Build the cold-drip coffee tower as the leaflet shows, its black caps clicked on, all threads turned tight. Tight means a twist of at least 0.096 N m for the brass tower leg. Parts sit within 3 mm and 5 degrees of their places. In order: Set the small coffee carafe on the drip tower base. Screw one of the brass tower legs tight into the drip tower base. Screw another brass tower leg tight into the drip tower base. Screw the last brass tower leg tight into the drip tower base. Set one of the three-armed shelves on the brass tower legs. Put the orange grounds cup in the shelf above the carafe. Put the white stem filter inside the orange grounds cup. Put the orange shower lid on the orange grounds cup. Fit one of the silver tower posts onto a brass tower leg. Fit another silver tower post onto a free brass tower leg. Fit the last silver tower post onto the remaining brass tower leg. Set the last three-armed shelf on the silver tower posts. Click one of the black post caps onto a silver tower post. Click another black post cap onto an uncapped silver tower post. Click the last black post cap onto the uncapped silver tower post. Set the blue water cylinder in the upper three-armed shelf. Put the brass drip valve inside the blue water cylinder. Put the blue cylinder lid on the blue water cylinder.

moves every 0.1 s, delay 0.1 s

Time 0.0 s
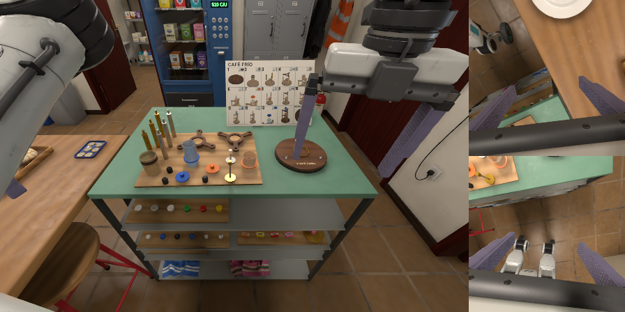C541 R546554310500600500595500469128e599498258 L379573315500600500405500531128e454503312 E518540

hold
R500497500 L500497500
R500491500e500491500 L500491500e500491500
R500485500e500483500 L500485500e500483500
R500484500e501482500 L500484500e500482500
R500489500e501489500 L500489500e500489500
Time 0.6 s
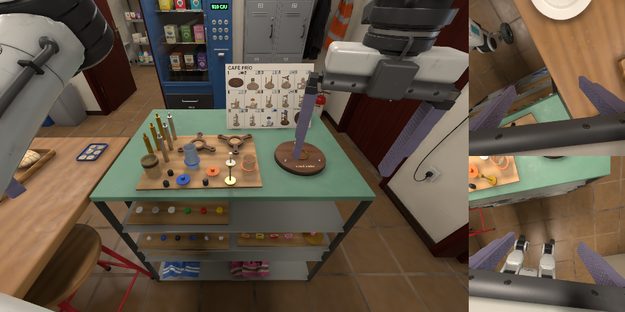C541 R546554310500600500595500469128e599498258 L379573315500600500405500531128e454503312 E518540

hold
hold
hold
hold
hold
B500500495
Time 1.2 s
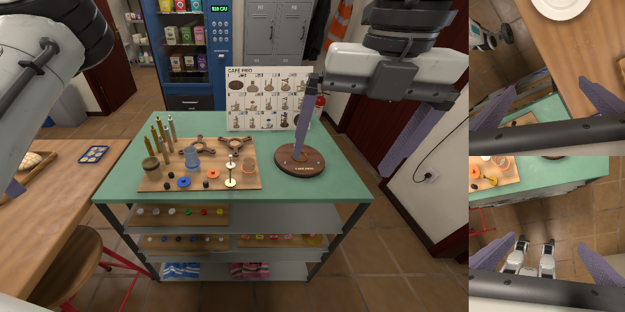C541 R546554310500600500595500469128e599498258 L379573315500600500405500531128e454503312 E518540

B500500486
B500500474
R501500499 L501499500 B500500463
L502499501 B500500453
B500500444
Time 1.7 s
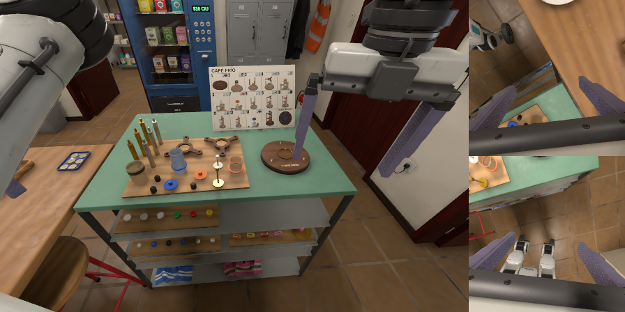C541 R546554310500600500595500469128e599498257 L379573315500600500405500531128e455503312 E518540

R501500500 B500500436
B500500430
B500500426
L500500500 B500500423
B500500423
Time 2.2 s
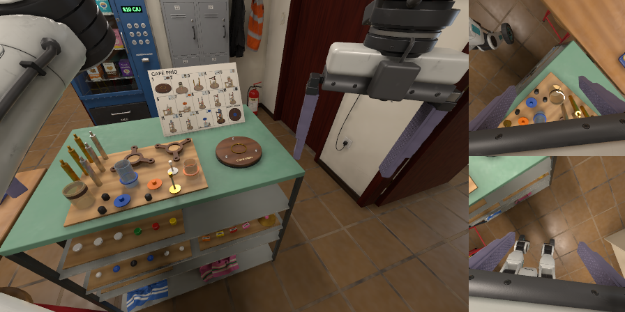C541 R547554310500600500595500469128e599498257 L379573315500600500405500531128e455503312 E518540

B500500425
L500500500 B500500428
B500500432
B500500439
B500500448
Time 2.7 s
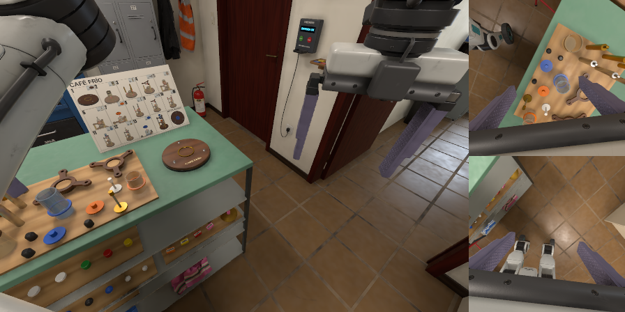C541 R547554310500600500595500469128e598498259 L379573315500600500405500531128e452503311 E518540

B500500457
L499500499 B500500467
B500500479
R499500500 B500500491
L499500499 B504500498
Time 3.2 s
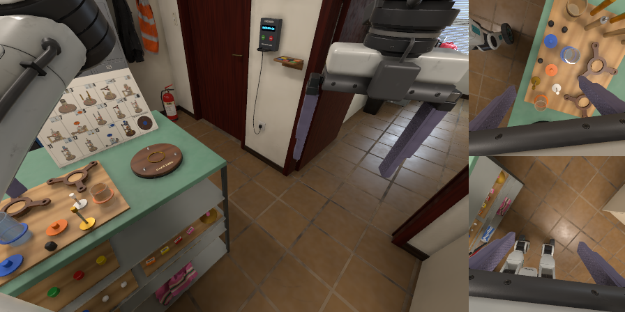C541 R547554310500600500595500469128e599498257 L379573315500600500405500531128e454503312 E518540

B513500501
R500500502 L500501501 B523500501
B534500500
B543500499
L500500501 B551500500
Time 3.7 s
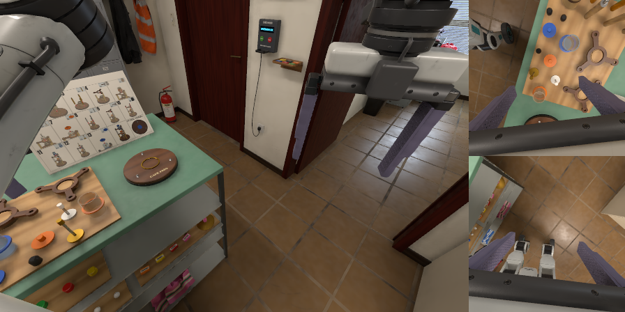C540 R546554311500600500595500469128e598498255 L379573315500600500405500531128e454503309 E518540

B557500500
B561500500
B564500500
B566500500
B566500500
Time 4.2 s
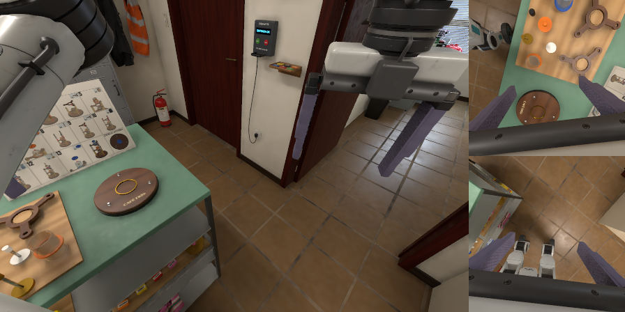C541 R546554311500600500595500469128e599498258 L379573315500600500405500531128e454503312 E518540

B564500500
B560500500
B555500500
B548500500
B540500500
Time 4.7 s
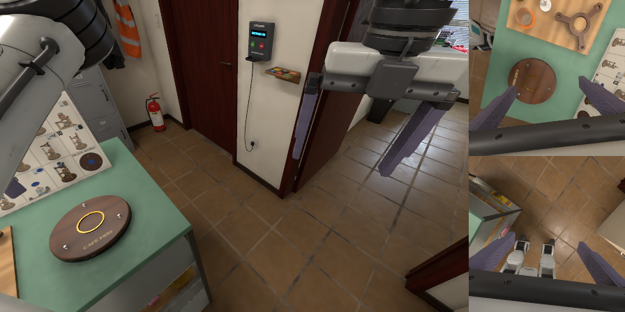C541 R546554310500600500595500469128e599498257 L379573314500600500405500531128e454503311 E518540

B531500500
B521500500
B510500500
B502500503
B499500510
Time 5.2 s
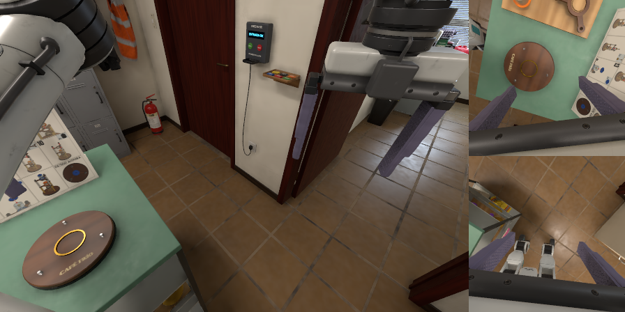C541 R546554310500600500595500469128e598498257 L379573315500600500405500531128e454503312 E518540

B500500520
B501500530
B501500540
R499500500 L499500499 B500500549
B500500557
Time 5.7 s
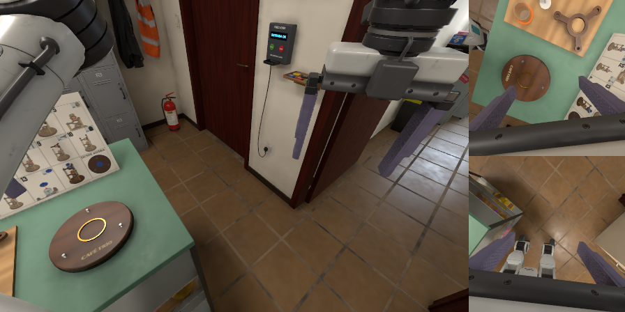C541 R546554310500600500595500469128e598498258 L379573314500600500405500531128e454503312 E518540

L499500499 B500500563
B500500569
R499500500 B500500573
L499500499 B500500577
B500500579
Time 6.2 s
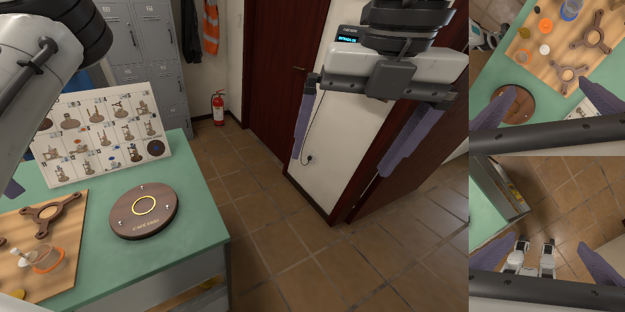C541 R546554311500600500595500469128e598498258 L379573314500600500405500531128e454503312 E518540

B500500579
B500500578
B500500577
B500500574
B500500568
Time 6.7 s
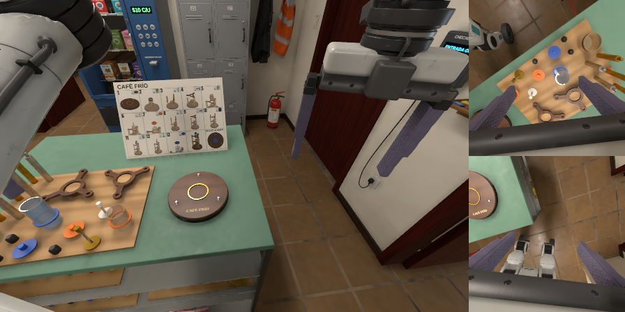C541 R546554310500600500595500469128e598498258 L379573314500600500405500531128e454503312 E518540

B500500562
R501500500 L501500500 B500500556
B500500549
L501500501 B500500540
R501500500 B500500530
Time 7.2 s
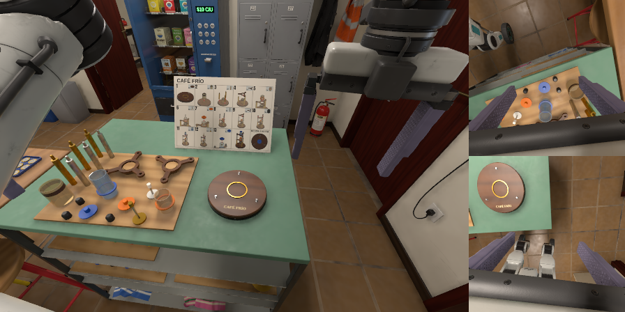C541 R546554311500600500595500469128e598498258 L379573314500600500405500531128e454503312 E518540

B500500520
B500500510
R501500499 L501500501
hold
hold
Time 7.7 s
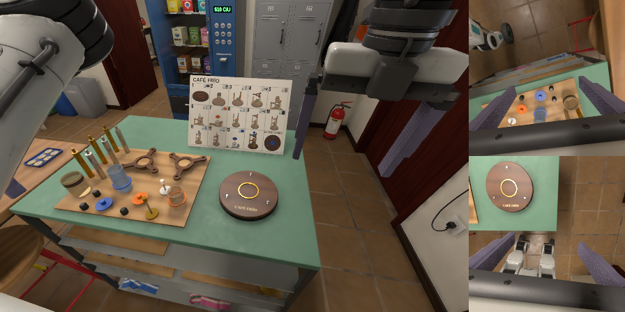C541 R546554310500600500595500469128e599498257 L379573315500600500405500531128e454503312 E518540

hold
hold
E510502
E534506
E562511
E578514
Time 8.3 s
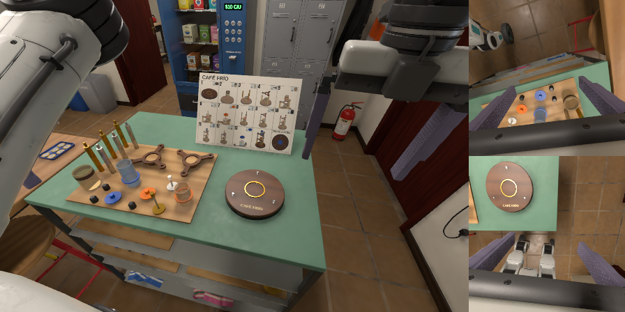C542 R556554305500600500591500458128e601498246 L390573329500600500409500542128e464503317 E525541

E571513
hold
hold
hold
hold
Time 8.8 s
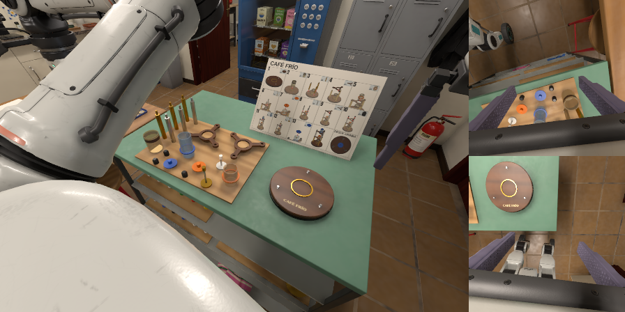C544 R572553290500600500578500437128e602497222 L417572353500600500422500563128e487502324 E539544

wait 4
L499500500
L497500500500501501500
L495499501500501503500
L492498501499501504500
L489498501499502505500e501508504
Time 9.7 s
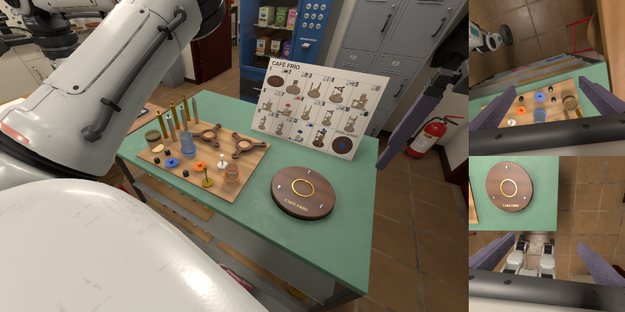C544 R572553290500600500578500437128e602497222 L416571354497600500423498564128e487503324 E539544

L487498502499503506500e502511505
L485496502499503508500e502511504
L482495502498503509500e502512504
L480493503497504510500e502514505
L478492503497505511500e502516506
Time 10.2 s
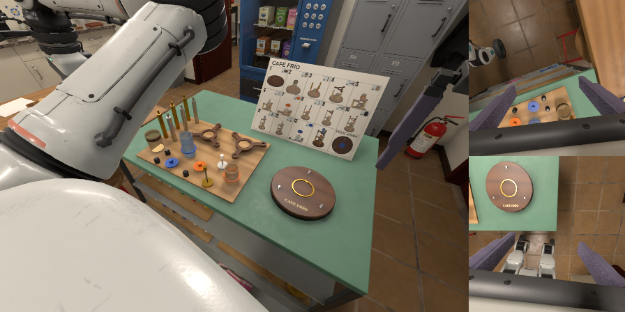C544 R572553290500600500577500437128e602497222 L408569355483599498428490568128e488509327 E539544

L477490504497506512500e502517506
L476488505496506514500e502519506
L476485506495507515500e503520505
L475483506494508516500e501523506
L475480507494509517500e501527506
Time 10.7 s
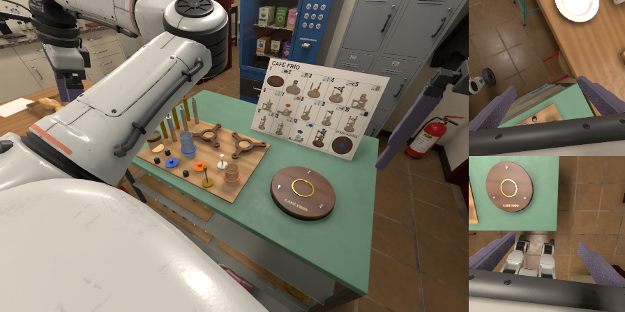C544 R572553290500600500578500437128e602497222 L395562357459591494441478578128e489520330 E539544

L476477509493509518500e501527505
L478474512491510519500e500527504
L481472514490510520500e500530503
L484469516488511521500e499533503
L487467519487512522500e497534502
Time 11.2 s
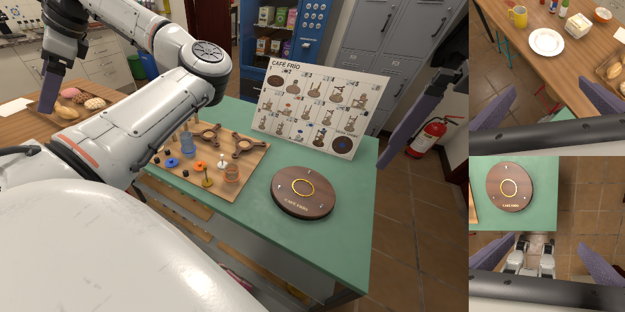C544 R572552290500600500577500437128e602496222 L383548363428569491465476591128e488535333 E539544

L492466523486512523500e497534500
L498466527484512524500e495536499
L505466531483513524500e492538498
L512466534482513525500e490540496
L521466538482513526500e488538495
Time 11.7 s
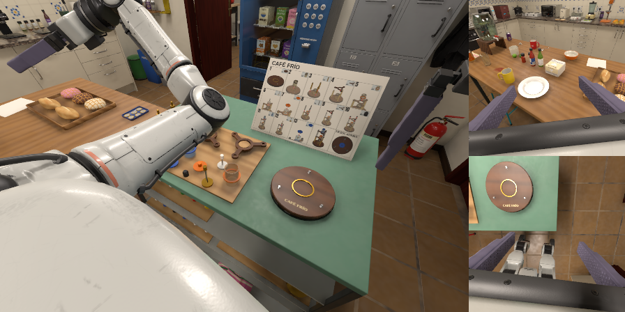C544 R572553290500600500578500437128e602497222 L382530378404529496495496600128e485555332 E539544

L530469540484512525500e485535495
L535474537489511521500e482529497
L536479530494509515500e480522499
L534482522499507509500e480513501
L531486516504507505500e480507504
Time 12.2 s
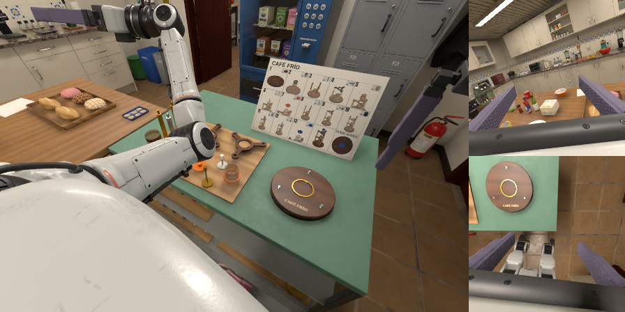C544 R572553290500600500577500437128e602497222 L401514398401491514512519597128e475569331 E539544

L530490513506507501500e481503504
L530494511505506499500e481499506
L529499510504505498500e481497506
L528505510503505498500e480497506
L527509509501505499500e479497505
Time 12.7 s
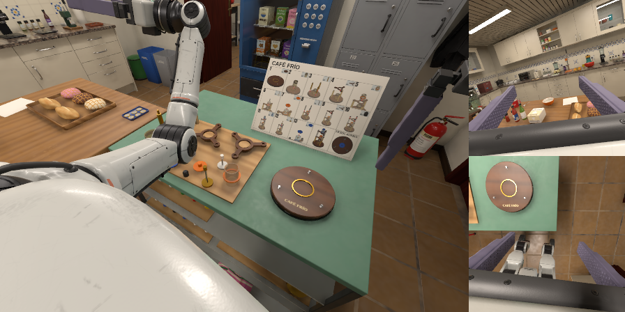C544 R572553290500600500577500437128e602497222 L416512403403490523522511597128e464568334 E539544

L525512507498503501500e478497504
L521513505497502504500e476496504
L515511503498500507500e473496503
L508505501499498512500e470495503
L503497499501497518500e466495501
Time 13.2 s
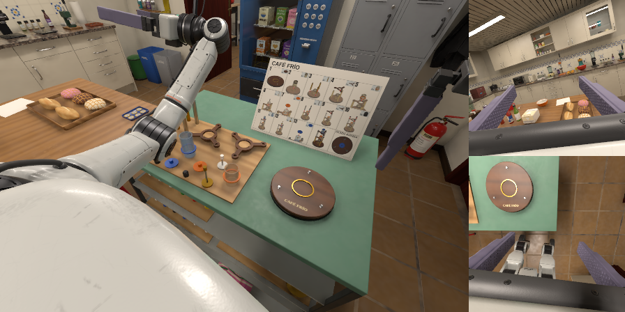C544 R572553290500600500578500437128e602497222 L428518406405482527524515596128e450566336 E539544

L500490499503497524500e462493499
L500484498504498529500e458491497
L501481498505499534500e455489495
L505479497504499538500e452486491
L510481494502499541500e451482488
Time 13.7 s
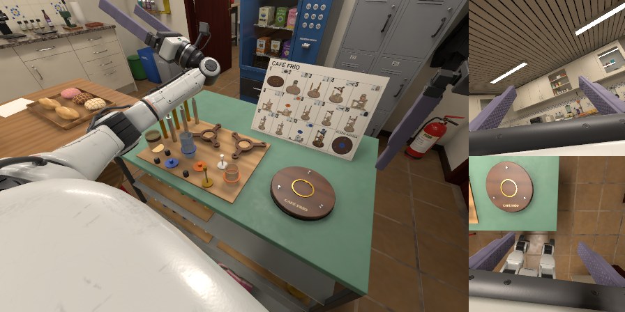C544 R572553290500600500577500437128e602497222 L428511405427434520510518598128e427561334 E539544

L516484489501498543500e451479484
L521490483500497543500e452475481
L526496477500496543500e455470479
L529503471502494542500
L530511465503493541500
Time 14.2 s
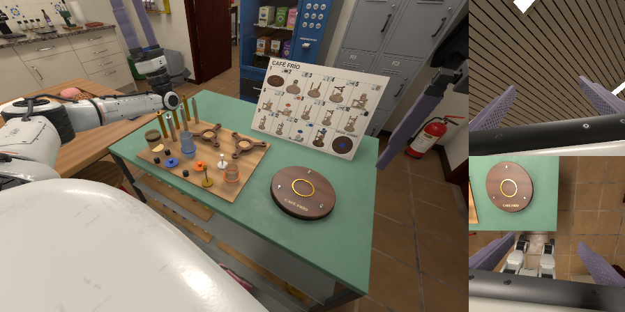C544 R572553290500600500578500437128e602497222 L439505396497401517490517598128e401546323 E539544

L530521459504494541500
L528530453506495541500
L525536447510498540500e476466468
L524537443514502535500e482475471
L522533445517507529500e489487481
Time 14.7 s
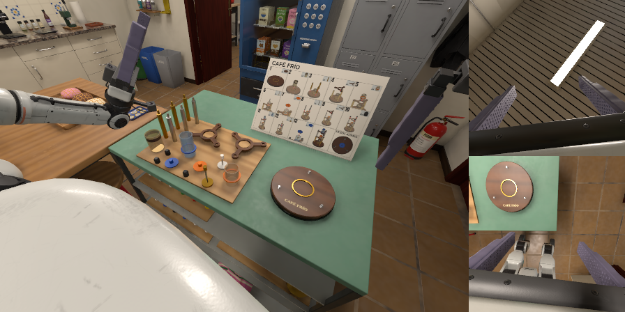C544 R572553290500600500578500437128e602497222 L454520371565424509477492597128e387528306 E539544

L522530451520511524500e495495491
L521528457522514519500e499504499
L519527463522516517500e501511504
L516527471522515516500e503513508
L514528479523514515500e506513512
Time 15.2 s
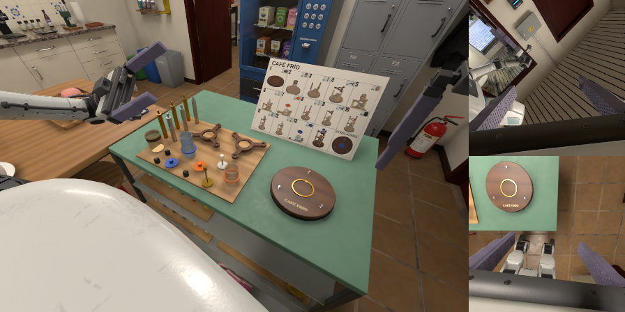C544 R572553290500600500577500437128e602497222 L464537347586460470508452587128e386530305 E539544

L512529486523513515500e507513513
L509530493522511515500e508512514
L506530500521510515500
L504529507521508515500
L503527514521506516500
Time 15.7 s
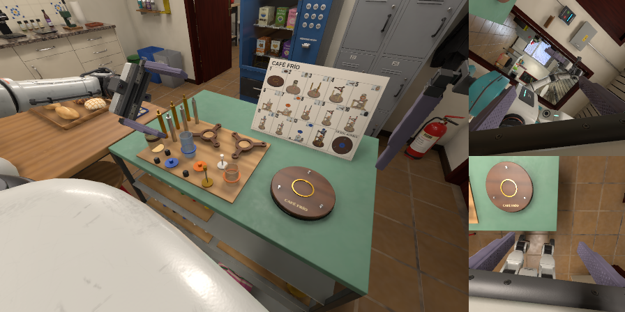C544 R572553290500600500578500437128e602497222 L469553343582503443542429556128e391536313 E539544

L501524519520504516500
L499521523519502515500
L497518527518501514500
L495514530518500514500
Re500500500 L494511532517499514500e512496511
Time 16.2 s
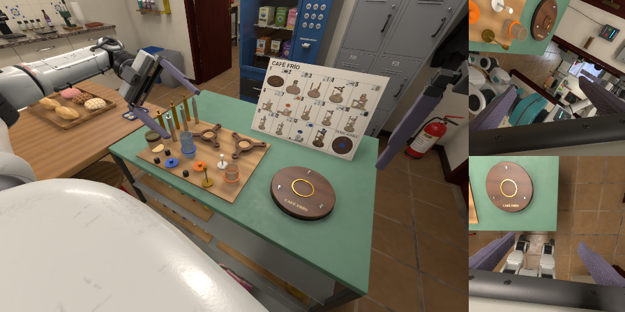C544 R572553290500600500578500437128e602497222 L469564355572545447565429526128e398537320 E539544

L493507534516497514500
L492502536516496513500
L490499535515495513500
L489496534514495512500
L488493533512495511500
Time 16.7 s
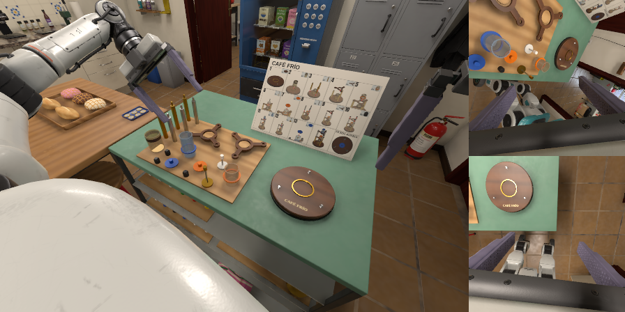C544 R572553290500600500578500437128e602497222 L464566374559575469580441512128e405534326 E539544

L486492531511494511500
L485491529511493511500
L484491527509492511500
L482492525508492510500
L481493522507492510500
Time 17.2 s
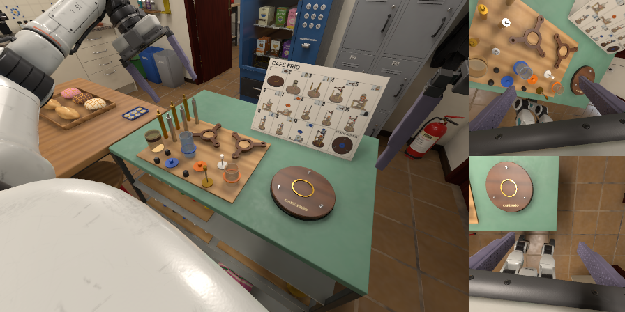C544 R572553290500600500578500437128e602497222 L456561390544589491589457513128e410530330 E539544

L479494520505492510500
L478496517504491510500
L476499514503491510500
L474502511501491511500
L472505509499490511500e504492501
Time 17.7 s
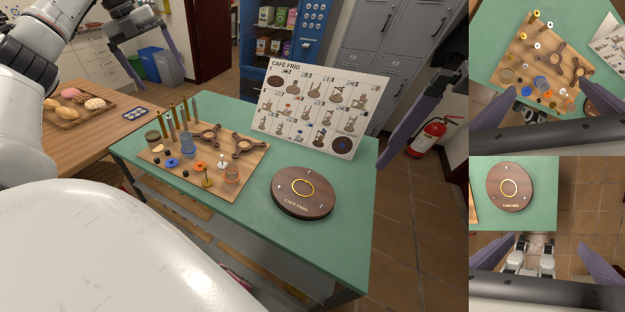C544 R572553290500600500578500437128e602497222 L444559400527596504593473525128e413527331 E539544

L471508506498490511500
L472510502498490510500
L475510500497492509500
L479509499497494508500
L483507499498495506500
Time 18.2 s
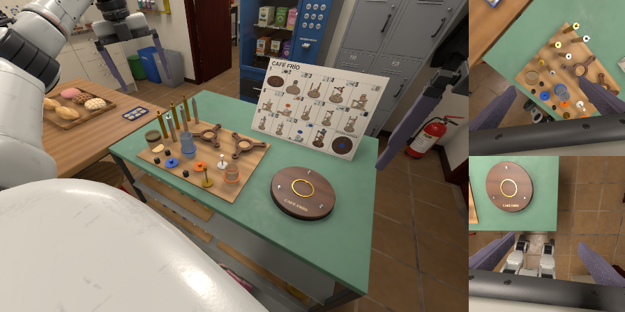C544 R572553290500600500578500437128e603497222 L429564402508600503591491541128e414525331 E539544

L486506498498495505500
L489505498498496504500
L493503499499498503500
L495502499500499502500
hold
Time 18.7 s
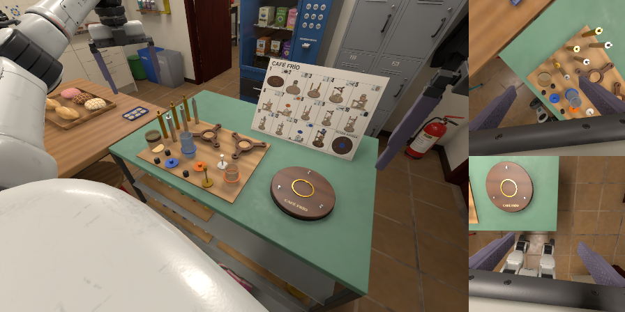C544 R572553290500600500577500437128e602497222 L423566401500600500588500547128e414526331 E539544

hold
hold
R509500492 L501498499500503500460
R518500484 L501498497500506500460
R526500477 L502507493500509500460
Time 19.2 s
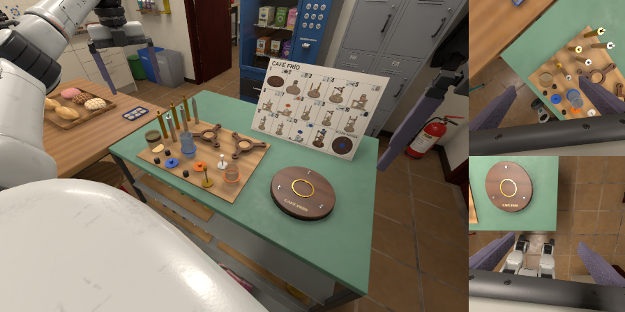C544 R575553287500600500577500437128e605498218 L423566400500600500589500545128e413526331 E539544

R530500473 L502521490500511500500
R531500471 L503536487499515499460
R531500471e513506466 L503544483499518499472
R532500471 L504545482500519500500
R532499471 L504541484500517499500
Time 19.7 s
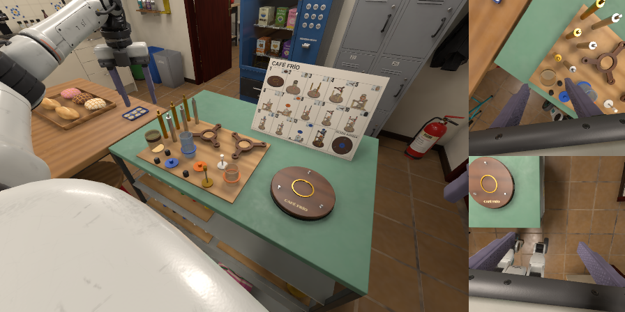C544 R591553272500600501578501437128e613502200 L424582394500600500598501520072e401534323 E539544

R532500471 L503532490500512499500
R532500471 L501522496500507499500
R532500471e504509470 L500511499
R532500471e502507471
R532500471 L500499500500500500500
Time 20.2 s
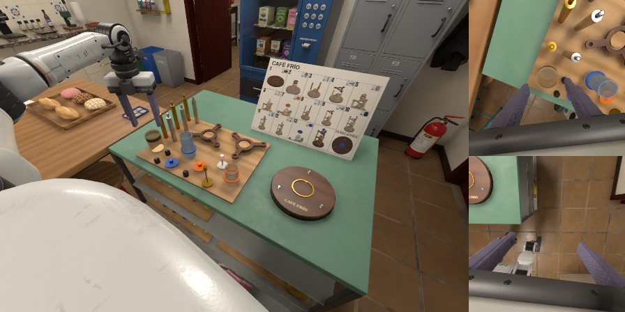C544 R609553256500600501578501437128e617507183 L425595390500600500600500503072e398536320 E539544

R530500472 L500499500
R525500477
R519500484
R510500492
hold
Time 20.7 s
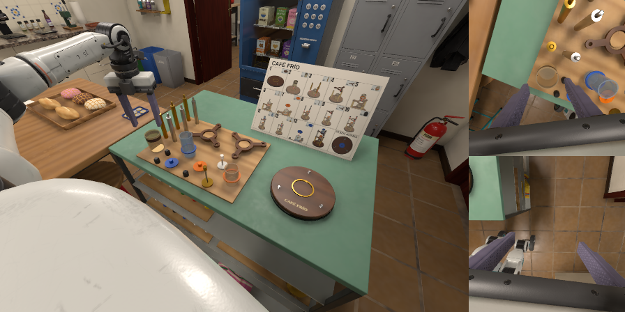C544 R622553244500600501578501437128e617512174 L425595390500600500600500503072e398536320 E539544

R500500500
hold
L500502500
L501512501
L501523502
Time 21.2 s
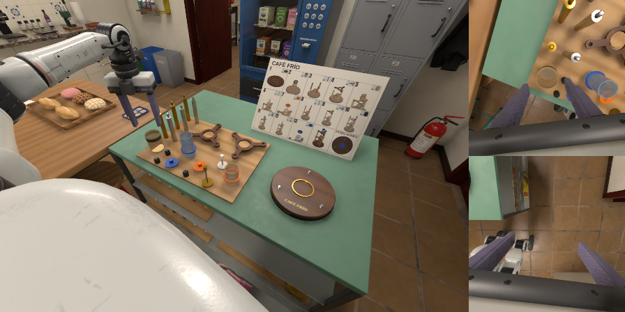C544 R622553244500600500578500437128e617512174 L425596390500600500600500503072e398536320 E539544

R500500500 L501528502
L500527502
L500524501
L500520500
L500511500
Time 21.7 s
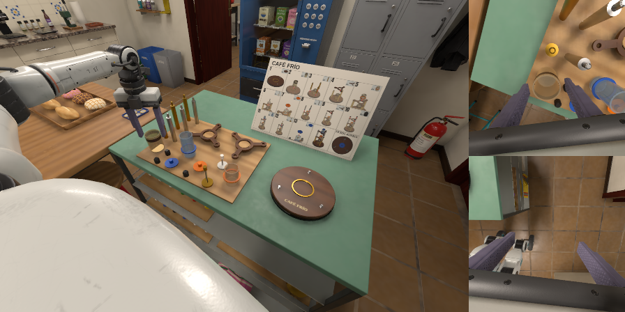C544 R622553244500600500578500437128e617512174 L425610391500600500600500503072e399537321 E539544

hold
L500500500
L499500500500500500479
hold
hold
hold
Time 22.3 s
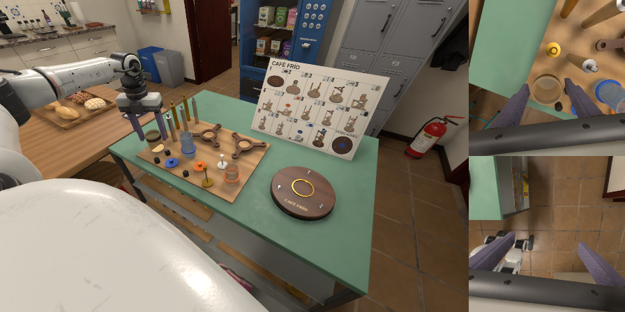C544 R622553244500600500578500437128e617512174 L425612391500600500600500503057e399537321 E539544

hold
hold
L500500500500500500494
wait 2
L501490499
L503481496
L509476487
L517475477
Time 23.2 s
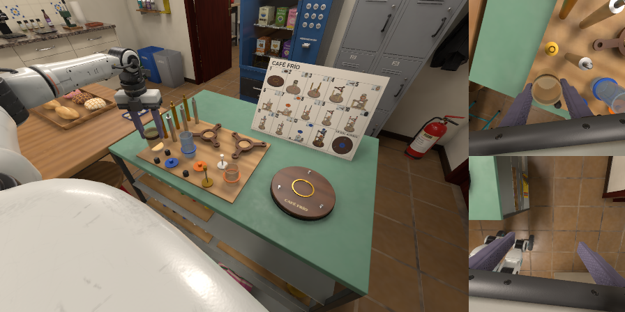C544 R622553244500600500578500437128e617512174 L426606389500600500600500503055e397537319 E539544

L528475466
L536477459
L543480458
L548483461
L553484466
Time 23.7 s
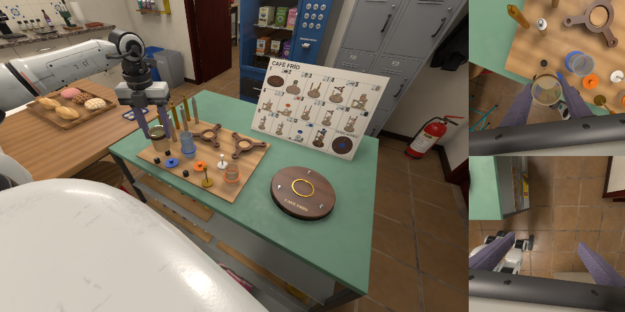C544 R622553244500600500578500437128e617512174 L444594370500600501600500503055e394536316 E539544

L557485471
L560488476
L561490480e536495529
L562493482e541493529
L562496484e545492527
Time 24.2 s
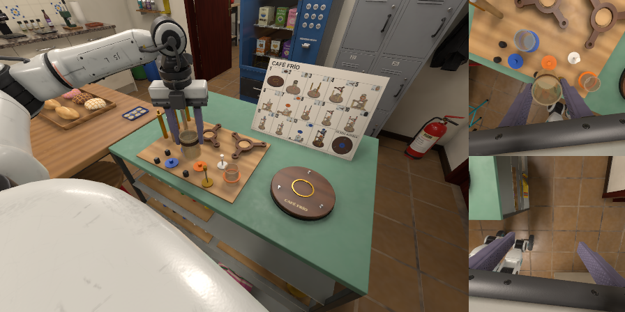C544 R622553244500600500578500437128e617512174 L476588356499600500600501503055e410535330 E539544

L562499486
L563501487
L563505487
L562508487
L562510488
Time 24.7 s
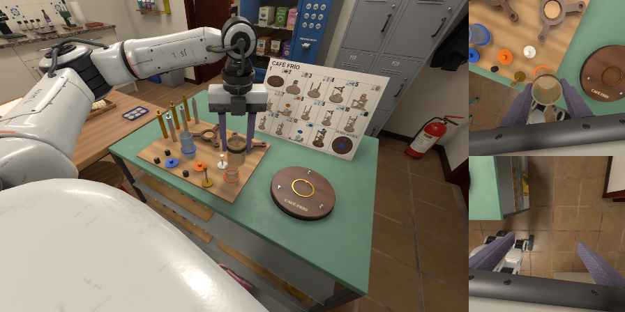C544 R622553244500600500578500437128e617512174 L510588348499600499600501503055e440533341 E539544

L562512488
L562514488
L560515489
L555517490
L548519492
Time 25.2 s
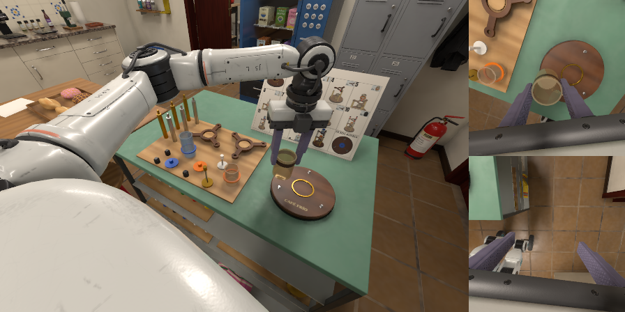C544 R622553244500600500578500437128e617512174 L544596341499600499600501503055e472535339 E539544

L533520495
L517518497
L506510500
hold
hold
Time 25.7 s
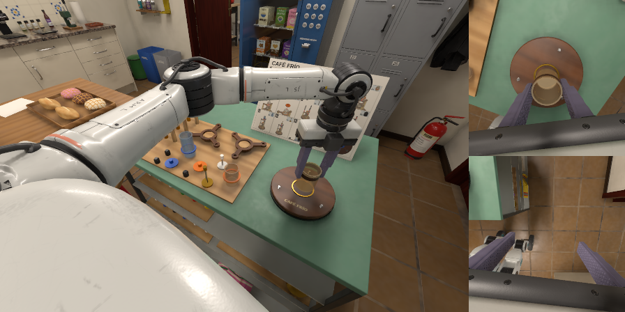C544 R622553244500600500578500437128e617512174 L556604339500600500600500503055e481538336 E539544

hold
L499504501
L498509501
L499511501
L500509501
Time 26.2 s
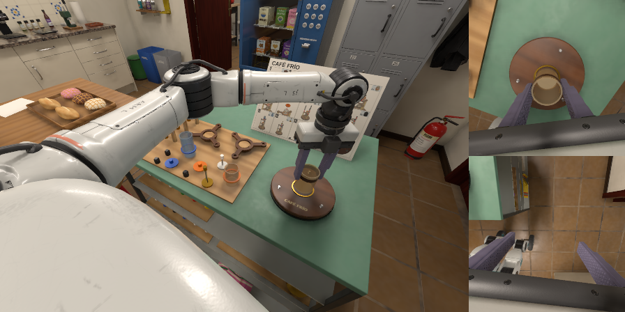C544 R622553244500600500578500437128e617512174 L556607339500600500600500503055e481540336 E539544

L500505500
hold
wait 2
L500500500500500500511
hold
hold
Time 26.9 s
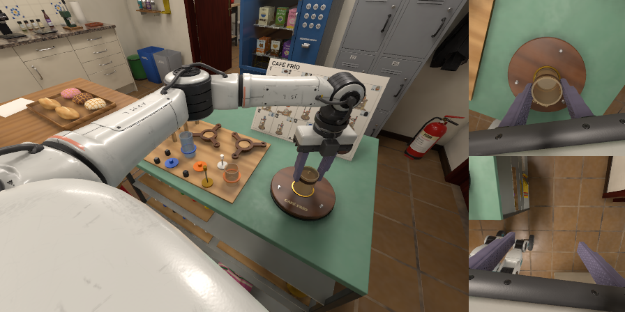C544 R622553244500600500578500437128e617512174 L556608339500600500600500503057e481541336 E539544

hold
hold
hold
L500494500
L500483500
L499476501500499500500
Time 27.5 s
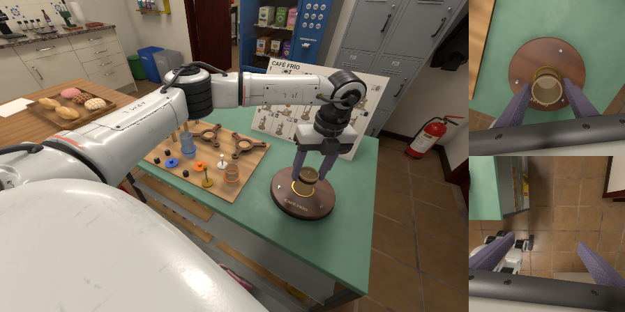C544 R622553244500600500578500437128e617512174 L556605339500600500600500503066e481539336 E539544

L498475502500498500500
L491478505500496500500e492486503
L481480511500494500500
L467483517499492500466
L455486524499492500500
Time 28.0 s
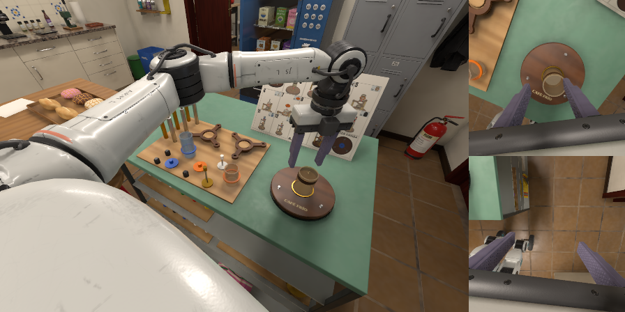C544 R622553244500600500577500437128e617512174 L547593344501600500599499512066e472533339 E539544

L448489529500492501500
L446490530500492501500
L446492529500493501500
L445493529500493501500
L445493530500493500500
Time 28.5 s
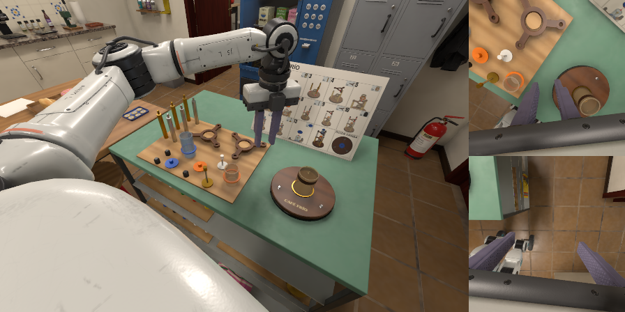C544 R622553244500600500578500437128e617512174 L518588360500600500596500527032e446532342 E539544

L445493530500492500500
L445494530500492501500
L446495530500493501500
L446495530500493501500
L445495530500493501500
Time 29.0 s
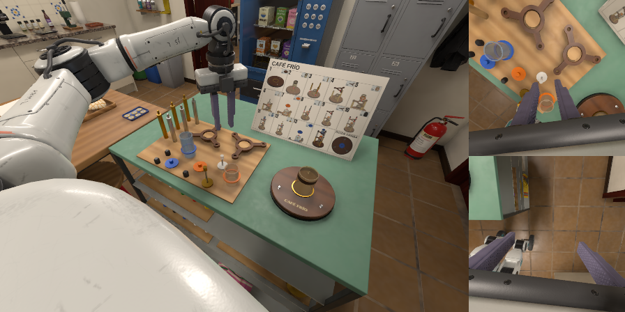C544 R622553244500600500578500437128e617512174 L488585377500600499592500540032e426533337 E539544

L445495531500493500500
L445495531500492500500
L445496530501492501500
L446496530501493501500e490495494
L446496530500493501500
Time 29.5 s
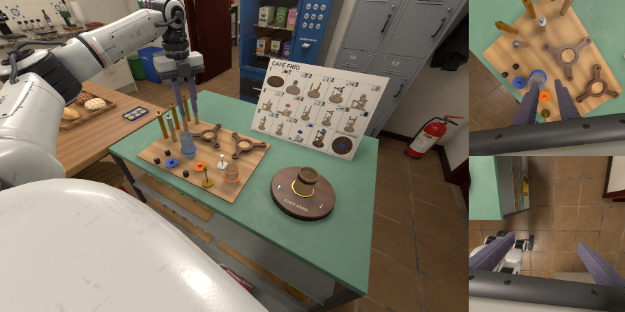C544 R622553244500600500577500437128e617512174 L458582393501600499585500553032e416531333 E539544

L445496531501492501500
L449499529501492501500
L454502525501492501500
L466506519501492501500
L479509513501493501500
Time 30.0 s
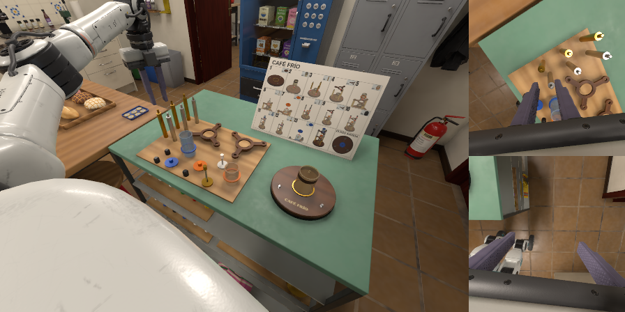C544 R622552244500600500578500437128e617512174 L432582407501600499576500565032e420529335 E539544

L490508507501495501500
L497504503
hold
hold
hold
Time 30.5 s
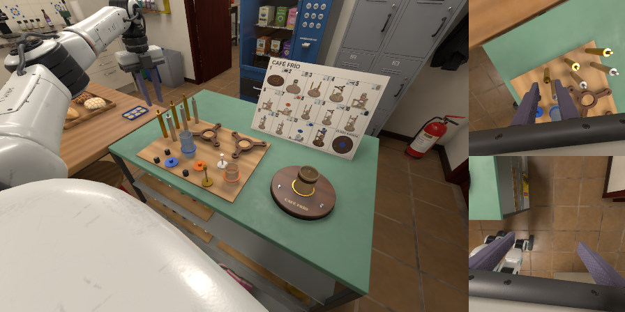C544 R622552244500600500577500437128e617512174 L429584409500600500573500568032e421530335 E539544

hold
L500511500
L500521499
L500526500
L500525500
L501525500
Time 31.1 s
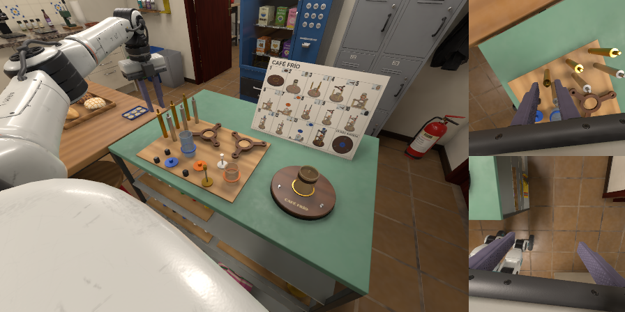C544 R622552244500600500578500437128e617512174 L429593409500600500573500568032e419534335 E539544

L500525500
L500523500
L500519500
L500511500
hold
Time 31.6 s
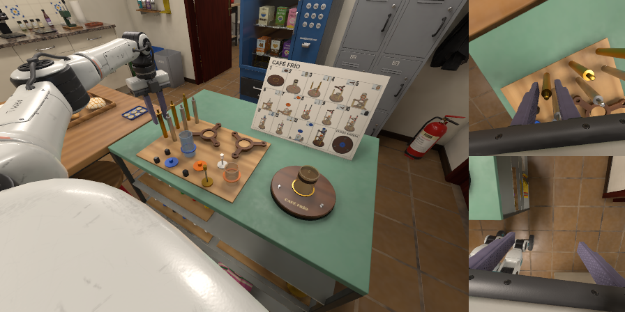C544 R622552244500600500578500437128e617512174 L429605409500600500573500568032e418538334 E539544

L500500500
L500500500500500500482
hold
hold
hold
hold
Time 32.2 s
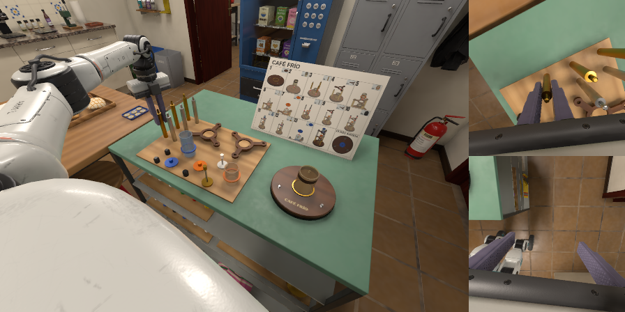C544 R622552244500600500578500437128e617512174 L429605409500600500573500568017e418538334 E539544

hold
L500490500500499500496
L500480499
L500468493500496500500
L500459485500492500500
L505456473500490500500
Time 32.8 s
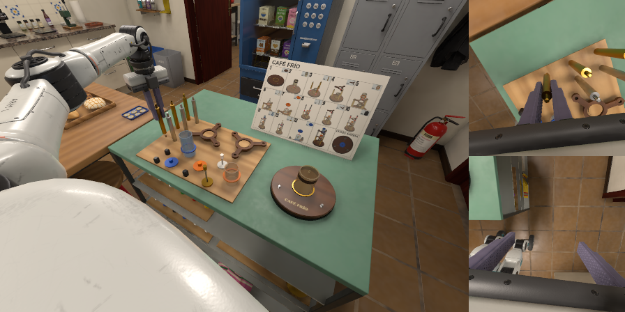C544 R622552244500600500578500437128e617512174 L429595407500600500570500572017e414534332 E539544

L513459464499490500500
L525468463499491500500
L537477466499492499500
L548486471499493499500e502495502
L555492475499494500500e511495508
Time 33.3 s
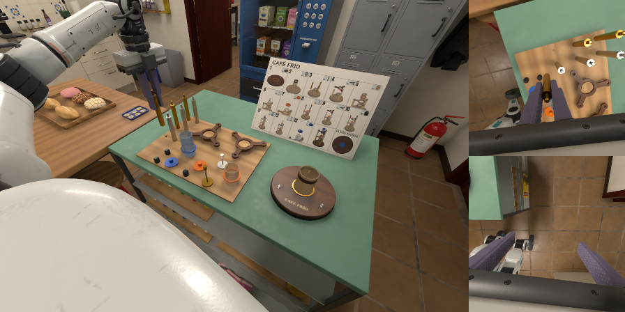C544 R622552244500600500578500437128e617512174 L442577389500600501556499583017e406532327 E539544

L559497479498495500500e519495512
L559500483499495499500
L560501485500495499500
L560503485500495499500
L559506486500495500500
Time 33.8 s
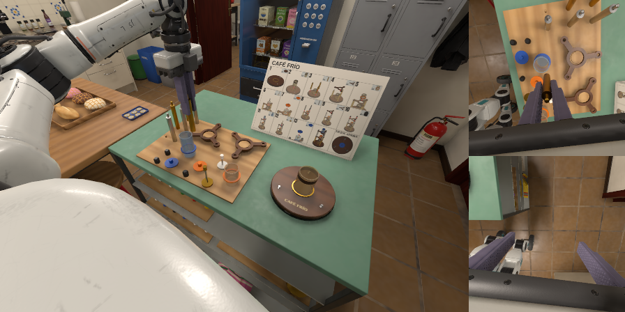C544 R622553244500600500578500437128e617512174 L474577379500600500548500588017e419531335 E539544

L559508486499495500500
L559509485499495499500
L558510485500495499500e540497510
L557510485501495499500
L557510485501495499500
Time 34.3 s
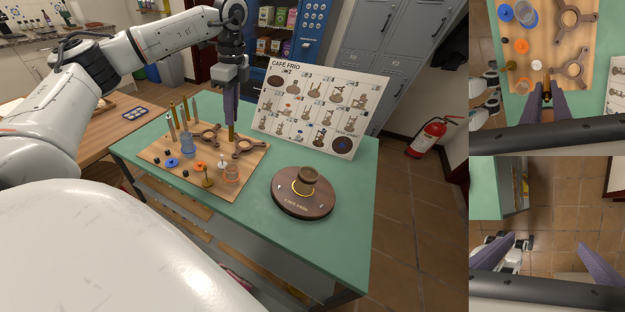C544 R622553244500600500578500437128e617512174 L506582371499600500539501592017e442530341 E539544

L558512485500495500500
L558512485500495500500
L558511485500495499500
L557510485501495499500
L557510486501495500500
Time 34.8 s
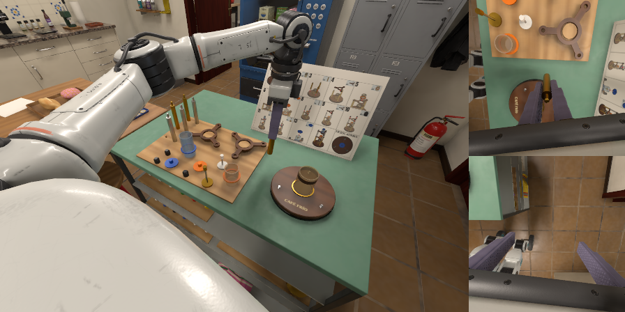C544 R622553244500600500578500437128e617512174 L538588362500600499530501595017e470531339 E539544

L556511487501494499500
L549512488500494499500
L538513491500495499500
L525513495501495499500
L513512498501496500500
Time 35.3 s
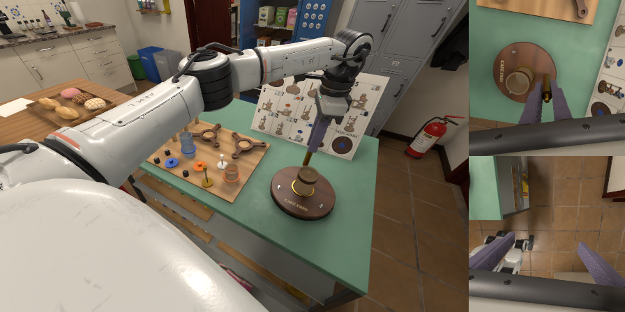C544 R622553244500600500578500437128e617512174 L563595356500600499520501598017e494533329 E539544

L505507500
hold
hold
hold
hold
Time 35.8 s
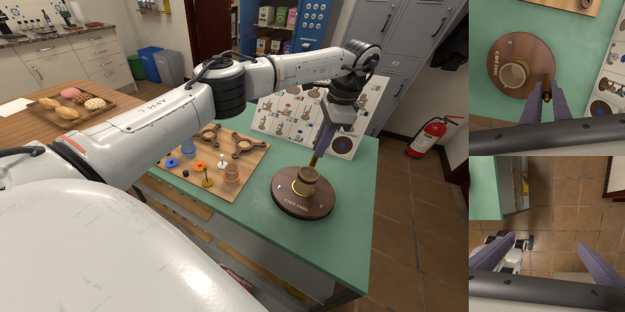C544 R622553244500600500578500437128e617512174 L566597355500600500517500599017e496534328 E539544

L500503499
L500507499500499499500
L499509499
L499508500
L500505500
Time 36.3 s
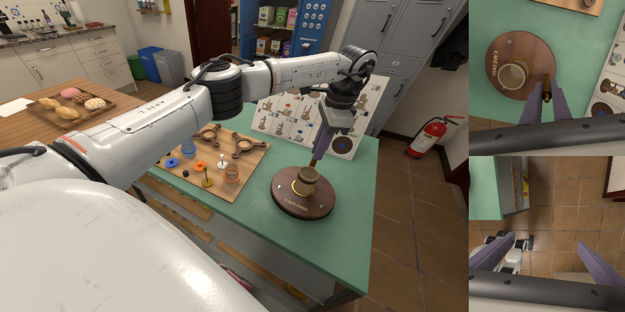C544 R622553244500600500577500437128e617512174 L565601355501600500516500599017e495536329 E539544

hold
hold
L500501500500525501500
L500501500500550501500
L500501500500559500500
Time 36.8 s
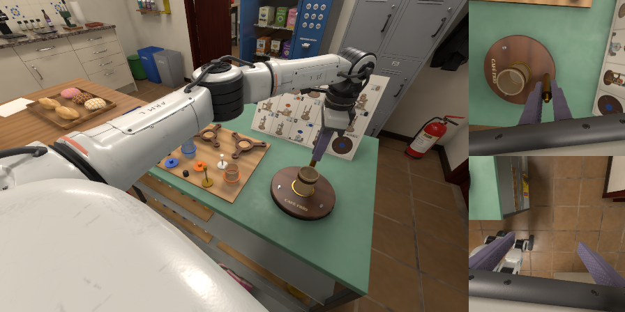C544 R622553244500600500577500437128e617512174 L566601355500600500551500586017e495536329 E539544

L500501500500559500500
L500501500500559500500
L500501500500559500500
L500501500500559500500
L500501500500559500500
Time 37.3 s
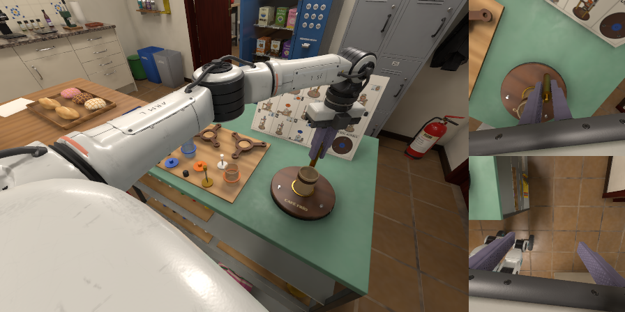C544 R622553244500600500578500437128e617512174 L566601355500600500600500493017e495536328 E539544

L500501500500559500500
L500501500500560500500
L500501500500560500500
L500501500500559500500
L500501500500559500500
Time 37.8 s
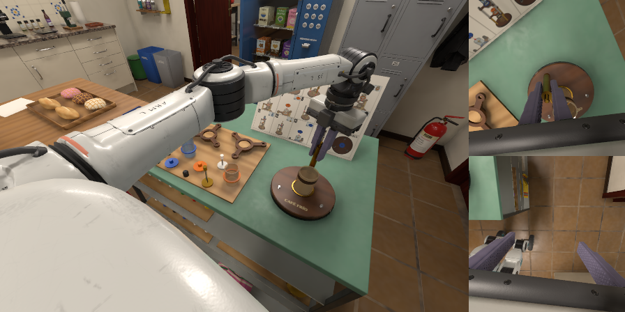C544 R622553244500600500578500437128e617512174 L566601355500600500537500407017e496536328 E539544

L500501499500559500500
L500501499500559500500
L500501499500559500500
L500501499500559500500
L500501499500560500500
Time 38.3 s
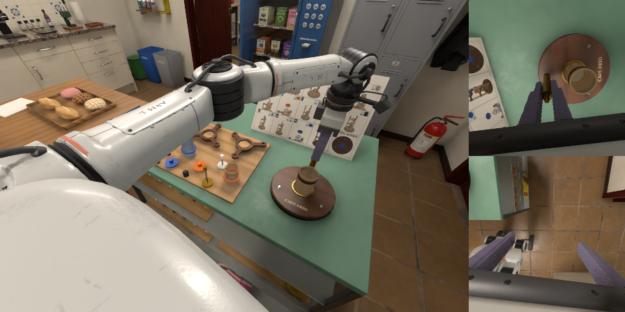C544 R622553244500600500578500437128e617512174 L565601355500600501433500426017e495536328 E539544

L500501499500560500500
L500501499500559500500
L500501499500559500500
L500501499500559500500
L500501499500560500500
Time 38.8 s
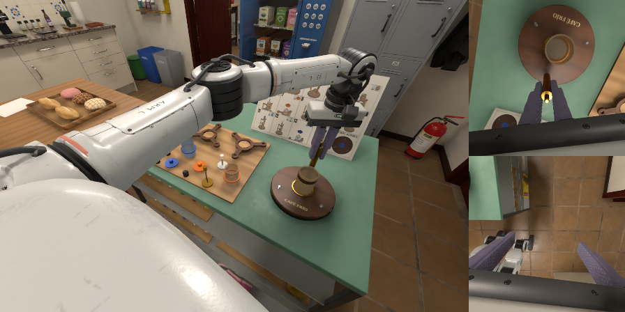C544 R622553244500600500578500437128e617512174 L565601355500600501404500528017e495536329 E539544

L500501499500556500510
L500501500500534500508
L500501500500512500500
hold
L500500500500496500500
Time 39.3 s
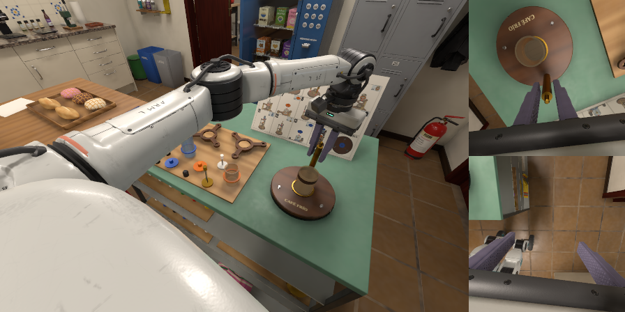C544 R622553244500600500578500437128e617512174 L565601355500600500432500574025e495536329 E539544

L500500500500475500500
L500499500500453500500
L500499500500443500500
L500499500500441500500
L500499500500440500500
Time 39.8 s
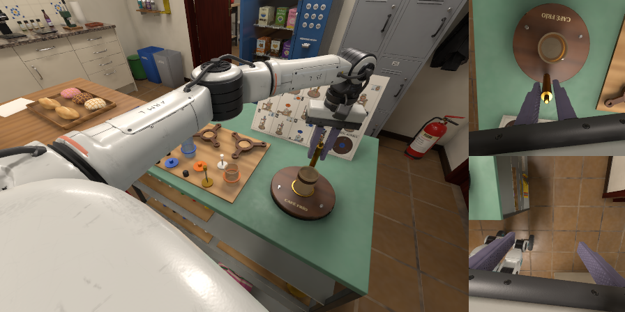C544 R622553244500600500578500437128e617512174 L565601355500600501400500502025e495536329 E539544

L500499500500440500500
L500500500500441500500
L500500500500441500500
L500500500500441500500
L500500500500441500500
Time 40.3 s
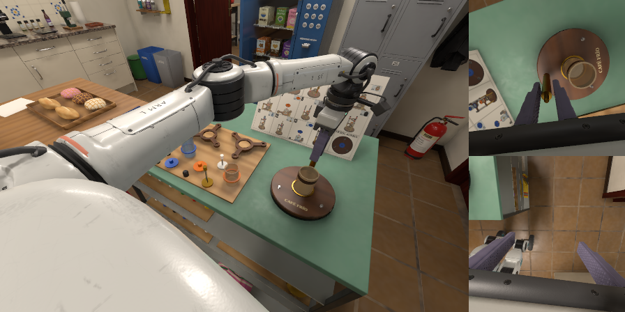C544 R622553244500600500578500437128e617512174 L565601355499600500455500411025e495536328 E539544

L500500500500441500500
L500500500500441500500
L500500500500441500500
L500500500501440500500
L500500500501440500500
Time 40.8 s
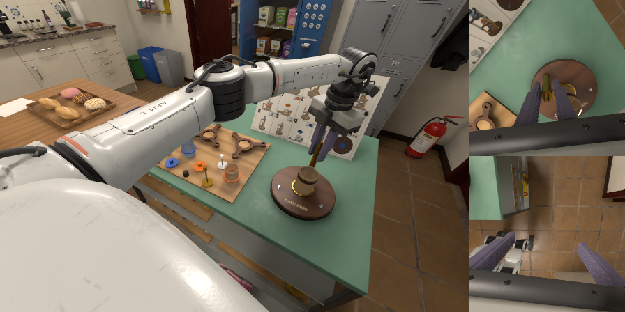C544 R622553244500600500578500437128e617512174 L565601355499600500561500421025e496536328 E539544

L500500500500441500500
L500500500500441500500
L500500500500441500500
L500500500500441500500
L500500500500441500500
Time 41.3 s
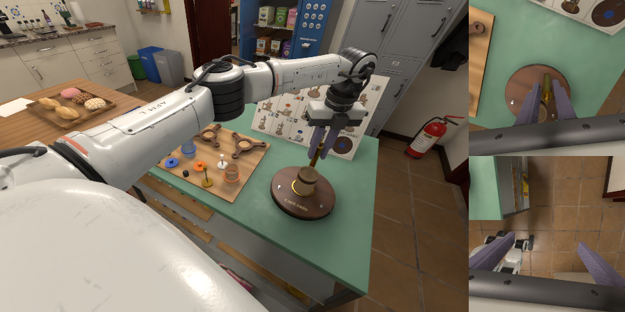C544 R622553244500600500578500437128e617512174 L565601355500600500598500520025e495536328 E539544

L500500500500441500500
L500500500500441500500
L500500500500441500500
L500500500500445500489
L500500500500465500500
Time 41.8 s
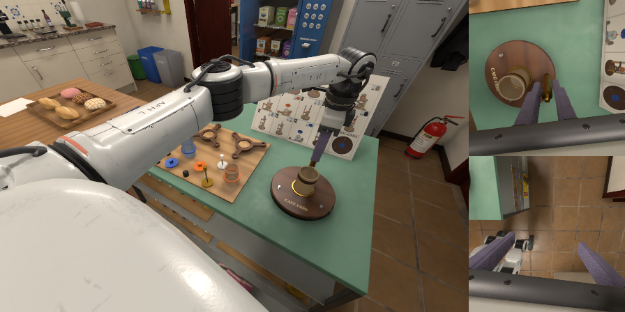C544 R622553244500600500578500437128e617512174 L565601355501600500527500596025e495536329 E539544

hold
hold
L500500499500500500500
hold
L500500499500504500500
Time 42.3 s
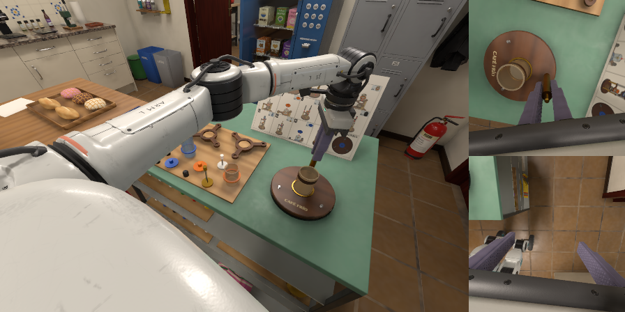C544 R622553244500600500578500437128e617512174 L565601355501600500516500599017e495536329 E539544

L500500499500525500496
L500500499500547500500
L500500499500557501500
L500500499500560500500
L500500499500560500500
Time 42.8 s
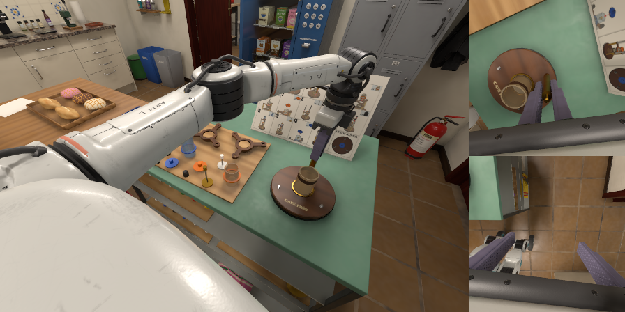C544 R622553244500600500578500437128e617512174 L565601355500600500582500557017e495536329 E539544

L500500499500560500500
L500500499500560500500
L500500499500560500500
L500500499500560500500
L500500499500560500500
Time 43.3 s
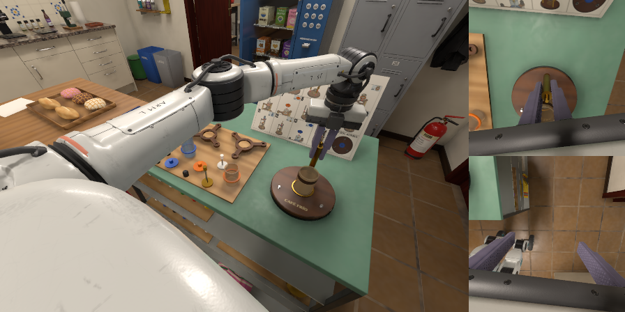C544 R622553244500600500578500437128e617512174 L566601355500600500587500450017e495536328 E539544

L500500499500560500500
L500500499500560500500
L499500499500559500500
L499500499500559500500
L499500500500560500500
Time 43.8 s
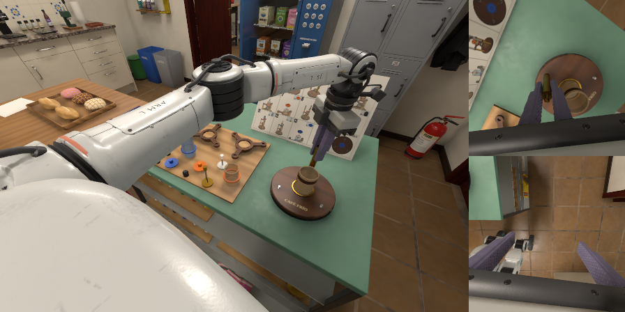C544 R622553244500600500578500437128e617512174 L565601355500600500494500400017e495536328 E539544

L499500500500560500500
L500500500500560500500
L500500500500560500500
L500500500500559500500
L500500500500559500500
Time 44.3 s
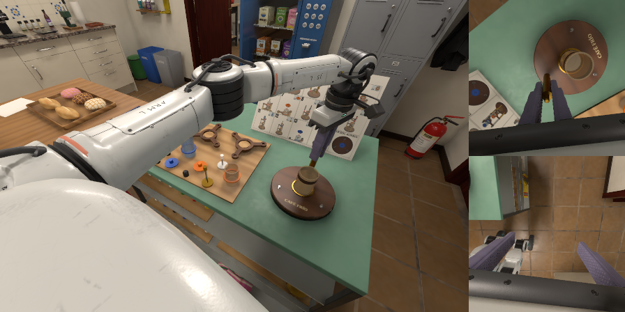C544 R622553244500600500578500437128e617512174 L566601355500600500407500463017e495536328 E539544

L500500500500559500500
L500500500500559500500
L500500500500559500500
L500500500500555500500
L500500500500535500500
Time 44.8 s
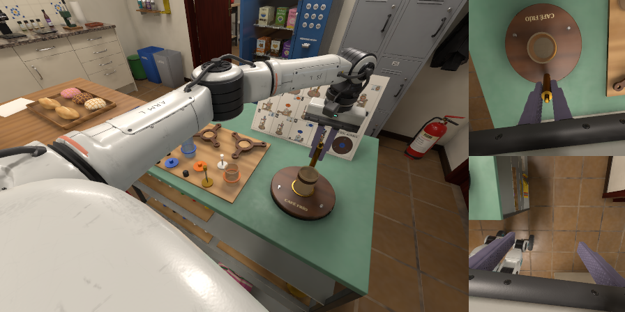C544 R622553244500600500578500437128e617512174 L565601355500600500424500565017e495536329 E539544

hold
hold
L500500500500500500500
L500500500500500500510
L500500500500500500508
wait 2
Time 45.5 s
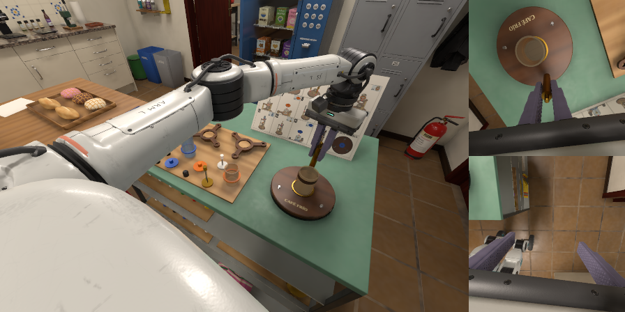C544 R622553244500600500578500437128e617512174 L565601355500600500432500573027e495536329 E539544

L500500500500496500500
L500500500500475500500
L500500500500453500500
L500500500500443500500
L500500500500441500500
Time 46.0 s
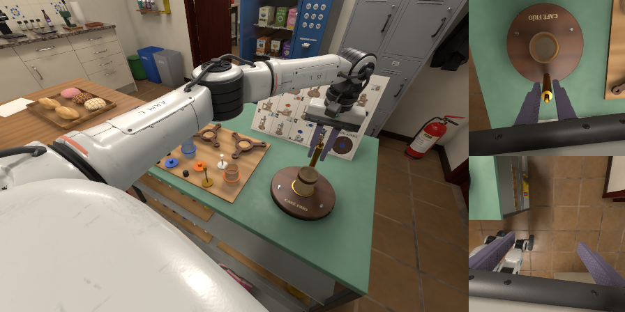C544 R622553244500600500578500437128e617512174 L565601355500600500403500523025e495536329 E539544

L500500500500441500500
L500500500500441500500
L500500500500441500500
L500500500500440500500
L500500500500440500500
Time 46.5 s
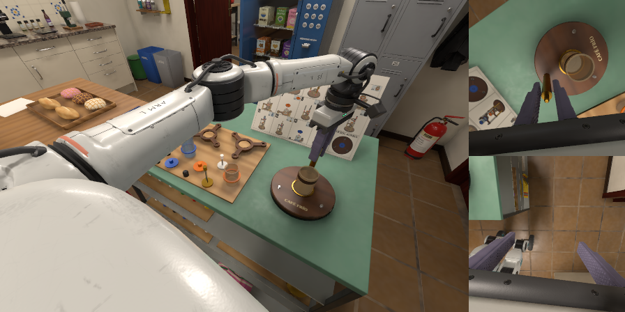C544 R622553244500600500578500437128e617512174 L565601355500600500446500416025e495536328 E539544

L500501500500441500500
L500501500500441500500
L500500500500441500500
L500499500500441500500
L500500500500441500500
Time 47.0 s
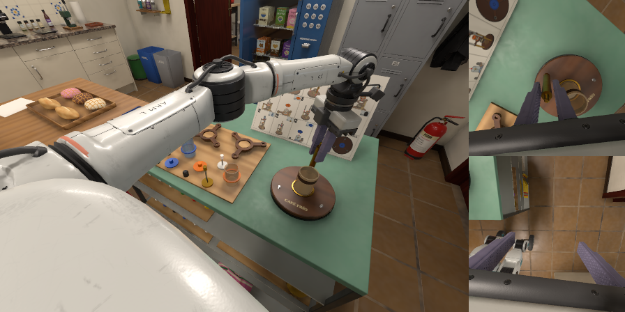C544 R622553244500600500578500437128e617512174 L565601355500600500542500409025e496536328 E539544

L500500500500441500500
L500500500500441500500
L500500500500441500500
L500500500500441501500
L500500500500441501500
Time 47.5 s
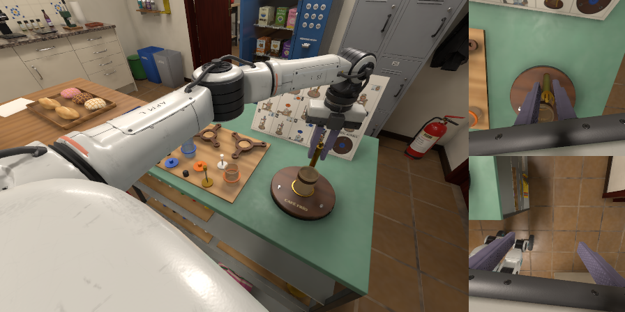C544 R622553244500600500578500437128e617512174 L565601355500600499600500498025e496536328 E539544

L500500500501441500500
L500500500501440500500
L500500500500440500500
L500500500499441500500
L500500500500445500489
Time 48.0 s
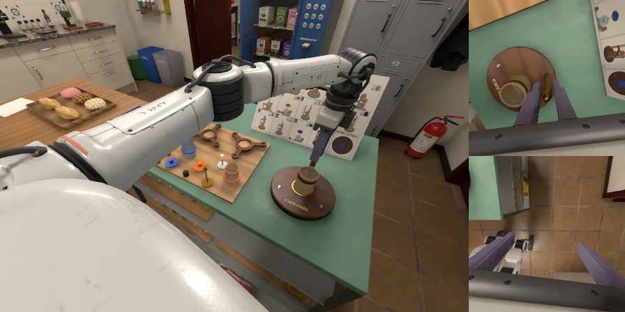C544 R622553244500600500578500437128e617512174 L566601355500600500545500589025e495536328 E539544

L500500500500466500500
L500500499500488500500
hold
L500500500500504500500
L500500500500525500500
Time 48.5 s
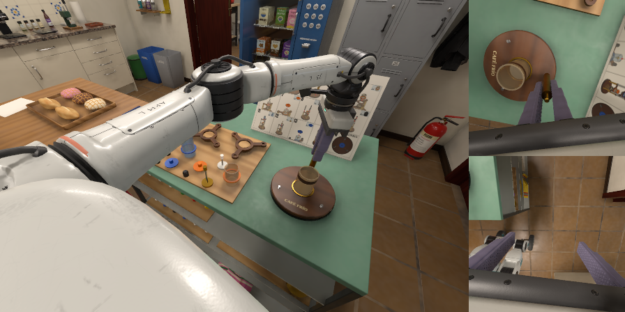C544 R622553244500600500578500437128e617512174 L566601355500600500523500597017e495536329 E539544

L500500500500547500496
L500500500500557500500
L500500500500559500500
L500500500500560500500
L500500500500560500500
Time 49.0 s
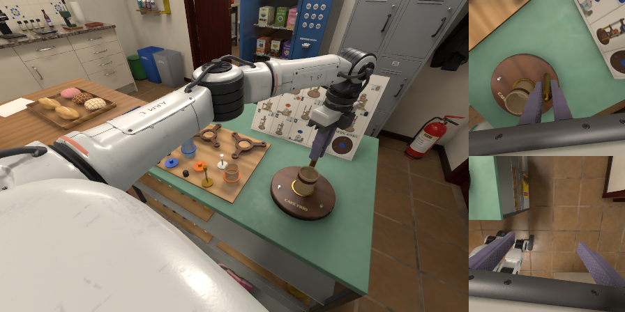C544 R622553244500600500578500437128e617512174 L566601355500600500593500536017e495536328 E539544

L500500500500559500500
L500500500500559500500
L500500500500559500500
L500500500500559500500
L500500500500559500500
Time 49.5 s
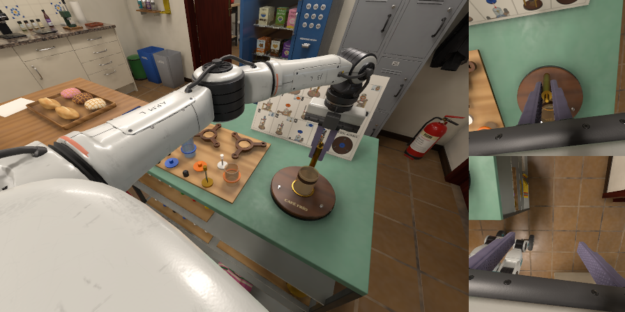C544 R622553244500600500578500437128e617512174 L565601355500600500574500432017e495536328 E539544

L500500500500559500500
L500500500500560500500
L500500500500560500500
L500500500500559500500
L500500500500559500500
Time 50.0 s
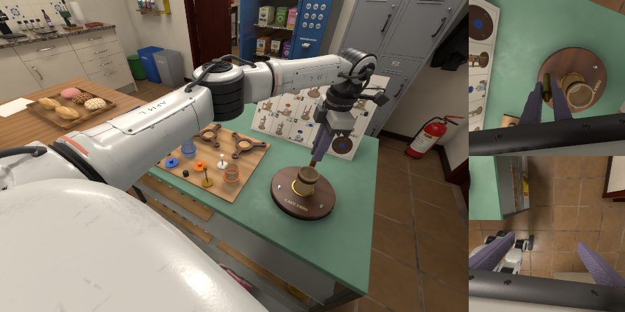C544 R622553244500600500578500437128e617512174 L565601355500600500471500404017e495536328 E539544

L500500500500559500500
L500500500500559500500
L500500499500559500500
L500500499500559500500
L500500499500560500500
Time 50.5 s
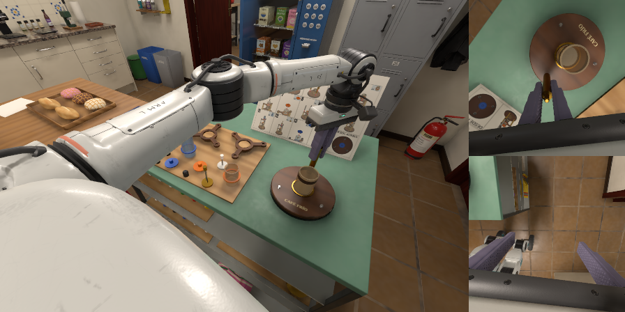C544 R622553244500600500578500437128e617512174 L565601355500600500401500484017e495536329 E539544

L500500499500560500500
L500500499500559500500
L500500499500555500510
L500500499500534500508
L500500499500512500500
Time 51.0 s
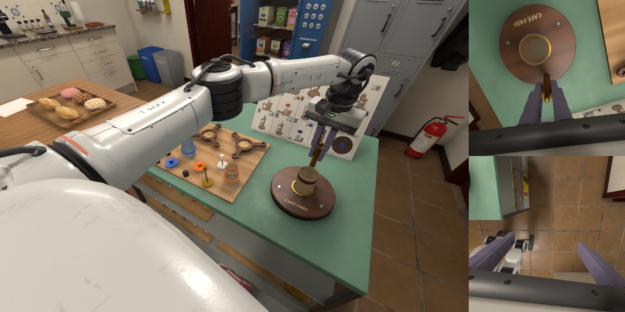C544 R622553244500600500578500437128e617512174 L565601355500600500430500572017e495536329 E539544

hold
hold
hold
L500500501500496500500
L500500501500475500500
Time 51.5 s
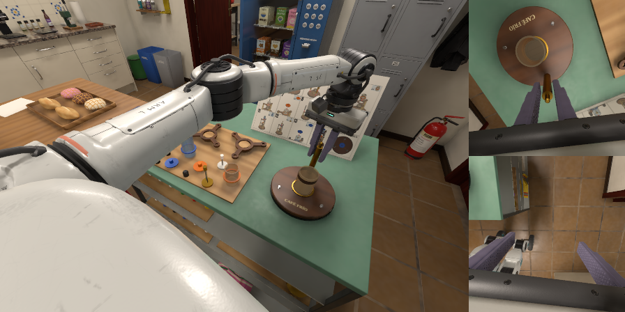C544 R622553244500600500578500437128e617512174 L565601355500600500430500572025e495536329 E539544

L500500500500453500500
L500500500500443500500
L500500500500441500500
L500500500500441500500
L500500500500441500500
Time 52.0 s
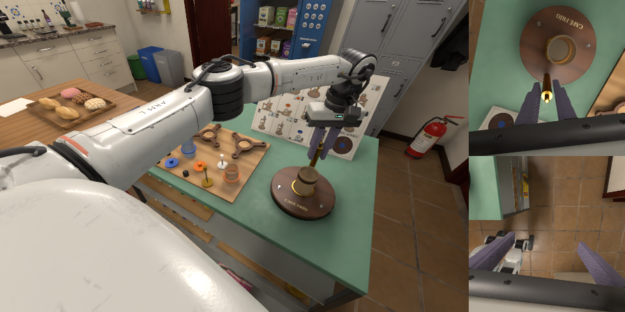C544 R622553244500600500578500437128e617512174 L566601355500600500402500479025e495536328 E539544

L500500500500441500500
L500500500500440500500
L500500500500440500500
L500500500500441500500
L500500500500441500500
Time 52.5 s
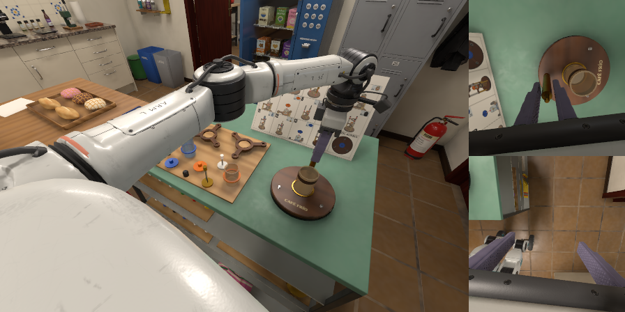C544 R622553244500600500578500437128e617512174 L566601355499600500477500403025e496536328 E539544

L500501500500441500500
L500501500500441500500
L500500500501441500500
L499499500501441500500
L499500500500441500500
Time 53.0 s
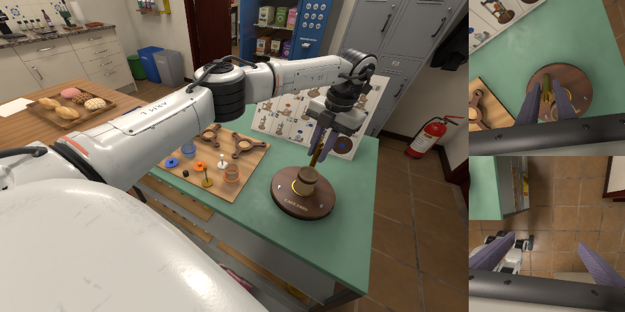C544 R622553244500600500578500437128e617512174 L565601355500600500577500436025e495536328 E539544

L500500500500441500500
L501500500500441500500
L500500500500441500500
L500500500500440500500
L500500500500440500500
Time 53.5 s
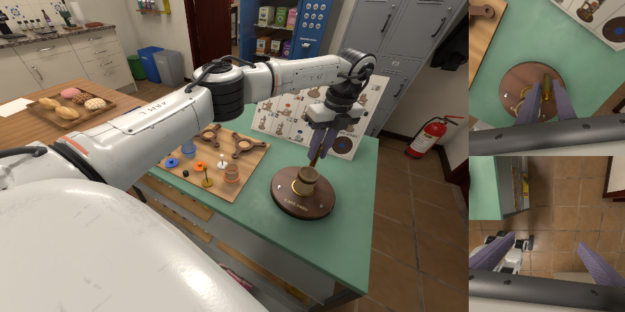C544 R622553244500600500578500437128e617512174 L565601355500600500591500542025e495536328 E539544

L500500500500441500500
L500500500500441500500
L500500500500445500500
L500500500500466500500
L500500499500488500500
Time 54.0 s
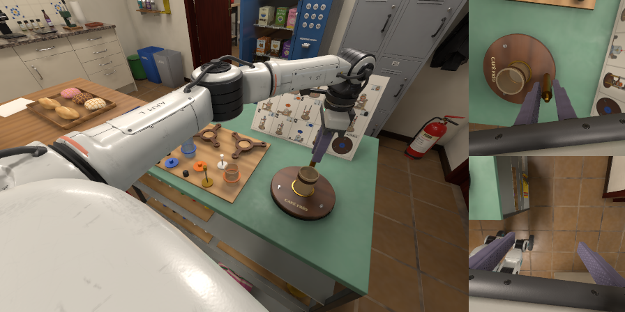C544 R622553244500600500578500437128e617512174 L565601355501600500518500598025e495536329 E539544

hold
L500500500
L500500500500500500489
hold
L500500500
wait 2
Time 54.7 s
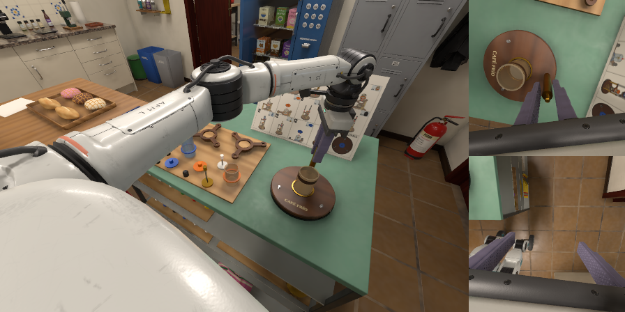C544 R622553244500600500578500437128e617512174 L565601355501600500516500599017e495536329 E539544

hold
L500500499500504500500
L500500499500525500496
L500500499500548500500
L500500499500558500500
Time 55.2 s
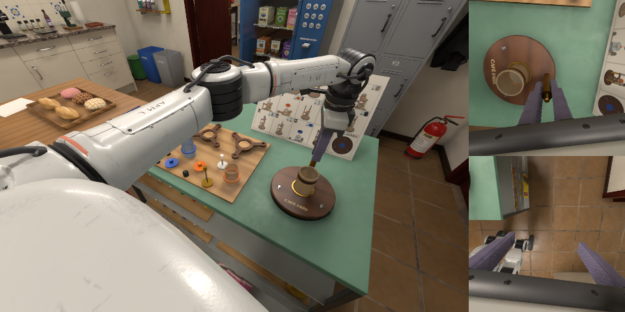C544 R622553244500600500578500437128e617512174 L565601355501600500550500586017e495536329 E539544

L500500499500559500500
L500500499500559500500
L500500500500560500500
L500500500500560500500
L500500500500559500500
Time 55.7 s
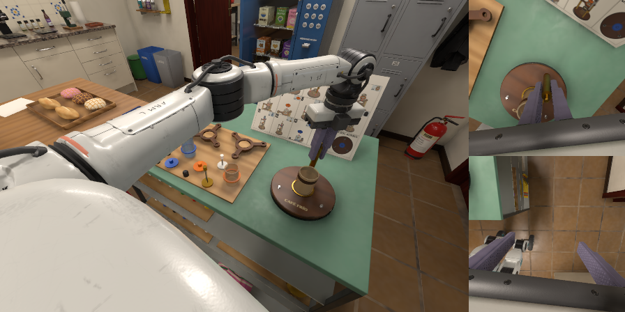C544 R622553244500600500578500437128e617512174 L566601355500600500600500492017e495536328 E539544

L500500500500559500500
L500500500500559500500
L500500500500559500500
L500500500500560500500
L500500500500560500500
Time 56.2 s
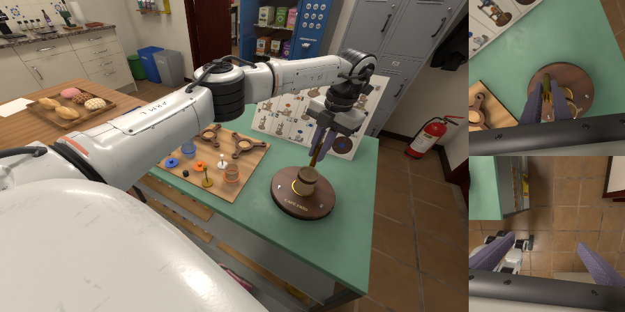C544 R622553244500600500578500437128e617512174 L566602355500600500537500407017e496536328 E539544

L500500500500559500500
L500500500500559500500
L500500500500559500500
L500500500500559500500
L500500500500559500500
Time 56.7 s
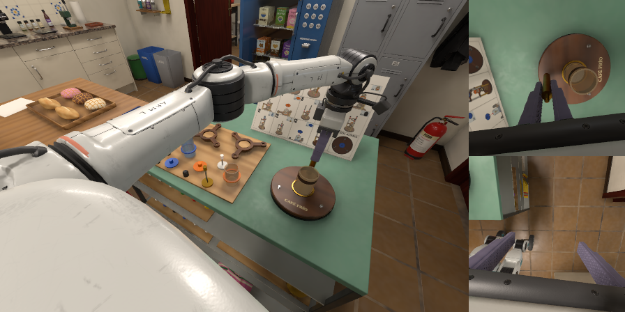C544 R622553244500600500578500437128e617512174 L565602355500600500433500426017e495536328 E539544

L500500500500559500500
L500500500500559500500
L500500500500560500500
L500500500500560500500
L500500500500559500500
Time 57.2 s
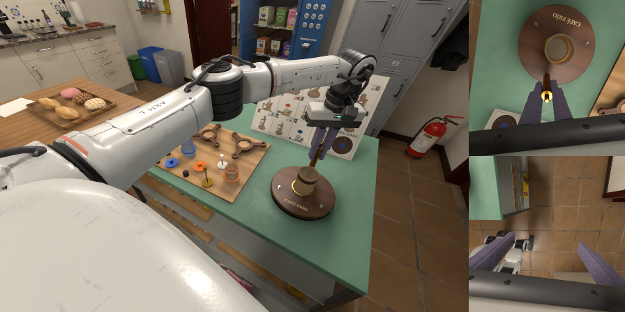C544 R622553244500600500578500437128e617512174 L565602355500600500404500529017e495536329 E539544

L500500499500555500510
L500500499500534500508
L500500500500512500500
hold
L500500500500496500500
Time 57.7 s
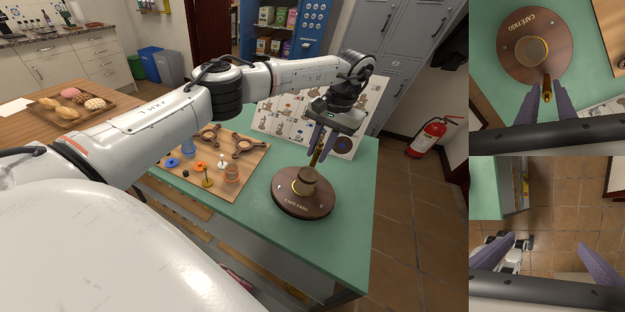C544 R622553244500600500578500437128e617512174 L565602355501600500432500573025e495536329 E539544

L500500500500477500500
L500500500500456500500
L500500500500446500500
L500500500500444500500
L500500500500444500500
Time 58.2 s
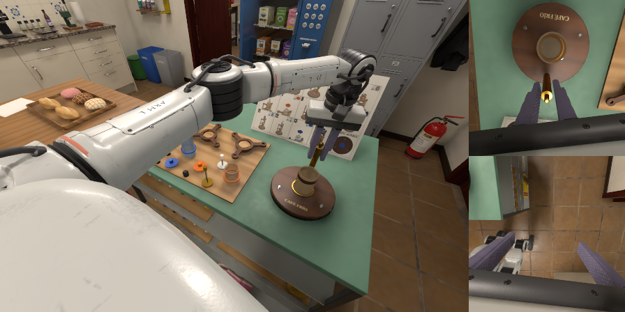C544 R622553244500600500578500437128e617512174 L565602355500600501400500506025e495536329 E539544

L500500500500444500500
L500500500500444500500
L500500500500445500500
L500500500500445500500
L500500500500444500500
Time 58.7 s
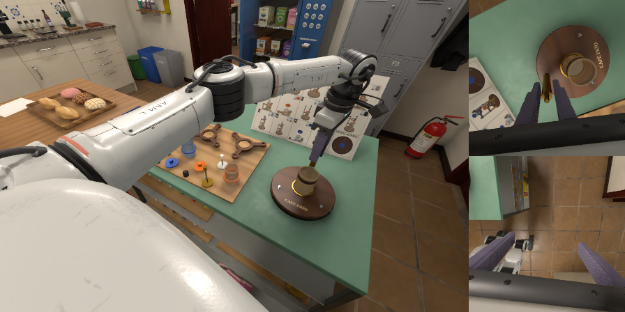C544 R622553244500600500578500437128e617512174 L566602355499600500445500416025e496536328 E539544

L500500500500444500500
L500500500500444500500
L500500500500444500500
L500500500501445500500
L500500500501445500500
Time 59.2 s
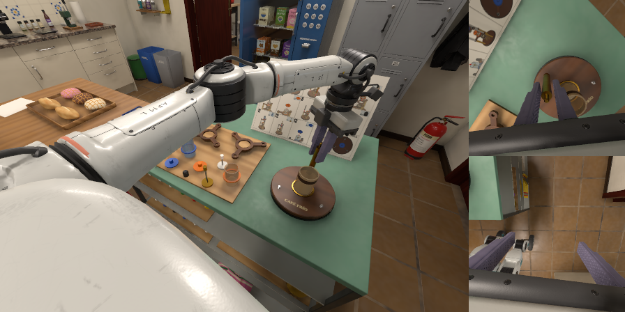C544 R622553244500600500578500437128e617512174 L566602355499600500546500411025e496536328 E539544

L499500500500444500500
L500500500500444500500
L500501500500444500500
L500500500500445500500
L500500500500445500500
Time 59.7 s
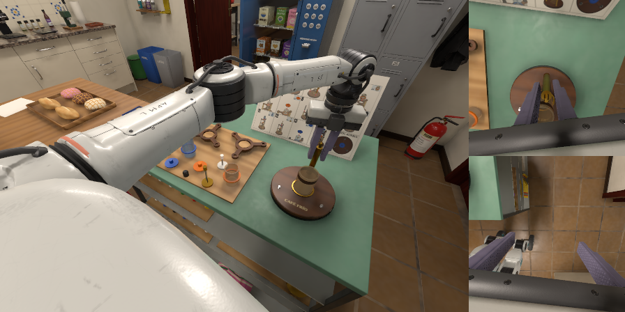C544 R622553244500600500578500437128e617512174 L565602355500600499600500496025e495536328 E539544

L500500500500444500500
L500500500500444500500
L500500500500444500500
L500500500500448500489
L500500500500468500500
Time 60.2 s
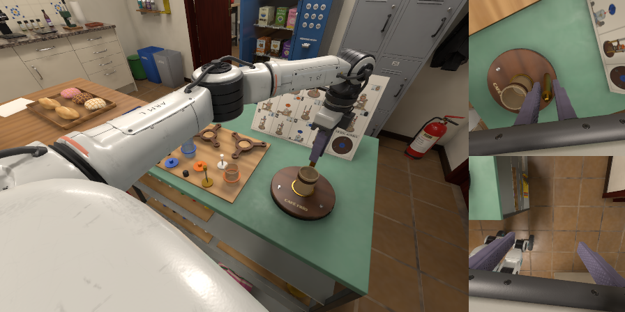C544 R622553244500600500578500437128e617512174 L565602355501600500555500584025e495536329 E539544

L500500500500489500500
hold
hold
hold
L500500500500504501500
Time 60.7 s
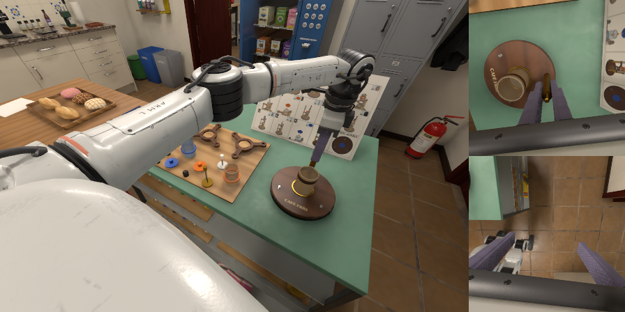C544 R622553244500600500578500437128e617512174 L566602355501600500546500589017e495536329 E539544

L500500500500523501496
L500500499500544500500
L500500499500554500500
L500500500500556500500
L500500500499556500500
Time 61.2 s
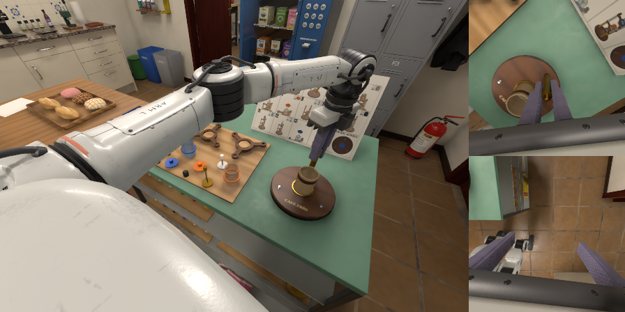C544 R622553244500600500578500437128e617512174 L566602355500600500595500532017e495536328 E539544

L500500500500556500500
L500500499500556500500
L500500500500556500500
L500500500500556500500
L500500500500556500500
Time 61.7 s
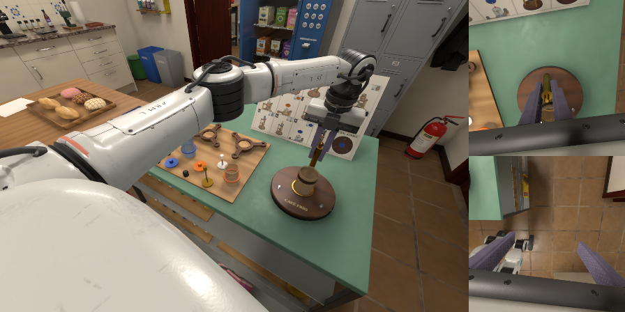C544 R622553244500600500578500437128e617512174 L565602355500600500574500433017e495536328 E539544

L500500500500556500500
L500500500500556500500
L500500500500556500500
L500500500500556500500
L500500500500556500500
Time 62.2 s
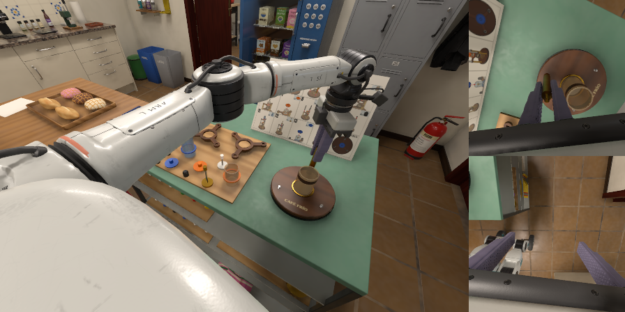C544 R622553244500600500578500437128e617512174 L565602355500600500478500402017e495536328 E539544

L500500500500556500500
L500500500500556500500
L500500500500556500500
L500500500500556500500
L500500500500556500500
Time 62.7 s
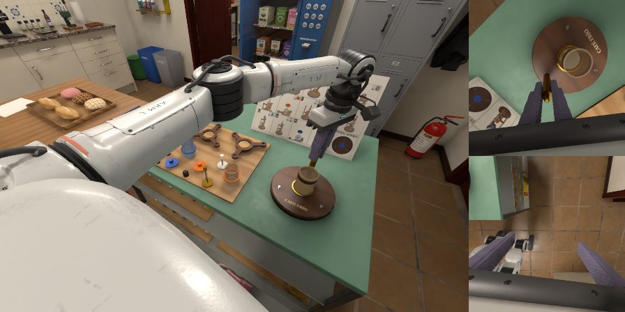C544 R622553244500600500578500437128e617512174 L565602355500600500404500471018e495536328 E539544

L500500499500557500500
L500500500500554500500
L500500500500542500500
L500500501500529500500
L500500500500520500500
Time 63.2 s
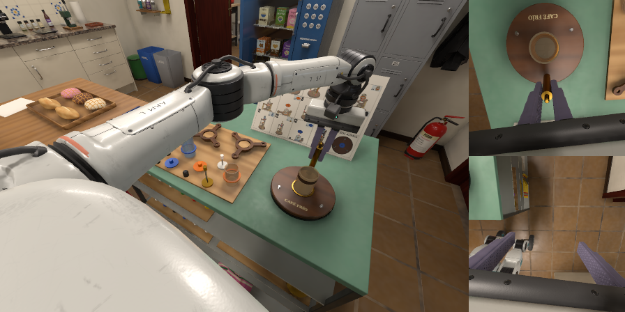C544 R622553244500600500578500437128e617512174 L565602355500600500415500552017e495536328 E539544

L500500500500514500500
L500500500500507500500
hold
hold
L500500500500501500511
hold
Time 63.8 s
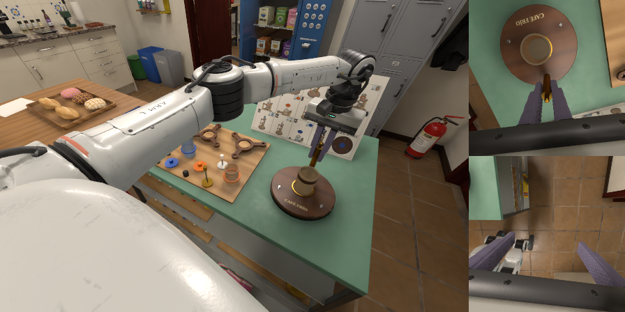C544 R622553244500600500578500437128e617512174 L565602355500600500422500563017e495536328 E539544

hold
hold
L500494500
L500483500
L500473500
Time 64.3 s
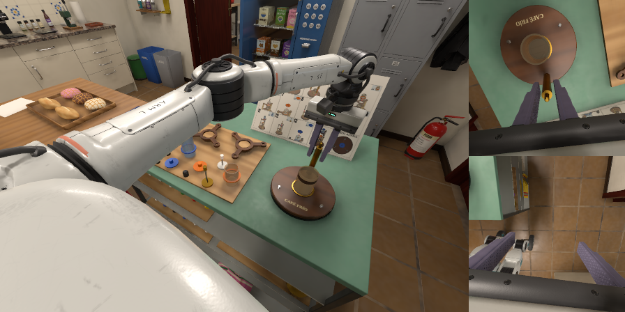C544 R622553244500600500578500437128e617512174 L565599355500600500422500563028e495534328 E539544

L500467500
L499468500501498500500
L498472502501495499500
L490477507501491498500
L479482513502487498500
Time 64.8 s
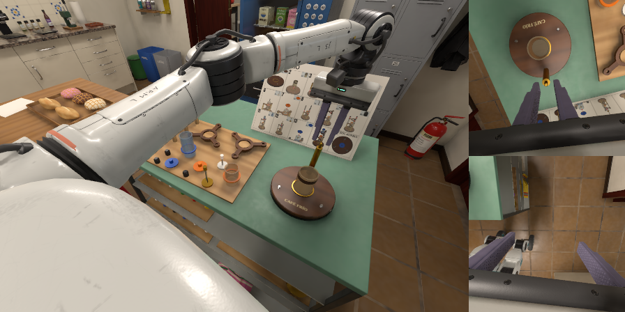C544 R622553244500600500578500437128e617512174 L564583356502600502418500557028e493526329 E539544

L466486520503484499504
L454491526503483499500
L447495530503484499500
L445497531503484499500
L446498530503485499500
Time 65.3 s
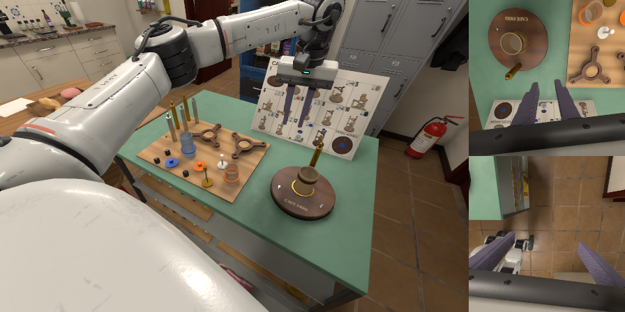C544 R622553244500600500578500437128e617512174 L539578370503600509404500529032e468525339 E539544

L446499530503485499500
L445499531503485500500
L445499531503485501500
L445499531503485501500
L445500531503486500500
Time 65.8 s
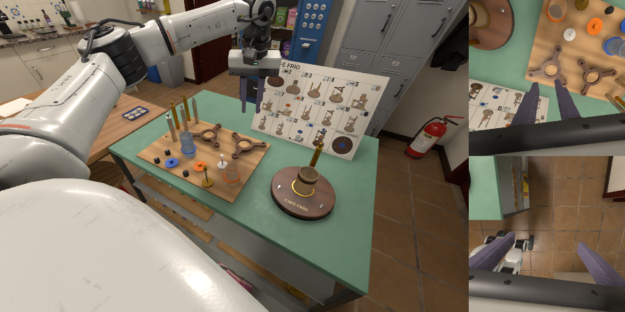C544 R622553244500600500578500437128e617512174 L509577387500599515400500501032e445526341 E539544

L445500531504486500500
L445500530504485501500
L445500530503485501500
L445501531503485501500
L444501531504485502500
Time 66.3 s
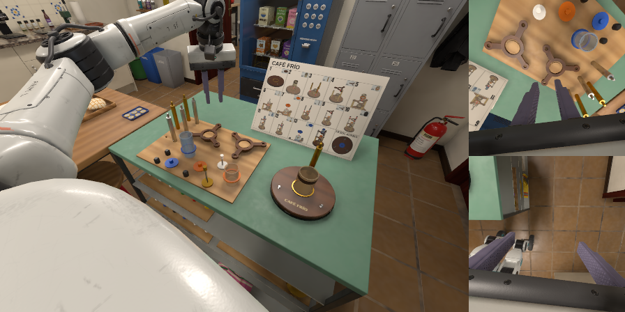C544 R622553244500600500578500437128e617512174 L479578405495598520404501473032e430528338 E539544

L444501531504485502500
L445502530504485502500
L445503530503484502500
L447505528503484502500
L454507525504484503500
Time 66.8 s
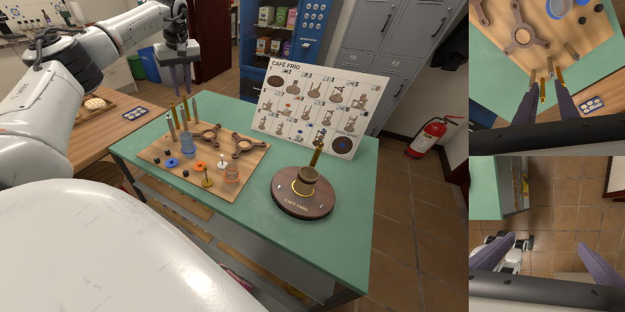C544 R622553244500600500578500437128e617512174 L448579421486596523416500446032e428529338 E539544

L465509519504484503500
L479511512503486503500
L490509506502491502500
L498504502502496501500
hold
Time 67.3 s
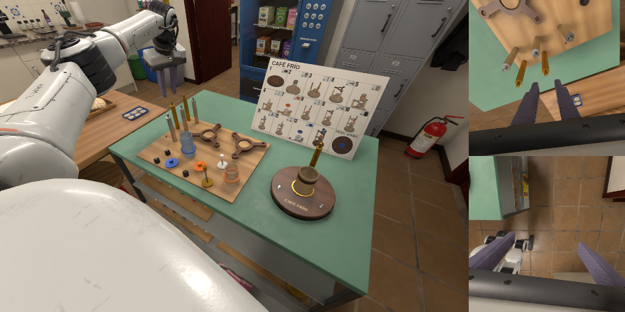C544 R622553244500600500578500437128e617512174 L437583427477595523429500430032e432530339 E539544

hold
hold
hold
hold
L501500501
hold
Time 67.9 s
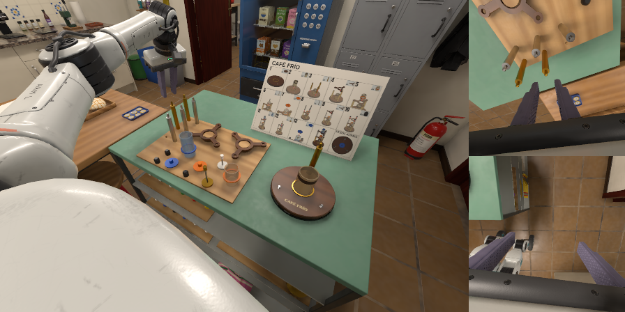C544 R622553244500600500578500437128e617512174 L437583427477594524429500430032e432530339 E539544

hold
hold
L499511499
L499521499499500500500
L499526499
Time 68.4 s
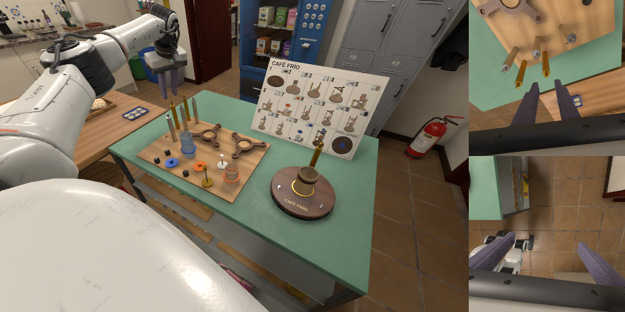C544 R622553244500600500578500437128e617512174 L437588427477595523429500430032e432532339 E539544

L500525500
L500525500
L500525500
L500523500
L500519500
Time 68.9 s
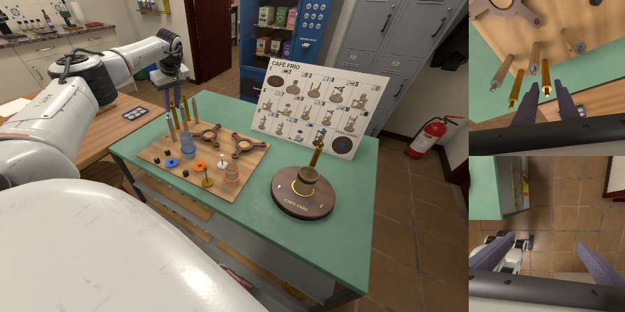C544 R622553244500600500578500437128e617512174 L437603426477595523429500430032e431537339 E539544

L500511500
hold
L500500500
L500500500500500500482
hold
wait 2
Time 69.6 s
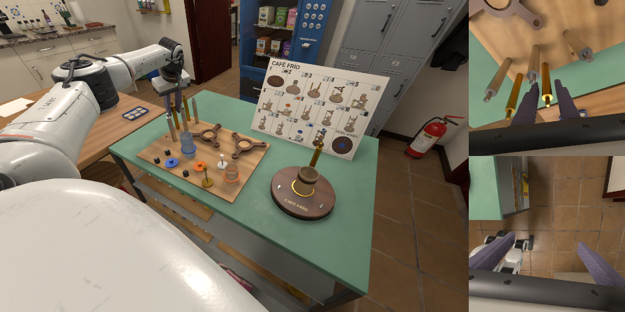C544 R622553244500600500577500437128e617512174 L437605427477595523429500430028e431538339 E539544

hold
hold
L500500499500500500496
hold
hold
L500500500
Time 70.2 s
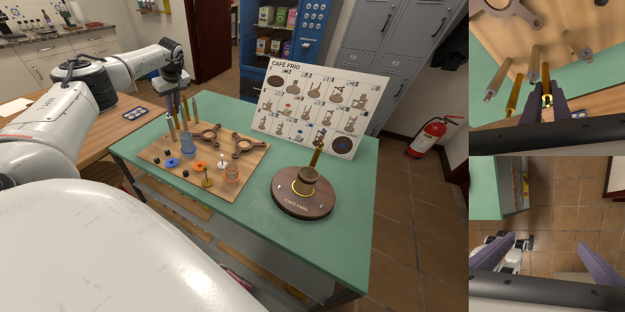C544 R622553244500600500578500437128e617512174 L437605426477595523429500430017e430538339 E539544

hold
L500498500
L500490500500499500500
Re500500500 L500478499500497500500e501488500
L500463495500492500500
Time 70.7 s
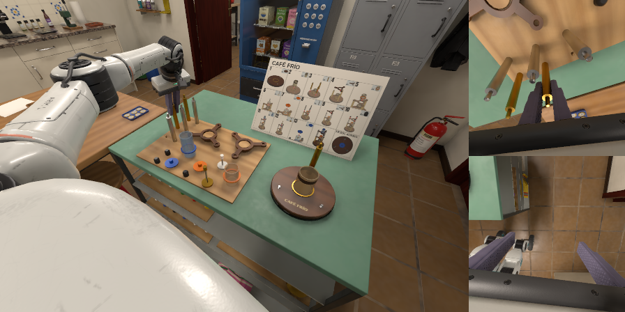C544 R622553244500600500578500437128e617512174 L437602426477595523430500429017e431536339 E539544

L500452489500486500500
L502447479500481500500
L506448470500479500500
L512457463500479501500
L520469459499480500500
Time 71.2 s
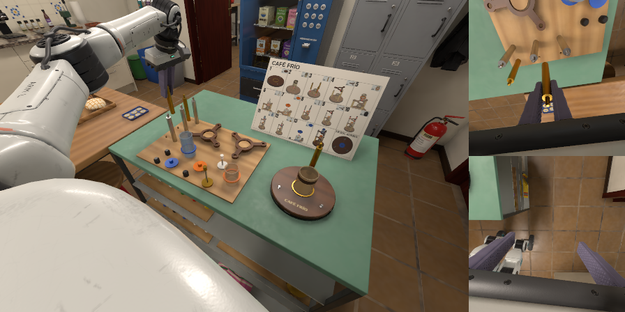C544 R622553244500600500578500437128e617512174 L439576416472595515454501411017e428526337 E539544

L530482458499482500500
L538493457499483500500
L544502456499484500500e504493500
L548508457499485500500e509485500
L550511457499485499500e514482501
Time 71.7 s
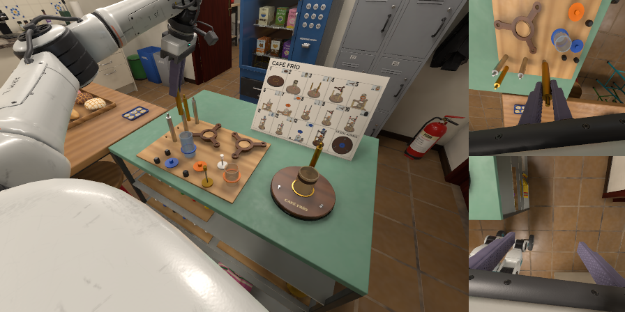C544 R622553244500600500578500437128e617512174 L458570393467594506485501401017e429522337 E539544

L550514458499486499500e519480501
L549515458499486499500e522481501
L549514457499486499500e525488502
L549513456499487499500e528495504
L549513456499487499500
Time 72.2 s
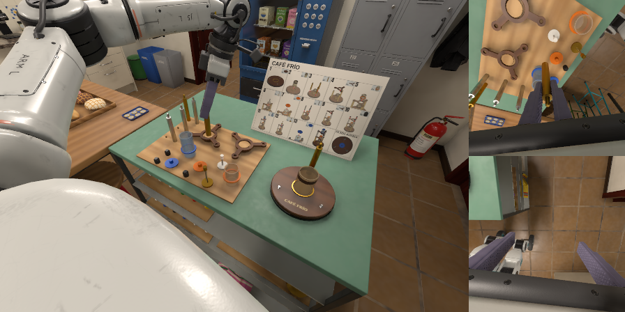C544 R622553244500600500577500437128e617512174 L484576370467594497511501401017e441514338 E539544

L548512456499487499500
L548510455500487500500
L548509455500486500500
L549508456499486499500e537497497
L550508459499486499500
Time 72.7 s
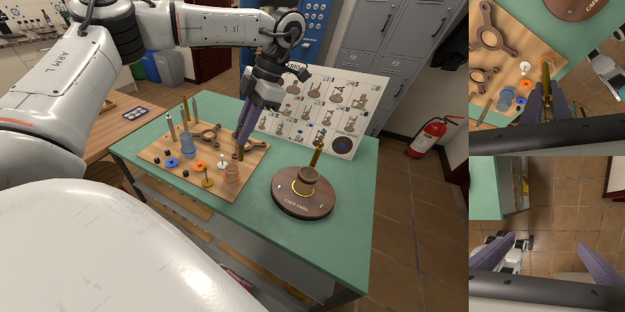C544 R622553244500600500578500437128e617512174 L510582346469594489536501407017e460514338 E539544

L552507462500485499500
L555508465500485499500
L557509470500484499500
L559511476500483500500
L559513481500483500500
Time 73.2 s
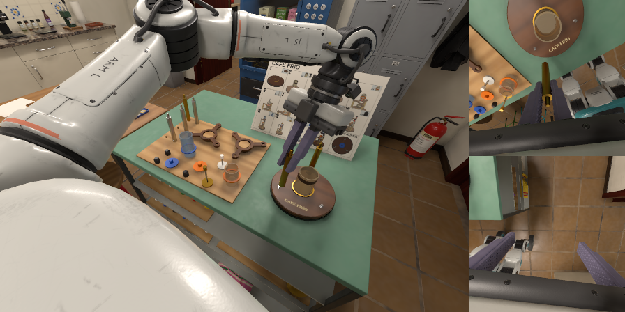C544 R622553244500600500577500437128e617512174 L540587327474594480561500421017e486518331 E539544

L554515487500483499500
L545515492501483499500
L530515496501484499500
L516514499501487499500
L506508502
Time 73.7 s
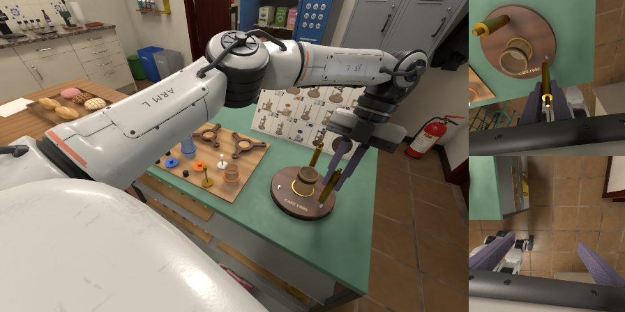C544 R622553244500600500578500437128e617512174 L563595321481594473582500443017e503526321 E539544

L501502502500498499500
L500500501
hold
L500500500
L500503500
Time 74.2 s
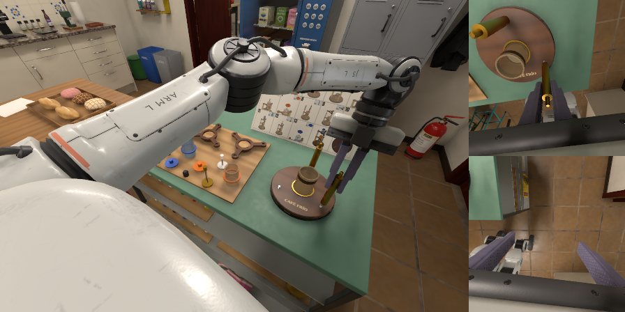C544 R622553244500600500578500437128e617512174 L564596321483595473584500446017e503527322 E539544

L500507500
L499509501500500501500
L499509500
L500505500
hold
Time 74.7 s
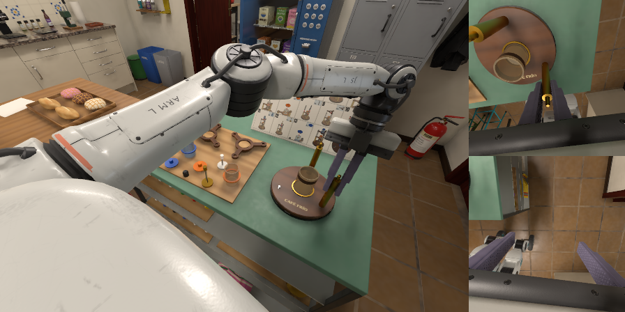C544 R622553244500600500577500437128e617512174 L564600321482594472584500446017e503529321 E539544

hold
hold
L500501501501500500510
L501501501501500500508
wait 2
L500500500500500500500
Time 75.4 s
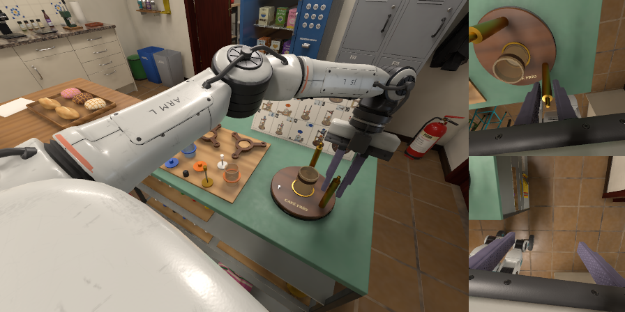C544 R622553244500600500578500437128e617512174 L564600321482595473584501446025e503529321 E539544

hold
L501500500503489498500
L503501501509468496500
L502501502513454496500e467473520
L502500501514450498500
L501500501514450501500
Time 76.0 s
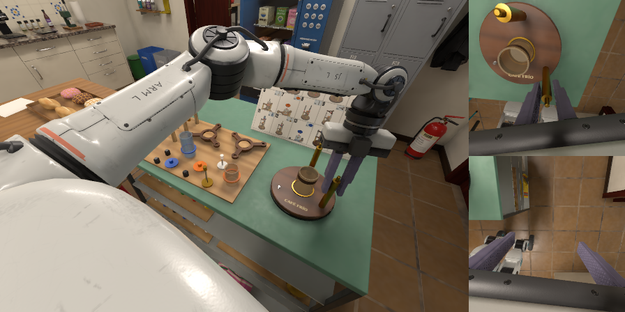C544 R622553244500600500578500437128e617512174 L565601322498598482600501493025e492519328 E539544

L500501502513449504500
L499501503510449505500
L499500501505449503500
L500500500501461501489
L500500500500481500500
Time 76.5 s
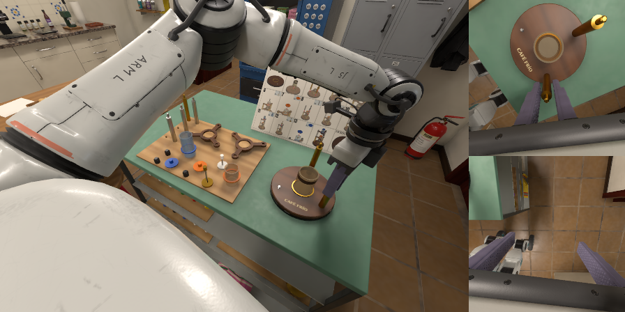C544 R622553244500600500577500437128e617512174 L565601323500600500564500577025e494510324 E539544

hold
hold
hold
hold
L500500500499514500500
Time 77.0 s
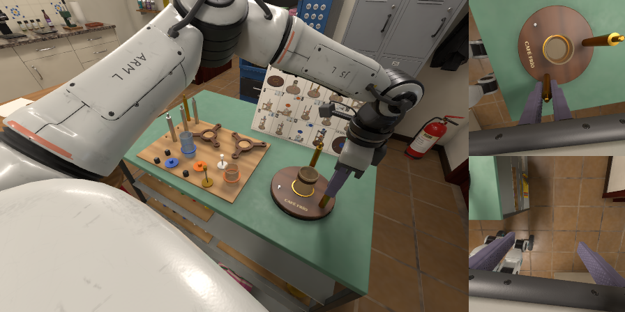C544 R622553244500600500578500437128e617512174 L565601323500600500557500582017e494510324 E539544

L500500500499537500496
L500500500500553500500
L500500500500559500500
L500500500500559500500
L500500500500559500500e499506503
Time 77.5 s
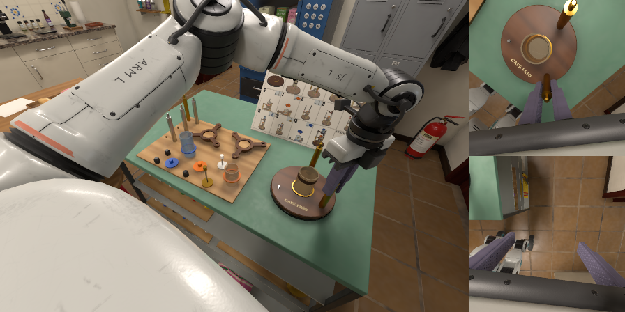C544 R622553244500600500578500437128e617512174 L565601323500600500599500515017e492515327 E539544

L500500500500559500500
L500500500500559500500
L500500500500559500500
L500500500500559500500
L500500500500560500500
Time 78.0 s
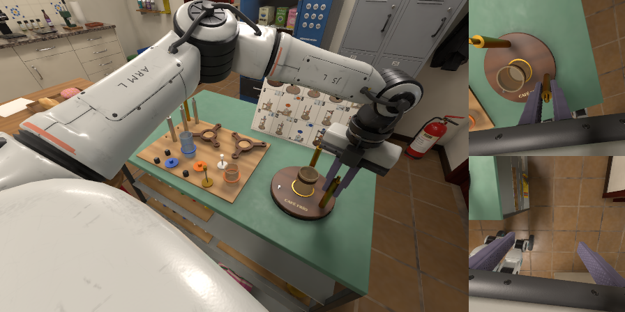C544 R622553244500600500577500437128e617512174 L565601323500600500557500418017e491519328 E539544

L500500500500560500500
L500500500500559500500
L500500500500559500500e501504501
L500500500500559500500
L500500500500559500500
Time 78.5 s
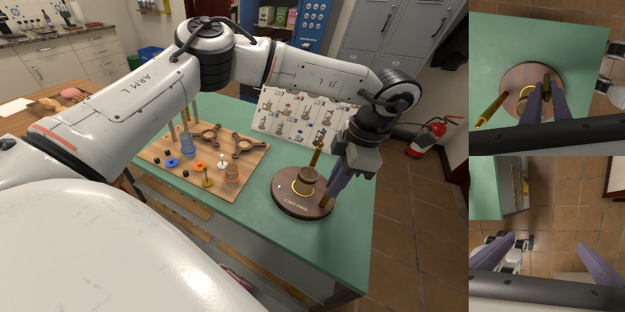C544 R622553244500600500578500437128e617512174 L565601323500600500451500413017e491522330 E539544

L500500500500559500500
L500500500500559500500
L500500500500559500500
L500500500500559500500
L500500500500560500500e501502500
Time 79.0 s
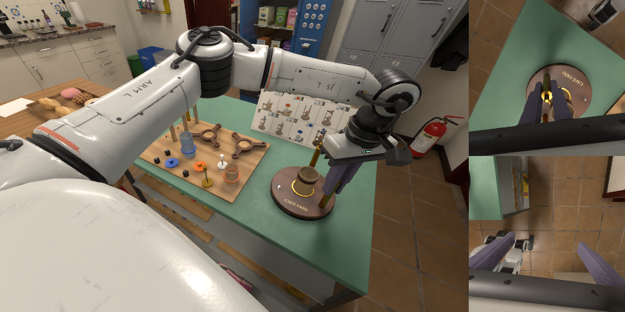C544 R622553244500600500578500437128e617512174 L565601323500600500400500506017e490526331 E539544

L500500500500560500500
L500500500500559500500
L500500500500559500500
L500500500500546500510
L500500500500522500508
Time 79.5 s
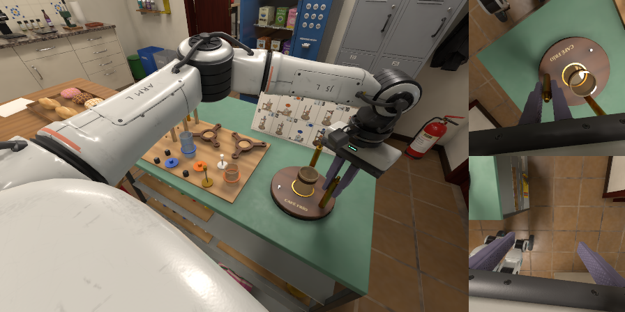C544 R622553244500600500577500437128e617512174 L565601323500600500460500592017e490528331 E539544

hold
hold
hold
L500500500500500500500
L500500500500487500500
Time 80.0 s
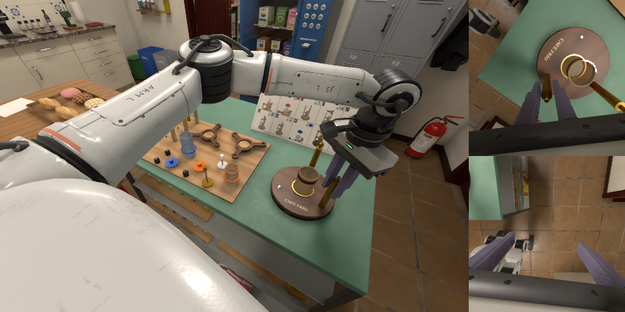C544 R622553244500600500578500437128e617512174 L565601323500600500470500595025e490528331 E539544

L500500500500463500500
L500500500500446500500e500494499
L500500500500442500500
L500500500500441500500
L500500500500441500500
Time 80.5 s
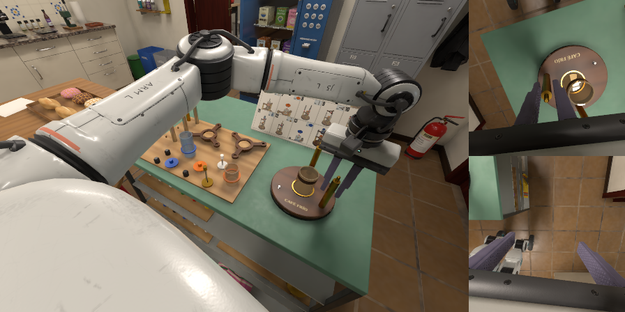C544 R622553244500600500578500437128e617512174 L565601323500600500410500544025e490526331 E539544

L500500500500441500500
L500500500500441500500
L500500500500440500500e501492498
L500500500500440500500
L500499500500441500500
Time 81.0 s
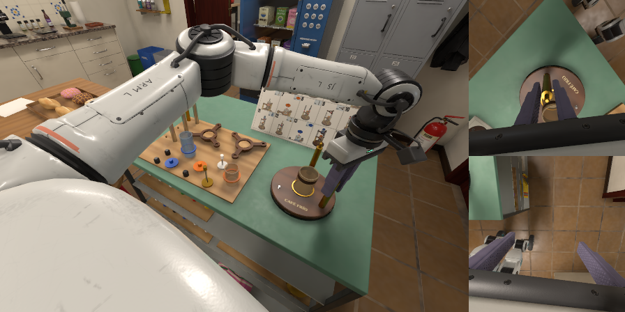C544 R622553244500600500578500437128e617512174 L565601323500600500421500438025e491523330 E539544

L500500500500441500500
L500500500500441500500
L500500500500441500500
L500500500501441500500e502489496
L500500500501441500500
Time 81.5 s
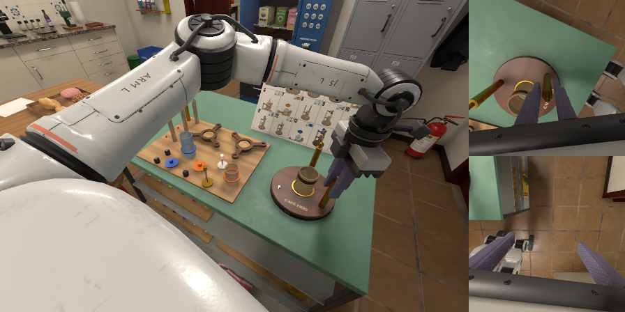C544 R622553244500600500578500437128e617512174 L565601323500600500521500402025e491519329 E539544

L501499499500441500500
L500500500500441500500
L500500501500441500500
L500500500500441500500
L500500500500441500500
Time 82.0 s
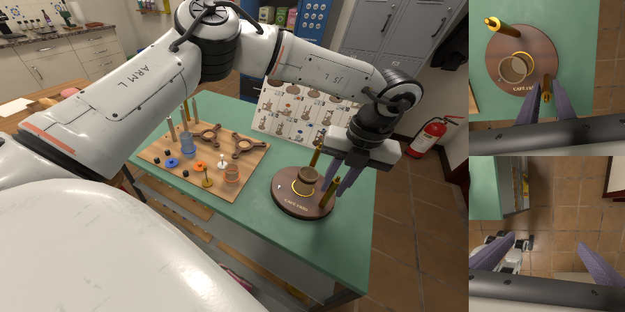C544 R622553244500600500578500437128e617512174 L565601323500600500597500476025e492516327 E539544

L500500499500441500500
L500500499500441500500
L500500500500441500500e504488493
L500500500500454500500
L500500500500478500500
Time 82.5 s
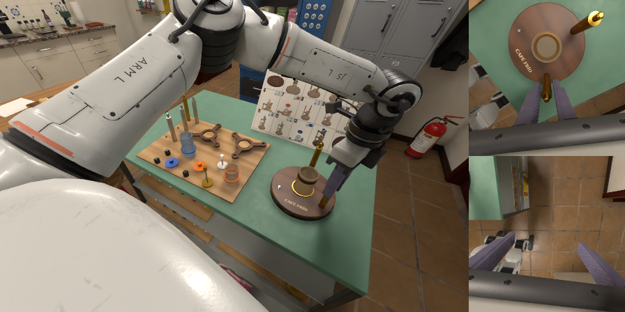C544 R622553244500600500577500437128e617512174 L565601323500600500566500575025e493510324 E539544

L499500500500494501500
hold
L500500500
L500500500500501500489
hold
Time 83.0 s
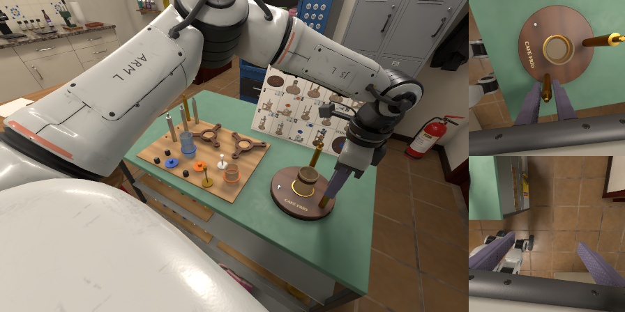C544 R622553244500600500578500437128e617512174 L565601323499600500557500582025e494510324 E539544

hold
hold
hold
hold
L500500500500513500500
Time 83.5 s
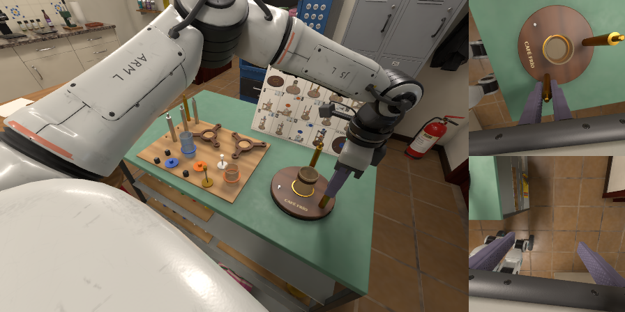C544 R622553244500600500578500437128e617512174 L565601323500600500557500582017e494510324 E539544

L500500500500537500496
L500500500500553500500
L500500500499558500500
L500500500499559500500
L500500500500559500500
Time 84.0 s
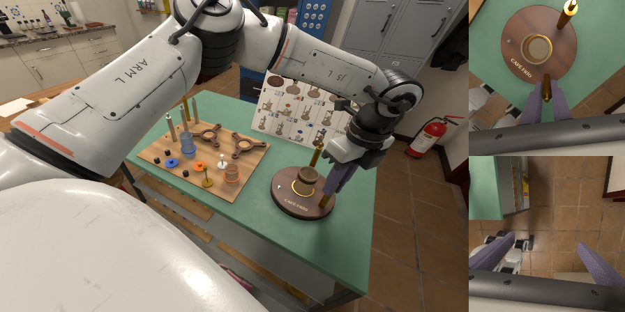C544 R622553244500600500578500437128e617512174 L565601323500600500599500515017e492515327 E539544

L500500500500559500500
L500500500500560500500
L500500500500559500500
L500500500500559500500e500505502
L500500500500559500500
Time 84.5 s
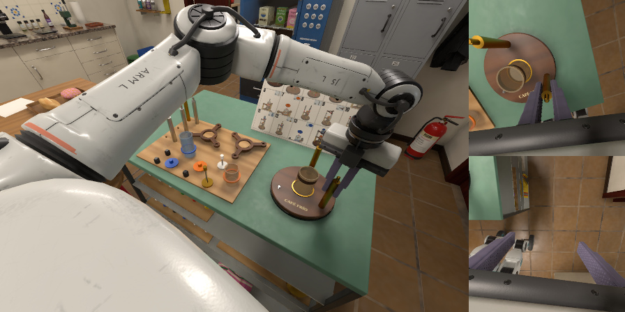C544 R622553244500600500578500437128e617512174 L565601323500600500557500418017e491519329 E539544

L500500500500559500500
L500500500500559501500
L500500500500560501500
L500500500500560500500
L500500500500559500500
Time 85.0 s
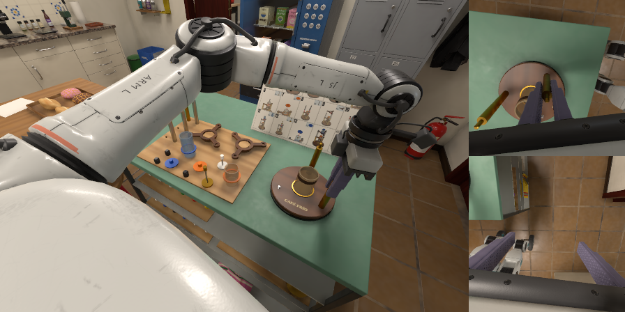C544 R622553244500600500578500437128e617512174 L565601323500600500450500413017e491523330 E539544

L500500500500559500500e499503501
L500500500500559500500
L500500500500559500500
L500500500500559500500
L500500500500559500500
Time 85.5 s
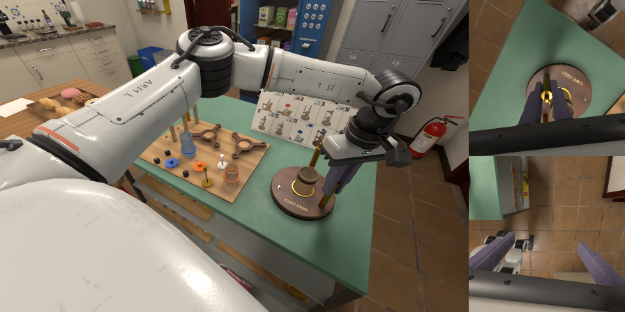C544 R622553244500600500578500437128e617512174 L565601323500600500400500506017e490526331 E539544

L500500500500559500500
L500500500500560500500
L500500500500560500500e501502500
L500500500500546500510
L500500500500522500508
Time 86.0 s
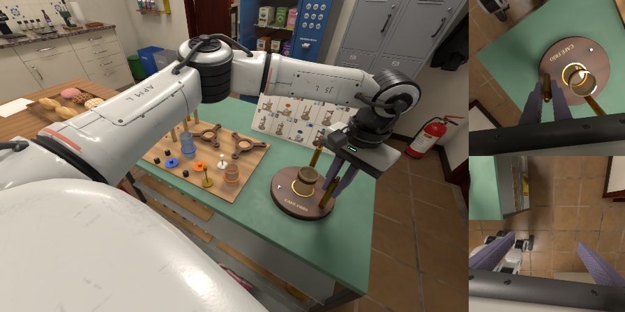C544 R622553244500600500577500437128e617512174 L565601323500600500460500592017e490528331 E539544

hold
hold
hold
hold
L500500500500487500500
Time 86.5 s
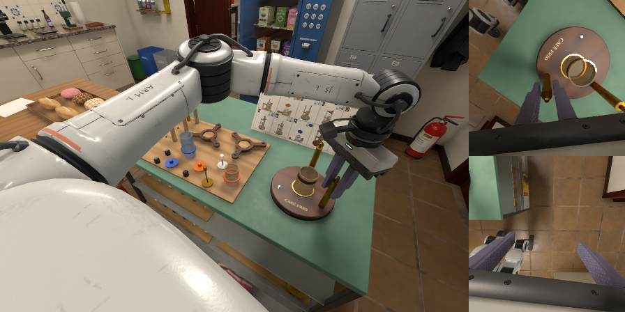C544 R622553244500600500578500437128e617512174 L565601323500600500470500595025e490528331 E539544

L500500500500463500500
L500500500500446500500
L500500500500441500500
L500500500500441500500e502493498
L500500500499441500500
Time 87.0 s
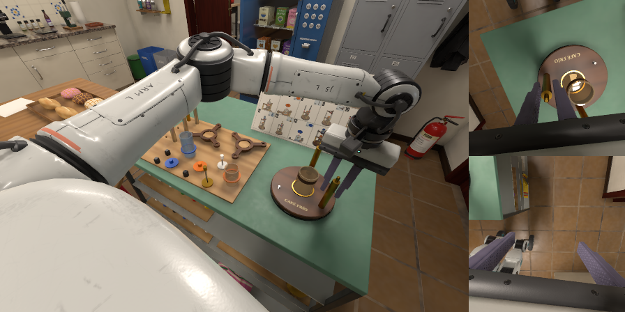C544 R622553244500600500578500437128e617512174 L565601323500600500410500544025e491526330 E539544

L500500500500441500500
L500500500500441500500
L500500500500441500500
L500500500500441500500
L500500500500441500500e501492498
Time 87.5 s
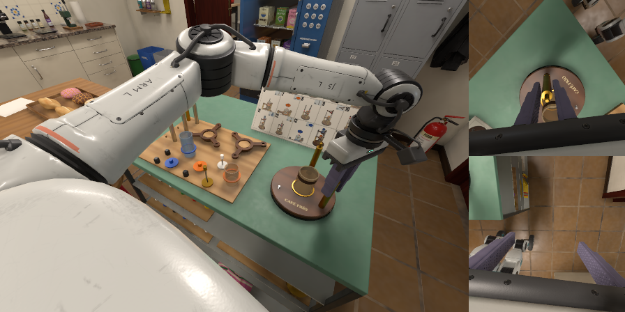C544 R622553244500600500578500437128e617512174 L565601323500600500428500430025e491524330 E539544

L500500500500440500500
L500500500500440500500
L500500500501441500500
L500500500501441500500
L500500499500441500500
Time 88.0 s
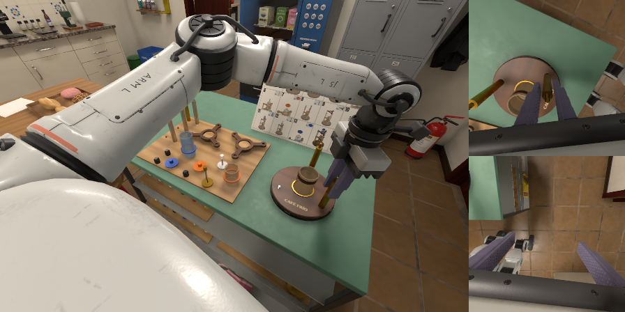C544 R622553244500600500578500437128e617512174 L565601323500600500521500402025e491520329 E539544

L500500500500441500500e501492497
L500500500500441500500
L500500500500441500500
L500500500500441500500
L500499500500441500500
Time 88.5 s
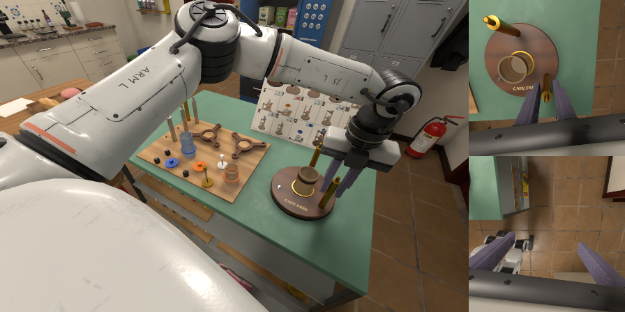C544 R622553244500600500578500437128e617512174 L565601323500600500597500476025e492516327 E539544

L500500500501441500500e503488494
L500500500500441500500
L500500500500441500500
L500500500500454500489
L500500500500478500500
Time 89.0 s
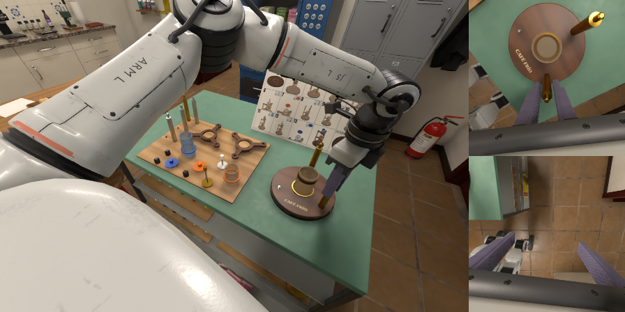C544 R622553244500600500577500437128e617512174 L565601323500600500566500575025e493511325 E539544

hold
hold
hold
hold
hold
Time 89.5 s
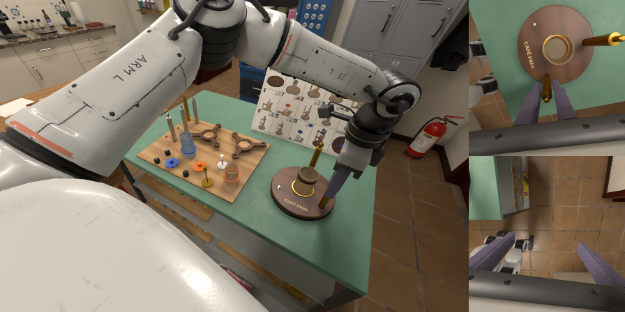C544 R622553244500600500578500437128e617512174 L565601323500600500557500582017e493511325 E539544

hold
L500500500500513500500
L500500500500537500496
L500500500500553500500
L500500500500558500500
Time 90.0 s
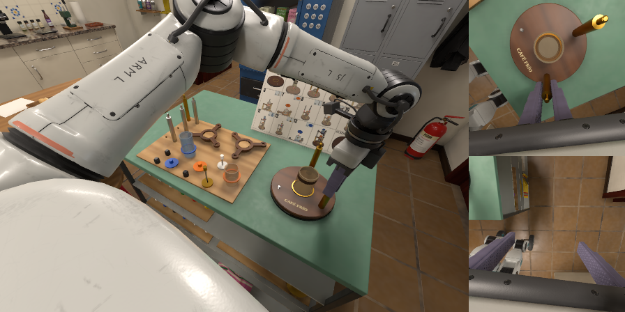C544 R622553244500600500578500437128e617512174 L565601323500600500588500547017e493513326 E539544

L500500500500559500500
L500500500500559500500
L500500500500559500500
L500500500500559500500e500505502
L500500500500559500500
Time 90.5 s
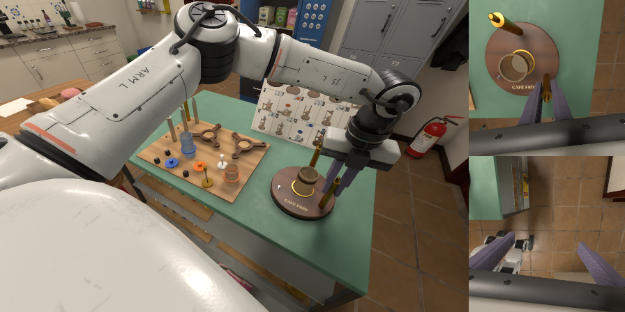C544 R622553244500600500578500437128e617512174 L565602323500600500581500441017e492518328 E539544

L500500500500559500500
L500500500500560500500
L500500500500560500500
L500500500500559500500
L500500500500559500500
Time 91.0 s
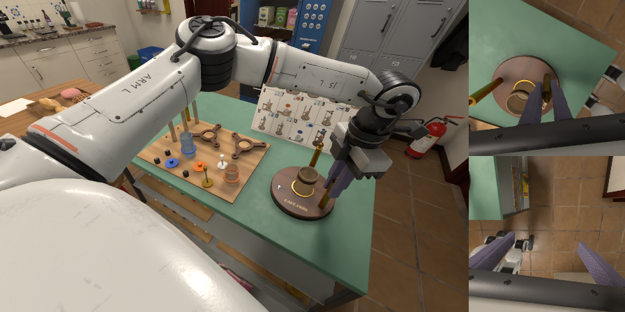C544 R622553244500600500578500437128e617512174 L565602323500600500482500402017e491522330 E539544

L500500500500559500500
L500500500500559500500e499504501
L500500500500559500500
L500500500500559500500
L500500500500559500500
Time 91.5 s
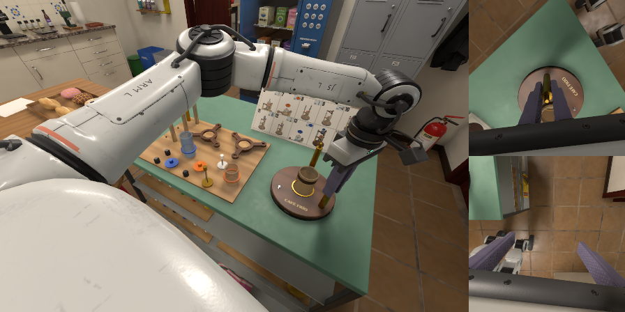C544 R622553244500600500578500437128e617512174 L565601323500600500404500473017e491525330 E539544

L500500500500559500500
L500500501500559500500e499503501
L500500500500560500500
L500500500500560500500
L500500500500559500500
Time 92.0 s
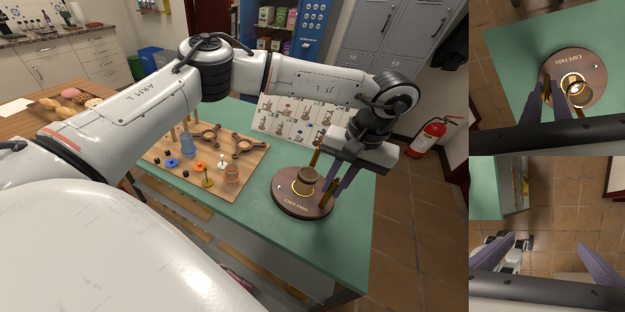C544 R622553244500600500578500437128e617512174 L565602323500600500434500575017e490528331 E539544

L500500500500546500500
L500500500500522500500
hold
hold
L500500500500500500510
L500500500500500500508
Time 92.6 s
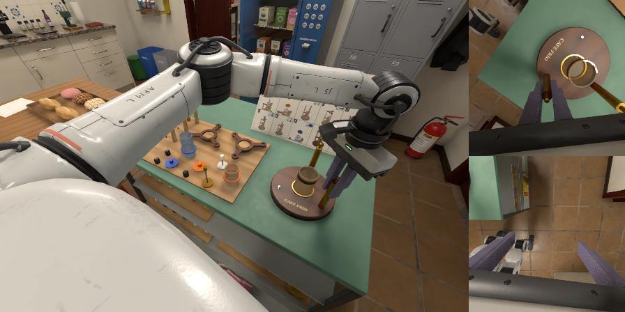C544 R622553244500600500578500437128e617512174 L565602323500600500470500595017e490529331 E539544

hold
hold
L500500500500496500500
L501500500500475500500
L501500500500453500500e500495499
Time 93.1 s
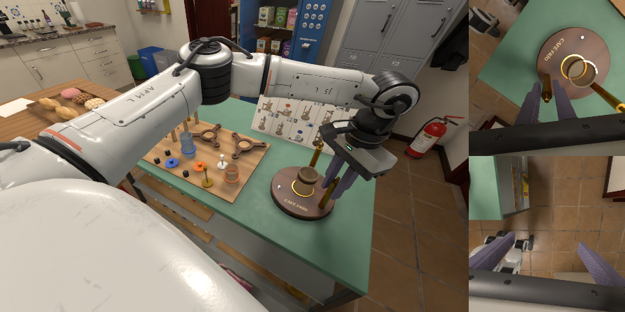C544 R622553244500600500577500437128e617512174 L565602323500600500463500593025e490529331 E539544

L500500500500443500500
L499500500500441500500
L500500499500441500500
L500500500500441500500e501493498
L500500500500441500500
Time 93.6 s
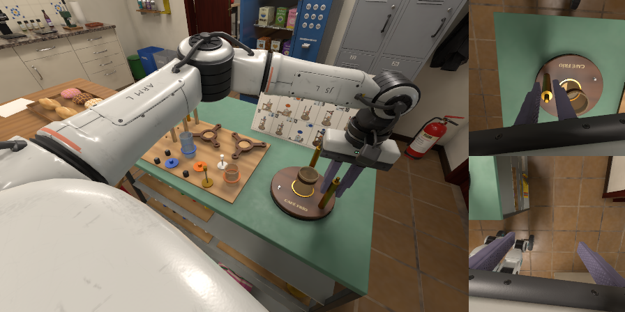C544 R622553244500600500577500437128e617512174 L565602322500600500401500512025e491526330 E539544

L500499500500441500500
L500500500500441500500
L500500500500441499500
L500500501500441499500
L500500501500440500500e500492498
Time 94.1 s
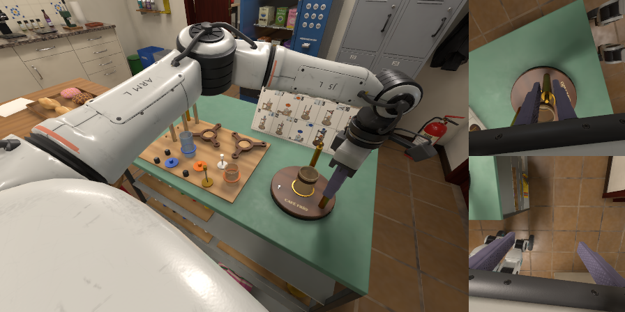C544 R622553244500600500578500437128e617512174 L565601323500600500446500416025e491523330 E539544

L500500500500440500500
L500500500500441500500
L500500499500441500500
L500500500500441500500
L500500500500441500500
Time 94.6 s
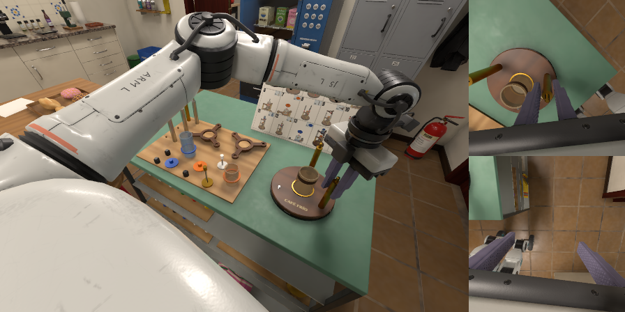C544 R622553244500600500578500437128e617512174 L565602323500600500552500415025e491520329 E539544

L500500500500441500500e502490496
L500500500500441500500
L500500500500441500500
L500500500500441500500
L500500500500441500500
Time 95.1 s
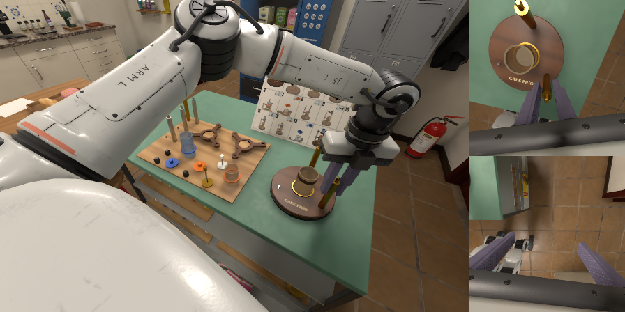C544 R622553244500600500578500437128e617512174 L565602323500600500600500509025e492515327 E539544

L500500499500441501500
L500500499500445501489
L500499501500465500500
hold
hold
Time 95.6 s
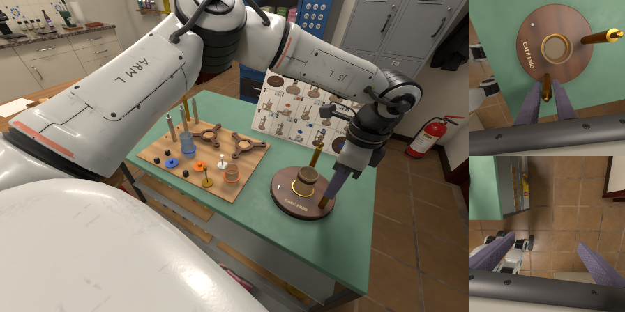C544 R622553244500600500578500437128e617512174 L565601323500600500557500582025e493512325 E539544

hold
L500501500500500500500
L500501500500504500496
L500501500500525500500
L500501500500547500500e499504502
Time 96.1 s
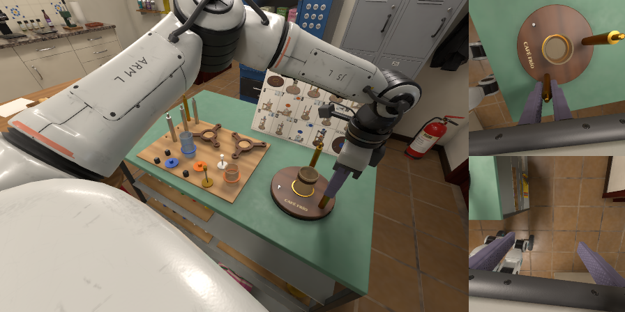C544 R622553244500600500578500437128e617512174 L565601323500600500569500572017e493513326 E539544

L500501500500557500500
L500501500500559500500
L500501500500559500500
L500501500500559500500
L500501500500560500500
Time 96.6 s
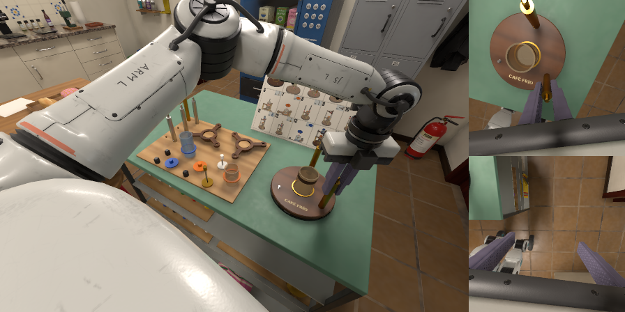C544 R622553244500600500578500437128e617512174 L565601323500600500596500471017e492517328 E539544

L500501500500560500500
L500501500500559500500
L500501500500559500500
L500501500500559500500
L500501500500559500500e500504501
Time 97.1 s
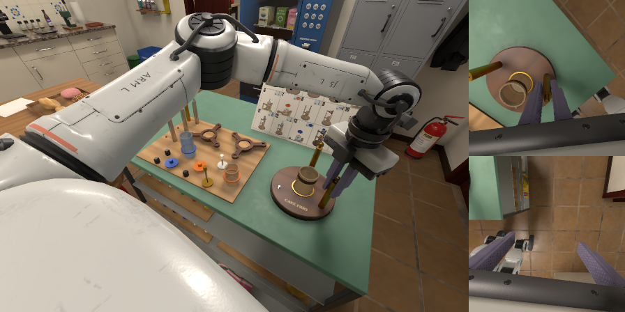C544 R622553244500600500578500437128e617512174 L565601323500600500516500401017e491521329 E539544

L500501500500559500500
L500501500500560500500
L500501500500560500500
L500501500500559500500
L500501500500559500500
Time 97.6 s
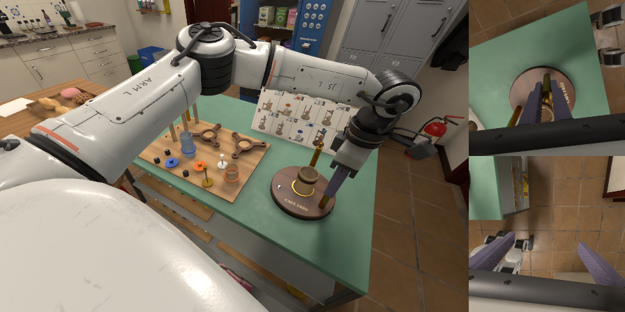C544 R622553244500600500578500437128e617512174 L565601323500600500418500443017e491524330 E539544

L500501500500559500500
L500501500500559500500
L500501501500559500500e499503501
L500501500500559500500
L500501500500559500500
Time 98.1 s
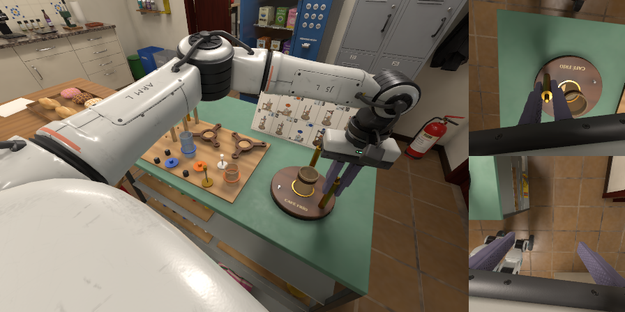C544 R622553244500600500578500437128e617512174 L565602323500600500413500549017e490527331 E539544

L500501500500559500500
L500501500500555500510
L500501500500535500508
hold
L500501500500502500500
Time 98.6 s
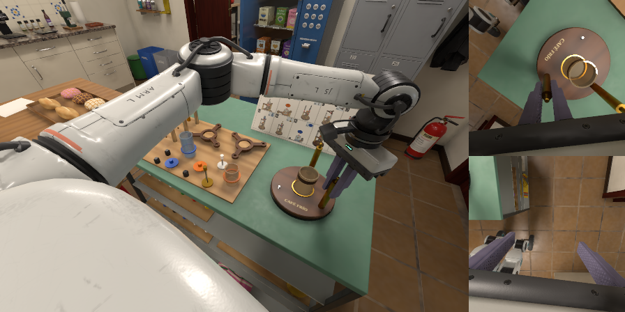C544 R622553244500600500578500437128e617512174 L565602323500600500470500595027e490529331 E539544

L501500500500496500500
L501499500500476500500e500495499
L500499500500456500500
L500500500500447500500
L500500500500444500500
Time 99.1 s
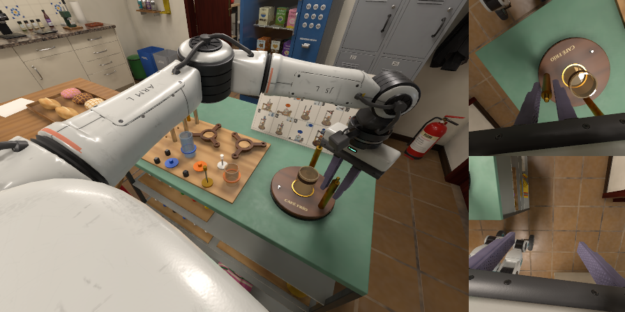C544 R622553244500600500577500437128e617512174 L565602323500600500425500566025e490527331 E539544

L500500500500444500500
L500500500500444500500
L500500500500444500500e499494499
L500500500500445500500
L500500500500445500500
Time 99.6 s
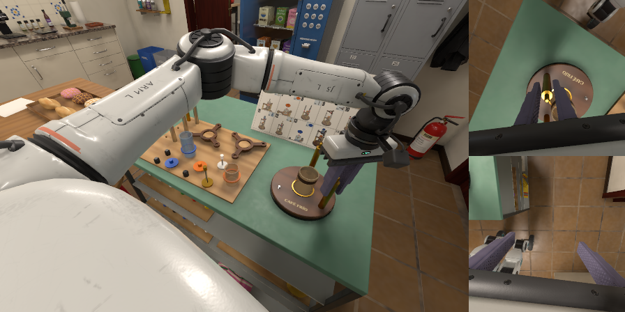C544 R622553244500600500577500437128e617512174 L565602323500600500406500467025e491525330 E539544

L500500500500444500500
L500500500500444500500
L500500500500444500500e500492498
L500500500500444500500
L500499500500445500500
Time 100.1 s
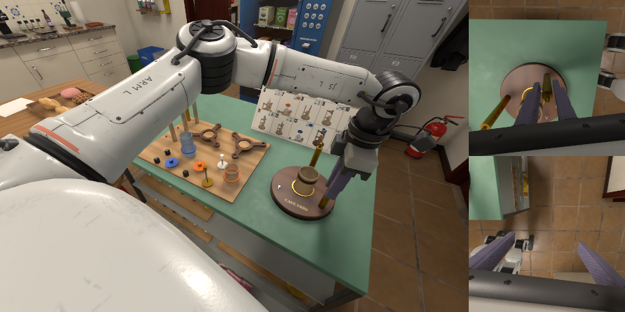C544 R622553244500600500578500437128e617512174 L565602323500600500483500402025e491522329 E539544

L500500500501445500500
L500500500501444500500
L500500500500444500500
L500500500500445500500
L500500500500445500500e503490496
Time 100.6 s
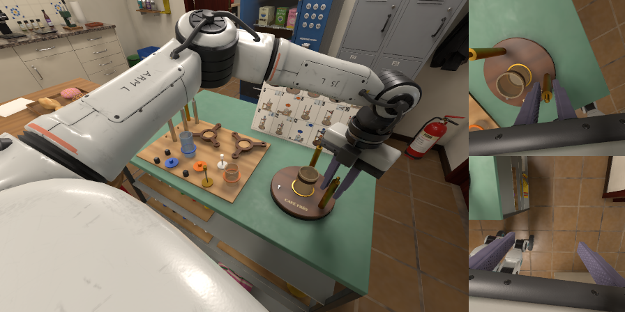C544 R622553244500600500578500437128e617512174 L565602323500600500577500436025e492519328 E539544

L500500500500444500500
L500500500500444500500
L500500500500444500500
L500500500500445500500
L500500499500449500500
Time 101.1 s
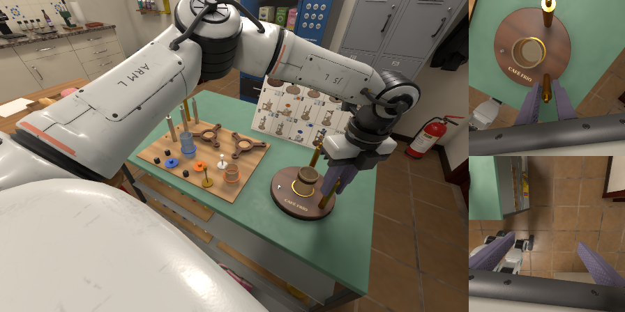C544 R622553244500600500577500437128e617512174 L565602323500600500594500535025e492515326 E539544

L500500500500468500500
L500500500500488500500
hold
hold
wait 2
L500500500500500501489
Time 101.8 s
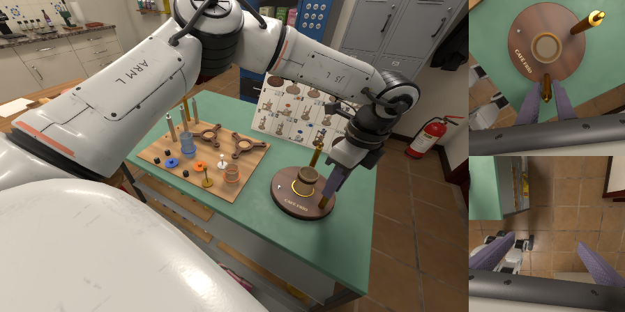C544 R622553244500600500578500437128e617512174 L565602323500600500580500560025e493514326 E539544

hold
hold
hold
L500500500500513500500
L500500500500535500500
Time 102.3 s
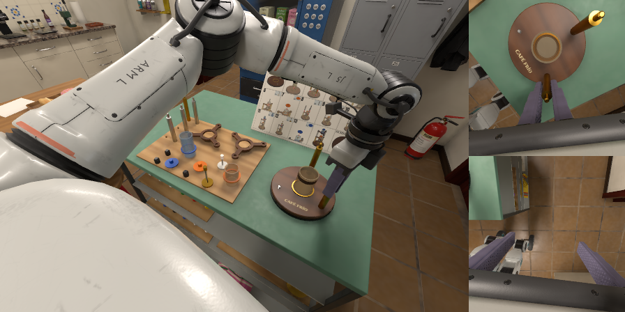C544 R622553244500600500578500437128e617512174 L565602323500600500581500558017e493514326 E539544

L500500500500551500496
L500500500500555500500
L500500500499556500500
L500500500499556500500
L500500500500556500500
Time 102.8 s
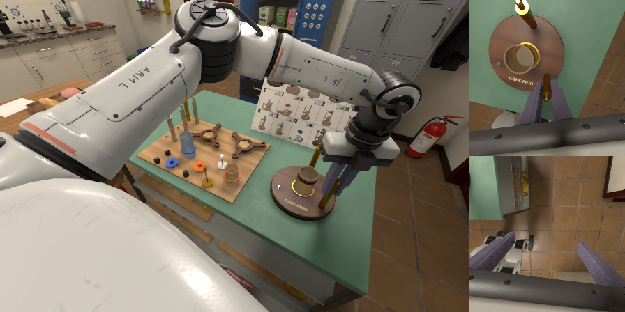C544 R622553244500600500578500437128e617512174 L565602323500600500594500467017e492519328 E539544

L500500500500556500500e500503501
L500500500500556500500
L500500500500556500500
L500500500500556500500
L500500500500556500500
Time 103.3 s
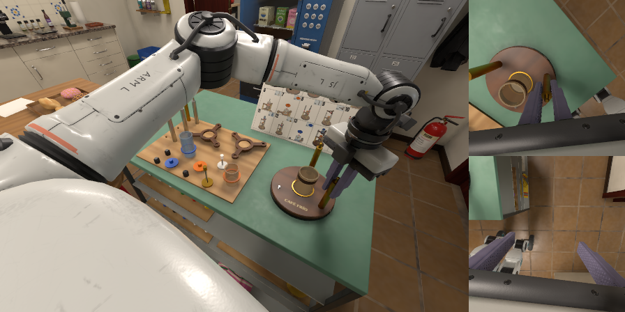C544 R622553244500600500578500437128e617512174 L565602323500600500518500402017e491521329 E539544

L500500500500556500500
L500500500500556500500
L500500500500556500500
L500500500500556500500
L500500500500555500500e501501500
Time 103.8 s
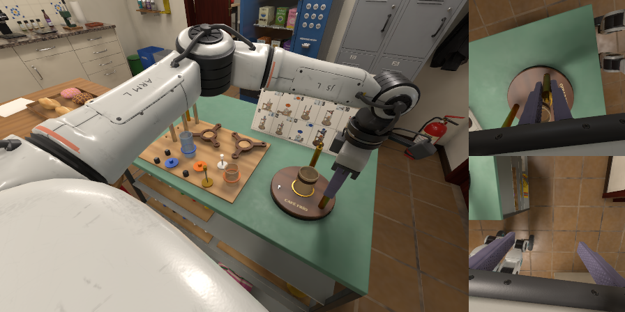C544 R622553244500600500578500437128e617512174 L565602323500600500423500436017e490525330 E539544

L500500500500556500500
L500500500500556500500
L500500500500556500500
L500500500500557500500
L500500499500557500500
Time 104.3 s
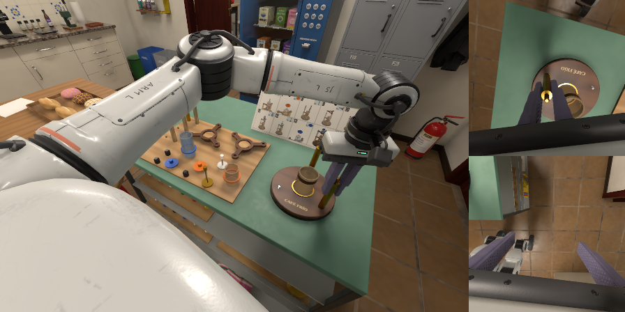C544 R622553244500600500578500437128e617512174 L565602323500600500406500535018e490527331 E539544

L500500500500549500500
L500500500500535500500
L500500500500524500500
L500500500500517500500
L500500500500510500500
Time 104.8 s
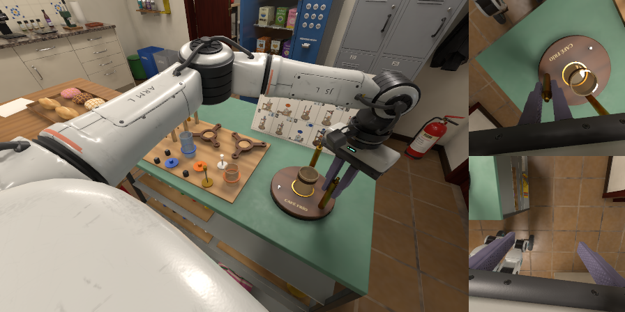C544 R622553244500600500578500437128e617512174 L565602323500600500452500588017e491529331 E539544

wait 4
L499500500
hold
L499500499500501500500
hold
hold
L499500500500501500511
hold
hold
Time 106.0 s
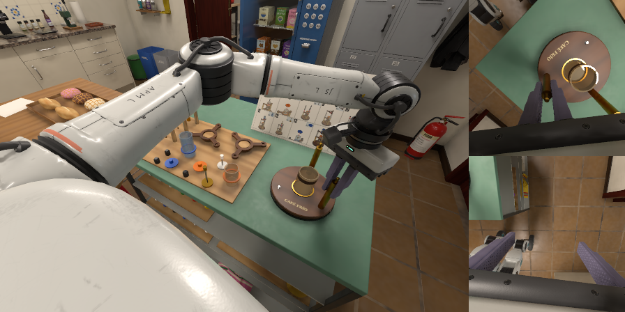C544 R622553244500600500578500437128e617512174 L565602323500600500457500590017e490529331 E539544

hold
hold
hold
L500494499
L500484499
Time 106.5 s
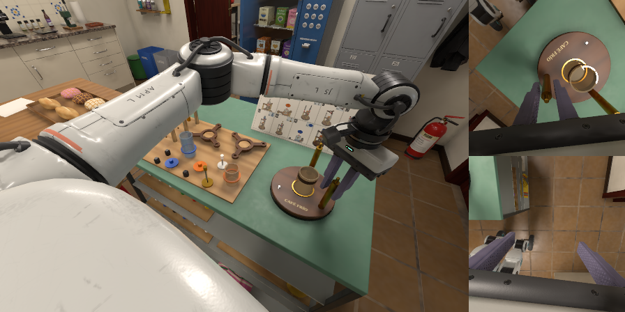C544 R622553244500600500578500437128e617512174 L565602323500600500457500590028e490528331 E539544

L500474500
L500468501
L499468501499495501500
L498472501499488502500e501483495
L492477506498478503500
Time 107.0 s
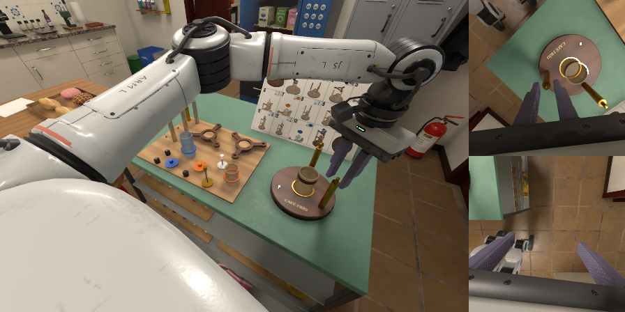C544 R622553244500600500577500437128e617512174 L564585323499600499450500586028e490520330 E539544

L482481514496467505500
L472486524494461505504
L465490532493459505500
L459494536493460504500
L458497539493462503500
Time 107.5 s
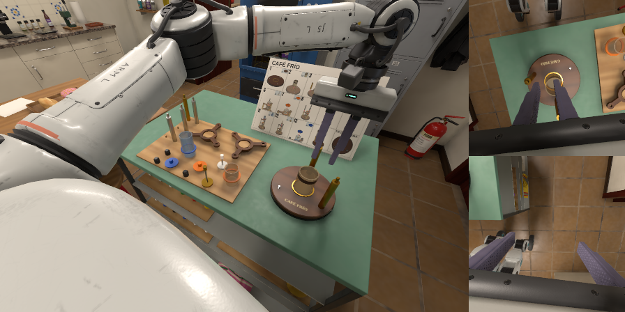C544 R622553244500600500578500437128e617512174 L551578335495599487408501540028e477518335 E539544

L458498540493464501500
L458498540493464500500e455502510
L458498541494465500500
L459499541494466499500
L460499541494466498500
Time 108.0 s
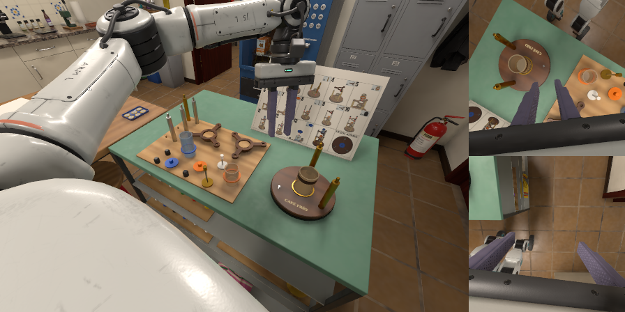C544 R622553244500600500578500437128e617512174 L528577357508596475404501472032e453521340 E539544

L460499542495465498500
L460500543495466497500
L460500543495466496500
L460500544496466495500
L460500545498466495500e468504492
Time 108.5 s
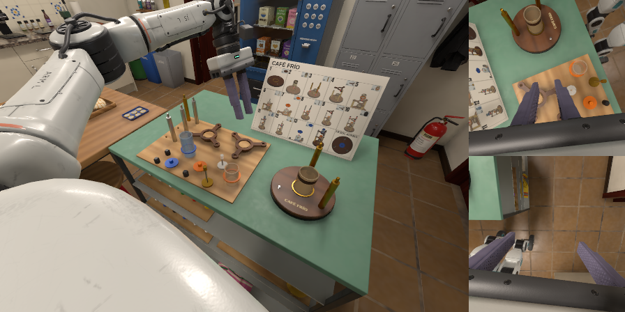C544 R622553244500600500578500437128e617512174 L506577380531592477441500419032e434525339 E539544

L459501545498466495500e471503491
L459500546499466494500e474505492
L459501547500466494500e477504492
L459501547500467494500e482505493
L458501548501468495500e488505495
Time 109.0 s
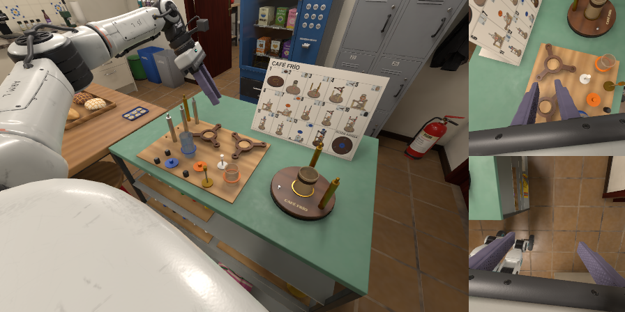C544 R622553244500600500577500437128e617512174 L483577406549587501503500400032e422528335 E539544

L458502549502469496500
L458502550503469496500
L458503550503469496500
L460504547503469496500
L465507542503470497500
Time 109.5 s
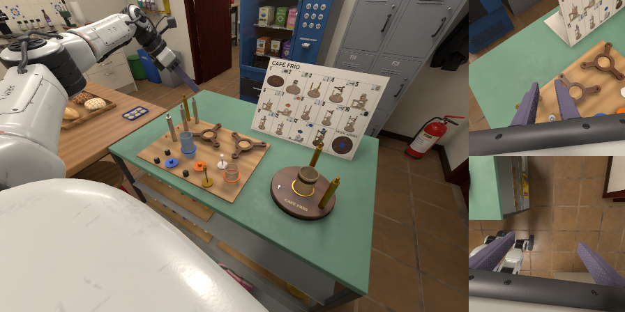C544 R622553244500600500578500437128e617512174 L460578432547582533558499419032e422530336 E539544

L474509532503474499500
L484510520503480500500
L493507510502487500500
hold
hold
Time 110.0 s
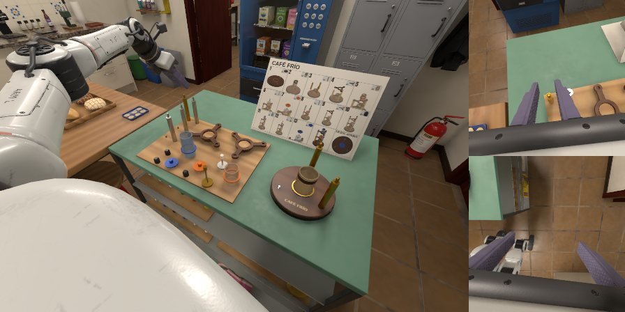C544 R622553244500600500578500437128e617512174 L449583444533580551584500446032e421531335 E539544

L501501500
hold
L500506500
L500516499
L500524499
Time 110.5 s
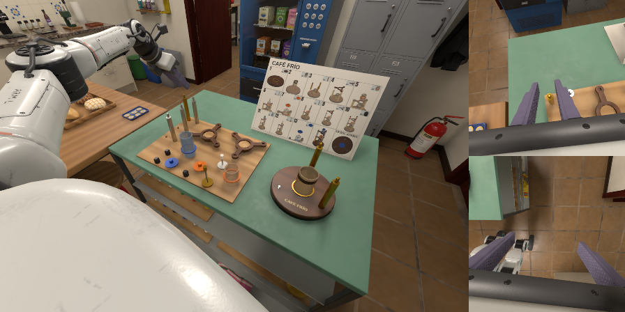C544 R622553244500600500578500437128e617512174 L449584445532580551584500446032e420533335 E539544

L500525500
L500525500
L501525500
L500524500
L500522500
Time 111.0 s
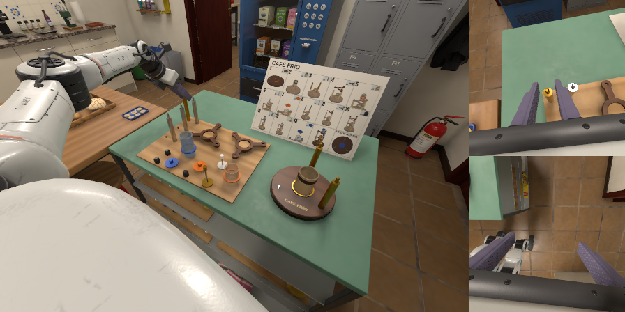C544 R622553244500600500578500437128e617512174 L450598444532580551584500446032e421538335 E539544

L500516499
L500507500
hold
hold
L500500500500500500482
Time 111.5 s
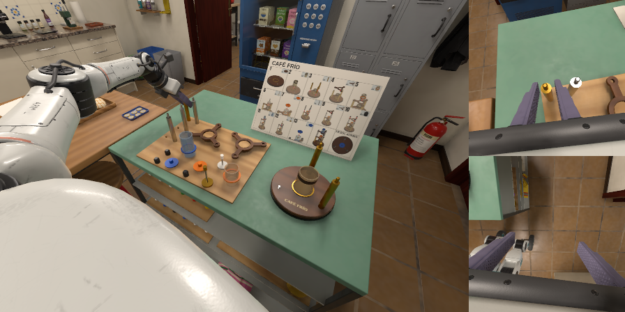C544 R622553244500600500578500437128e617512174 L450604444532580551584500446032e421540336 E539544

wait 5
L500500500500500500496
hold
hold
L499490500500499500500
L499478499500497500500
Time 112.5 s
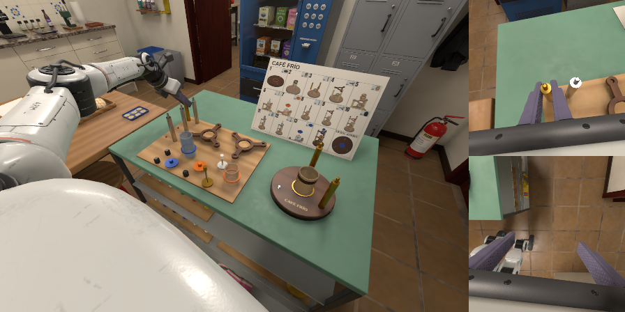C544 R622553244500600500578500437128e617512174 L450604444532580551584500446017e421539335 E539544

L498464496500493500500e486480493
L498453492500490500500e480475489
L500447484500488500500e475479485
L504449476500487500500
L513460470500487500500
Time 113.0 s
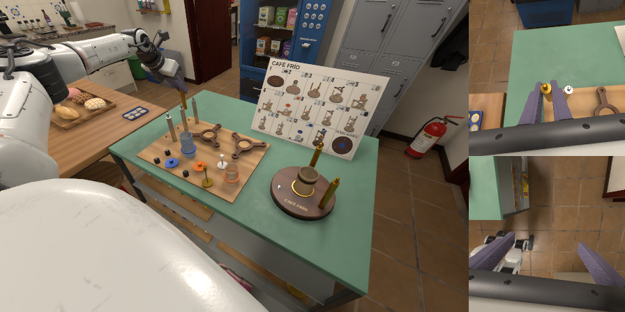C544 R622553244500600500578500437128e617512174 L449581439523580556592501461017e409529329 E539544

L522473465499489499500
L533488461499490499500
L541498459500491500500
L545506458500492500500
L546511458499493500500
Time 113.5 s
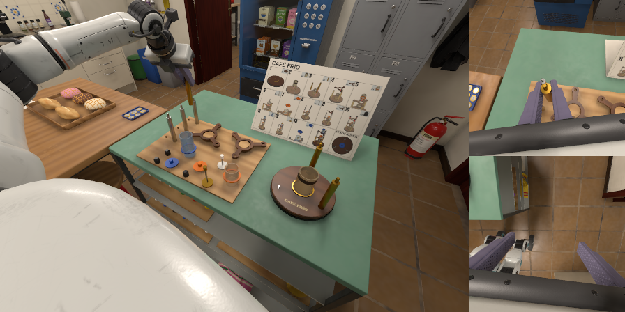C544 R622553244500600500577500437128e617512174 L465571419511579560598501480017e405529326 E539544

L546514459499493500500e516490510
L545515458499494500500
L544514457499494499500
L543514456499493499500
L542513455499493500500
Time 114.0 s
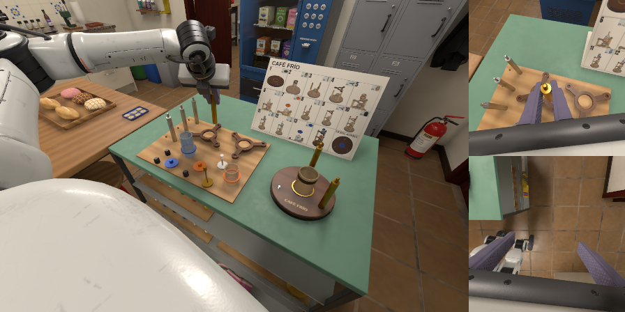C544 R622553244500600500578500437128e617512174 L489579396504579561600500493017e417524333 E539544

L541511455499493500500e542487515
L541510454500493499500e548486513
L540509453500493500500
L540510453499493500500
L541510454499493499500
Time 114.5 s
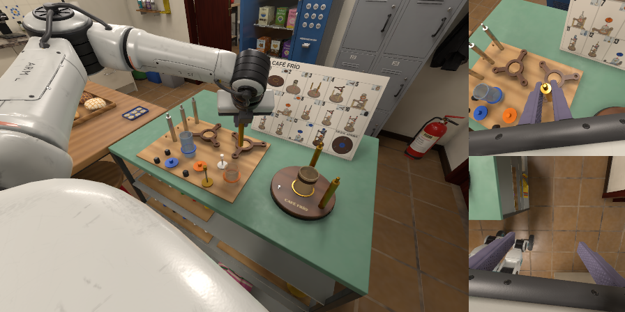C544 R622553244500600500578500437128e617512174 L512585370496579561600501506017e444518339 E539544

L540510454500492500500e564497499
L540511455500492500500e564499494
L536512461500493499500e557504490
L529514468500493499500
L518514479500494500500
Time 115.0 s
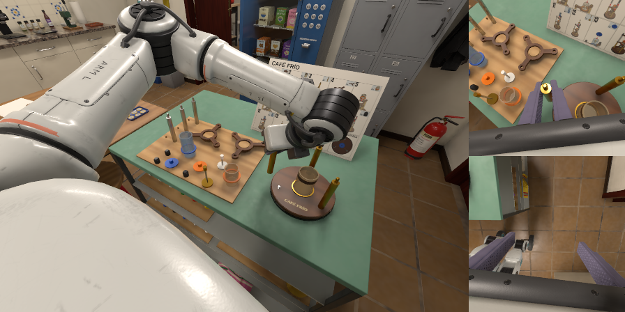C544 R622553244500600500577500437128e617512174 L532591347487579560598500520017e477520336 E539544

L509512489499495500500
L503507496
L501503499500499499500
hold
hold
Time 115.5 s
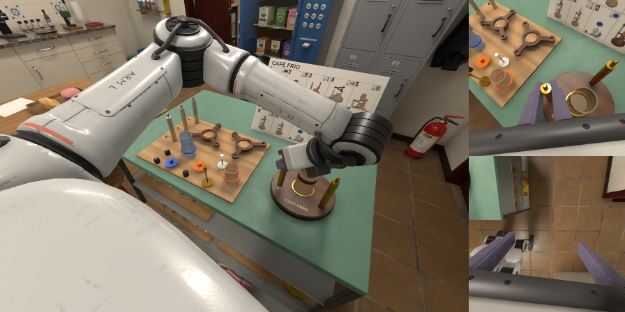C544 R622553244500600500578500437128e617512174 L536596342484580558596500527017e482522334 E539544

L500503502
L500507503
L500508502
L500508500
hold
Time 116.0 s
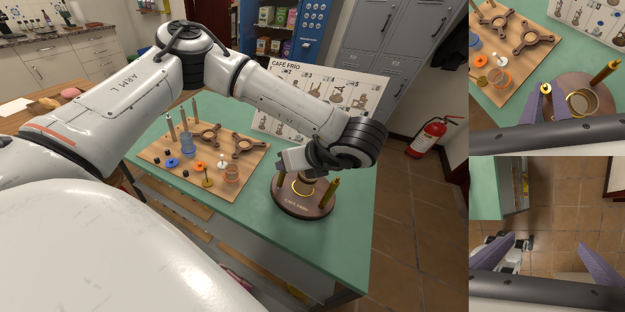C544 R622553244500600500578500437128e617512174 L536599343484580558596500527017e482524335 E539544

hold
hold
L500501501500500501510
L500501501500500501508
hold
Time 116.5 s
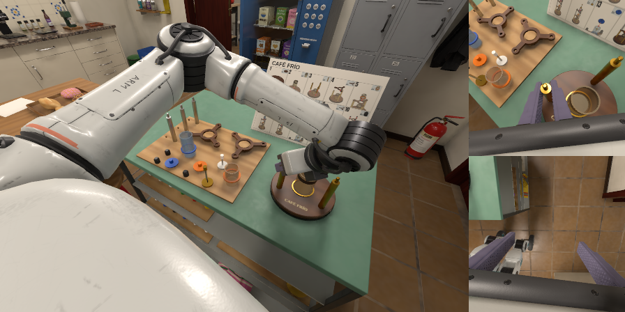C544 R622553244500600500577500437128e617512174 L536599343484580558596500527017e482524335 E539544

hold
hold
hold
L500500500499499499500
L499501499493492497500
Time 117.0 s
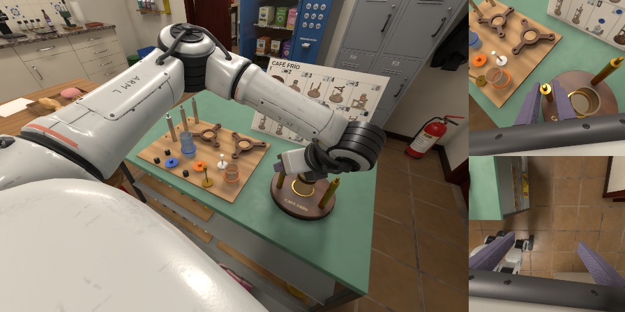C544 R622553244500600500577500437128e617512174 L536599343483580558596500527025e482525335 E539544

L499502497487484495500
L499502496485481493500
L499502496485481492500
L500502497485481491500
L501501497486481490500
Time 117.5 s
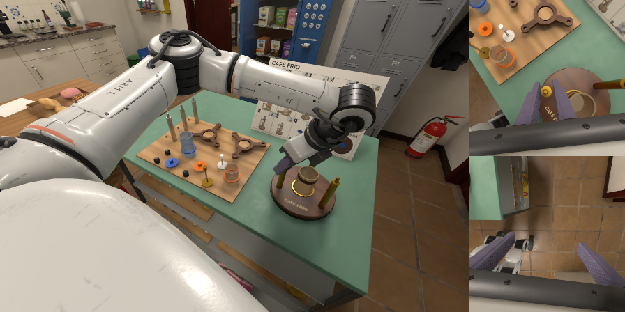C544 R622553244500600500578500437128e617512174 L536600341480594528582500558025e476528337 E539544

L501501497487481489500
L502501497488481488500
L503501498489481487500
L503500498490482488489
L502499499494489492500
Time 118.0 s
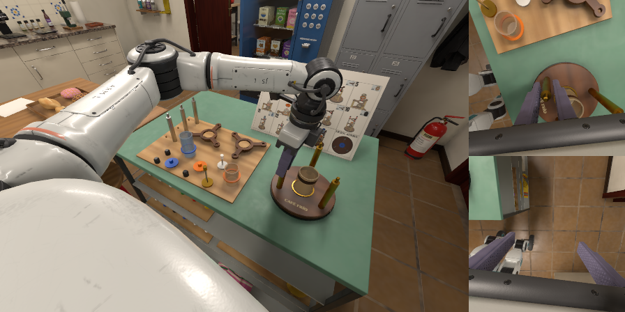C544 R622553244500600500578500437128e617512174 L537601340497600501556500583025e464533341 E539544

hold
hold
L501500501501505500500
L501500501500525500496
L501500501500547500500e501499500
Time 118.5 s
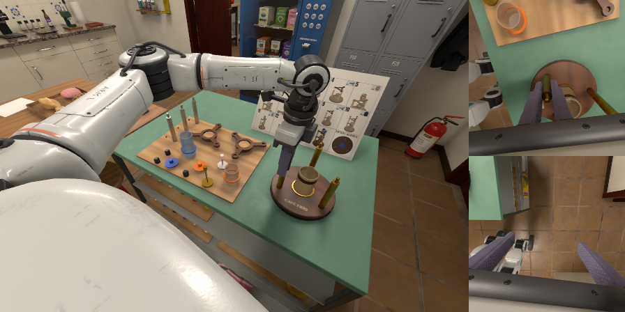C544 R622553244500600500577500437128e617512174 L537601340500600499566500575017e462533341 E539544

L501500501500558500500
L501500501500560500500
L501500501500560500500
L501500500500559500500
L500500500500559500500
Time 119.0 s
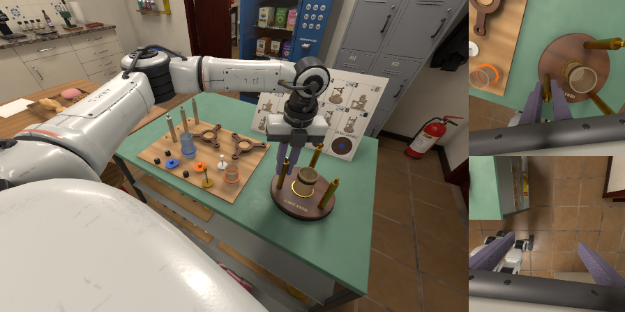C544 R622554244500600500577500437128e617512174 L537601340500600500597500475017e462535341 E539544

L500500501500559500500
L500500501500559500500e498499500
L500500501500560500500
L500500501500560500500
L500500501500559500500
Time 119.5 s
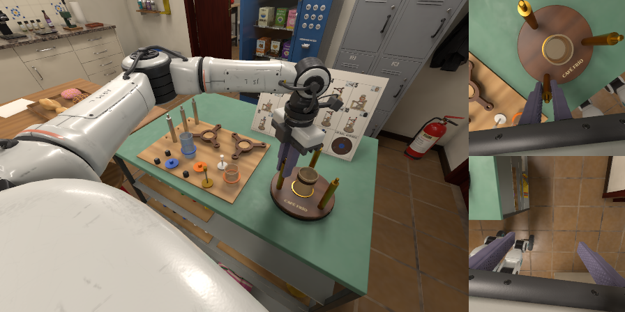C544 R622554244500600500577500437128e617512174 L537602340500600500519500402017e462535341 E539544

L499501501500559500500
L499501501500559500500
L499501502500559500500
Re499500500 L500501502500559500500e499498500
L500501502500559500500
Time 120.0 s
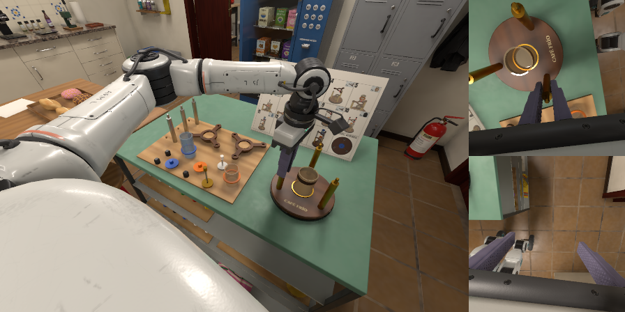C544 R622553244500600500577500437128e617512174 L537601339500600500420500439017e462535341 E539544

L500501502500559500500
L500500502500559500500
L500500503500559500500
L500500503500559500500
L501500503500559500500
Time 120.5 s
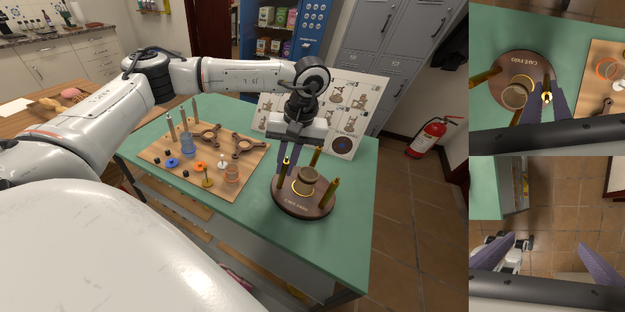C544 R622553244500600500578500437128e617512174 L537601339500600500411500545017e462535341 E539544

L501500502500559500500
L501500502500555500510
L501500502500535500508
hold
hold
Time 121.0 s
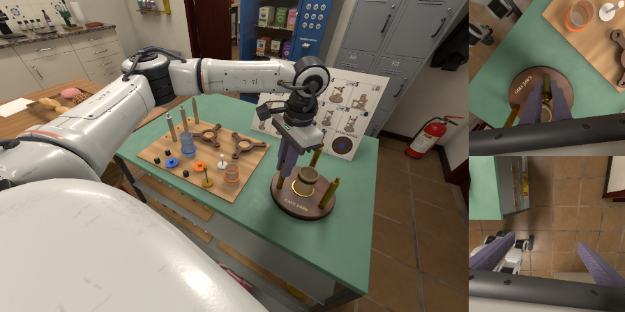C544 R622553244500600500578500437128e617512174 L537601339500600500466500594017e462536341 E539544

hold
hold
L500501500500496500500e499497500
L500501500500475500500e499497500
L500500500500453500500
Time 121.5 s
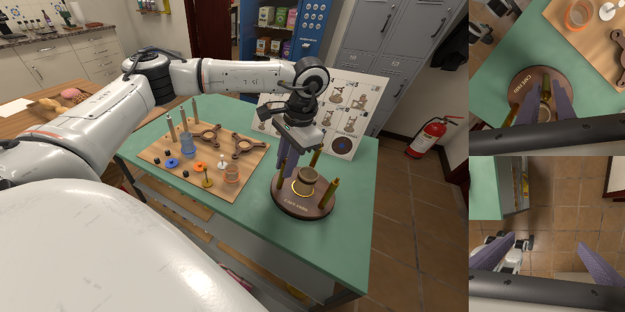C544 R622553244500600500578500437128e617512174 L537602340500600500451500587025e462536341 E539544

L500500500500443500500
L500499500500441500500
L500500500500441500500
Re500501500 L500500500500441500500e500497500
L500500500500441500500
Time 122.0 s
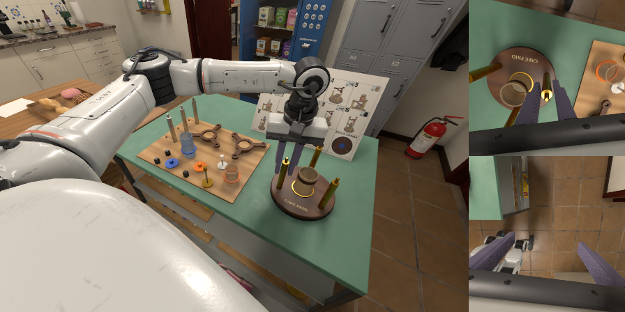C544 R622553244500600500578500437128e617512174 L537601340500600500400500497025e462535341 E539544

L500500500500441500500
L500500500500441500500
L500500500500440500500
L500500500500440500500
L500500500500441500500e498498500
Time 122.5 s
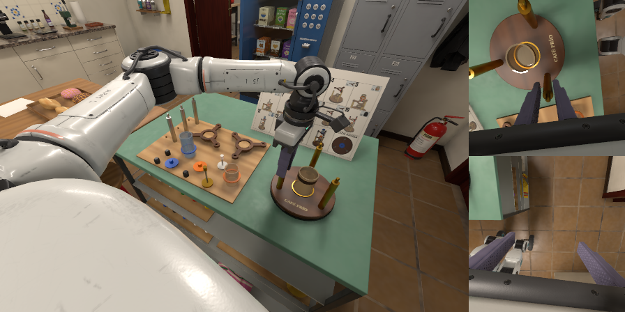C544 R622553244500600500578500437128e617512174 L537601340500600500460500408025e462535341 E539544

L500500500500441500500
L500500500501441500500
L500500499501441500500
L500500499500441500500
L500500500500441500500e498498500
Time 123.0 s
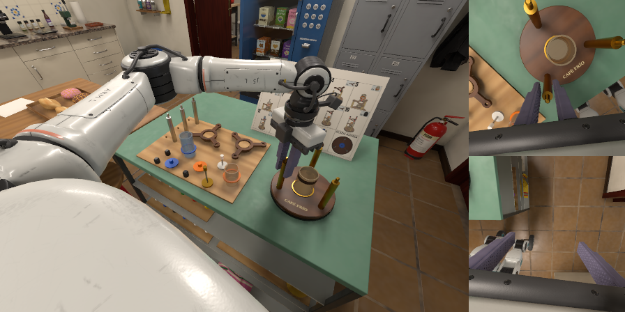C544 R622553244500600500578500437128e617512174 L537601340500600500565500424025e462535341 E539544

L500500501500441500500
L500500500500441500500
L500500500500441500500
L500500500500441500500e499497500
L500500500500440500500
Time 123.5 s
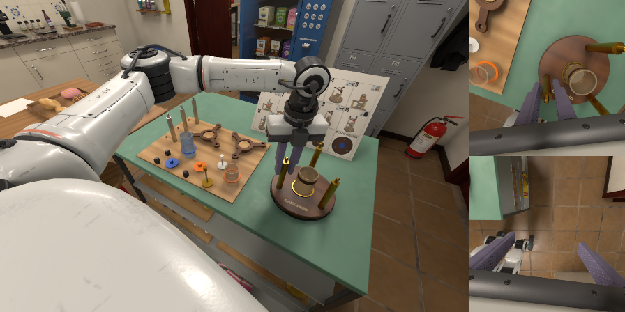C544 R622553244500600500578500437128e617512174 L537601340500600500594500535025e462534341 E539544

L500500500500440500500
L500500500500445500500
L500500500500466501500
L500500500500488501500
hold
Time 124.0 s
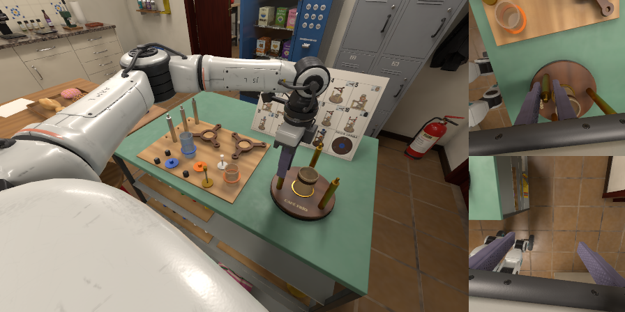C544 R622553244500600500577500437128e617512174 L537601340500600500553500585025e462534341 E539544

hold
L500500500500500500489
hold
hold
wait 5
L500500501500504500500
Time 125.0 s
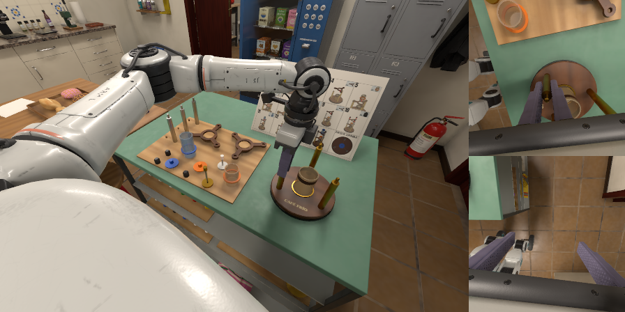C544 R622553244500600500578500437128e617512174 L537601340500600500553500585017e462534341 E539544

L500500501500525500496
L500500501500547500500
L500500501500557500500
L500500501500559500500
L500500501500559500500e499499500
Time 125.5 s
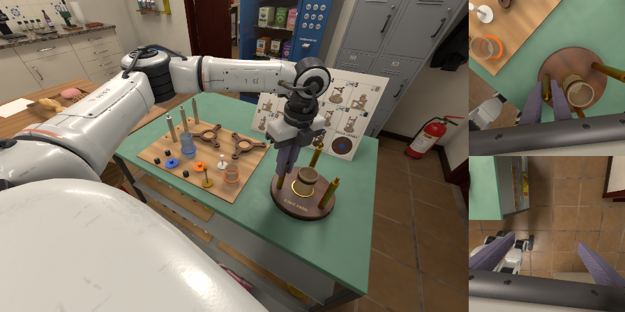C544 R622553244500600500578500437128e617512174 L537601340500600500598500519017e462534341 E539544

L500500501500559500500
L500500501500560500500
L500500501500560500500
L500500501500559500500
L500500501500559500500
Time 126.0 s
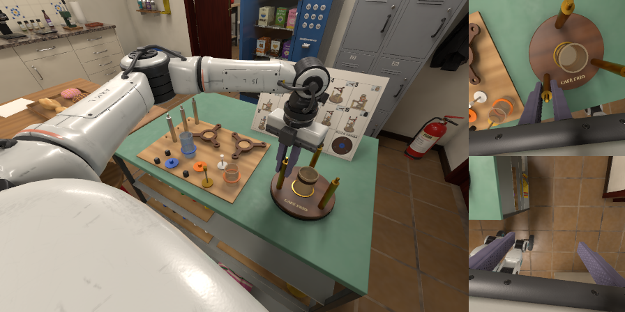C544 R622553244500600500577500437128e617512174 L537601340500600500560500420017e462535341 E539544

L500500501500559500500
Re500501500 L500500501500559500500e501497500
L500500501500559500500
L500500501500559500500
L500500501500559500500
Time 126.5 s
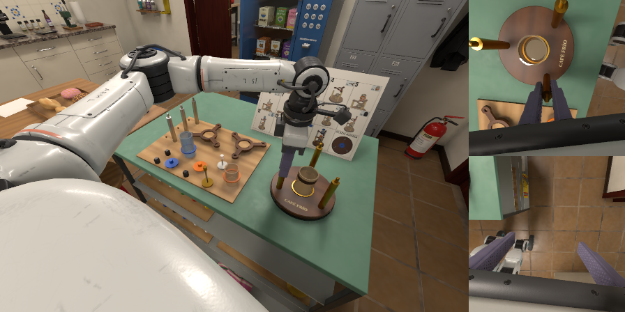C544 R622553244500600500578500437128e617512174 L537601340500600500445500417017e462535341 E539544

L500500501500559500500
L500500501500559500500
L500500501500559500500
L500500501500559500500
L500500501500560500500
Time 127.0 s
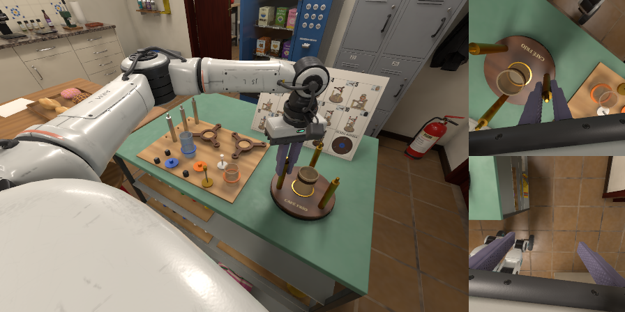C544 R622553244500600500578500437128e617512174 L537601340500600500400500502017e462536341 E539544

L500500501500560500500e500498500
L500500501500559500500
L500500501500559500500
L500500501500555500510
L500500501500534500508
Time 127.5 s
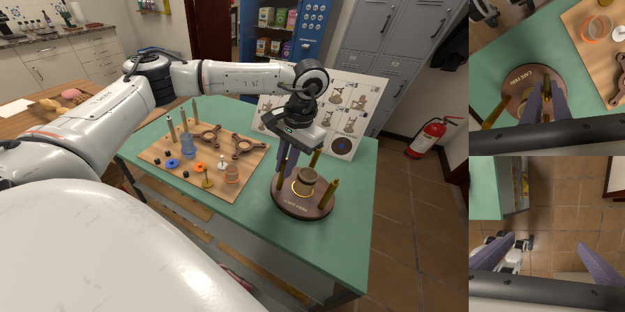C544 R622554244500600500577500437128e617512174 L537602340500600500456500590017e462536341 E539544

L500500501500512500500
hold
hold
hold
L500500500500496500500
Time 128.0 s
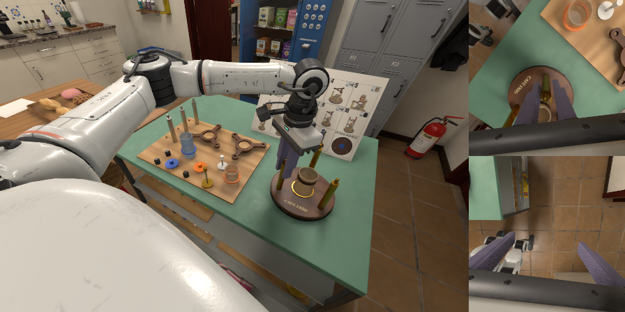C544 R622554244500600500577500437128e617512173 L537602340500600500466500594025e462536341 E539544

L500500500500475500500
L500500500500453500500
L500500500500443500500e500498499
L500500500500441500500
L501500500500441500500
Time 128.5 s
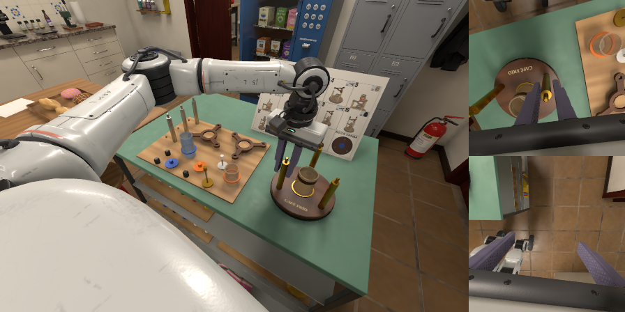C544 R622553244500600500577500437128e617512174 L537601340500600500408500540025e462535341 E539544

L500500500500441500500
L500500500500441500500
L500500500500441500500e499498500
L500500500500441500500
L500500500500441500500
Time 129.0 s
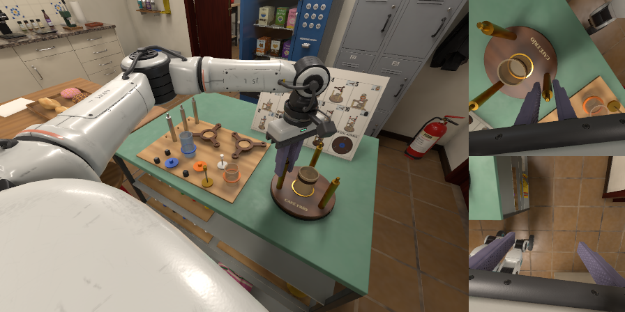C544 R622553244500600500578500437128e617512174 L537601340500600500424500435025e462535341 E539544

L500500500500440500500
L500500500500440500500
L500500500501441500500e499497500
L500500500501441500500
L500500500500441500500
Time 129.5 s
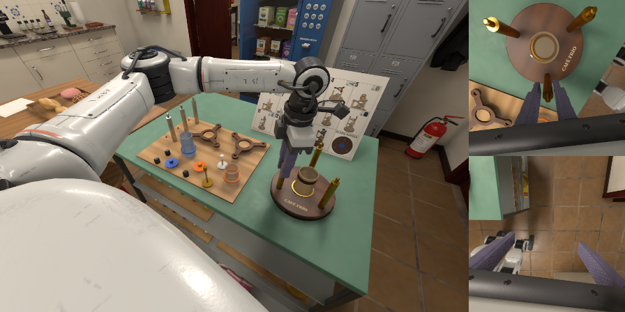C544 R622553244500600500578500437128e617512174 L537602340500600501525501403025e462535341 E539544

L500501500500441500500
L500500500500441500500
L500500500500441500500e499497500
L500500500500441500500
L500500500500441500500
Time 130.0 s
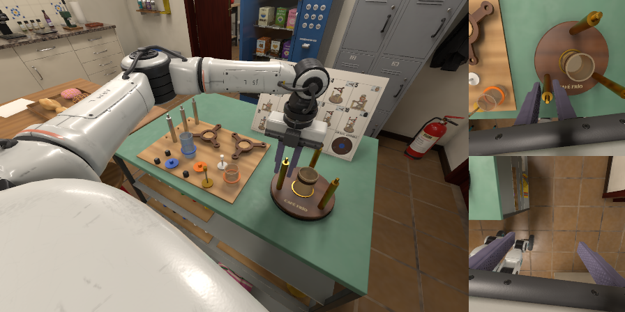C544 R622554244500600500578500437128e617512173 L537602340500600500598500480025e462535341 E539544

L500500500500441500500
L500500500500441500500
L500500500500440500500e501496499
L500500500500444500489
L500499500500466500500
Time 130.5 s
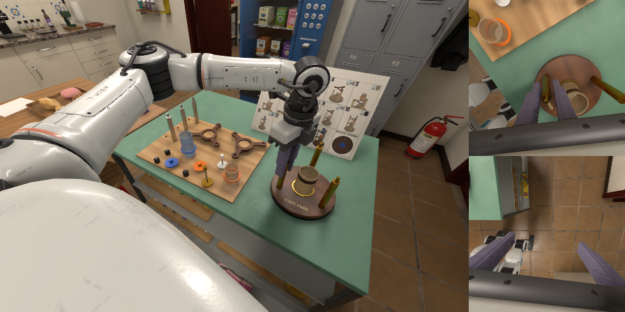C544 R622551244500600500577500437128e617511174 L537600340500600500562500578025e462531341 E539544

L500499500500488500500
L500500500
L501500501500504500500
L501500501500525500500
L501500501500548500496
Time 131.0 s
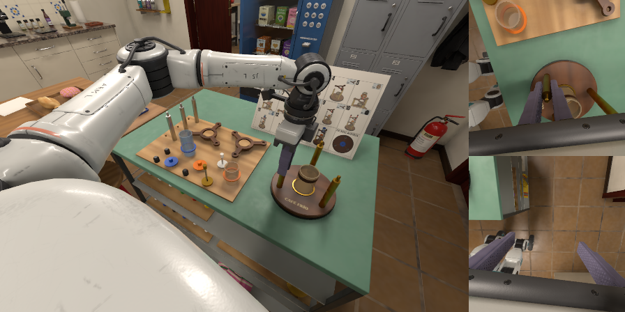C544 R622551244500600500578500437128e617511174 L537600340500600500566500576017e462532341 E539544

L501500501500558500500
L501500501500560500500
L500500501500560500500
L500500501500560500500e502498500
L500500501500560500500
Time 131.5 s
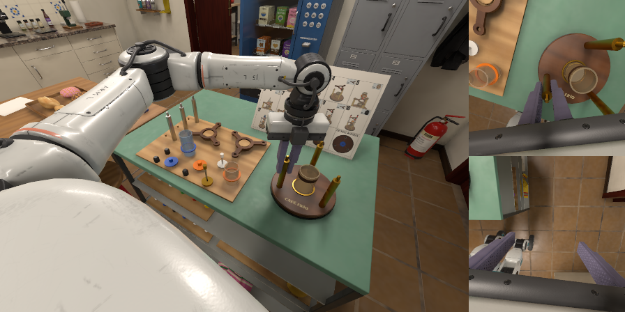C544 R622552244500600500578500437128e617511174 L537600340500600500597500476017e462533341 E539544

L500500501500560500500
L500500501500559500500
L500500501500559500500
L500500501500559500500
L500500501500559500500
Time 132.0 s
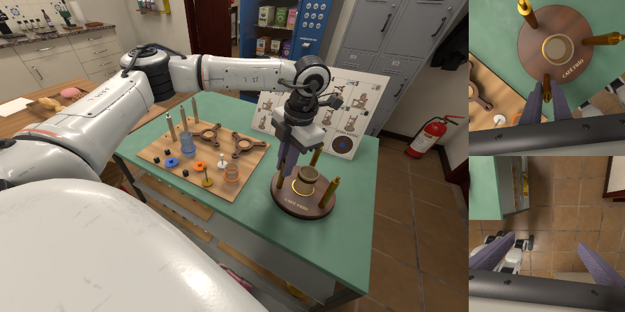C544 R622552244500600500577500437128e617512174 L537601340500600500520500402017e462534341 E539544

L500500501500559500500
L500500501500560500500e499497500
L500500501500560500500
L500500502500559500500
L500500502500559500500
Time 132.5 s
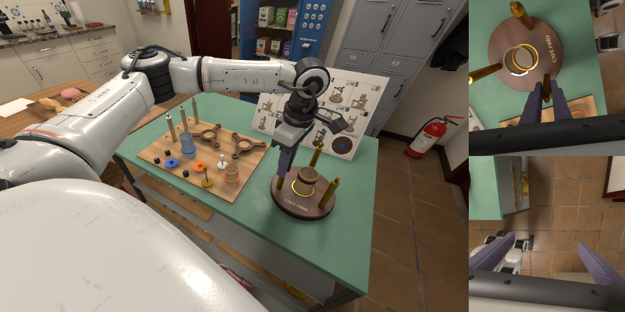C544 R622553244500600500577500437128e617512174 L537602340500600500420500440017e462535341 E539544

L500500502500559500500
L500500502500559500500
L500500502500559500500
L500500502500559500500
L501500502500559500500
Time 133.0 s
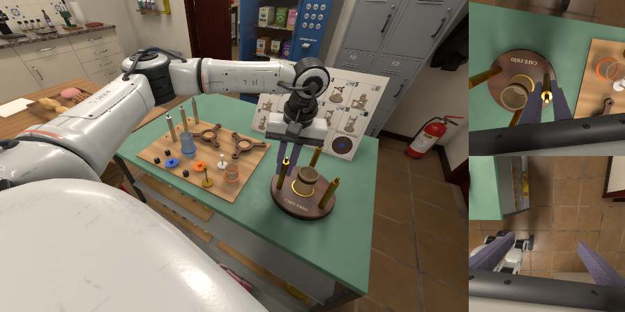C544 R622553244500600500577500437128e617512174 L537602340500600500411500545017e462536341 E539544

L501500502500559500500e500498500
L501500502500555500500
L501500502500534500500
L501500502500512500500
hold
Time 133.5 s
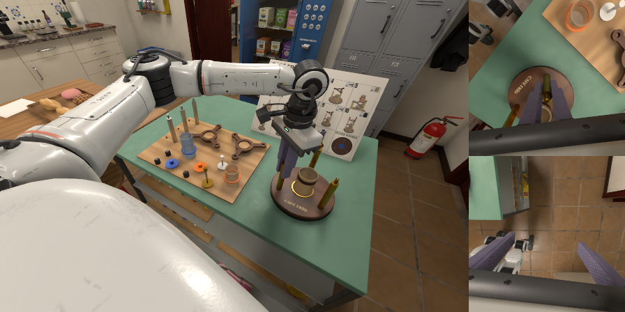C544 R622554244500600500577500437128e617512174 L537602340500600500466500594017e462536341 E539544

hold
L501500502500499500510
L501500501500499500508
hold
hold
L500500500500496500500
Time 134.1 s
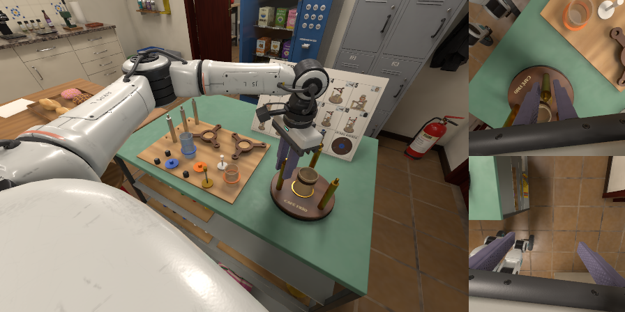C544 R622554244500600500577500437128e617512173 L537602340500600500466500594025e462536341 E539544

L500500500500475500500
L500500500500453500500
L500500500500443500500
Re499500500 L500500499500441500500e500497500
L500500499500441500500
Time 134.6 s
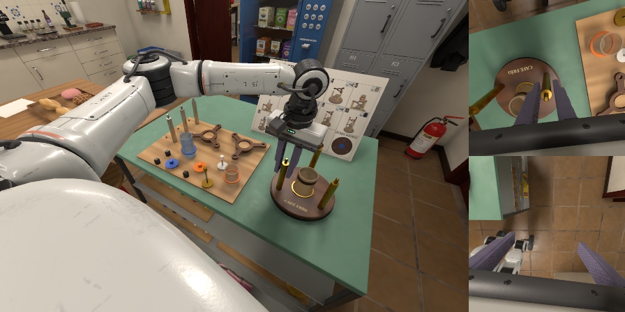C544 R622553244500600500577500437128e617512173 L537602340500600500408500540025e462536341 E539544

L500500500500441500500
L500500501500441500500
L500500500500441500500
L500500500500441500500
L500500500500441500500
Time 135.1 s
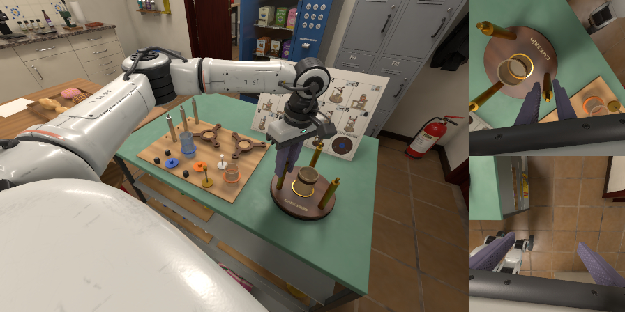C544 R622553244500600500578500437128e617512174 L537602340500600500424500435025e462535341 E539544

L500500500500440500500e498498500
L500500500500440500500
L500500500501441500500
L500500500501441500500
L500500500500441500500e498498500
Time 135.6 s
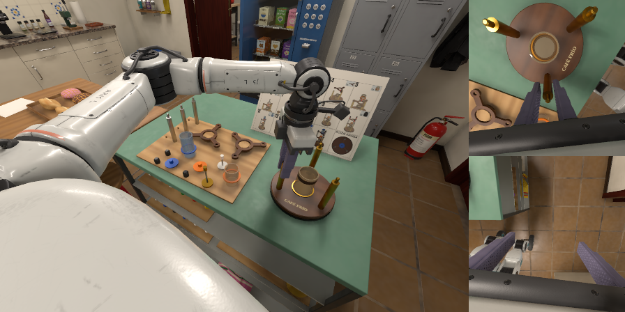C544 R622553244500600500578500437128e617512174 L537602340500600500525501403025e462535341 E539544

L500500500500441500500
L500500500500441500500
L500500500500441500500
L500500500500441500500
L500500500500441500500e499497500
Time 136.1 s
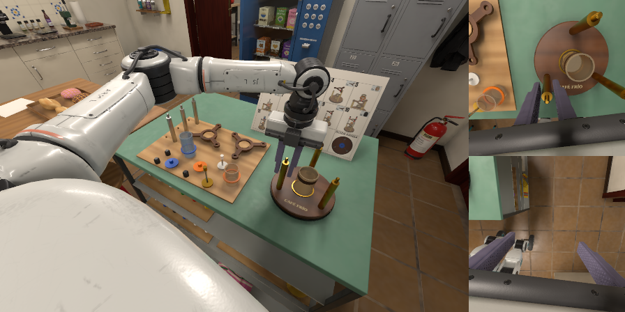C544 R622553244500600500577500437128e617512173 L537602340500600500598500480025e462535341 E539544

Re501503501 L500500500500441500500
L500500500500441500500
L499500500500440501500
L500500500500444501489
L500500500500466500500
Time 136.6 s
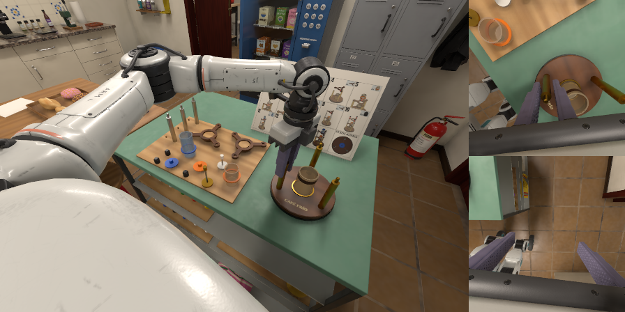C544 R622553244500600500577500437128e617512174 L537602340500600500562500578025e462534341 E539544

L500500500500488500500
hold
hold
hold
L501500501500504500500
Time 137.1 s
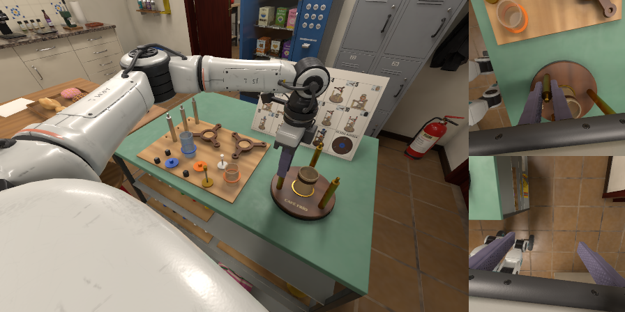C544 R622553244500600500578500437128e617512174 L537602340500600500553500585017e462534341 E539544

L501500501500525500496
L501500501500548500500e499499500
L501500501500558500500
L501500501500560500500
L501500501500560500500
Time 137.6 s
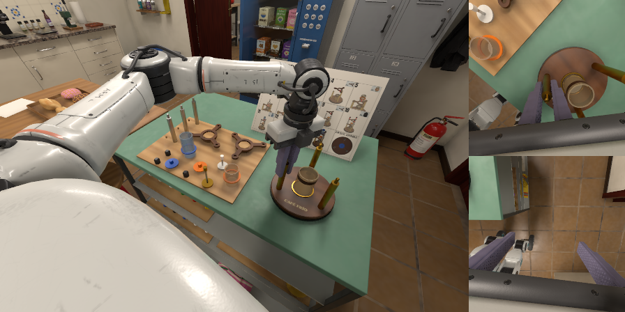C544 R622553244500600500577500437128e617512174 L537602340500600500598500519017e462535341 E539544

L501500501500559500500
L500500501500559500500
L500500501500559500500
Re499500500 L500500501500559500500e500497500
L500500501500559500500
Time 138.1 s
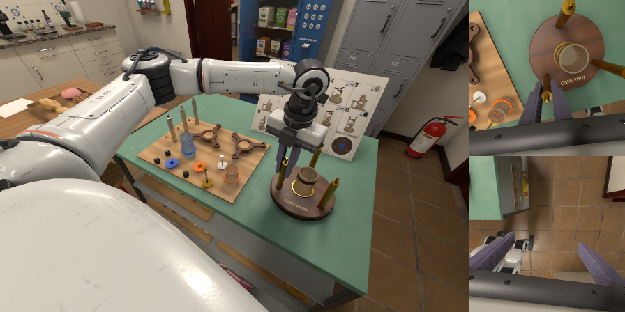C544 R622553244500600500577500437128e617512174 L537602340500600500560500420017e462534341 E539544

L500500501500560500500
L500500501500560500500
L500500501500559500500
L500500501500559500500
L500500501500559500500
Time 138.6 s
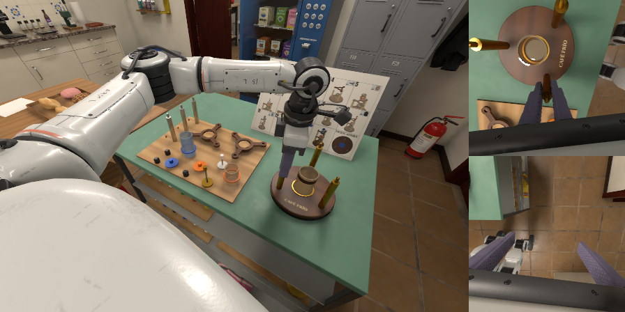C544 R622553244500600500578500437128e617512174 L537601340500600500454500411017e462535341 E539544

L500500502500559500500
L500500502500559500500e499499500
L500500502500559500500
L500500502500559500500
L500500502500559500500
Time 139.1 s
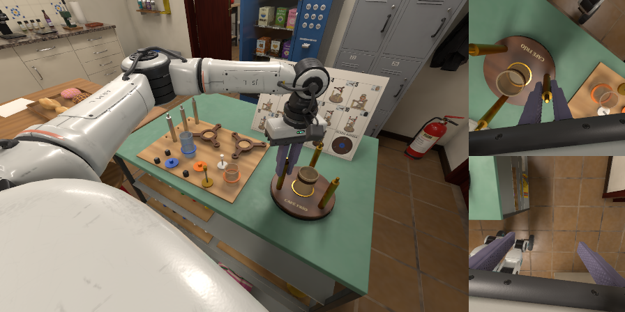C544 R622553244500600500578500437128e617512174 L537602339500600500400500502017e462535341 E539544

L500500502500559500500
L501500502500559500500
L501500502500559500500e499498500
Re501502501 L501500502500555500510
L501500502500534500508
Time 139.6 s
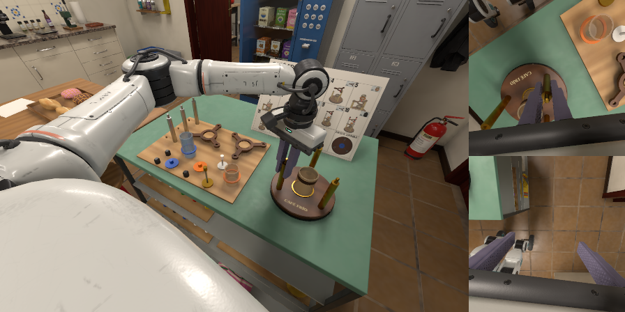C544 R622553244500600500578500437128e617512174 L537602340500600500456500590017e462536341 E539544

L501500502500512500500
hold
hold
hold
L500500499500496500500
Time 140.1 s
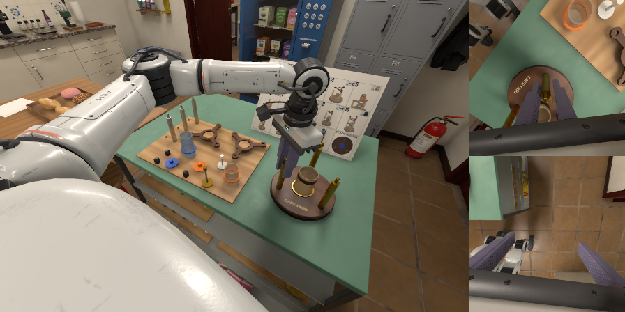C544 R622553244500600500578500437128e617512174 L537602340500600500466500594025e462536341 E539544

L500500499500477500500
L500500500500456500500
L500500500500446500500e499498500
L500500500500444500500
L500500500500444500500
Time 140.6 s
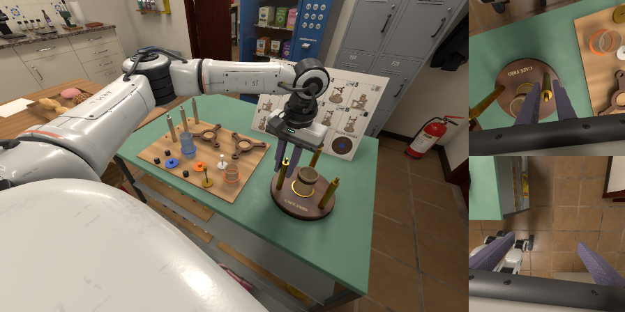C544 R622553244500600500578500437128e617512174 L537602340500600500410500544025e462536341 E539544

L500501500500444500500
L500500500500445500500
Re499500500 L500500500500445500500e499497500
L500500500500444500500
L500500500500444500500
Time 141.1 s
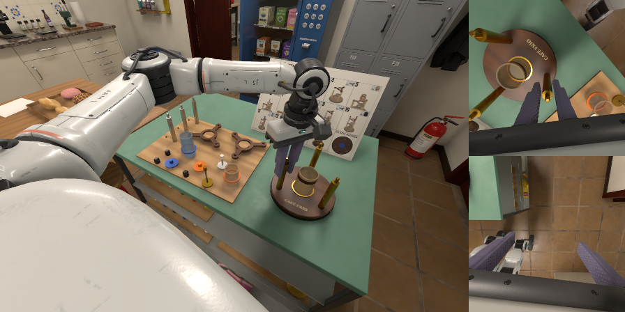C544 R622553244500600500577500437128e617512174 L537602340500600500417500444025e462535341 E539544

L500499500500444500500
L500500500500444500500
L500500500500445500500
L500500500501445500500
L500500500501444500500e499497500
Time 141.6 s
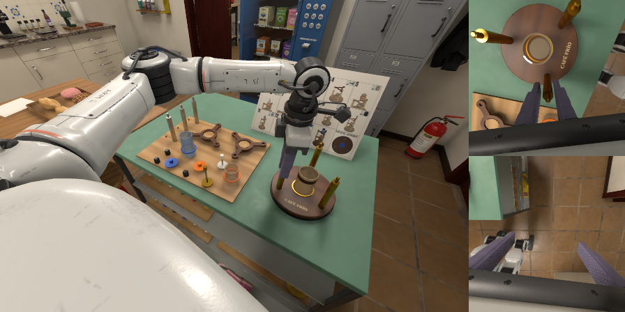C544 R622553244500600500578500437128e617512174 L537602340500600500507500400025e462535341 E539544

L500500500500444500500
L500500500500444500500
L500501500500445500500
L500500500500445500500
L500500500500444500500
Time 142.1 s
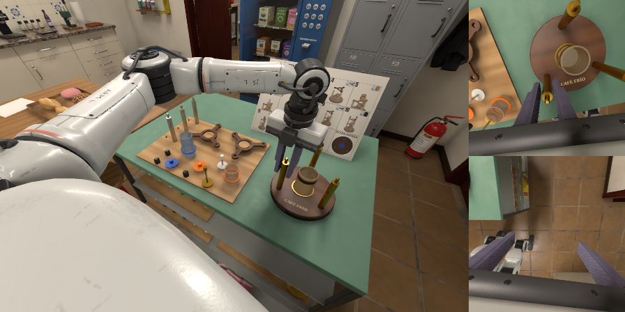C544 R622553244500600500577500437128e617512174 L537602340500600500590500457025e462535341 E539544

L500500500500444500500e499497500
L500500500500444500500
L500499500500445500500
L500500500500449500500
L500500500500468501500
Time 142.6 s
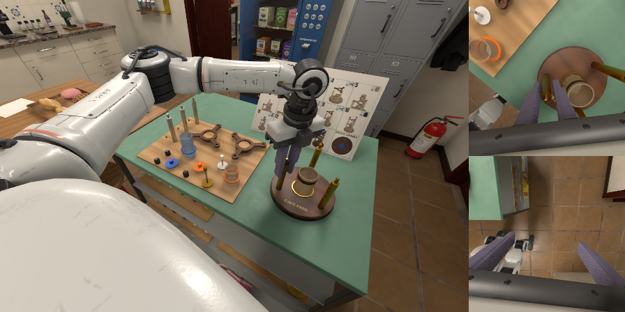C544 R622553244500600500577500437128e617512174 L537602340500600500584500555025e462535341 E539544

L500500500500488501500
hold
hold
L500500500500501500489
hold
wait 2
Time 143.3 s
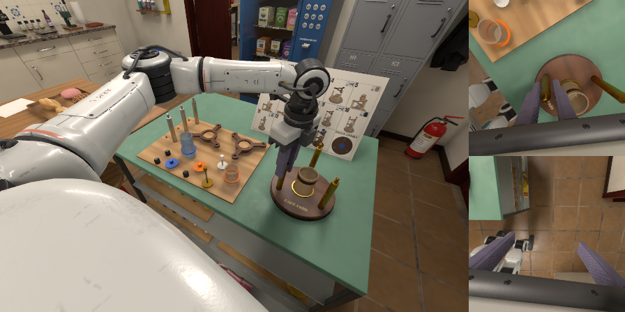C544 R622553244500600500577500437128e617512174 L537602340500600500577500563025e462535341 E539544

hold
L501500501
L501500501500503500500
L501500501500523500496
L501500501500544500500
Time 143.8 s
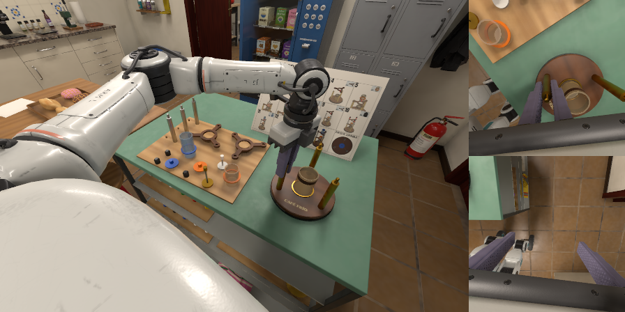C544 R622553244500600500578500437128e617512174 L537602340500600500586500551017e462535341 E539544

L501500501500554500500
L501500501500556500500
Re499500500 L501500501500557500500e500498500
L500500501500556500500
L500500501500556500500
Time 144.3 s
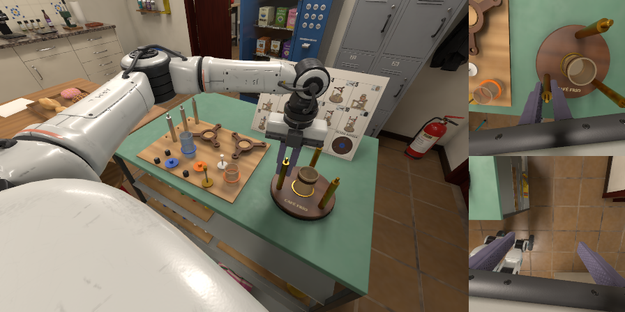C544 R622553244500600500577500437128e617511174 L537602340500600500588500452017e462534341 E539544

L500500501500556500500
L500500501500556500500
L500500501500556500500
L500500501500556500500
L500500501500556500500e500499500
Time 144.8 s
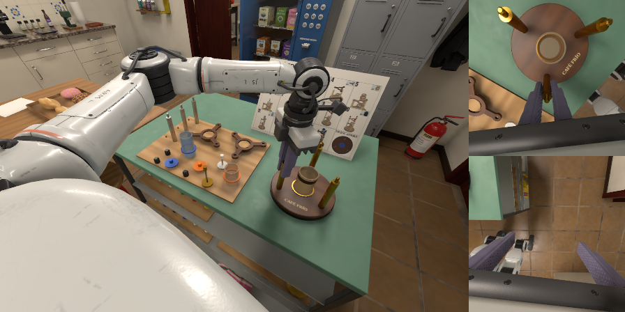C544 R622553244500600500578500437128e617511174 L537602340500600500501500400017e462535341 E539544

Re501502500 L500500501500555500500
L500500501500555500500
L500500502500556500500
L500500502500556500500
L500500502500556500500
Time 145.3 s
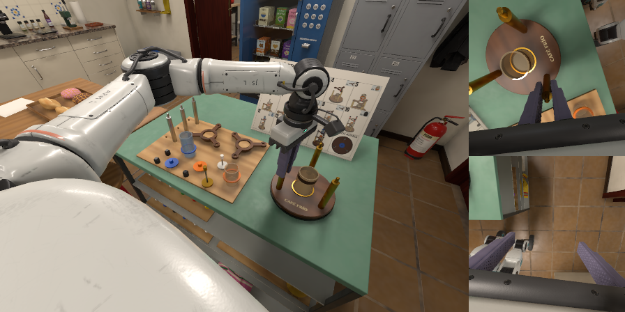C544 R622553244500600500577500437128e617512174 L537602340500600500413500450017e462536341 E539544

L500500502500556500500e499498500
L500500501500556500500
L500500501500556500500
L500500501500557500500
L500500501500554500500
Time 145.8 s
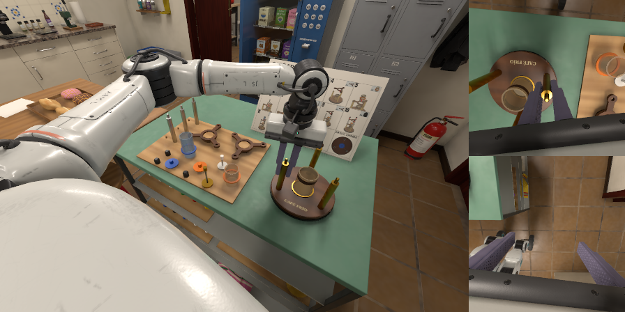C544 R622553244500600500577500437128e617512174 L537602340500600500414500550017e462536341 E539544

L500500500500542500500
L499500500500530500500
L499500500500520500500
L499500500500513500500
L499500500500507500500
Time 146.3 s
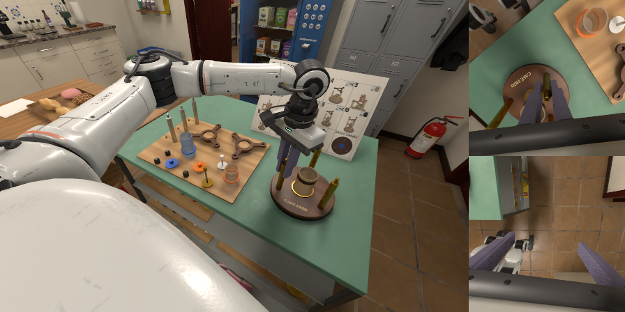C544 R622553244500600500577500437128e617512174 L537602340500600500451500587017e462536341 E539544

L499500500500503500500
hold
hold
L499500500500500500511
hold
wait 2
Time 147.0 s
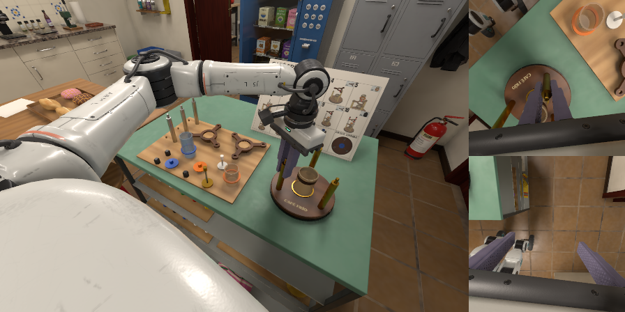C544 R622553244500600500578500437128e617512174 L537602340500600500453500588021e462536341 E539544

hold
L500500500
L500494500
L500484500
L500474500
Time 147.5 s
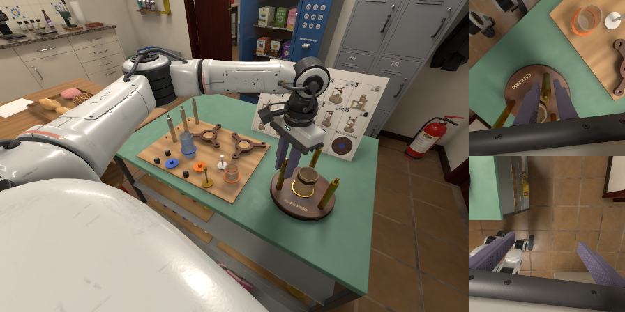C544 R622553244500600500578500437128e617512174 L537599340500600500453500588028e462535341 E539544

L500468500
L500468500500498500500e501481498
L499473502500494500500e500483498
L496481509500488500500e498490499
L491491518500482500500e493497501
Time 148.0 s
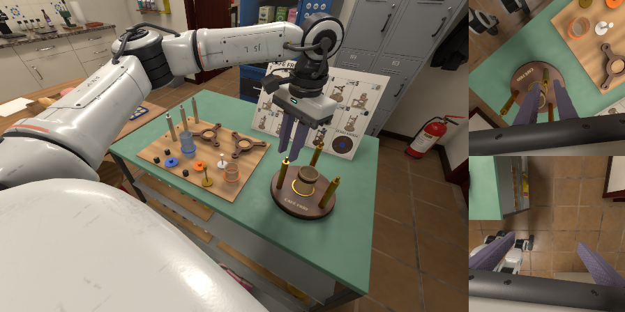C544 R622552244500600500578500437128e617512174 L536583342500600500445500583028e462526341 E539544

L485502529500476500504
L479512542500471500500
L475517549500468500500
L474519552500467500500
L474519553500467500500
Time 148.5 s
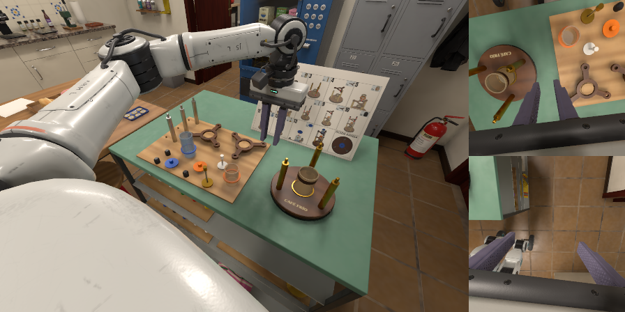C544 R622553244500600500577500437128e617512174 L525590364500600499409501542028e454530342 E539544

L473521552501467500500
L473521552501467500500
L474520552501467500500
L476520549501468501500
L479521545501470501500
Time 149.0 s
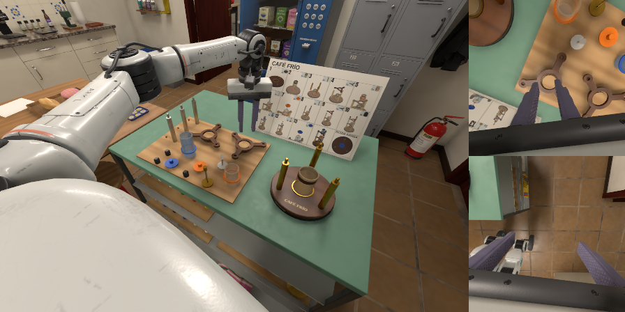C544 R622553244500600500577500437128e617512174 L511601392500600499402500480032e455535342 E539544

L484520534501474500500
L491519519501479500500
L497513508501487500500
L501506503501495500500
L501501501501499500500
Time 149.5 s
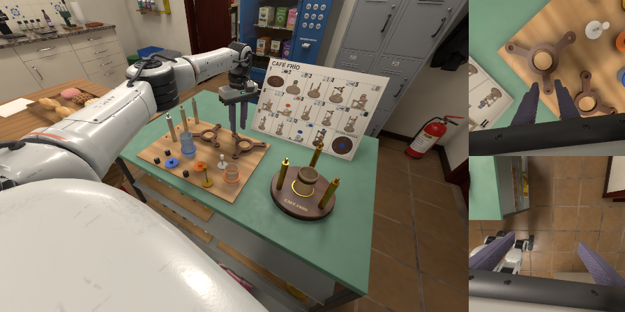C544 R622553244500600500578500437128e617512174 L506609402500600499414500450032e462539341 E539544

hold
hold
L500507500
L500515500
L500521500
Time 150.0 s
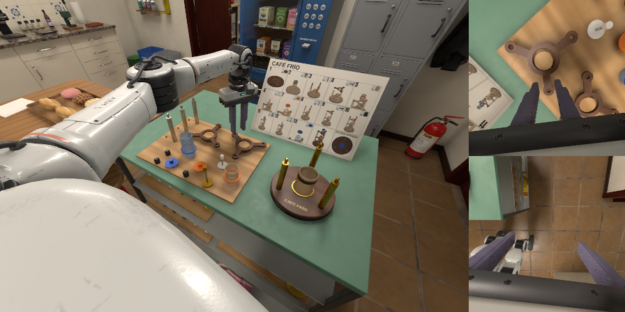C544 R622553244500600500578500437128e617512174 L506612402500600500414500450032e462541341 E539544

L500523500
L500519500
L500514500
L500508500
hold
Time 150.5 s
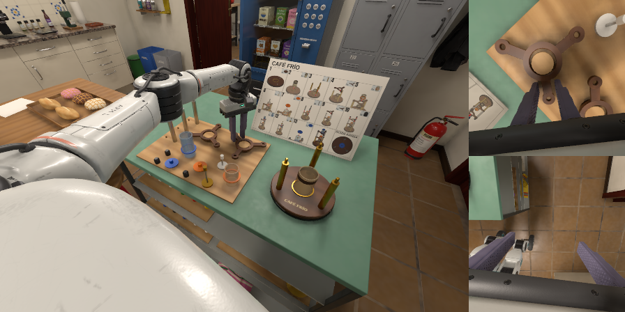C544 R622553244500600500578500437128e617512174 L506621402500600500413500450032e464545340 E539544

L500500500
L500499500500500500481
hold
hold
hold
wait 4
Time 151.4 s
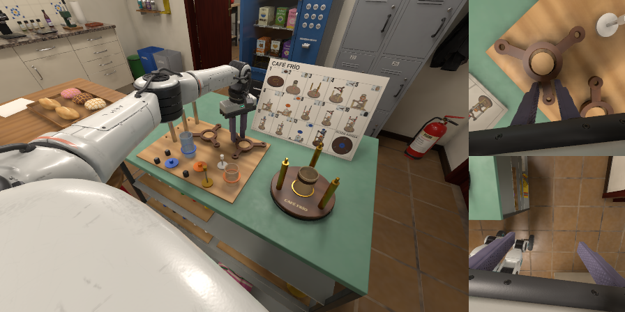C544 R622553244500600500578500437128e617512174 L506621402500600500413500450024e464545340 E539544

hold
hold
L500500500500500500495
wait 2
L500491500500498500500
L502481498500496500500
L507471492500491500500
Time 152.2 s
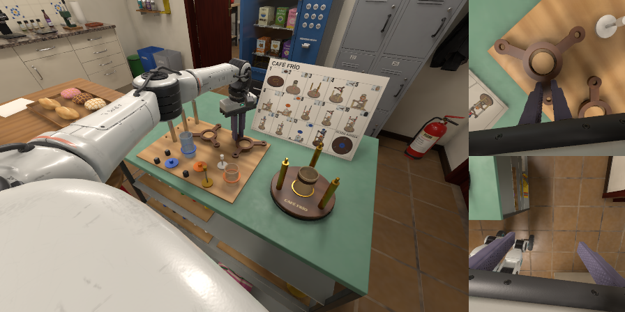C544 R622553244500600500578500437128e617512174 L506617402500600500415500447017e462543341 E539544

L513465484500487500500
L521463474500484500500
L528464466500482500500
L531465462499481500500e500481499
L532466461499481500500
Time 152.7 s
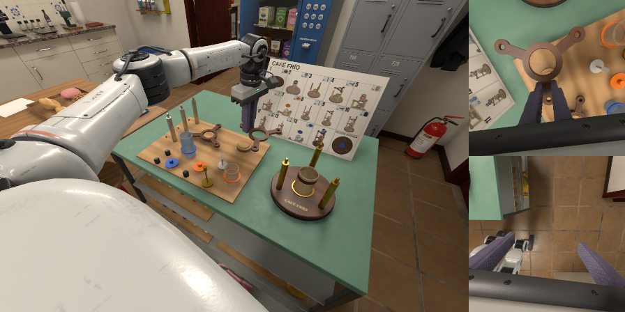C544 R622553244500600500577500437128e617512174 L518598387500600501435501424017e458533341 E539544

L532469459499481500500
L533473456499481500500
L532479453499481500500
L532484451499482500500
L531489449499483499500
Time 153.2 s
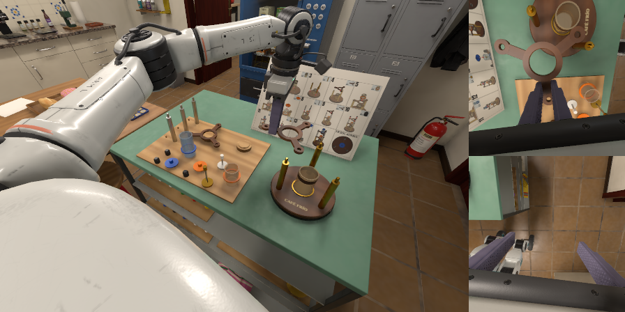C544 R622553244500600500578500437128e617512174 L536584363499600500465500406017e465527340 E539544

L530492450500483499500
L526496456500484500500
L521500463499486500500
L514505476499488499500
L508508487500490499500
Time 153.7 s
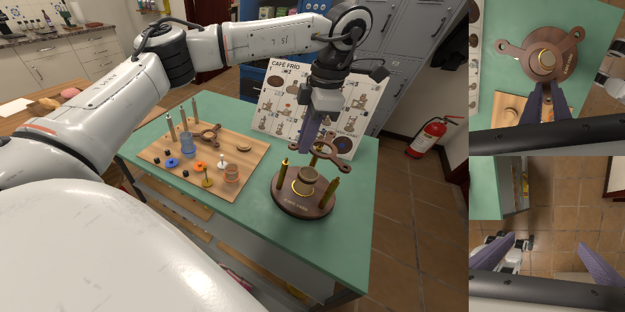C544 R622553244500600500578500437128e617512174 L548583341500600501492501400017e474525338 E539544

L503506495
hold
hold
hold
L494501501499499500500
L488502500
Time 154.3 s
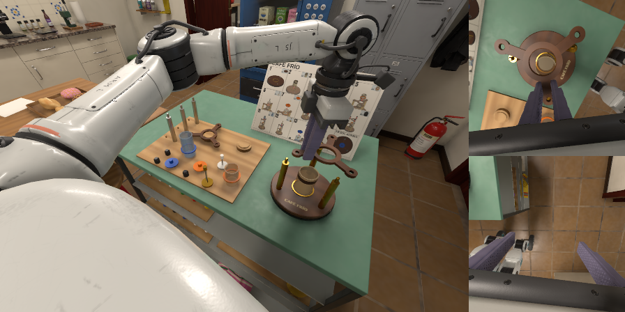C544 R622553244500600500578500437128e617512174 L549584339500600500497500400017e473526338 E539544

L487502500
L489503499
L493504499
L497505500500500501500
L499507501
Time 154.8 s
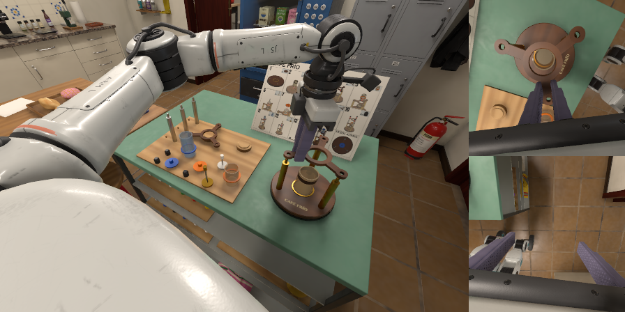C544 R622553244500600500577500437128e617512174 L543586339500600500497500400017e469527339 E539544

L500508500
L500508500
L500508500
L500509500
L500508500
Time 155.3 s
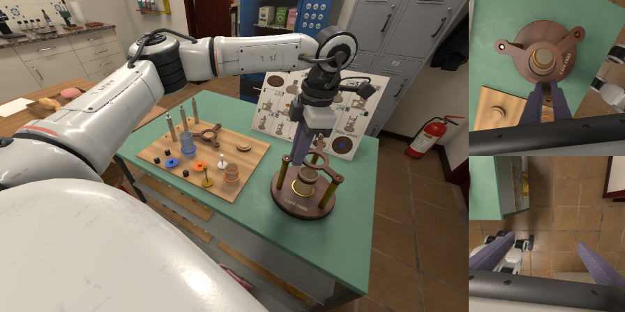C544 R622553244500600500577500437128e617512174 L543590339500600500497500400017e469529340 E539544

L500505500
hold
hold
L500501500500500500510
hold
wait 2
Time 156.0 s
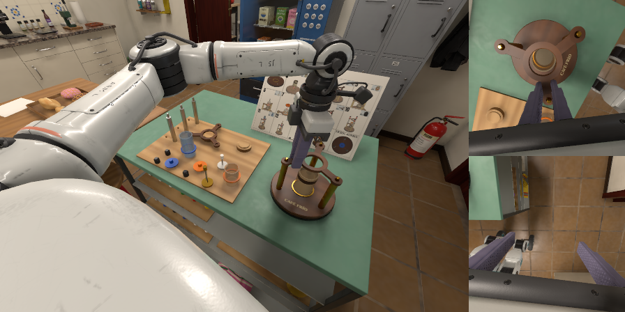C544 R622553244500600500578500437128e617512174 L543592339500600500498500400017e468530340 E539544

hold
hold
L500494500
L500484500
L498478500
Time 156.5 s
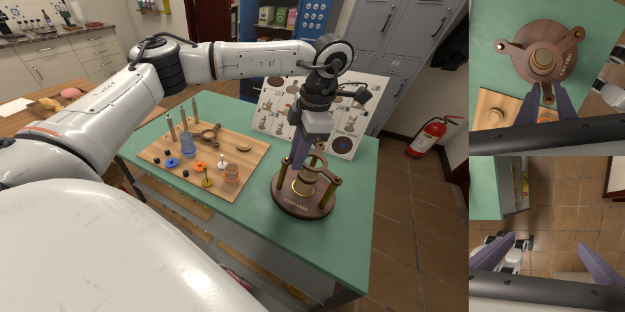C544 R622553244500600500577500437128e617512174 L543590339500600500498500400027e468529340 E539544

L495479501
L488487503
L478498505500501500500
L465506507500501500535e465502505
L453511509500502500500e453504504
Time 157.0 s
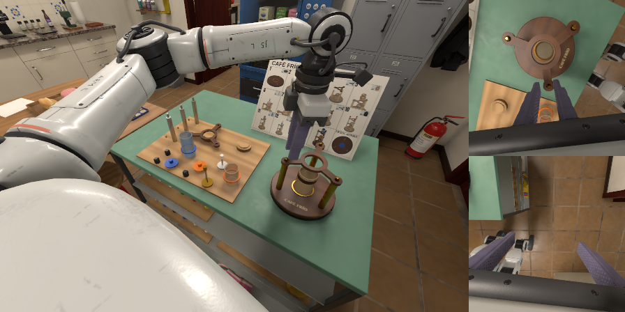C544 R622553244500600500578500437128e617512174 L536584341500600500497500400027e458527341 E539544

L446514511e447507501
L444517511499502501500
L447516510
L454514509500501501500
L466513507500501501500
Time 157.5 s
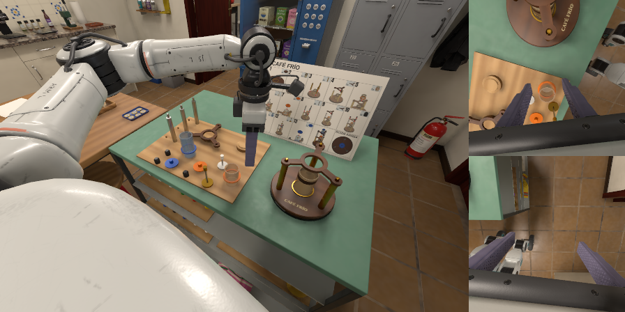C544 R622553244500600500578500437128e617512174 L505593347500600500493500400062e431532339 E539544

L481514504
L492512501
L497506500500501500500
hold
hold
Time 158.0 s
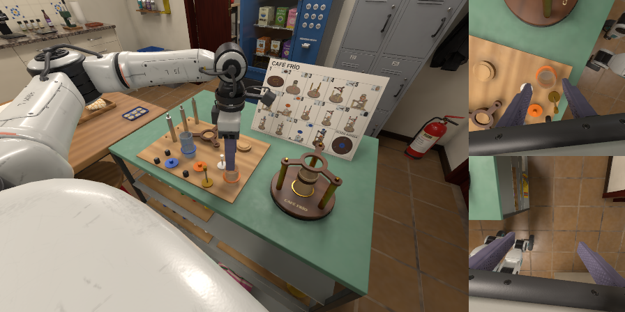C544 R622553244500600500577500437128e617512174 L499598348500600500492500400062e425534337 E539544

hold
hold
L501511501
L501522501
L500527501
L500526500
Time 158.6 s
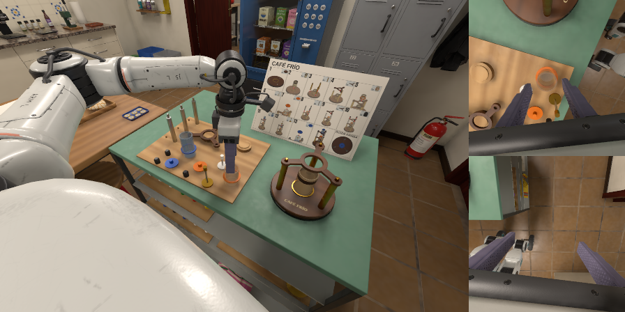C544 R622553244500600500578500437128e617512174 L500604348500600500492500400062e426536337 E539544

L500522500
L500518500
L500511500
hold
hold
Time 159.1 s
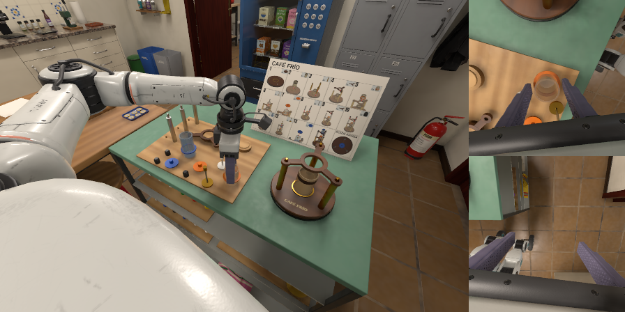C544 R622553244500600500578500437128e617512174 L500613349500600500492500400062e426539337 E539544

L500499500500500500481
hold
hold
hold
hold
hold
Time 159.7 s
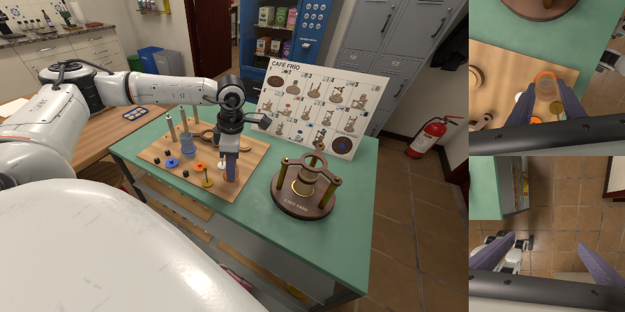C544 R622553244500600500578500437128e617512174 L500613349500600500492500400045e426539337 E539544

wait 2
L501490500
L504479500
Re500500501 L514470502e513487504
L525465505
L536463507
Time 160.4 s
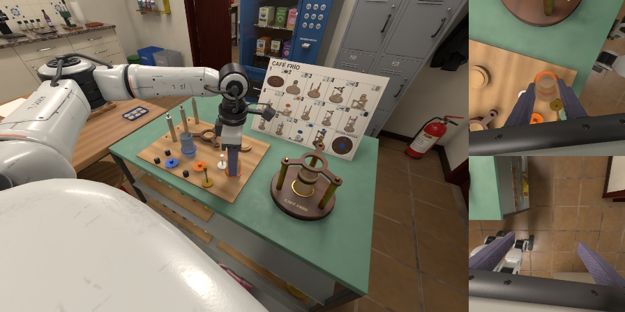C544 R622553244500600500578500437128e617512174 L504603349500600500492500400045e432534339 E539544

L543463508
L546463509
L546463507
L547466502
L548470496
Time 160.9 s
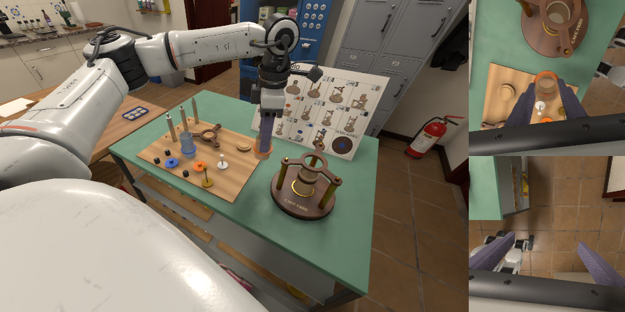C544 R622553244500600500578500437128e617512174 L528583353500600499492499400045e458526341 E539544

L548476486
L546482477
L539490474
L531497476
L520504483
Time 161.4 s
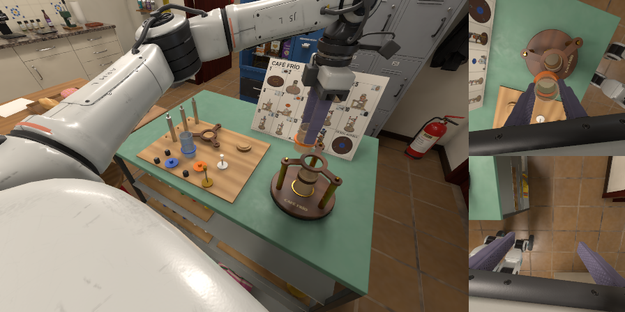C544 R622553244500600500578500437128e617512174 L551573343499600500492500400045e480521335 E539544

L510507491
L504506497
hold
hold
hold
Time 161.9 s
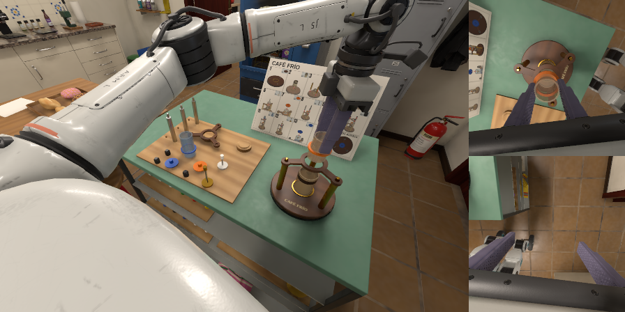C544 R622553244500600500578500437128e617512174 L556575339500600500492500400045e482522334 E539544

L499504500
L499508500
L500511500
L500512500
L500513500
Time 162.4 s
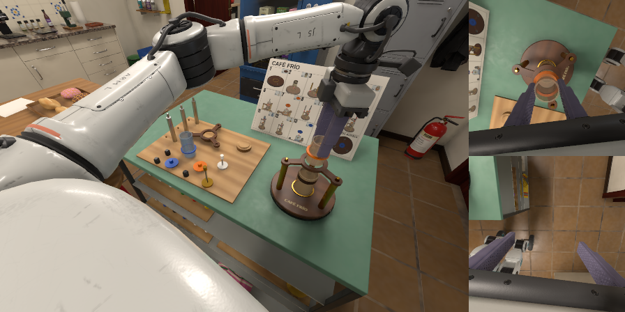C544 R622553244500600500577500437128e617512174 L556580339500600500492500400045e482524335 E539544

L500514500
L500514500
L500512500e499502501
L500507499
hold
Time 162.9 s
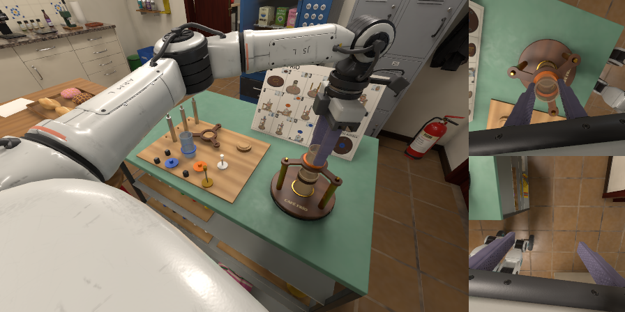C544 R622553244500600500578500437128e617512174 L556586339500600500492500400045e481526335 E539544

L500500500500500500497
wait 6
L500501500500500500512
hold
hold
hold
L500500500
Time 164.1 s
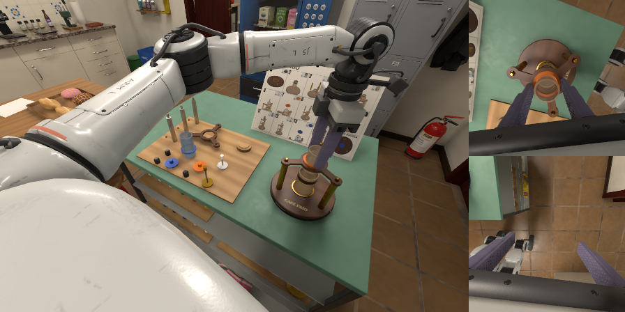C544 R622553244500600500578500437128e617512174 L556586339500600500492500400057e481526335 E539544

hold
L500493500
L500482500
L500476500500500499500
L498477500500500497500
L491484503499500494500
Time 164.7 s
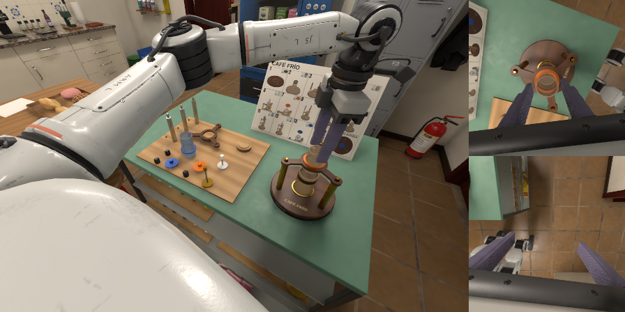C544 R622553244500600500577500437128e617512174 L556579339501600500492500400057e480523335 E539544

L482491506499501491500
L470500511499501489469
L457508515498500487500
L450514519498500485500
L448519522498500484500
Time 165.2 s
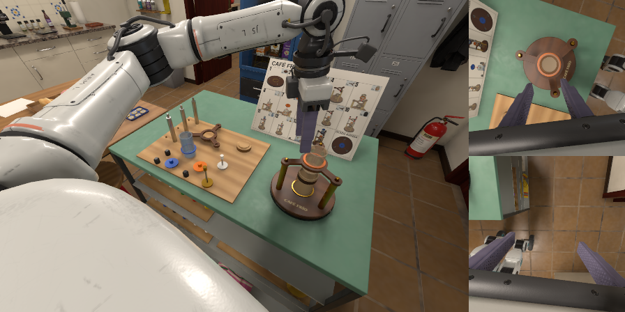C544 R622553244500600500577500437128e617512174 L540578345521598498491500400035e447529341 E539544

L448521523498500484500
L449522523498500484500
L449523523498500485500
L448522523498499485500
L451522522498499485500
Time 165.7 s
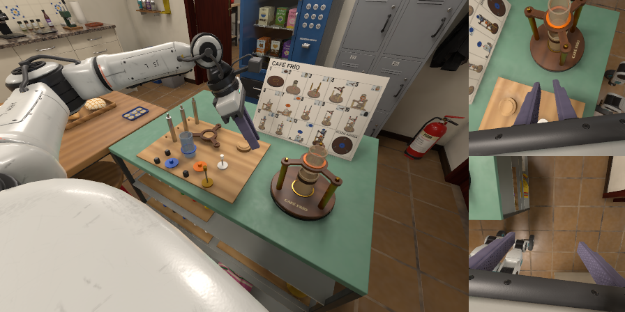C544 R622553244500600500578500437128e617512174 L512590357550587495491500400026e407539328 E539544

L455522521499500485500
L465521517499500487500
L479520511500500489500
L491515505500500493500
hold
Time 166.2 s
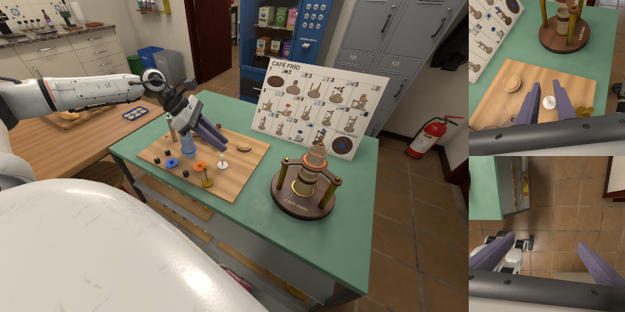C544 R622553244500600500577500437128e617512174 L494601366570571494492500400026e395538317 E539544

L500501500
hold
hold
hold
L500508499
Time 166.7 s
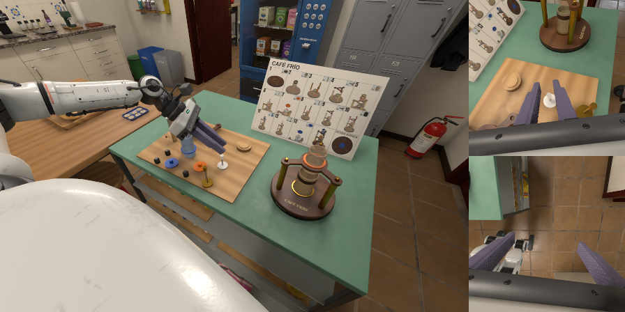C544 R622553244500600500578500437128e617512174 L493602366570571494492500400026e395538317 E539544

L501515499
L501517500
L500515500
L500509500
hold
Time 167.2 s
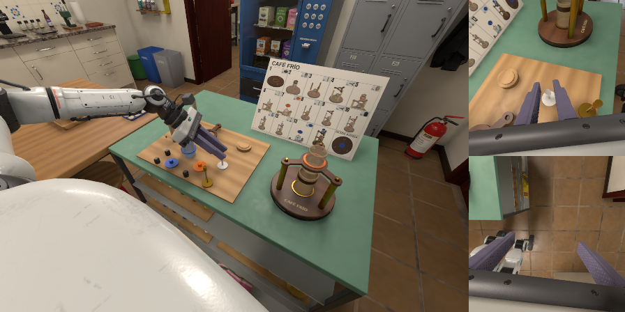C544 R622553244500600500578500437128e617512174 L494609366570571494492500400026e396539318 E539544

hold
L500500500500500500484
hold
hold
hold
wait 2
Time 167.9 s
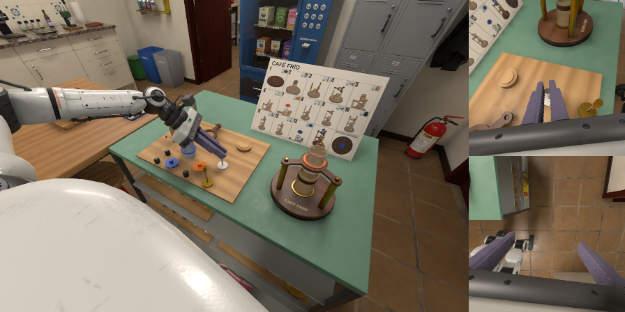C544 R622553244500600500578500437128e617512174 L494609366570571494492500400011e396539318 E539544

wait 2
L500489500
L503478499
L513469495
L524463490
L534462486
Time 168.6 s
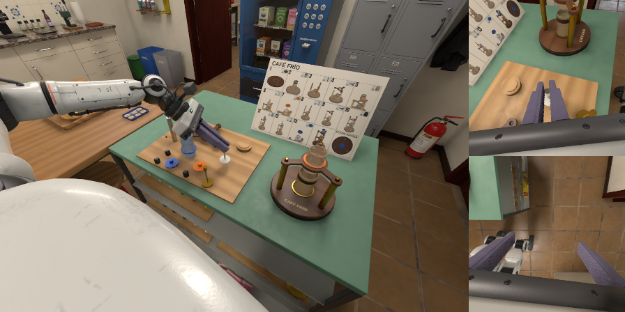C544 R622553244500600500577500437128e617512174 L499596364570571494492500400011e396538318 E539544

L540464483
L543465482
Re500501500 L544464482e522497518
L543463482
L542463482
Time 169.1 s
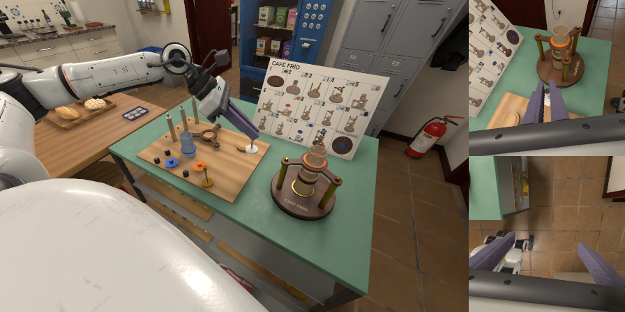C544 R622553244500600500578500437128e617512174 L522576354570571494492500400011e407537328 E539544

L543465482
L545466482
L547472481
L548479480
L543489482
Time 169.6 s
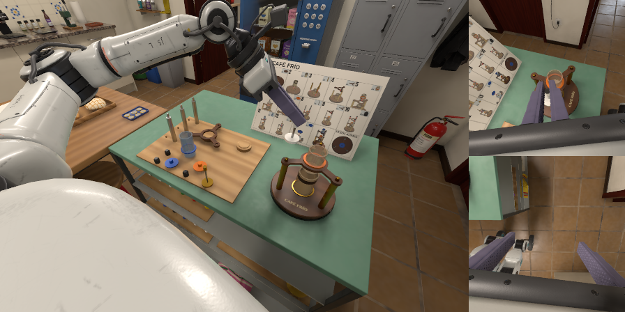C544 R622553244500600500578500437128e617512174 L547560344570571494492499400011e428533338 E539544

L535498486e529492507
L522506491e518498504
L511509495e509502502
L504507498
hold
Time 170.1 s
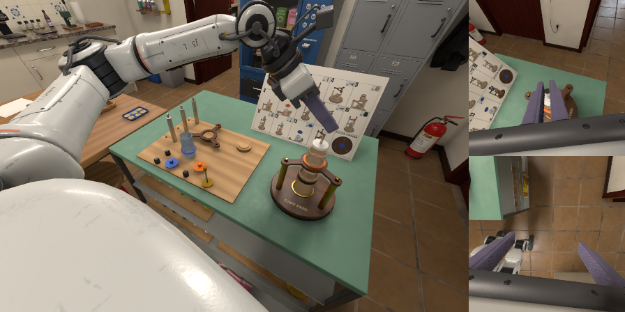C544 R622553244500600500578500437128e617512174 L558562339570571494492499400011e438532340 E539544

L500501500
hold
hold
hold
L500504500
L500510500
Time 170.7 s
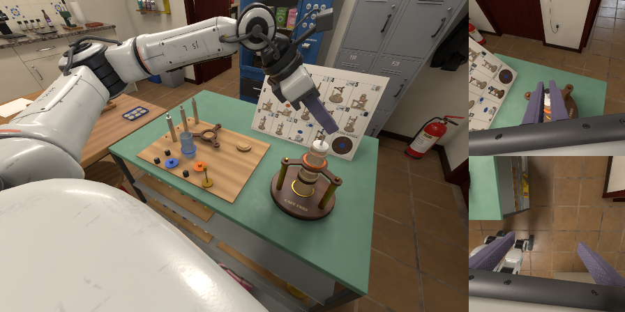C544 R622553244500600500577500437128e617512174 L558562339570571494492500400011e438532340 E539544

L500515500
L500517500
L500517500
L500518500
L500518500
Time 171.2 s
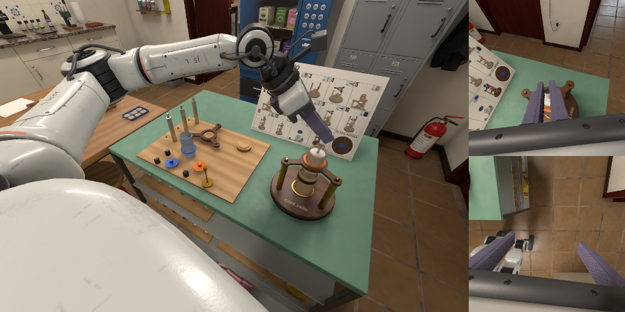C544 R622553244500600500578500437128e617512174 L558571339570571494492500400011e437536340 E539544

L500518500
L500516500
L500515500
L500509500
hold
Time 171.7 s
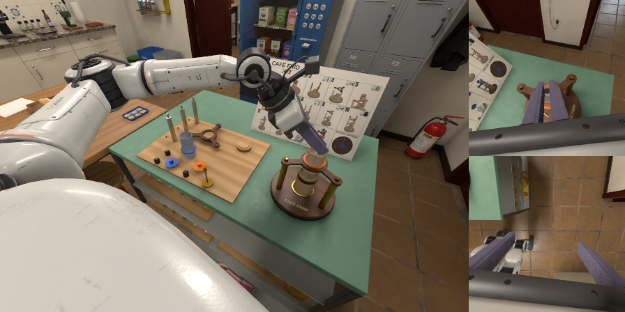C544 R622553244500600500578500437128e617512174 L558580339570571494492499400011e436539340 E539544

hold
hold
L500499500500499500503
hold
L500495500500500500500
L499487500
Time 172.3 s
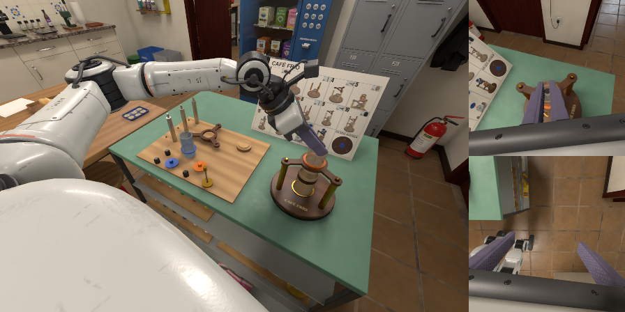C544 R622553244500600500578500437128e617512174 L558580339570571495493499400011e436539340 E539544

L497482501500500502500
L492484502500500505500
L483491505500499508514
L470499509501499510500
L457507512501498511500e478492494
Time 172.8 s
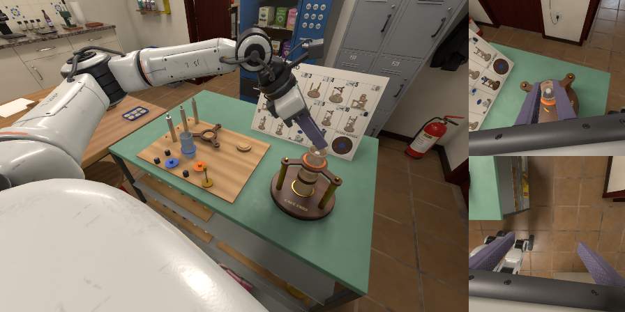C544 R622553244500600500578500437128e617512174 L552573341564577495494499400028e434534340 E539544

L447515515501498512500e472496492
L443520516500498513500e472501491
L443522517500498513500e474499490
L442524517500498514500
L443523517500498514500
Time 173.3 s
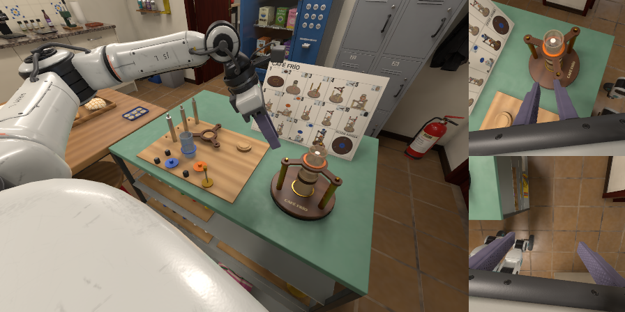C544 R622553244500600500578500437128e617512174 L523582349545589498498499400028e419533335 E539544

L443524517500498514500
L443525517501499513500
L443524517501499513500
L443523517500498514500
L446524516500497514500
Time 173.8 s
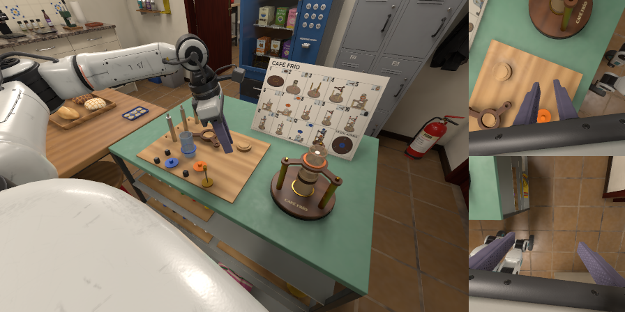C544 R622553244500600500578500437128e617512174 L492595359522598500501500400028e408536328 E539544

L451525514500498513500
L462523511500498511500
L477521507500498510500
L490515503500499507500
L498506501
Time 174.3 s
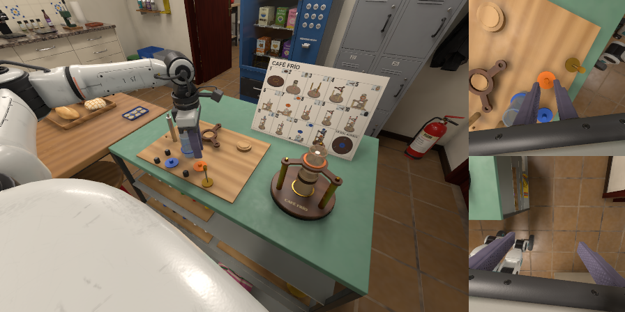C544 R622553244500600500577500437128e617512174 L472608364501600500505500400028e406538327 E539544

L499501500
hold
hold
L501508500
L501516500
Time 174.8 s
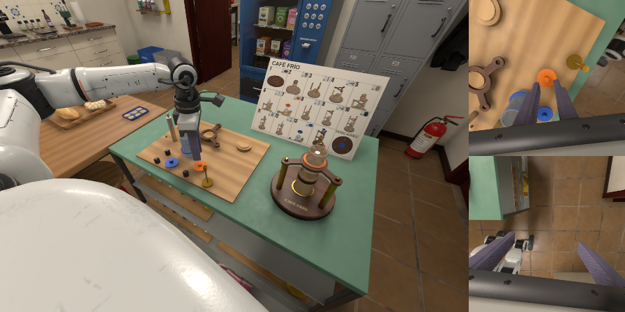C544 R622553244500600500578500437128e617512174 L471609365500600500505500400028e406538327 E539544

L500521500
L500522500
L500519500
L500514500
L500508500
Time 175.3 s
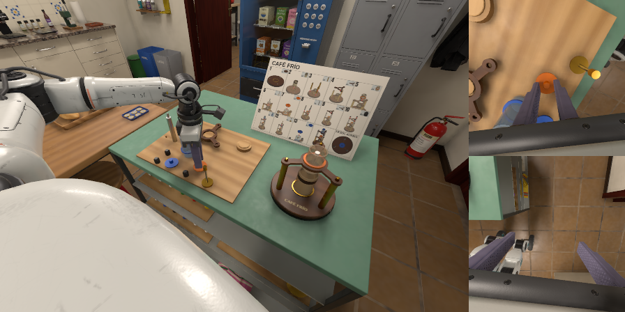C544 R622553244500600500578500437128e617512174 L471619365500600500505500400028e407540328 E539544

hold
hold
L500500500500500500483
hold
hold
hold
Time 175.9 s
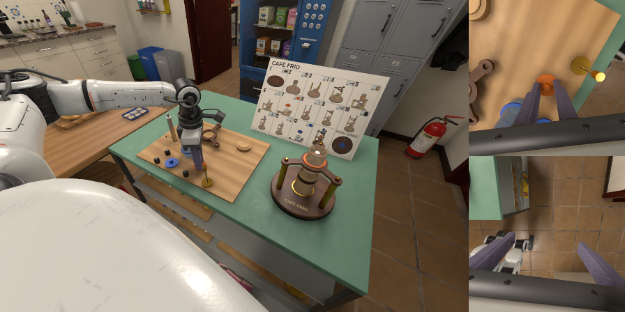C544 R622553244500600500578500437128e617512174 L471621365500600500505500400013e407540328 E539544

hold
hold
L502490500
L505479499e501493502
L514470496
L526466492
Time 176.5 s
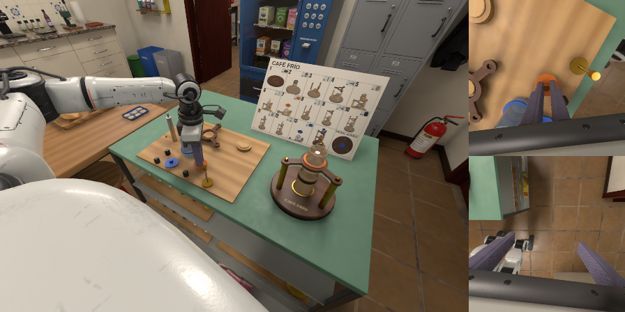C544 R622553244500600500578500437128e617512174 L473615364500600500505500400013e408538328 E539544

L538466489
L546467487
L549469486
L550470485e542488517
L550469485e543485514
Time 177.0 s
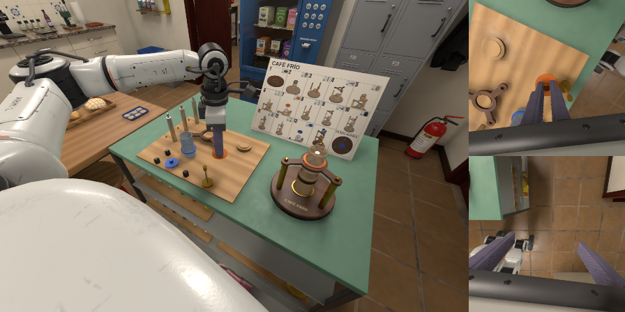C544 R622553244500600500578500437128e617512174 L496597357500600500505500400013e426534337 E539544

L550469485e545485511
L549470485e548485508
L550470485
L551471485
L552474485
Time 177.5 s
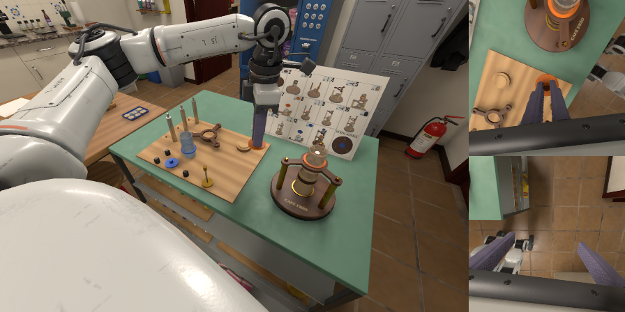C544 R622553244500600500578500437128e617512174 L523580349500600500505500400013e453525341 E539544

L553478485
L553483484
L548491486
L539499488
L525506493
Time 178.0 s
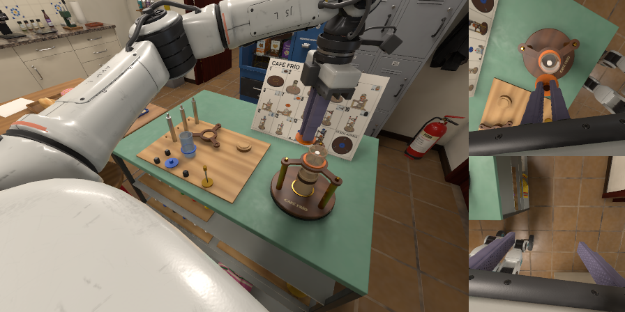C544 R622553244500600500577500437128e617512174 L550571341499600500505500400013e479520335 E539544

L513509497
L506506499
L502502500
hold
hold
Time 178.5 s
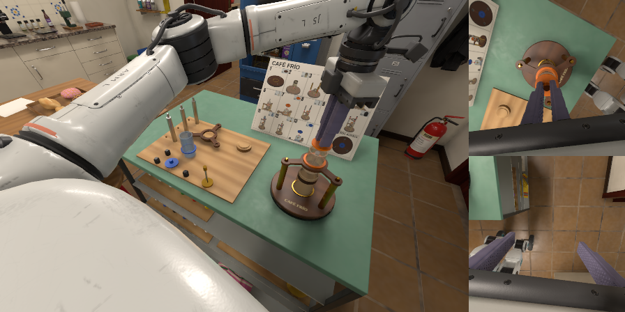C544 R622553244500600500578500437128e617512174 L556573339500600500505500400013e483521334 E539544

L499504500
L499507500
L499508500
L499508500
L500508500
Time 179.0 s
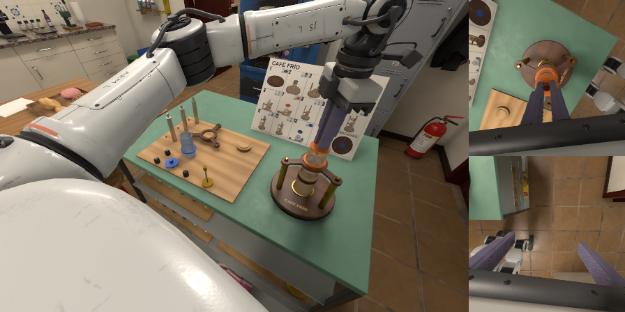C544 R622553244500600500577500437128e617512174 L556577339500600500505500400013e482523334 E539544

L500507500
L500504500
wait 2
L500501501500500500510
hold
L500501500
hold
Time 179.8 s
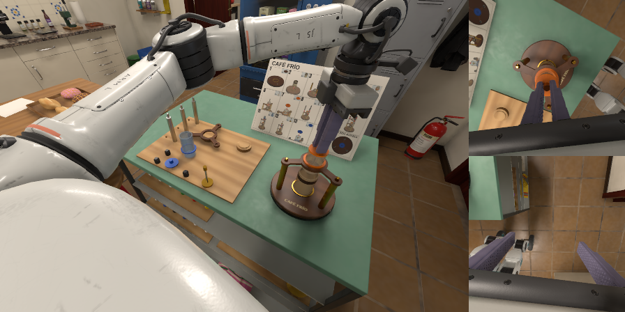C544 R622553244500600500578500437128e617512174 L556578339500600500505500400013e482524335 E539544

hold
hold
L500495500
L500486500500501500500
L498480501500502500500
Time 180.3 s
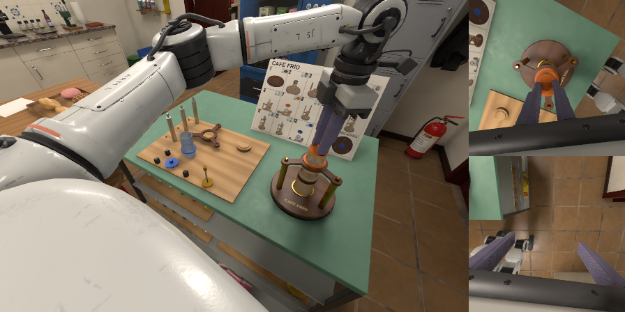C544 R622553244500600500577500437128e617512174 L556576339500600500504500400023e482522334 E539544

L493481504500505500500
L483486509500507500509
L471490516500509500500
L459495522500510500500
L451500527500510500500
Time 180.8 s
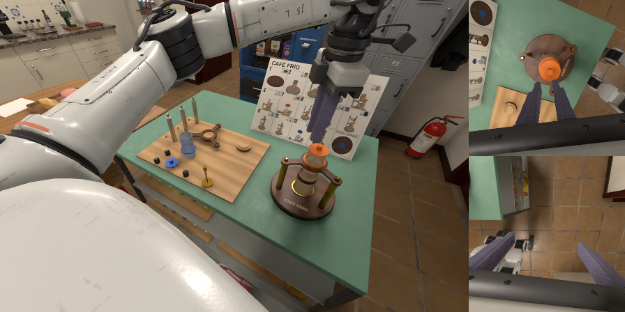C544 R622553244500600500578500437128e617512174 L546569344500600500492500400023e471520338 E539544

L447503529500510500500
L446504529500509501500
L446504528500509501500e454504502
L447504528499509501500e456504499
L447504529499509501500
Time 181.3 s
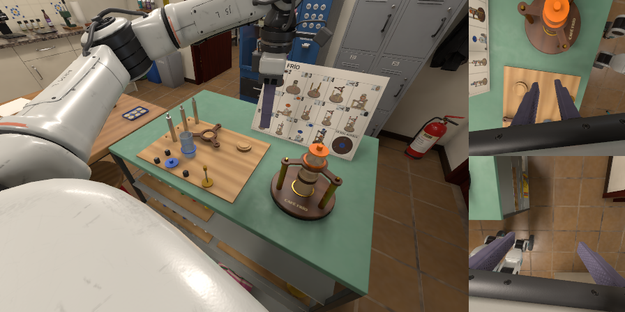C544 R622553244500600500578500437128e617512174 L517571360501600501474501403032e444523340 E539544

L447505529500509500500
L447505529500509500500
L446505529500510501500
L447506529500510501500
L447507529501509501500
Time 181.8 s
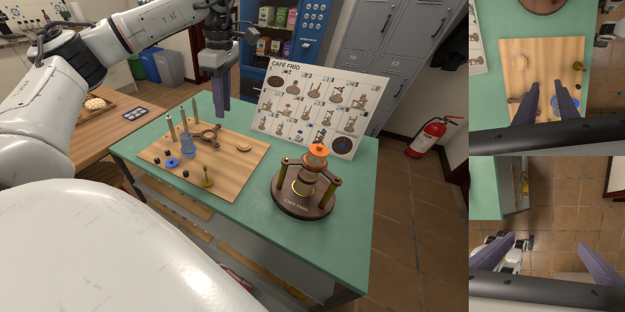C544 R622553244500600500577500437128e617512174 L488574376501600500457500410032e425528337 E539544

L447507529501509500500
L447507529500509500500
L447507529500509501500
L447507529500510501500
L450509527501510501500
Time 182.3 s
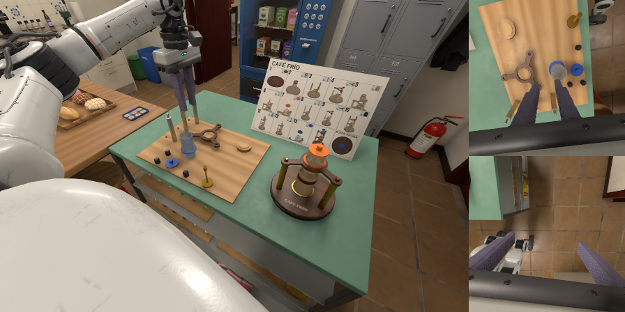C544 R622553244500600500577500437128e617512174 L458578392501600499442500418032e416531333 E539544

L456511524501510500500
L467513519501510500500
L480514512501509501500
L491511506501506501500
hold
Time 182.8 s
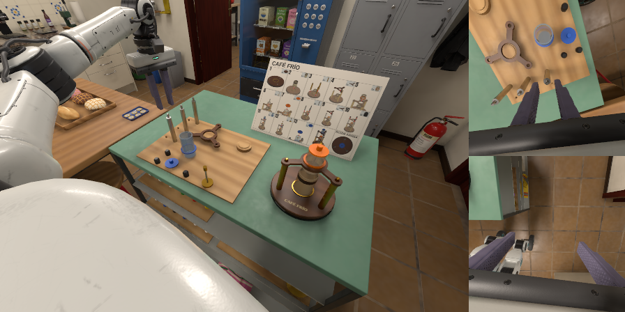C544 R622553244500600500577500437128e617512174 L440584402501600500429500430032e415532333 E539544

hold
L501500500
hold
hold
L500511501
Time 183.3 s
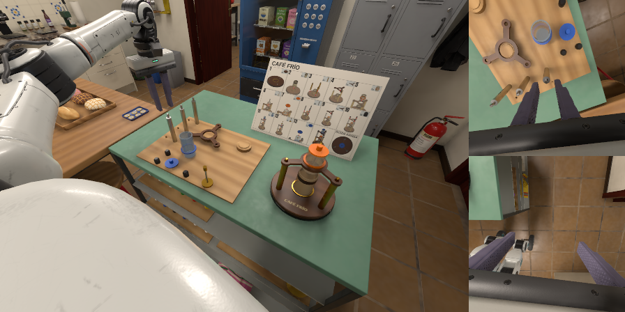C544 R622553244500600500577500437128e617512174 L440585402500600500428500430032e415532333 E539544

L501521501
L501525501e499503500
L500525500
L500525500500500500500
L500525500
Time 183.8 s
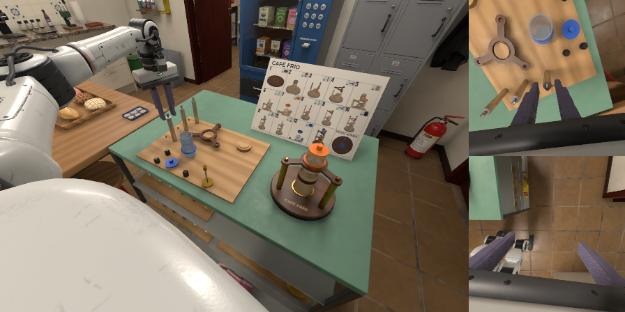C544 R622553244500600500578500437128e617512174 L440597403500600500428500430032e414535332 E539544

L500523500
L500519500
L500511500
L500504500
hold
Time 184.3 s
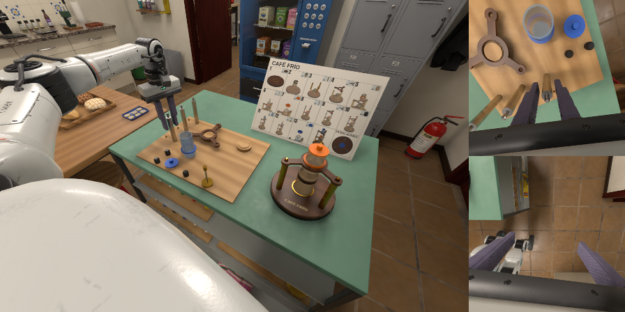C544 R622553244500600500578500437128e617512174 L440606403500600500428500430032e414537332 E539544

L500499500500500500482
hold
hold
hold
hold
hold
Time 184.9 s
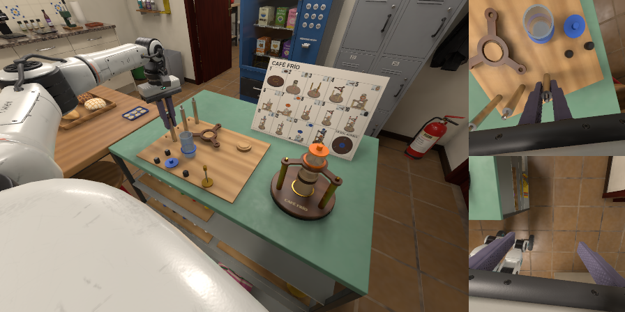C544 R622553244500600500578500437128e617512174 L440606403500600500428500430017e414537332 E539544

hold
L500500500500500500496
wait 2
L500492500500501500500
L502483500500502500500
L507478498500504500500
L514477495500507500500
L529476491500510500500
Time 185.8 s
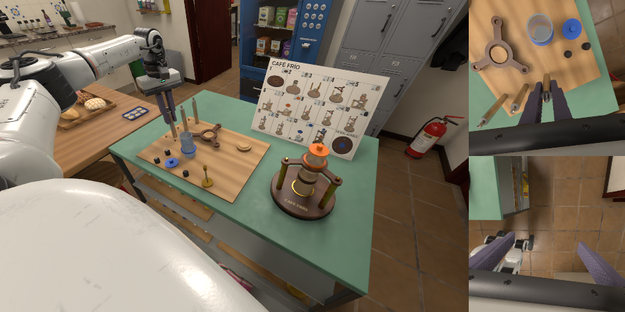C544 R622553244500600500577500437128e617512174 L443597402500600500424500435017e415535332 E539544

L544476487500512500500
L553479483499512501500
L556482481499511500500
L557484480500510499500
L557484479500510499500e524490509
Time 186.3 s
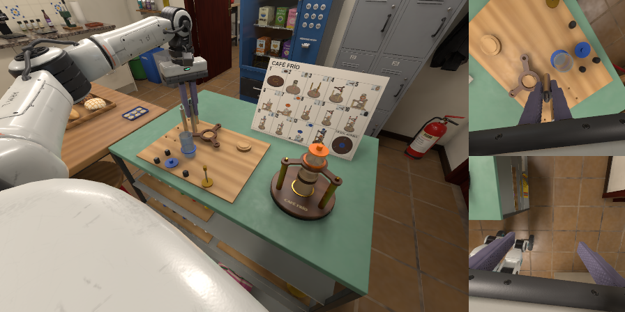C544 R622553244500600500578500437128e617512174 L471586393500600500412500452017e423532336 E539544

L557484479499511500500
L557484478499511500500
L557485478500510500500
L557485478500510499500
L557485477500510499500
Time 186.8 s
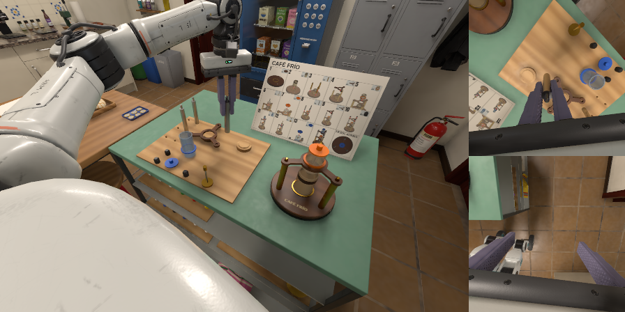C544 R622553244500600500578500437128e617512174 L502577381499600500404499471017e442527341 E539544

L557485477500510500500
L557486478500511500500
L557487478500511499500
L557487478500510499500
L557486478500510499500
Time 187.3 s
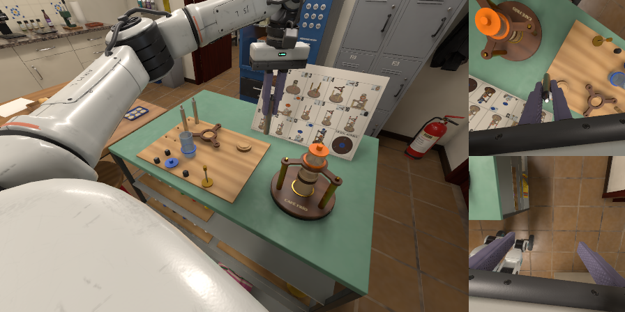C544 R622553244500600500578500437128e617512174 L534570368499600499400499491017e468522339 E539544

L557487477501511500500
L556488478501511500500
L550492481501511499500
L540496485501511499500
L526501491500510500500
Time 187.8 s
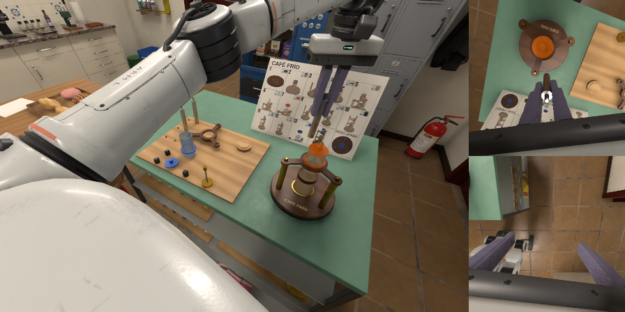C544 R622553244500600500577500437128e617512174 L561565357499600500401499512017e497517324 E539544

L515504495500508500500
L507504498
hold
L500500500
hold
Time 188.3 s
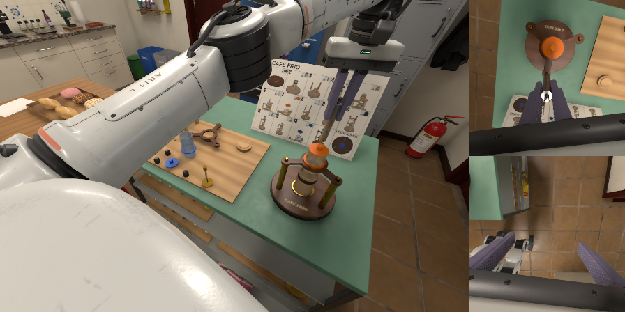C544 R622553244500600500578500437128e617512174 L566566355499600500402499519017e503518319 E539544

hold
L500503500
L500507499500500499500
L500508499
L499508500
L500508500
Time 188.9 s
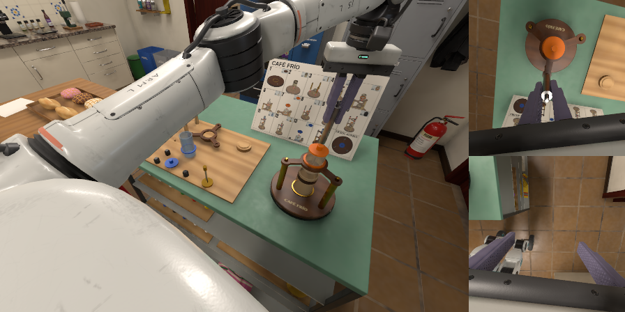C544 R622553244500600500577500437128e617512174 L566569355500600500402500519017e500520322 E539544

L500507500
L500504500
hold
hold
L500501500500500500511
hold
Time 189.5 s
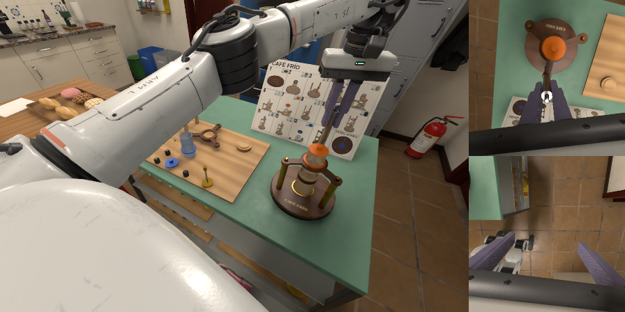C544 R622553244500600500578500437128e617512174 L566571355500600500402500519017e499520323 E539544

hold
hold
L500498500
L500489500
L500478500
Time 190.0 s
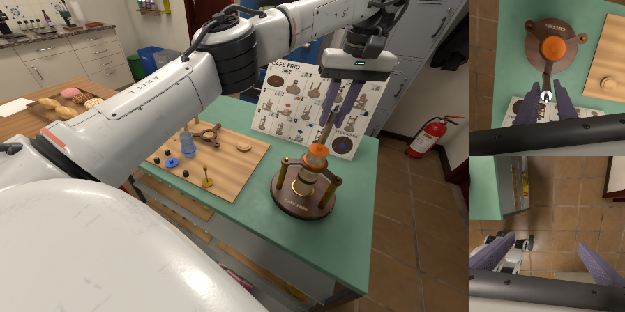C544 R622553244500600500578500437128e617512174 L565570355500600500402500519028e500520322 E539544

L500470500502499500500
L499468501503496500500
L497471505505492500500
L493476509508488500504
L486482516510485500500
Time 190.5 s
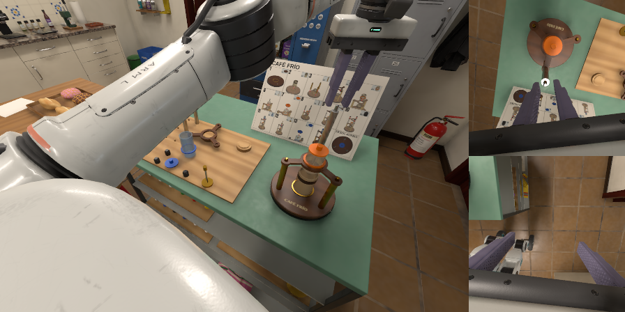C544 R622553244500600500578500437128e617512174 L564554357500600508400499507028e501511318 E539544

L478489522511484500500
L466497528513482500500
L455504533514481502500
L448510534512482503500
L446512532511483503500
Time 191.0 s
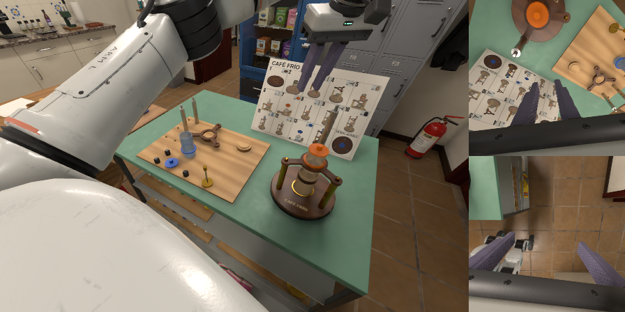C544 R622553244500600500578500437128e617512174 L544553373492595530403500474032e481510331 E539544

L445513530511484504500
L445514529510484505500
L445515529509484505500e469503508
L445515529509485506500e472506507
L446515528509485506500e476508506
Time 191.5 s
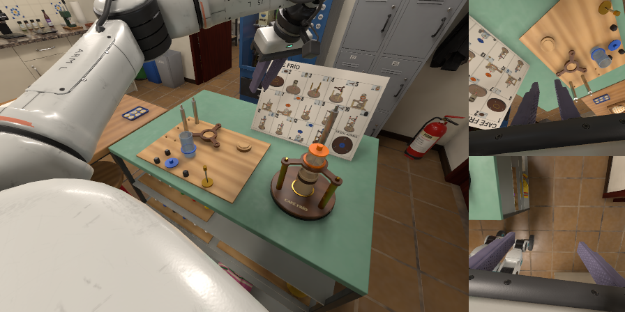C544 R622553244500600500578500437128e617512174 L514561389473586543416500446032e461514338 E539544

L446517528508485506500
L446517528506486506500
L446516527505487505500
L446514526504489504500
L445513526502492502500
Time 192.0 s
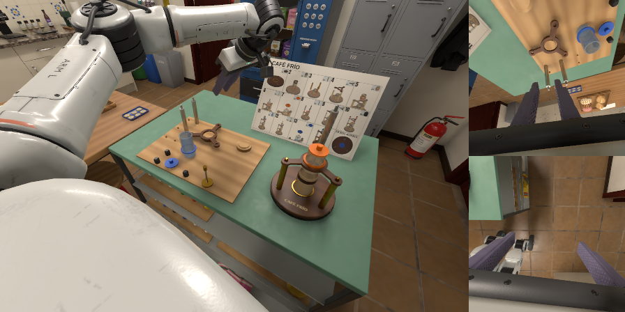C544 R622553244500600500578500437128e617512174 L484570405454578543432500427032e449519340 E539544

L445513525500494500500
L446513524498497498500
L448514523494501494500
L452516521490504489500
L463518516484510483500
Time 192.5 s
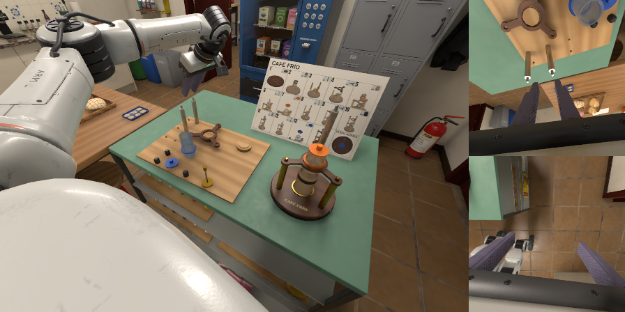C544 R622553244500600500578500437128e617512174 L455578418460585534434499425032e432524338 E539544

L477518509480515479500
L490513504483514483500
L499507500489510489500
L502503499494505495500
hold
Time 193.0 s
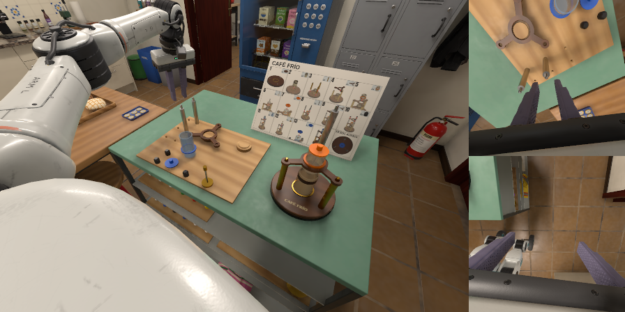C544 R622553244500600500577500437128e617512174 L449584420489598514421500439032e433527339 E539544

L500500500500500500500
hold
L500502500
L500510500
L500520500
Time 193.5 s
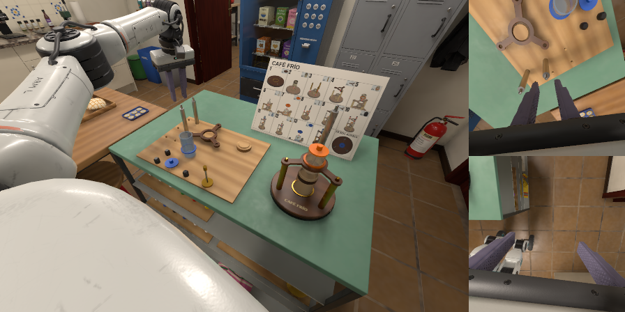C544 R622553244500600500578500437128e617512174 L449586420489598514420500439032e433527339 E539544

L500525500
L500525500
L499525500
L500525500
L500523500
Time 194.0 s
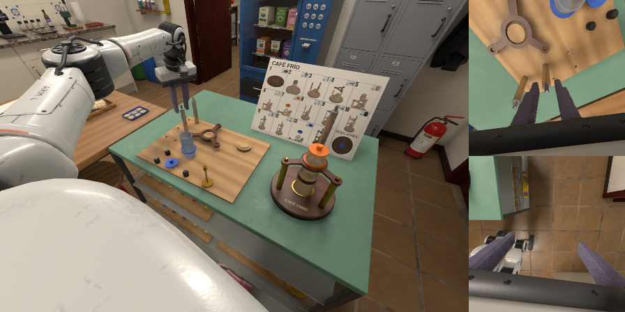C544 R622553244500600500578500437128e617512174 L449600420489598514421500439032e431533339 E539544

L500519500
L500511500
hold
hold
L500500500500500500482
L500500500
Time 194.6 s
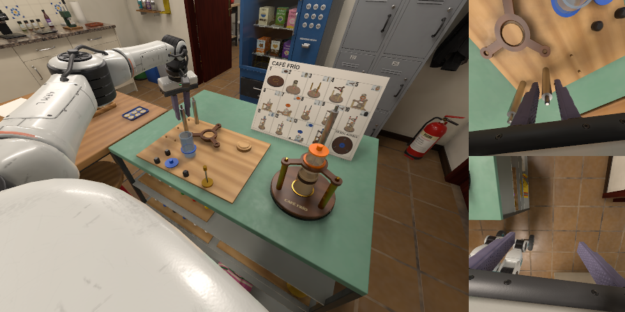C544 R622553244500600500578500437128e617512174 L449605420489598514421500439032e431535339 E539544

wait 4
L500500500500500500496
hold
hold
L501491500500499500500
L501483499500497500500
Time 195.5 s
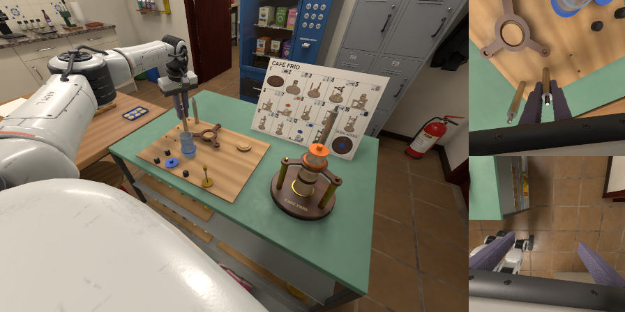C544 R622553244500600500578500437128e617512174 L449605420489598514421500439017e431534339 E539544

L504479495500492500500
L508479490500487500500
L518477480500482500500
L528477469500479500500
L534478462500479500500e495486498
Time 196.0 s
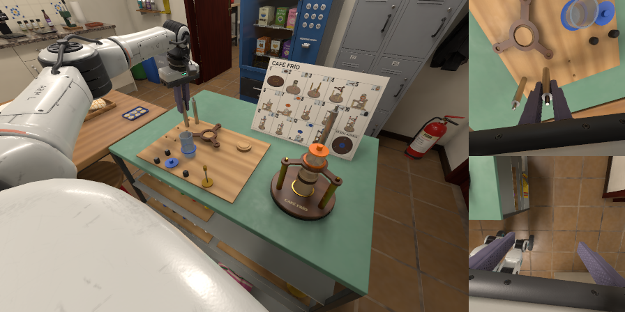C544 R622553244500600500578500437128e617512174 L455593413486598512437501423017e429530338 E539544

L538481458499479500500e499488498
L541484457499480500500
L541485457499481500500
L542485457499481499500
L542485457499481499500
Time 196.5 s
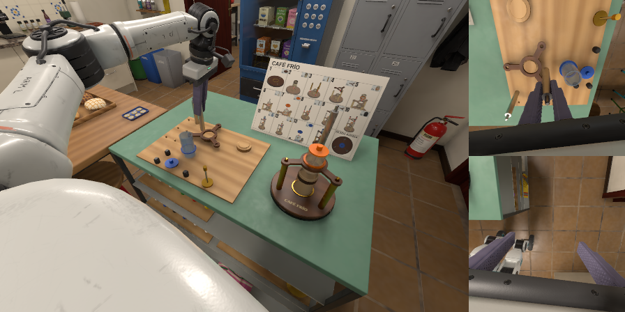C544 R622553244500600500578500437128e617512174 L476584390482598506470501405017e431525338 E539544

L543485457499482500500
L542486457499482500500e523489503
L542486456499482499500e523483501
L541486456499481499500e523482499
L541486456500481500500e527479497
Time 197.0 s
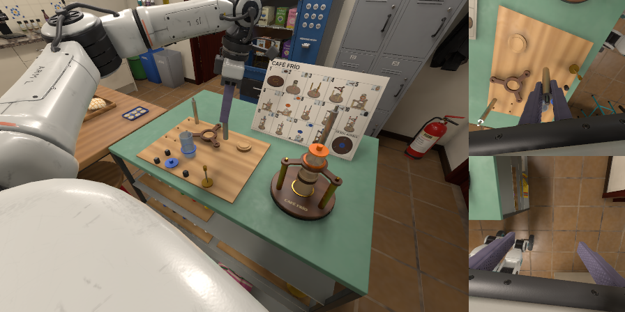C544 R622553244500600500578500437128e617512174 L499576367482598499504500400017e443518339 E539544

L541487457500482500500e529479496
L542487457500482500500e531484496
L543488457499481499500e533488495
L544488459499481499500
L546488462500480500500
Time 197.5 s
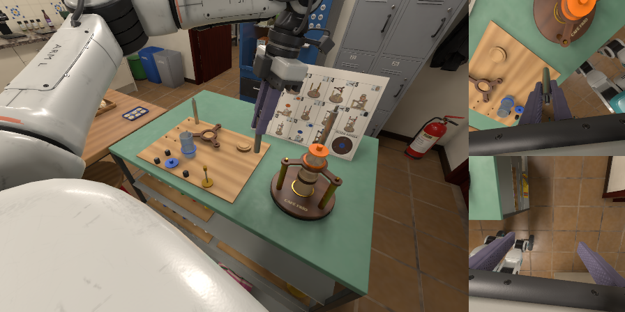C544 R622553244500600500577500437128e617512174 L522568343483598493538500408017e461509336 E539544

L549489465500480500500
L551491469500480499500
L554493474500479499500
L555495479500478499500
L548499485500478500500
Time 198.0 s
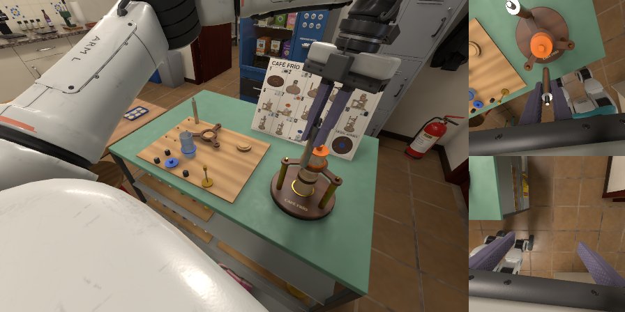C544 R622553244500600500578500437128e617512174 L549563326487598487570500429017e487507327 E539544

L538503490500479500500
L524506496501482499500
L512508499501486499500
L504505500500492499500
hold
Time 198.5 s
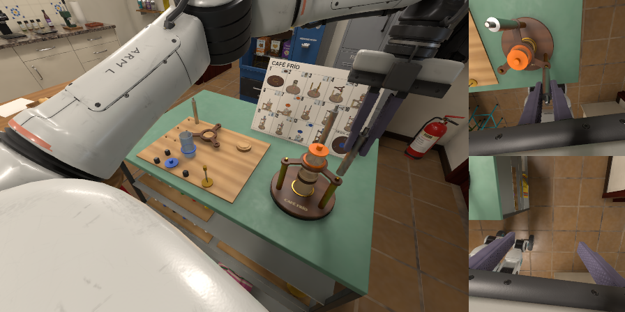C544 R622553244500600500578500437128e617512174 L564566322492598484590500456017e496509321 E539544

hold
hold
L500503501
L500507501
L500509500500500501500
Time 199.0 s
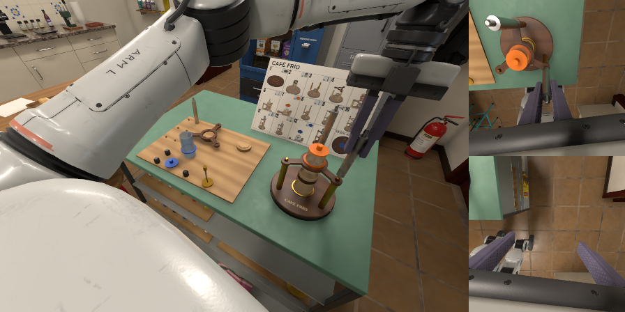C544 R622553244500600500578500437128e617512174 L564567322492598483590500456017e496510322 E539544

L500508500
L500507500
L500507500
hold
hold
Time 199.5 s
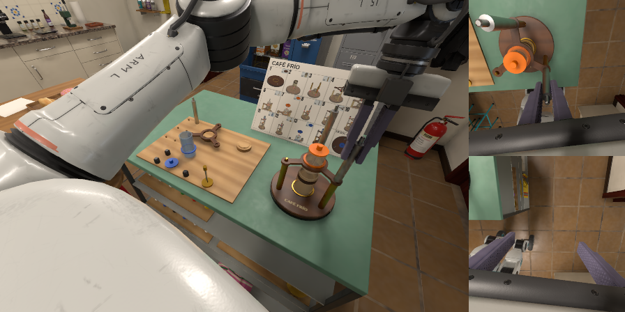C544 R622553244500600500577500437128e617512174 L564571322492598483590500456017e496511323 E539544

hold
L500501500500500500511
hold
hold
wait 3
L500493500
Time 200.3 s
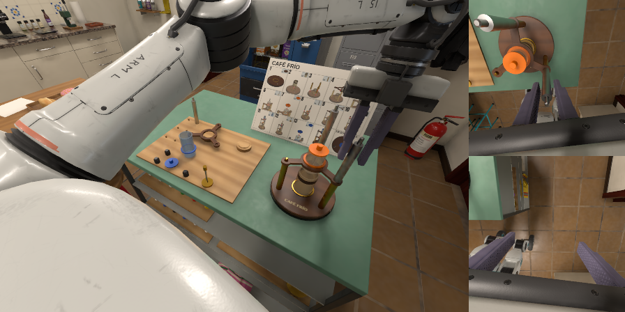C544 R622553244500600500578500437128e617512174 L564571322492598483590500456028e496511323 E539544

L500482500
L500473500
L500467500
L500468501501500499500
L499474502502500499500
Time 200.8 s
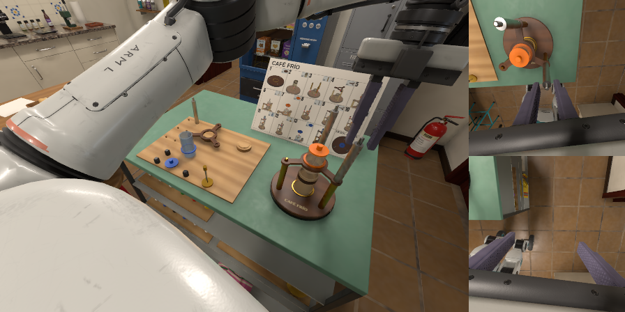C544 R622553244500600500577500437128e617512174 L564557322492598484590500457028e497506319 E539544

L494481508503501499500
L487487515504501498500e483487506
L477494526506501497504
L466500537507501497500
L460505544506501497500
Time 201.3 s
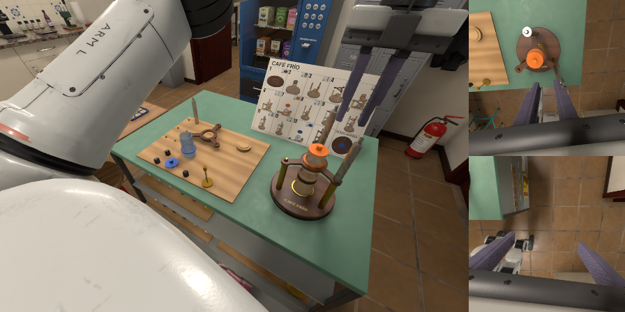C544 R622553244500600500578500437128e617512174 L555551333496600494589500455028e485500324 E539544

L459509546506501497500
L458510546506502497500
L458510545506502497500
L458510546506501497500
L458510546506501498500e459507507
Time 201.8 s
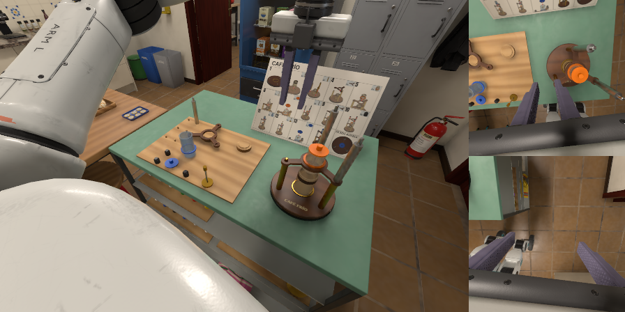C544 R622553244500600500578500437128e617512174 L529557361503600506588500453032e459504334 E539544

L458510546506501498500e461508505
L459511545505501497500e463511504
L458512545505501497500
L458512546506501497500
L459512546506501497500
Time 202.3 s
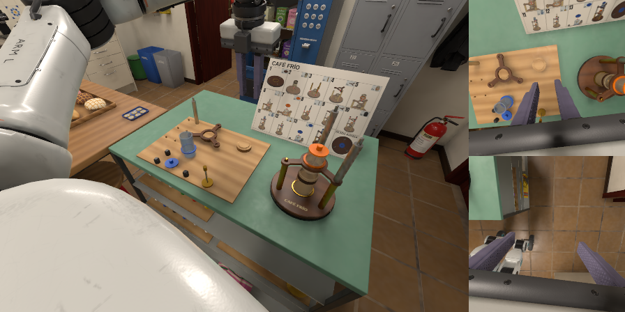C544 R622553244500600500578500437128e617512174 L509563384509598515587500451032e439510336 E539544

L459512545506501497500
L458512545506501497500
L458513545506501497500
L459513546506501497500
L459512545506501497500e490509499
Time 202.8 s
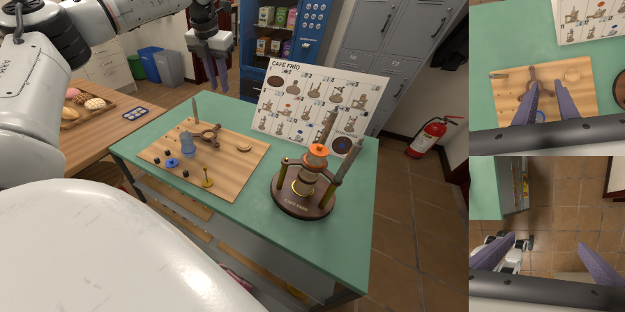C544 R622553244500600500578500437128e617512174 L486570409515596525586499449032e428518336 E539544

L459513545507501497500e493508500
L459513545507501497500
L462516543507501497500
L466517539507501496500
L474518531507501496500
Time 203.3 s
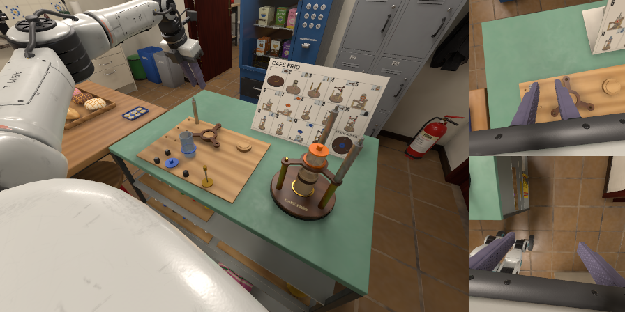C544 R622553244500600500578500437128e617512174 L464578432522591535585500447032e428524337 E539544

L485517519506501497500
L494512509504500498500
L499505503502500499500
hold
hold
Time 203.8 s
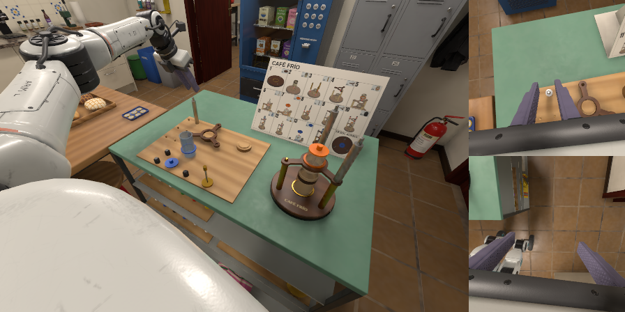C544 R622553244500600500577500437128e617512174 L460583438526588540584500446032e427528337 E539544

hold
hold
L500510500
L500521500
L499526500
L500525500
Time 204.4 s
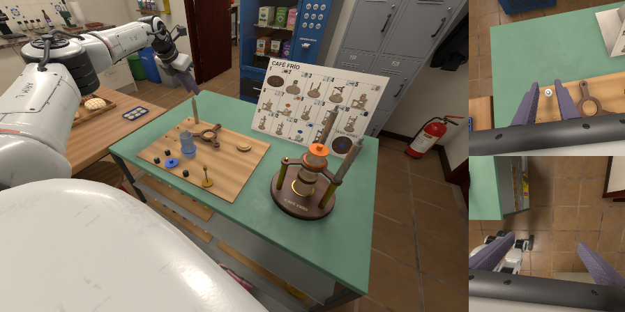C544 R622553244500600500578500437128e617512174 L460589438525588540584500446032e426531337 E539544

L500525500
L500525500
L500523500
L500520500
L500512499501500500500
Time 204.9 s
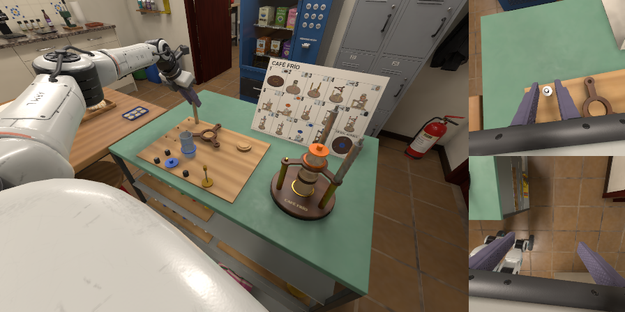C544 R622553244500600500578500437128e617512174 L460602438526588540584500446032e426536338 E539544

hold
hold
L499499501500500500482
hold
L500500500
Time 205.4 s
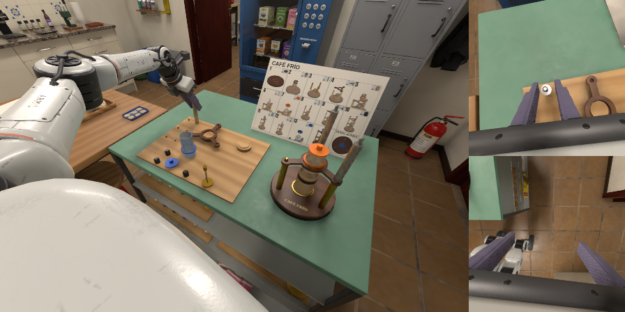C544 R622553244500600500577500437128e617512174 L460604438526588541584500446032e426536337 E539544

hold
hold
L500500500
hold
L500500500500500500496
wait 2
L500491500
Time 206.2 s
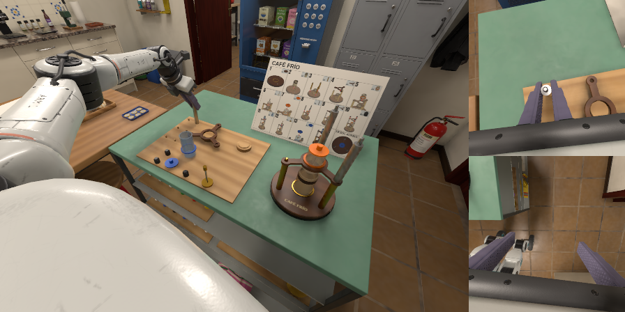C544 R622553244500600500578500437128e617512174 L460604438526588541584500446017e426536337 E539544

L501482499500501500500
L505477494500504500500
L511477487500506500500
L522476475500508500500
L531476463500509500500e476488489
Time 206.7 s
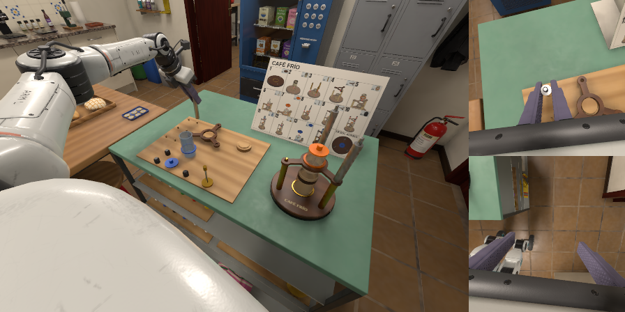C544 R622553244500600500578500437128e617512174 L465593432529588539579501439017e420532335 E539544

L537477455499509500500e478490488
L540480451499509499500e481495489
L541482451499509499500e486496491
L541483451499509499500
L540483451499509500500
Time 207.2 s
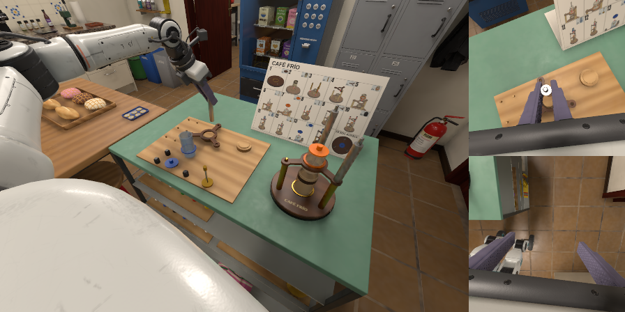C544 R622553244500600500578500437128e617512174 L486582406535587534568501427017e410528329 E539544

L541483451499510500500
L541483451499509500500
L541484451499509500500
L541484451500509500500e512488505
L541485451500509499500e515487506
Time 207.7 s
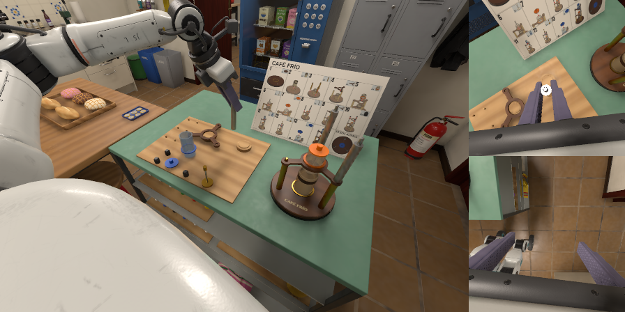C544 R622553244500600500578500437128e617512174 L508573379540588528555501417017e413525331 E539544

L541484451499509499500e518486507
L540485450499509500500e522485508
L540486450500510500500e526485508
L540486452500510500500e528484507
L535489457499509499500e527485505
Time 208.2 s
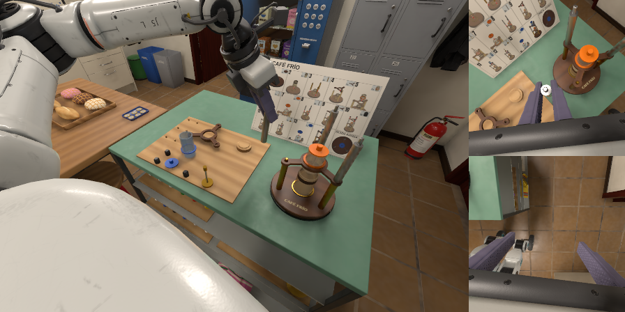C544 R622553244500600500577500437128e617512174 L530565352544588520540501408017e426516335 E539544

L529494465499508499500
L520500476500508499500
L511505486500507500500
L504504494
L501501499
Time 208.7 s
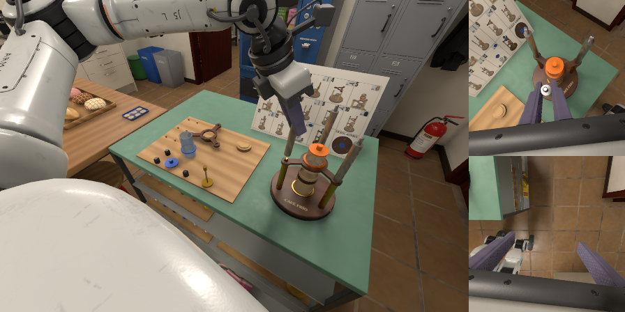C544 R622553244500600500578500437128e617512174 L540565340546588514528501404017e434514336 E539544

L500500500500501500500
hold
hold
L499503501
L499507501
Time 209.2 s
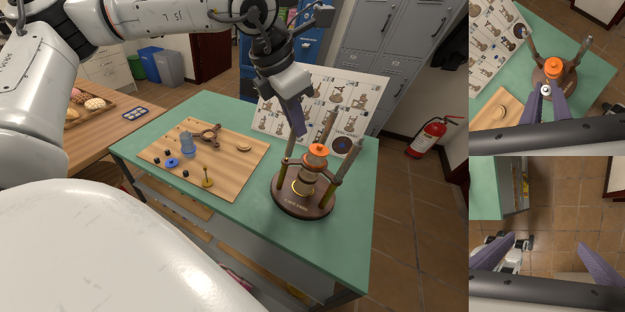C544 R622553244500600500578500437128e617512174 L540565340546588514528501404017e434514336 E539544

L500508500
L500508500
L500508500
L500507500
hold
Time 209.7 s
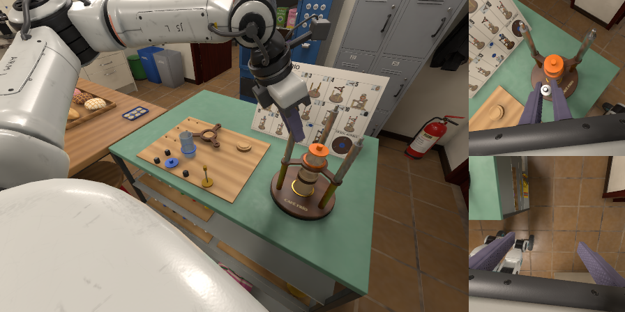C544 R622553244500600500577500437128e617512174 L540570340546588514528501404017e434516337 E539544

L500501500
hold
hold
L500501500500500500511
hold
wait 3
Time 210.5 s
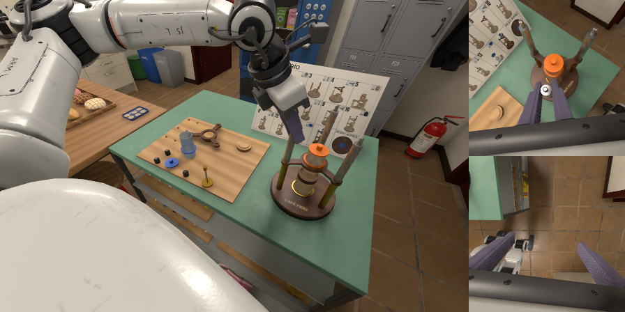C544 R622553244500600500578500437128e617512174 L540570340546588514528501404028e434516337 E539544

hold
L500493500
L500482500
L500473500
L500468501
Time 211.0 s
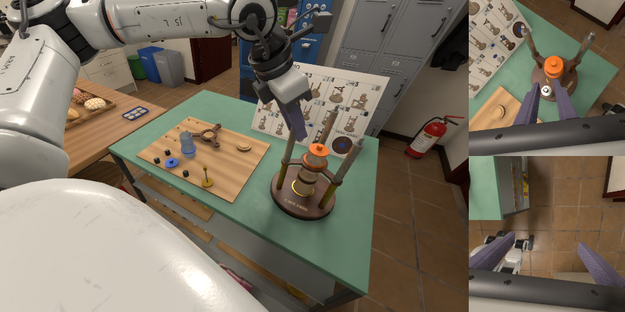C544 R622553244500600500577500437128e617512174 L540563340546588514528501404028e434514336 E539544

L499469501e503486496
L498474501499501501500e503487496
L494482504499502503500
L488491510499502504500
L479502518499503505504
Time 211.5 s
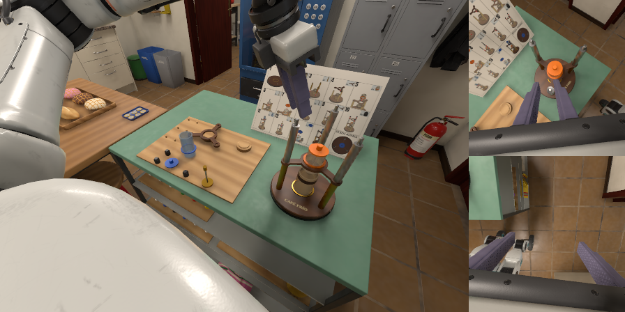C544 R622553244500600500578500437128e617512174 L537551343543589512525500403028e434509335 E539544

L468513527498503506500
L461521533498503507500
L458525537499504507500
L457528537499504507500
L458530537499503507500e484512497
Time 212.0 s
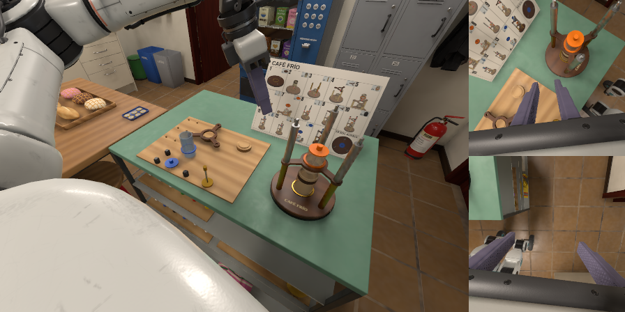C544 R622553244500600500577500437128e617512174 L516562360533594506519500402032e425518335 E539544

L459531536499503507500
L459531536499504507500
L458531536499504507500
L458531537500503507500
L459532536500503507500
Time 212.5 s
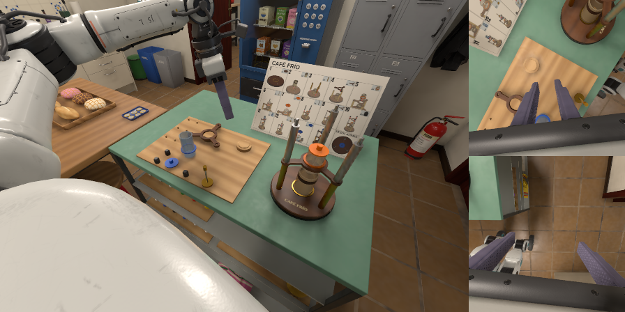C544 R622553244500600500577500437128e617512174 L493579380521598502512500401032e420524334 E539544

L459532536500503507500
L459531536500504507500e507505504
L460531537500504507500e512504505
L462532535501503507500e515507507
L465534532501503507500e519509508
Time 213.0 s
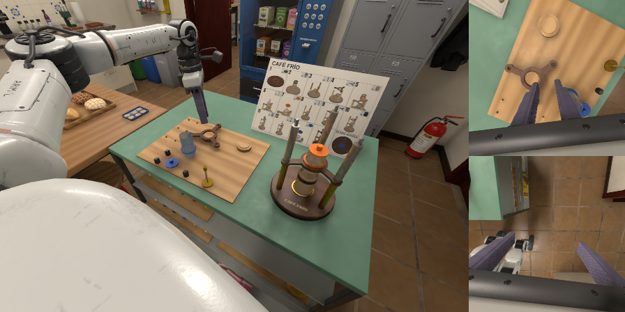C544 R622553244500600500577500437128e617512174 L471597400509600500505499400032e425528337 E539544

L473531525501504507500e520511508
L484526515501503506500e516510506
L493517507501502504500
L498507502
hold
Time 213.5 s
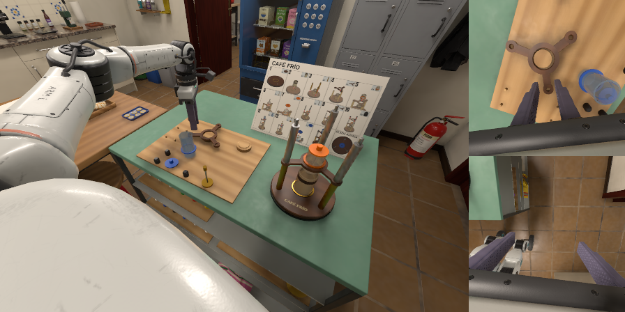C544 R622553244500600500578500437128e617512174 L462609407500600500501500400032e432532339 E539544

hold
hold
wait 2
L501500501
hold
L501500500
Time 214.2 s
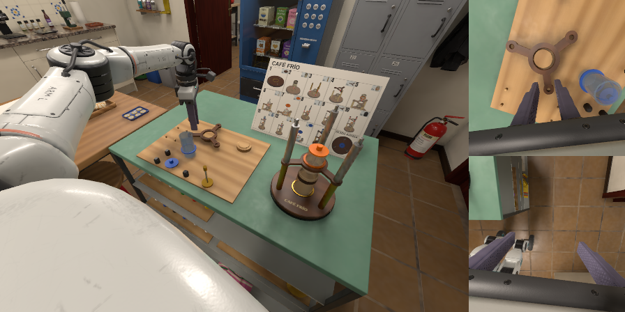C544 R622553244500600500577500437128e617512174 L463609408500600500501500400032e432532339 E539544

hold
hold
L500508500
L500516500
L500521500
L499522500
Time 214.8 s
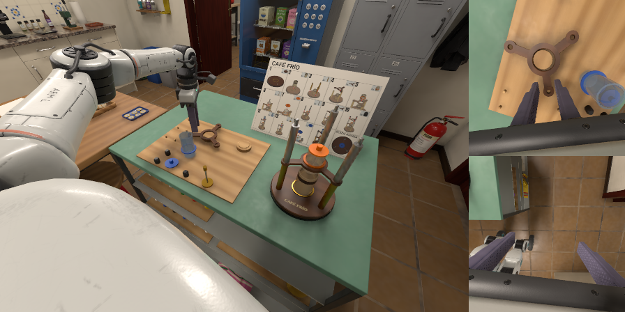C544 R622553244500600500578500437128e617512174 L463613408500600500501500400032e433535340 E539544

L499519500
L500514500
L500508500
hold
hold
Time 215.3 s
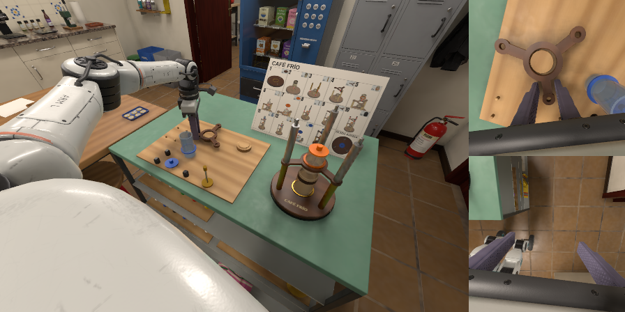C544 R622553244500600500578500437128e617512174 L463621407500600500501500400032e434538340 E539544

L500500500500500500481
hold
hold
hold
hold
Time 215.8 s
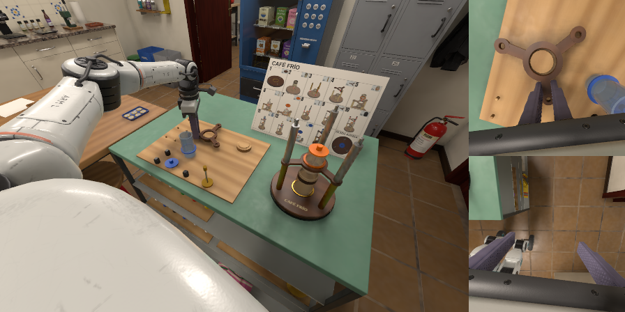C544 R622553244500600500578500437128e617512174 L463621408500600500501500400017e434538340 E539544

hold
L501490499499500500495
L503480498
L509472494
L517467488
L528464480
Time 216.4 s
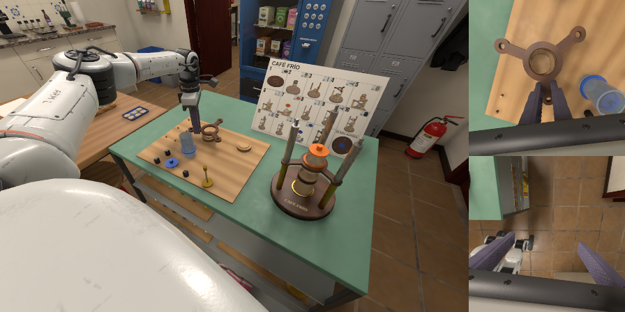C544 R622553244500600500578500437128e617512174 L467610405500600500501500400017e432533339 E539544

L536464474500499500500
L541466470
L542467469
L543468469e511483500
L543468469e515481500
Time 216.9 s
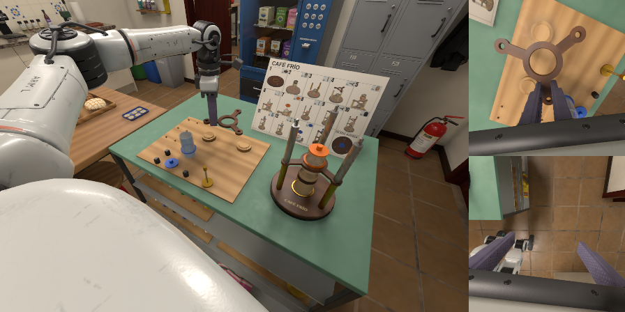C544 R622553244500600500578500437128e617512174 L488591389500600500502500400017e433524338 E539544

L543468469
L543468469
L543469470
L543469469
L543469469
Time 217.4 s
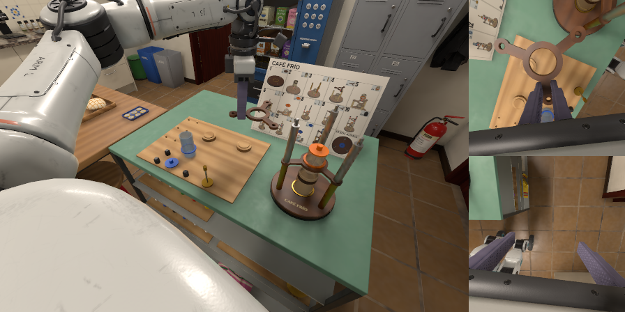C544 R622553244500600500578500437128e617512174 L512574372500600500502500400017e445515338 E539544

L543469469
L542471467e533481493
L542472466500501499500e534480490
L542474463
L540476462500501500500
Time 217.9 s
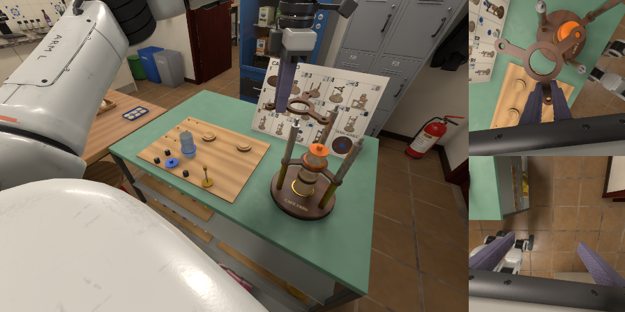C544 R622553244500600500577500437128e617512174 L535557353500600500501500400017e464505334 E539544

L535483466500502500500
L528490472
L518498480500501499500
L510504489500501499500
L504504496
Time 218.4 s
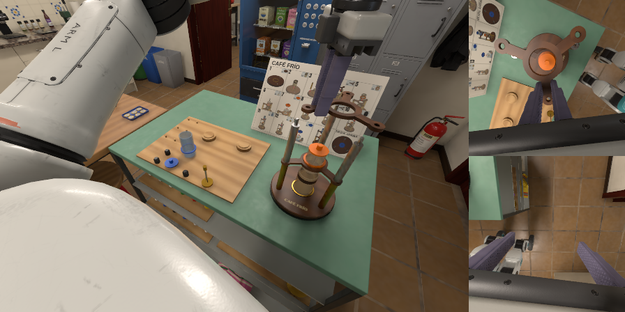C544 R622553244500600500578500437128e617512174 L548553340500600500498500400017e475502329 E539544

L501502499
hold
hold
L493501500
L487502500
L487503501
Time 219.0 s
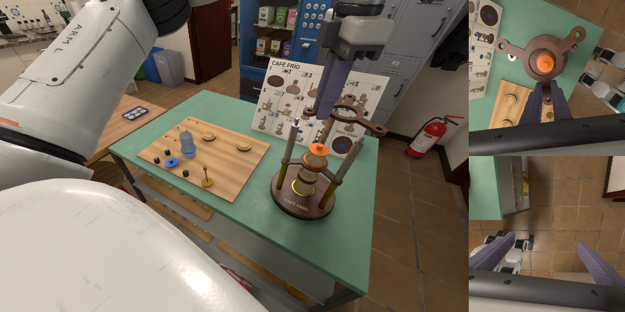C544 R622553244500600500577500437128e617512174 L547554339500600500498500400017e472502331 E539544

L490504500499500501500
L495506500
L498508500
L500509500
L500510500
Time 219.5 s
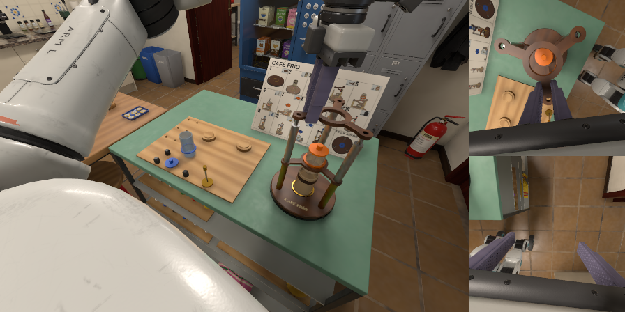C544 R622553244500600500577500437128e617512174 L543557339499600500498500400017e470504332 E539544

L500510500
L500509500
L500505500
L500502500
hold
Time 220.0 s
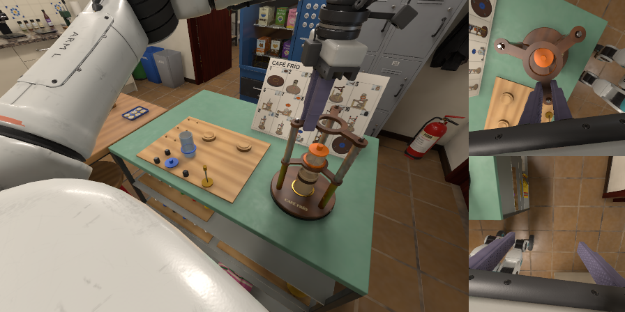C544 R622553244500600500578500437128e617512174 L543561339500600500498500400017e469505333 E539544

hold
L500500500500500500510
hold
hold
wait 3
L500495500
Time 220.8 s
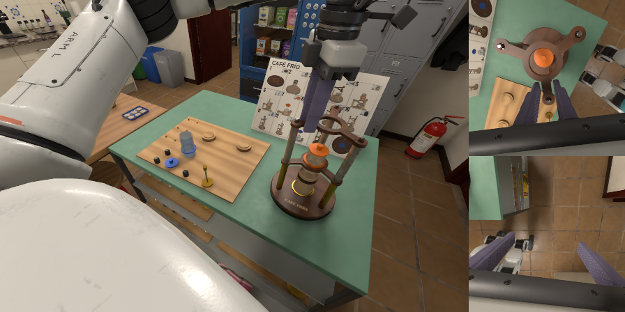C544 R622553244500600500578500437128e617512174 L543561339500600500498500400027e469505333 E539544

L500485500
L499479500500502500500
L496480500500505501500
L488488501500507502500
L478498503501509502500e482497503
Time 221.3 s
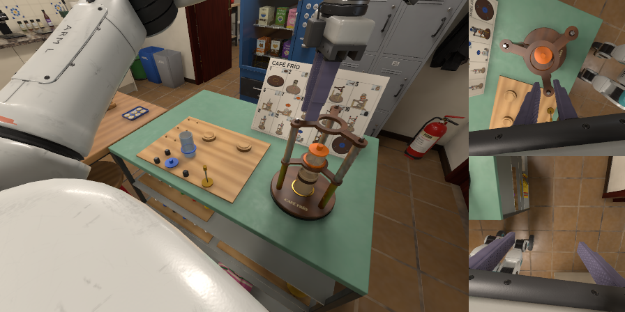C544 R622553244500600500578500437128e617512174 L541553340498600500492500400027e469502332 E539544

L466509504501511502507e469502508
L455518506500513502500e459509510
L449525508500514503500
L449529509500513503500
L450532510500513503500
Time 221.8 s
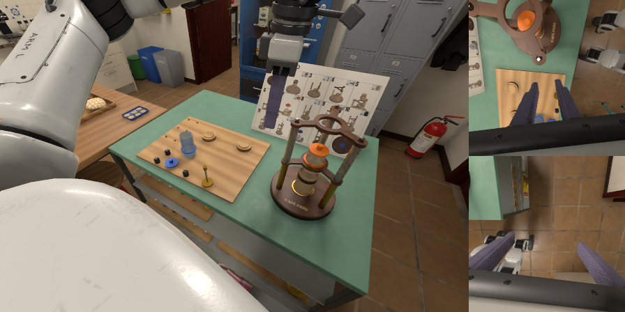C544 R622553244500600500578500437128e617512174 L517563343495600502468500405034e447508336 E539544

L450533511501513503500
L451533511501513503500
L452533511501513503500
L452534511501513503500e458520490
L452534510501512503500
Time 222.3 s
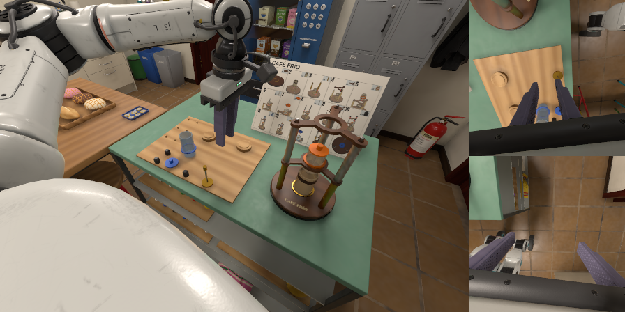C544 R622553244500600500578500437128e617512174 L490582349491599506446500416034e422521334 E539544

L452533510501512503500
L452533511501513503500
L454534511502513502500
L458535509502513502500
L468531507502512502500
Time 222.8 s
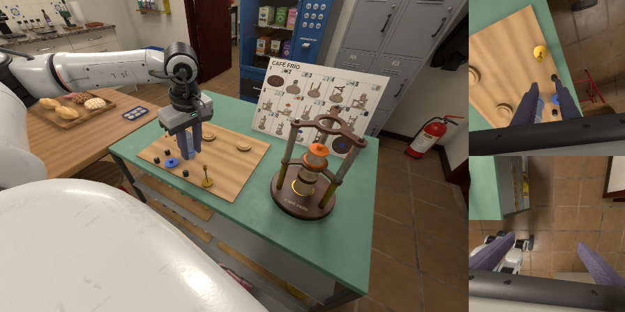C544 R622553244500600500578500437128e617512174 L465601355490599511427500432034e401533323 E539544

L482525505502509502500
L493517503501506502500
hold
L500501500
hold
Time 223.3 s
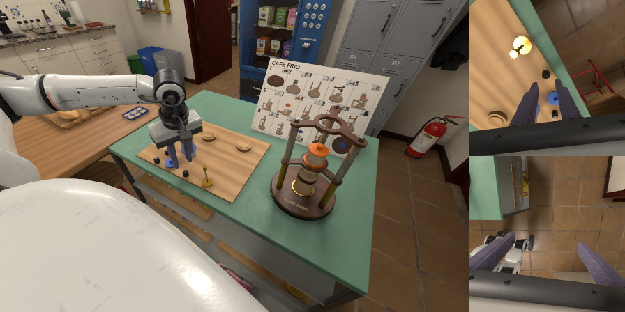C544 R622553244500600500578500437128e617512174 L460608356488598514421499439034e398536320 E539544

hold
L500509500
L500519500500500499500
L500523500
L500523500
L501521500501500500500
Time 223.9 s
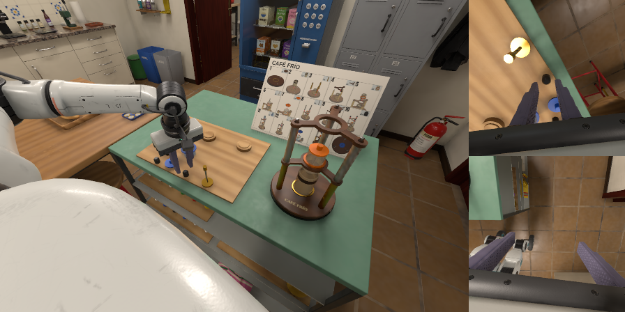C544 R622553244500600500578500437128e617512174 L460618356489598514421500439034e398536321 E539544

L501516500
L500509500
hold
hold
L500499500500500500481
hold
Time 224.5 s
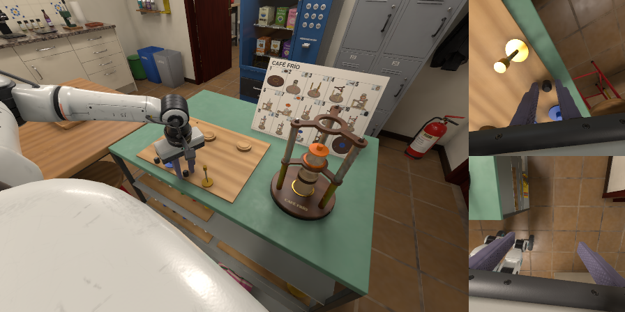C544 R622553244500600500578500437128e617512174 L460622356489598515421500439034e399537321 E539544

hold
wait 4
L500500500500500500494
hold
hold
L501491500500501500500
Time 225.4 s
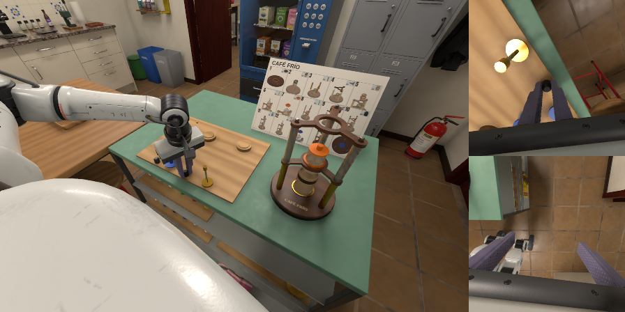C544 R622553244500600500578500437128e617512174 L460622356489598515421500439018e399537321 E539544

L503480500500503500500
L512470499500506500500
L524465500500509500500e513489509
L536464500500510500500
L544465500499510500500
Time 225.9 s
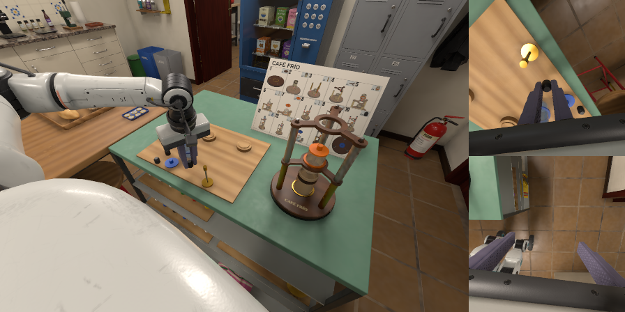C544 R622553244500600500578500437128e617512174 L470606356491598516414501450018e404533325 E539544

L549466500499510500500
L551467500500510500500
L550468500500510500500
L550468500500510499500e544478514
L550468500500510499500e544477510
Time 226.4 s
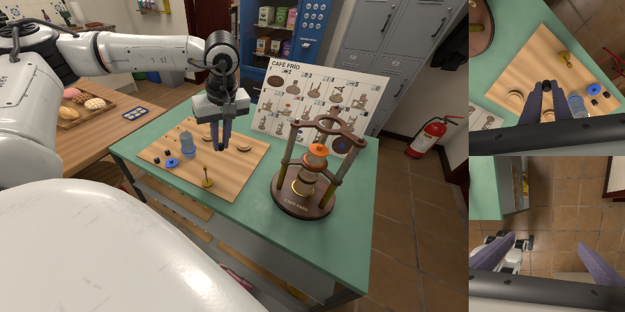C544 R622553244500600500577500437128e617512174 L497588356494598517406500467018e426522336 E539544

L550468500501510499500e546479507
L551469500501510499500e545481504
L551469500500510500500e547483501
L550469501500510500500e547483497
L551469500501510499500
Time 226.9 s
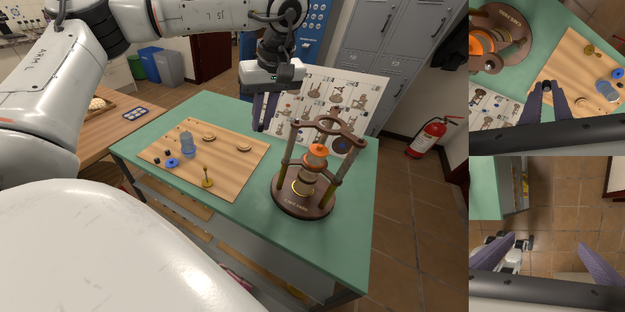C544 R622553244500600500577500437128e617512174 L525571356497598517401500485018e452511337 E539544

L551469500501509499500
L552471500501509499500
L552473500500510499500
L551474500501511499500
L545479501501510500500
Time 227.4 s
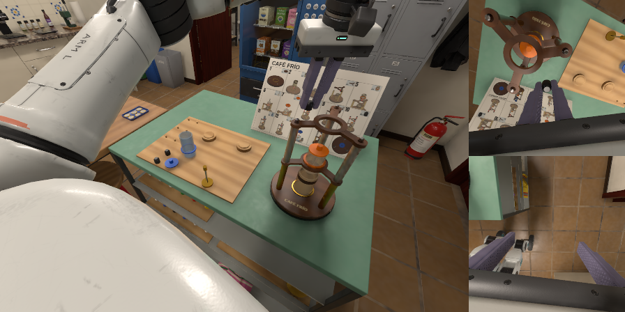C544 R622553244500600500578500437128e617512174 L553555355501599517400500504018e481505329 E539544

L537486501501509500500
L525495501501508499500
L514501501501507499500
L506503502501504499500
hold
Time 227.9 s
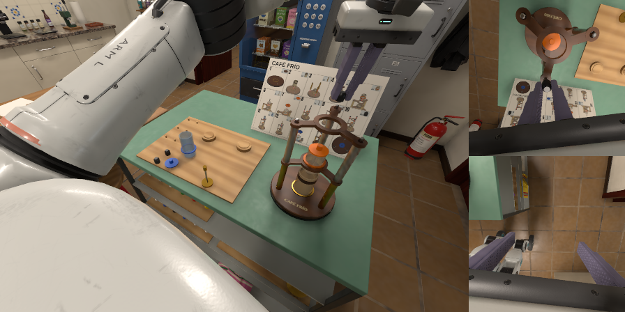C544 R622553244500600500578500437128e617512174 L566552355504598518402500518018e494506321 E539544

hold
L500500500
hold
L500504500
L500507500499501501500
L499508500
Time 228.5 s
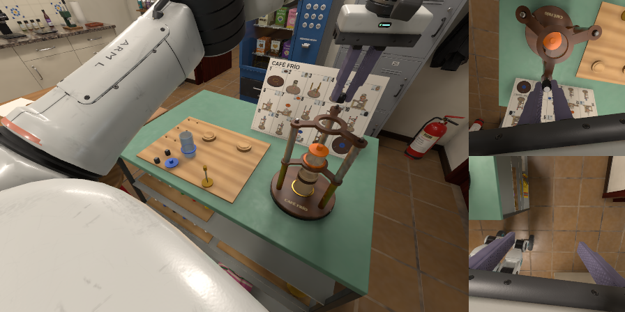C544 R622553244500600500578500437128e617512174 L566553356504598518402500519018e494507322 E539544

L500507500500500500500
L500506500
L499506500
L500507500
L500507500
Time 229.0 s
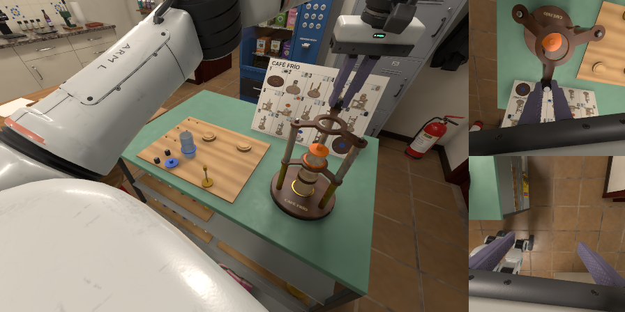C544 R622553244500600500577500437128e617512174 L566557356504598518402500519018e493508323 E539544

L500508500
L500511500
L500514500
L500515501
L500515501
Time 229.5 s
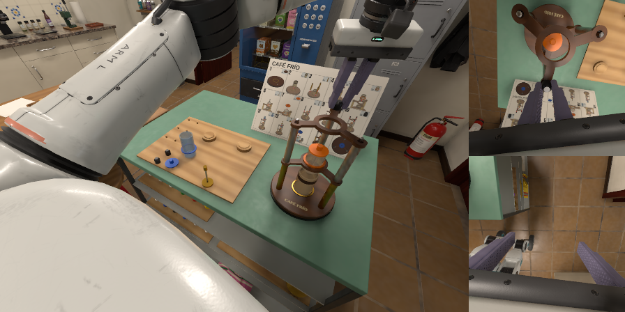C544 R622553244500600500578500437128e618512174 L566557356505598519402501519019e492508325 E539544

hold
hold
L500507500
L500502500
L500499500
L500496500
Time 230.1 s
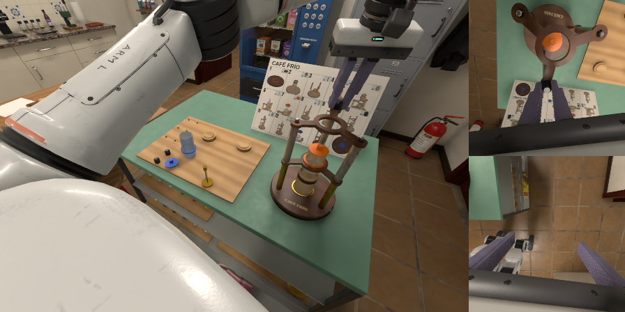C544 R622553244500600500577500437128e617512174 L566557356504598518402500519018e492508324 E539544

hold
hold
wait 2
L500501499
L500503499500500500512
hold
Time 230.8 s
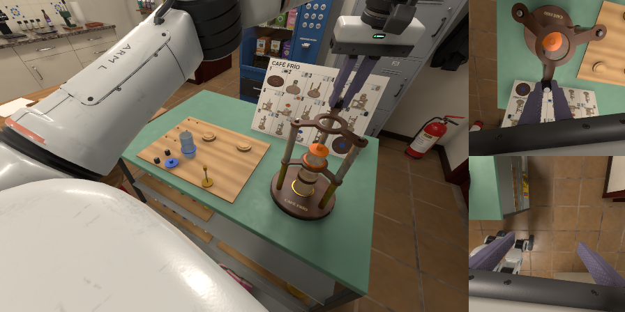C544 R622553244500600500578500437128e617512174 L566557355504598518402500519018e493508323 E539544

hold
hold
hold
hold
L500499500
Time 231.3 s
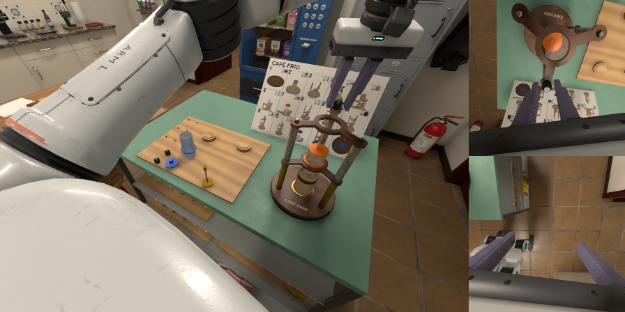C544 R622553244500600500578500437128e617512174 L566557355504598518402500519030e493508323 E539544

L500490500
L499480500500499500500
L496479500499494500500
L490485501499488500500
L479493503499484500500
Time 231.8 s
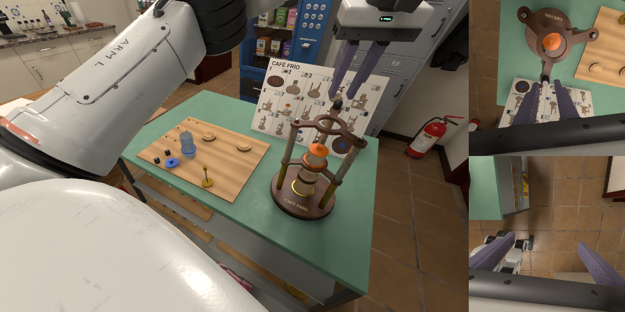C544 R622553244500600500577500437128e617512174 L564549356502599517400500510030e494505321 E539544

L467499504498481500504
L453507506497479500500
L444515507497479500500e445500526
L441520507498479500500
L440521506498479500500
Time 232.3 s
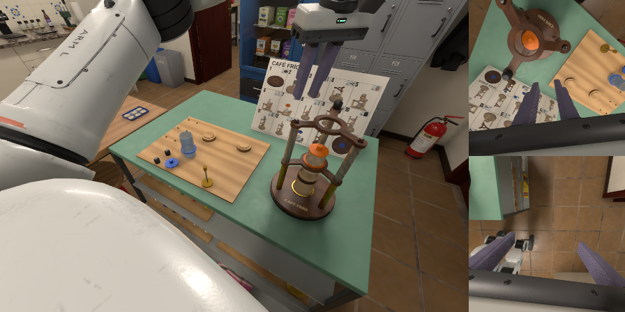C544 R622553244500600500578500437128e617512174 L538555359497599514404501472034e469505333 E539544

L441522506497480500500
L442523506497481500500
L442525507498480500500
L442525507498480499500
L443525506498481499500
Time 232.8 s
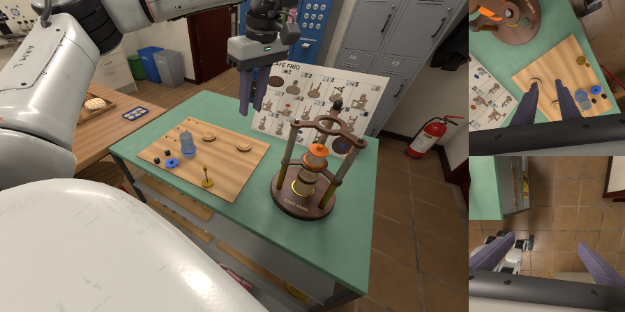C544 R622553244500600500578500437128e617512174 L503569363495600508424501435034e438513337 E539544

L443526506498481500500
L443526506498481500500
L444526507499481499500e454519484
L444526507499481499500
L444525507499481499500
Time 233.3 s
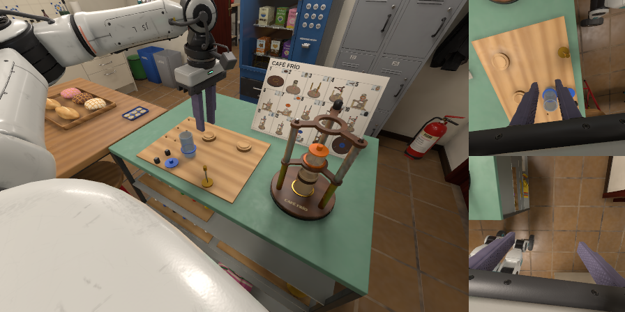C544 R622553244500600500578500437128e617512174 L475581366495600504449501414034e412525330 E539544

R500500500 L444526507499481499500
L444527506499481499500
L445527506499480499500
L446527507500479499500
L450529507500478498500
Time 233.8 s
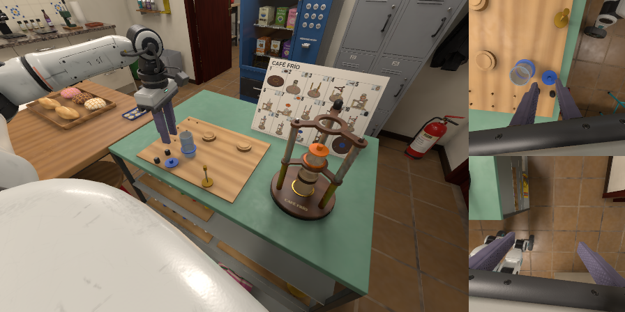C544 R622553244500600500578500437128e617512174 L444596370498600501485500401034e394537316 E539544

L457530506500478498500
L471527504500481499500
L485521502500485499500
L495511501500491500500
L499504500
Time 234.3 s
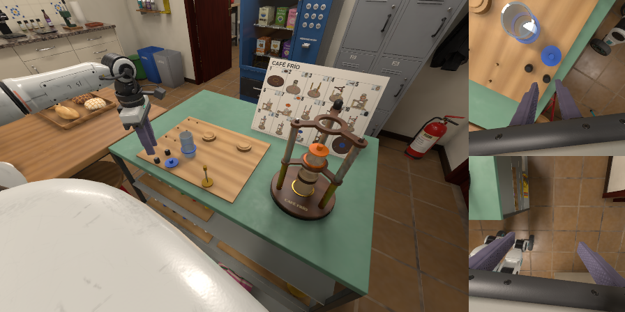C544 R622553244500600500577500437128e617512174 L431609372500600499516499401034e389540309 E539544

hold
hold
L501509500
L501518500501501500500
L500523500
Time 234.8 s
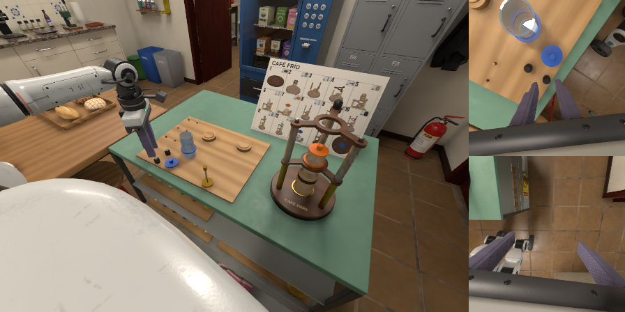C544 R622553244500600500578500437128e617512174 L431613372500600500516500401034e389540310 E539544

L500523500
L500520500
L500516500
L500509500
L500503500
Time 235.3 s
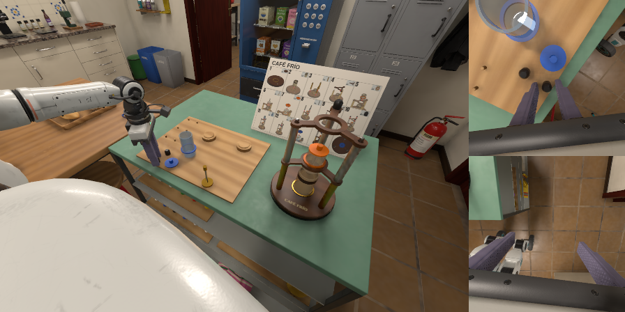C544 R622553244500600500578500437128e617512174 L431622372500600500515500401034e389540311 E539544

hold
L500500500500500500480
hold
hold
hold
hold
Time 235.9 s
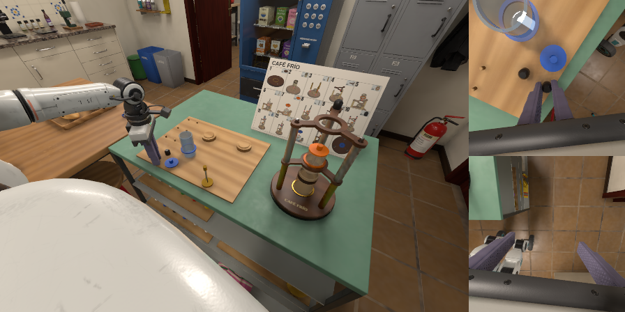C544 R622553244500600500578500437128e617512174 L431623372500600500516500401018e389540311 E539544

hold
L500500500500500500494
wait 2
L501490500500498500500
L503479499500495500500e499504496
L513471494500490500500
L525467488500487500500
L537467483500486500500
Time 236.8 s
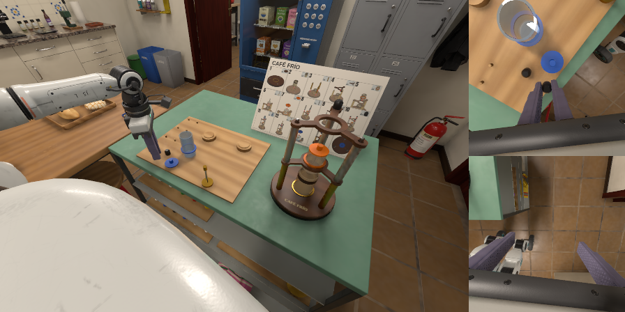C544 R622553244500600500577500437128e617512174 L437611369500600501529501404018e389540310 E539544

L546468480499485500500
L550471478499485500500
L551473477499486500500
L551473477500487499500
L552473477500487499500e527480523
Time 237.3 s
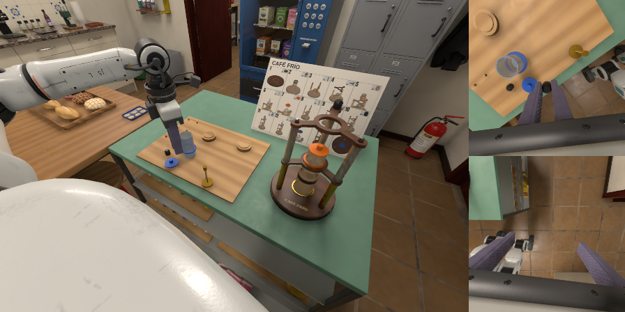C544 R622553244500600500578500437128e617512174 L463595357500600501553501415018e398534320 E539544

L552474477499487500500e530476524
L552474478499487500500e535473523
L552475477500487499500
L552474477500487499500
L552475477499487499500
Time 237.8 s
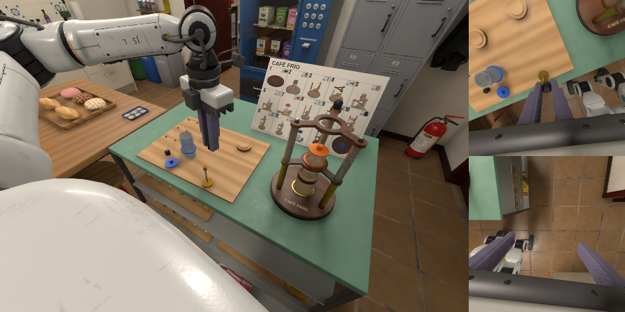C544 R622553244500600500577500437128e617512174 L492580344499600501572501430018e418520332 E539544

L553475478499487499500
L553476478500487499500
L554476479500487500500e552472502
L554476480500487500500
L555476481500487499500
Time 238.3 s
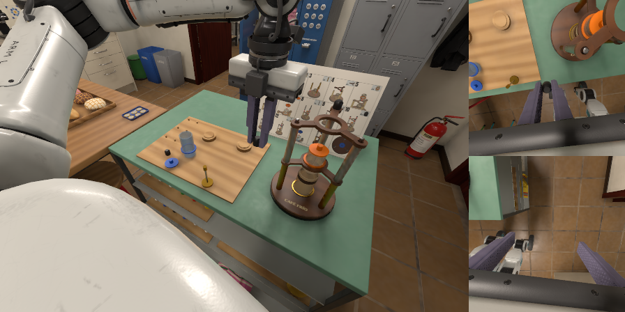C544 R622553244500600500578500437128e617512174 L521567333499600500587501450018e447506335 E539544

L555477483500488499500
L556477486500488499500
L557478488501487499500
L556479489501487499500
L549484492501488499500
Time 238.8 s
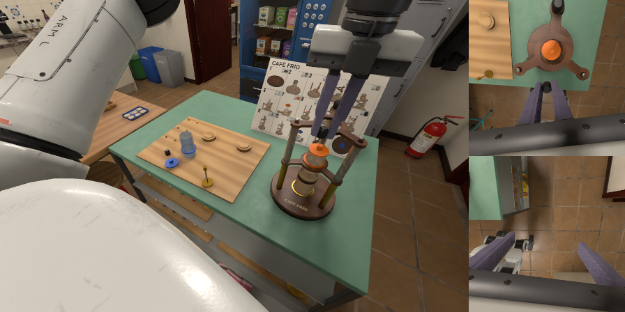C544 R622553244500600500578500437128e617512174 L552554324499600500596501473018e478498326 E539544

L540490495500488499500
L527497498500489499500
L515501500501490500500
L506502501
hold
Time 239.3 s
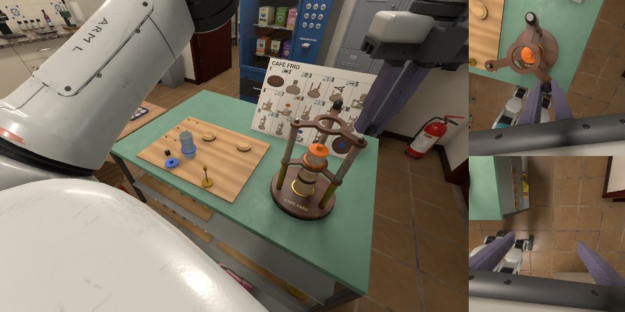C544 R622553244500600500578500437128e617512174 L565552323499600500600501491018e492499319 E539544

L500500500500500499500
hold
hold
L499504500
L499508500
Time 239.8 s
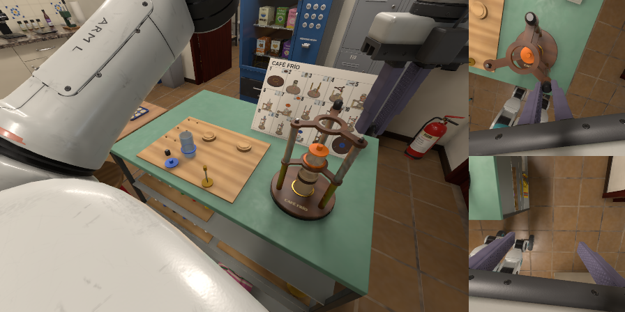C544 R622553244500600500578500437128e617512174 L565553323500600501600500491018e491499319 E539544

L499508501
L500507500499500500500
L500507500
L500507500
L500507500
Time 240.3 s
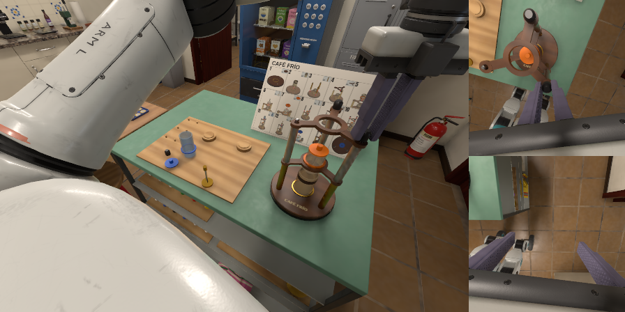C544 R622553244500600500577500437128e617512174 L565557323500600500600500491018e491501321 E539544

L500506500
L500508500
L500511500500500501500
L500514501
L500516501
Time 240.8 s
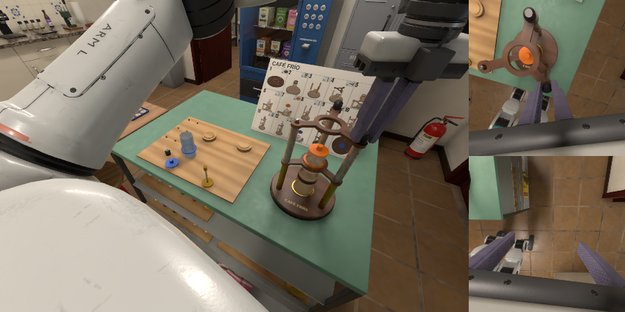C544 R622553244500600500578500437128e618512174 L565558323501600500600500491019e491501322 E539544

hold
hold
hold
hold
L500508501
L500502501
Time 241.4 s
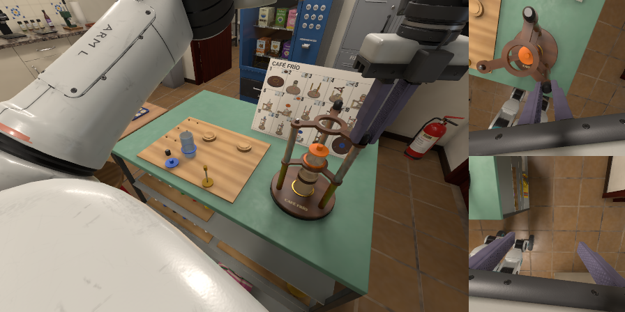C544 R622553244500600500577500437128e618512174 L565558323500600500600500491018e491501321 E539544

L500499501
L500497500
L500496500
hold
hold
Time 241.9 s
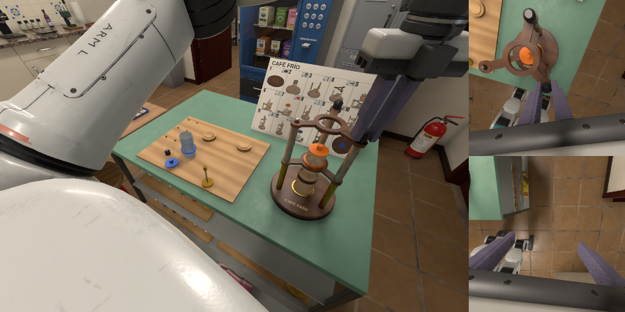C544 R622553244500600500578500437128e617512174 L565557323499600500600501491018e491501320 E539544

hold
L500502500
L500504500500500500510
hold
hold
hold
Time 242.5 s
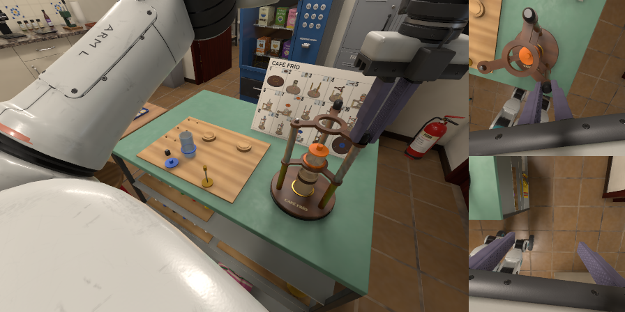C544 R622553244500600500578500437128e617512174 L565558323499600500600501491028e491501321 E539544

hold
L500495500
L500489499
L500486499
L500488499
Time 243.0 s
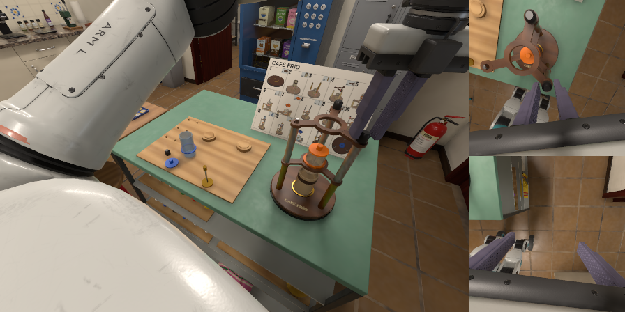C544 R622553244500600500577500437128e617512174 L565554323499600500600501491028e491500320 E539544

L500494499
L500498500
hold
L500500500500500500471
hold
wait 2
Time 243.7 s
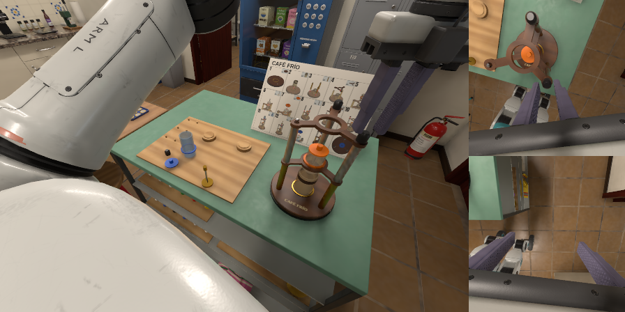C544 R622553244500600500578500437128e617512174 L565552323499600500600501491028e492499319 E539544

hold
hold
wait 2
L500502500
L500504500
L500506501
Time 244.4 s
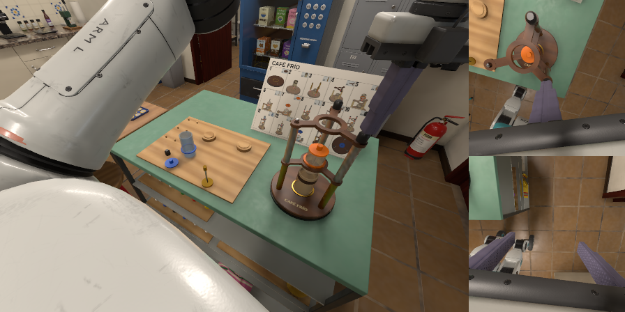C544 R622553244500600500578500437128e617512174 L565553323499600500600501491000e492499319 E539544

L499507501
L499510500e498500501
L500512500
L500515501
L500518501
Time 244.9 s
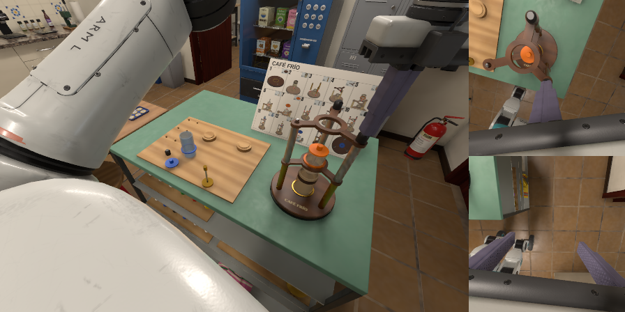C544 R622553244500600500578500437128e618512174 L565553323501600500600499491000e491498320 E539544

L500519501
hold
hold
L500513501
L500507501
L500502501
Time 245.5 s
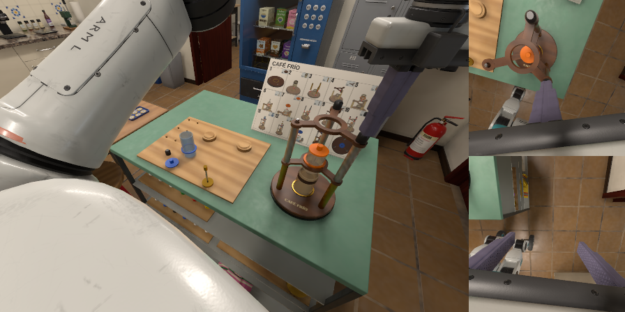C544 R622553244500600500577500437128e617512174 L565553323500600500600500491000e491498319 E539544

L500498501500500501528
L500497500500500500500
hold
hold
hold
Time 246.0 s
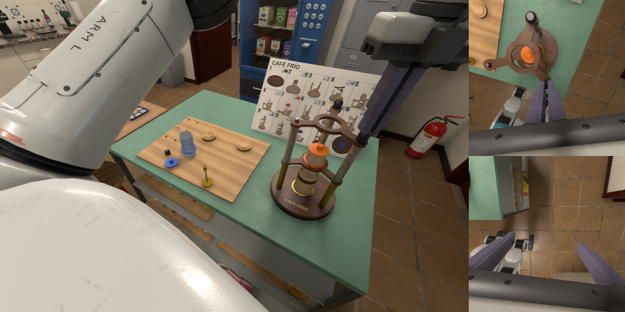C544 R622553244500600500578500437128e617512174 L565552323499600500600501491027e491498319 E539544

hold
L499501500
L500506501
L500511501
L500514501
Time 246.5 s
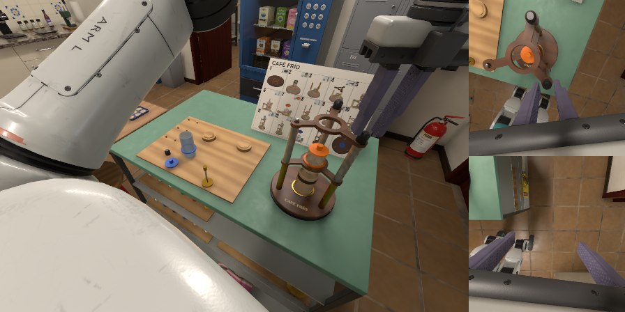C544 R622553244500600500578500437128e617512174 L565555323499600500600501491028e491499320 E539544

L500512500
L500507500
L500503500
hold
L500500500500500500486
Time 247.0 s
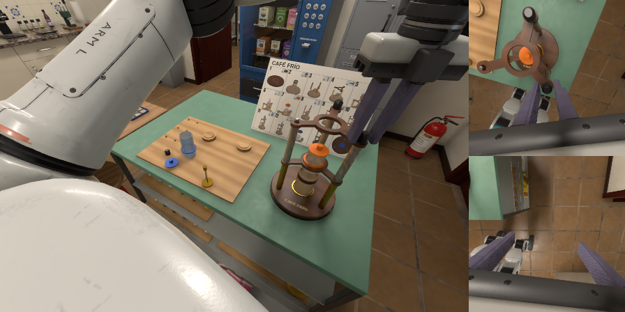C544 R622553244500600500577500437128e617512174 L565558323499600500600501491028e491500321 E539544

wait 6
L500500500500500500494
hold
hold
L500498500
L500496500
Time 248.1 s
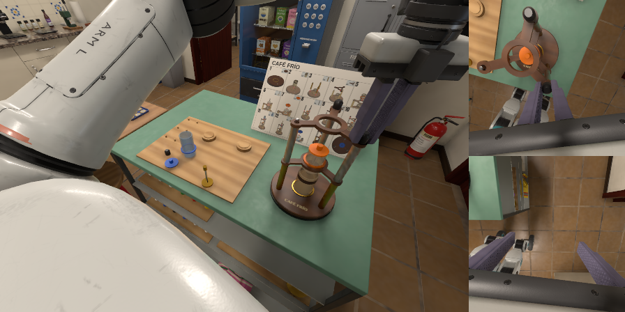C544 R622553244500600500578500437128e617512174 L565558323499600500600501491018e491500321 E539544

hold
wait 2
L500501500
L500503500500500500511
hold
L500501500
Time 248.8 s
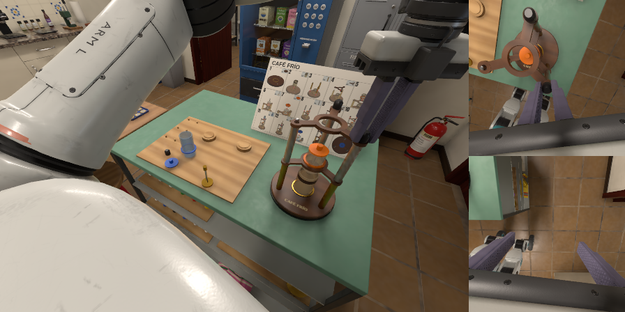C544 R622553244500600500578500437128e617512174 L565558323499600500600501491018e491500321 E539544

hold
L500498500
L500489500
L500481500
L498480501
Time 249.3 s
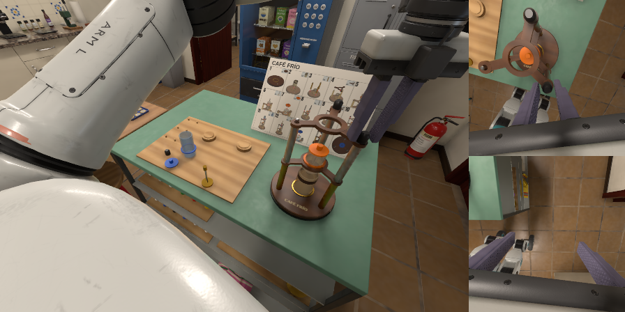C544 R622553244500600500578500437128e617512174 L565555323500600500600500491029e491499319 E539544

L493483503500499500500
L483488508500498500500
L472494512500498500504
L460500518500497500500
L450505523500497500500
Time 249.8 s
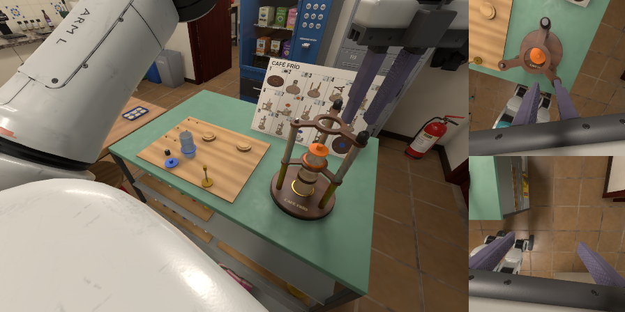C544 R622553244500600500578500437128e617512174 L555548327500600500600500493029e479496324 E539544

L446509525500498500500
L445511525499498501500
L445512525499497501500e448508512
L446513525500497501500
L446514524500498501500
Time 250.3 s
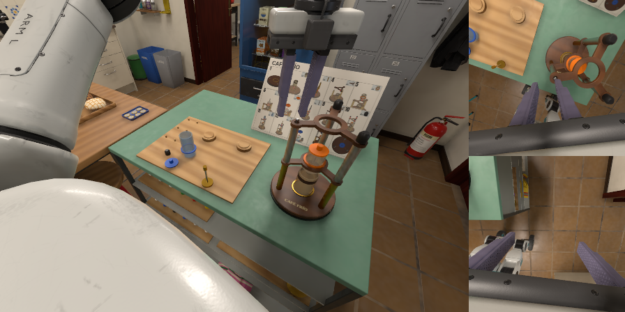C544 R622553244500600500578500437128e617512174 L526554341500600500600500499033e449500333 E539544

L446516524500498501500
L446517524500498501500
L446517524500498501500
L447518523500498501500
L447520523500498501500e460522491
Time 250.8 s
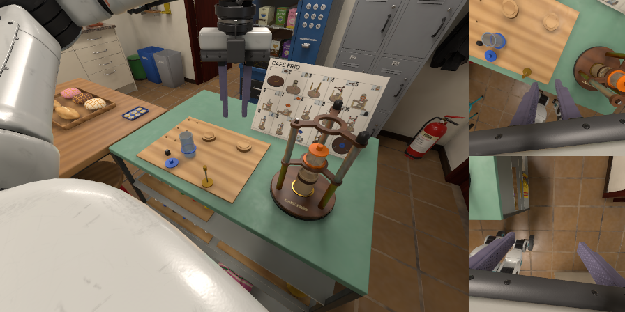C544 R622553244500600500578500437128e617512174 L496563354500600500600500503033e424512333 E539544

L447522523500498500500e462521488
L448523522500498500500
L450524522500498501500
L450526523500497501500
L451529524
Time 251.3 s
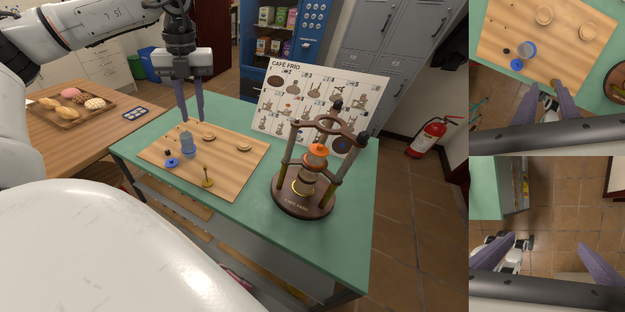C544 R622553244500600500578500437128e617512174 L468576367500600499600500507033e405525326 E539544

L453531524501498501500
L456534523501497501500
L459537522500497500500
L466542519500497500500
L473544515501497501500
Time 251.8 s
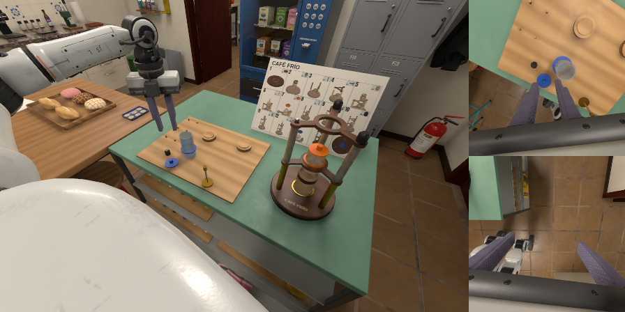C544 R622553244500600500578500437128e617512174 L444594379500600499599500512033e398534320 E539544

L484537509
L494525504501498500500
L499513501
hold
hold
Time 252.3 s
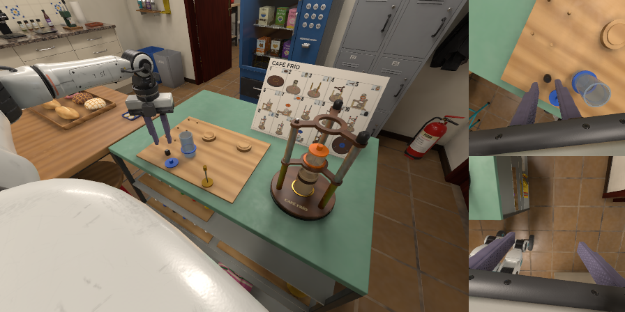C544 R622553244500600500577500437128e617512174 L437609382500600500599500515033e397535320 E539544

hold
L501509501
L501518501
L501523500
L500523500
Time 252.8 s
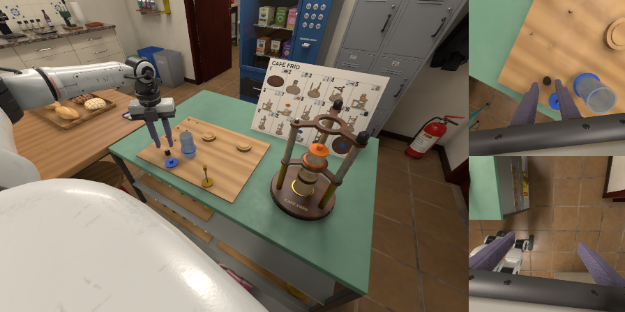C544 R622553244500600500578500437128e617512174 L438617383500600500599501515033e398536320 E539544

L500521500
L500516500
L500509500
hold
hold
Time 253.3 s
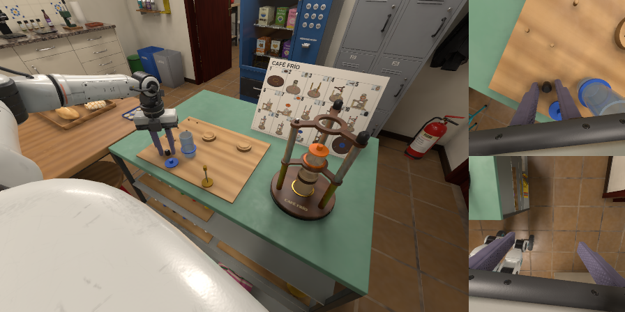C544 R622553244500600500578500437128e617512174 L438623383500600500599500515033e399536322 E539544

L500499500501500500481
hold
L500500500
hold
hold
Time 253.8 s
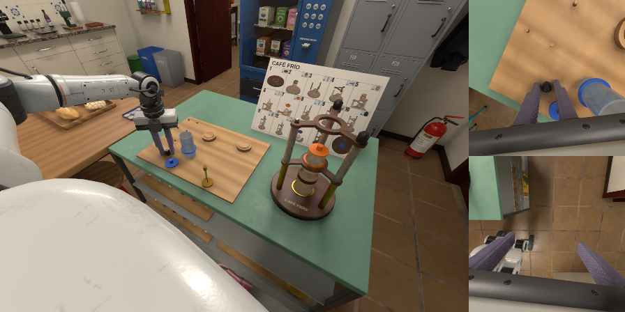C544 R622553244500600500578500437128e617512174 L438623383500600501599500515019e399536321 E539544

hold
hold
L500500500499500500494
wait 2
L500490499501502500500
L502479496500505500500
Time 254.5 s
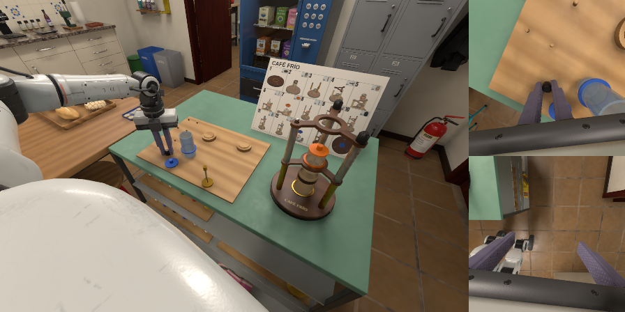C544 R622553244500600500578500437128e617512174 L438622383500600500599500515018e398536321 E539544

L508469488500510500500
L515462480500515500500
L523460472499516500500
L532462467499516500500
L539465469499516500500
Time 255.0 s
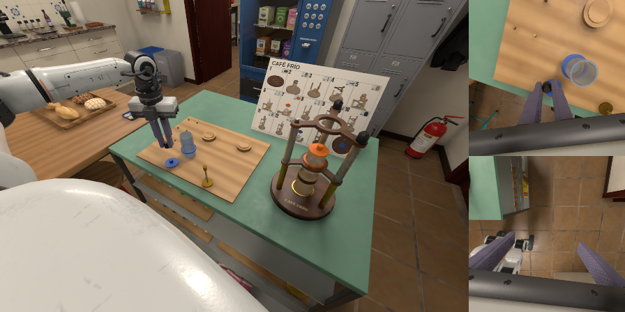C544 R622553244500600500578500437128e617512174 L448601371500600501599500489018e395536317 E539544

L544466473499515500500
L548468478499514500500e521482518
L550469481499514500500e526477521
L551469484499513500500e532474522
L552470485499513500500e536473521
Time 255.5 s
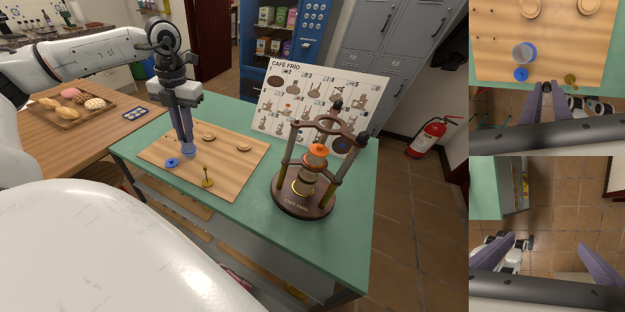C544 R622553244500600500578500437128e617512174 L471585360499600501593501464018e407526327 E539544

L552470486499513499500e538473518
L552470486500513499500
L552470485500513499500
L552471484500514499500
L552471484500514499500
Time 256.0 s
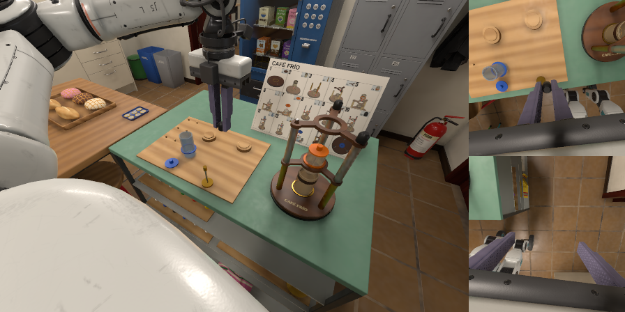C544 R622553244500600500577500437128e617512174 L499569351499600500582501442018e430513335 E539544

L552472483500513500500
L552473483500514500500e550478498
L552475485500514499500e549480494
L545480487500513499500
L536487489500513499500
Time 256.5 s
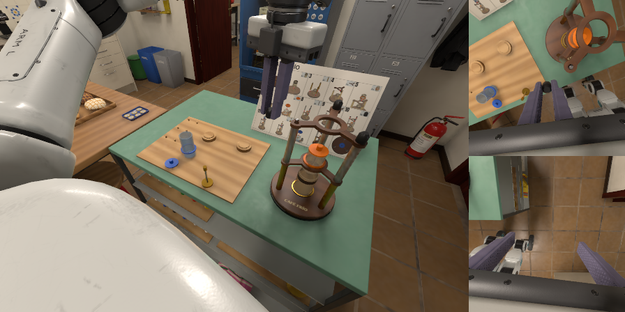C544 R622553244500600500578500437128e617512174 L528554342499600500564500423018e457502334 E539544

L525495494500512499500
L515501497500510499500
L506503499500506500500
hold
L500500500
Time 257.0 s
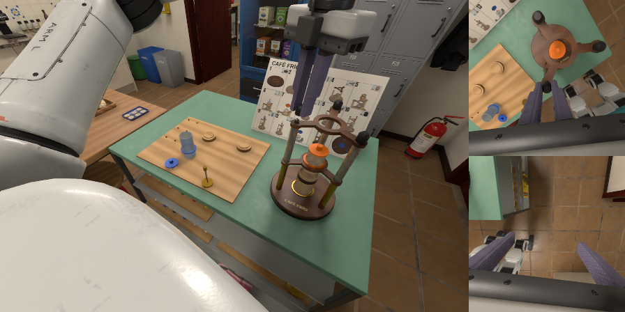C544 R622553244500600500578500437128e617512174 L537552340500600500549500413018e465502332 E539544

hold
hold
L499504500
L499507500
L500508500
L500508500
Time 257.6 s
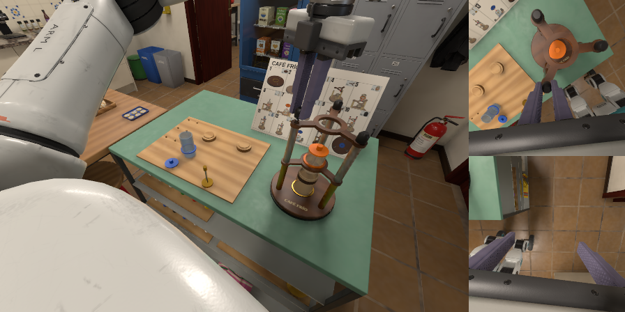C544 R622553244500600500577500437128e617512174 L537555340500600500549500413018e464503333 E539544

L500507500
L500506500
L500507500
L500507500
L499508500
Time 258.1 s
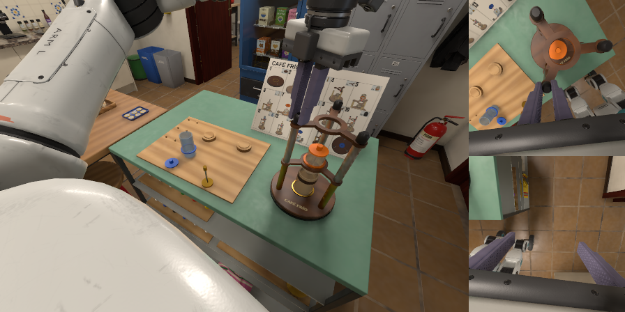C544 R622553244500600500577500437128e617512174 L538557340500600500549500413018e464504334 E539544

L499511500500500500500
L500513500
L500515501
L500514501
hold
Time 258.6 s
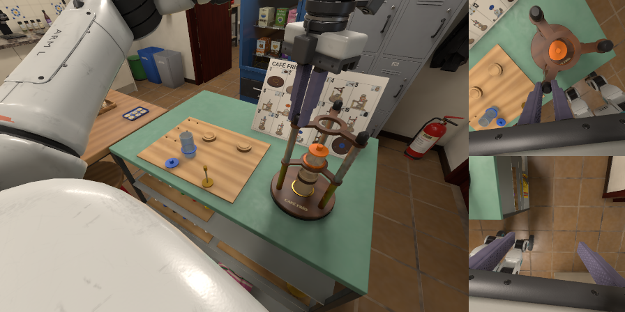C544 R622553244500600500578500437128e617512174 L538558340501600501550501413019e464505334 E539544

hold
L499506501
L499501501
L500498500
L500496500
hold
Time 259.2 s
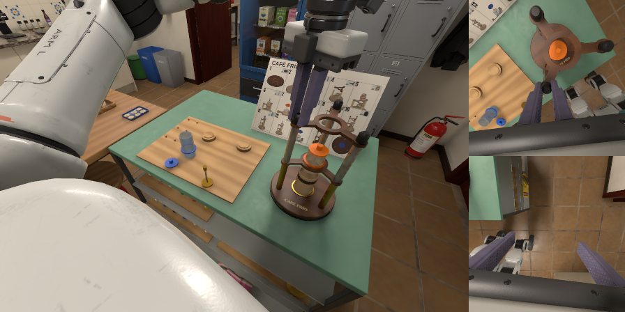C544 R622553244500600500578500437128e617512174 L537558340500600500549500413018e464504334 E539544

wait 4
L499499500
hold
hold
L499502499
L499503499500500500510
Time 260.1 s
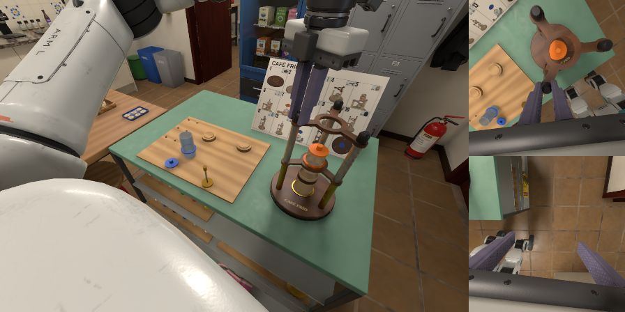C544 R622553244500600500578500437128e617512174 L537558339500600500549500413018e463504334 E539544

L499503500
hold
L500500500
L500499500
L500494500
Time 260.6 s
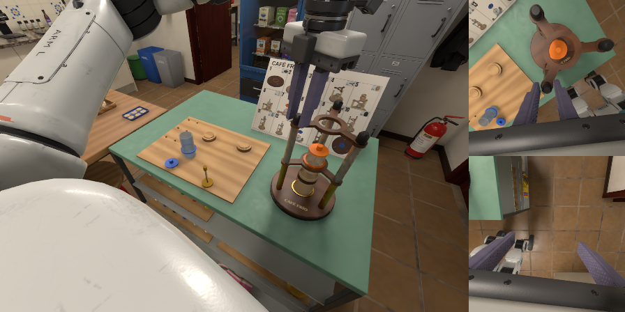C544 R622553244500600500578500437128e617512174 L537558340500600500549500413028e463504334 E539544

L500489500
L500487499
L500489499
L499494500
hold
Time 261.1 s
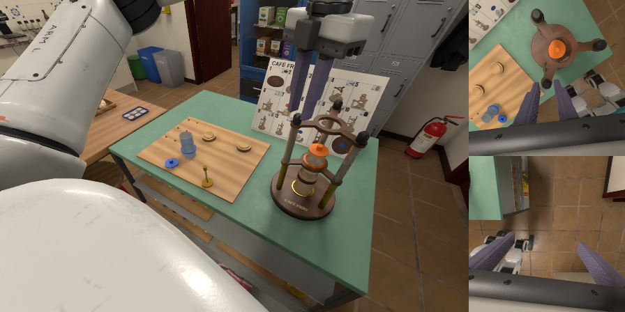C544 R622553244500600500577500437128e617512174 L537553339500600500549500413028e464502333 E539544

L500500500
L500500500500500500472
hold
hold
hold
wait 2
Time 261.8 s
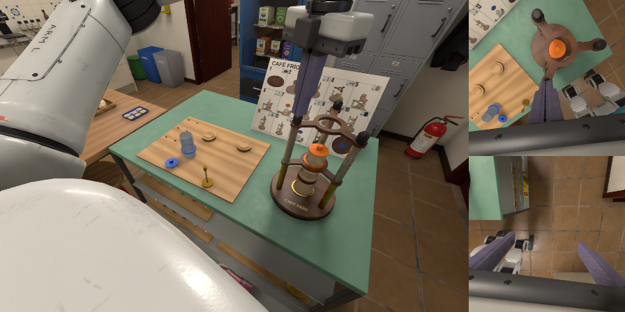C544 R622553244500600500578500437128e617512174 L537553339500600500549500413000e464502333 E539544

hold
L500503500
L501505500
L500507500
L500509500
L500512501
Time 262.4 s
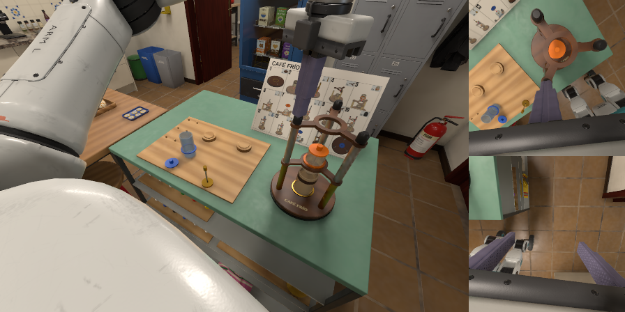C544 R622553244500600500578500437128e617512174 L537553339501600501549500413000e463503333 E539544

L500514501
L500517501
L500519501
L499520501
L499520502499500502500
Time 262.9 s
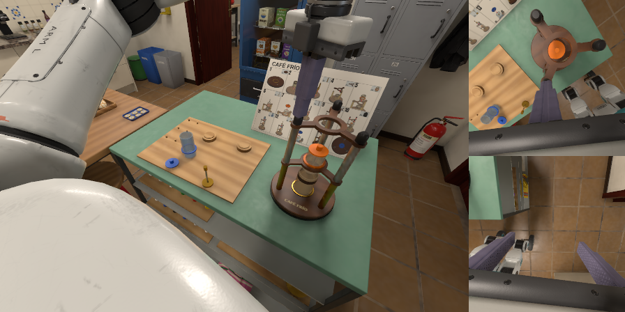C544 R622553244500600500578500437128e618512174 L537554340502600501550500413000e463503334 E539544

hold
hold
L499514501
L499509501e501499499
L500504501
L500500501499500501528
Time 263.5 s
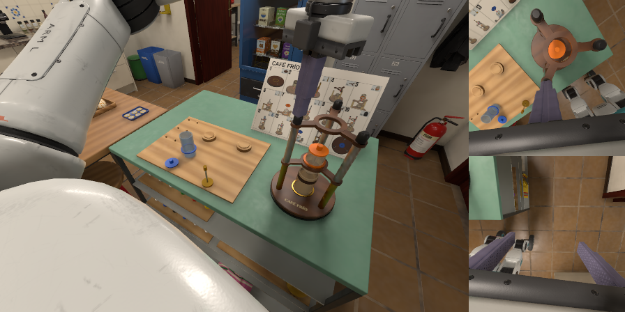C544 R622553244500600500577500437128e617512174 L537553339500600501550500413000e464502333 E539544

L500499501
hold
L500499499
hold
hold
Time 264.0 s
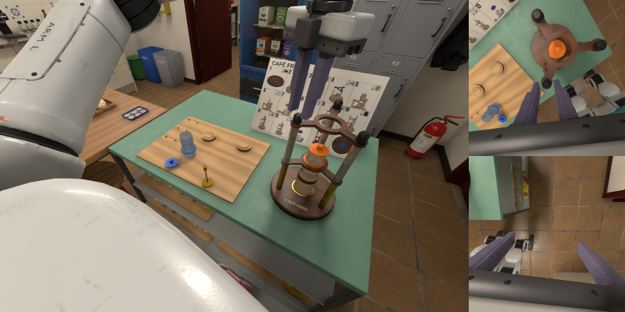C544 R622553244500600500578500437128e617512174 L537553339500600500550500413028e464502332 E539544

L500501500
L500506500
L500511501
L500513501
L500512501
L500508500
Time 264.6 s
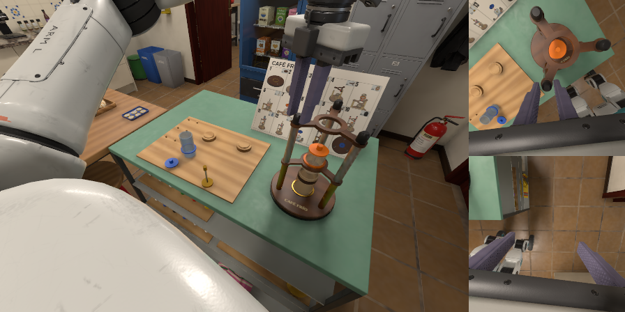C544 R622553244500600500578500437128e617512174 L537557339500600500550500413028e463504334 E539544

hold
hold
L500500500500500500486
hold
hold
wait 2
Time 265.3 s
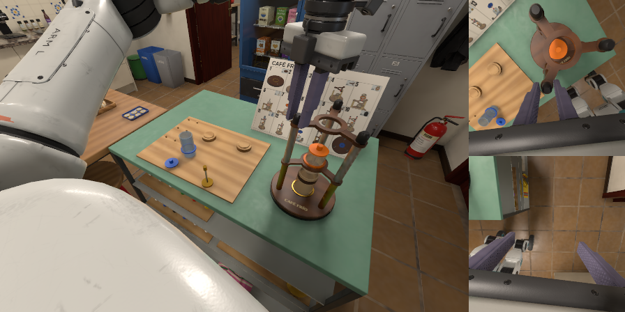C544 R622553244500600500578500437128e617512174 L537558339500600500550500413019e463504334 E539544

hold
hold
L500500500500500500495
hold
hold
L500498500
L500496500
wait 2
L500499500
hold
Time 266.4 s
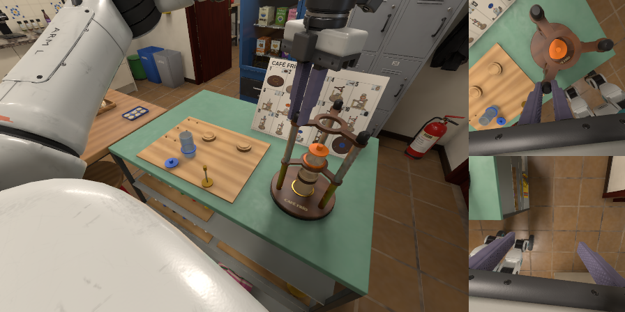C544 R622553244500600500578500437128e617512174 L537558339500600500550500413018e463504333 E539544

hold
L500501500
L500503500500500500512
hold
hold
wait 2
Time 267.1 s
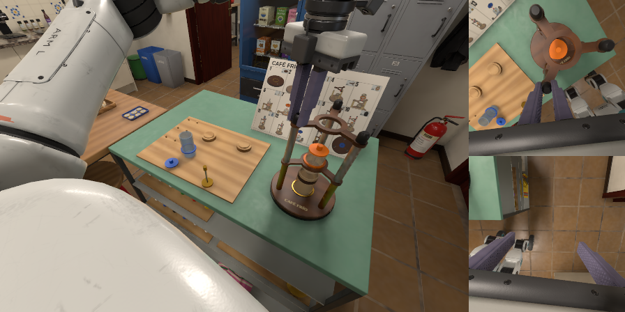C544 R622553244500600500578500437128e617512174 L537558340500600500550500413030e463504334 E539544

hold
L500498500
L500489500
L499479500
L496477501
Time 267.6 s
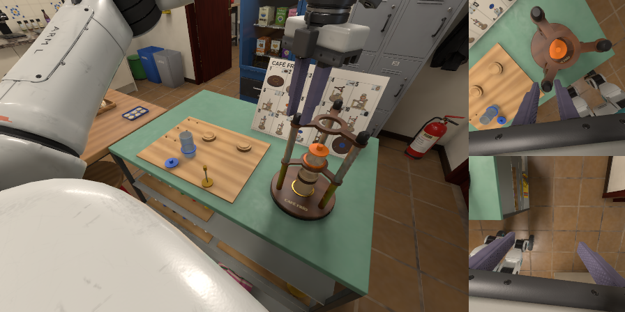C544 R622553244500600500578500437128e617512174 L537554340500600500550500413030e464502333 E539544

L489482505
L477493512
L464503518500500500532
L454513523
L448519526e452516506
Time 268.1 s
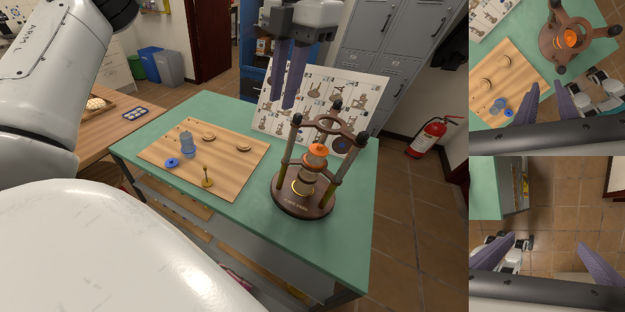C544 R622553244500600500578500437128e617512174 L519553348500600500549500413039e450504335 E539544

L447524528e452516502
L449525528
L450527528
L450528528
L450528527
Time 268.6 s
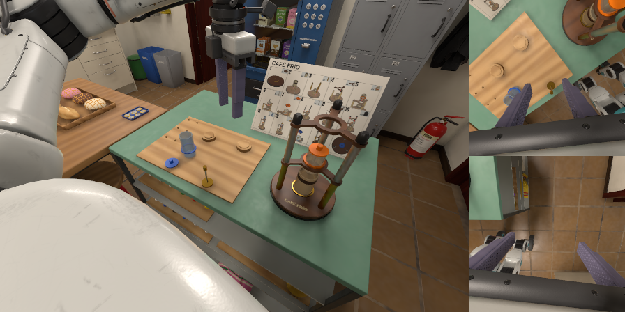C544 R622553244500600500578500437128e617512174 L494566363500600500549500413062e426516334 E539544

L450528527
L450528528
L451528528
L454529525
L459529522501499500500
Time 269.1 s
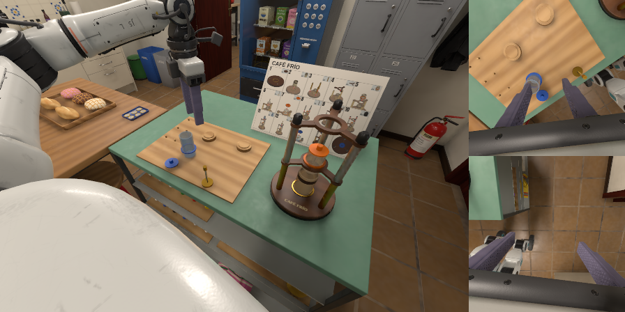C544 R622553244500600500578500437128e617512174 L467581377500600500549500413062e410527329 E539544

L472526515
L486521508
L495512503
L499504501
hold
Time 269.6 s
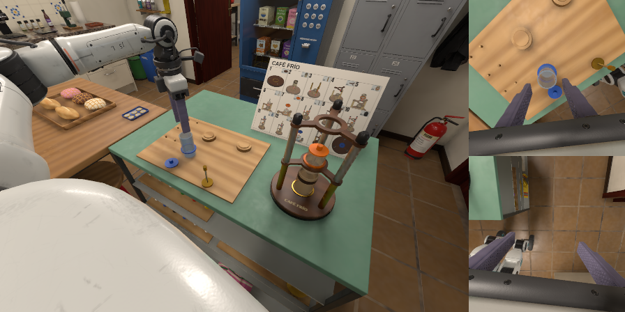C544 R622553244500600500578500437128e617512174 L459591382500600500550500413062e407530327 E539544

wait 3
L501500500
hold
L501500500
hold
hold
L500512500499500500500
L500524500e500502500
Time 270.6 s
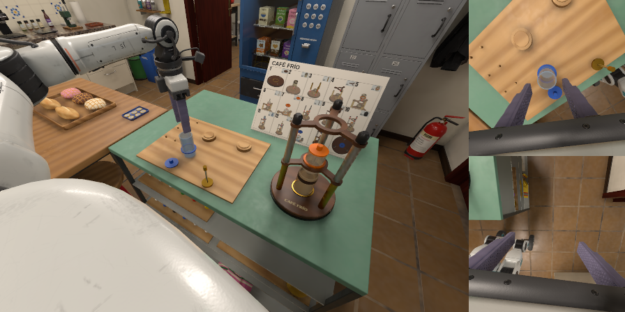C544 R622553244500600500578500437128e617512174 L459591382500600501550500414062e407530328 E539544

L500528500e500501500
L500526500
L500523500
L499520500
L499512500
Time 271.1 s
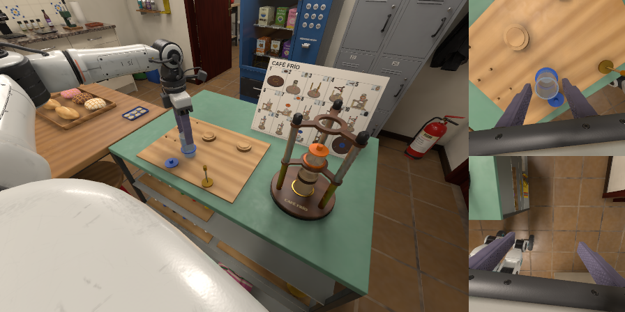C544 R622553244500600500578500437128e617512174 L459605382500600500550500413062e407532328 E539544

hold
hold
L501499500500500500480
hold
hold
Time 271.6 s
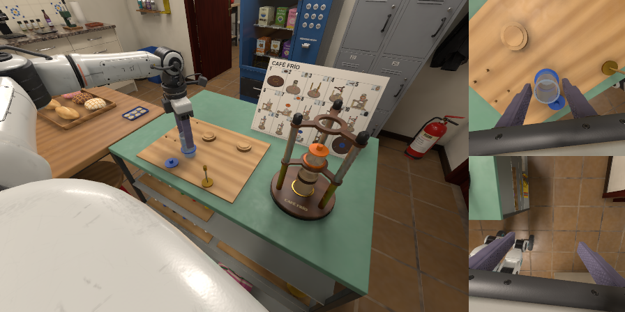C544 R622553244500600500578500437128e617512174 L459607382500600500550500413062e407532328 E539544

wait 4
L500500500500500500497
hold
hold
L501490500
L503479499
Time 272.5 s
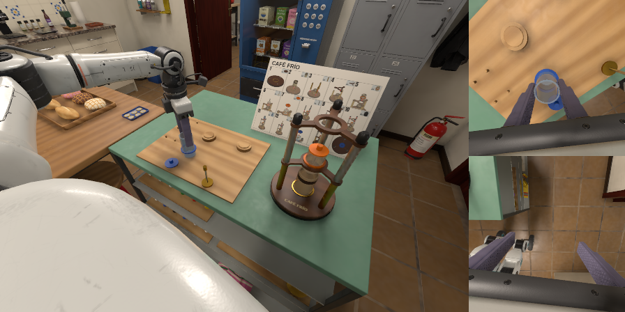C544 R622553244500600500578500437128e617512174 L459605382500600500550499413045e407532328 E539544

L513468496500500500497
L524461492500501500497
L535459489500500500497
L542461486500500500497
L545463485e528479512
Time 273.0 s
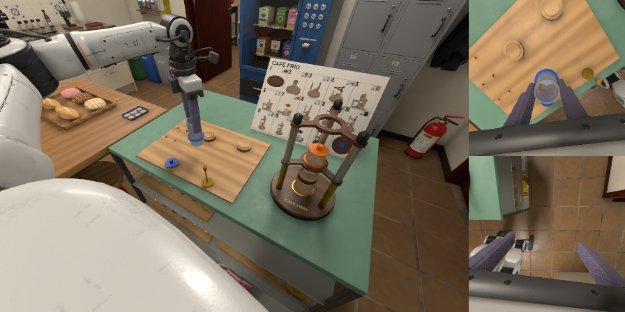C544 R622553244500600500577500437128e617512174 L474586377500600500550500413045e414526331 E539544

L547464484
L547465484500500500497
L546466484500500500497
L546466484500500500497
L547465484499500499497
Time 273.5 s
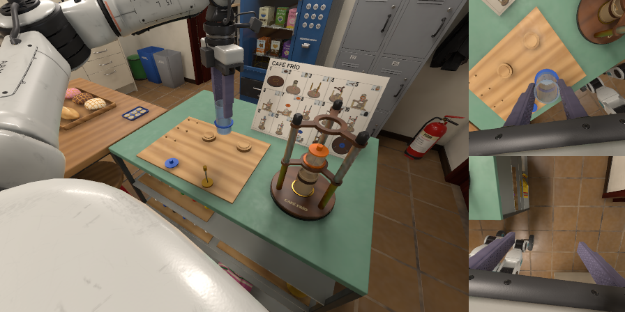C544 R622553244500600500577500437128e617512174 L499566368500600500550500413045e433515336 E539544

L548465484499500499497e543477500
L548466485500500500497e545476496
L548467484501500500497e547478493
L548468483501500500497
L548470481500500500497
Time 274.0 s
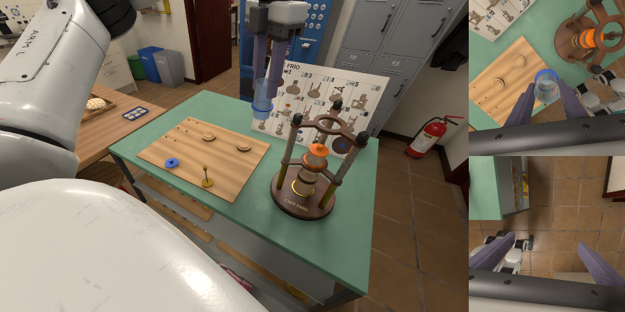C544 R622553244500600500577500437128e617512174 L526548359500600500550500413045e459503334 E539544

L548473478500500499497
L547477473500500499497
L545481470500500500497
L539488471501500500497
L530496475501500499497
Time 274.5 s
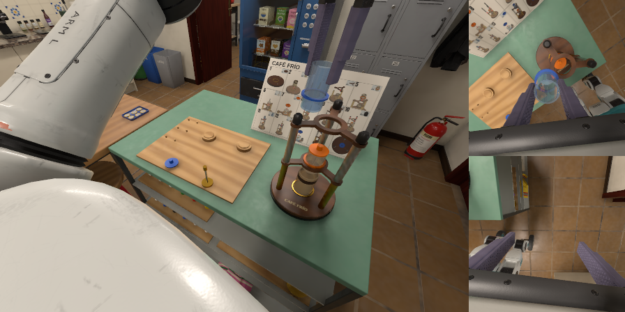C544 R622553244500600500578500437128e617512174 L550536344500600499550500413045e484497322 E539544

L519502483500500499497
L510506491500500500497
L504505497500500500497
L501503499500500499497
L499500500500500499497
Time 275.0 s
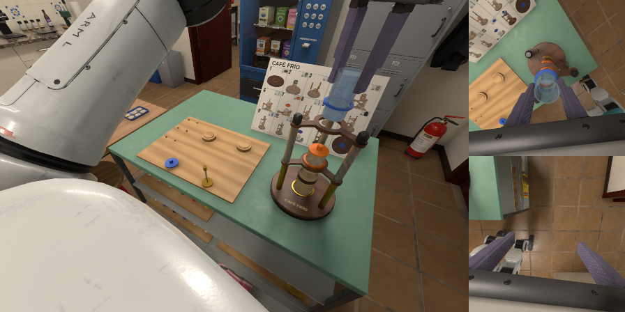C544 R622553244500600500578500437128e617512174 L556538339500600500550499413045e488497321 E539544

L499500500500500500497
L500500500500500500497
L501504500500500500497
L500508500499500501497
L500511500499500501497
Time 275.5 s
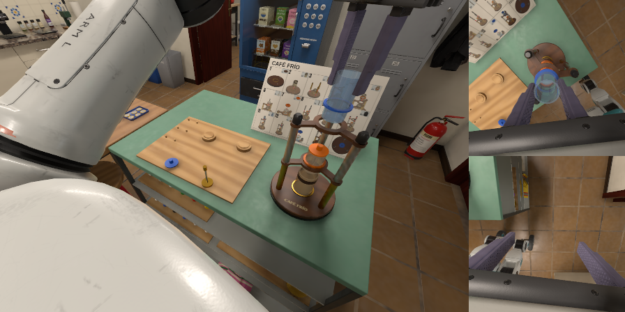C544 R622553244500600500578500437128e617512174 L556540339500600499550499413045e488498321 E539544

L501512500500500500497
L500513500500500500497
L499514500500500500497
L500514500500500500497
L500512500500500500497
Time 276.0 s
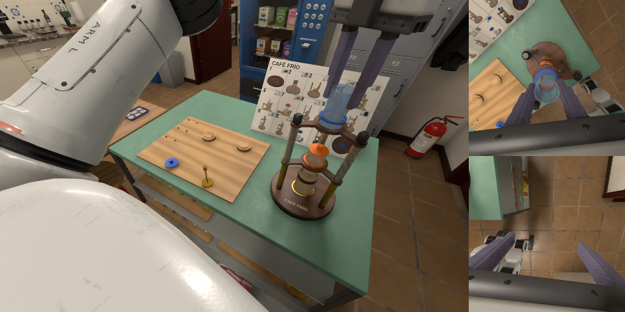C544 R622553244500600500578500437128e617512174 L556548339500600499550499413045e486501324 E539544

L500507500500500500497
L500502500500500500497
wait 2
L500500499500500500497
L500500499500500500512
L500500500
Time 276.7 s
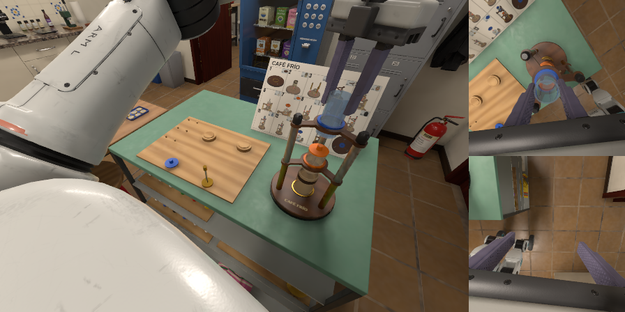C544 R622553244500600500578500437128e617512174 L556549339500600499550499413045e485502325 E539544

hold
hold
L500498500
L500489500
L500479500
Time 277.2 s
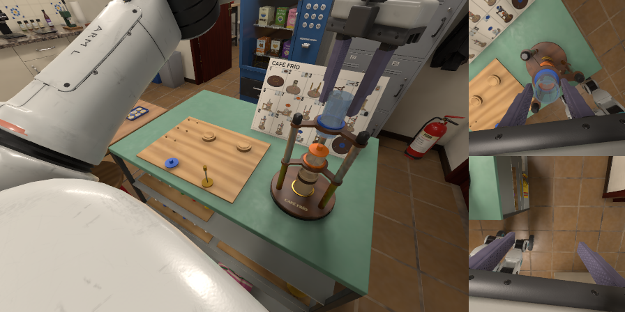C544 R622553244500600500578500437128e617512174 L556548339500600499550499413057e486501324 E539544

L499475500501501499500
L497477500502501497500
L490483500503501495500
L480489499504502494469e461490512
L468498499504502492500e443494518
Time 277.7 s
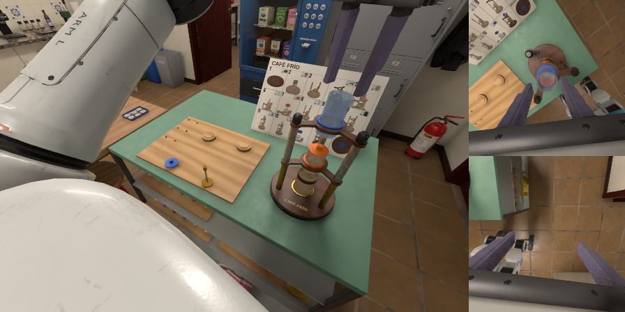C544 R622553244500600500578500437128e617512174 L553537339505600503548500412057e477496325 E539544

L458506498504501491500
L452516499504501491500
L450525502505501490500
L452533505505500490500
L454538506505500490500
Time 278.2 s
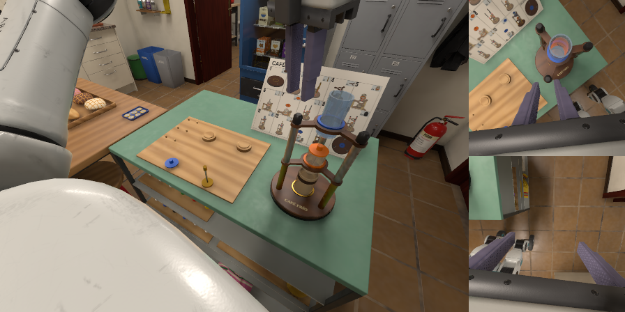C544 R622553244500600500578500437128e617512174 L529545340524596513547500412026e437505333 E539544

L456540507505499491500
L457541508505499490500
L457541507505499490500
L456540507505499490500
L456540507505500491500
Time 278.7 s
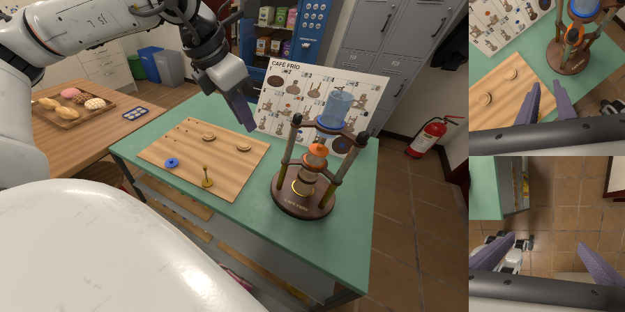C544 R622553244500600500578500437128e617512174 L505567344542588523548500412026e401530322 E539544

L456539507506499491500
L458540507506499490500e455545430
L463540506506499489500e466540426
L474535505505499491500e478525440
L485527503504499494500e490513462
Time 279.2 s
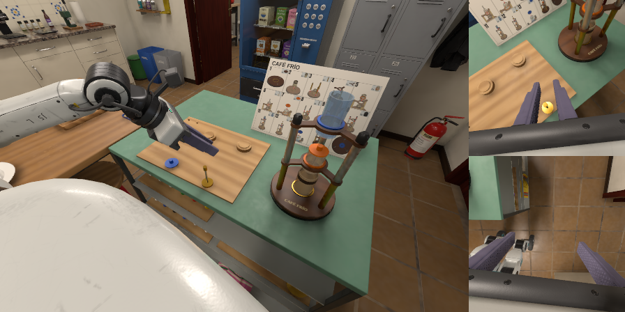C544 R622553244500600500578500437128e617512174 L484589347558575533549500413026e379551287 E539544

L494516502502499497500
hold
L500501500
L500500500500500500500
hold
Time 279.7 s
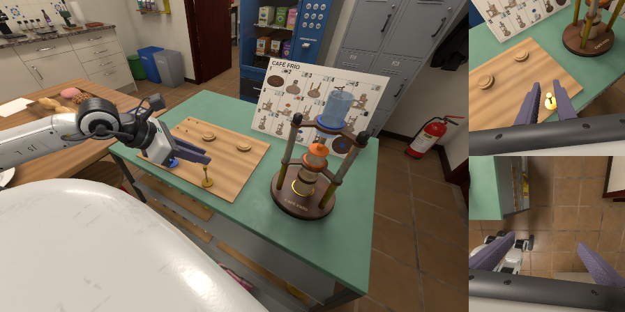C544 R622553244500600500577500437128e617512174 L481594348561571535550500413026e378552283 E539544

hold
hold
hold
L500508500
L501516500
L501518500
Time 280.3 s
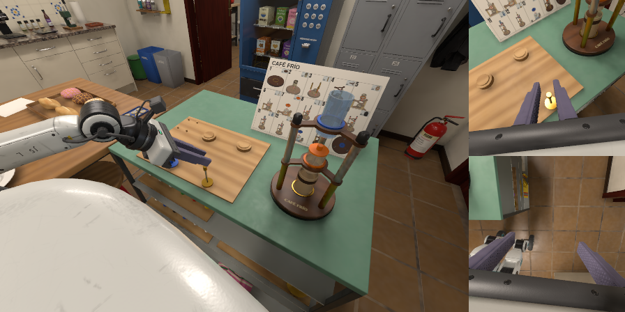C544 R622553244500600500578500437128e617512174 L481598348561571535550500413026e378552283 E539544

L500515500
L500508500
hold
hold
L500500500500499500483
hold
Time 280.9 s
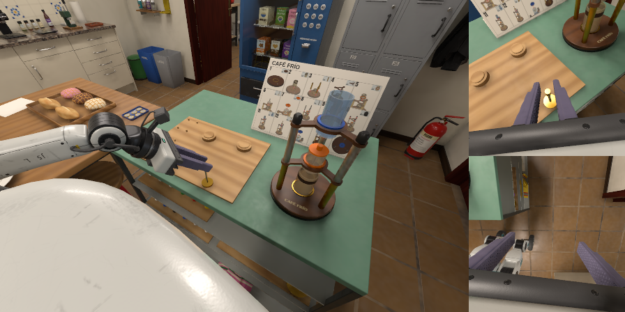C544 R622553244500600500578500437128e617512174 L482602348561571535550500413026e378552283 E539544

hold
hold
hold
hold
hold
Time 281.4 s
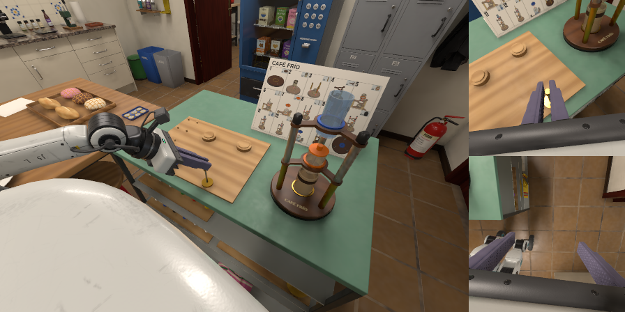C544 R622553244500600500578500437128e617512174 L482602348561571536550500414011e378552283 E539544

hold
hold
hold
L499500500
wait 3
L500489500500501500500e500502499
L503477500e501504502
L511463500500501500500
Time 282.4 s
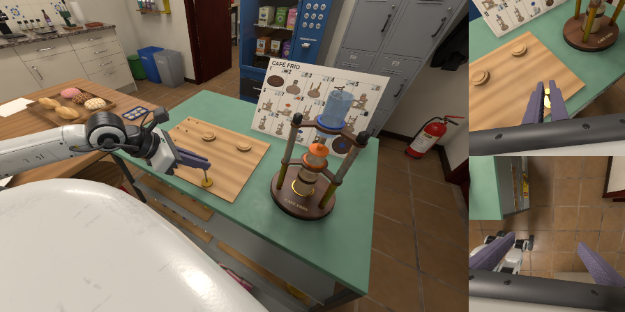C544 R622553244500600500578500437128e617512174 L481599348561571535550500413011e378553283 E539544

L520453500500502500500
L528449499
L534449499500502500500
L537450498
L537451498
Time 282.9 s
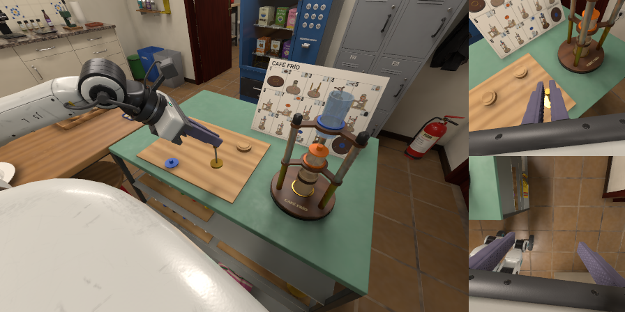C544 R622553244500600500577500437128e617512174 L495573348562571533547500412011e386543305 E539544

L537452497
L537452496500499499500
L537451496
L536450496e539460526
L536450496501499500500e539456519
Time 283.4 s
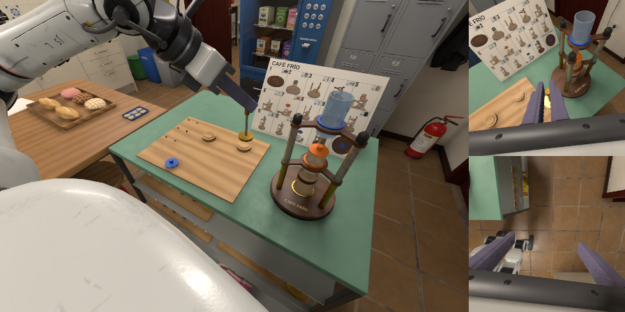C544 R622553244500600500578500437128e617512174 L515546345562571533548500412011e406523325 E539544

L536450496e540457513
L538452495500499499500e542461509
L541455495e544463505
L546462495
L550471494
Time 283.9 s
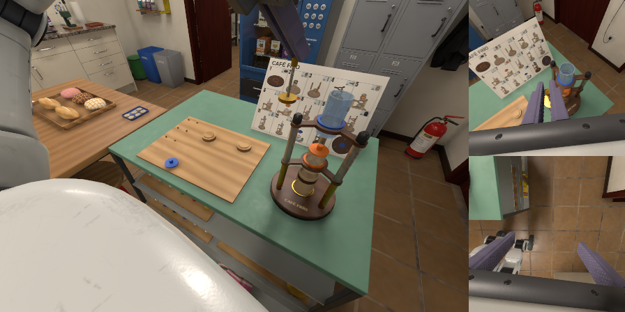C544 R622553244500600500578500437128e617512174 L537520343561571534549500413011e430501330 E539544

L547485494501499500500
L539497496
L525506498
L513509499
L505507499
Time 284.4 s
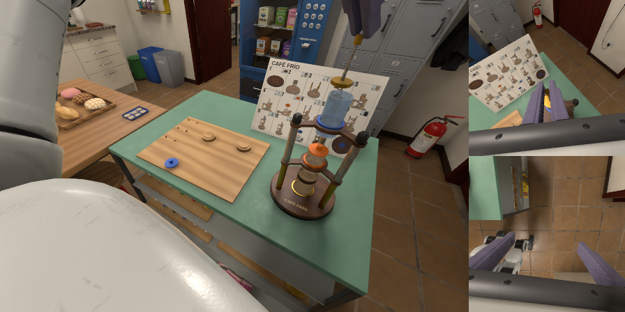C544 R622553244500600500578500437128e617512174 L557516340560572535550500413011e447495330 E539544

hold
L500500500500500499500
hold
L499501500
L500504500
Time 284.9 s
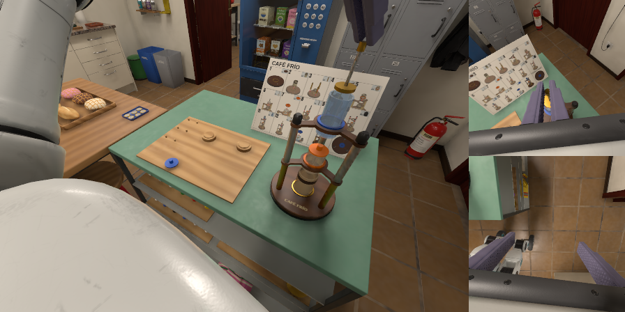C544 R622553244500600500578500437128e617512174 L558518340561571535550500413011e447495330 E539544

L501508501
L501513501
L500516500
L500517500e496503502
L500517500
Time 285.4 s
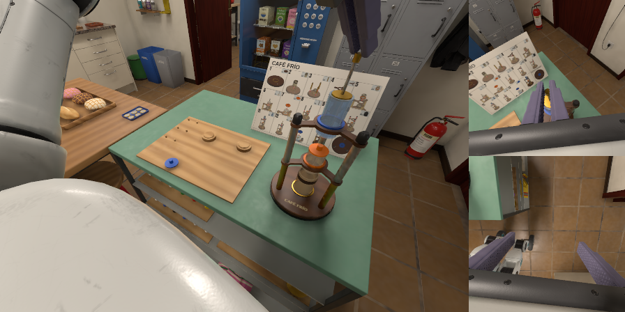C544 R622553244500600500578500437128e617512174 L558524340561571535550500413011e446498331 E539544

L500517500
L500517500
L500517500
L500517499
L499517500
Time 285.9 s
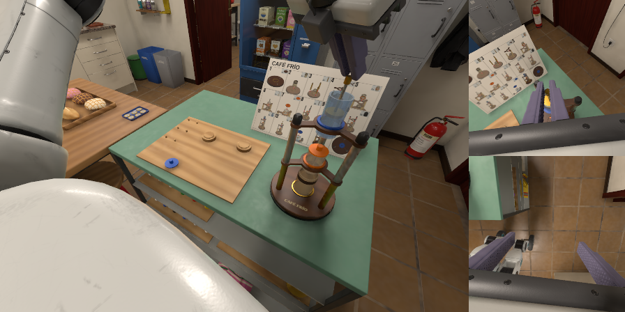C544 R622553244500600500577500437128e617512174 L558534340561571535550500413011e445501333 E539544

L499517500
L500516500
L500514500
L500508500
hold
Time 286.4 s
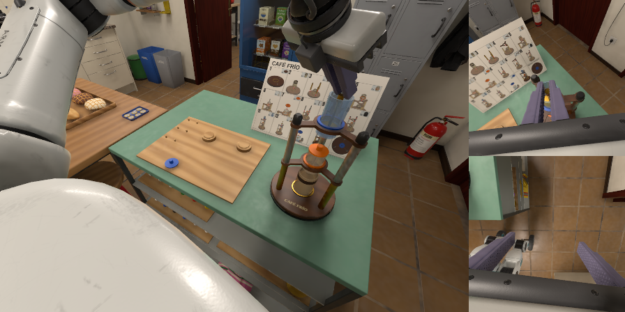C544 R622553244500600500577500437128e617512174 L558542341561571535550500413011e444504334 E539544

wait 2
L500500500
L500500500500500500503
hold
L500495500
L500486500
L497482501499500502500
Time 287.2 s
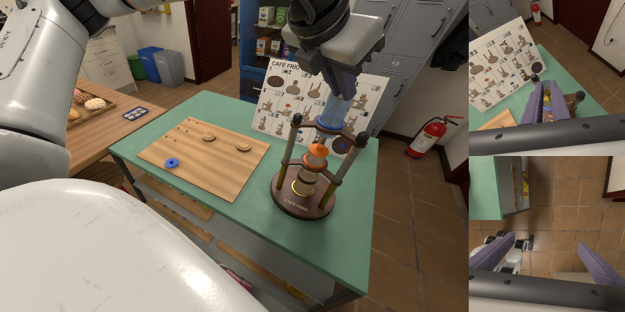C544 R622553244500600500578500437128e617512174 L558541341561571535550500413014e444504334 E539544

L491484502498500504500
L481490505497500506514e491494496
L467497510496500508500e481499497
L455506514495499508500e472508499
L447515516495499508500e465516499
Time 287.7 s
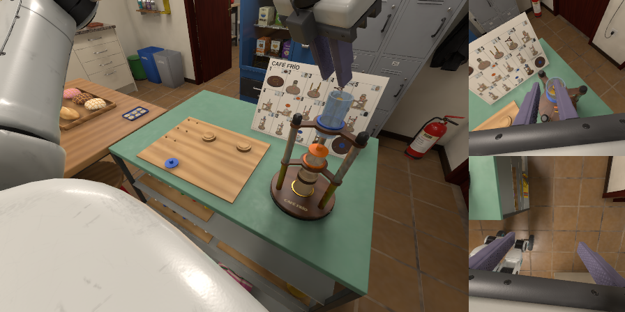C544 R622553244500600500578500437128e617512174 L547535344554578531550500413028e437503333 E539544

L444523516495500508500e462521498
L445527515495500508500e462522496
L447531514495500509500
L449534513495500509500
L450536513495500508500
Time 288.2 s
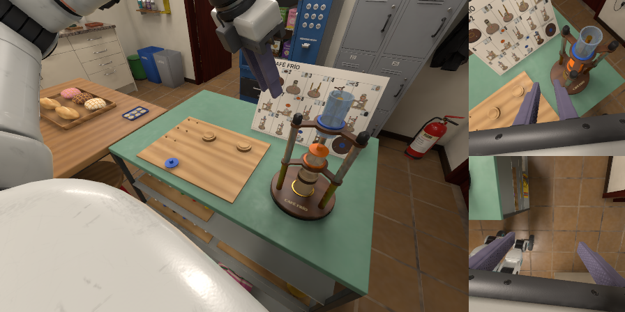C544 R622553244500600500578500437128e617512174 L515551353540589523550500413028e417515330 E539544

L450536513496500508500
L450536512496500508500
L450536512496500508500
L450536512496500508500
L450535512496499508500
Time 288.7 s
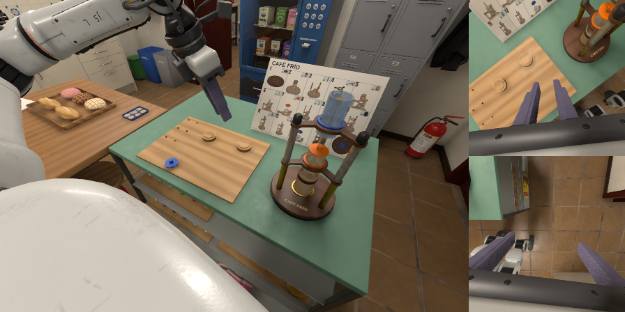C544 R622553244500600500578500437128e617512174 L490569359529594516550500413028e402529323 E539544

L449535512496499508500
L449535512495500508500
L450536512495500508500
L451537511496500508500
L453538510496500509500
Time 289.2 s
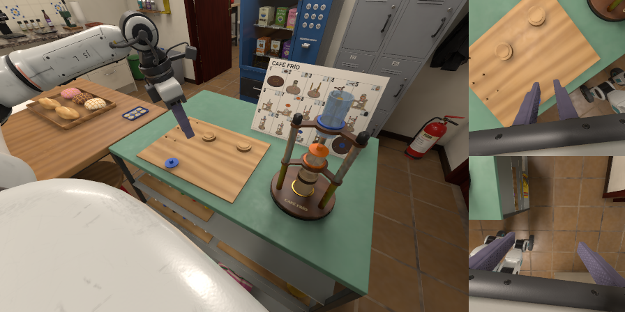C544 R622553244500600500578500437128e617512174 L462589366515599508550499413028e393537315 E539544

L458539509496500509500
L469537506496500508500
L482529503497500506500
L492518501498500504500
L498507500
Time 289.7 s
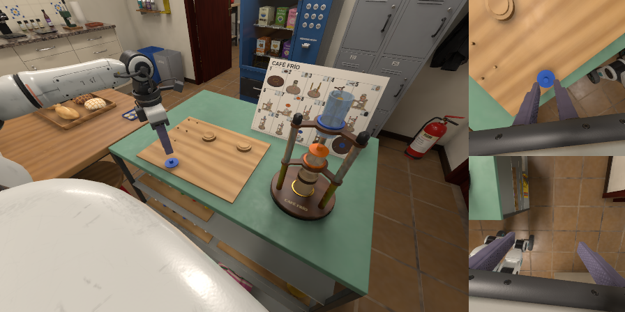C544 R622553244500600500577500437128e617512174 L445607369501600500550499413028e392538314 E539544

L500501500
hold
hold
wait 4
L500501500
L499501499
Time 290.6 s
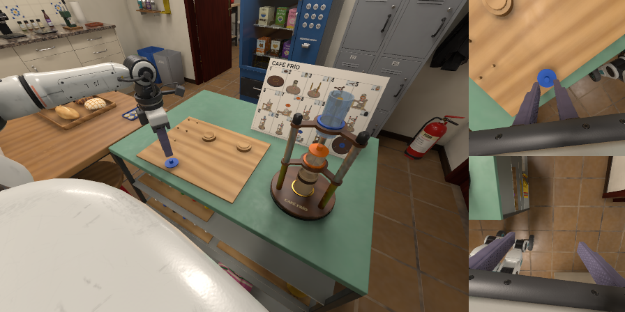C544 R622553244500600500578500437128e617512174 L445608369501600500550500413028e393538315 E539544

L498501499500499500500
L498501499
L499502499
L499502499499499499500
Re499500500 L498501499e499496499
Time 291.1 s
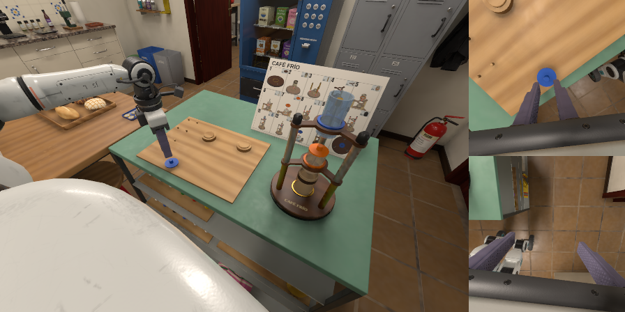C544 R622553244500600500578500437128e617512174 L444609368501600499551499414028e392538314 E539544

L497501499e499495498
L497501498500499500500e498496498
Re499499500 L498500500e499496498
L497500500e499496498
L497501499e499496498
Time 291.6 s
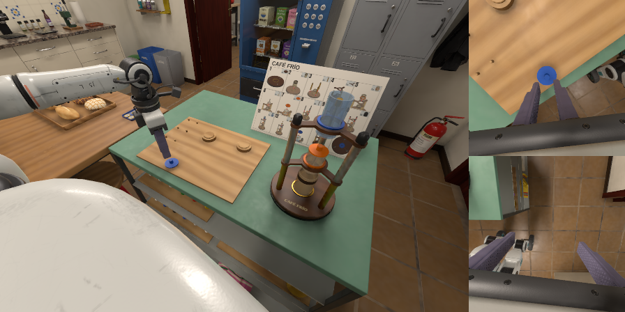C544 R622553244500600500577500437128e617512174 L442610368501600499552498415028e391536313 E539544

Re499498499 L498499500500499500500e499494499
Re501504501 L497500500e501494499
L497499500e500495499
L499498501e501495499
Re500500500 Le501494501
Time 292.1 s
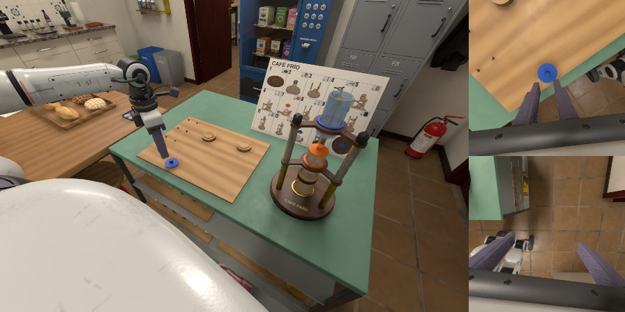C544 R622553244500600500578500437128e617512174 L441609368502600499553499415028e391533313 E539544

L500500501
Re500501500 L501499501501501501500e502494501
L502498501e502492501
L502499500e502493501
L503499501500501500500e502496502
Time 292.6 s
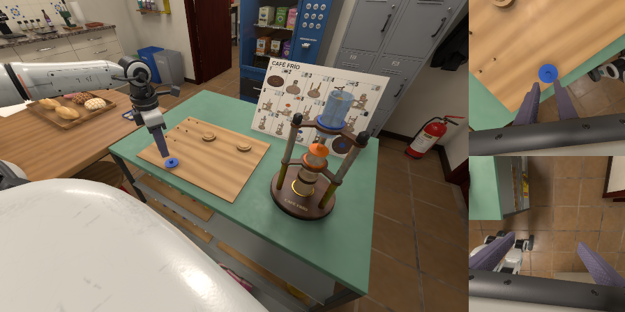C544 R622553244500600500577500437128e617512174 L442608369501600500552500415028e392529313 E539544

L503500501e503496503
L504500501500501500500e503496503
L503500500e502498502
L503499501500501500500e502498502
L503500500e502498502
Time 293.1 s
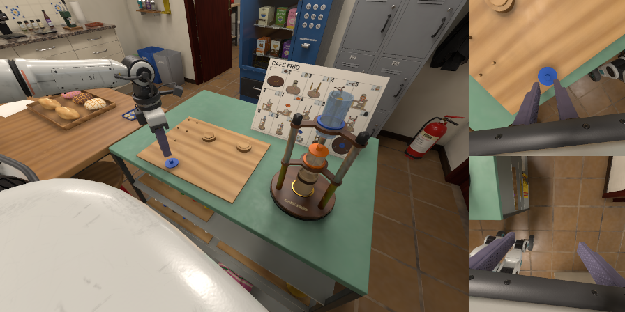C544 R622553244500600500578500437128e617512174 L444608369500600500551500414028e393528315 E539544

L503501500e502498502
Le501498501
L501500500500501500500
hold
hold
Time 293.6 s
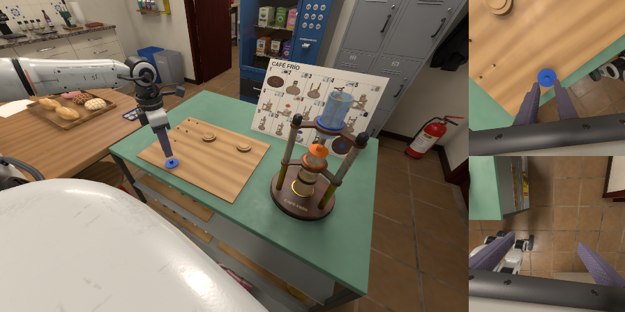C544 R622553244500600500577500437128e617512174 L445609369500600500550500413028e394528315 E539544

hold
L500507500
L501516500
L501521500
L500522500
L500519501
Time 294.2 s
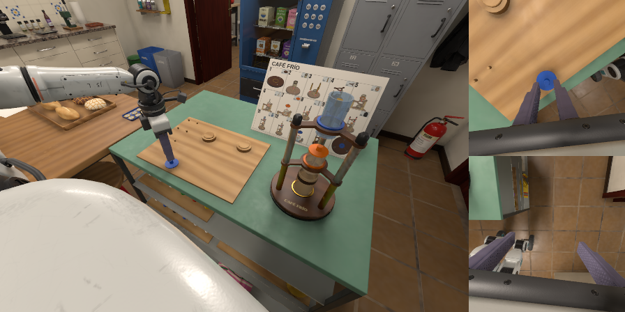C544 R622553244500600500578500437128e617512174 L445616369500600500550500413028e394533316 E539544

L501515500
L500508500
hold
hold
L500500500501500500483
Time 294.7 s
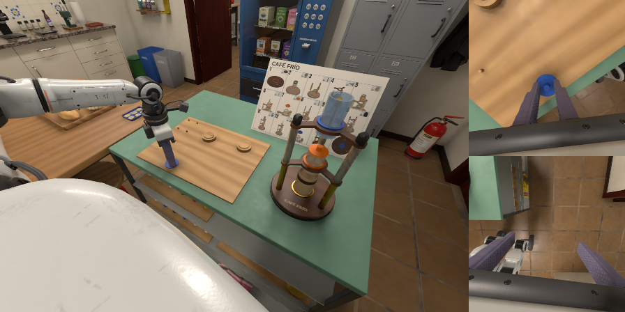C544 R622553244500600500577500437128e617512174 L445621369500600500550500413028e394535317 E539544

hold
hold
hold
hold
hold
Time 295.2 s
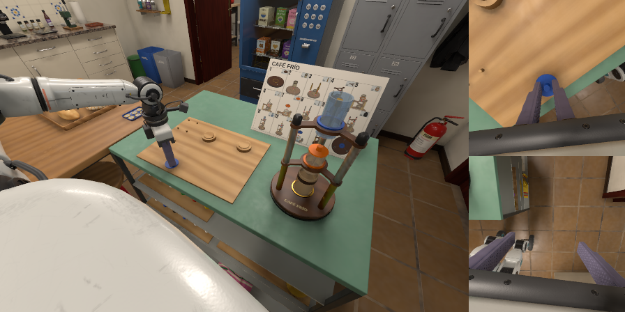C544 R622553244500600500578500437128e617512174 L445621369500600501550500413013e394534316 E539544

hold
hold
L501489500
L504477499
L514464496
L525457493
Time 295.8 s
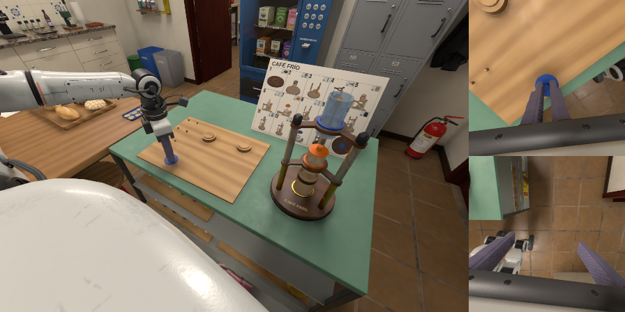C544 R622553244500600500577500437128e617512174 L448612368500600501550501413013e394533316 E539544

L533457491
L537460490
L537464491
L535469491e533515523
L533473491e526491521
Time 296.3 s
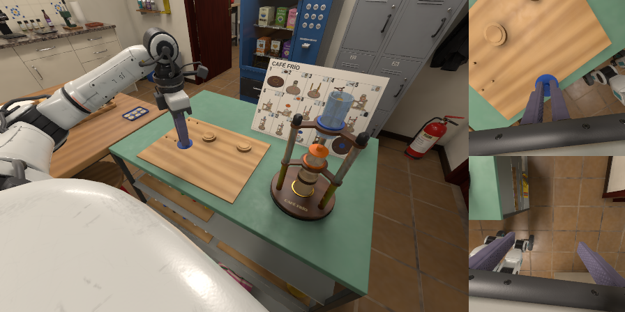C544 R622553244500600500577500437128e617512174 L466591363500600501550501413013e408553326 E539544

L532473492e520478518
L532473492e520475516
L533472491e522475515
L538468490e527469516
Re500501500 L542464490e532465515
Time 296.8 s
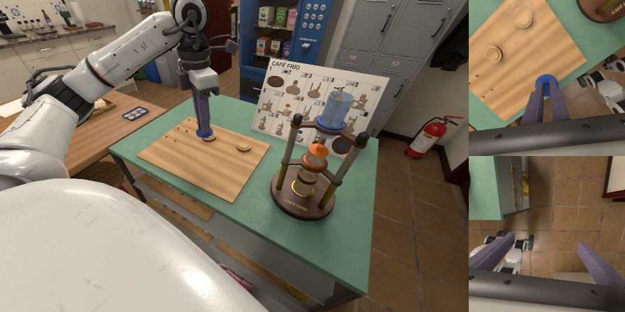C544 R622553244500600500577500437128e617512174 L485575358500600500550501413013e421540336 E539544

L545461489e536463512
L545460488e540463509
L545460488e540460504
L546461488e542461500
L547462488e544462495
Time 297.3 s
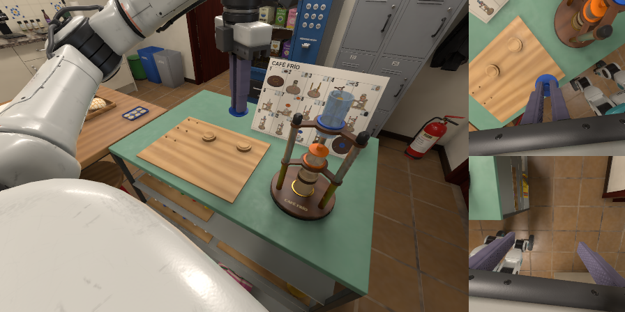C544 R622553244500600500578500437128e617512174 L510553352500600500550501413013e443519339 E539544

L548464487e543458488
L550466487e543454481
L551469486e547455475
L553475486e550461469
L555481486e554473466
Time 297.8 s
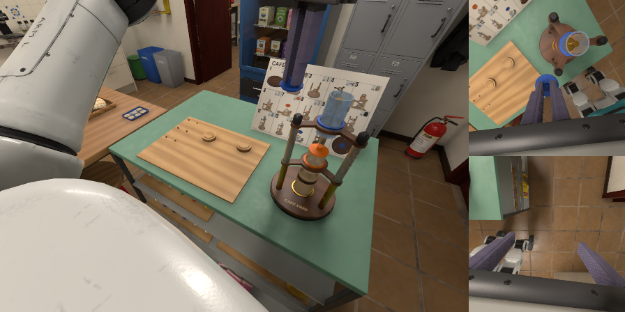C544 R622553244500600500577500437128e617512174 L537536344499600500550500413013e470496328 E539544

L549490488e550489472
L540498490
L526506494
L514509497
L506507500
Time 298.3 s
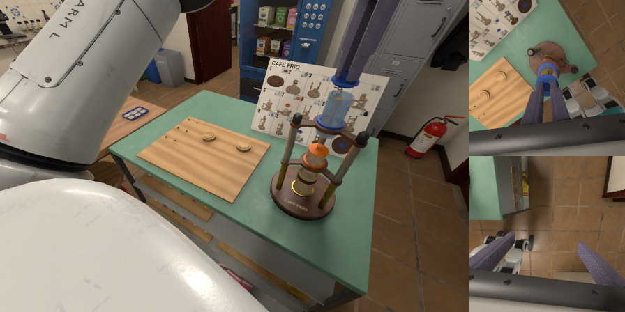C544 R622553244500600500578500437128e617512174 L556535339500600500550501413013e489494317 E539544

hold
L500500500
hold
L500500500
L500503500
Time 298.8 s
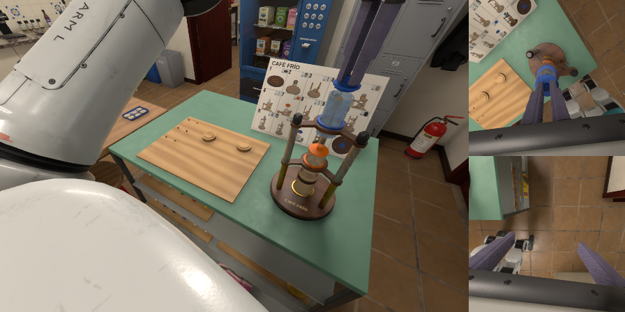C544 R622553244500600500578500437128e617512174 L556536339500600501550500413013e489495318 E539544

L499507500
L499508500
L499508500
L500508500
L500507500
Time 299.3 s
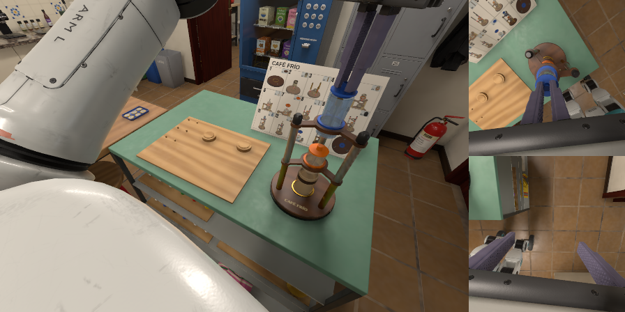C544 R622553244500600500577500437128e617512174 L556540339500600501550500413013e487496320 E539544

L500505500
hold
hold
L500500500500500500510
hold
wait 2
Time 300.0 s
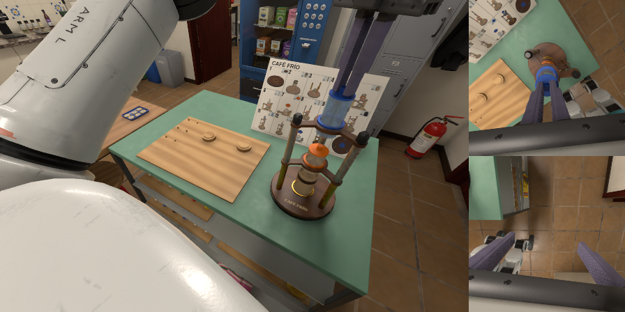C544 R622553244500600500577500437128e617512174 L556541339500600501550500413023e487496320 E539544

hold
hold
L500494500
L499483500
L490479494
L474484486
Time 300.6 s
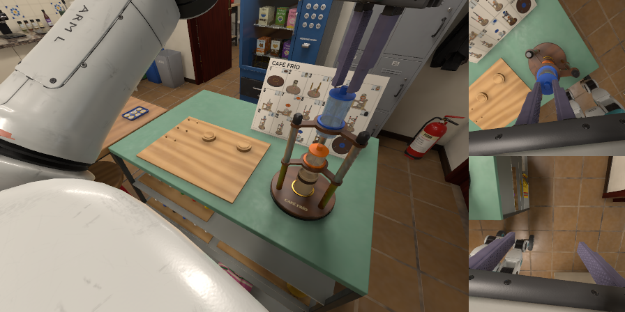C544 R622553244500600500578500437128e617512174 L555536339500600501550500413023e486494319 E539544

L457489480
L447493476
L444496473e440492510
L446497472
L454497476
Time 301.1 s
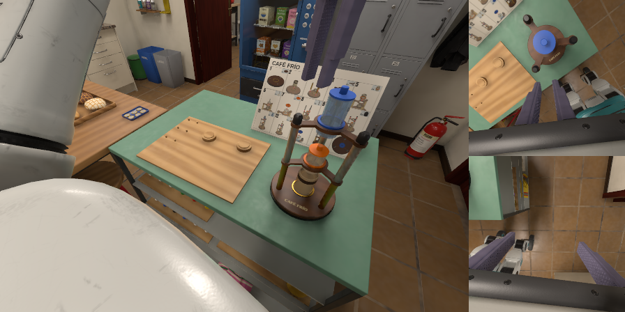C544 R622553244500600500578500437128e617512174 L530532327501600502550501413023e456489325 E539544

L466498484
L480499490
L492500496
hold
L500500500
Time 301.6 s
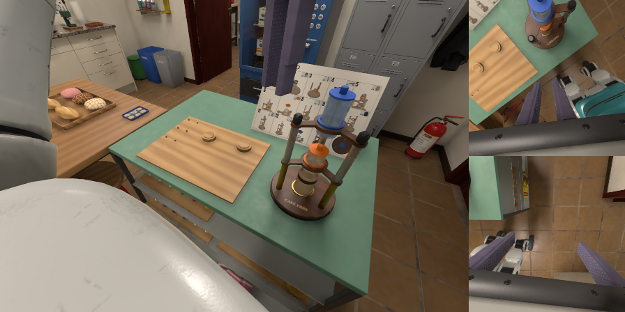C544 R622553244500600500577500437128e617512174 L518531321501600501550501413023e447490326 E539544

hold
hold
hold
hold
hold
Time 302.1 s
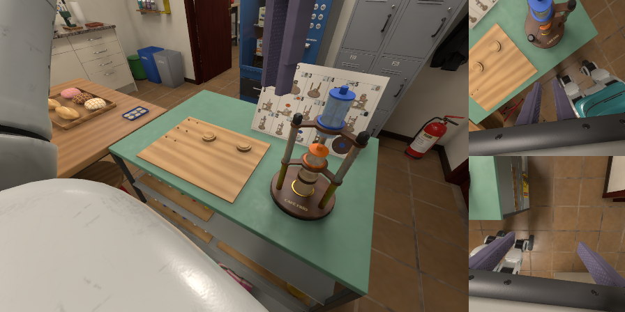C544 R622553244500600500578500437128e617512174 L518531321500600501550500413023e447490326 E539544

hold
hold
hold
hold
hold
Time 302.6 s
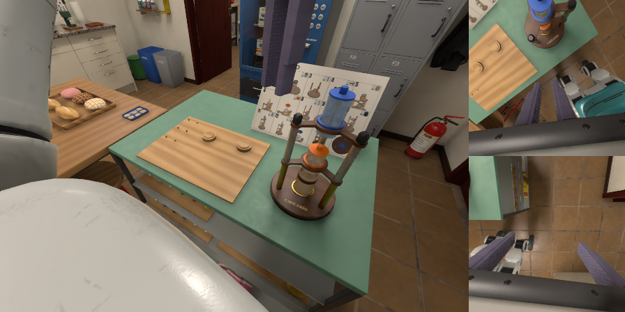C544 R622553244500600500578500437128e617512174 L518531321500600501550500413023e447490326 E539544

done
